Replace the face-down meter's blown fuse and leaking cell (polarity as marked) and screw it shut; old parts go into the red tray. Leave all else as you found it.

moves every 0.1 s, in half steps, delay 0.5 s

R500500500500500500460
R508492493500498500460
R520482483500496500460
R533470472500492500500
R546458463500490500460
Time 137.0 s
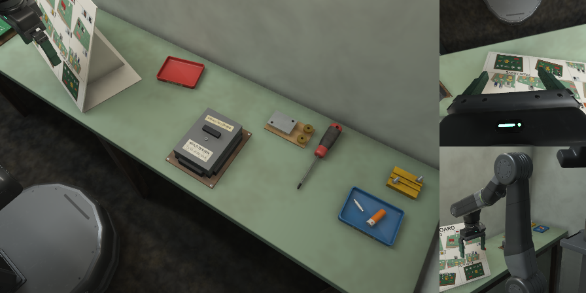C560 R386640402500600500423500564110e328531351

R545460465500490500473
R534472475500492500500
R517484484
R506492494
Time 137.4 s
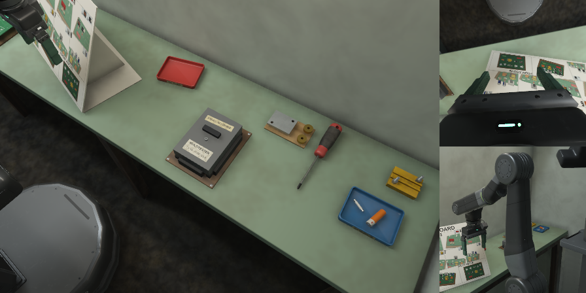C560 R389639400500600500422500563104e329531350

hold
hold
hold
hold
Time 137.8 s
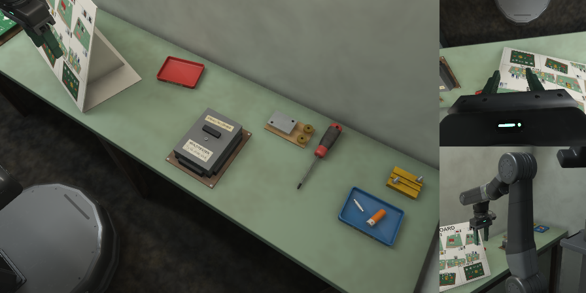C560 R398630393500600501418499557056e329531347

hold
B501495500
B503487500
B504478500
B506470500
R502500496 B508463499
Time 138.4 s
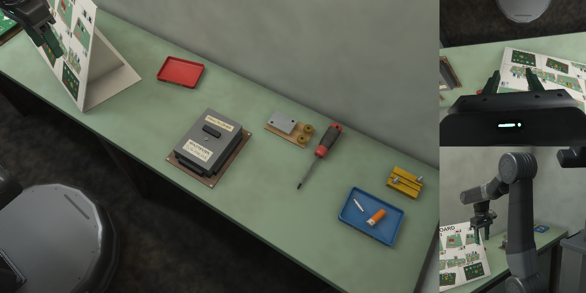C560 R399630393500600500418500557056e329531347

B509456499
B510450500
B511444500
B512440499
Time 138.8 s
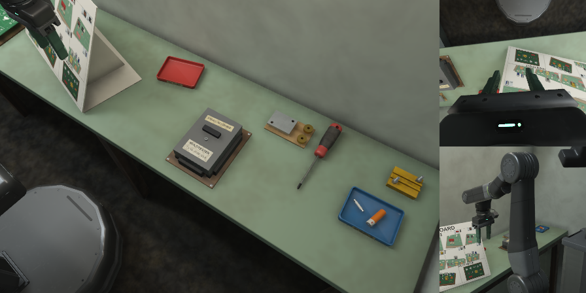C560 R403630390500600500418500557056e334531345

B513437499
B514435499
B514433500
B514433500
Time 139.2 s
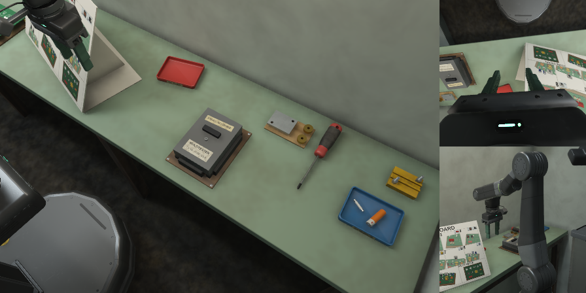C560 R420630381500600500418500557056e351531335

B514434499
B513436499
B512439499
B511443499
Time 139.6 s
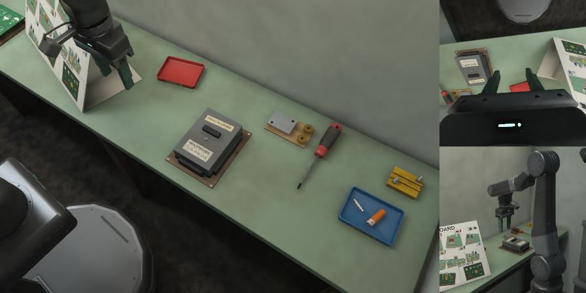C560 R446630367500600500418500557056e376531322

B511449500
B510455500
B508461500
B506468499
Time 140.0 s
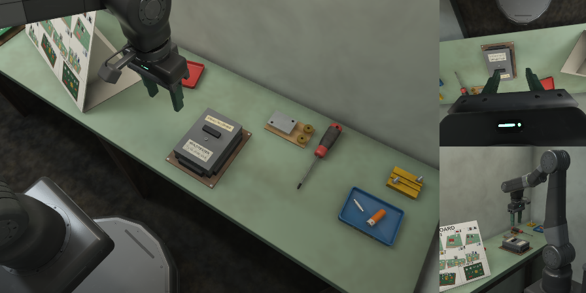C560 R473630353500600500418500557056e403531307

B504476499
B503485500
B502494500
hold
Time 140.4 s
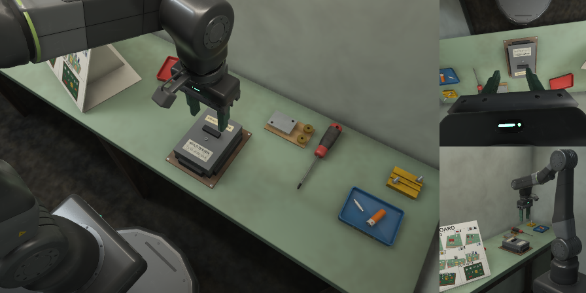C560 R494630341500600500418499557056e423531296

hold
hold
hold
R519510503503500504486
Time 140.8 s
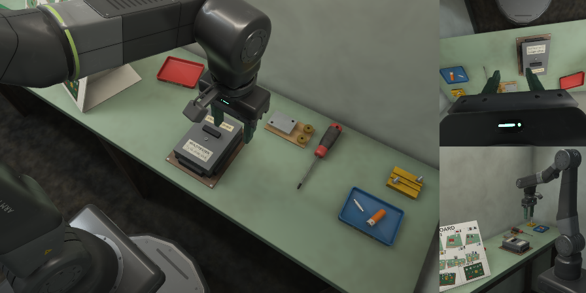C560 R504630335500600500418499557056e433531290

R540522510503500506500
R568538518506500510500
R585548522510500512500
R596552524511500513500
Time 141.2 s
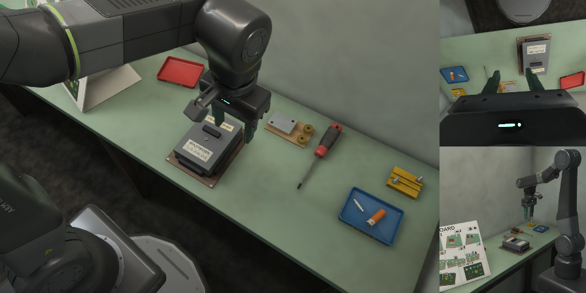C560 R504630335500600500418500557056e434531290

R596552524511500513500
R596552524510498515500
R596554524510498515500
R598554525511500513500
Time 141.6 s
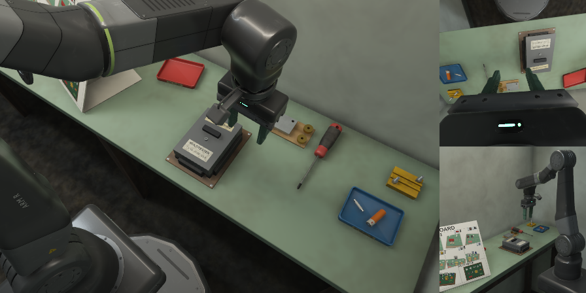C560 R512635338495600503418494557056e443533297

R596552524511500513500
R592550523510500512500
R585546522510500512500
R564534516509500509500
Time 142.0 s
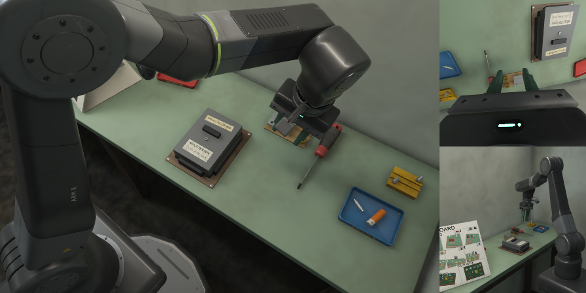C560 R534647343483598511419480556042e468544308

R540522510506502506500
R518508505
R504500502
hold
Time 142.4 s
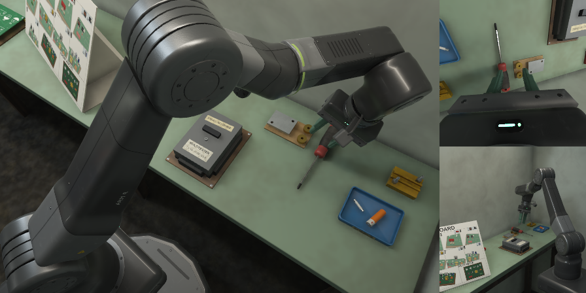C560 R556659349473594518422467553042e491562315

R497498501
hold
hold
hold
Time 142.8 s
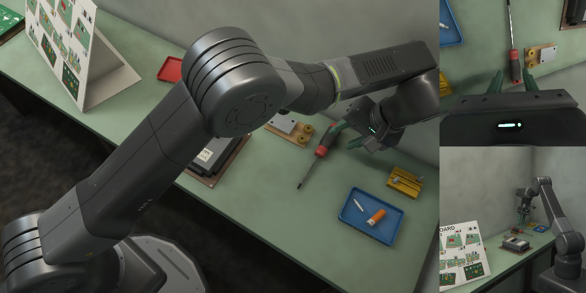C560 R566665351467592522424461552042e502574316

R496496500
hold
hold
hold
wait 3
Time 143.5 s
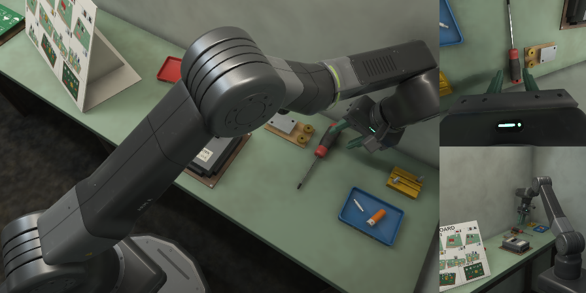C560 R566664351468592522424461552042e502574316

R488514505
R482528509
R481530510
R485526508
R487524507
R488522505
R490520506
R491518504
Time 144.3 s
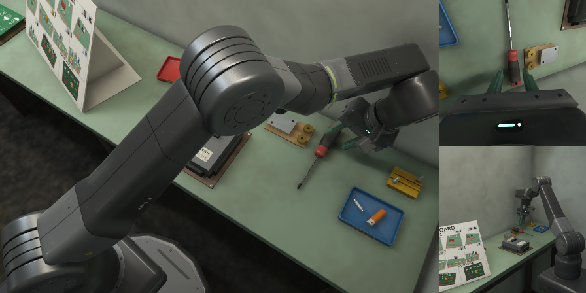C560 R564668352468592522424461552042e501574317

R494510503
hold
hold
R496504500500502500460
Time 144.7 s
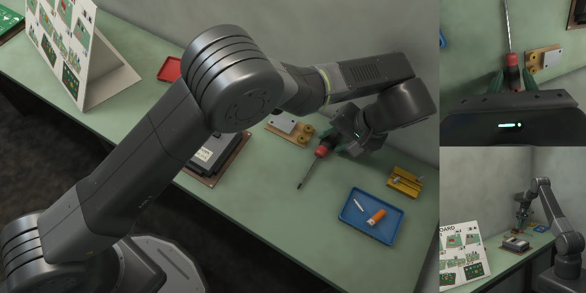C560 R562674354468592522424461552042e501575319

R496504500500502500460
R496504500501500503460
hold
R497502501
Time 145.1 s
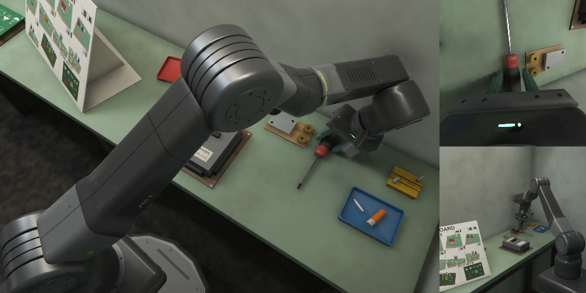C560 R561676355468592522424461552041e502576319

hold
hold
hold
R496480500
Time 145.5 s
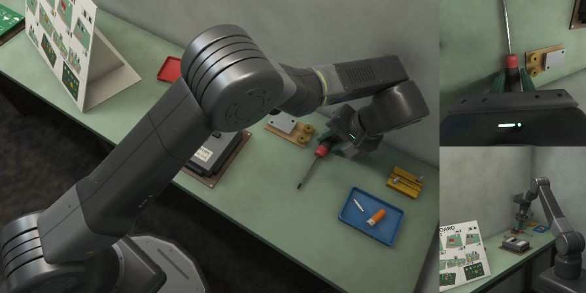C560 R561676355468592522425461553033e502576319

R492460494500494496500
R478456464502472483500
R462466435503450472500
R452480416501436469500
R447492408497426467500
R447498407494424468500
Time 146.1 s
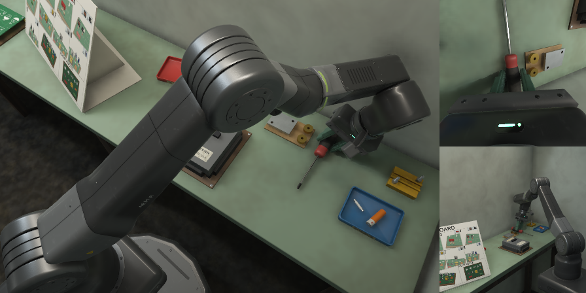C560 R561675355467592523425460553032e501575319

R448498409492426469500
R456502425490436477500
R466508444491452484500
R479522466494470490500
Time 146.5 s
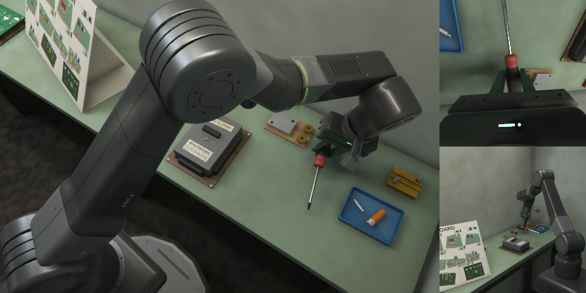C560 R554668342478596515406475523032e491561313

R489530483496486495500
R497530494
R498526499
R497516501501500498500
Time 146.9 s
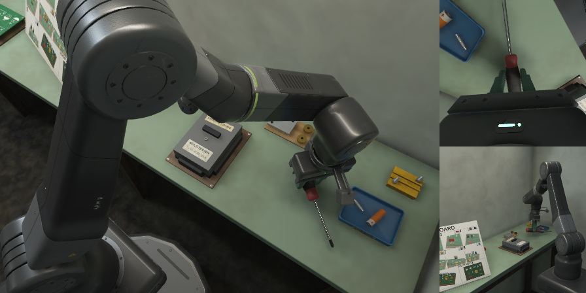C560 R544668325494600505403495475032e478549306

R497504501501500498510
hold
hold
hold
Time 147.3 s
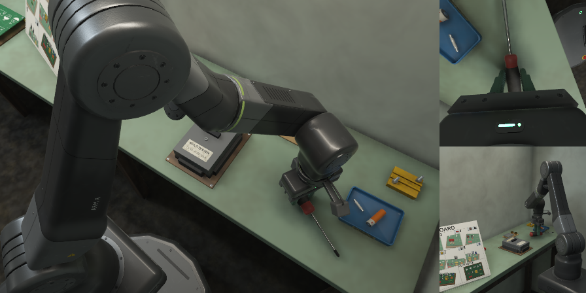C560 R541674318500600500410499457032e478549306

hold
hold
R498478499
R497458501496500498514
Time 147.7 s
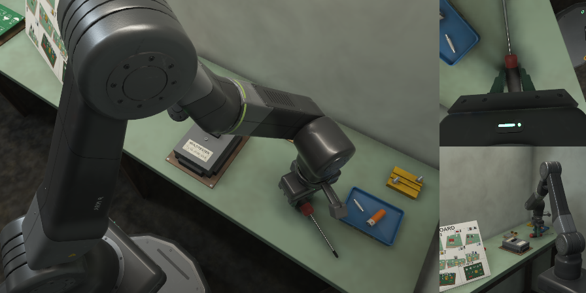C560 R541676318500600500410500457032e479550307

R492450507478500491500
R490454515457500479500
R486462522440500473500
R486468527429500467500
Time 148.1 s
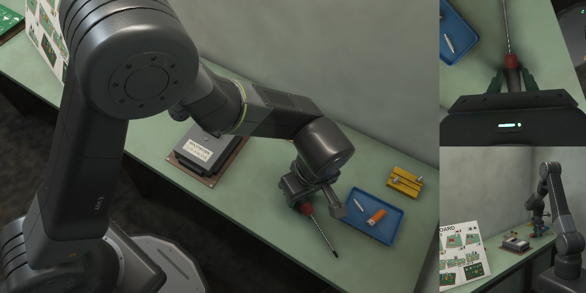C560 R541677318500600500410500457042e479550307

R487480529428500464500
R488490527434498467500
R489498521448498475500
R493502514466500482500
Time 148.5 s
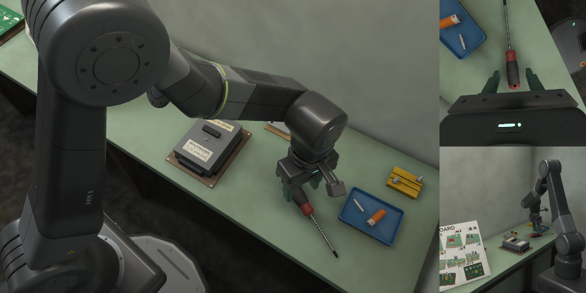C560 R540667320508598483410500457056e471546310

R495502504482500491500
hold
hold
hold
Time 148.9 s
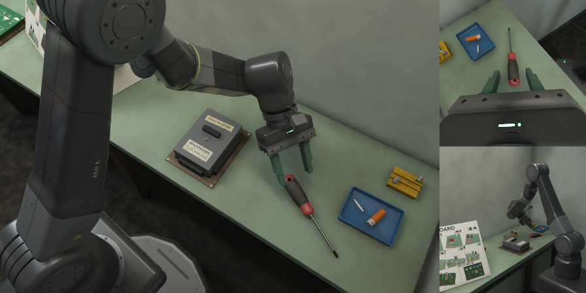C560 R537662326529572438410499457056e469553328

hold
R499500497
R499502497
hold
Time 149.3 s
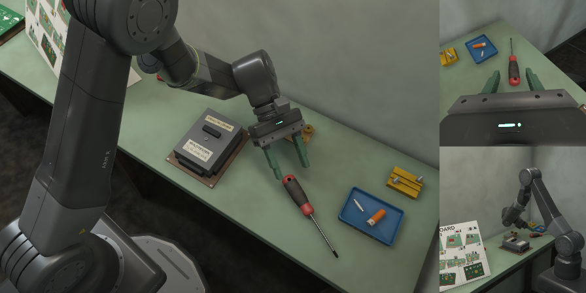C560 R536663328535558427410500456056e470558335

hold
hold
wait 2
R499498497
hold
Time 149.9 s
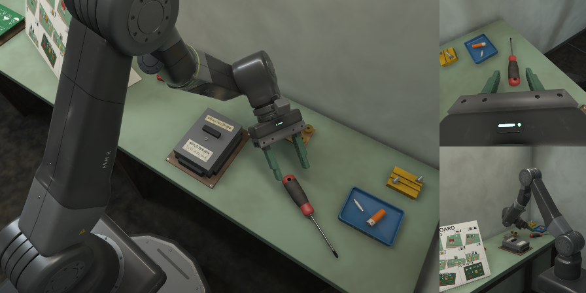C560 R536663328535559427410500456056e471558335

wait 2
R503520486
R509540475500498500500
R511546474
R508542480501498498500
R505536487
R502528492502498501500
R500516496
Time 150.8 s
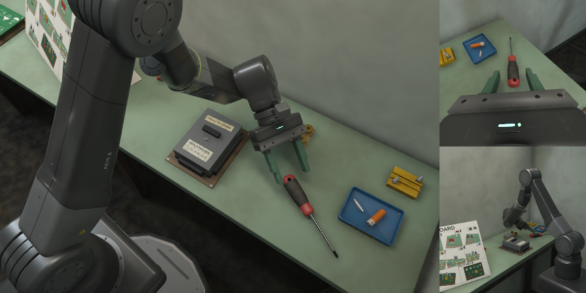C560 R537666326535559427410500456056e472559335

hold
hold
R498498499500500500460
R498498499500500500460
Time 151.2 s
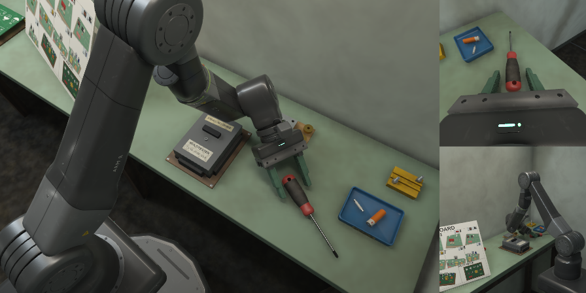C560 R539675322536558427411500455056e477564337

R498498499500500500460
R498498499500500500460
R498498499501500498466
hold
hold
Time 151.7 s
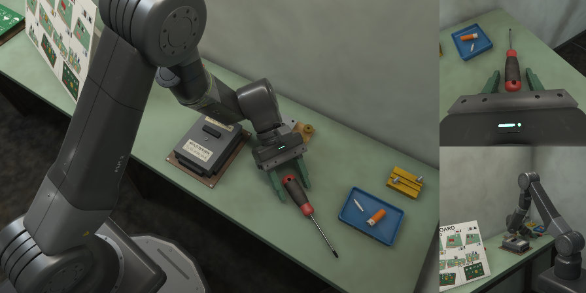C560 R539677322537559428411500455056e478565337

hold
hold
hold
hold
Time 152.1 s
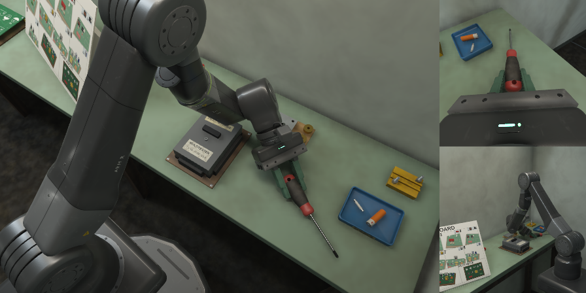C560 R539677322537559428411500454032e478565337

hold
R500498500
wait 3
R498472499
R497444501501502498500
R490418502509512482500
R484406505519524465500
R477424510529536450500
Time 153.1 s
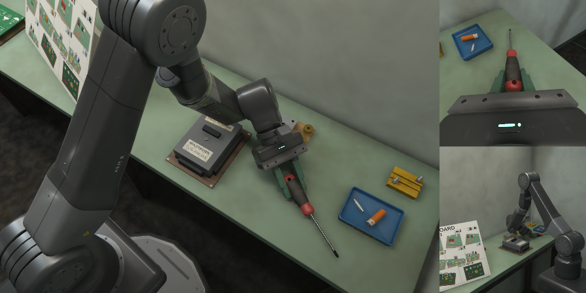C560 R539677322537559428411500455032e478565337

R473452513537544438500
R470468514541546436500
R468472513543548435500
R468474513545550436500
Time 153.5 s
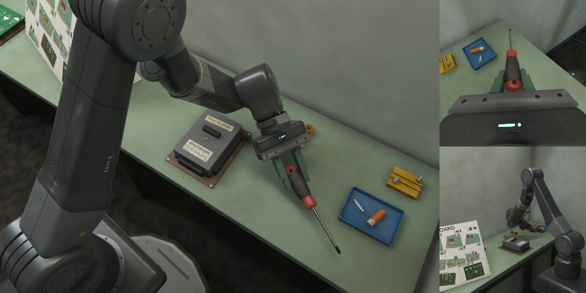C560 R538663322538560429409511461032e473558332

R471474512544550437500
R471472512546548438500
R468472513549548438500
R468472513551550438500
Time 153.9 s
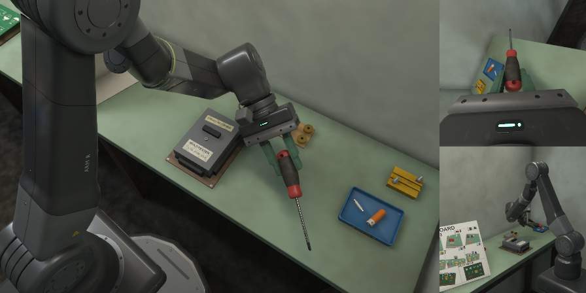C560 R532653325543561434419558501032e462549326

R471474512551550441500
R471474512552550444500
R468472513552550444500
R470472514554550445500
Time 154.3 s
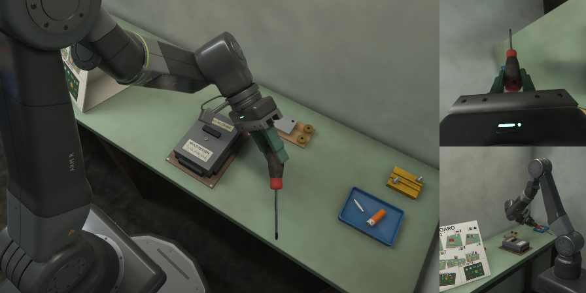C560 R525647329549562438464578550032e454544322

R471474512553548447500
R475482509546540456500
R480494508536530467500
R489510503521518482500
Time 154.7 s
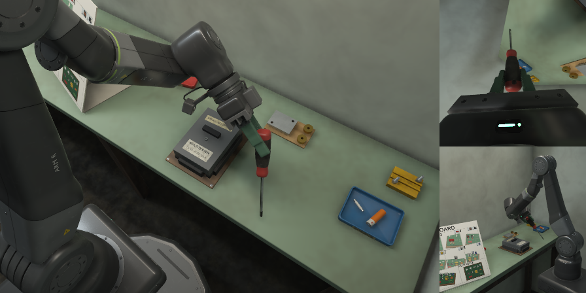C560 R519641332554563444521554581032e447540318

R497522501509506496500
R501520498511502513500
R499510497519500524500
R496504500527500530500
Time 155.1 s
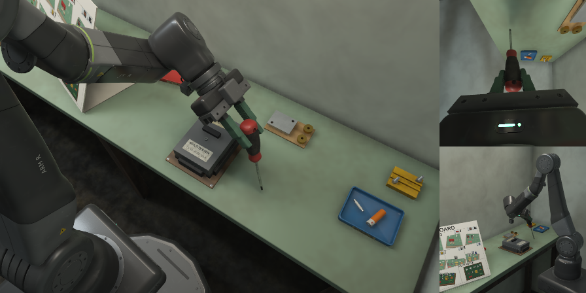C560 R513637335559562448561508579032e440537313

R496504500532500537500
R496504503532500537500
R498502504531500535500
R496504503528500533500
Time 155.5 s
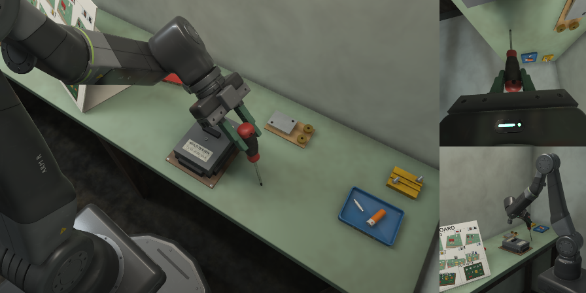C560 R512640335556568452565500576033e440537313

R496504503525500529500
R496502503516500517500
hold
hold
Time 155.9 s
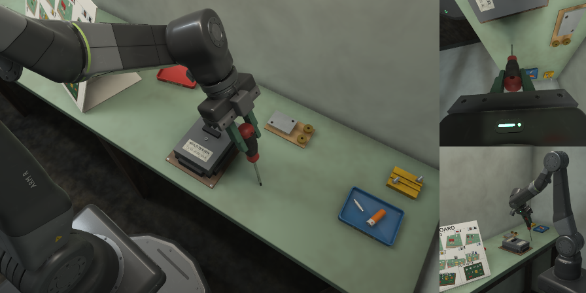C560 R512641335536588469565500576032e439534304

hold
hold
hold
R495482502504502502500
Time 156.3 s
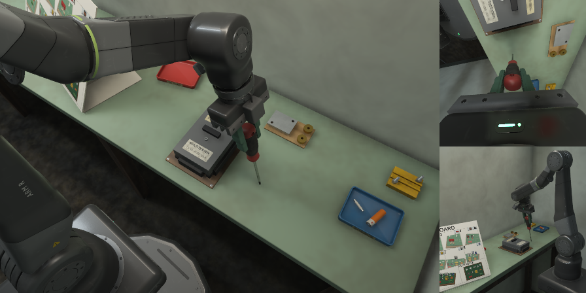C560 R511641336521596482565500576031e439533299

R488460505507510504500
R468438517513532505500
R447428531519552503500
R434426540520566504500
R427436543520574508500
R427462545519576510500
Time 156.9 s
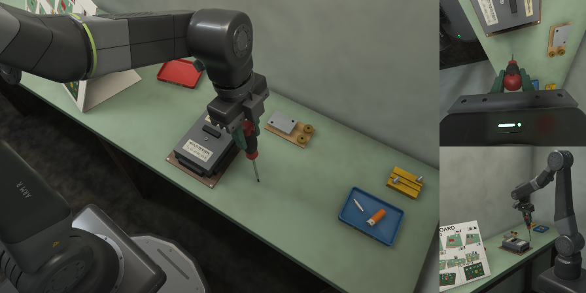C560 R511638336520597484567499575031e438533298

R431486541517572511500
R447500531512554511500
R466506521507536508500
R484504509503518504500
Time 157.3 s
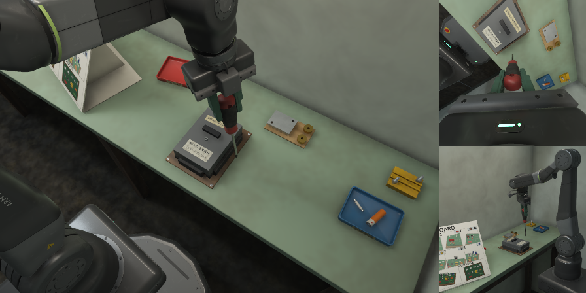C560 R499623343511599492591493540031e431531291

R495502502502506501500
hold
hold
hold
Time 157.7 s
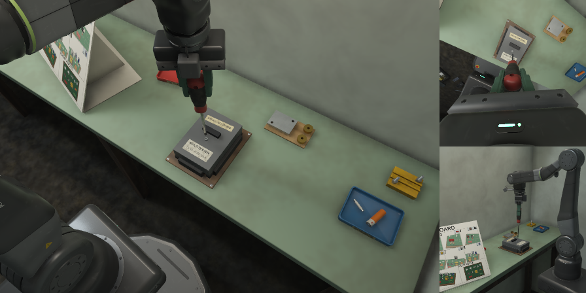C560 R486620351501600500600499494031e427530287

hold
hold
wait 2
R506508501498500499500
R514520503496500500500
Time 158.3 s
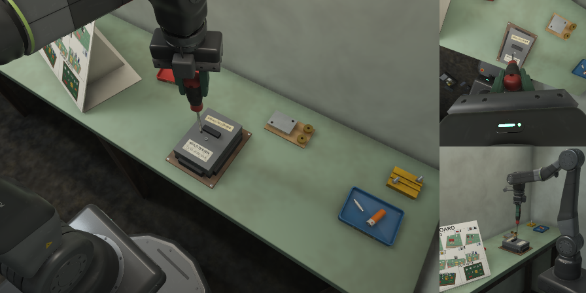C560 R485621352500600501599500489031e427530287

R512522504496500500500
R505516503
R500508500
hold
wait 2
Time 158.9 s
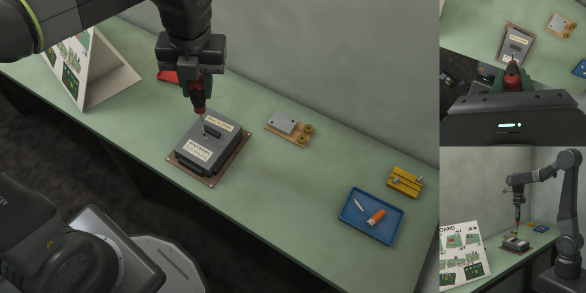C560 R487624353500600499599500489031e428530289

R501502498
R501504498
R498506499500496500500
R498506499500488500500
R500506500500478500500
R500506500500470500500
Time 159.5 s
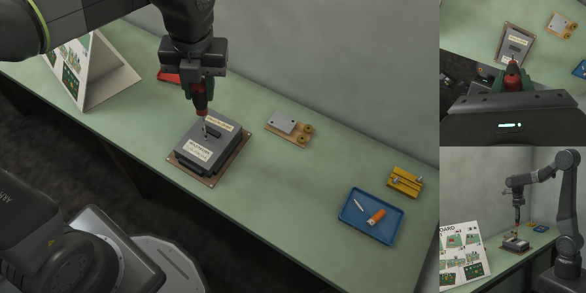C560 R487625353500600499599500489031e429530291

R500508500500464500500
R500506500500462500500
R500506500500462500500
R500506500500464500500
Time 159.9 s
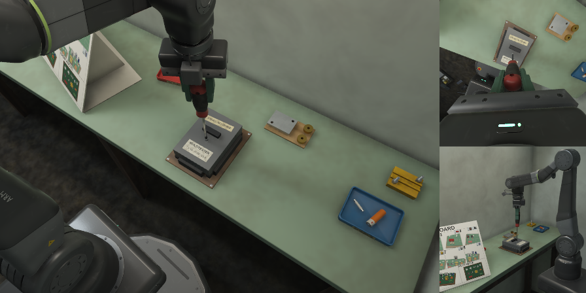C560 R487627353500600499600500493031e430531291

R498506499502464501500
R498504499502462501500
R500506500500462500500
R500506500500462500500
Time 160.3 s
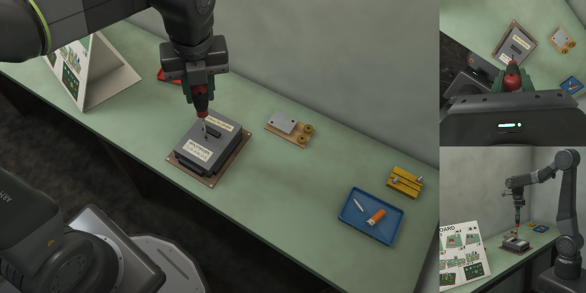C560 R487627353501600499598500519031e430531291

R500506500500470500500
hold
hold
hold
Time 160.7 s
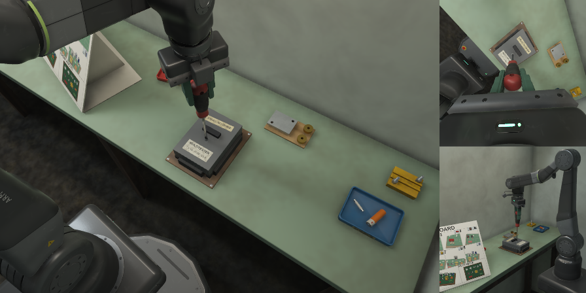C560 R487627353501600499589499546031e429531291

R500506500501454503500
R500506500501406503500
R498506499500392500500
R498504499500392500500
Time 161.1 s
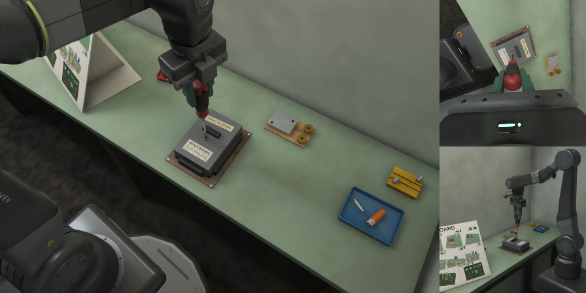C560 R487627353502600499578499563031e429531291

R498504499500390500500
R500504500499390502500
R500504500499392502500
R498504499499392502500
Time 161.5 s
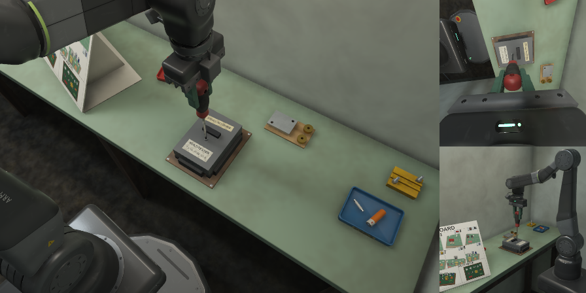C560 R487627353501600500551500586031e429531291

R496504498499392502500
R498504499499392502500
R499504497497390501500
R497504496497390501500
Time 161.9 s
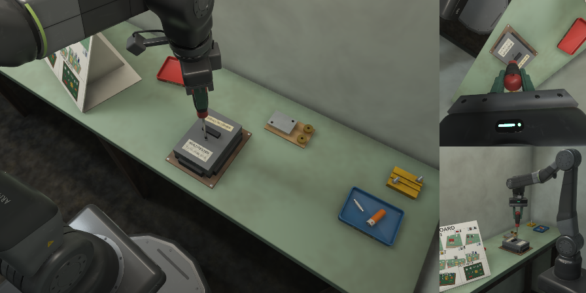C560 R487627353502600501470499595031e429530290

R497504496497392501500
R499504497497392501500
R499504497497392501500
R499504497498392499500
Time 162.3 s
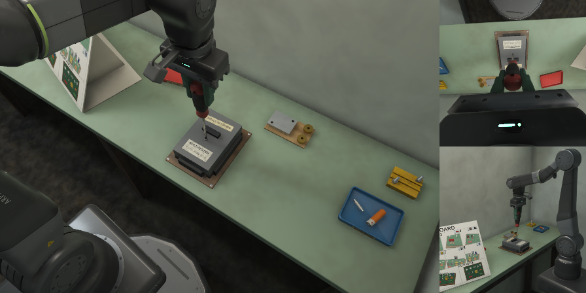C560 R487627353501600502410500543031e429530290

R499504497498392499500
R500504496498390499500
R502504496498390499500
R501504498498400499500
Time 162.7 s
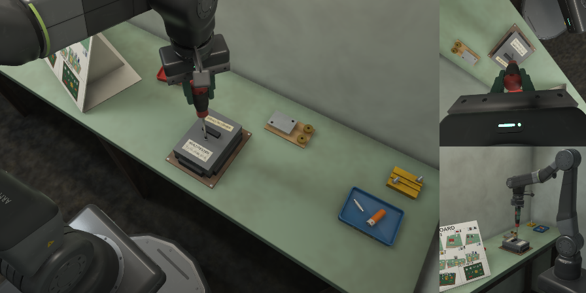C560 R487627353499600502408500461031e429530291

R501504498498438499500
R501504498498478499500
hold
hold
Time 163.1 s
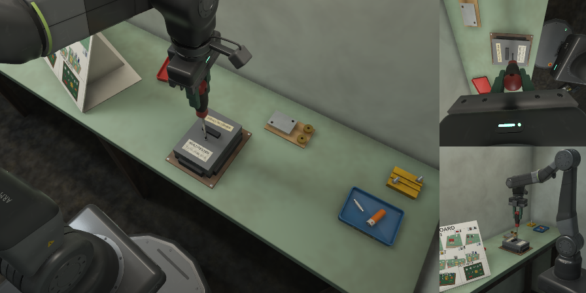C560 R487627353499600501467501406031e430531291

R499498497
R499492497498508499500
R501492498498550499500
R501496498500594500500
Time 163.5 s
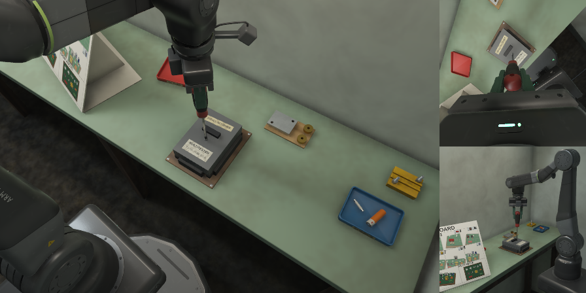C560 R487627353498600500515500401031e430531292

R499498497500612500500
R498498499500614500500
R500500500500616500500
R500500500500616500500
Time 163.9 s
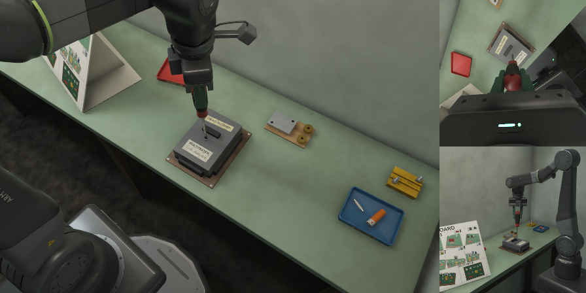C560 R487626353499600500513500401031e430531291

R500498500500616500500
R500498500500616500500
R498500499500614500500
R498500499500614500500
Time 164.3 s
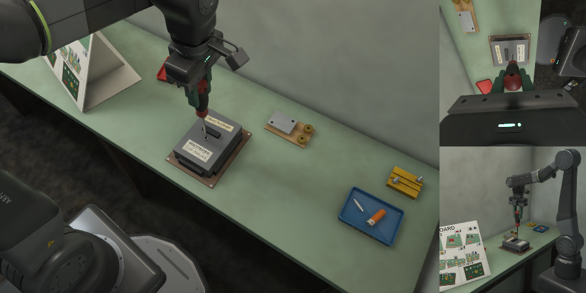C560 R487626353499600500447500415031e429530291

R501498498500616500500
R501498498500616500500
R498498499500616500500
R498500499500616500500
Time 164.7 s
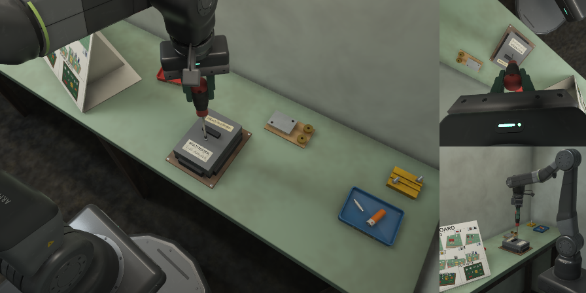C560 R487626353500600502400500499031e429530290

R500500500500616500500
R500498500502616501500
R498498499500614500500
R499498497500614500500
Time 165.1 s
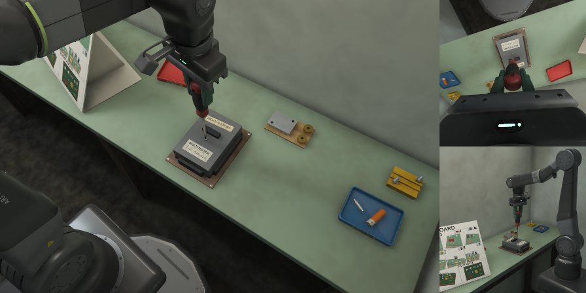C560 R487626353501600501436500577031e429530290

R500500500500616500500
R500500500500616500500
R500500500500616500500
R499500497501608498500
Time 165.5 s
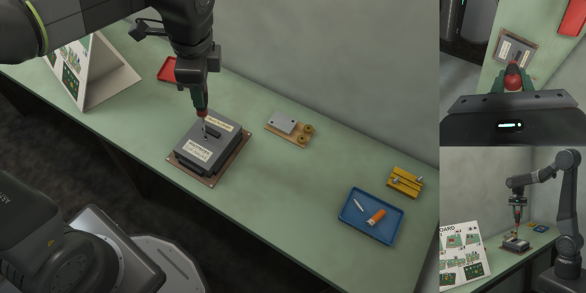C560 R487626353501600500520500598031e429530290

R499504497501566498500
R498508499500518500500
R500508500500480500500
R500504500500452500500
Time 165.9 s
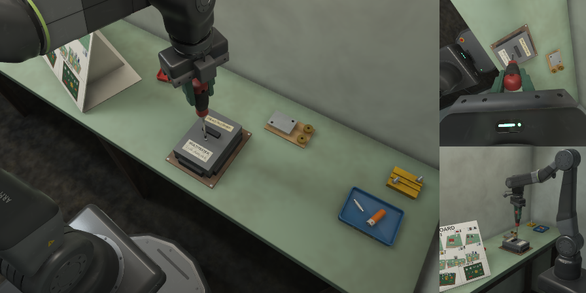C560 R487626353501600499583500556031e429531291

R500506500500422500500
R500506500500398500500
R500506500500390500500
R500506500500388500500
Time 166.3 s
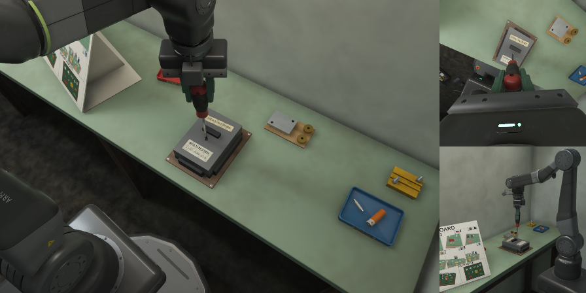C560 R487627353500600499600500497031e430531291

R498506499500386500500
R498506499500388500500
R500506500500388500500
R500506500499388502500
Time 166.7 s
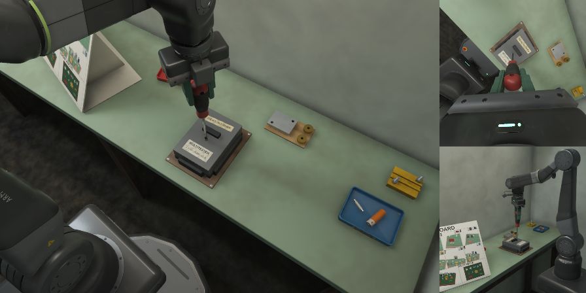C560 R487627353501600499586500550031e430531291

R498506499499388502500
R498506499499386502500
R498506499499386502500
R498506499499388502500
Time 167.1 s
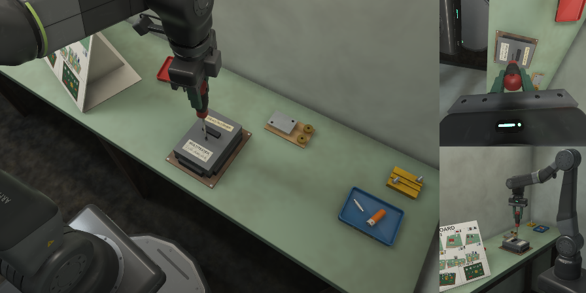C560 R487627353502600500519499598031e429530290

R498506499499388502500
R496506498497388501500
R496506498498388499500
R499506497499388502500
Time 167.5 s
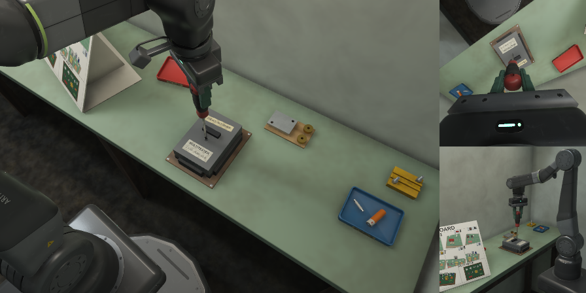C560 R487627353501600502439500579031e429530290

R499506497497388501500
R499506497497386501500
R499506497498386499500
R499506497498388499500
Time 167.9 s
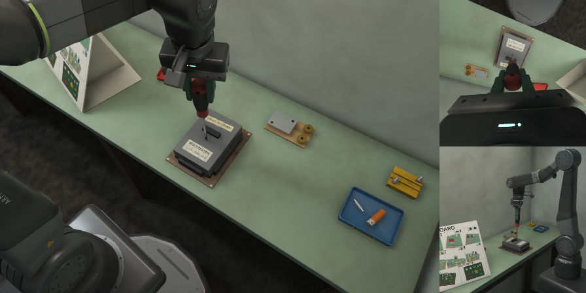C560 R487627353500600502400500506031e429530290

R499506497498388499500
R501506498498396499500
R501506498498434499500
hold
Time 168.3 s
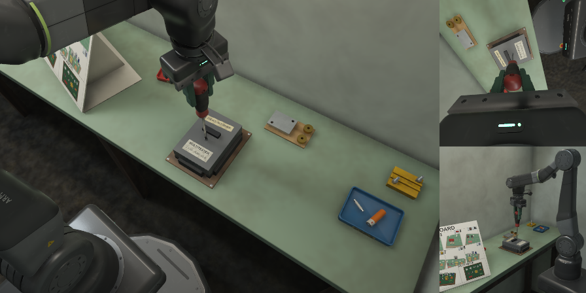C560 R487627353499600501430500429031e430531291

hold
R501506498500498500500
hold
hold
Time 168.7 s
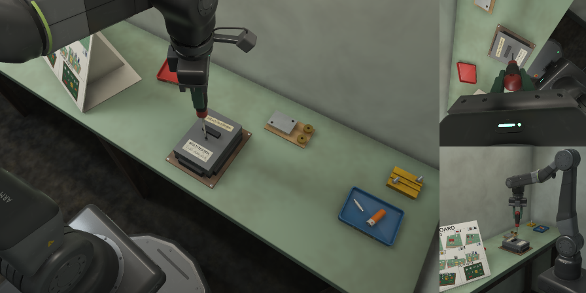C560 R487627353499600500505500400031e430531291

R499498497
R499492497498508499500
R501492498498548499500
R500496500500592500500
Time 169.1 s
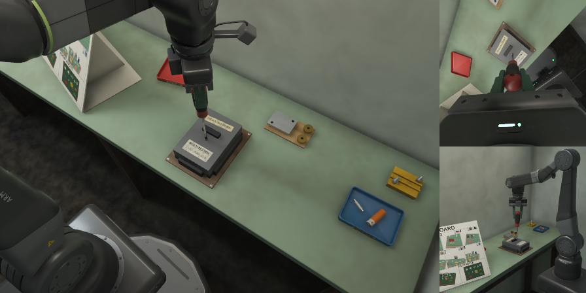C560 R487627353499600500515500401031e430531292

R498498499500612500500
R499498497500616500500
R500500500500616500500
R500500500500616500500
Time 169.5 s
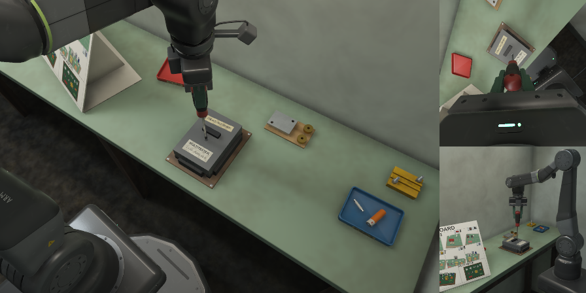C560 R487626353499600499507499400031e430531291

R500500500500616500500
R498498499500614500500
R498498499500614500500
R501500498500616500500
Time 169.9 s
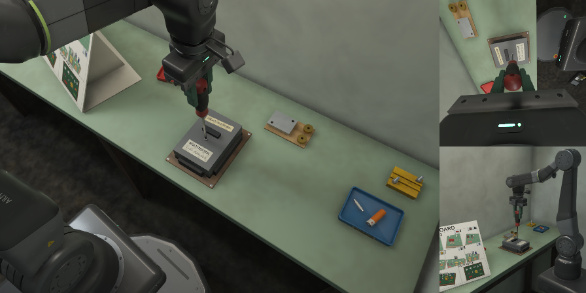C560 R487626353499600500438500421031e429530291

R501500498500616500500
R500498500500616500500
R498498499500616500500
R498500499500616500500
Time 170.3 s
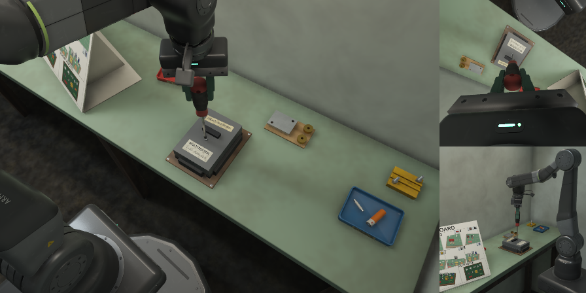C560 R487626353500600501400500498031e429530290

R500500500500616500500
R500498500500616500500
R498498499500614500500
R498500499500614500500
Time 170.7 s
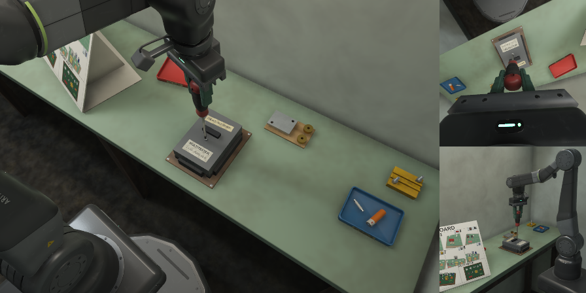C560 R487626353501600501445500583031e429530290

R501500498501616498500
R501498498501616498500
R498498499500616500500
R498500499500608500500
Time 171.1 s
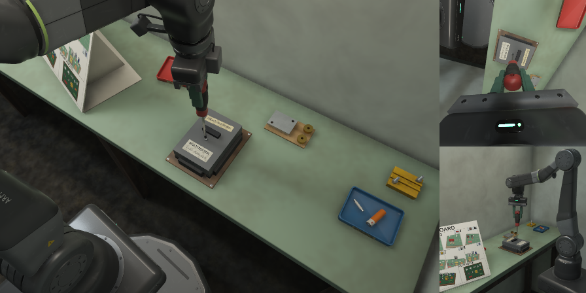C560 R487626353501600500531500595031e429530290

R500506500500566500500
R500510500500518500500
R500508500500480500500
R498506499501452498500
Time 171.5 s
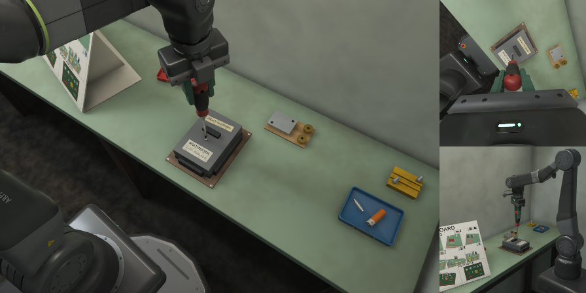C560 R487626353501600499593500536031e429530291

R498508499501422498500
R500506500502398501500
R502506501502388501500
R500506500500388500500
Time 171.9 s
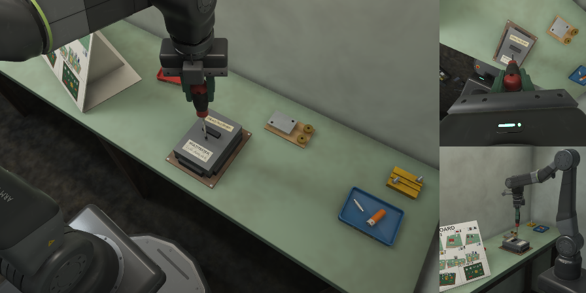C560 R487626353500600498600500500031e430531292

R500506500500388500500
R500506500500388500500
R500506500499388502500
R498506499499388502500
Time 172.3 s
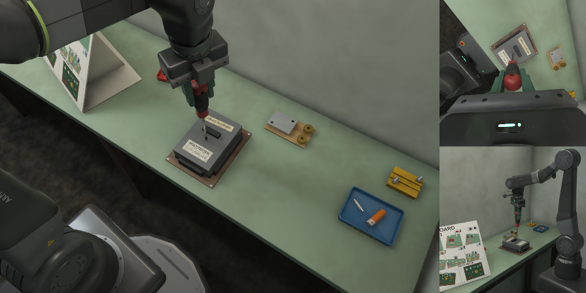C560 R487627353501600499586499550031e429530291

R498506499499388502500
R498506499499386502500
R498506499499386502500
R498506499499388502500
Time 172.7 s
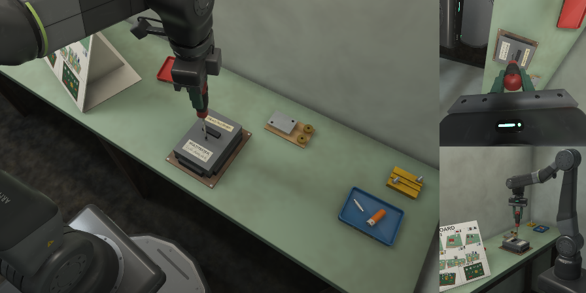C560 R487627353502600500519499598031e429530291

R498506499499388502500
R498506499499388502500
R498506499500388500500
R498506499498388499500
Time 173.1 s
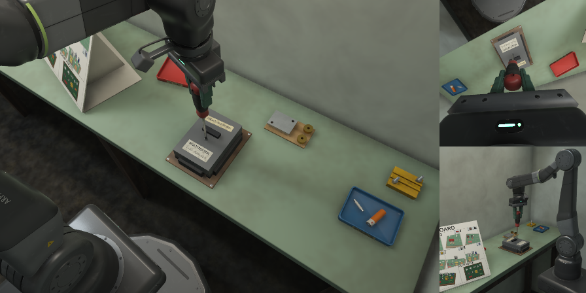C560 R487627353501600502430500572031e429530290

R499506497498388499500
R499506497497386501500
R499506497497386501500
R499506497498388499500
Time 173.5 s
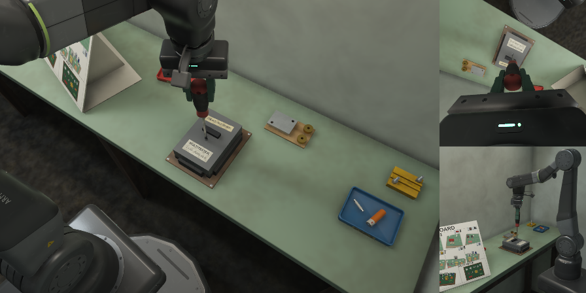C560 R487627353500600502400500495031e429530290

R499506497500388500500
R501506498500396500500
R501506498498434499500
hold
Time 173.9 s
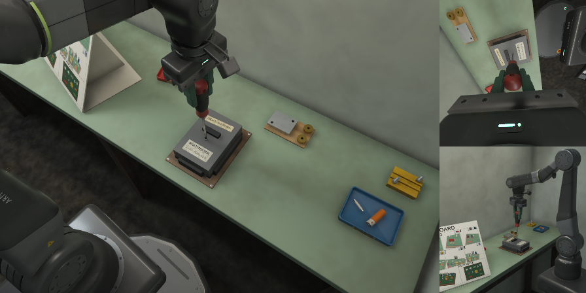C560 R487627353499600501438500421031e430531291

hold
hold
R501498498
R501494498500506500500
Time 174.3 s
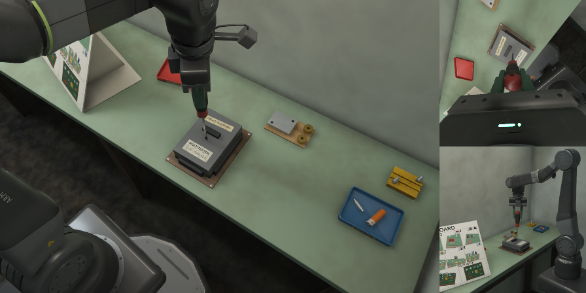C560 R487627353498600500511500401031e430531291

R501492498500548500500
R498494499498594499500
R498498499498612499500
R500500500500614500500
R501500498500616500500
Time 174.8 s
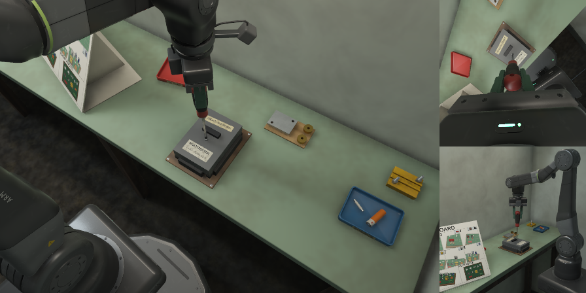C560 R487626353499600500514500401031e430531291

R499498497500616500500
R498498499500616500500
R500500500500616500500
R500500500500616500500
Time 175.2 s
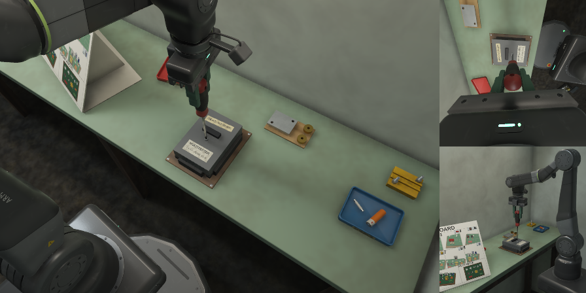C560 R487626353499600500448499415031e429531291

R500498500500614500500
R498498499500614500500
R498500499500616500500
R500500500500616500500
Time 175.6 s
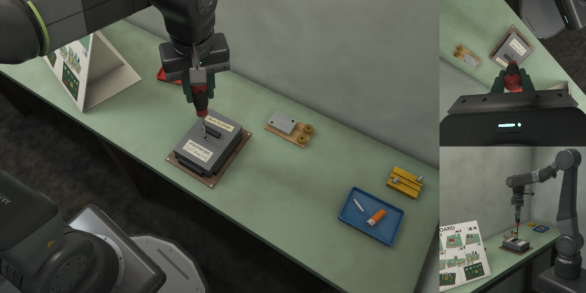C560 R487626353499600501401500488031e429530290

R500498500500616500500
R498498499500616500500
R498498499500616500500
R501500498500616500500
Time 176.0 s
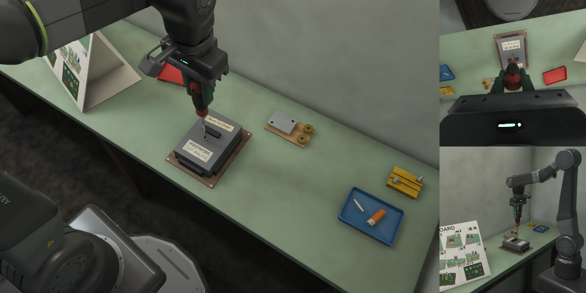C560 R487626353500600501428500569031e429530290

R501500498500614500500
R498498499501614498500
R498498499501616498500
R498500499500616500500
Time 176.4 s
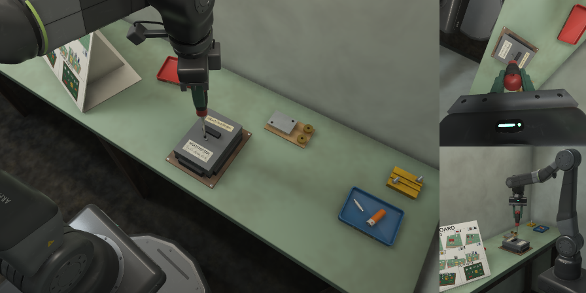C560 R487626353501600500509500600031e429530290

R500500500500608500500
R501504498500566500500
R499510497500518500500
R498508499500480500500
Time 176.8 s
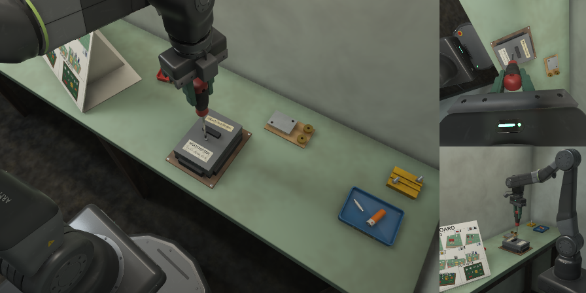C560 R487625353501600499583499556031e429530290

R499506502500452500500
R500508500500422500500
R500506500500398500500
R500506500502390501500
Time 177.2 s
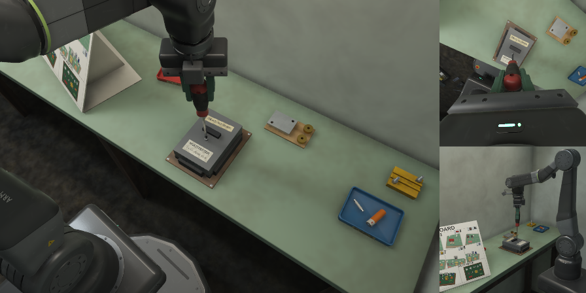C560 R487626353500600499600500497031e429531291

R500506500502388501500
R500506500500388500500
R497506501500388500500
R497506501499388502500
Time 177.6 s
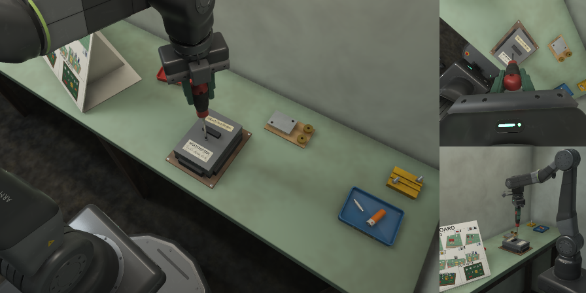C560 R487627353501600499591499541031e430531291

R500506500499388502500
R498506499501386503500
R498506499499386502500
R497506501499388502500
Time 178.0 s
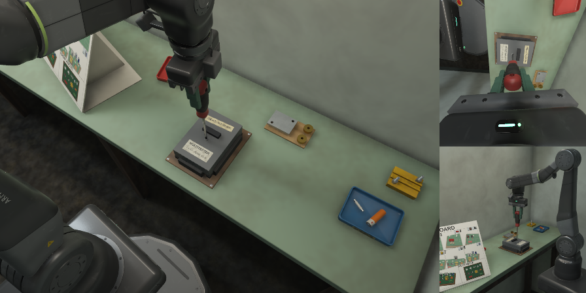C560 R487626353502600500530499595031e429530291

R498506499499388502500
R498506499499388502500
R498506499499388502500
R498506499499388502500
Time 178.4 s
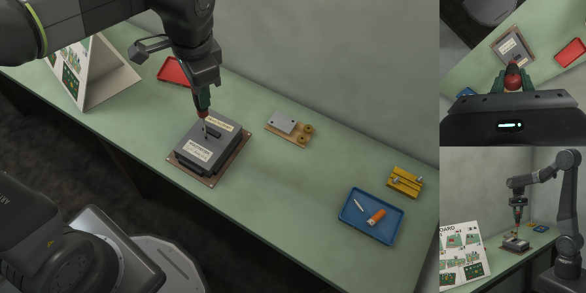C560 R487626353502600501447500585031e429530290

R496506498499388502500
R496506498498388499500
R499506497498388499500
R499506497499386502500
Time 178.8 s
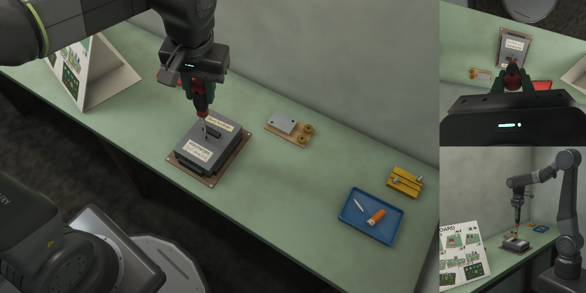C560 R487626353500600502401500516031e429530290

R501506498497386501500
R499506497498388499500
R499506497500396500500
R499506497500434500500
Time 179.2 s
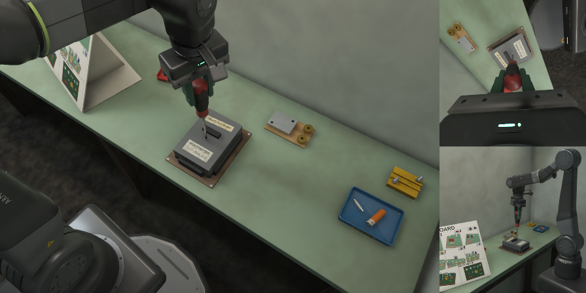C560 R487626353500600501423501437031e429530291

hold
hold
hold
R501498498
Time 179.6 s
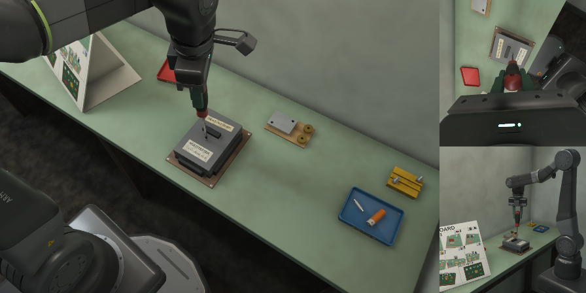C560 R487626353499600500486500401031e430531291

R501492498498506499500
R500492500498548499500
R498496499500594500500
R498498499500612500500
R500498500500614500500
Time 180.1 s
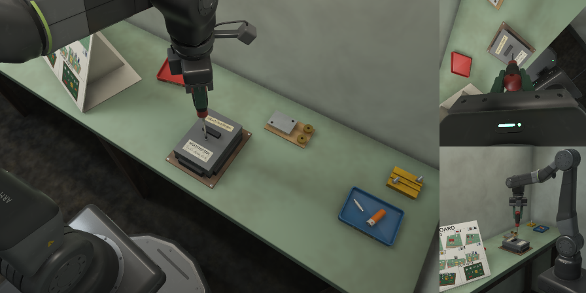C560 R487626353499600500515500401031e430531291

R500500500500616500500
R499500497500616500500
R498498499500616500500
R500498500500616500500
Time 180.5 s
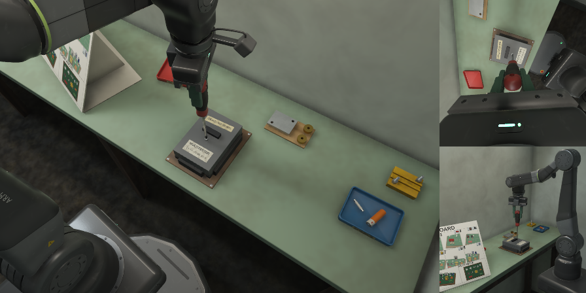C560 R487625353499600500467500405031e429531291

R500500500500614500500
R500500500500614500500
R500498500500616500500
R499498497500616500500
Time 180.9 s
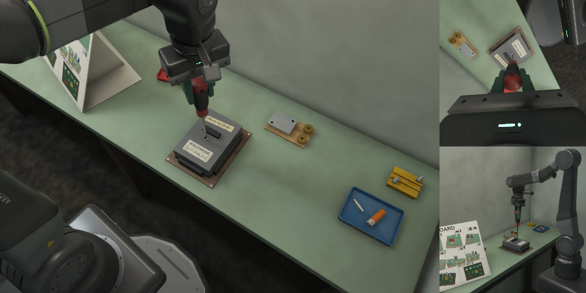C560 R487625353499600501406500466031e429530290

R499500497500616500500
R498500499500616500500
R500498500500616500500
R500498500500616500500
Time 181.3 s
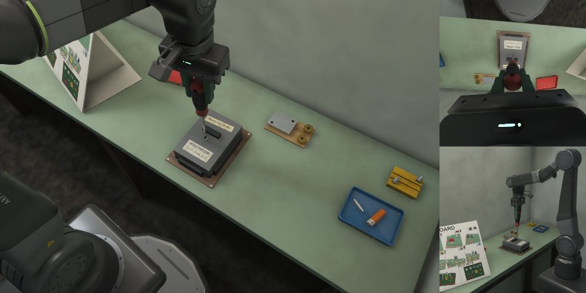C560 R487625353500600501414500551031e429530290

R500500500500616500500
R498500499501614498500
R498498499501614498500
R499498497500616500500
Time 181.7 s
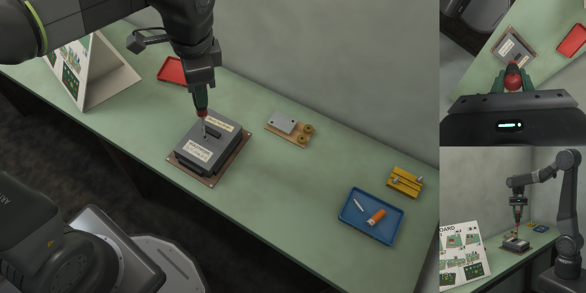C560 R487625353501600500486500599031e429530290

R501500498500616500500
R500500500500608500500
R498504499500566500500
R498510499500518500500
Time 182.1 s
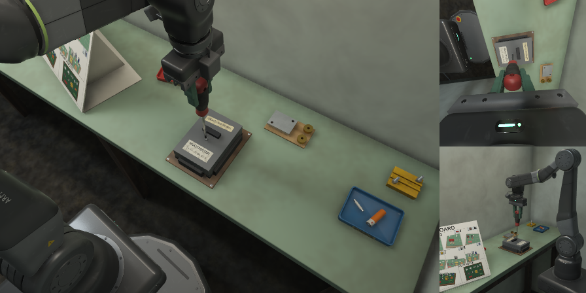C560 R487625353501600499568499573031e429530290

R500508500500480500500
R500506500500452500500
R500508500502422501500
R500506500502398501500
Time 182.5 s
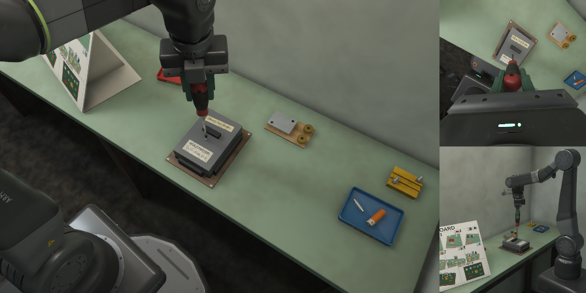C560 R487626353500600499600500500031e429531291

R500506500500390500500
R497506501500388500500
R498506499502388501500
R500506500501388503500
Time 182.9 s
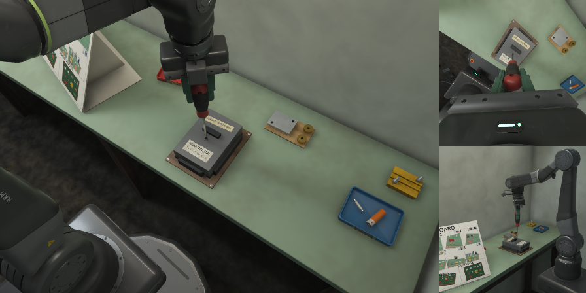C560 R487626353501600498597500522031e430531291

R499506502499386502500
R497506501499386502500
R498506499501388503500
R498506499501388503500
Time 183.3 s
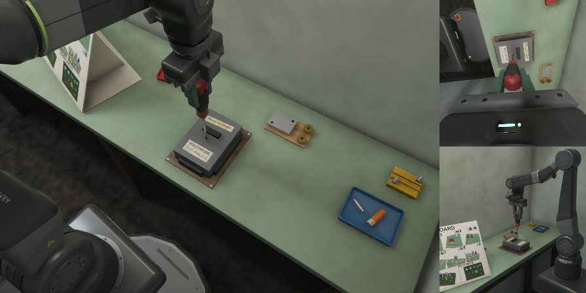C560 R487626353502600499549499587031e429530291

R497506501499388502500
R497506501499388502500
R498506499499388502500
R496506498499388502500
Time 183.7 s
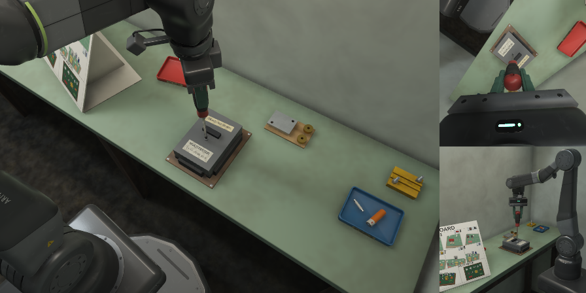C560 R487626353502600501467500594031e429530290

R496506498499386502500
R498506499499386502500
R499506497499388502500
R499506497499388502500
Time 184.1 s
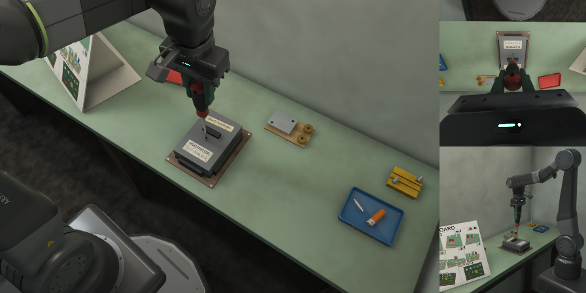C560 R487626353501600502407500537031e429530290

R498506499498388499500
R498506499498388499500
R499506497500388500500
R501506498500394500500
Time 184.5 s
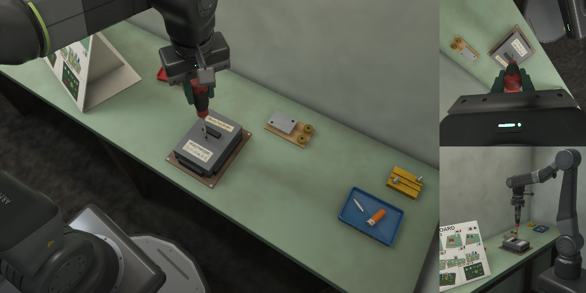C560 R487626353499600501411500454031e429530291

R501506498500434500500
R500506500500476500500
hold
hold
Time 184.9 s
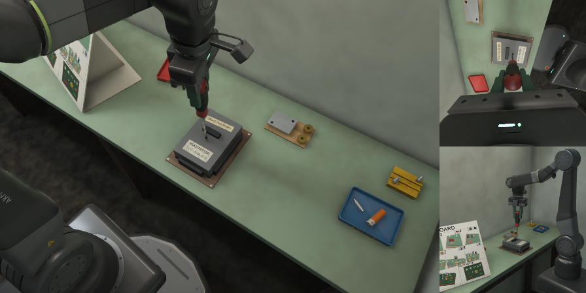C560 R487626353499600500476500403031e430531291

R501498498
R501492498500508500500
R498492499500550500500
R498496499500592500500
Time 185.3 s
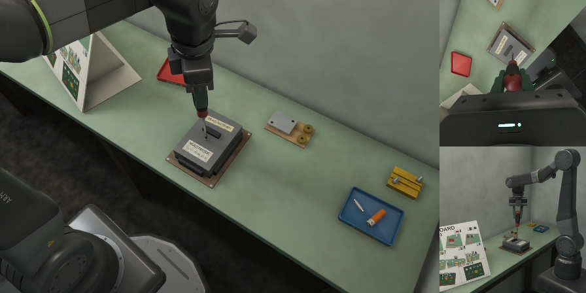C560 R487626353499600500515500401031e430531291

R500498500500610500500
R500498500498616499500
R498500499498616499500
R498500499500616500500
R501498498502616501500
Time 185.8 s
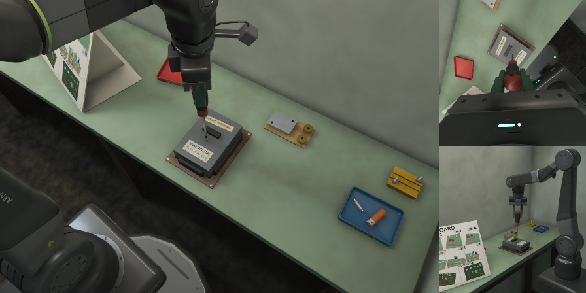C560 R487625353499600500498500400031e429531291

R501498498500616500500
R500500500500616500500
R498500499500614500500
R498498499500614500500
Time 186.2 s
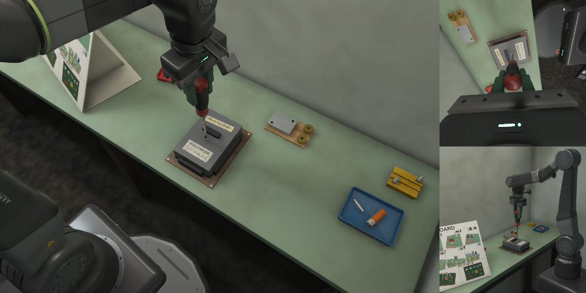C560 R487625353499600500423500437031e429530290

R500498500500616500500
R500500500500616500500
R498500499500616500500
R498498499500616500500
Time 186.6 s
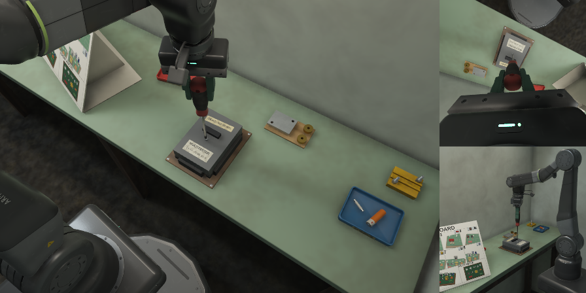C560 R487625353500600501402500521031e429530290

R500498500500616500500
R501500498500616500500
R499500497501614498500
R498498499501614498500
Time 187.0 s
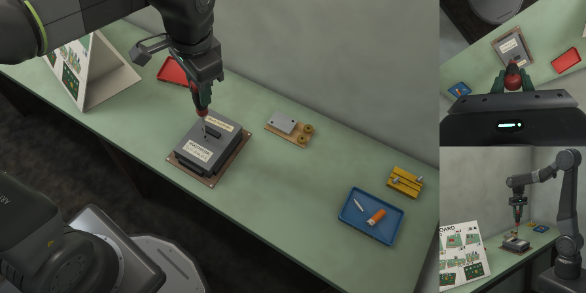C560 R487625353501600501454500589031e429530290

R500498500500616500500
R500500500500616500500
R498500499500608500500
R499504497500566500500
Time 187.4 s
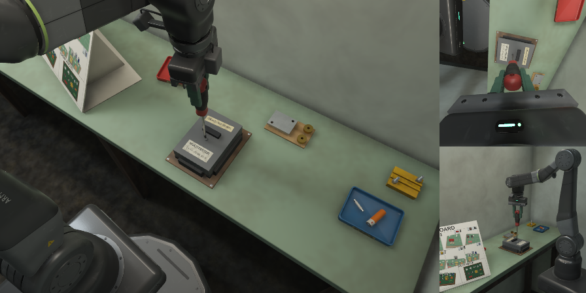C560 R487625353501600499541500591031e429530290

R501510498500518500500
R500508500500480500500
R498506499500452500500
R498508499500422500500
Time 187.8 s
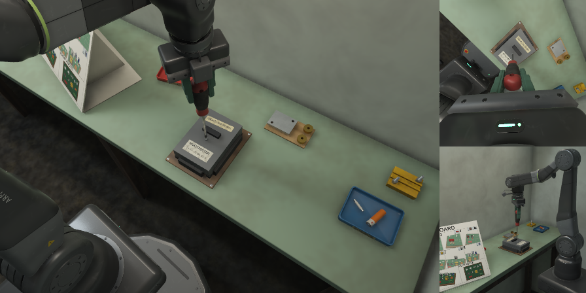C560 R487625353501600499597500526031e429530291

R500506500500398500500
R500506500500390500500
R500506500502388501500
R500506500502386501500
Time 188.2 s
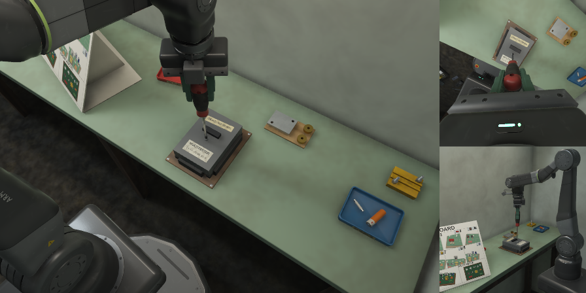C560 R487626353500600498600500504031e430531291

R499506502500388500500
R497506501500388500500
R497506501499386502500
R500506500499386502500
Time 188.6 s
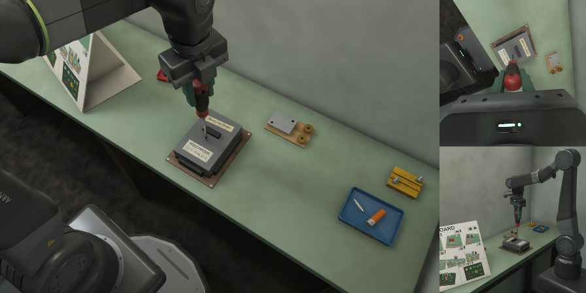C560 R487626353502600499574499567031e429530291

R498506499499388502500
R498506499499388502500
R498506499499388502500
R498506499499388502500
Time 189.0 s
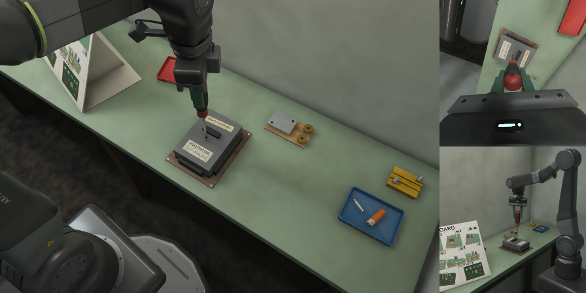C560 R487626353502600500498500600031e429530290

R498506499499388502500
R498506499499386502500
R498506499499386502500
R498506499497388501500
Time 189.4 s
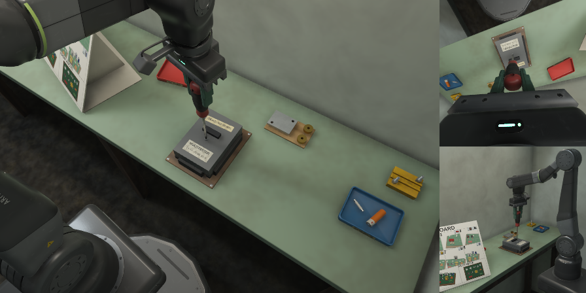C560 R487626353501600502423500564031e429530290

R498506499498388499500
R499506497500388500500
R499506497500388500500
R499506497500388500500
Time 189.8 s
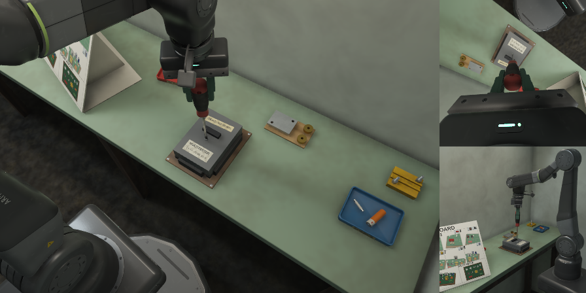C560 R487626353500600502401500484031e429530290

R500506500498394499500
R500506500498434499500
R501506498500476500500
hold
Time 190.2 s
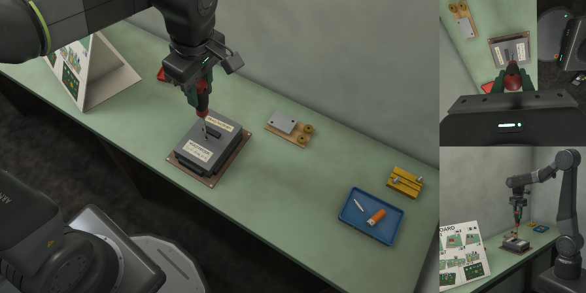C560 R487626353499600501446500416031e430530291

hold
R500498500
R500492500498508499500
R500492500500548500500
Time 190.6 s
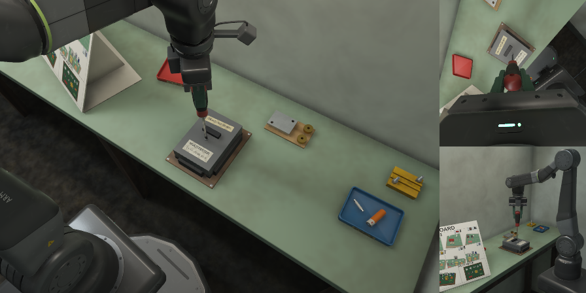C560 R487626353499600499513500401031e430531291

R498496499500592500500
R499498497500612500500
R500498500500616500500
R500500500500616500500
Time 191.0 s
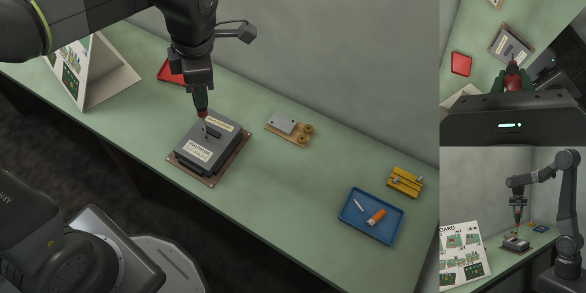C560 R487626353499600500515500401031e430531291

R500500500500614500500
R498498499500614500500
R498498499500616500500
R501500498500616500500
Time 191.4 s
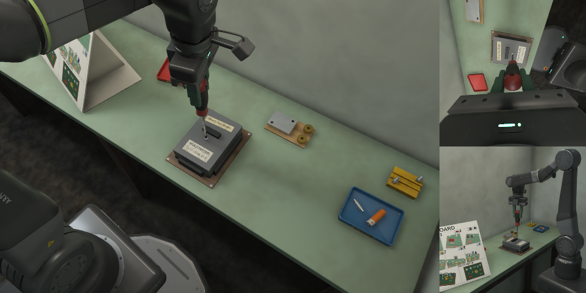C560 R487625353499600500457500410031e429530290

R501500498500616500500
R498498499500616500500
R498498499500616500500
R500500500500616500500
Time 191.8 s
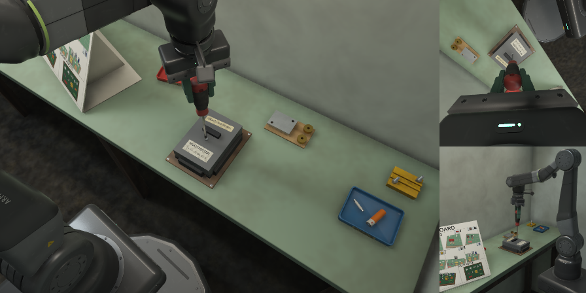C560 R487625353499600501403500476031e429530290

R500500500500616500500
R498498499500616500500
R498498499500614500500
R500500500500614500500
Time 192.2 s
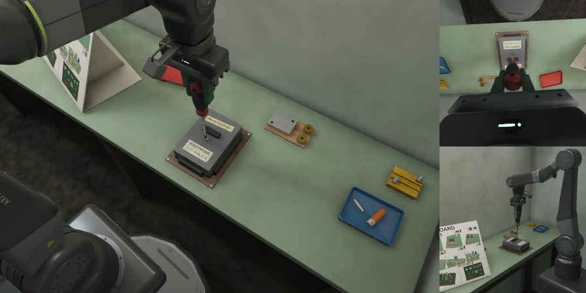C560 R487625353501600501421500561031e429530290

R501500498501616498500
R499498497501616498500
R498498499500616500500
R500500500500616500500
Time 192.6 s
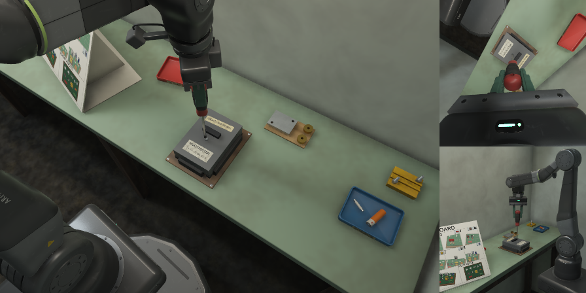C560 R487625353501600500498500600031e429530290

R500500500500608500500
R498504499500566500500
R499510497500518500500
R498508499500480500500
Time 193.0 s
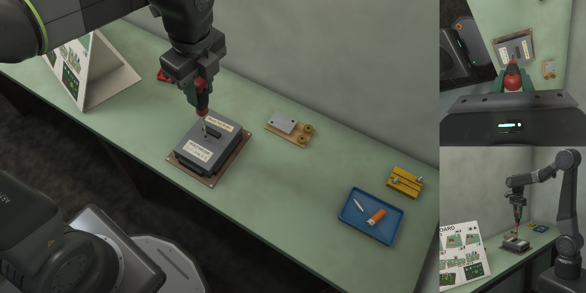C560 R487625353501600499576500565031e429530290

R498506499501452498500
R500508500500422500500
R500506500500398500500
R500506500500388500500
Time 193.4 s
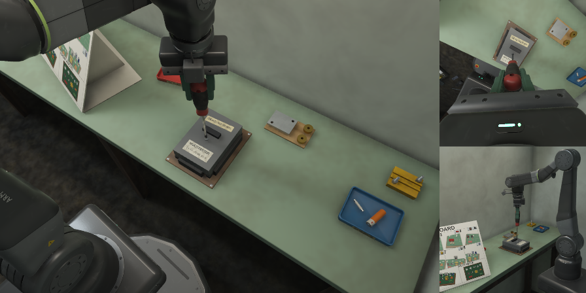C560 R487626353500600499600500498031e429531291

R500506500502388501500
R500506500501388503500
R500506500500388500500
R497506501500388500500
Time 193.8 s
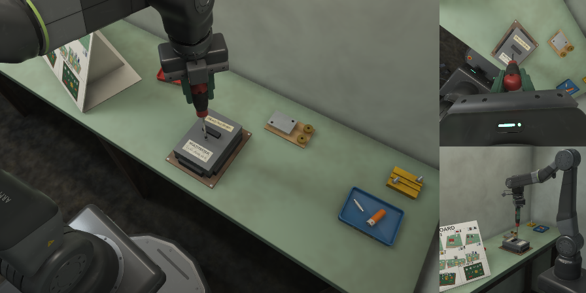C560 R487626353501600499595499531031e429530291

R499506502499388502500
R500506500499386502500
R498506499499386502500
R498506499499388502500
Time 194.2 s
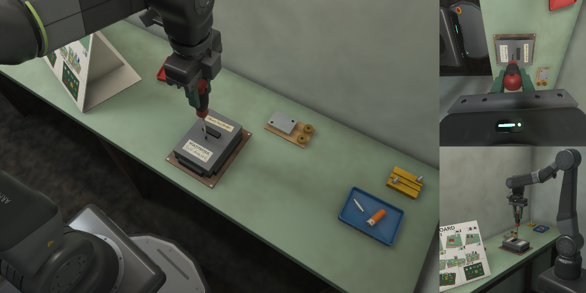C560 R487626353502600500540500592031e429530290

R498506499499388502500
R498506499499388502500
R498506499499388502500
R498506499499388502500
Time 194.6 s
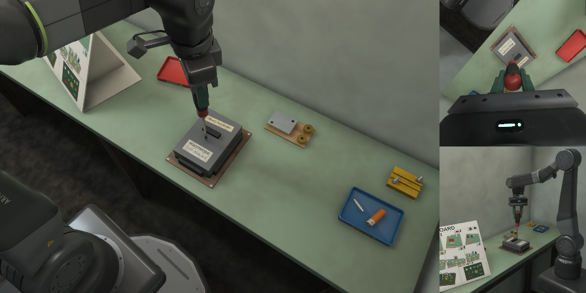C560 R487626353501600501457500590031e429530290

R498506499499388502500
R499506497500386500500
R499506497500386500500
R499506497498388499500
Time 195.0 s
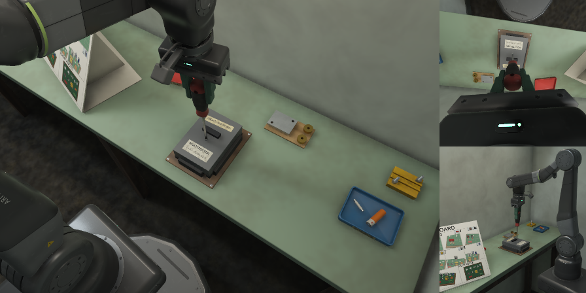C560 R487626353501600502404500527031e429530290

R498506499498388499500
R499506497498388499500
R501506498499396502500
R501506498499434502500
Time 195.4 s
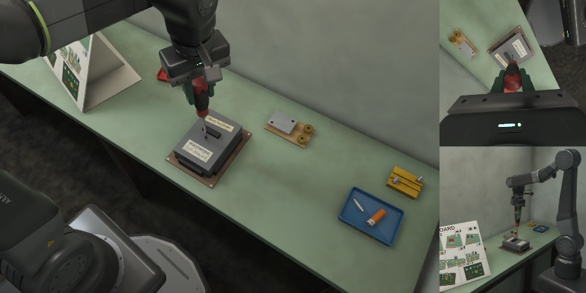C560 R487626353499600501417500445031e429530291

hold
hold
hold
R498498499
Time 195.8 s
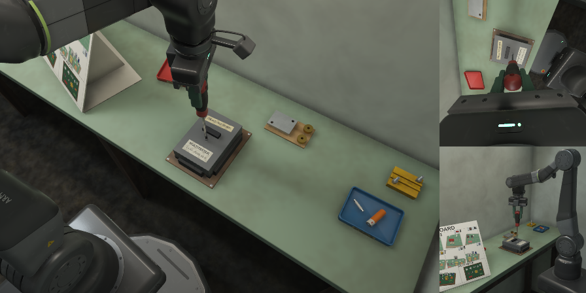C560 R487626353499600500486500401031e429531291

R498492499500506500500
R500492500500548500500
R501496498500594500500
R501498498498612499500
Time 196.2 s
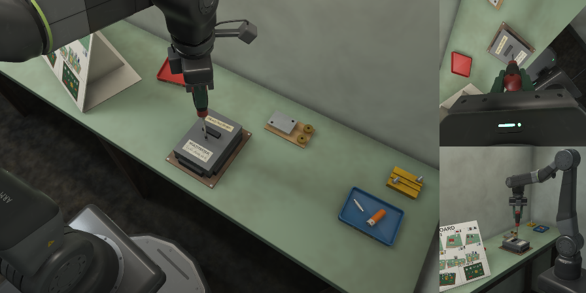C560 R487626353499600500515500401031e430531291

R498498499498614499500
R498500499500614500500
R500500500500616500500
R500498500500616500500
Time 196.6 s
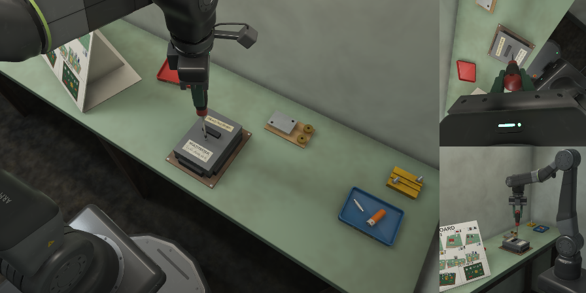C560 R487625353498600500489500401031e429531291

R500498500500616500500
R498500499500616500500
R498500499500616500500
R500498500500614500500
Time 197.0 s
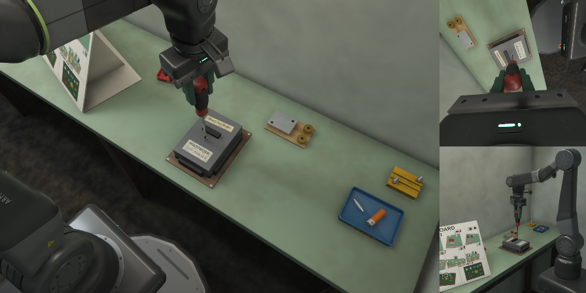C560 R487625353499600501416499446031e429530290

R501498498500614500500
R501500498500616500500
R498500499500616500500
R498498499500616500500
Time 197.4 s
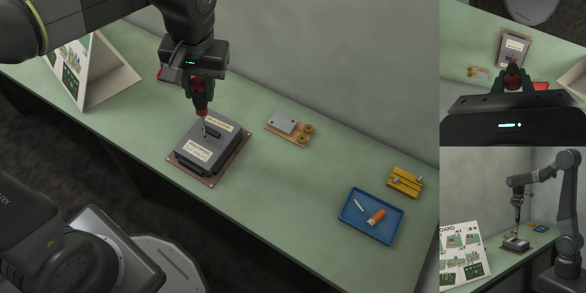C560 R487625353500600501405500532031e429530290

R498498499500616500500
R500500500500616500500
R500500500500616500500
R500498500500616500500
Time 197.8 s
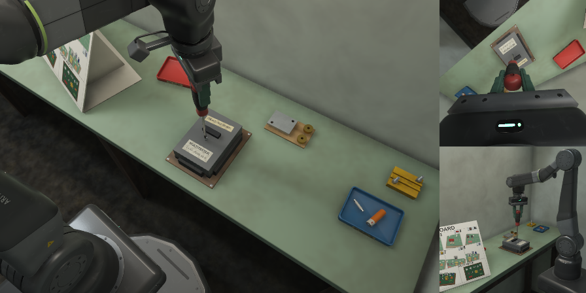C560 R487625353501600501465500594031e429530290

R499498497501616498500
R499500497500614500500
R498500499500606500500
R500504500498566499500
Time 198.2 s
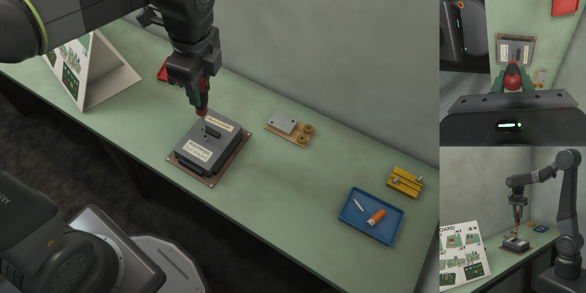C560 R487625353501600500551500586031e429530290

R498510499500518500500
R498508499500480500500
R500504500500452500500
R500506500500422500500
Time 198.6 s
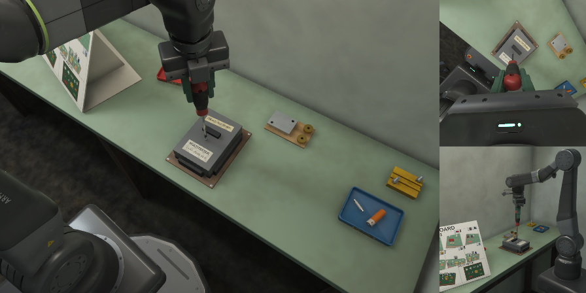C560 R487625353500600499599500516031e429530290

R500506500500398500500
R498506499500384500500
R500504500500380500500
R500504500500382500500
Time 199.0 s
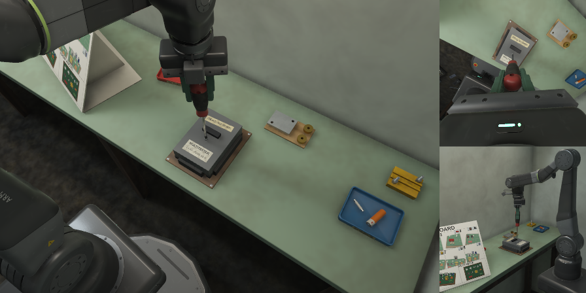C560 R487626353501600499600500509031e429530291

R500504500500382500500
R498504499500382500500
R498502499500384500500
R501502498500384500500
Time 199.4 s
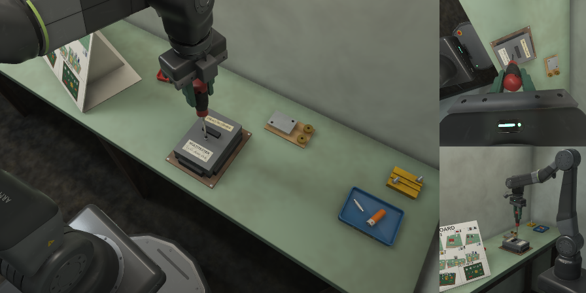C560 R487626353502600499568499573033e429530291

R500502500500384500500
R500502500500384500500
R500502500500384500500
R500502500500384500500
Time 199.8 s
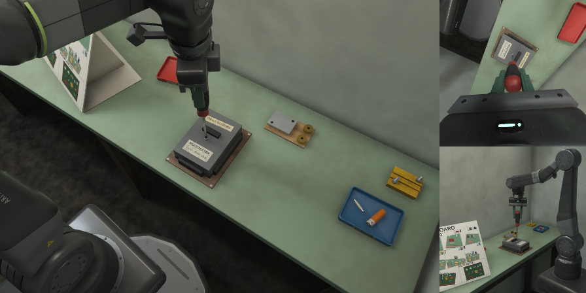C560 R487626353501600501489499599029e429530290

R499502502500384500500
R499502502500382500500
R497502501502384501500
R498502499502386501500
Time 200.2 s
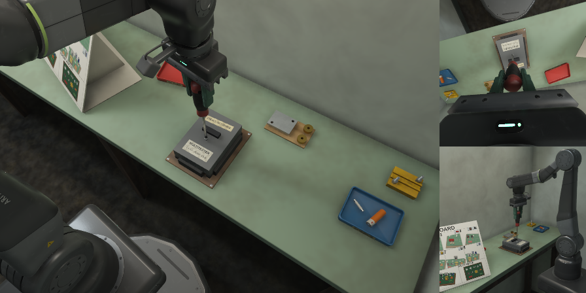C560 R487626353500600501425499566033e429530290

R498502499501384503500
R498502499499384502500
R496502500499386502500
R496502500501386503500
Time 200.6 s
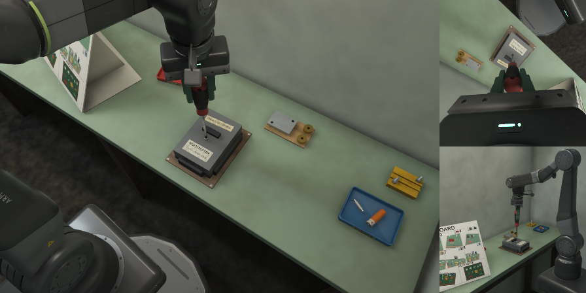C560 R487626353500600500403500475033e429530291

R498502499501394503500
R501502498500434500500
R501502498500476500500
hold
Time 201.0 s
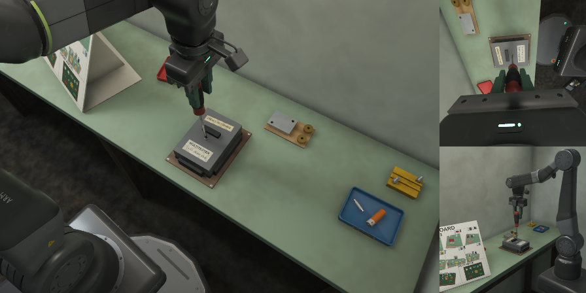C560 R487626353500600500455500411029e430531291

hold
hold
R500500500500500500540
R498500499500500500540
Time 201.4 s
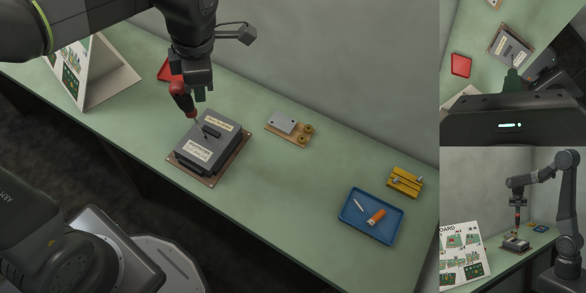C560 R487627353499600499515500401000e430531291

R498500499500500500540
R500498500500500500540
R500498500500500500540
R499500497500500500540
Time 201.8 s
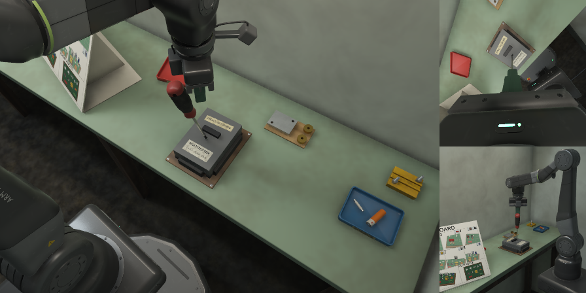C560 R487627353499600499515500401000e430531291

R499500497500500500540
hold
hold
R494500499500510496500
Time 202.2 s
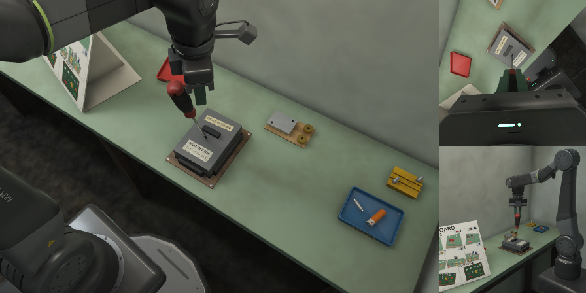C560 R487627353499600499515500401025e430531292

R487500500501524489500
R475500500505542482500
R467500498506560476500
R465498497510570473500
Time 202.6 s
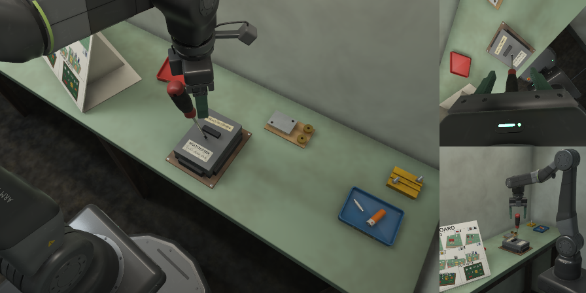C560 R487627353499600499515500401076e430531291

R470498500514572478486
R480500499516574486500
R491500500517578493500
R497500501519578499500
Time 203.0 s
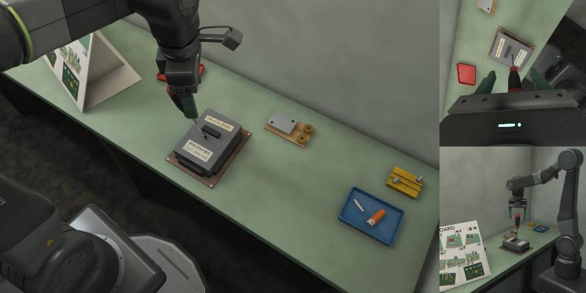C560 R483627353509600500491501400076e427530288

R500500500520576501500
R501500498518576500500
R498500499518574500500
R498500499515560501500
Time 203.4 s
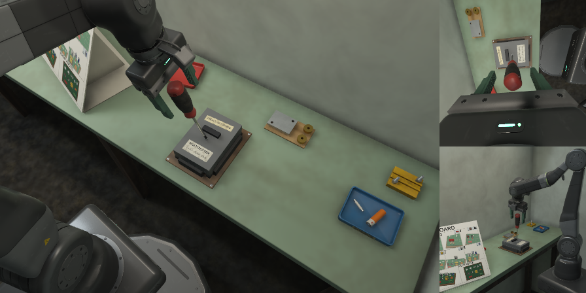C560 R478627352524597501440515422073e423530281

R501498498511544501500
R500498500506526501500
R500500500
hold
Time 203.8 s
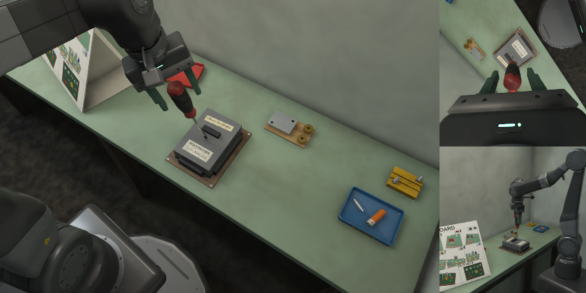C560 R478627353524597501409523464062e423530280

R500500500500500500500
hold
hold
hold
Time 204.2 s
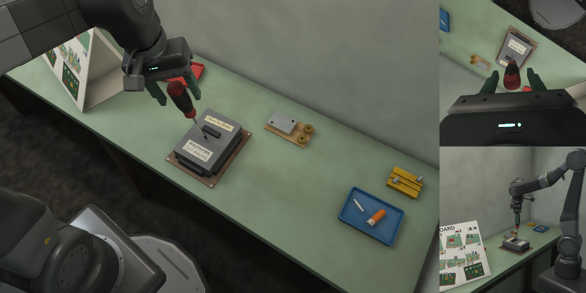C560 R477627353524597501403524500062e423530280

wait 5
R501500498
hold
R500500500
hold
R500500500500500500460
R500500500500500500460
R500500500500500500460
R500500500500500500460
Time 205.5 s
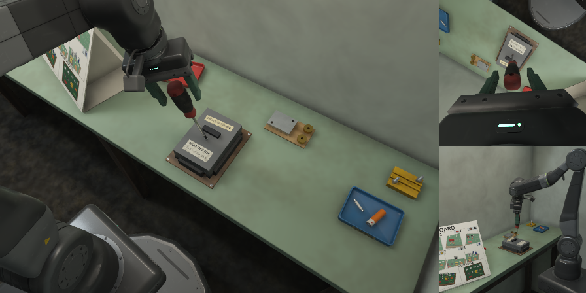C560 R478627352524597501403524500062e423530280

R501500498500500500469
hold
hold
hold
R512498499501500507500
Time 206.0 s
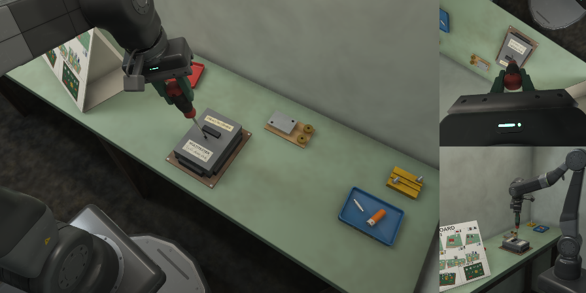C560 R478627353524597501403524500031e423530280

R522496500499500515500
R527496501500500518500
R525496500500500518500
R527496501500500518500
R524496501498500517500
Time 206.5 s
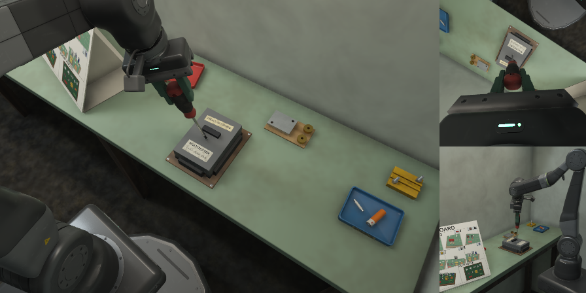C560 R478627353523597501403523500031e423530280

R518488500499502511500
R510480498500506504500
R504480497501526503500
R498490499499550502500
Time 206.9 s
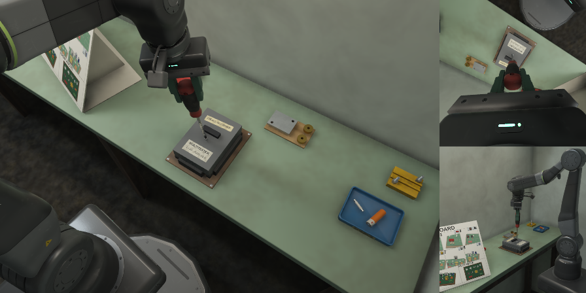C560 R483626353510600501400510500031e425530286

R497494501500570500500
R497496501500584500500
R496496498500592500500
R496496498500594500500
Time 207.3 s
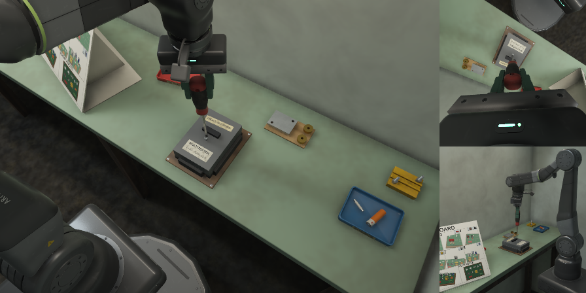C560 R487624353501600500400501502031e429530290

R496496498500592500500
R496496498500592500500
R498494499500592500500
R498494499500592500500
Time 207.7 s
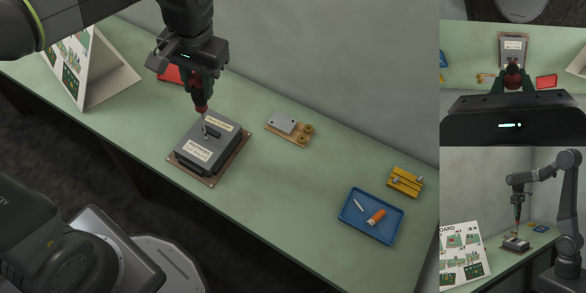C560 R487622353500600500414500551031e428530289

R496496498500594500500
R496496498500594500500
R496496498500594500500
R498496499500592500500
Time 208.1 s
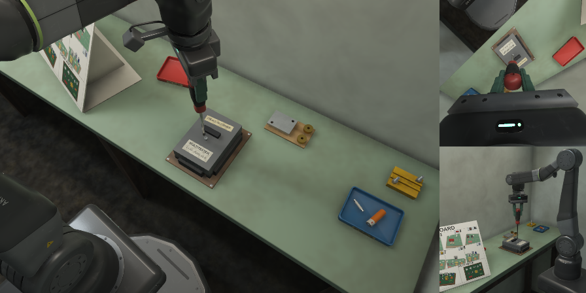C560 R486621353500600500469500595031e428530289

R498496499500592500500
R498496499500594500500
R496496498500592500500
R496496498500586500500
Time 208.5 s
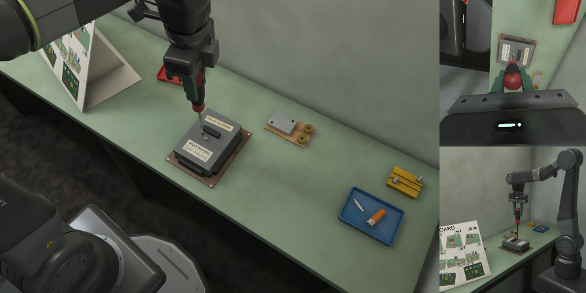C560 R486621353500600500539500592031e428530288

R498496499498568499500
R498498499498546499500
R498500499500524500500
hold
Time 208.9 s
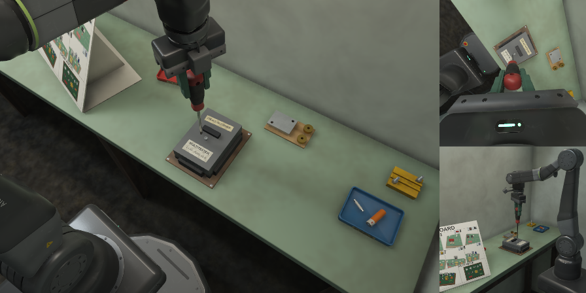C560 R485620352499600500590501543031e427530288

hold
hold
hold
hold
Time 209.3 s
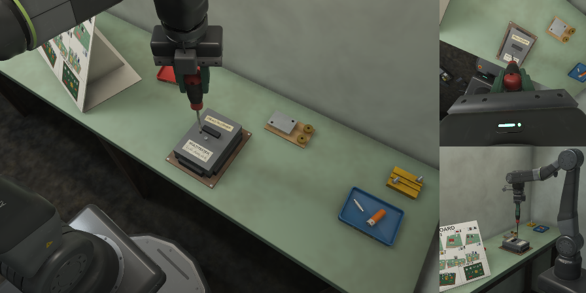C560 R485619352500600500600500493031e427530287

R506510501501500498500
R512522502502500496500
R510524503
R504516500
R501508498
R500502500
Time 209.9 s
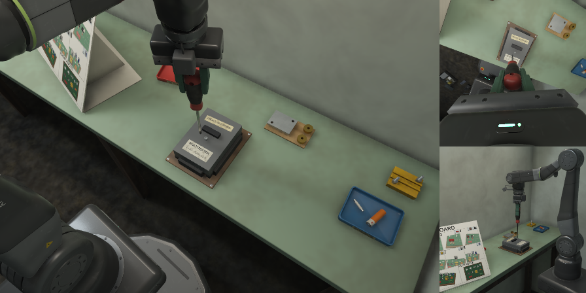C560 R485620352500600500599500489031e427530287

hold
hold
hold
R498502499
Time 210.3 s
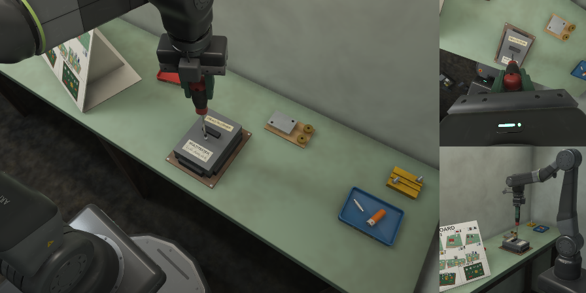C560 R487624353501600501599499489031e428530289

R498506499
R501506498500494500500
R500506500500484500500
R498506499502474501500
R498506499502466501500
R500506500500462500500
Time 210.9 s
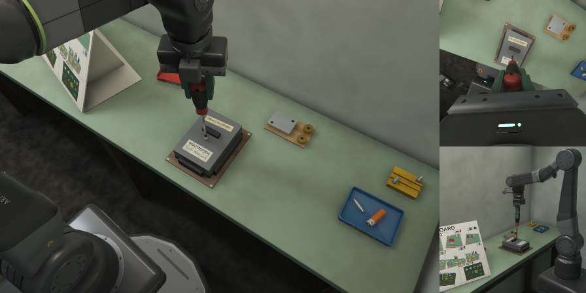C560 R487625353501600501599499489031e429530290

R499506502500462500500
R500506500500460500500
R498506499500456500500
R500506500500454500500
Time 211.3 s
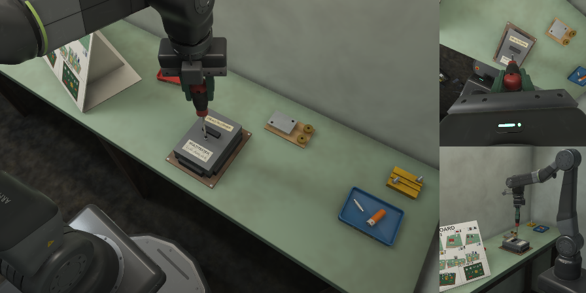C560 R487626353501600501600499501031e429530290

R501506498500454500500
R501504498500456500500
R501504498498460499500
R500504500498474499500
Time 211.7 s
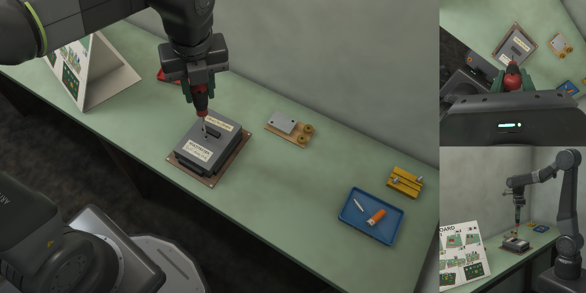C560 R487626353501600501597499526033e429530290

hold
hold
R499504497500450500500
R499504497500404500500
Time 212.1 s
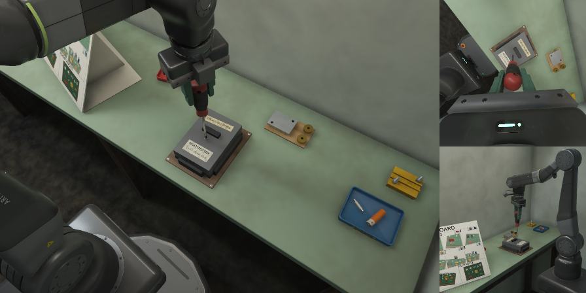C560 R487626353500600502584499554034e429530290

R498504499500388500500
R500504500500390500500
R500502500500418500500
R500502500500448500500
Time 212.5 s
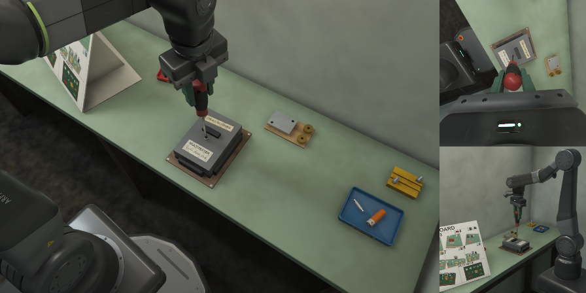C560 R487626353500600501579499562033e429530290

R500502500501458498500
R500502500501460498500
R500502500501460498500
R502502501500460500500
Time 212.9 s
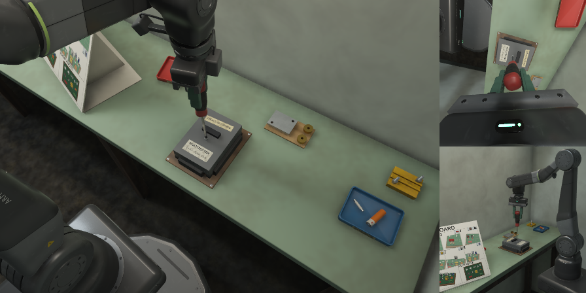C560 R487626353499600501515499599030e429530291

R500502500502460501500
R500502500503458499500
R500498500500502500500
hold
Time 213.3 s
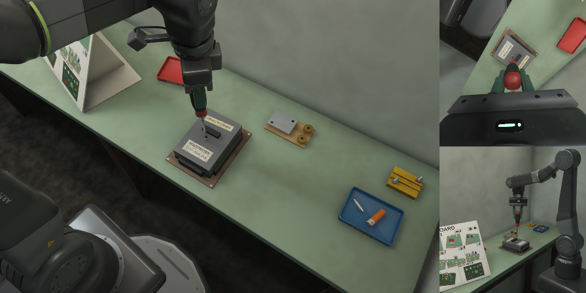C560 R487626353499600500482499598030e429531291

hold
hold
hold
R500500500502512501500
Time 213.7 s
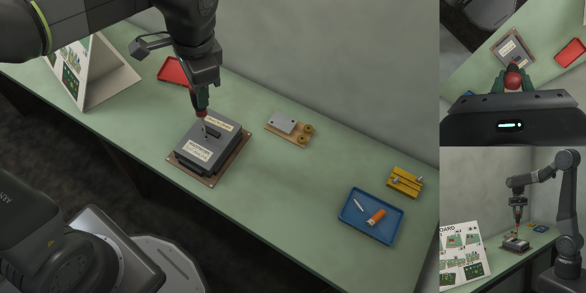C560 R487626353498600500456499590031e430531291

R502502501502530501500
R500502500502544501500
R500504500502554501500
R500504500503566499500
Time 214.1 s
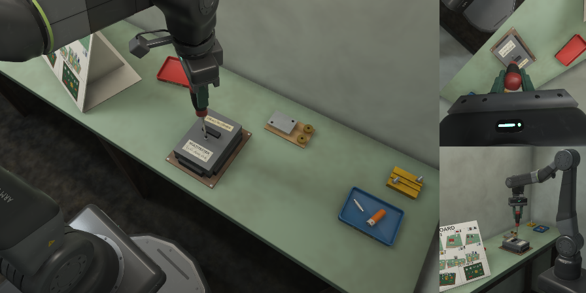C560 R487626353498600499464500593030e430531291

R499504502501576498500
R499504502500580500500
R500504500502580501500
R500504500503580499500
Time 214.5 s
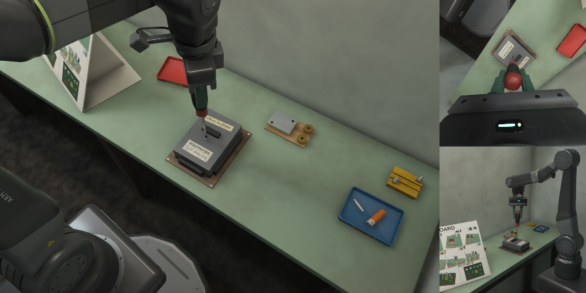C560 R487626353497600500483499599031e430531292

R500504500501582498500
R500504500500582500500
R500504500500580500500
R500504500500580500500
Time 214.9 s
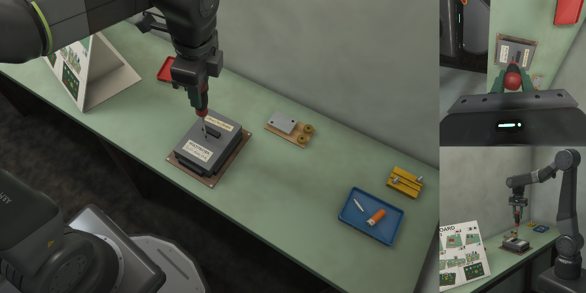C560 R487626353498600501537499593031e430531291

R501504498500582500500
R501504498500582500500
R501504498500576500500
R498504499498546499500
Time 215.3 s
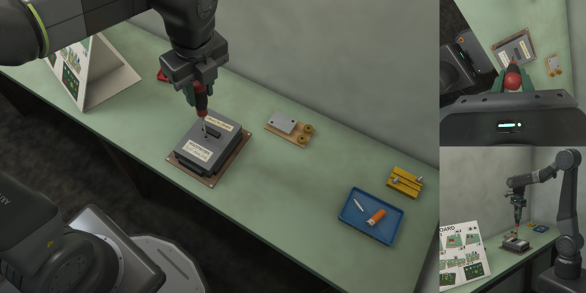C560 R487626353499600503584499554031e429530290

R498504499498516499500
hold
hold
R501498498
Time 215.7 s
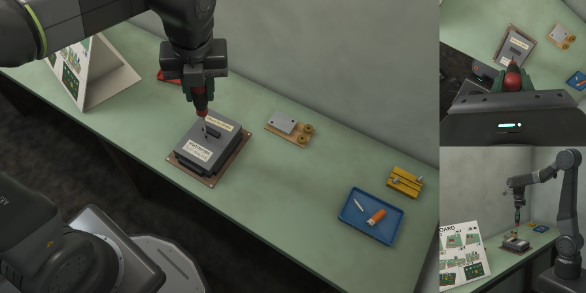C560 R487626353501600503600499495031e429530290

R501492498500492500500
R498490499500452500500
R498494499500410500500
R500498500500390500500
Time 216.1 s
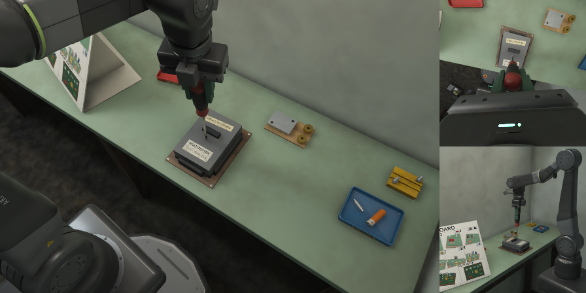C560 R487626353502600503597499475030e429530290

R500500500500388500500
R498500499500388500500
R499498497500388500500
R499498497500388500500
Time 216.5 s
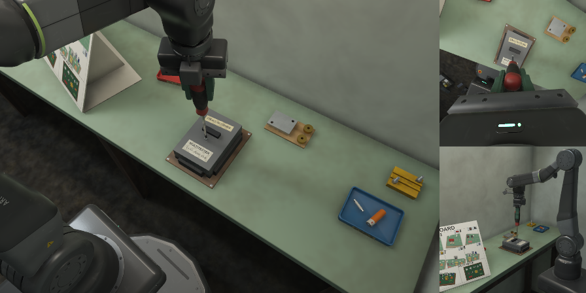C560 R487625353501600503600499500030e428530289

R498500499500394500500
R500506500500434500500
R500510500500482500500
R500508500500514500500
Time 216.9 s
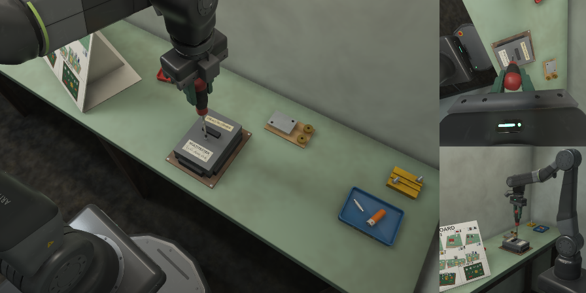C560 R487625353499600502565499576030e429530290

R500504500500536500500
R498504499500558500500
R498504499500576500500
R498504499500582500500
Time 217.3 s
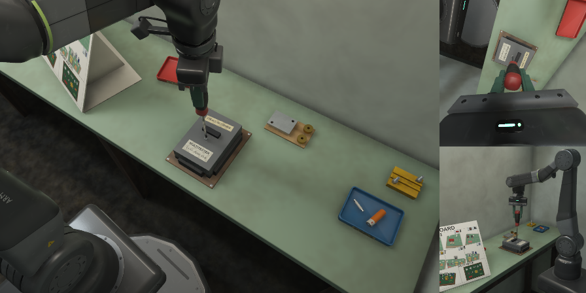C560 R487626353497600501509499600030e430531291

R500504500500584500500
R500504500500584500500
R500504500500584500500
R499504497500584500500
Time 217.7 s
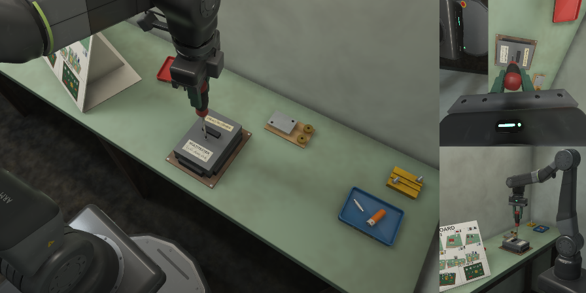C560 R487626353498600502541499591030e430531291

R499504497500584500500
R500504500500584500500
R500504500497578501500
R500504500497548501500
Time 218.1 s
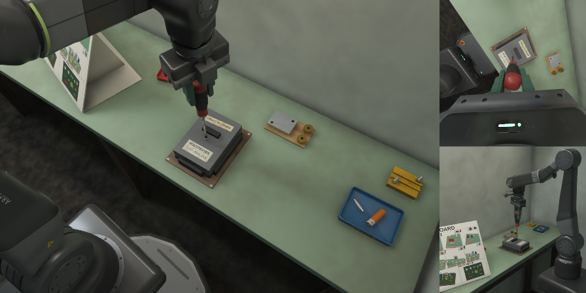C560 R487626353499600503587499549030e429530290

R499504497500518500500
hold
hold
R498504499498478499500
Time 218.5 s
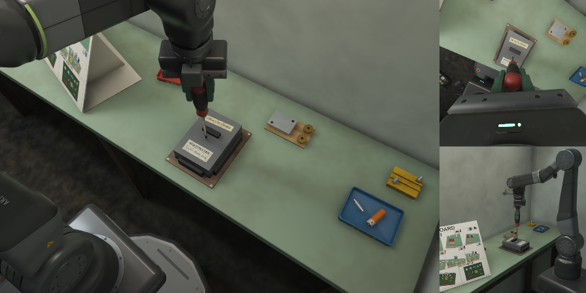C560 R487626353501600503599499488030e429530290

R498504499498450499500
R498504499499422502500
R501504498499402502500
R498504499500394500500
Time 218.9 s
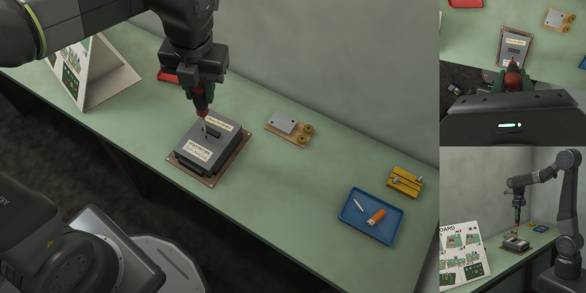C560 R487626353501600503597499474030e429530290

R498504499500390500500
R498504499500390500500
R500504500500392500500
R500504500500390500500
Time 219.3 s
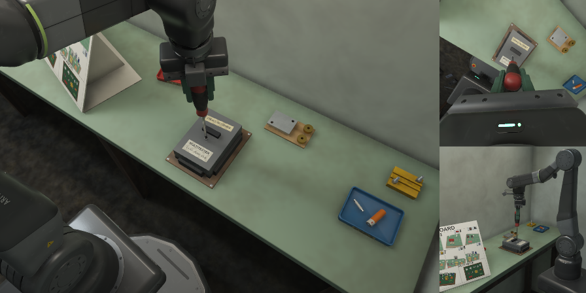C560 R487626353500600503598499519030e429530290

R500504500500390500500
R500504500500392500500
R500504500500392500500
R498504499502390501500
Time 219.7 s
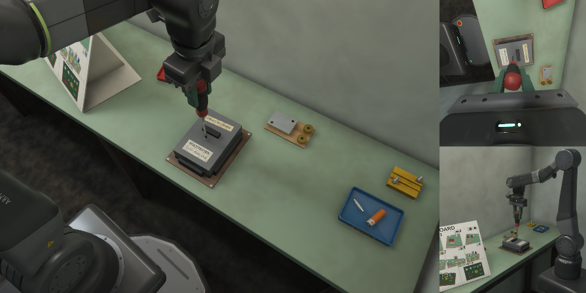C560 R487626353498600502552499586030e429530291

R499504497502390501500
R498504499502390501500
R500504500500394500500
R499504502500414500500
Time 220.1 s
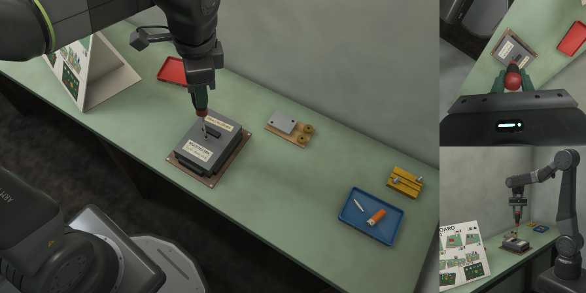C560 R487626353498600499471500596030e430531292

R498504499500436500500
R498504499502446501500
R498504499502448501500
R498504499499448502500
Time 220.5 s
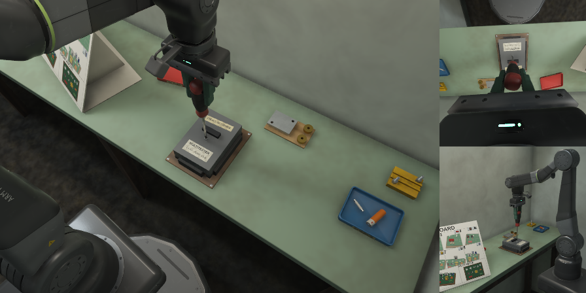C560 R487626353499600498410500543030e430531292

R498504499499446502500
R498504499502446501500
R498504499502448501500
R498504499499448502500
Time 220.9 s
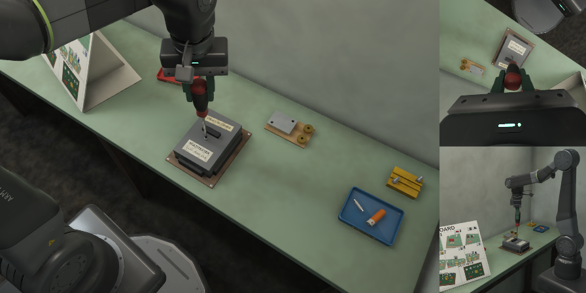C560 R487626353500600497400500494030e430531292

R498504499499446502500
R498504499500446500500
R498504499500448500500
R498504499499448502500
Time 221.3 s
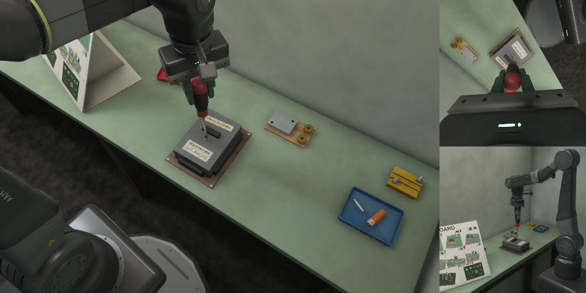C560 R487626353501600498411500455030e430531292

R500504500499448502500
R498504499499448502500
R498504499499450502500
R498504499500468500500
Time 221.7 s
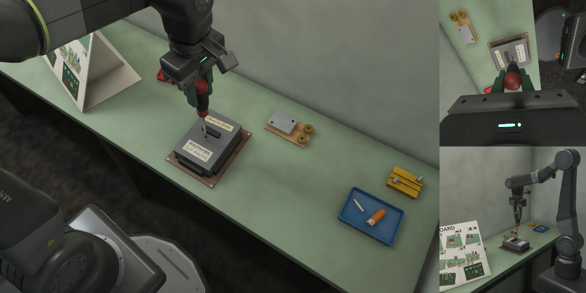C560 R487626353502600498436500423030e429531291

hold
hold
R498504499499480502500
R498504499499460502500
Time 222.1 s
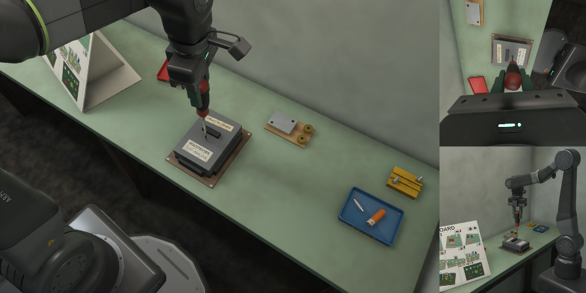C560 R487626353503600499471499404030e429531291

R498504499499452502500
R499504497499452502500
R499502497499452502500
R498502499499452502500
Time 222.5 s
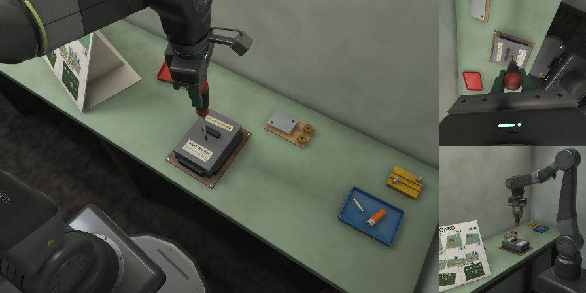C560 R487626353503600499482499402030e429530291

R498502499499450502500
R498502499499454502500
R499502497500472500500
hold
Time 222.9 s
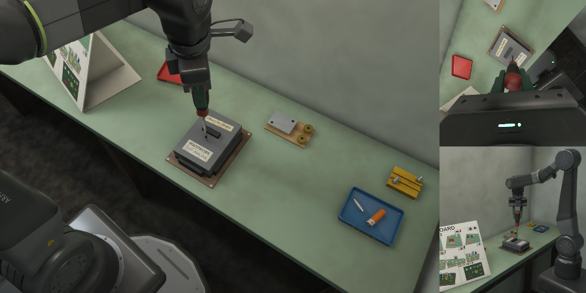C560 R487626353503600500513499401030e429530290

hold
hold
R501480498
R506460494496506500500
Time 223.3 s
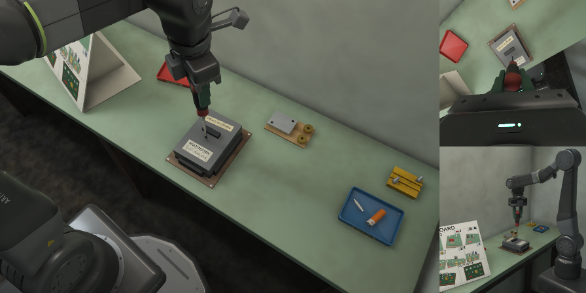C560 R487626353503600501550499414030e429530290

R535468473486530493500
R566496451475556482500
R585526441471570473500
R590548437469574468500
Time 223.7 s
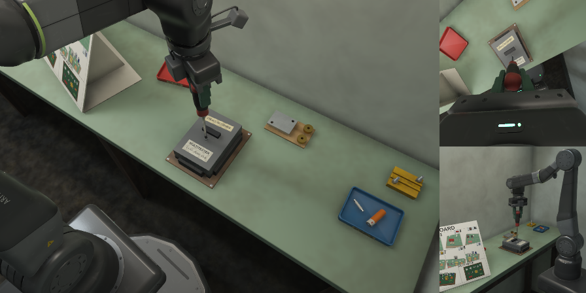C560 R487626353503600501552499414030e429530290

R591558435470574462500
R590558437474570455500
R588558436477568449500
R589556434480566444500
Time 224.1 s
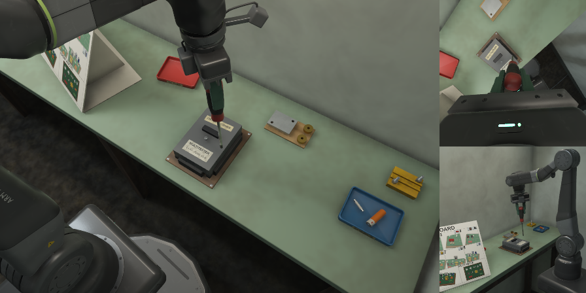C560 R497622346509599486524484404030e430531292

R591556435483560439500
R587554437483556437500
R575548447486546441500
R560544459490534450500
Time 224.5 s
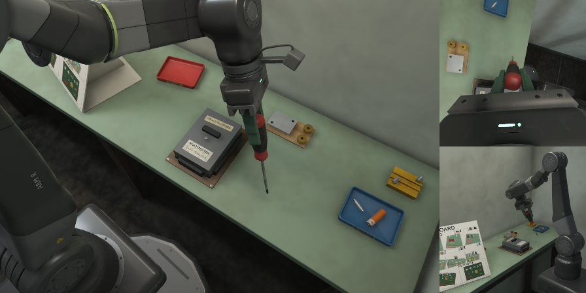C560 R515633334520590461471467410030e443535305

R531546480495520470500
R504548502498508487500
R489550517
R485554524
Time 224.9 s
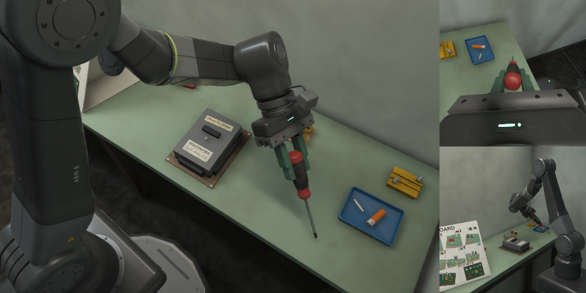C560 R537647318532568434419485444030e460544317

R489554521
R489554517
R491554513
R494548508
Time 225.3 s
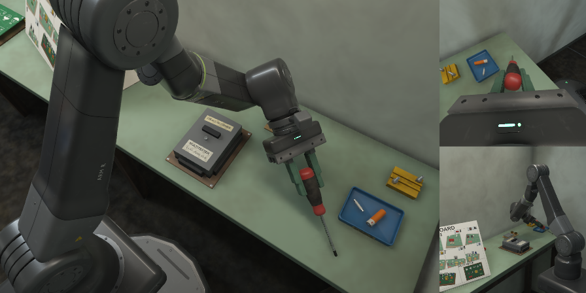C560 R542657316536558427410499456030e472553325

R494538506
R496532503
R497518501
R498506499505500503527
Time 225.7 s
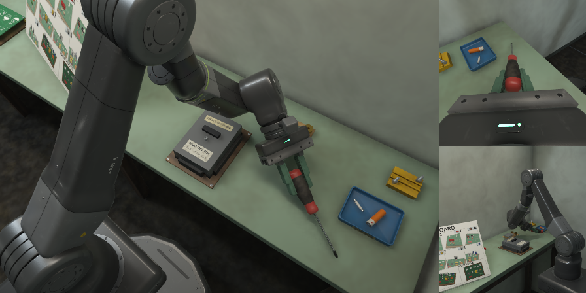C560 R540669320537557426411500455029e476560333

R498504499
hold
hold
hold
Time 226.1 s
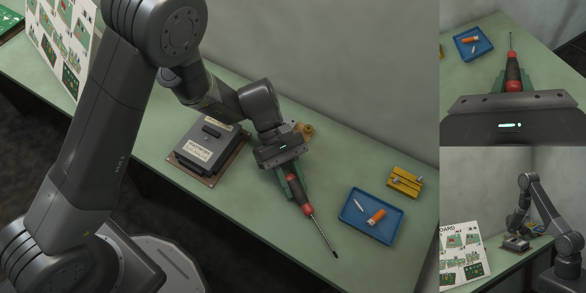C560 R540676322537557427411500455029e479565337

hold
hold
hold
R501476498
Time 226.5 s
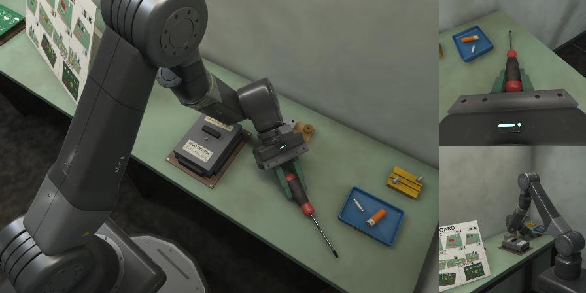C560 R540676322536558427411499455032e479565337

R498448499
R495418502503500499500
R486402509508504497503
R457418529529518493500
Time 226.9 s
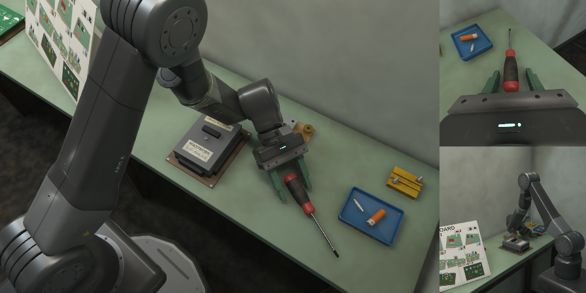C560 R539677322536559428411499455056e479565337

R426450551549532488500
R406484566563544488500
R396508574567552493500
R394516577565556496500
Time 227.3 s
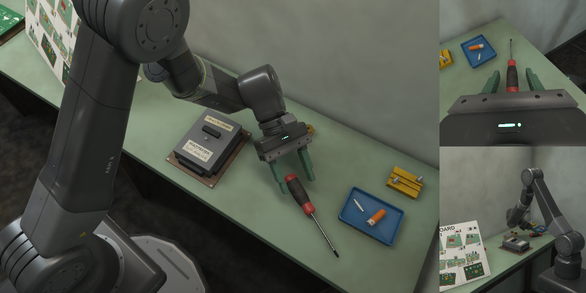C560 R539664322536560429411501455056e474558332

R394514577564560502500
R395512576561562509500
R402512570554558513500
R426508554540546514500
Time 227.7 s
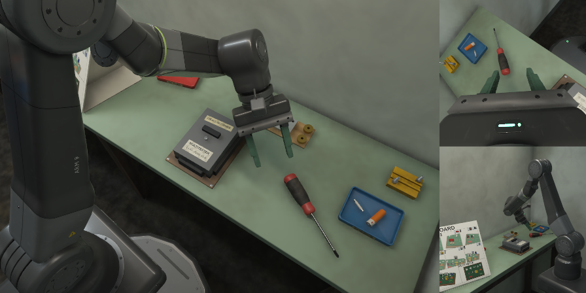C560 R522655334526582449403521485059e458545323

R452504536526530511500
R475504518514516507500
hold
hold
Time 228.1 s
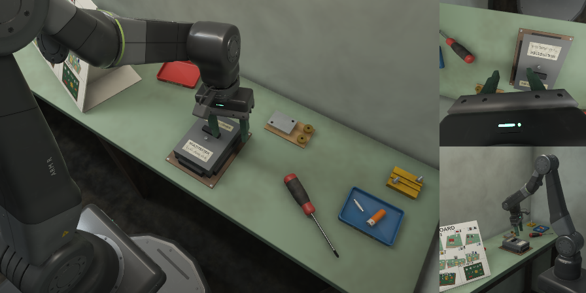C560 R499658351508598484408514537059e446538315

hold
hold
hold
hold
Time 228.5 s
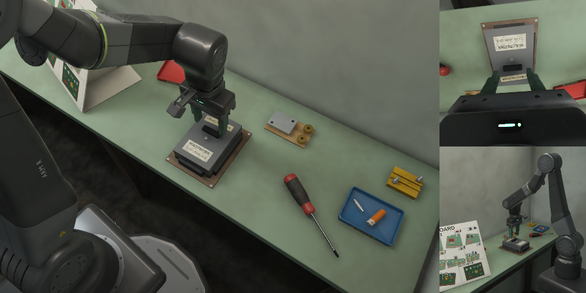C560 R490659358500600500417500555059e442536311

R499516497
R499532497500498500500
R500534500
R500526500
R499514497
hold
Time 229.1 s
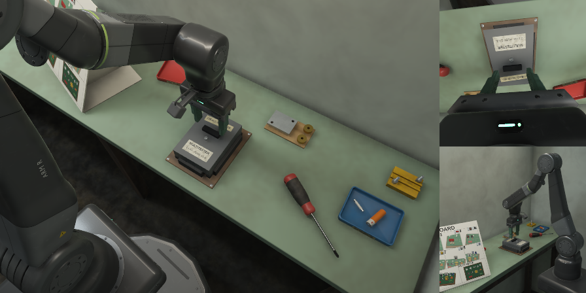C560 R490659358500600501417500555059e442536311

hold
R498498499500500500460
R498498499500500500460
R498498499500500500460
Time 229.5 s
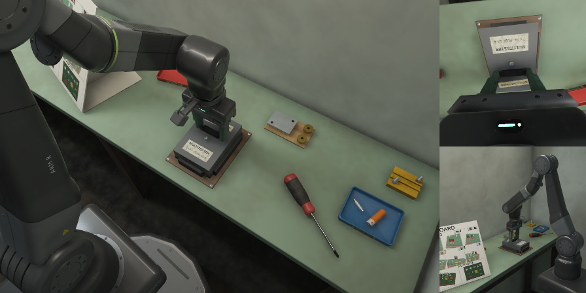C560 R490666358500600500416500555059e445538316

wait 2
R501500498500500500460
R501500498500500500490
R498500499500500500490
R498500499500500500490
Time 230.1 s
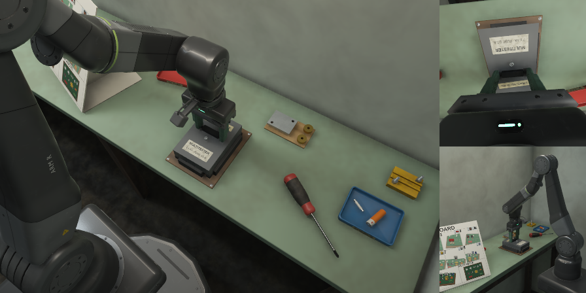C560 R490666358500600500416500555054e445538316

hold
hold
hold
hold
R499494497
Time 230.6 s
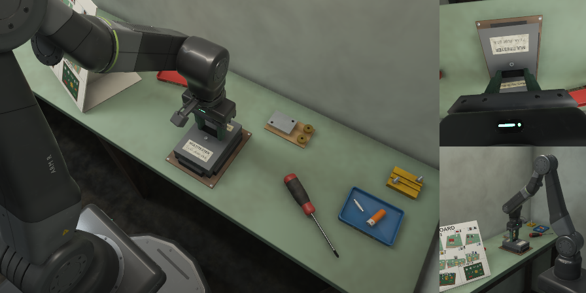C560 R490666358500600500416500555047e445538316

R500486500
R500482500
R498486499
R499490497
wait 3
R496476503
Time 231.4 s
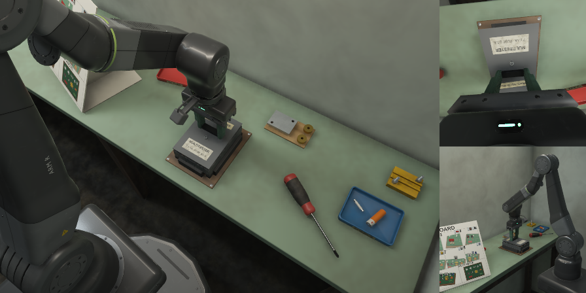C560 R490664358500600500416500554047e444538314

R487456507
R454464528
R418486552
R401502563
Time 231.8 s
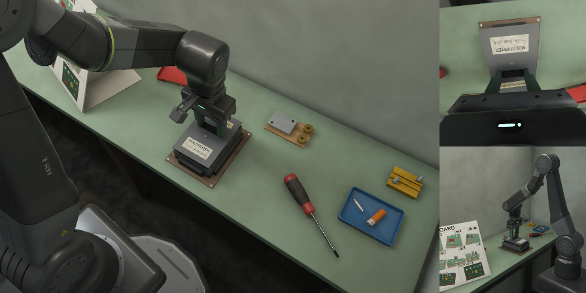C560 R490663358500600500416500554047e444537314

R398514564500502500500
R412540555
R432564543
R462564525
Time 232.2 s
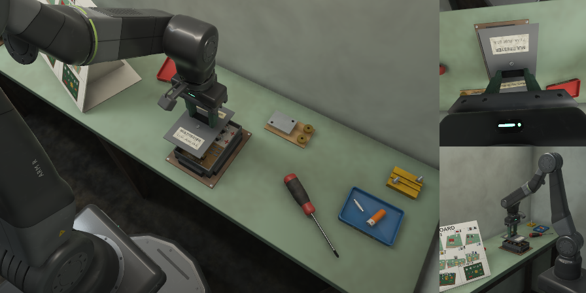C560 R483657362500600500416500555047e440536310

R485550508
R496526498
hold
hold
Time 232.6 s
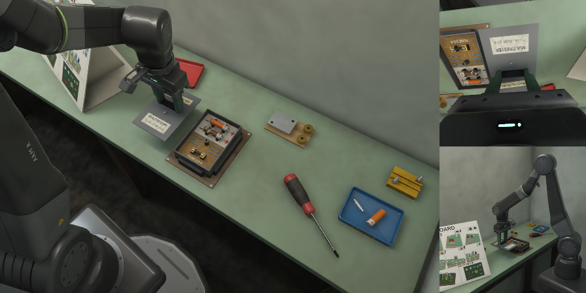C560 R463663376501600500417501555047e432537317

R501500498
R501500498
hold
hold
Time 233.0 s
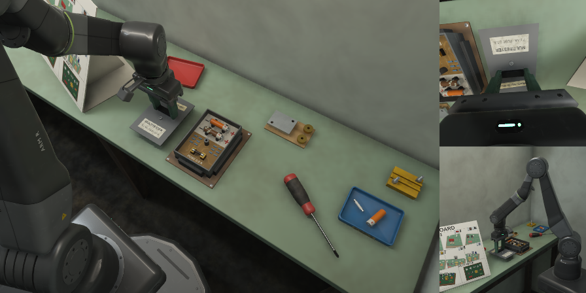C560 R460672378500600500417500555047e432541327

hold
R501510498
R501520498500502500500
R499522497
R499518497
R501510498
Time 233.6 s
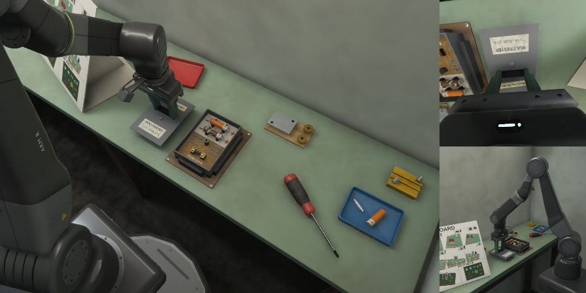C560 R460672378500600500417500555047e432541327

R501502498500500500521
hold
hold
hold
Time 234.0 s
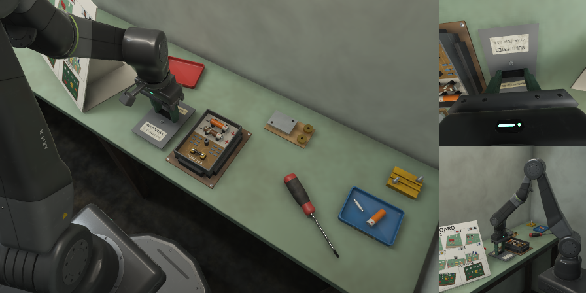C560 R460676378500600500417500556047e433542330

hold
hold
hold
hold
R498478499
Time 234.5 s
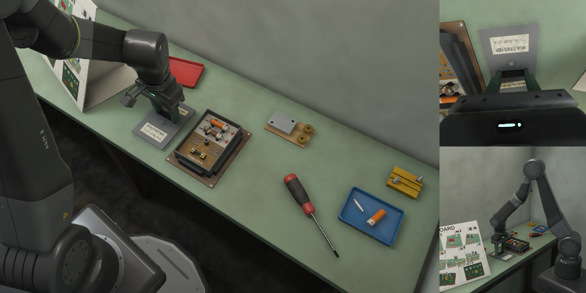C560 R460677378500600500417500556055e433543330

R499454497
R504428493504508502500
R510412485503520506460
R520428466506542514460
R531458451507566522460
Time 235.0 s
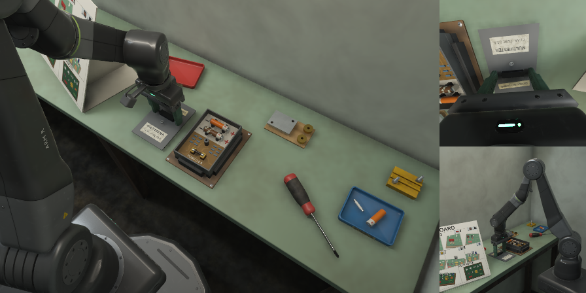C560 R460677378500600500417500556068e433543331

R536480444505576525460
R536492444503576529480
R536496444499576531500
R538496445497576532500
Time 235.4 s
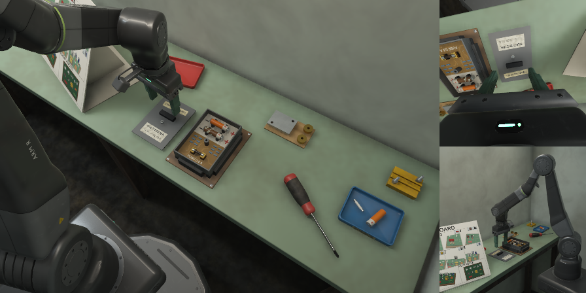C560 R461660375497600502424496565067e432537318

R536496444493574535500
R536498444490570536500
R533508450488566536500
R529520454487556534500
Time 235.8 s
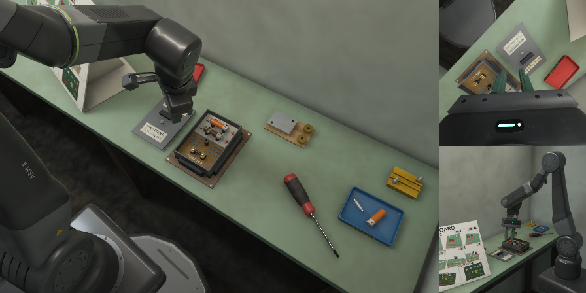C560 R469656363480597513474482595025e436534307

R518530471492534520500
R506532489496514507500
R499522497
hold
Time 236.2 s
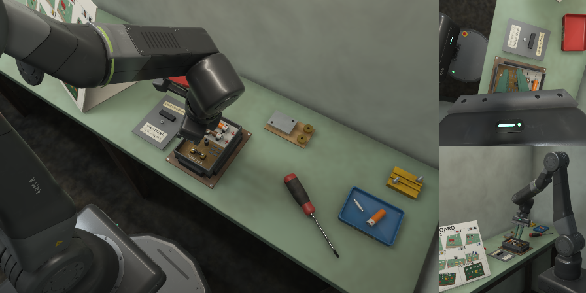C560 R477656351465591523534489594016e443534303

hold
hold
hold
hold
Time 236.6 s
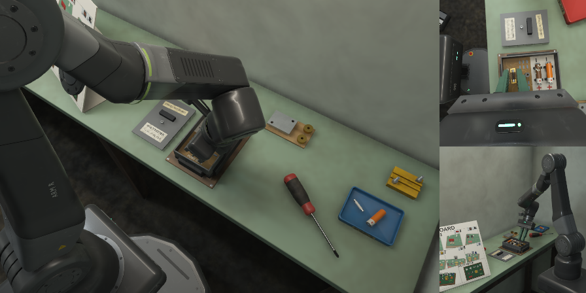C560 R481662346458587527555500584016e453537305

hold
R500512500
R500526500
R500528500
R498520499
R498510499
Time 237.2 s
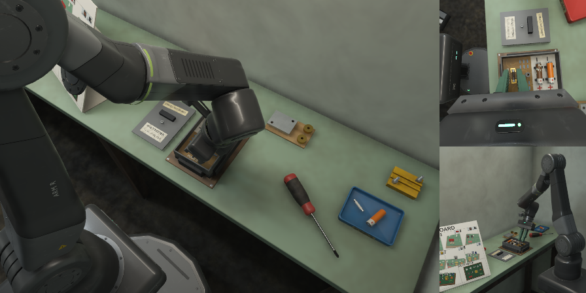C560 R481663346458587527554500584016e454538305

hold
hold
R498498499500500500484
hold
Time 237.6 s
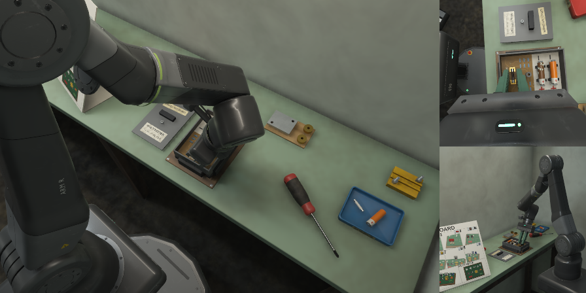C560 R481668346458587527554500584016e457539308

hold
hold
hold
hold
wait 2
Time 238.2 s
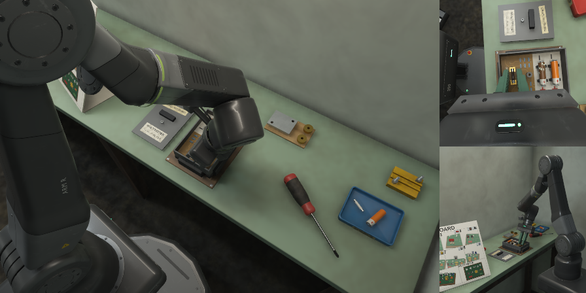C560 R481669346458587527554500584016e458540309

R500502500
R500502500499500497500
R500502500495500493500
R500502500492500489500
R498504499491500486500
R498504499491500484500
R498504499491500484500
R498502499491500486500
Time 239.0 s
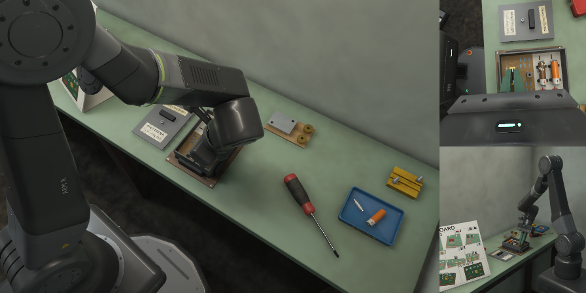C560 R481669346459587527554500584005e458540309

R498502499494500490500
R498502499495500493500
hold
hold
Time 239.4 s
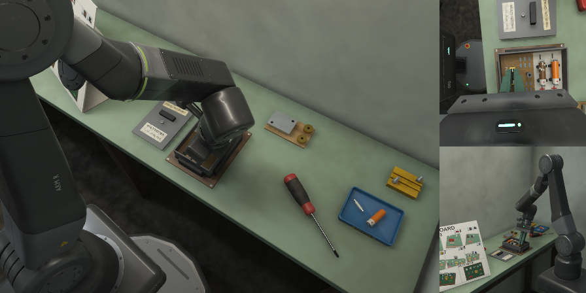C560 R481669346467592521554500584005e453538309

R498482499
R497458501
R496428507
R492414519
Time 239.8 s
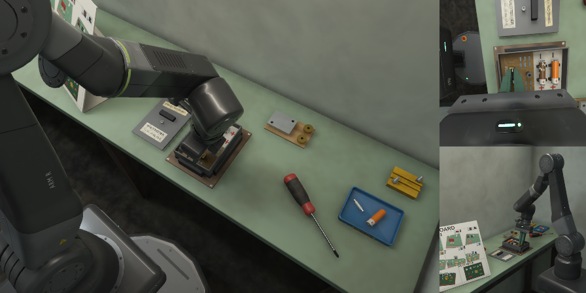C560 R481669346475595516554500584005e449537308

R482438551503500504500
R472472587503500506500
R467502605503500506500
R466516607504500505500
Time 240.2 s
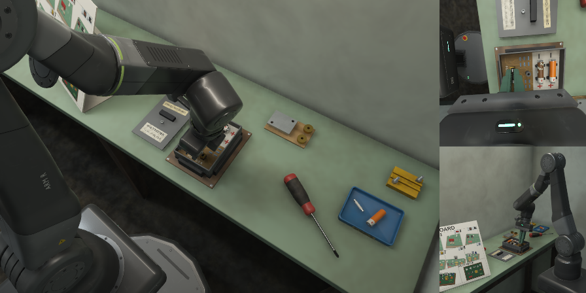C560 R481664347475596516554500584005e446536306

R466524604506500506500
R466526604505502507500
R467526605505502507500
R467528605506500506500
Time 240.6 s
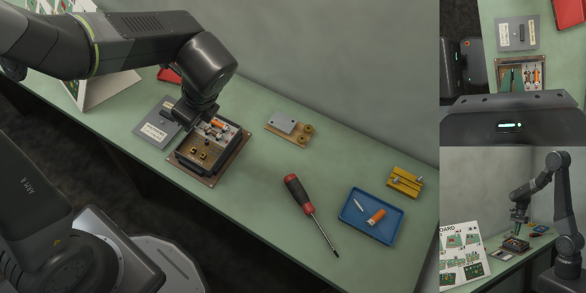C560 R477651358474595517554500584005e440534303

R466532602504500505500
R468536599504502505500
R470536595506502506500
R472532587506500506500
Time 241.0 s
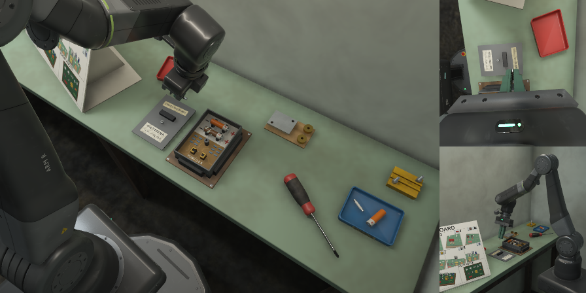C560 R470656381470593519554501584005e443538317

R479524566
R487516543504502502500
R494508520
hold
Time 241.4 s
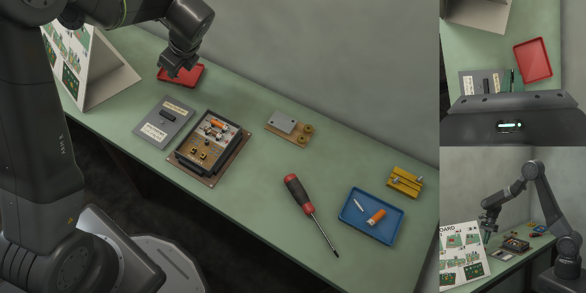C560 R463663404466592521555501584005e444547334

R501498498
hold
hold
hold
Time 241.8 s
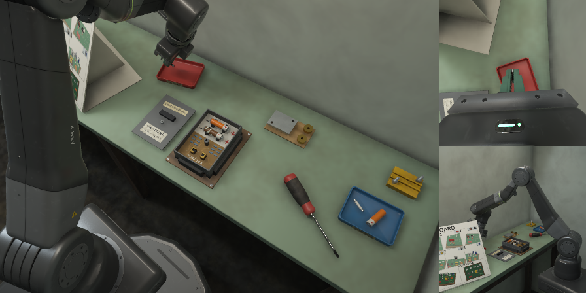C560 R458669420464590524555500584005e444554344

hold
hold
R500498496
hold
R501498498
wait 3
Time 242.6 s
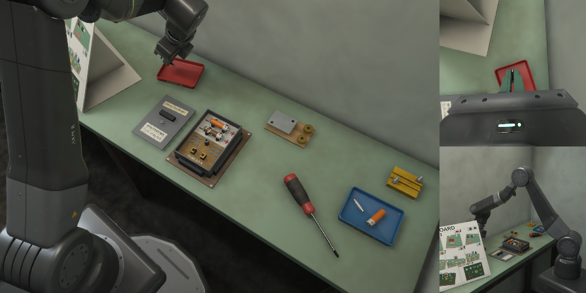C560 R457669420464590524555500583005e444554345

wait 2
R501514498
R501528498
R501532498
R501528498500500500500
R501518498
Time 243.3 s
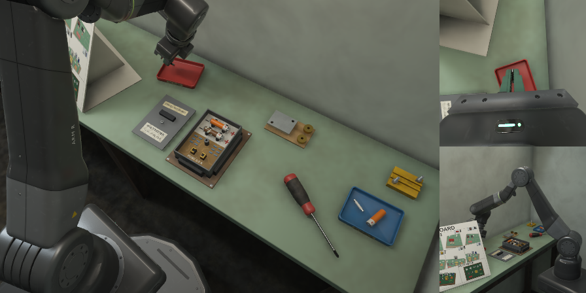C560 R458669420464590524555500583005e444554345

R501504498500500500511
hold
hold
hold
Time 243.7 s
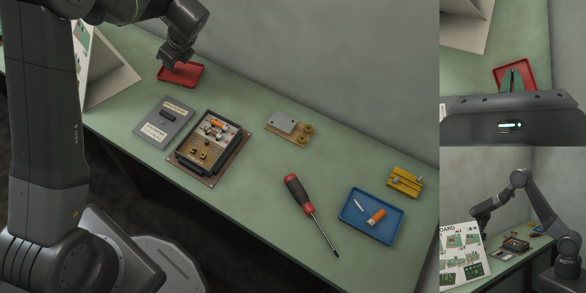C560 R458674420464590524555500583005e445556347

hold
hold
hold
hold
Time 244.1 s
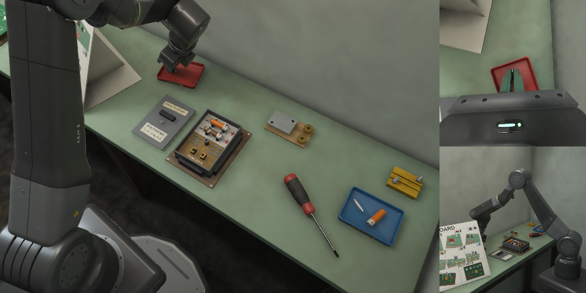C560 R458676420463590524555500583005e446558349

R499476497
R506454494501496498500
R531452471500480491500
R558464445500462482500
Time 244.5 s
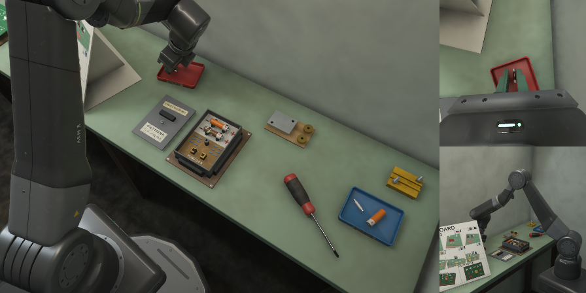C560 R458677420463590524555500583016e446558349

R579480428502450479500
R588494420501444476500
R591502417499440477500
R592504415495438479500
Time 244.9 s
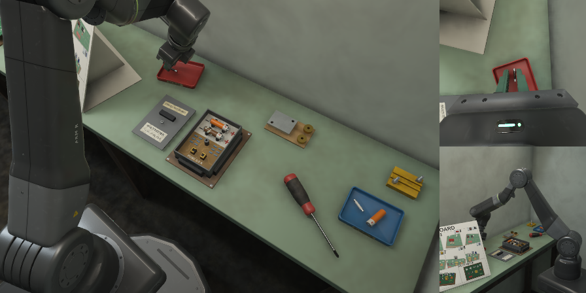C560 R458672420464590524554500584016e445555346

R592504415494438481500
R592502415493438483500
R592500415491438484500
R591502417489438487500
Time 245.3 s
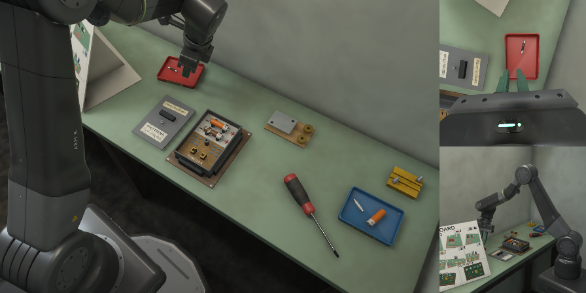C560 R475667406472595513521493597016e449552339

R590502416487438491500
R592502415485438490500
R592502415483438493500
R591500417481438497500
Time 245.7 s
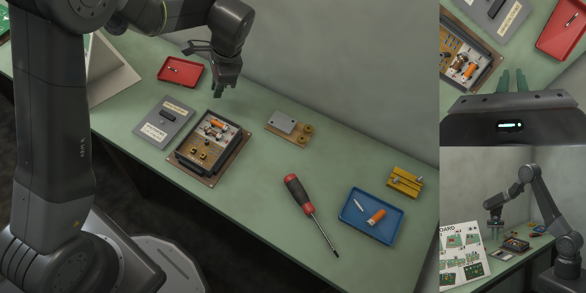C560 R495668387483598499473496596016e456551335

R591500417480438499500
R591500417478438500500
R591500417477440501500
R591500417476440503500
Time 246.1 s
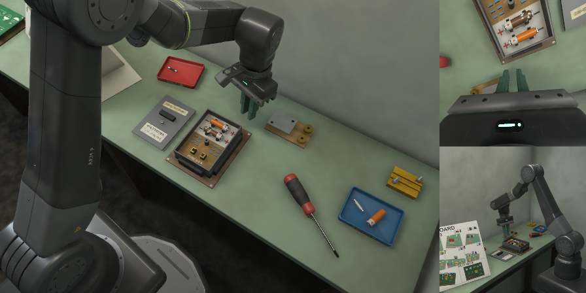C560 R513668372493599487437506577016e463552332

R591500417474440507500
R590500419471442507500
R587498421470446509500
R579498428472452510500
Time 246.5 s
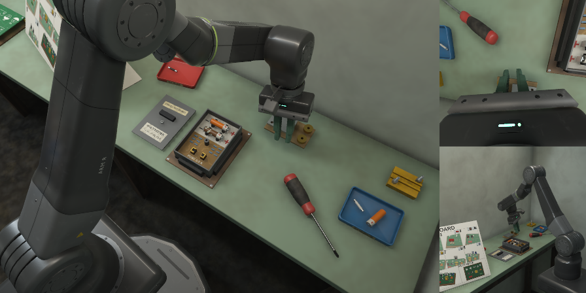C560 R536668351506595470407516533016e472555329

R561498444477462508500
R540500462486474506500
R520498483492488503500
R505498496
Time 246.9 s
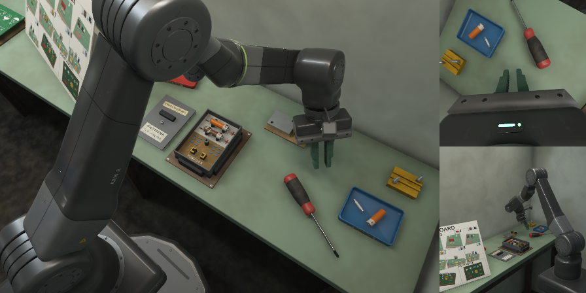C560 R556668333517589457402512486016e481560325

hold
hold
hold
hold
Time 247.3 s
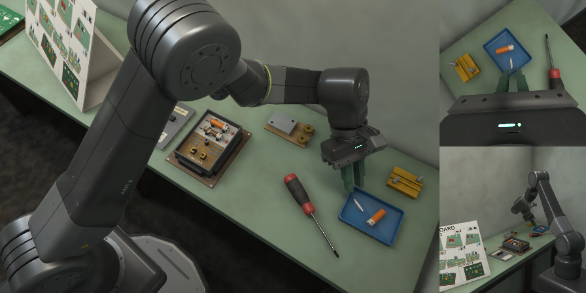C560 R570668320524583449410500457016e489564322

R496500500
hold
R497498501
hold
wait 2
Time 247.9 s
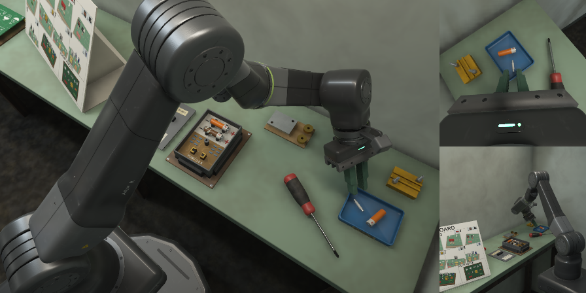C560 R571668320525582448410500456016e489564322

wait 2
R502506488
R509514475
R512518468
R512520473
R507520483
R502518492
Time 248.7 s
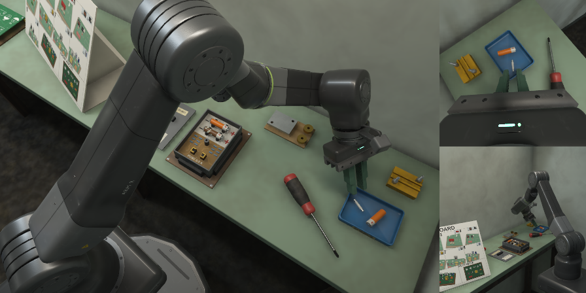C560 R571668320525582448410500456016e489564322

R499516497
R498516499
hold
hold
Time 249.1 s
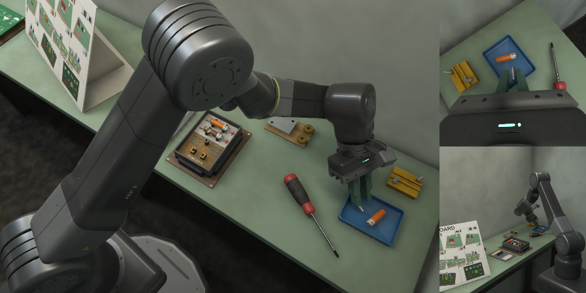C560 R574672314525582448410500456016e492566320

R497500501501500498484
hold
hold
hold
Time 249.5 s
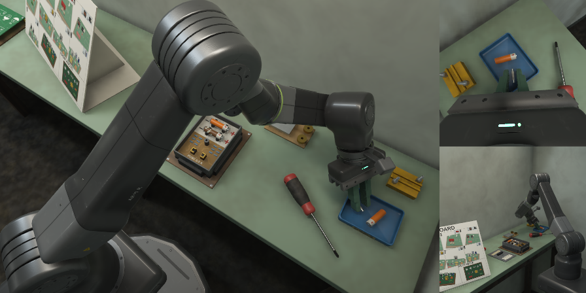C560 R574676313525582448410500456016e495568321

hold
hold
R496478498
R491456500
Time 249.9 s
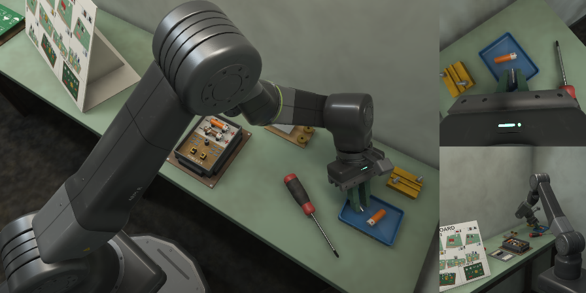C560 R574676313525582449410500456016e494568321

R465446511500496500500
R433450524501488503500
R409462531502484501500
R396478534502482501500
R393484536501482503500
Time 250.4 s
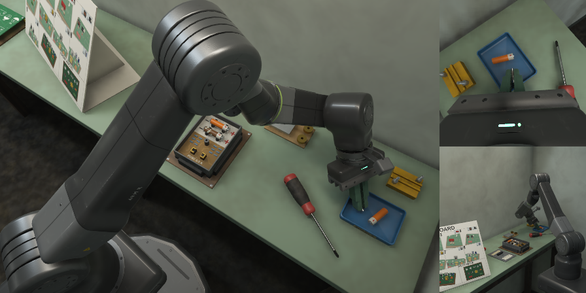C560 R574675313525582449410500456005e494567320

R393486536501482503500
R393486536502482501500
R391486535502482501500
R390486537502482501500
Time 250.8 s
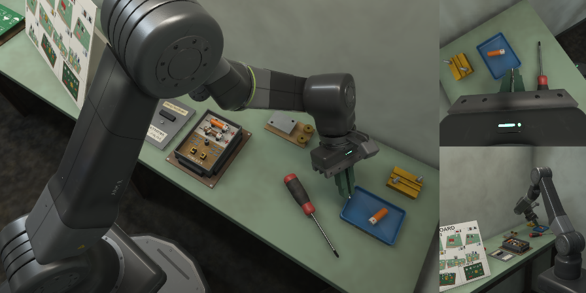C560 R561665318529582451414500449005e481556319

R393486536500482500500
R395486537500482500500
R393486536500482500500
R393484536499482502500
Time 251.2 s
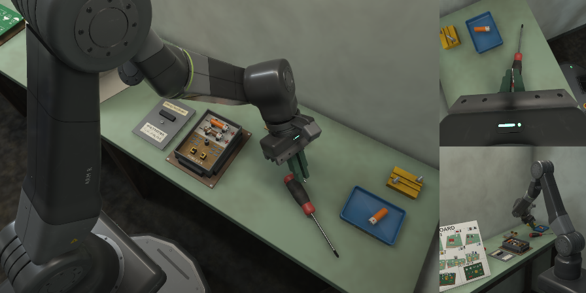C560 R538662326535583456422500437005e464546319

R395486535499482502500
R401498534500484500500
R412512530498486499500
R444526520
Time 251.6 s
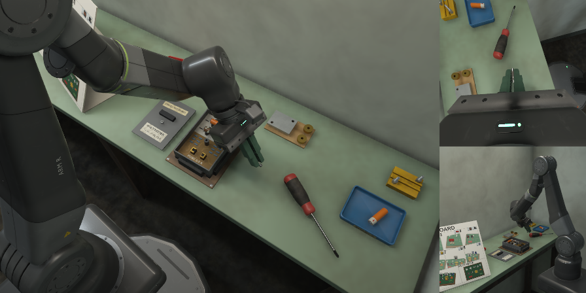C560 R514659334542583462432501427005e448539317

R477534508499496502500
R496524503
R500508500502500501500
hold
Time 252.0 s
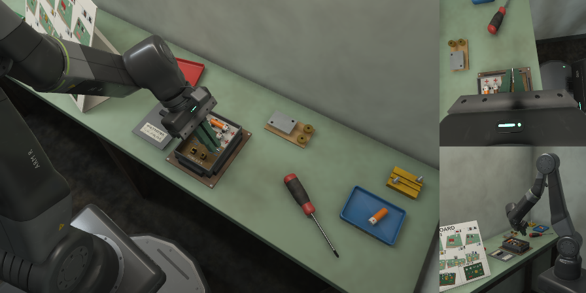C560 R491656342547582468443501418005e434536314

hold
hold
hold
R503500499
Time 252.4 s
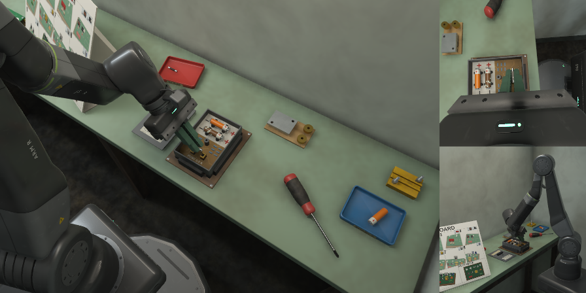C560 R483662344549582469446500416005e432538319

hold
hold
hold
hold
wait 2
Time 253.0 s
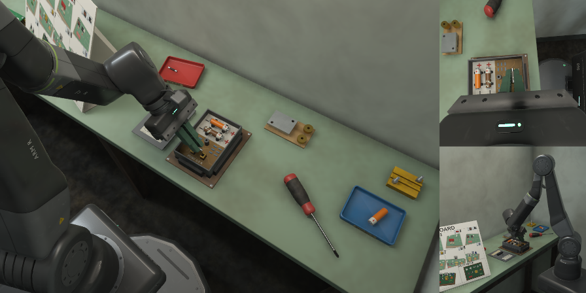C560 R483662345548582469446500416005e432538319

R500512500
R500526500
R500526500
R501518498
R499514497
R498514499
hold
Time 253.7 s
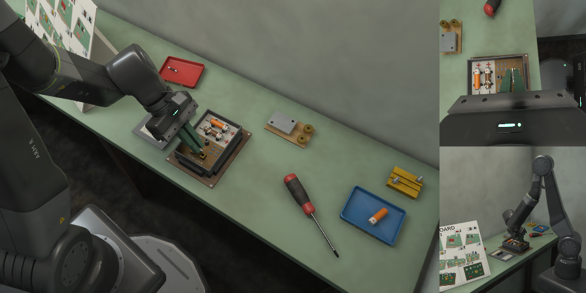C560 R484663345548582469446500416005e432538320

hold
R501504498
hold
hold
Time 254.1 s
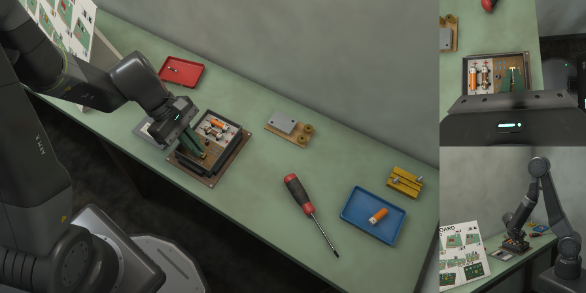C560 R484668345549582469446500416005e434540325

R501502498
R500500500
R500498500
R500498500500500500513
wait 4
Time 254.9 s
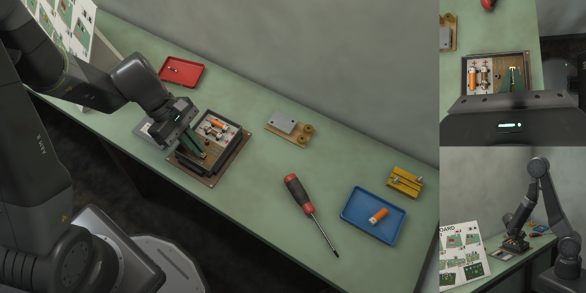C560 R484669345548582469446500416005e434541325

hold
R500484500502500501500
R504470505505500507500
R513478523517500527500
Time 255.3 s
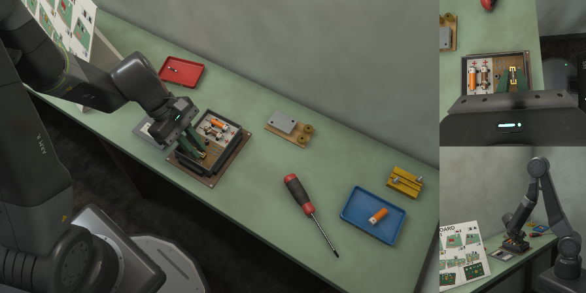C560 R484669345548582469446500416018e434541325

R525492543528500546500
R530498550534502552500
R528500551533500549500
R520498540527498539500
R511498526518500525500
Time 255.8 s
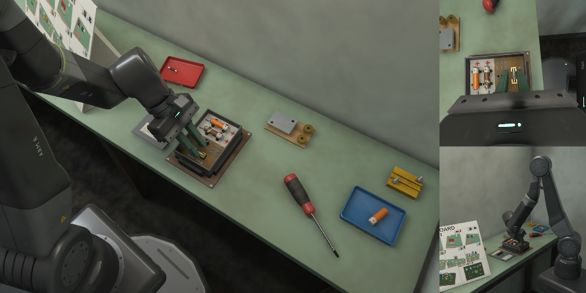C560 R484665346546584471446500416018e433539321

R503498511510500512500
hold
R498498499
hold
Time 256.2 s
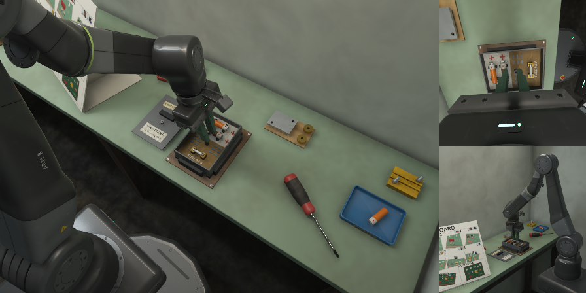C560 R490665356512599492446500416018e441538316

hold
hold
R497500496
hold
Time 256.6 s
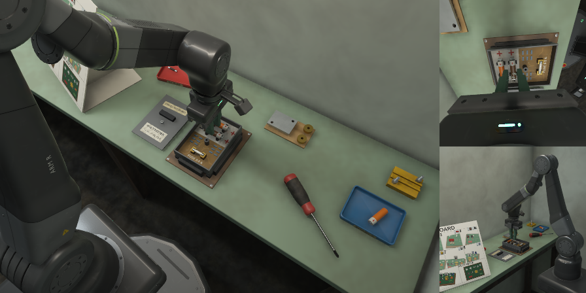C560 R491664360500600501446501416018e445538316

hold
hold
hold
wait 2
R501510498497500501500
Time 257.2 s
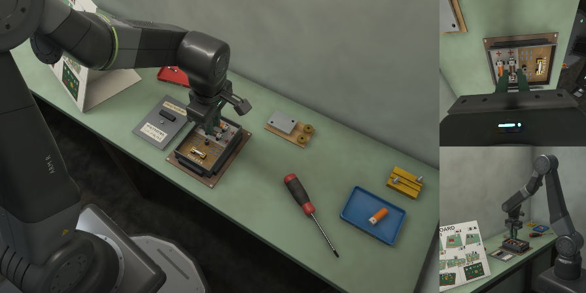C560 R491664359500600501446501416018e445538315

R500520500
R500522500
R498516499
R499516497
R499516497
R498516499
R498514499
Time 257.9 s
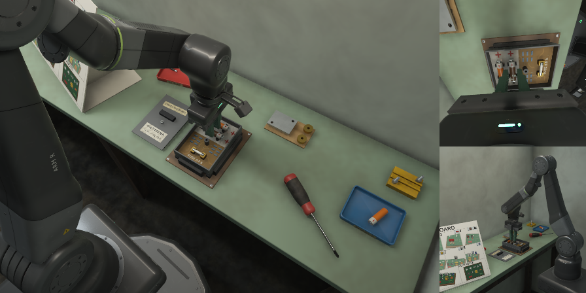C560 R491667360500600499446499416018e446539318

hold
hold
R499506497500500500482
hold
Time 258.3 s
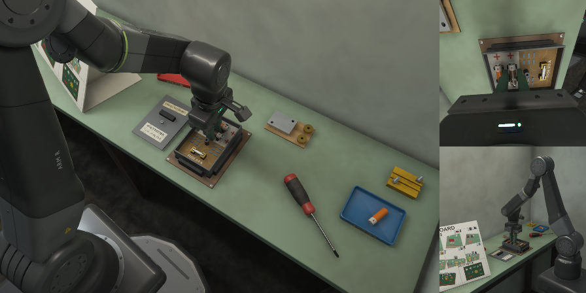C560 R491671359500600499446500416018e448541320

hold
hold
hold
hold
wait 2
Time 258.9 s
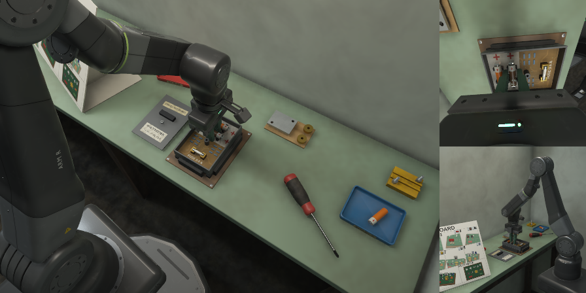C560 R491672359500600500446500416018e448541321

R500506500497500496500
R500506500495500493500
R500506500491500486500
R500506500491500484500
R498506499491500486500
R498506499493500492500
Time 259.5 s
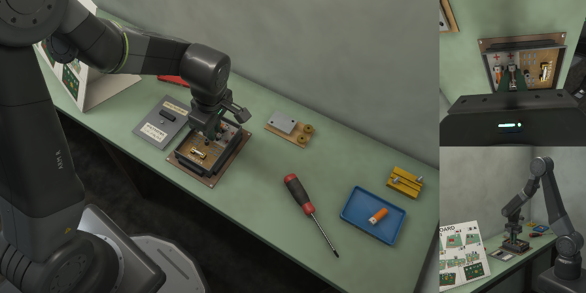C560 R491672359500600500446500416013e448541321

R498506499496500495500
hold
hold
R498484499
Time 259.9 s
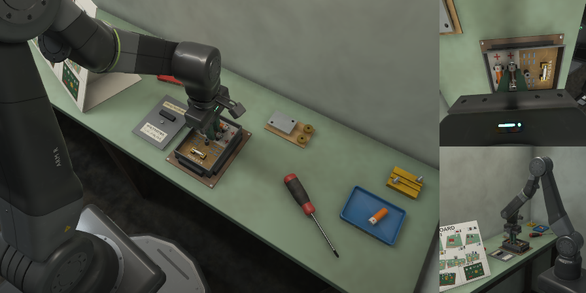C560 R491672359509599495446500416013e446541322

R497458501
R494426511502506501500
R489412526502514501500
R475446559506532501500
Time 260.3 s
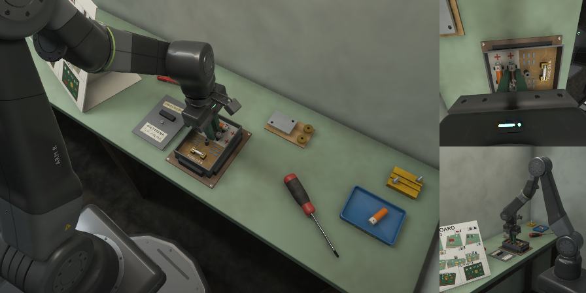C560 R491671359513599492446500416013e445541323

R463492591510548503500
R458522605509554505500
R458534605511556506500
R458538602511556506500
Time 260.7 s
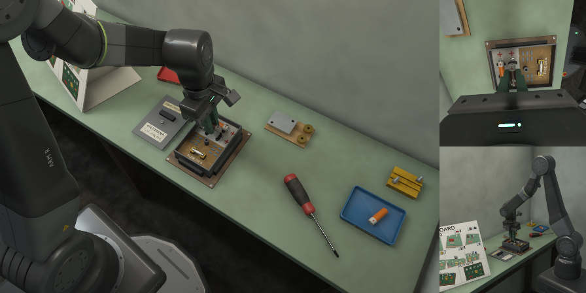C560 R491663361513599492444500417013e441538317

R458538602511554506500
R458536600508552506500
R462534593508550506500
R473526569506538506500
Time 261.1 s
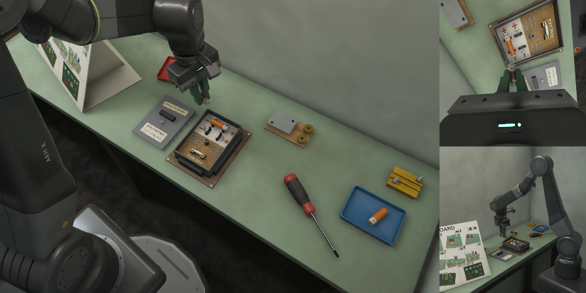C560 R484658378509599493421503439013e439540323

R482516543503524504500
R492506520502512501500
hold
hold
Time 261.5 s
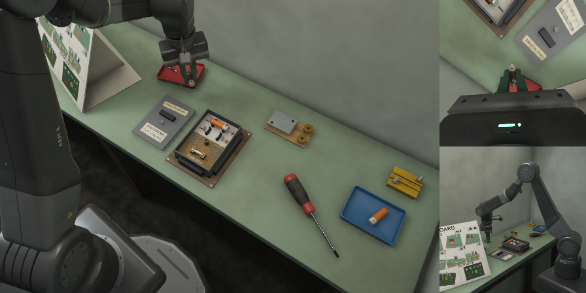C560 R474666401503600497403502477013e439549339

R501498498502500501500
hold
hold
hold
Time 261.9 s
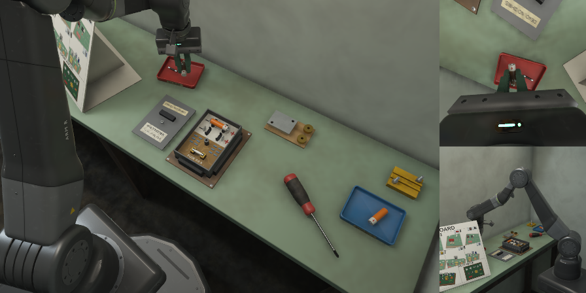C560 R470670412500600499400500497013e438555347

hold
hold
hold
hold
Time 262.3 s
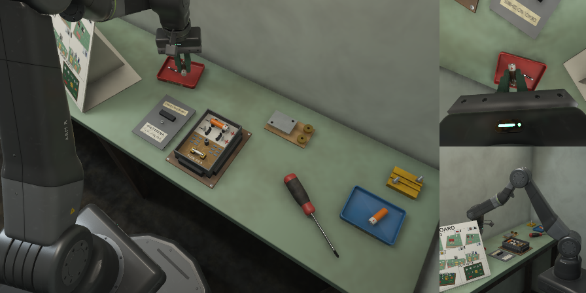C560 R470670413500600500400500497013e438555347

R502498496
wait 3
R501514498
R502528496
R502532496
R502528496
R501516498
R501504498500500500513
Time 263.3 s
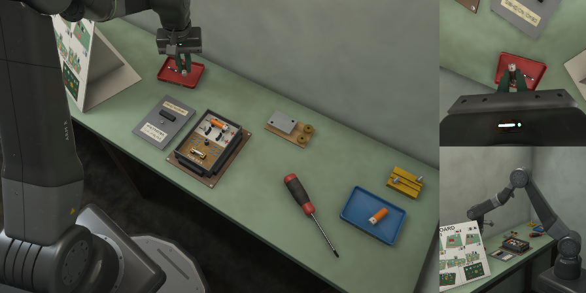C560 R470670412500600500400500497013e438554347

hold
hold
hold
hold
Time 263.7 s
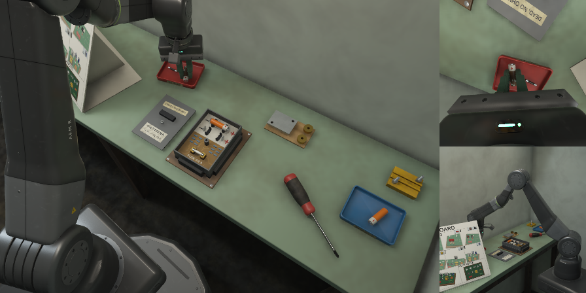C560 R471677412500600500400500497013e439557350

hold
hold
hold
R503474495
R511454488501504498500
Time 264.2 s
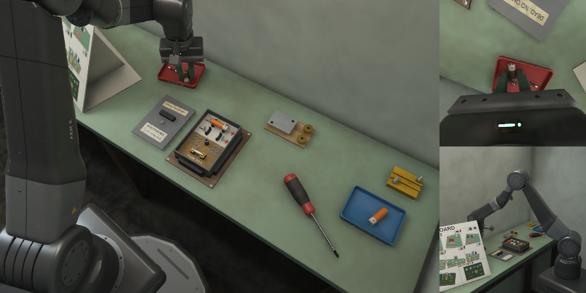C560 R471678412500600500400500497026e439558350

R539454460501512498500
R569468430500518500500
R584474418499520502500
R587474417500522500500
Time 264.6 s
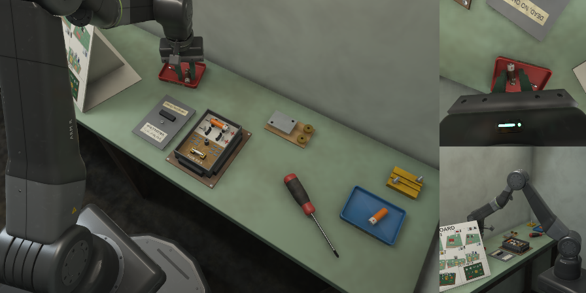C560 R471678412500600500400500497026e439558350

R588474415500522500500
R586476414500522500500
R586476414498522499500
R586476414498522499500
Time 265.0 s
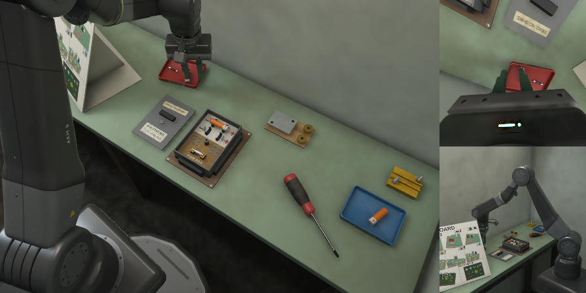C560 R479669404500600500400500505026e442552342

R586476414500522500500
R585476416500522500500
R587474417499522497500
R585476416499522497500
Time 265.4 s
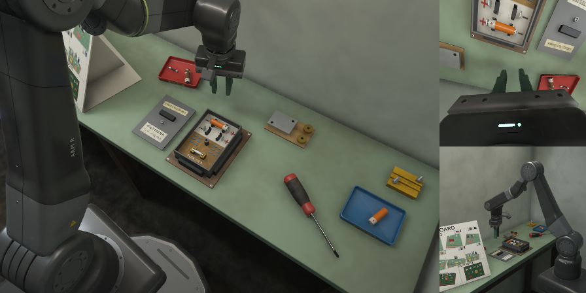C560 R499664386499600500402499522026e451547331

R586484414498522499500
R588494415498522499500
R587508417500522500500
R585518416500522500500
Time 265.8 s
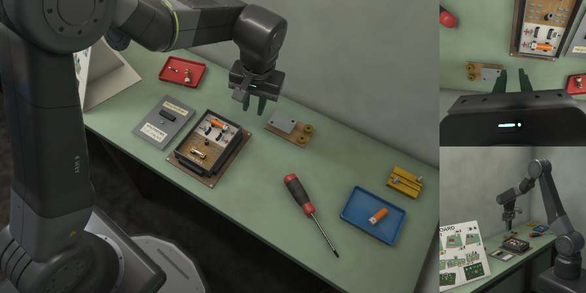C560 R518659367499600501408499538026e459545322

R583524415498522499500
R582526417498522499500
R584528418499522497500
R584528418499522497500
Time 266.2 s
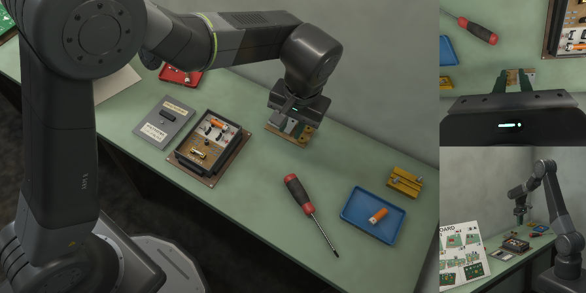C560 R538655348500600500416500554026e468546315

R580526420498520499500
R575524426500520500500
R558518442501516498500
R536512462499510497500
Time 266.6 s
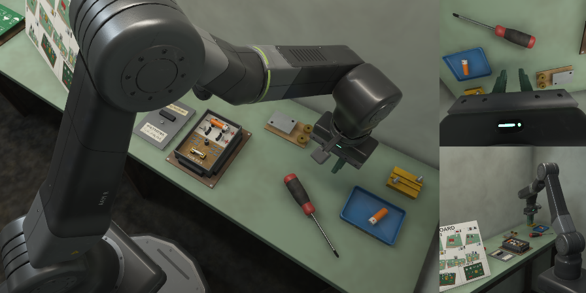C560 R557661329499600500426499567026e482552309

R516504483
hold
R498498499500500500500
hold
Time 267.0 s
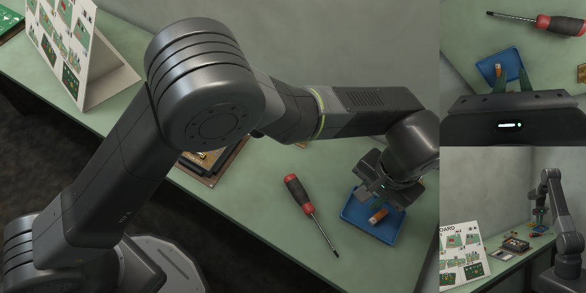C560 R576667312499600500438499578026e496562303

R497498501
hold
hold
R497498501
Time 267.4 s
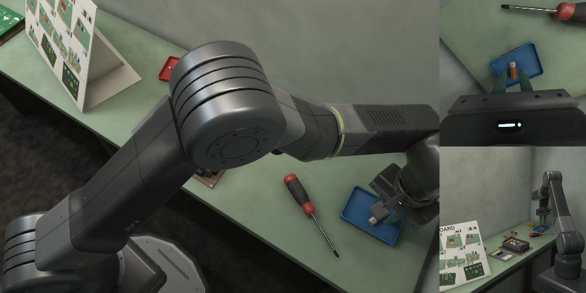C560 R581669307500600500442500581026e500565301

R496496503
hold
R496498500
hold
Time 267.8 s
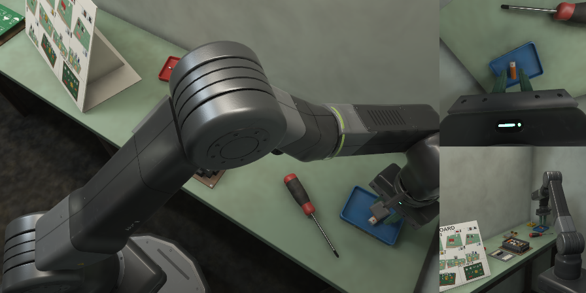C560 R581669307500600500442500581026e500565301

hold
hold
hold
hold
R508498506500502500500
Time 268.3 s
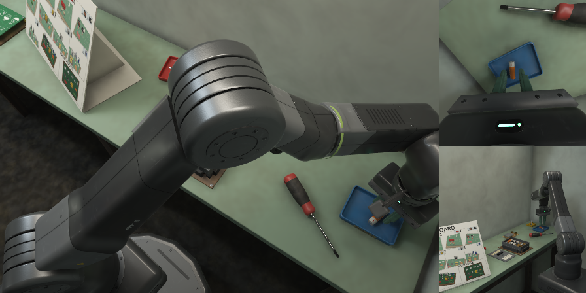C560 R581669307500600500442500581026e500565301

R519498512
R513498509500502500500
R502498501
hold
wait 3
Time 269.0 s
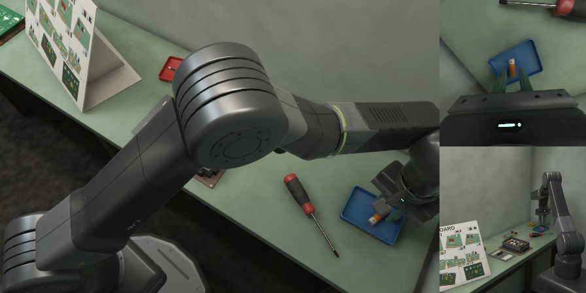C560 R583669308499600500442500582026e501567302

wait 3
R494512499
R491526495501498498500
R491528495
R495522497
R496522500
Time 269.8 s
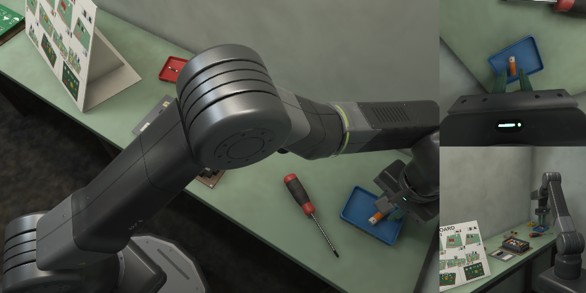C560 R583669308499600500443500582026e501567302

R497520501
hold
R498500499
R498496499498500499474
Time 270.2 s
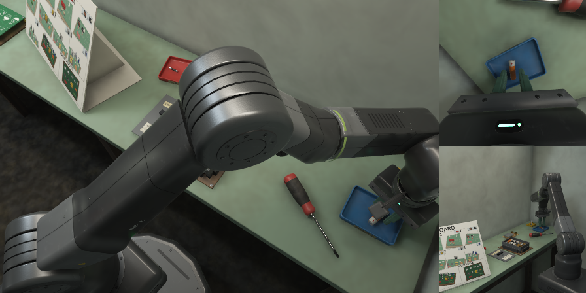C560 R582673308500600500442500582026e502568302

R498498499
hold
hold
hold
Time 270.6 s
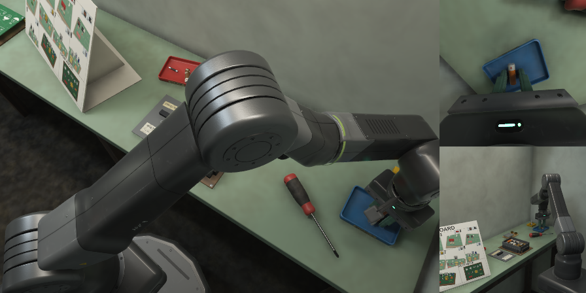C560 R582677308500600500442500582026e503570302

hold
hold
hold
hold
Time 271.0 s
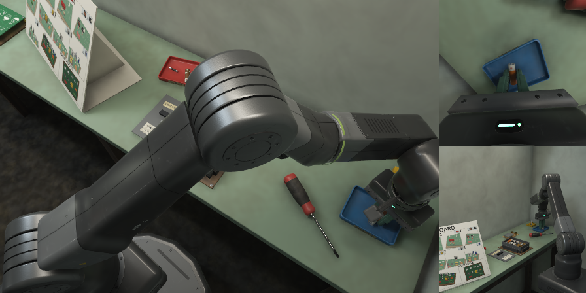C560 R582677308500600499442501582013e503570303

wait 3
R498474499
R492450503500496500500
R460444520500478500500
R427454540500458500500
R406468554500444500500
R397480559500438500500
R394486559502436501500
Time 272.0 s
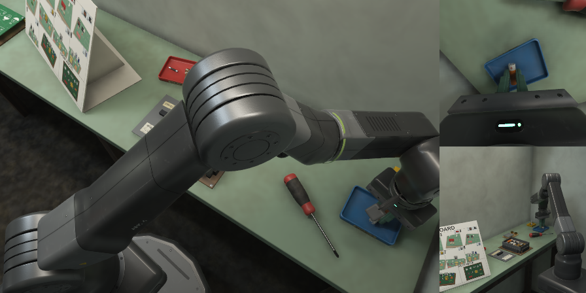C560 R582676308500600500442501582013e503569302

R392486558501436503500
R394486559499436502500
R394486559500434500500
R392486558502436501500
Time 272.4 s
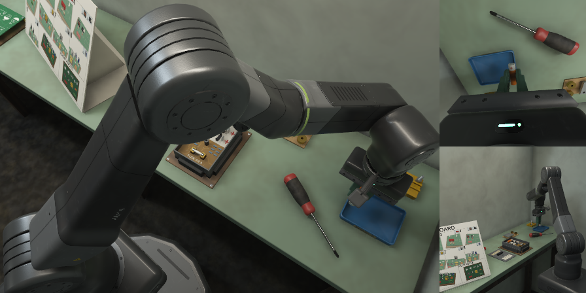C560 R566665317501600500418501557013e491558305

R394486559502436501500
R394486559500436500500
R394486559500436500500
R394486559501436503500
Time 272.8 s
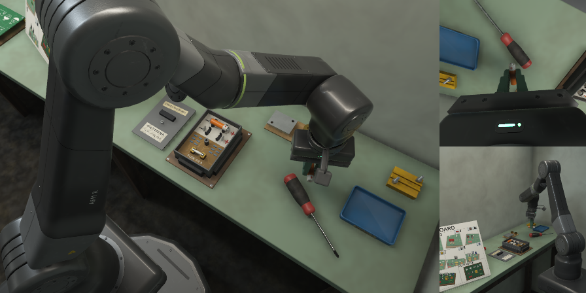C560 R543663331501600500401501510013e475548309

R397488559501436503500
R400496556500438500500
R410508550500446500500
R442524533502466501500
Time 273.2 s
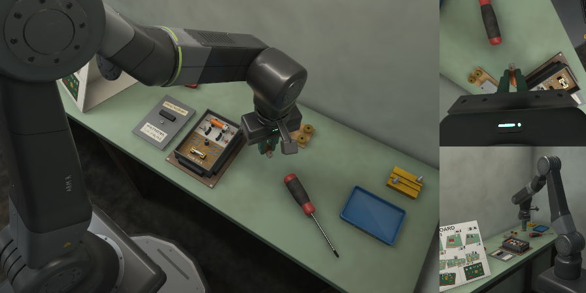C560 R519660344501600500408501461013e459541311

R476534515501486503500
R494524503
hold
hold
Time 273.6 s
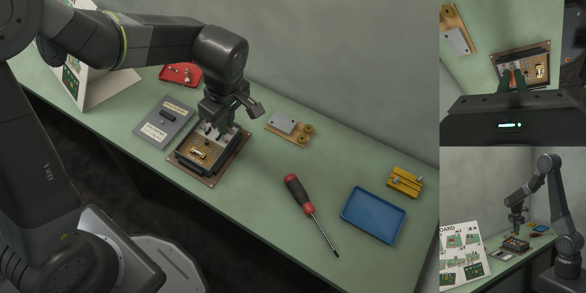C560 R497659357501600500437500422013e446537312

R501498498
hold
hold
R501500498
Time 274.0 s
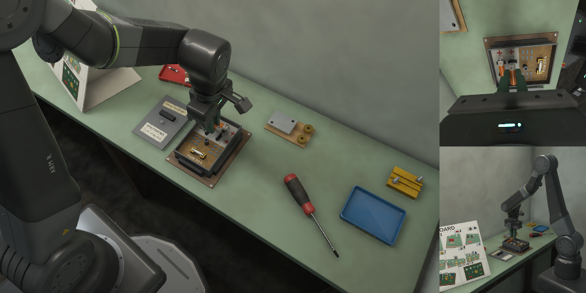C560 R491664360500600500446500416013e445538316

R501502498
hold
hold
hold
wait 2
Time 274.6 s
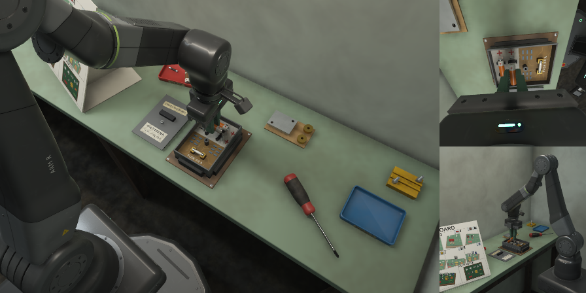C560 R491664360500600500446500416013e445538316

hold
R499514497
R499528497
R499526497
R498518499
R498514499
R498514499
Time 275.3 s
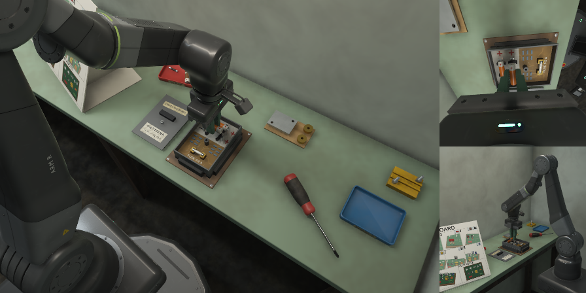C560 R491665360500600500446500416013e445539316

hold
hold
R500502500
R501500498
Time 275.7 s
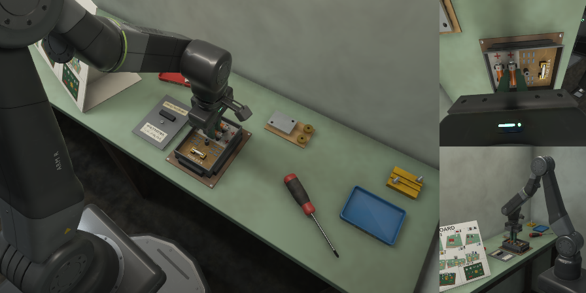C560 R491670359500600500446500416013e447540319

R501498498
R498498499500500500510
R498498499500500500505
hold
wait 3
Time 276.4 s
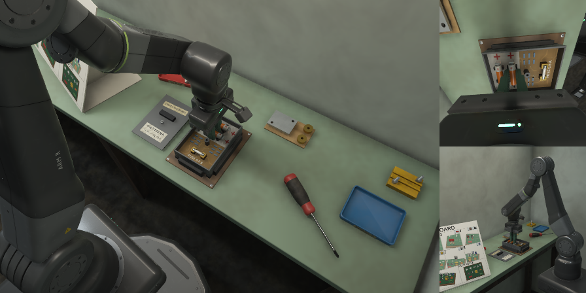C560 R492671359500600500446500416013e448541320

hold
hold
hold
hold
hold
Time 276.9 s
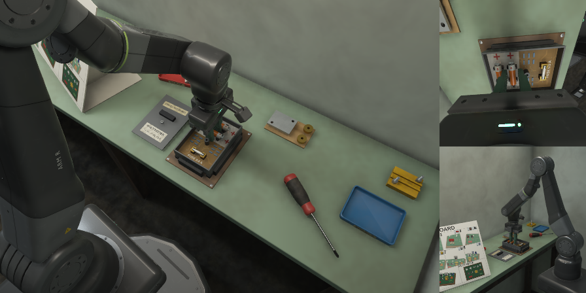C560 R491671359500600500446500416023e448541320

hold
R499476497500506500500
R499456497500516500540
R499462497501544498540
R499480497501574498540
R497486496500588500537
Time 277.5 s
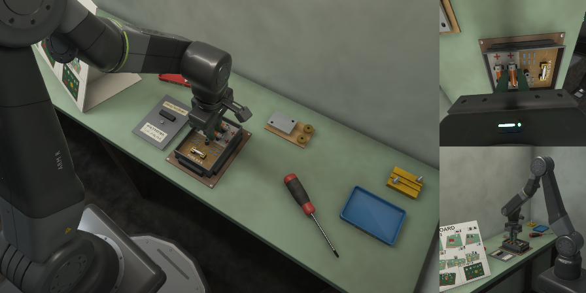C560 R491671360500600500446500416018e448541320

R497488496500592500500
R496488498500592500500
R497488496500592500500
R497488496500590500500
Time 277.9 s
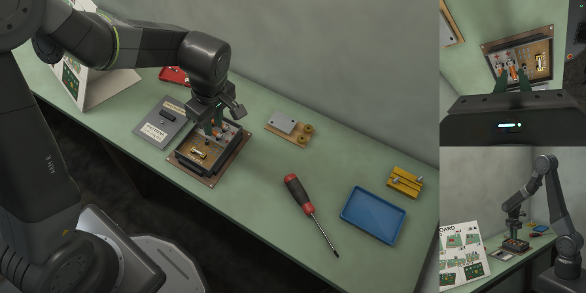C560 R491664359500600500426501432034e445538316

R496488495500584500500
R497490496500564500500
R499494497500544500500
R498496499500522500500
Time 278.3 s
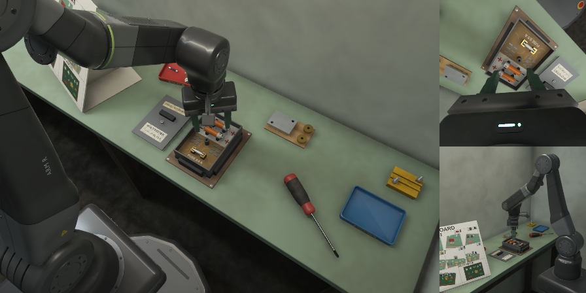C560 R491661359500600500400500496060e444537314

R498498499
hold
hold
hold
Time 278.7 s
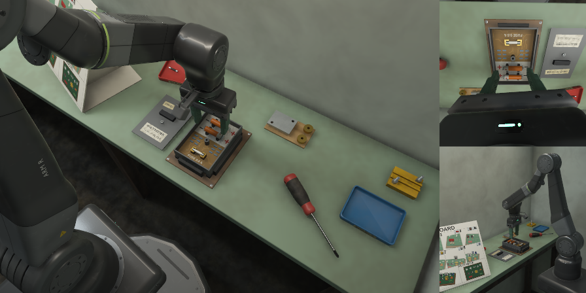C560 R491659358500600500413501550060e442537312

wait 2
R497478501
R488464505
R458480523
R427508543
R412524555
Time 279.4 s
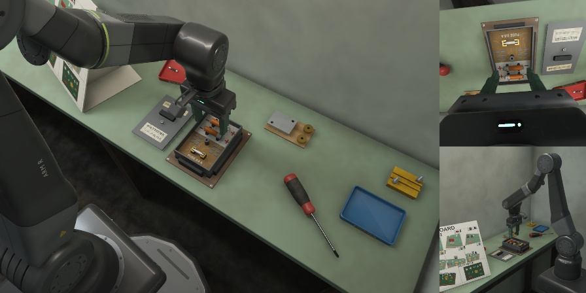C560 R491659358500600500416501555060e442536312

R409530556
R417540551502502501500
R429548544
R450542530
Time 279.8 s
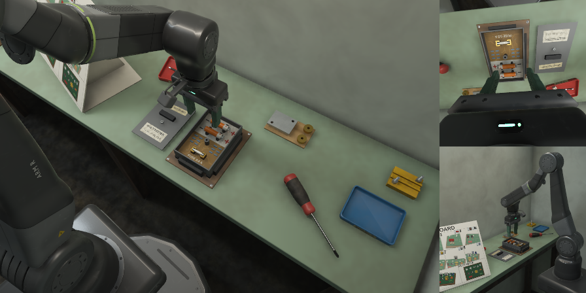C560 R484655362501600500416501555060e439535309

R471532516
R487518507
hold
hold
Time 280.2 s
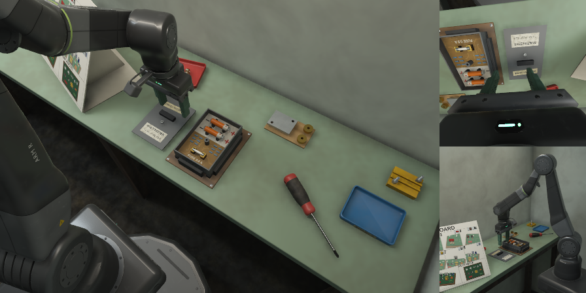C560 R465663374501600500417501555060e434537317

R499498497
hold
hold
hold
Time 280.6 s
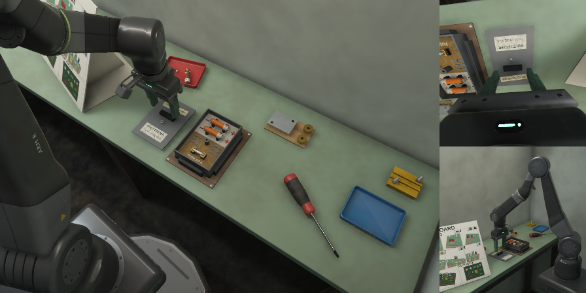C560 R460669378500600500417501556060e432540324

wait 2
R501516498
R501532498
R501534498
R501526498
R500514500
hold
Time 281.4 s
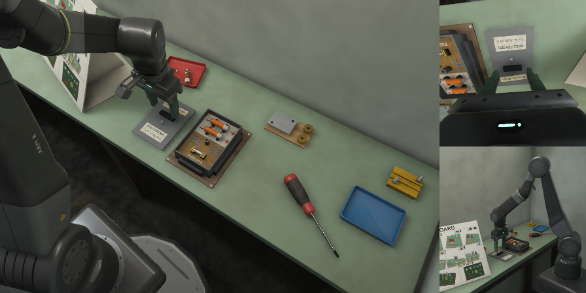C560 R460669378500600500417500555060e432540324

hold
R499500497500500500460
R499500497500500500460
R501498498500500500460
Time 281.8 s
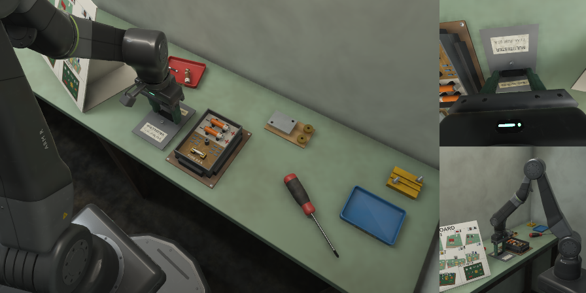C560 R460676378500600500417500555060e433543330

R501498498
R501498498500500500460
R499500497500500500490
R499498497500500500490
R499498497500500500490
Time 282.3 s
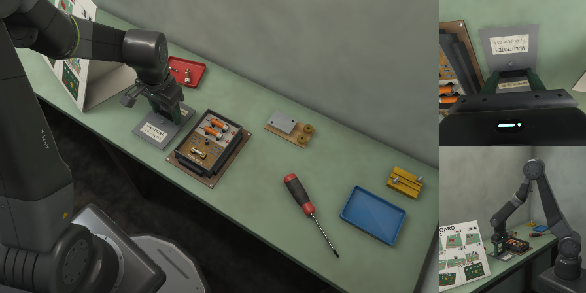C560 R460677378500600500417500555057e433543330

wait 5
R500480500
R501458498
R508432493
R522418484
R548432469
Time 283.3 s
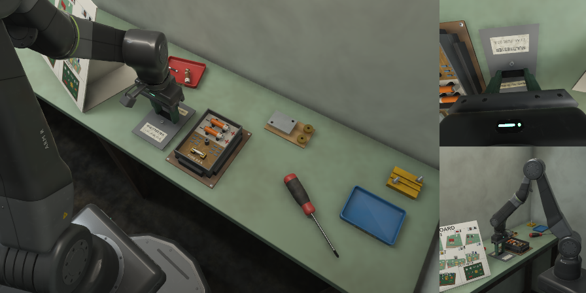C560 R460676377500600500417500556047e433543330

R573458452
R585478446500500500500
R587492442
R584502445
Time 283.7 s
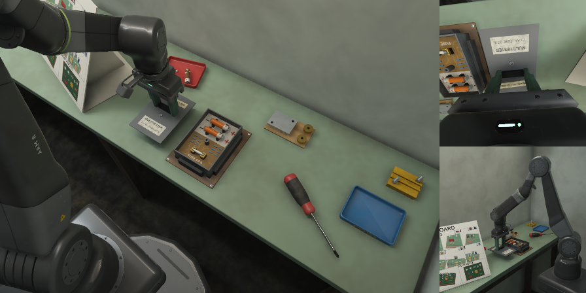C560 R461665377500600500417500555047e432539323

R575510452498498499500
R547522471
R518530487
R503520495
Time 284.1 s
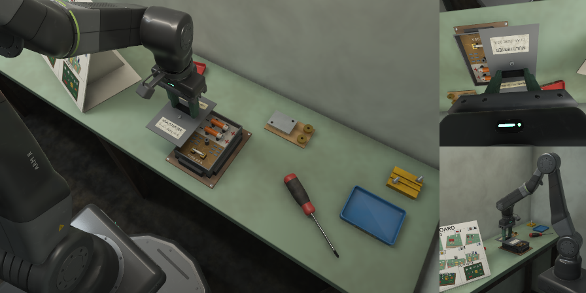C560 R477657367500600500417500555047e436536313

hold
hold
hold
hold
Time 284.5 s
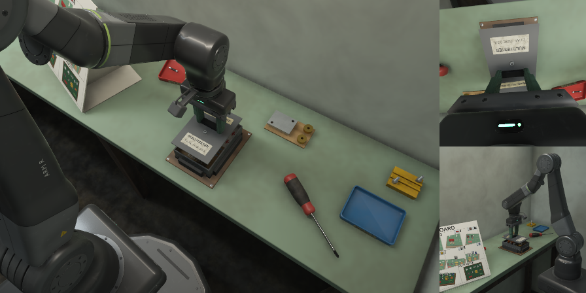C560 R490660358500600500416500555047e443537312

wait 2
R500504500
R500508500
R498510499
R498508499
R500504500
R502502501
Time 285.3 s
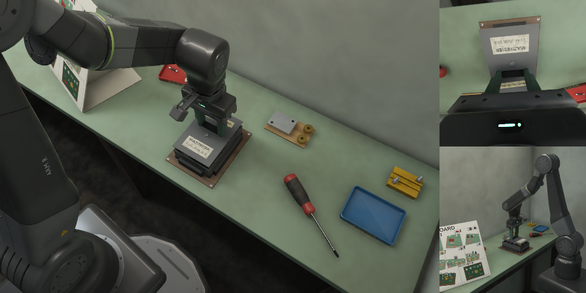C560 R491662358500600500416500555047e444537314

hold
R496500500
R495498497
R496498495
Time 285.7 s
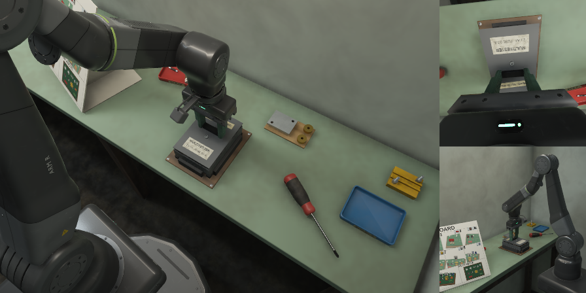C560 R491664358500600500416500555047e445538315

R498500495
R500500496
R502498496
R502498496
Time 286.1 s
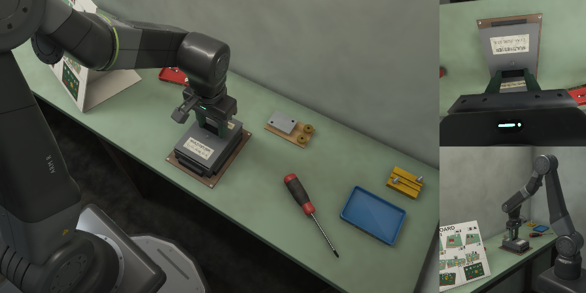C560 R491665359500600500416500555047e445538316

R503498499
R504498502
hold
R499500502
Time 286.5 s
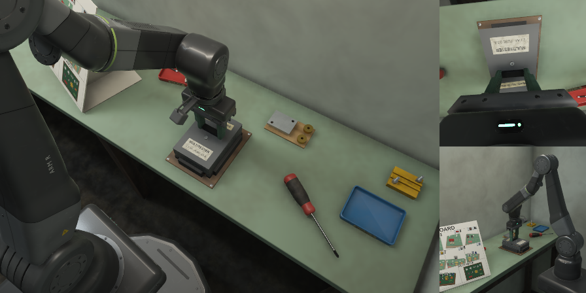C560 R490665358500600500416500555047e445538315

R497498501503500499500
R498498499
R499502497
R498506499
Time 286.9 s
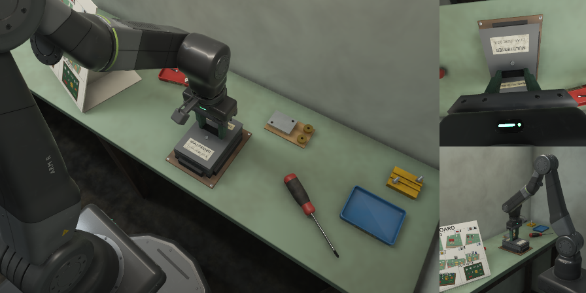C560 R491665358500600499416500555047e445538315

R498506499
R498506499
R498506499
hold
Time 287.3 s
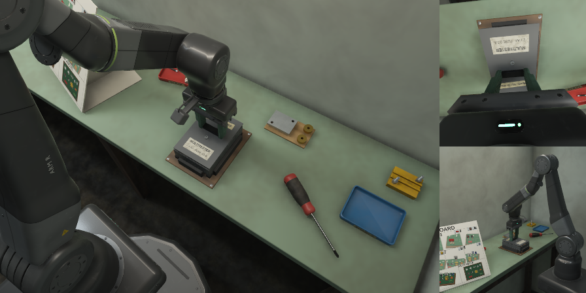C560 R491665358500600500416500555047e445538315

hold
R500502500500500500521
hold
hold
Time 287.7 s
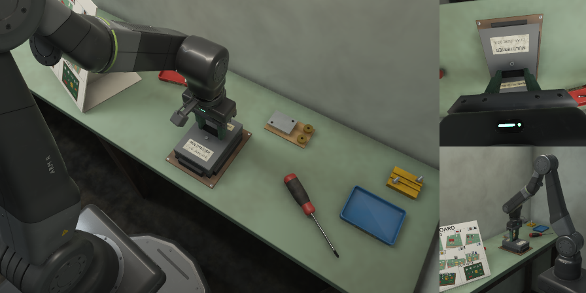C560 R491666358500600501416500555047e445538316

hold
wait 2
R499498497
hold
hold
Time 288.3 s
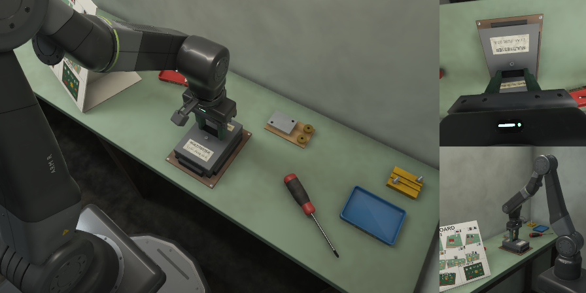C560 R491666358500600500416500555047e445539316

hold
R499476497
R506452494496496498488
R534446475481478492500
R565456455464458488500
R585480441450444487500
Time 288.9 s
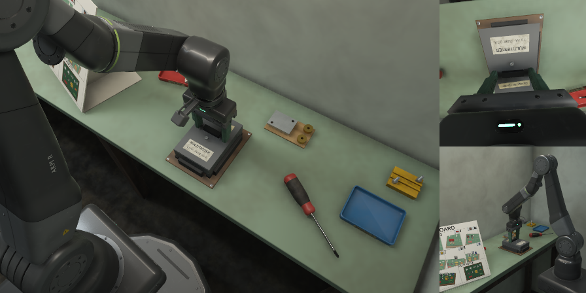C560 R491666358500600500416500555068e445539316

R598502434440438489500
R602514432435438495500
R600518431432440500500
R598522434432446505500
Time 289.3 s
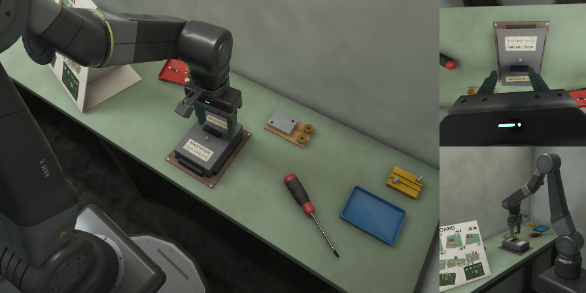C560 R496657354505599490411508544068e443537313

R591524439435452508500
R568520452447466510500
R544512469462478507500
R522506484480488503500
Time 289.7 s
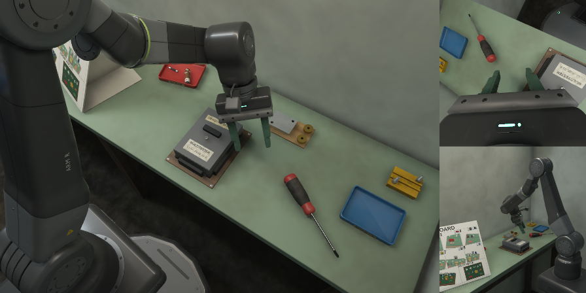C560 R517658340522586454402521492056e453543322

hold
hold
hold
hold
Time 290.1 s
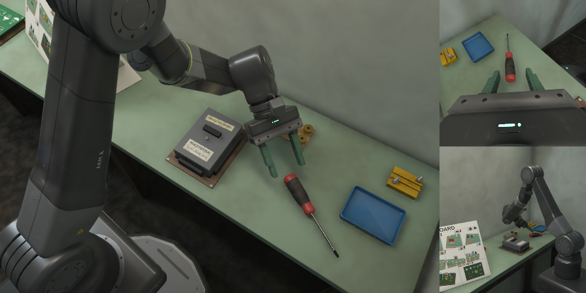C560 R535662329534563430409503458056e467555332

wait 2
R506520489501502498500
R513540480
R516546479500502500500
R511542483
R507536488
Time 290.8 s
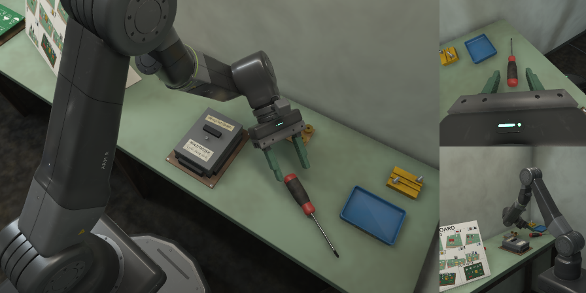C560 R536663328536559428411499454056e470557334

R502528492
R500516496
hold
R498498499
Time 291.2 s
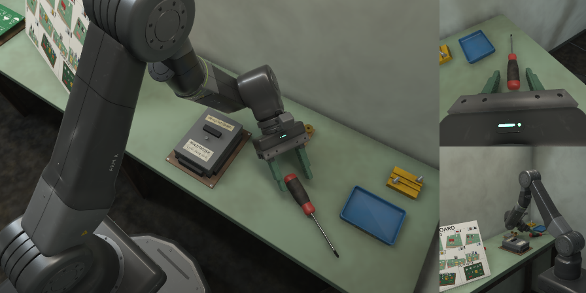C560 R539671324536559427410500456056e475562336

R498498499500500500460
R498498499500500500460
R498498499500500500460
hold
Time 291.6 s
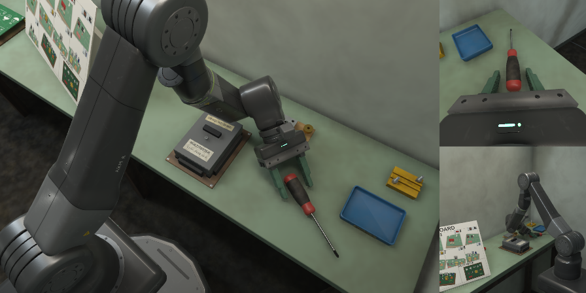C560 R540676323536559427410500456056e479565337

R498500499500500500460
R498500499500500500467
hold
hold
hold
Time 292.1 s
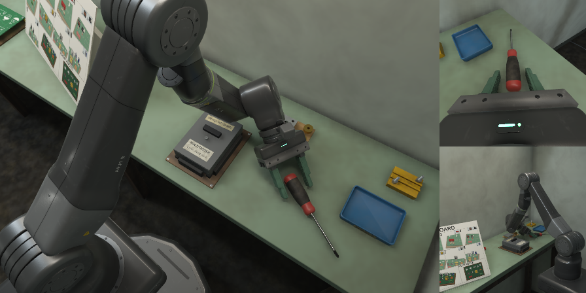C560 R540676323536559427410500456044e479565337

hold
R498476499
R497450501
R491418504503500504500
R482400509507498513500
R458400521516496529500
R434412535526494545500
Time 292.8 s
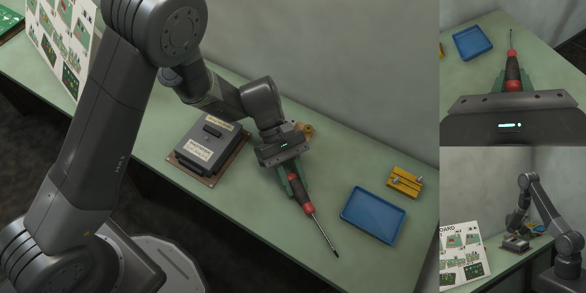C560 R540676323536559427410500456029e479565337

R416424548533490558500
R406434554540486566500
R402436557544484566500
R401434559548484564500
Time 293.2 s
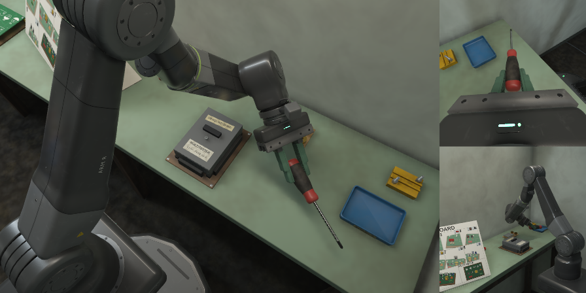C560 R537657325532565431411495454029e470555330

R401430559551484563500
R401426559554482560500
R401426559556482557500
R401424559557484555500
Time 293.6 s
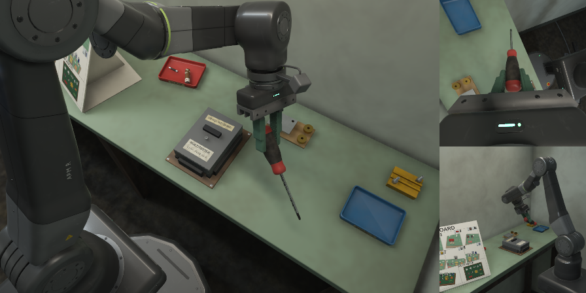C560 R521643334507586450421474444029e456542317

R407428557559486551500
R414436552557488546500
R434464540545492535500
R456496527530496525500
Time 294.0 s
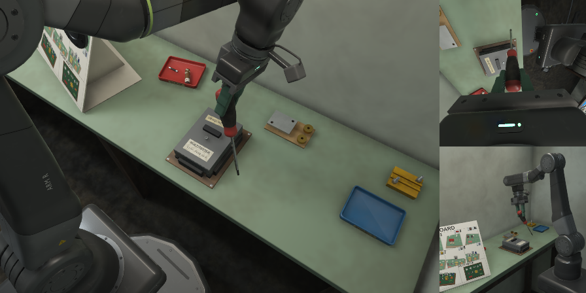C560 R496626349464592488448469420029e448536307

R475520516519498515500
R487532507510498507500
R493536501
R497538501502500501500
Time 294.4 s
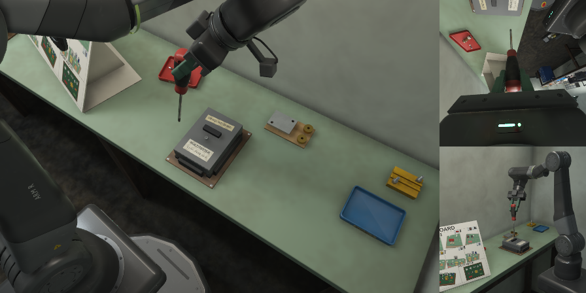C560 R477611360433572518465491407029e444534300

R498538499
R499538497
R499538497
R498536499
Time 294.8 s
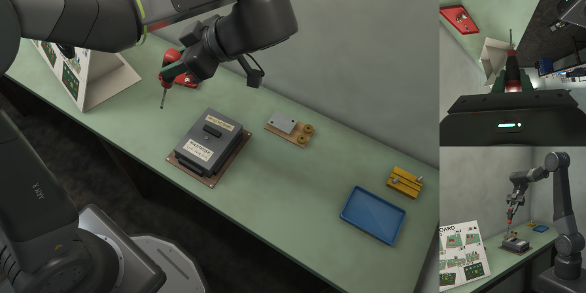C560 R472616364426563525468500405029e446535302

R498536499
R498538499
R498536499
R498534499
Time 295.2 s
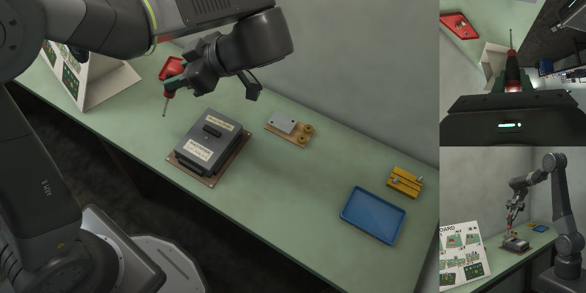C560 R472625364426562526468500405029e450536304

R499532497
R499526497497500496500
R501514498493500483500
R500506500491500470500
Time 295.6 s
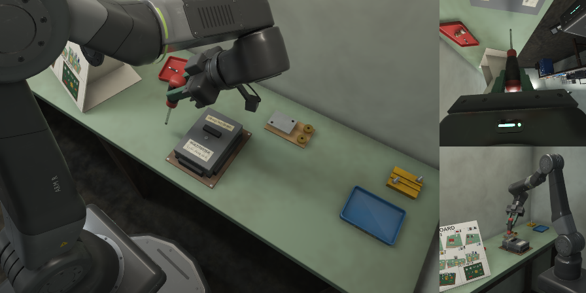C560 R472633364426562525468500405029e453538308

R501506498487500459500
R501506498484500453500
R501506498485500451500
R502504496484500453500
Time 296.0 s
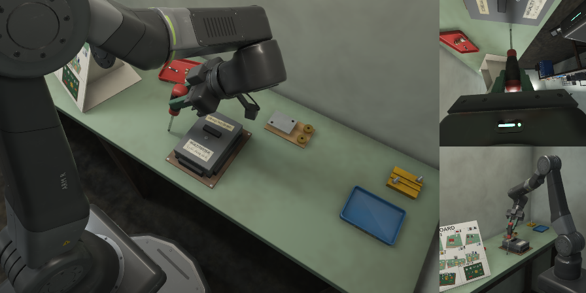C560 R472640364428564524468500405029e456540311

R502504496486500459500
R502504496488500467500
R502504496491500479500
hold
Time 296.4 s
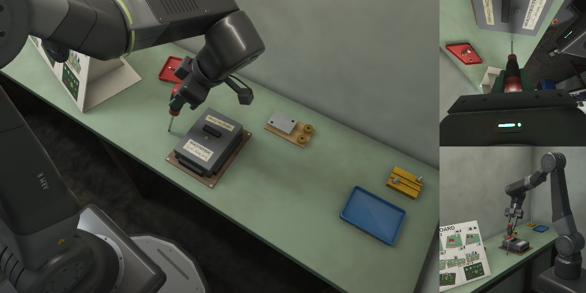C560 R472640364449584517468500405030e446536307

hold
hold
hold
hold
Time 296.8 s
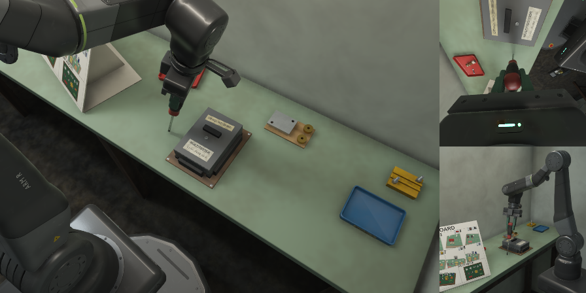C560 R472641363472595510468500405029e436533301

R503478499500500496500
R504450497499498493500
R509418491500486487500
R525404484501470480500
R542426472501448473500
R553462464499434468500
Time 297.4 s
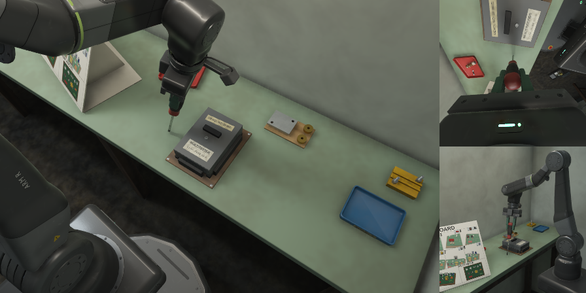C560 R473641363473596509468500405028e436533301

R544486471496442473500
R531494480496460482500
R515498490498480490500
R505498496
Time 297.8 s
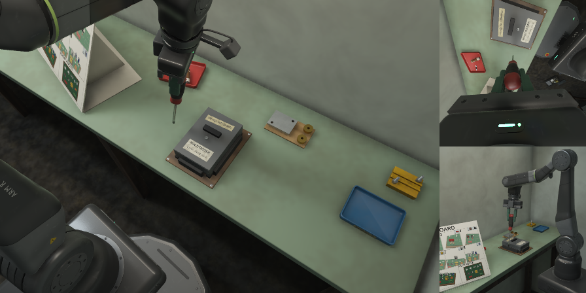C560 R476625362482598507479503402028e430531293

hold
hold
hold
hold
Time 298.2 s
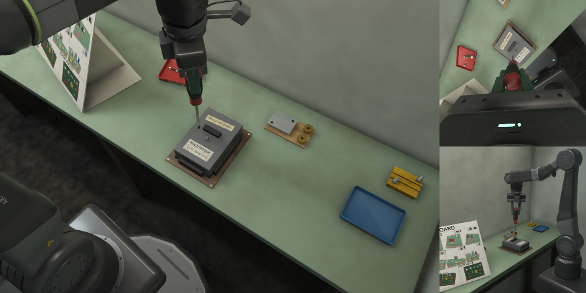C560 R484620356499600501518502402028e428530289

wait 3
R504512493498500499500
R509522487
R508524489
R505518496
R501508498
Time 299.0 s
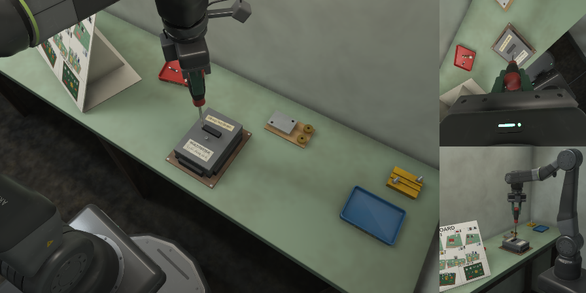C560 R486619355501600501523501403028e428530289

hold
R498500499
hold
hold
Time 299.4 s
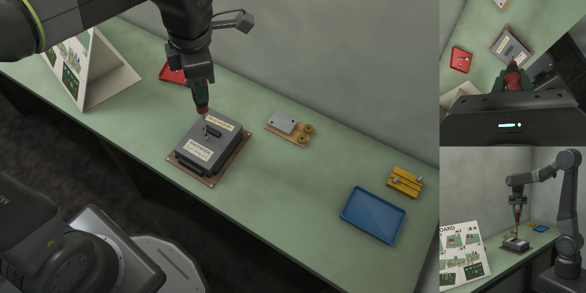C560 R487624353502600500523500403028e429530290

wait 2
R500502500
R500506500501504498500
R499506497500512500500
R501506498500522500500
R500508500500530500500
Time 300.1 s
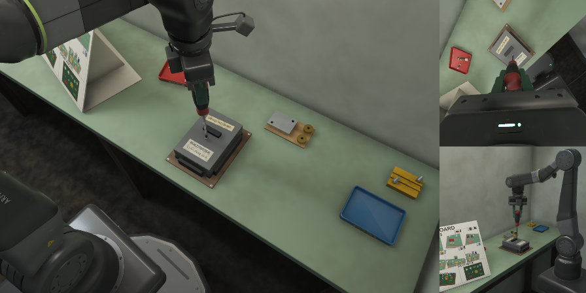C560 R487625353502600500523500403028e429530290

R500506500498536499500
R500506500498538499500
R501506498500538500500
R499506497500538500500
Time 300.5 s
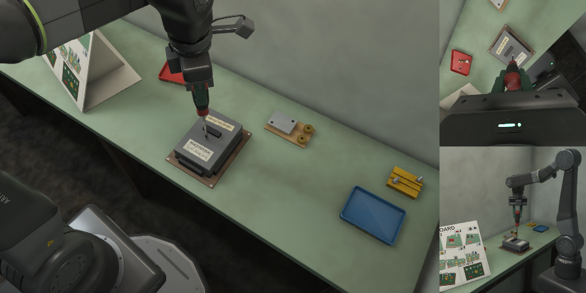C560 R487625353502600501517500401028e429530290

R499506497500538500500
R498506499498538499500
R500506500498538499500
R501506498500538500500
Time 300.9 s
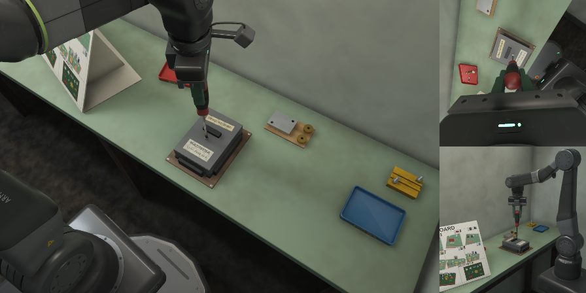C560 R487625353502600500490500400028e429530291

R499504497500530500500
hold
hold
hold
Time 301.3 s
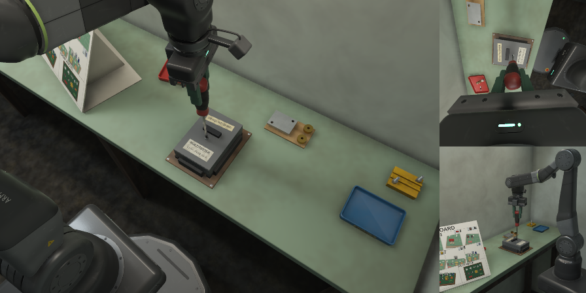C560 R487625353502600499462500407028e429530291

R501506498499548502500
R501508498499594502500
R498508499497608501500
R498508499497608501500
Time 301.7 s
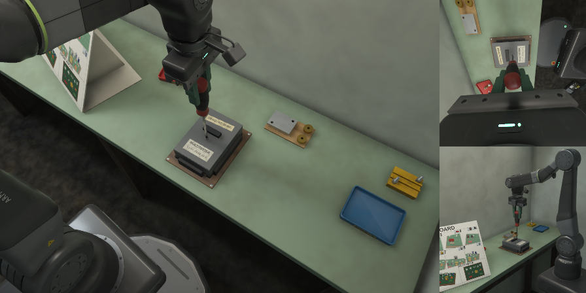C560 R487625353502600499447501415028e429530291

R498508499499610502500
R497508496499610502500
R496508498499610502500
R496508498499610502500
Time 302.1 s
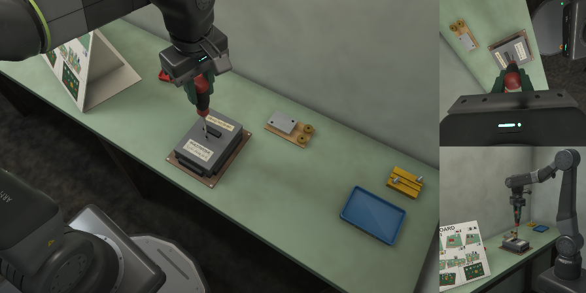C560 R487625353501600499415500447028e430531291

R498508499501610503500
R498508499501610503500
R497508501501608503500
R497508501501608503500
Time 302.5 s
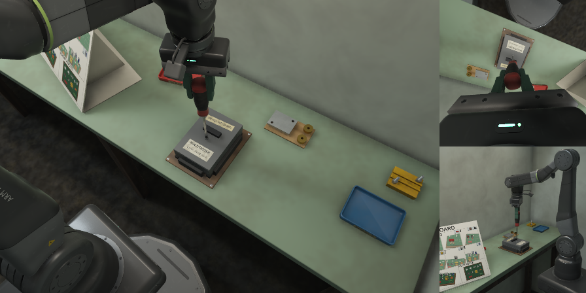C560 R487625353500600498404501527028e430531292

R497508501501610503500
R497508501502610501500
R497508501502610501500
R499508502502610501500
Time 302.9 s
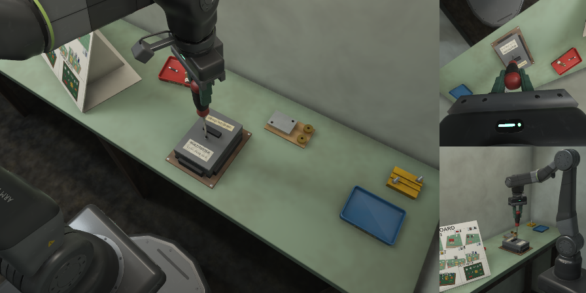C560 R487626353499600499446500584028e430531292

R499508502502610501500
R500508500502610501500
R500508500503610499500
R500508500503602499500
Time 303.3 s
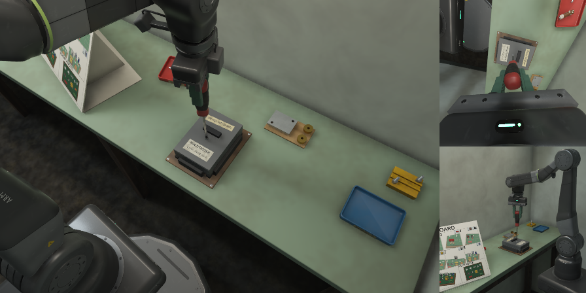C560 R487626353499600500536500593028e430531291

R499508502502562501500
R499508502502522501500
hold
hold
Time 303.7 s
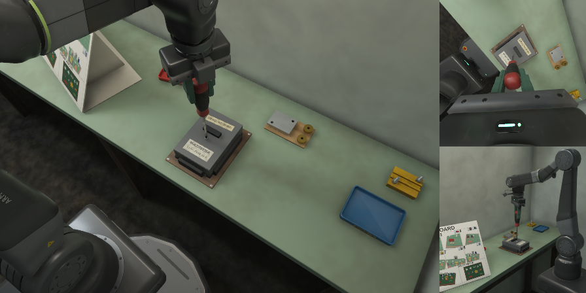C560 R487626353499600501594500535028e430531291

R500502500
R500496500502492501500
R499494502502452501500
R499496502501408498500
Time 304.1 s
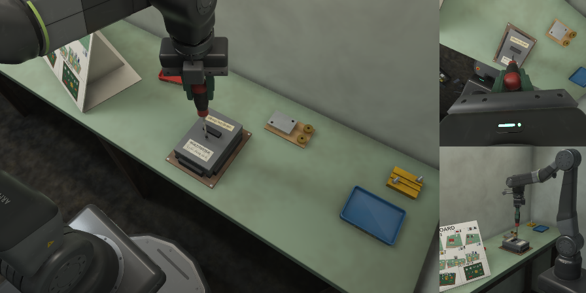C560 R487626353500600502600500498028e429530290

R500498500501388498500
R500498500502384501500
R498500499502384501500
R499500497500384500500
R498500499500384500500
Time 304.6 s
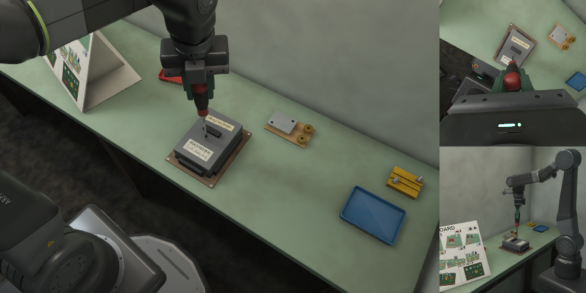C560 R487625353499600502599500514028e429530290

R498500499499386502500
R498500499499386502500
R500500500500384500500
R500500500502384501500
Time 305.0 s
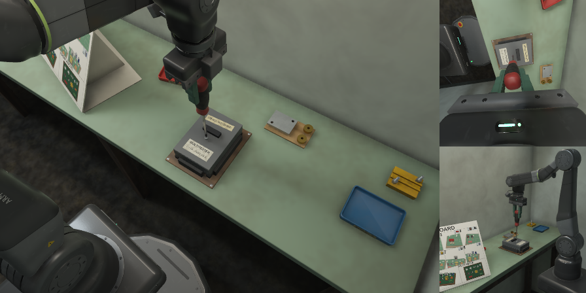C560 R487625353498600502553499585028e429530291

R498498499502384501500
R498498499500384500500
R498500499500384500500
R501500498500386500500
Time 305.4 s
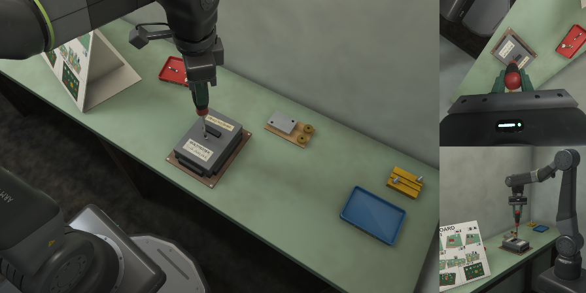C560 R487625353498600499467500595028e430531292

R501498498500386500500
R498498499500384500500
R498500499500384500500
R501500498500384500500
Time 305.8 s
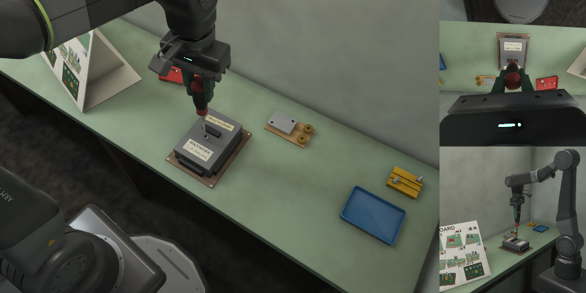C560 R487625353499600498406500534028e430531292

R501500498500384500500
R500498500500384500500
R498500499501392498500
R498504499501434498500
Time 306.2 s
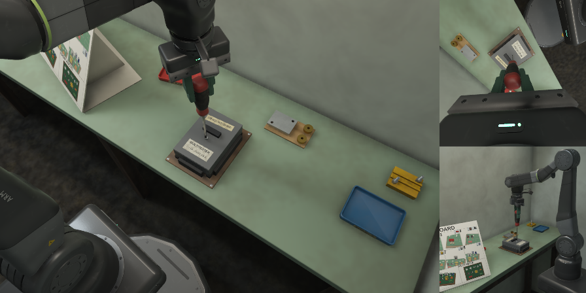C560 R487625353501600498415500448028e429531291

R499506497500482500500
R501506498500522500500
R501508498498550499500
R500508500498578499500
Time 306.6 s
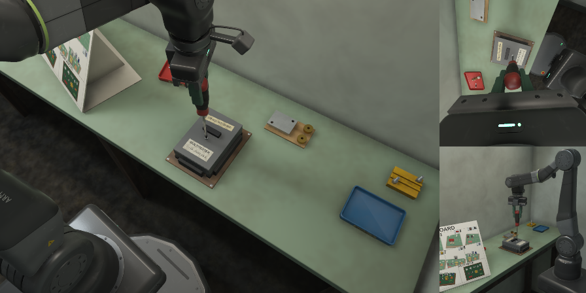C560 R487625353502600499487499401028e429530291

R500508500498600499500
R501508498500610500500
R501508498500614500500
R498508499499614502500
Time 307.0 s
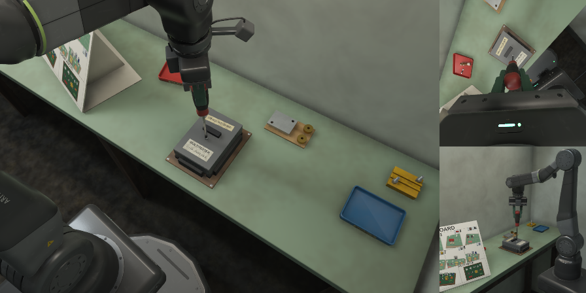C560 R487625353502600501509501400028e429530290

R498508499499612502500
R498508499499612502500
R498508499499614502500
R498508499499614502500
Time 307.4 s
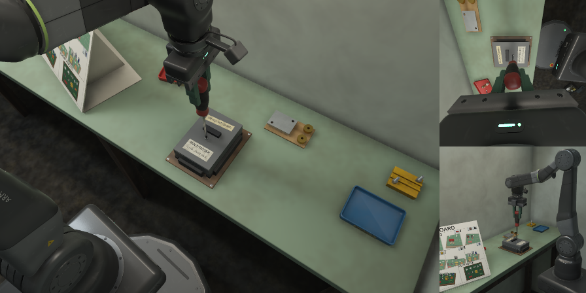C560 R487626353502600499443500418028e429530291

R498508499499612502500
R498508499499612502500
R498508499500614500500
R498508499500614500500
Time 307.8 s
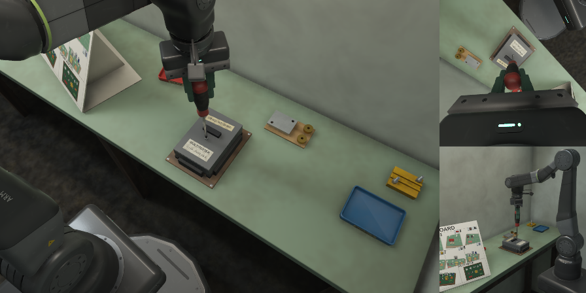C560 R487626353501600498401500489028e430531292

R498508499502612501500
R499508502502612501500
R499508502502612501500
R499508502502614501500
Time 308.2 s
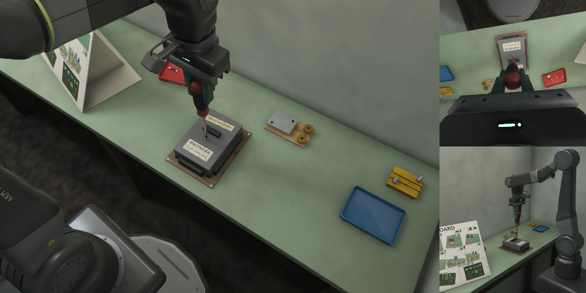C560 R487626353499600498426500568028e430531292

R500508500502614501500
R500508500502612501500
R499508502502612501500
R499508502500614500500
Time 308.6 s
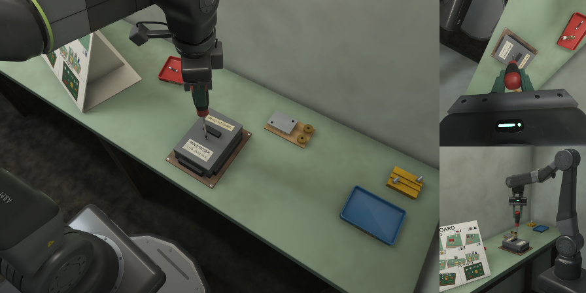C560 R487626353498600500503500600028e430531291

R500508500500606500500
R500508500503566499500
hold
hold
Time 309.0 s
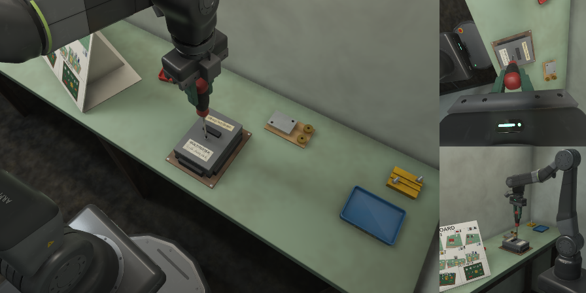C560 R487626353499600501577500564028e430531291

R500508500500502500500
hold
hold
R500502500
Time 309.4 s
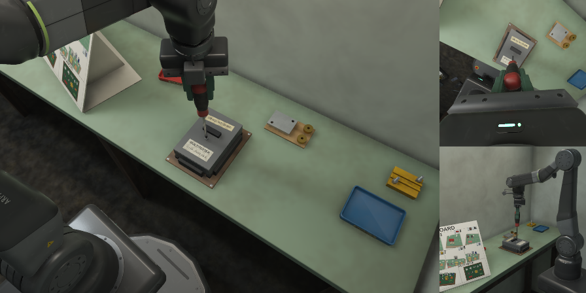C560 R487626353500600502600500499028e429530290

R500496500500492500500
R500494500500452500500
R500496500500408500500
R500498500500388500500
R500500500502384501500
R498500499502386501500
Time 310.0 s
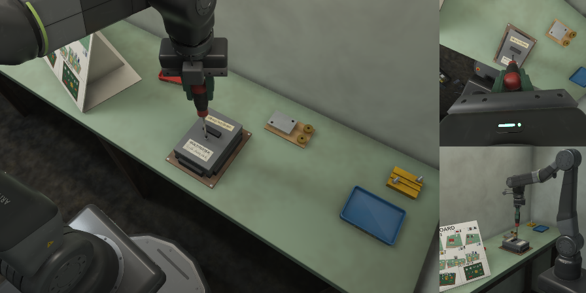C560 R487626353500600502600500498028e429530290

R498500499500386500500
R498500499500384500500
R498498499499384502500
R498498499499384502500
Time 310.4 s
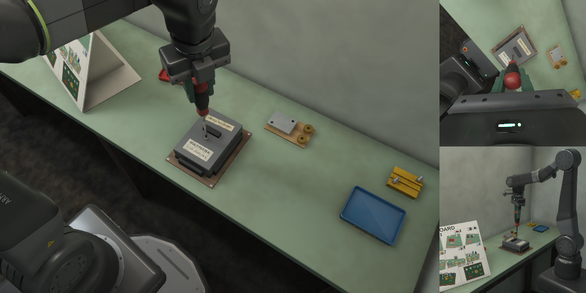C560 R487625353499600502584500554028e429530290

R500500500502384501500
R501500498502384501500
R500500500500384500500
R498500499500386500500
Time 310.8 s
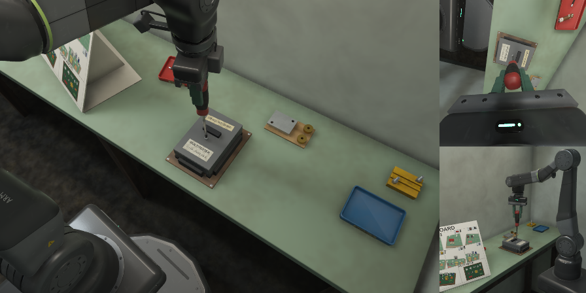C560 R487625353498600501511500599028e430531291

R498498499500386500500
R498498499500384500500
R500500500500384500500
R501500498500384500500
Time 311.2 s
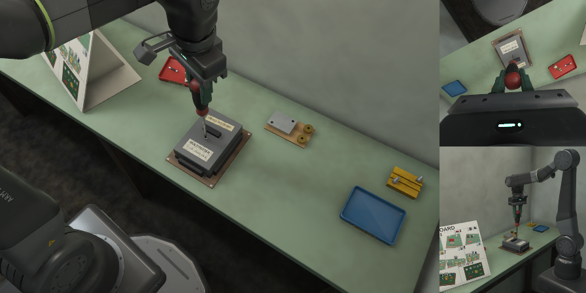C560 R487625353498600499430500571028e430531292

R501498498500384500500
R499498497500384500500
R498500499500384500500
R500500500500384500500
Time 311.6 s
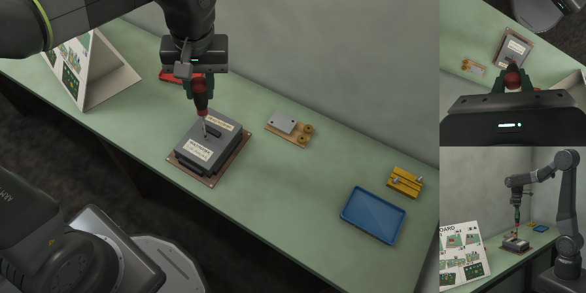C560 R487625353500600498400500501028e430531292

R500500500500392500500
R498502499500434500500
R499506497500482500500
R501508498500520500500
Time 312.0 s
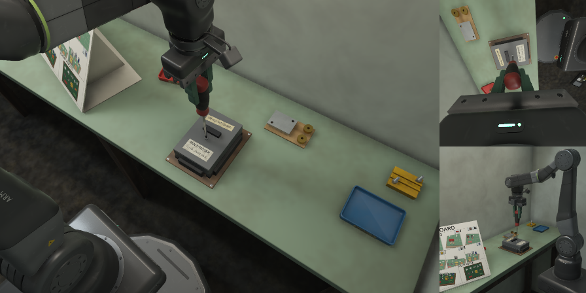C560 R487625353502600498445500416028e429531291

R501508498500550500500
R500510500498580499500
R498508499498602499500
R499508497500610500500
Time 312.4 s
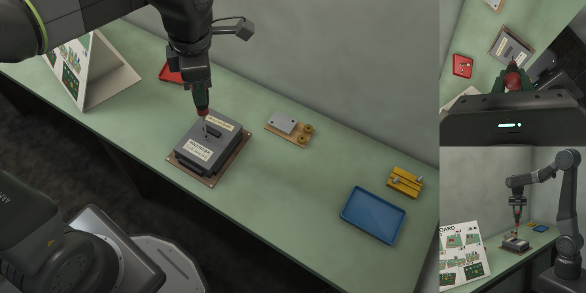C560 R487625353502600500515500401028e429530290

R499508497500612500500
R500508500499612502500
R500508500499612502500
R498508499499614502500
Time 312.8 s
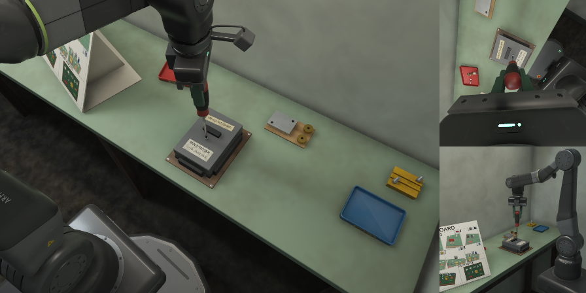C560 R487626353502600500480500402028e429530291

R498508499500614500500
R498508499500612500500
R498508499499612502500
R498508499499612502500
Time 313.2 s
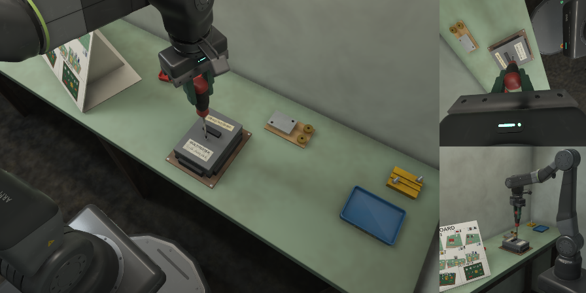C560 R487626353501600498414500449028e430531291

R498508499500612500500
R498508499500614500500
R500508500502614501500
R500508500502612501500
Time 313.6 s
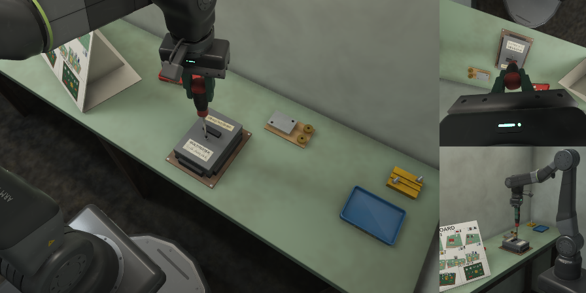C560 R487626353500600498405500531028e430531292

R499508502502612501500
R499508502500612500500
R499508502500614500500
R500508500502614501500
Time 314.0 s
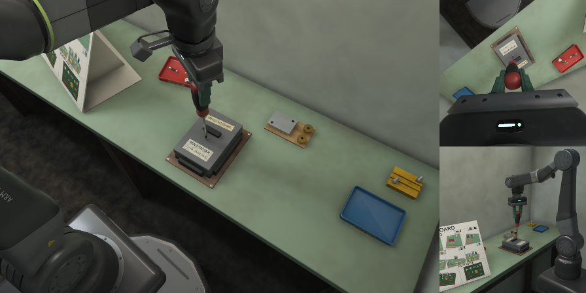C560 R487626353499600499461500592028e430531292

R500508500502612501500
R500508500500612500500
R500508500501604498500
R500508500501566498500
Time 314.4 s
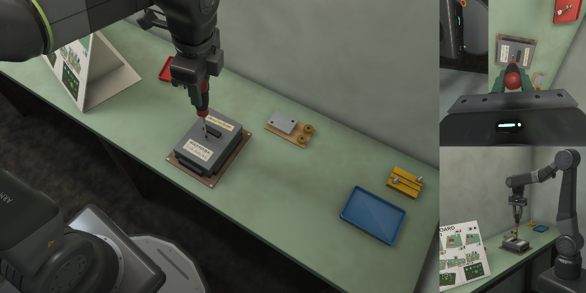C560 R487626353498600501534500594028e430531291

hold
hold
R500508500500502500500
hold
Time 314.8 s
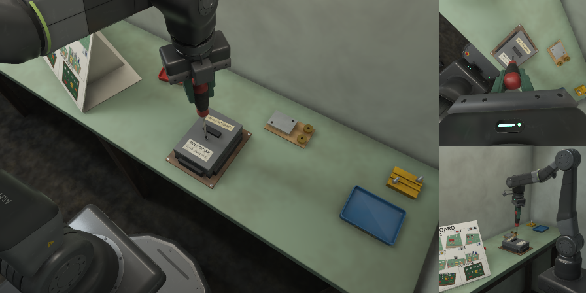C560 R487626353499600502597500526028e429530291

R500506500
R500502500
R500496500500492500500
R500494500500452500500
R500496500502408501500
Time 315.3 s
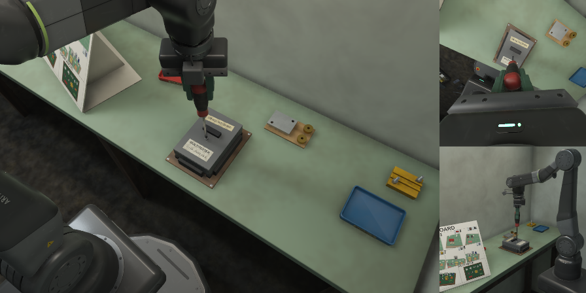C560 R487626353500600502600500498028e429530290

R498498499502388501500
R499500497500384500500
R498500499500384500500
R500498500500386500500
R500498500500386500500
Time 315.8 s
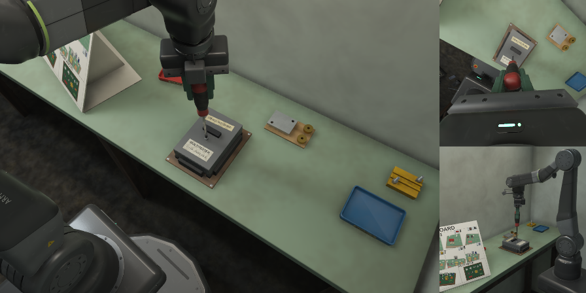C560 R487625353500600502599500514028e429530290

R499500497500384500500
R499500497500384500500
R498498499500384500500
R500498500500384500500
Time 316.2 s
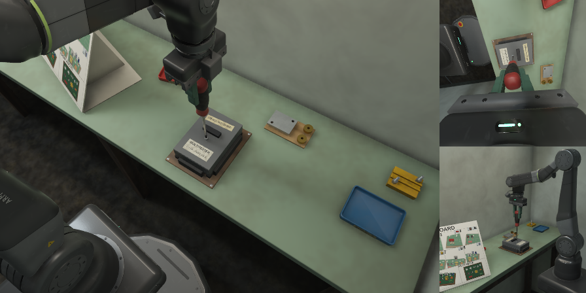C560 R487625353498600501553500585028e430531291

R500500500500384500500
R500500500500384500500
R498498499500386500500
R499498497500386500500
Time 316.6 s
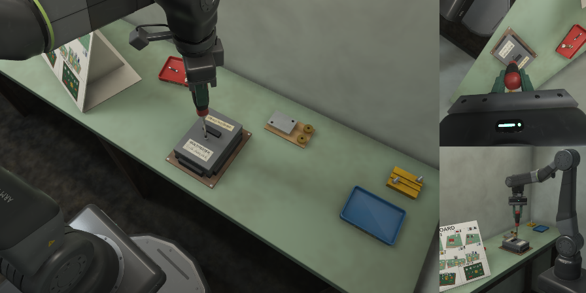C560 R487625353498600499467500595028e430531291

R501498498500384500500
R500500500500384500500
R500500500500384500500
R499498497500384500500
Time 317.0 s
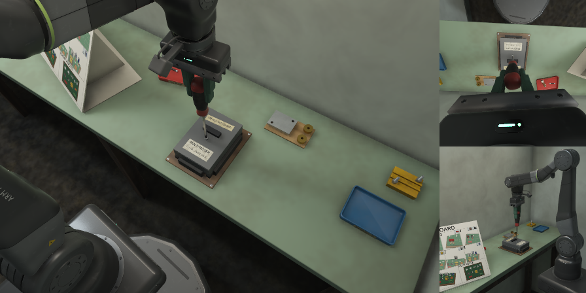C560 R487625353499600498406500534028e430531292

R499498497500384500500
R500500500500384500500
R500500500500392500500
R500504500500434500500
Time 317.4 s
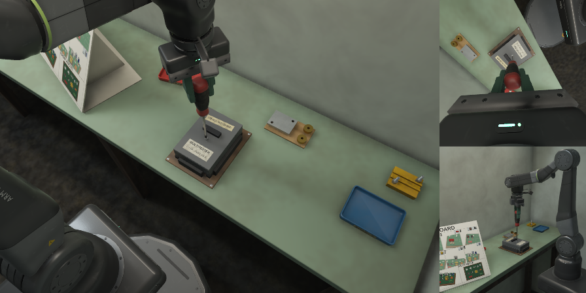C560 R487625353501600498414500448028e430531291

R498506499500482500500
R499506497500522500500
R499508497500550500500
R501508498500578500500
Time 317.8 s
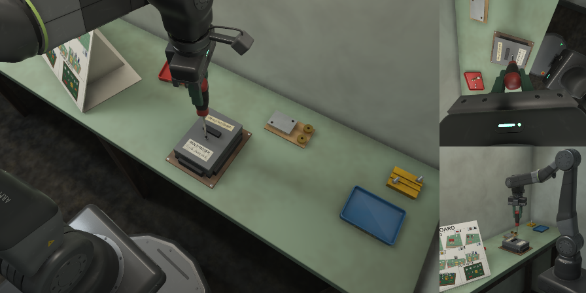C560 R487625353502600499487499401028e429530291

R500508500500600500500
R500508500498610499500
R498508499500612500500
R498508499500614500500
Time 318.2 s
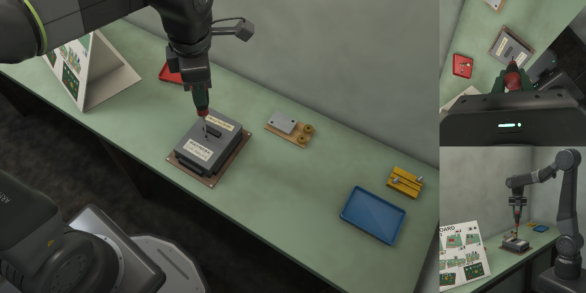C560 R487626353502600500509500400028e429530290

R498508499499614502500
R500508500499612502500
R498508499499612502500
R498508499500614500500
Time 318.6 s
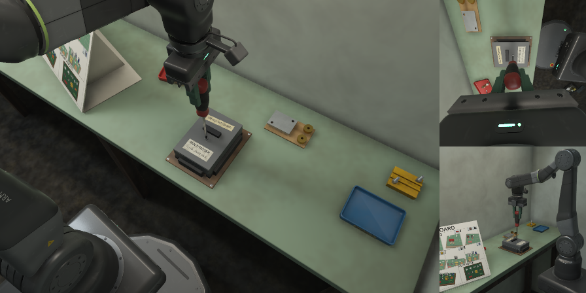C560 R487626353502600499443500418028e429531291

R498508499500614500500
R498508499502612501500
R500508500502612501500
R499508502500612500500
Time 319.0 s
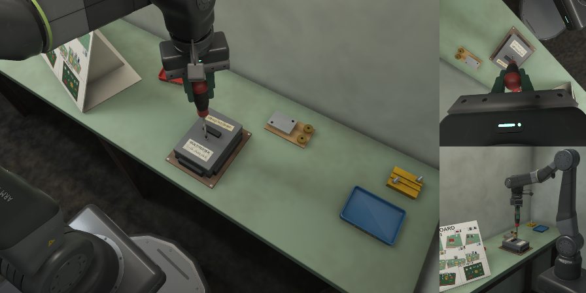C560 R487626353500600498401500489028e430531292

R499508502500612500500
R500508500502614501500
R500508500502614501500
R500508500502612501500
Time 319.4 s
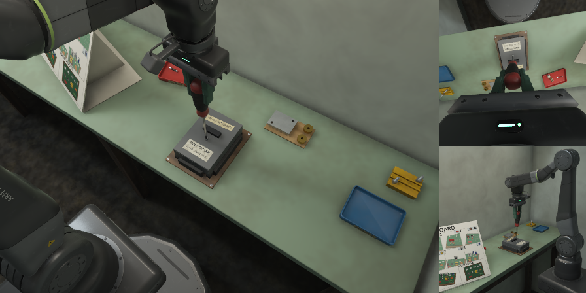C560 R487626353499600499426500568028e430531292

R500508500500612500500
R499508502500614500500
R500508500500614500500
R500508500501612498500
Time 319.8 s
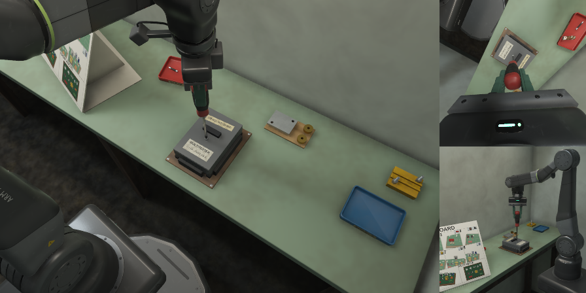C560 R487626353498600500503500600028e430531292

R500508500501604498500
R500508500500566500500
R500508500500524500500
hold
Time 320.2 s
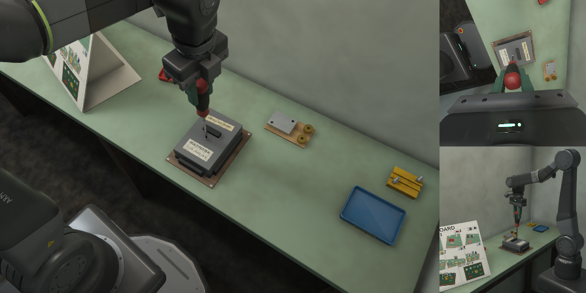C560 R487626353499600501577500564028e430531291

hold
R500502500
R500496500500494500500
R500494500500452500500
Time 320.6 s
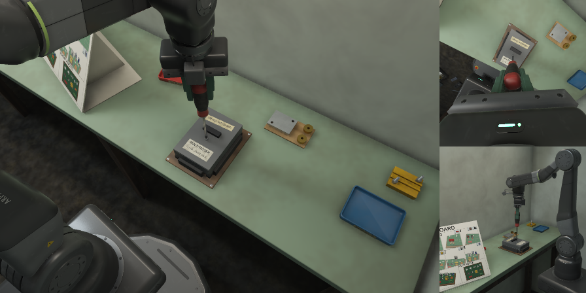C560 R487626353500600502600500499028e429530291

R498496499503406499500
R499498497502388501500
R499500497500386500500
R500500500500386500500
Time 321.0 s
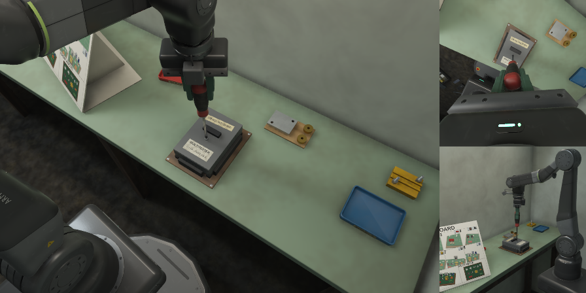C560 R487626353500600502600500498028e429530290

R500498500500384500500
R500498500500384500500
R498500499500384500500
R498500499500384500500
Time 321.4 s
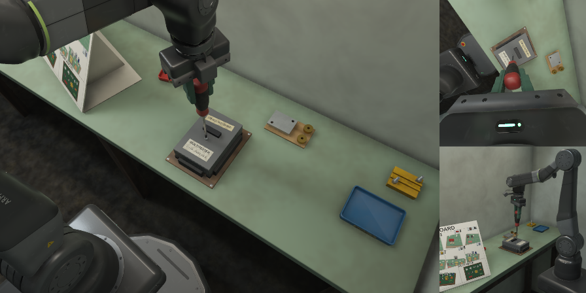C560 R487625353499600502578500563028e429530290

R499500497500384500500
R499498497499384502500
R498498499500386500500
R500500500500386500500
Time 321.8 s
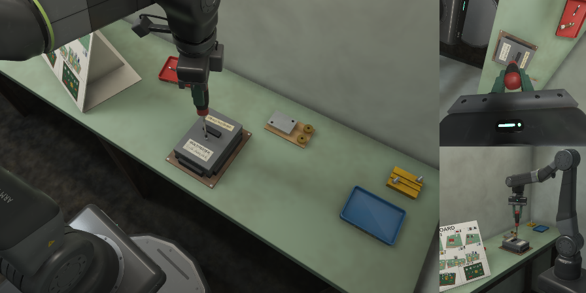C560 R487625353498600500500500600028e430531291

R500500500500384500500
R500498500500384500500
R498498499500384500500
R499498497500384500500
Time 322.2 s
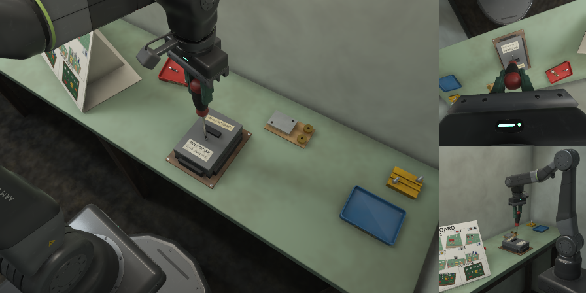C560 R487625353498600498422500563028e430531292

R501500498500384500500
R500500500500384500500
R500500500500384500500
R498498499502384501500
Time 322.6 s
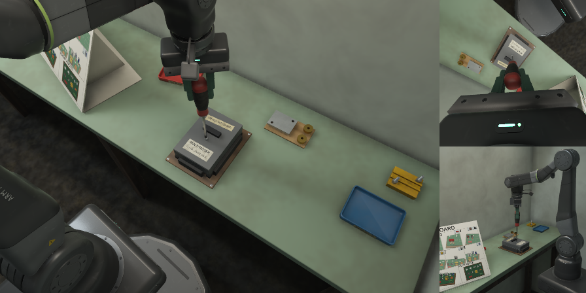C560 R487625353500600497402500479028e430531292

R498500499502394501500
R501504498500434500500
R501506498500482500500
R498506499500520500500
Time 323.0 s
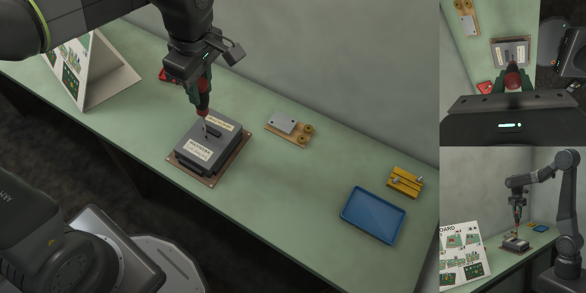C560 R487625353502600498455499411028e429531291

R498508499500550500500
R500508500500578500500
R500508500499600502500
R500508500499610502500
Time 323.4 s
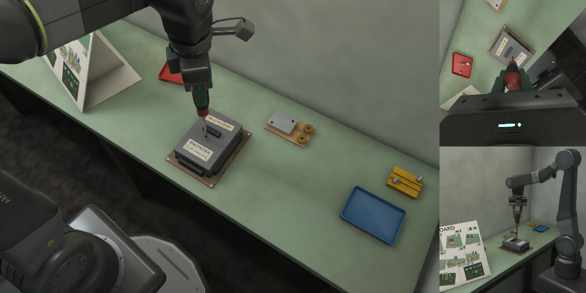C560 R487626353502600500515500401028e429530290

R498508499500614500500
R498508499500614500500
R498508499500612500500
R498508499499612502500
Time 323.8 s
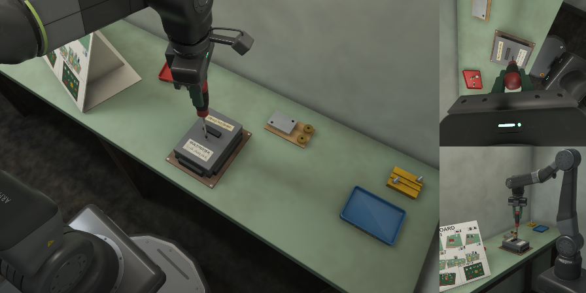C560 R487626353503600500481500402028e429530291

R498508499499614502500
R498508499499614502500
R498508499500612500500
R498508499500612500500
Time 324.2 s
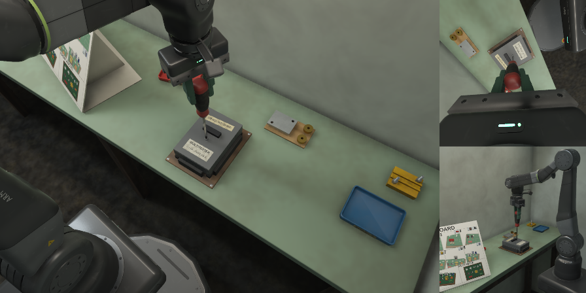C560 R487626353501600498409500458028e430531292

R500508500502614501500
R500508500502614501500
R499508502500612500500
R499508502500612500500
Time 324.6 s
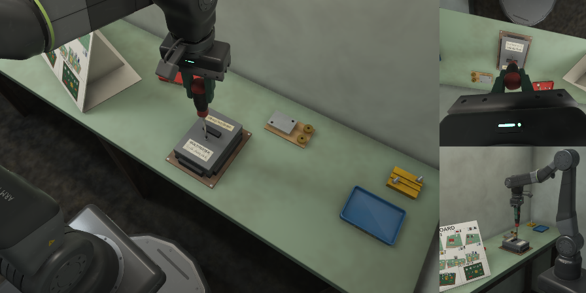C560 R487626353499600498409500541028e430531292

R500508500502614501500
R500508500502614501500
R500508500500612500500
R500508500500612500500
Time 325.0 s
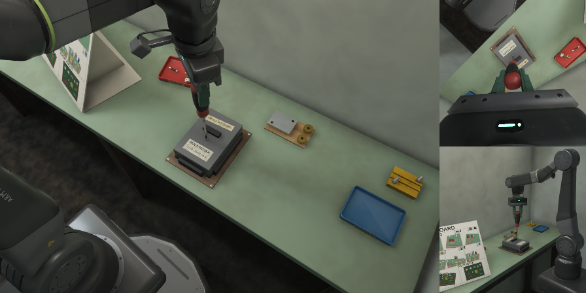C560 R487626353498600499471500596028e430531292

R500508500500614500500
R500508500500614500500
R500508500500604500500
R498508499501566498500
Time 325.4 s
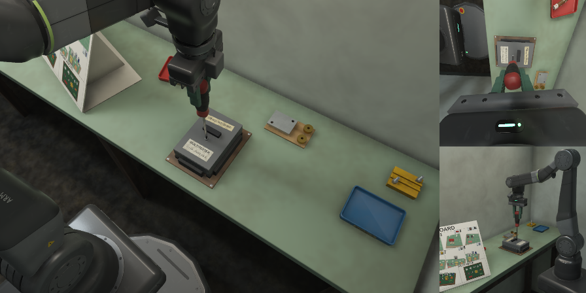C560 R487626353498600501553500585028e430531291

hold
R500508500
hold
hold
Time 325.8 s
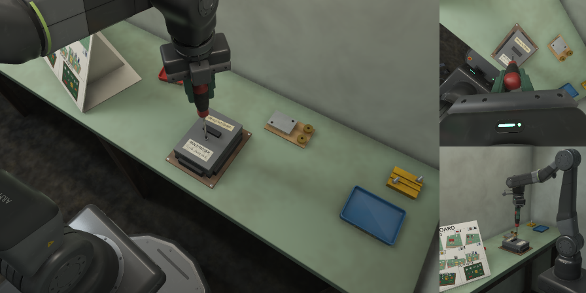C560 R487626353500600502599500517028e430531291

R500502500500502500500
R500496500500494500500
R500494500500452500500
R500496500500408500500
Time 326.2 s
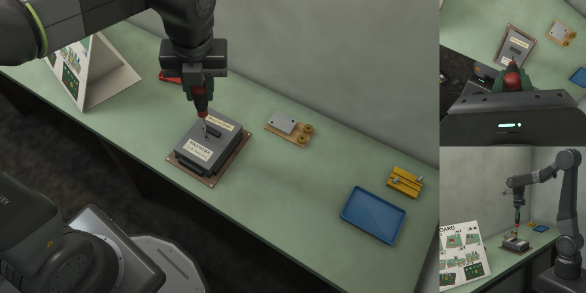C560 R487626353501600502600500498028e429530290

R500498500500388500500
R498500499500384500500
R499500497500384500500
R499500497500384500500
R500498500500386500500
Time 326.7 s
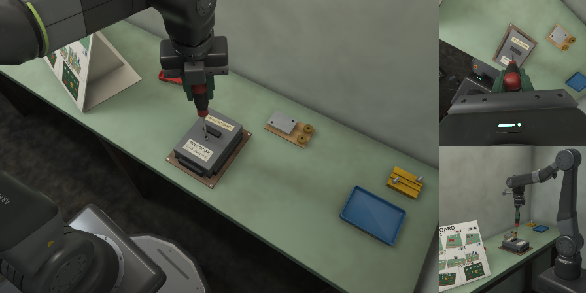C560 R487626353500600502599500514028e429530290

R500498500500386500500
R498500499500384500500
R499500497500384500500
R499498497500384500500
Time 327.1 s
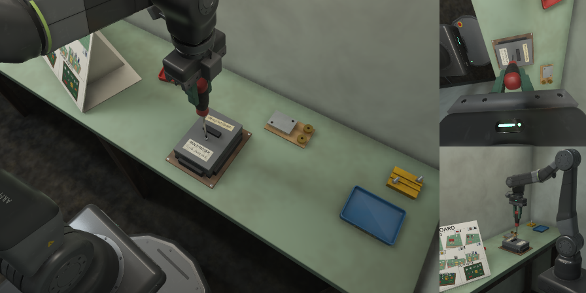C560 R487626353499600502562500579028e430531291

R500498500499384502500
R500498500500384500500
R500500500500384500500
R498500499500386500500
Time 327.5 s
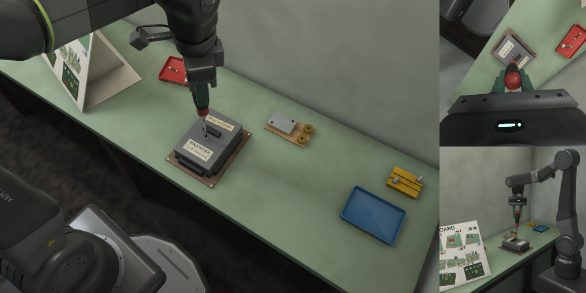C560 R487626353498600500467500595028e430531292

R498500499500386500500
R499498497500384500500
R501498498500384500500
R500500500500384500500
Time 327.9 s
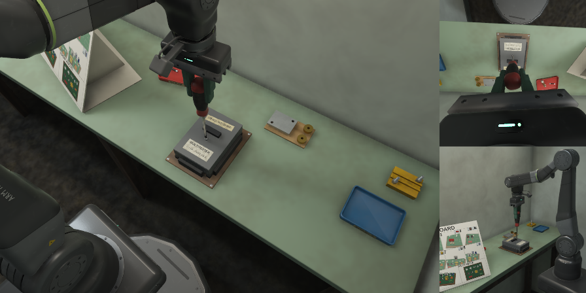C560 R487626353499600498406500534028e430531292

R500500500500384500500
R498498499502384501500
R498500499502392501500
R501504498500434500500
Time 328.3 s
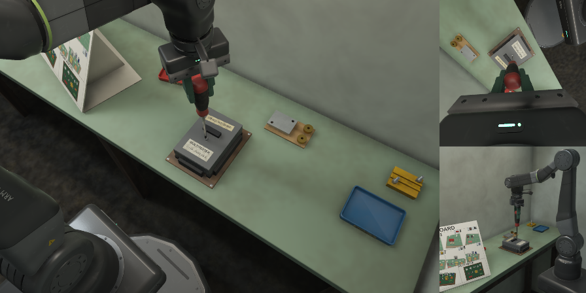C560 R487626353501600498414500448028e430531292

R500506500500478500500
hold
hold
hold
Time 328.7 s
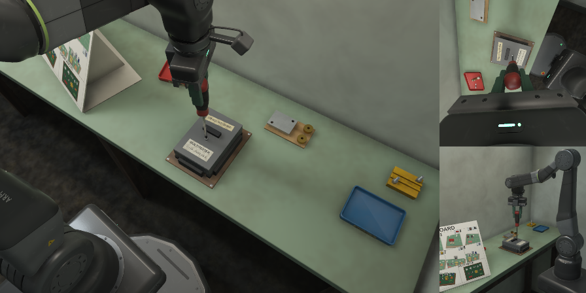C560 R487626353502600499476500403028e429530291

R498508499500524500500
R498510499500552500500
R500510500500580500500
R500510500499602502500
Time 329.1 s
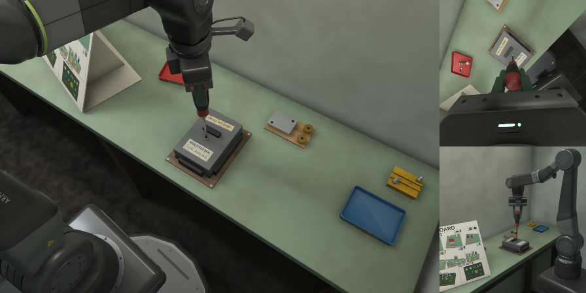C560 R487626353502600500517500401028e429530290

R500510500499612502500
R498510499500608500500
R498510499500582500500
R498510499502554501500
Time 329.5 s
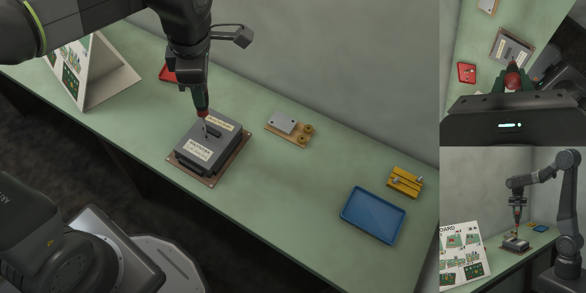C560 R487626353503600500490500400028e429530290

R500510500501540503500
R500510500499538502500
R498510499500538500500
R498510499500544500500
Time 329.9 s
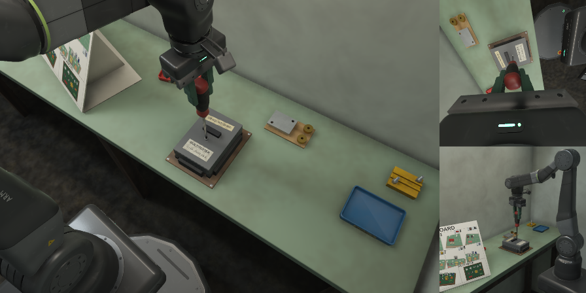C560 R487626353502600498423500436028e430531292

R498510499502570501500
R498510499501598503500
R499510502500610500500
R499510502500612500500
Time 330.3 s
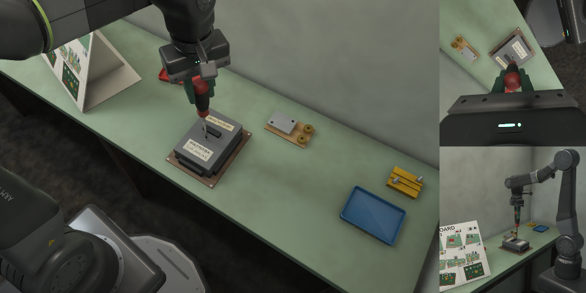C560 R487626353501600498407500463028e430531292

R500510500502614501500
R500510500502614501500
R499510502500612500500
R499510502500608500500
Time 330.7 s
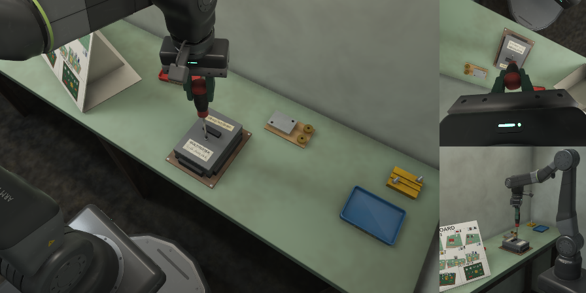C560 R487626353500600498401500511028e430531292

R500510500502582501500
R500510500502554501500
R500510500500542500500
R499510502500538500500
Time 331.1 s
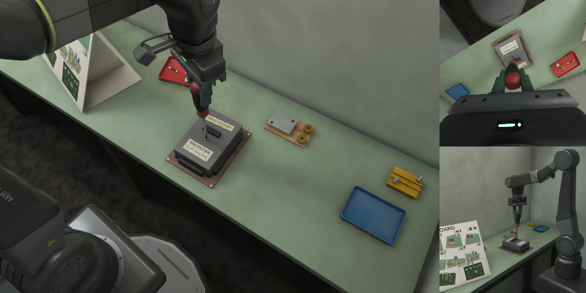C560 R487626353498600499451500587028e430531292

R498510499501538498500
R498510499501544498500
R500510500500570500500
R502510501500598500500
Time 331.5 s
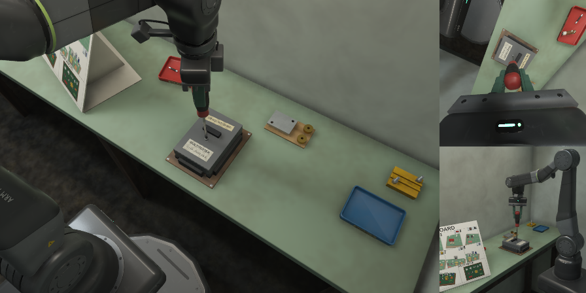C560 R487626353497600500504500600028e430531292

R500510500500610500500
R500510500500612500500
R500510500500614500500
R500510500500606500500
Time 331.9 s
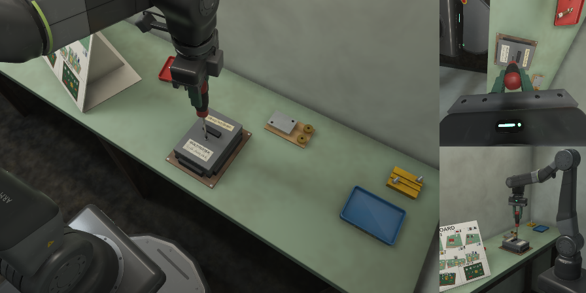C560 R487626353498600501537500593028e430531291

R500510500500566500500
hold
hold
R500510500500502500500
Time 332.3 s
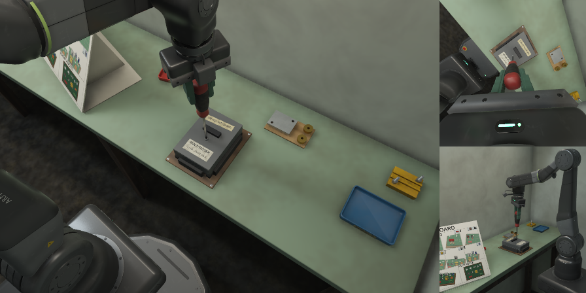C560 R487626353499600502593500536028e430531291

R500508500
R500502500
R500496500500494500500
R500494500500452500500
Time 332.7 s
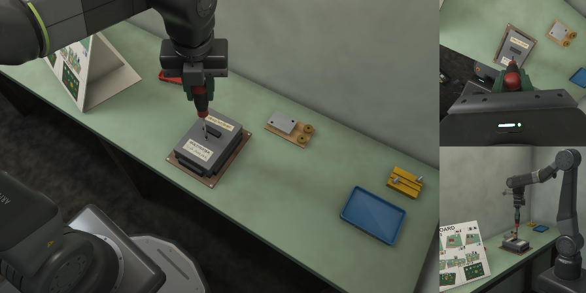C560 R487626353500600502600500498028e429530291

R498496499500408500500
R499500497500388500500
R499500497500384500500
R498498499500384500500
R500498500500384500500
R500500500500384500500
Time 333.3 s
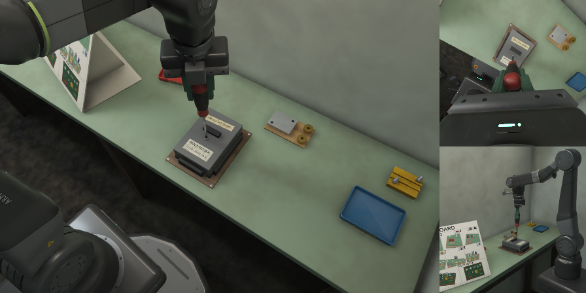C560 R487626354500600502599500514028e429531290

R499500497500386500500
R498498499500386500500
R500498500500384500500
R501500498500384500500
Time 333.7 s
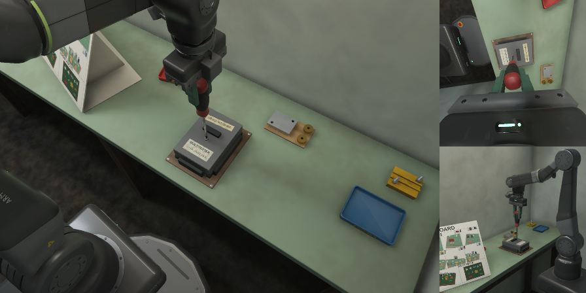C560 R487626353498600501553500585028e430531291

R499500497500384500500
R498498499500384500500
R500498500500384500500
R500500500500384500500
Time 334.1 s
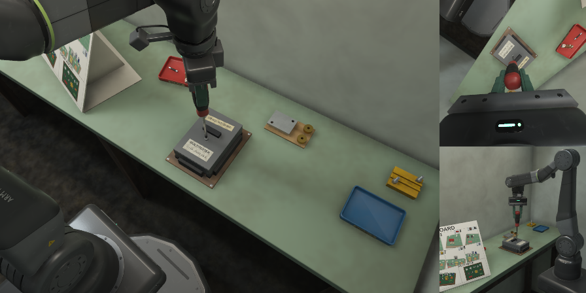C560 R487626353498600500468500595028e430531292

R498500499500384500500
R498498499500386500500
R501498498500386500500
R501500498500384500500
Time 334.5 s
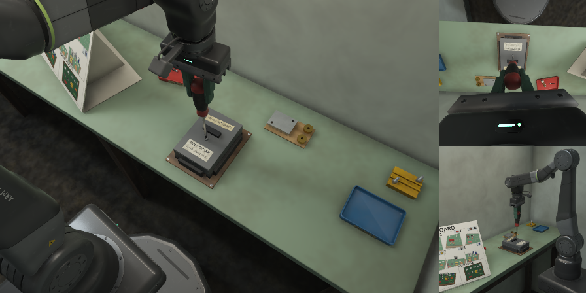C560 R487626353499600498406500534028e430531292

R498500499500384500500
R500500500500384500500
R500500500500392500500
R500502500500434500500
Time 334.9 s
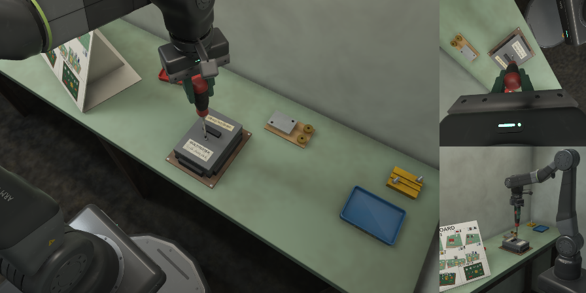C560 R487626353501600498414500448028e430531292

R498506499500478500500
hold
hold
R501508498499524502500
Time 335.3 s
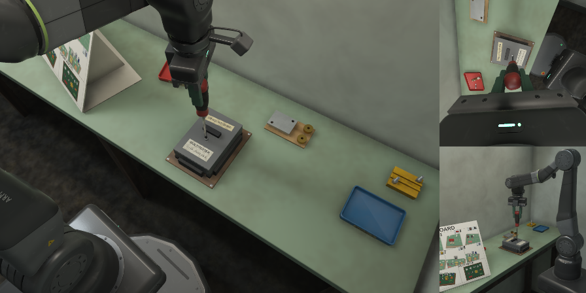C560 R487626353503600499487500401028e429530291

R501510498499552502500
R498510499500580500500
R498510499500602500500
R498510499499610502500
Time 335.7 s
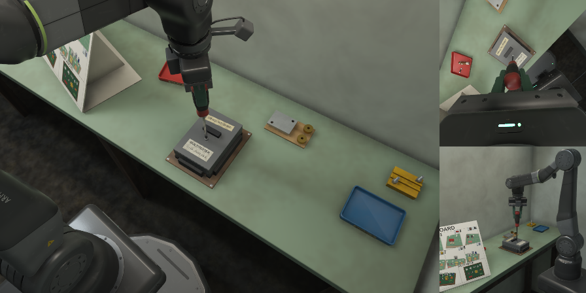C560 R487626353503600500517500401028e429530290

R498510499499612502500
R498510499500612500500
R498510499502614501500
R498510499501614503500
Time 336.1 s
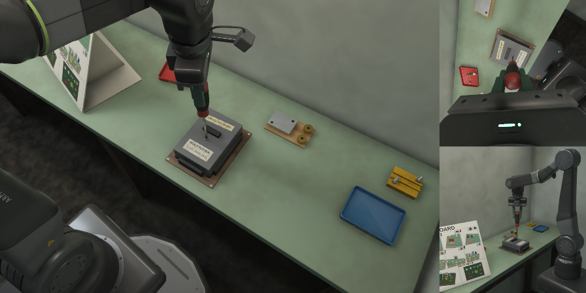C560 R487626353503600500481500402028e429530291

R499510502499612502500
R499510502500612500500
R498510499502612501500
R498510499502612501500
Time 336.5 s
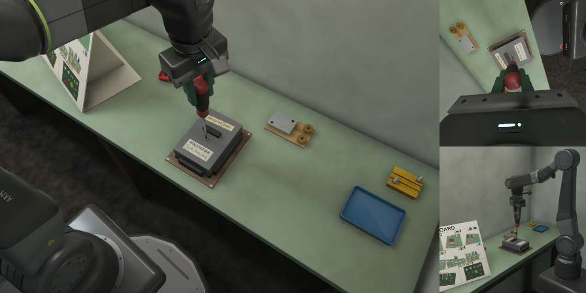C560 R487626353502600498420500440028e430531292

R499510502500614500500
R499510502500614500500
R500510500502612501500
R500510500502612501500
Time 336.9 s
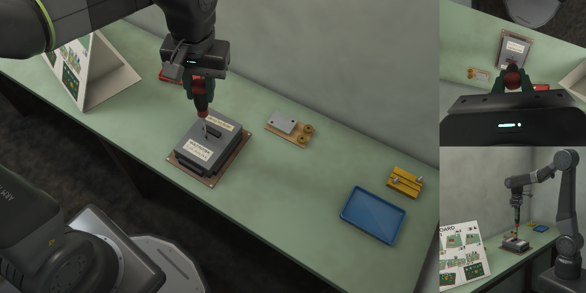C560 R487626353499600497405500531028e430531293

R500510500500612500500
R499510502500614500500
R500510500500614500500
R500510500500612500500
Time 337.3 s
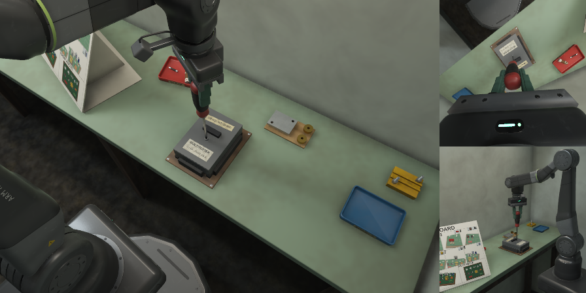C560 R487626353498600499461500592028e430531292

R500510500500614500500
R500510500500614500500
R500510500500606500500
R500510500500568500500
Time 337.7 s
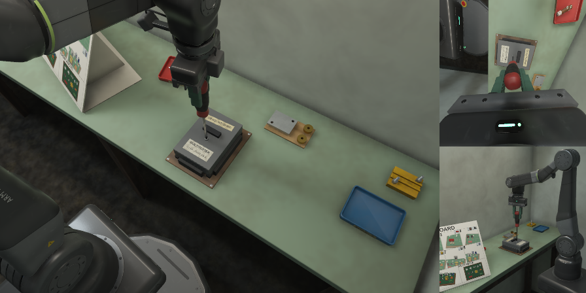C560 R487626353498600501544500590028e430531292

R500500500500472500500
hold
hold
hold
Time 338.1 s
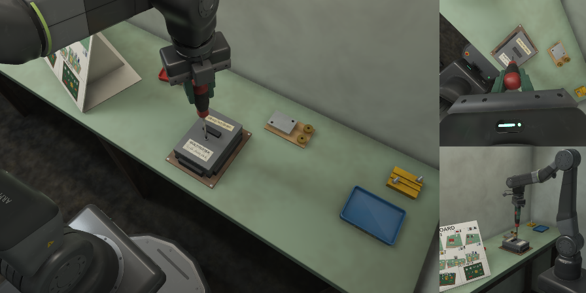C560 R487626353499600502596500527028e430531291

hold
R501504498500508500500
R503506499500516500500
R503504499498524499500
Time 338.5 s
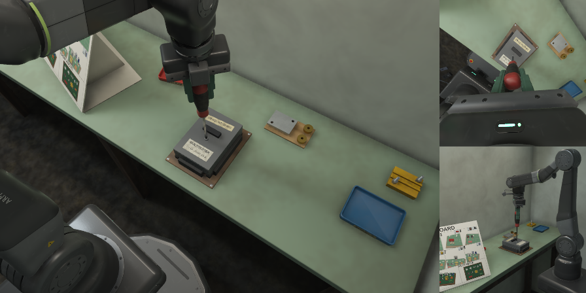C560 R487626354499600502598500521028e429531291

R500506500498528499500
R500506500499530497500
R501506498501530498500
R501506498500530500500
R501506498500532500500
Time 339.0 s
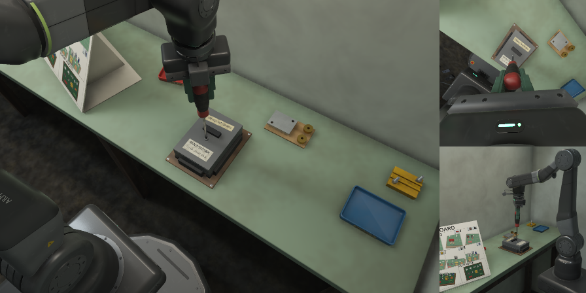C560 R487626353499600503599501516028e430530291

R500500500500492500500
hold
hold
hold
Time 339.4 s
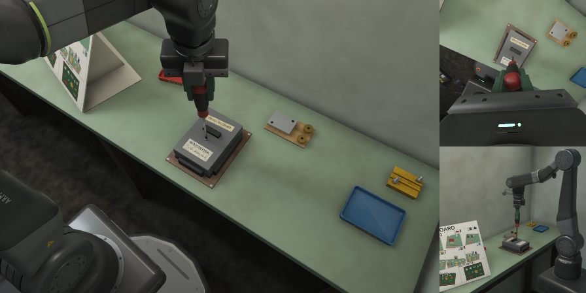C560 R487626353500600502600500495028e430530291

hold
R501476498500498500500
R505454496498490499500
R521458482489458494500
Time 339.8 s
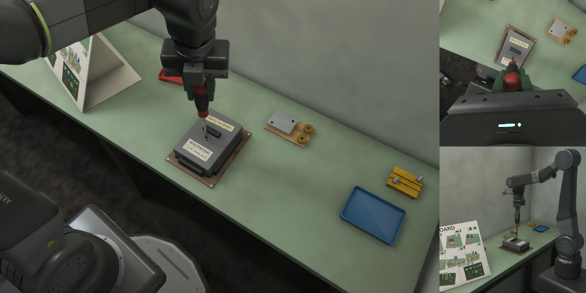C560 R488626353499600502600501494028e430531291

R541480470481422492500
R553508464475402496500
R555528459469396499500
R556536457466394505500
R555538459464396508500
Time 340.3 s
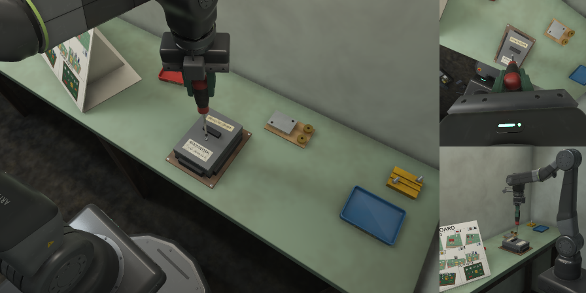C560 R488622353500600502600500497028e429530289

R555538459461396513500
R556538457458398519500
R555536459456400524500
R555536459454402528500
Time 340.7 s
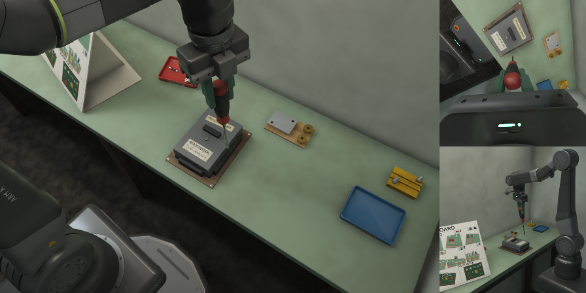C560 R499622345507599486579503562028e433531294

R554536458453404534500
R554534458450408539500
R555534459448412543500
R555534459446414546500
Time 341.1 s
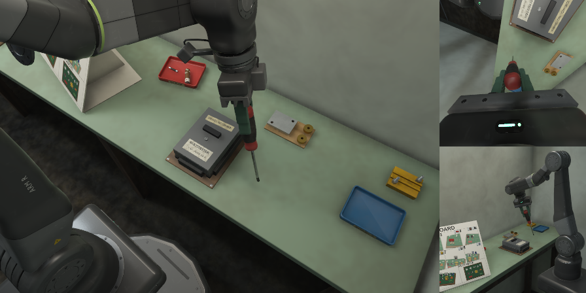C560 R512631336516593467510532594028e441534303

R555534459444418550500
R553534460442422553500
R549532463442432553500
R544530469450444548500
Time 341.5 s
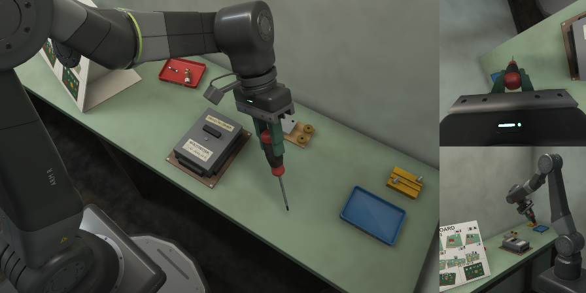C560 R524639327524583449438554558028e450538311

R524536485468464531500
R504544500486484513500
R492550516495494504500
R487554525
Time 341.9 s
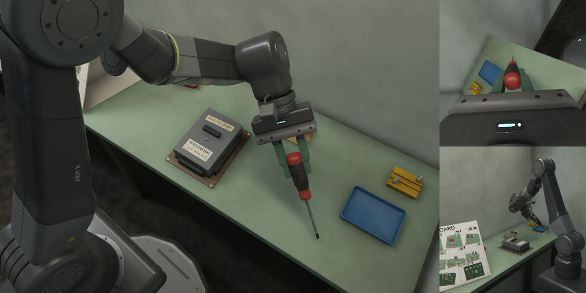C560 R537646319532569435406531486028e462545319

R488558523
R488560519
R491556513
R493548510
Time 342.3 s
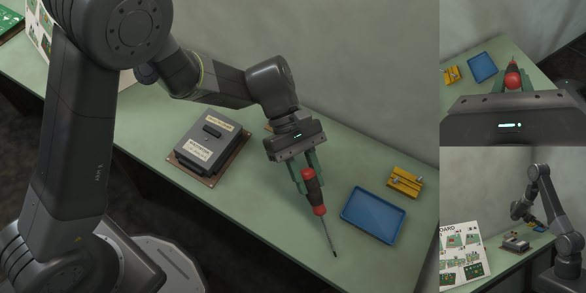C560 R543655315536559427410500455029e471552324

R494540506
R495532504
R497518501
R498508499504500502527
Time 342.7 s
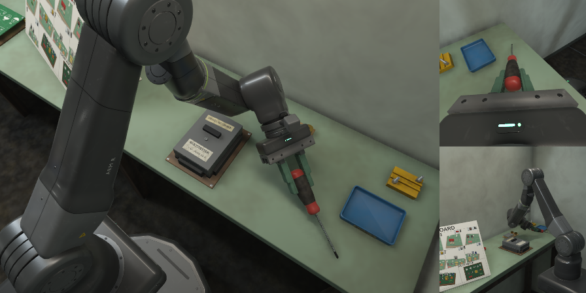C560 R540667320537557427411499455029e475560333

hold
R498504499505500503500
hold
hold
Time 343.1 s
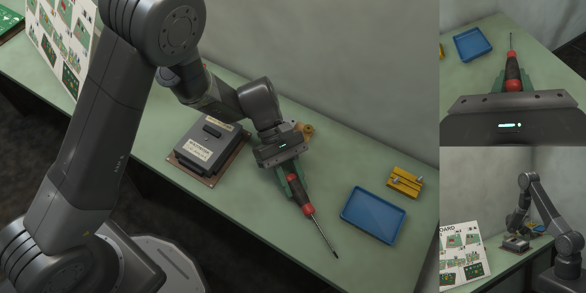C560 R539676322537557426411499455029e478565337

hold
hold
hold
hold
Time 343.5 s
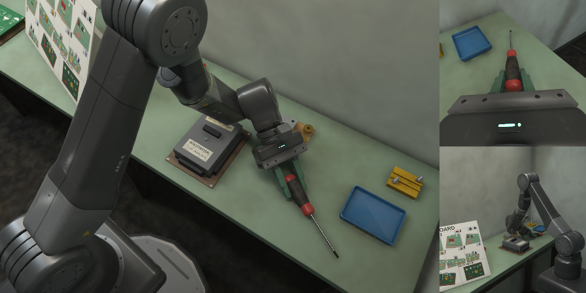C560 R539677322537557427411499455043e479566338

hold
hold
hold
R498474499
R498448499504500502500
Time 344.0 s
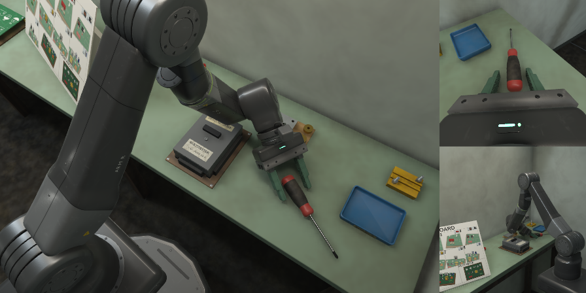C560 R539677322536559428411499455056e478565337

R504430497517504516500
R510428494530508534486
R516458491544512550500
R517494493554516560500
R520510497557516564500
R517508498553514562500
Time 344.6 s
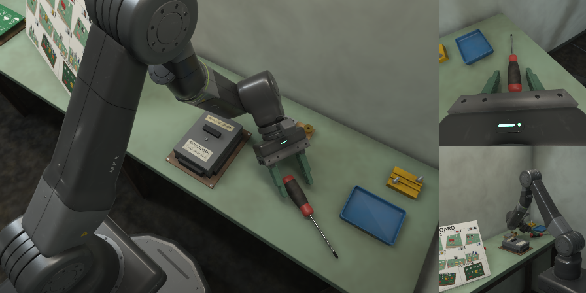C560 R539669322534562429411498455056e476561334

R511504497543512547500
R505502498529508531500
R500500500514504516500
hold
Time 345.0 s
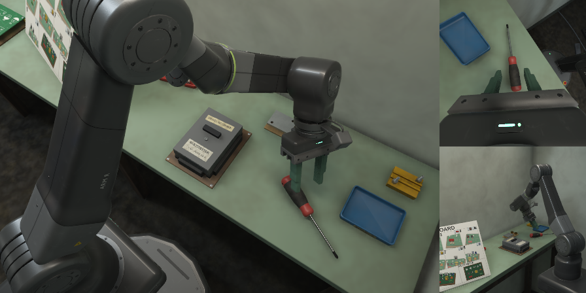C560 R543663320498589455411477460042e476553320

hold
hold
R498498499
hold
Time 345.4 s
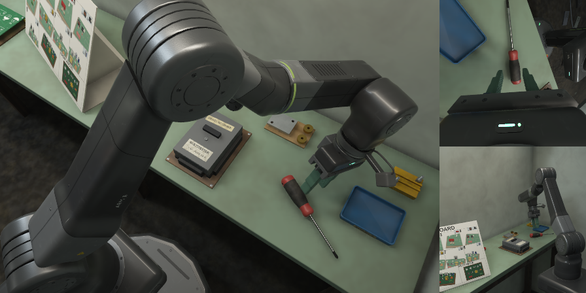C560 R546664320466592482418462457042e489559312

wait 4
R488514496
R481530492
R481534492
R483530493
R485526494
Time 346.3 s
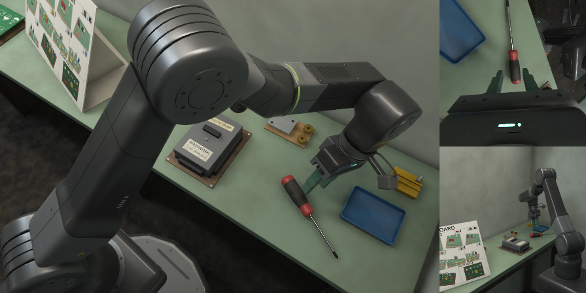C560 R546664320465592482418461458042e490560312

R487522495
R488520496
R490520497
R493512496
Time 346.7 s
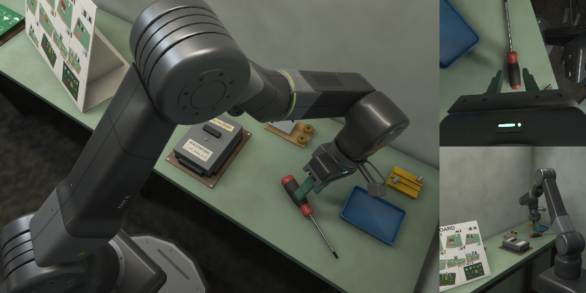C560 R543670319465592482418461458042e491561312

hold
R496504498499500502460
R496504498499500502460
R496504498499500502460
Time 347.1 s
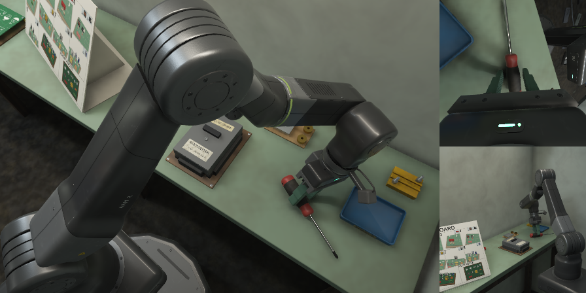C560 R541675318465592482418461458042e492561313

R498502499500500500468
hold
hold
hold
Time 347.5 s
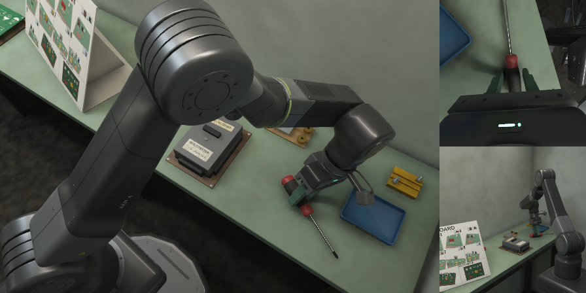C560 R540676318465592482418461458039e492562313

hold
R498478499499502497500
R499458502497506494500
R504460509491526475500
R512478520485548456500
R520492531485558447500
R529502543487562443500
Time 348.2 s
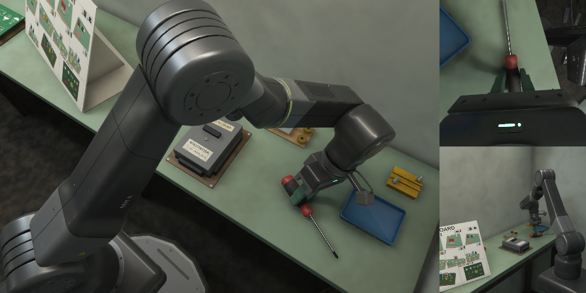C560 R540676318465592482419460458031e492562313

R544506566493562444500
R558506587499558445500
R564504597504554450500
R564504597508548455500
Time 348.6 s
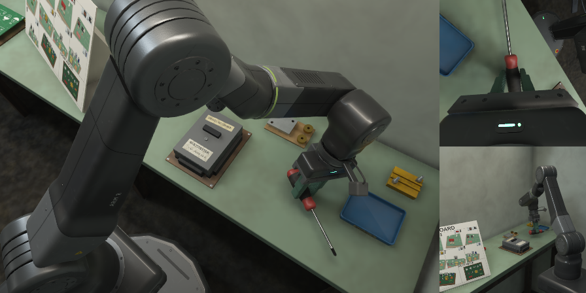C560 R542669320478596482406475478031e484555312

R552508577508536463500
R536512553507524474500
R518518525505512487500
R507524508
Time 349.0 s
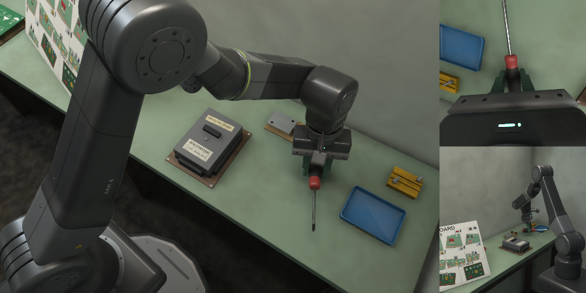C560 R552671334510597478404516524031e480555320

R500516500499502497500
R498506499498502499511
hold
hold
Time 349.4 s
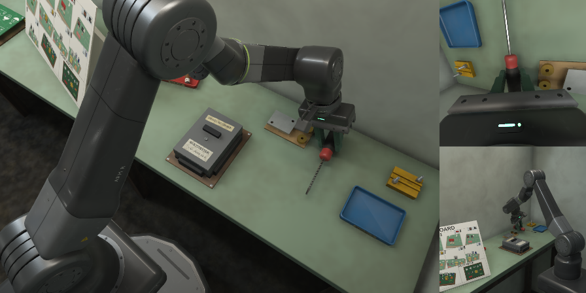C560 R563673351530593478423538551031e482562329

hold
hold
hold
hold
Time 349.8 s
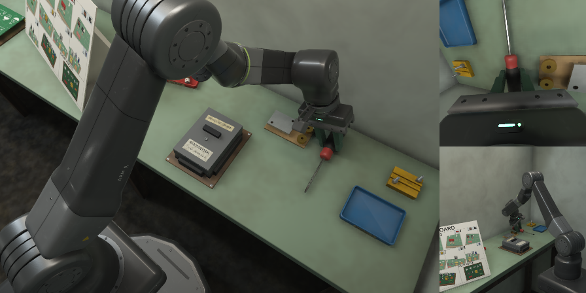C560 R564676352532592477425540553031e483564331

hold
R491486504
R485466508502500501539
R481444501504500502500
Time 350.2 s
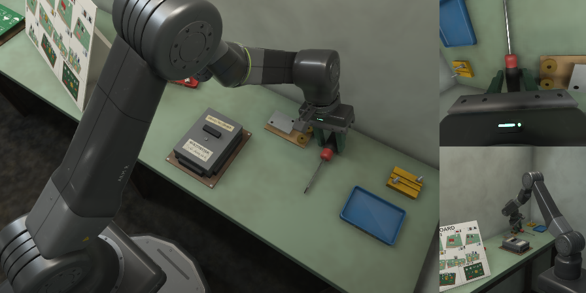C560 R564676352532592477425539553041e483565331

R481432490505500507500
R472426467512500520500
R464424447521500529500
R461424441523500533500
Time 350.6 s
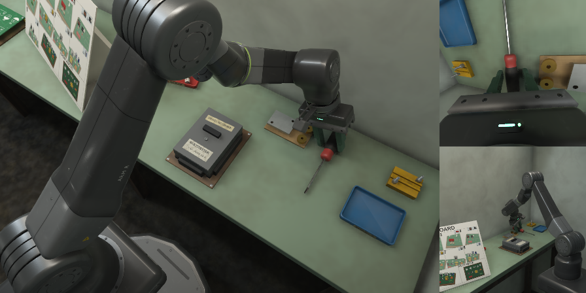C560 R564675353531592477425539553042e482564331

R463428446522500532500
R471446460516500525500
R480464474509500516500
R490482485504500509500
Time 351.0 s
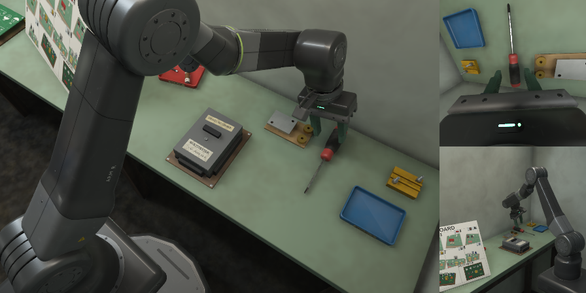C560 R559661350525595482422530555060e476555324

hold
hold
hold
hold
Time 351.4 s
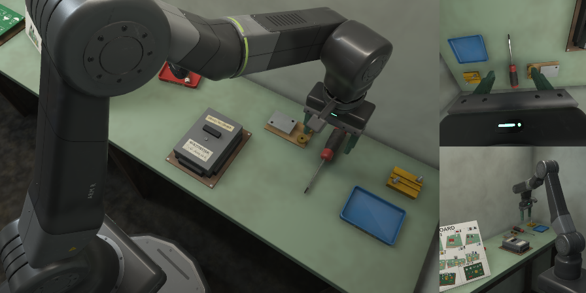C560 R553647340505600497418506557080e472547311

hold
hold
hold
hold
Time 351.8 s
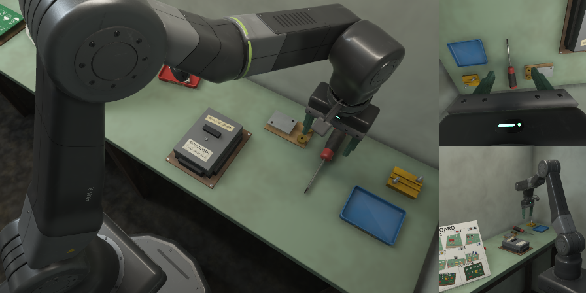C560 R551644337500600500418500557080e472546309

hold
hold
hold
hold
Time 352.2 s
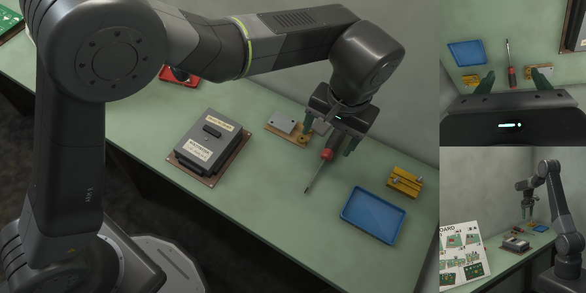C560 R551645337500600500418500558080e472546309

hold
hold
hold
hold
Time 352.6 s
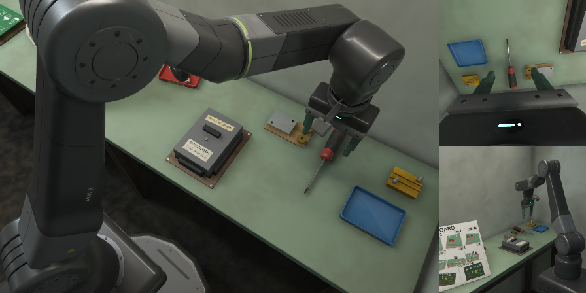C560 R551645337500600500418500558080e472546309

done
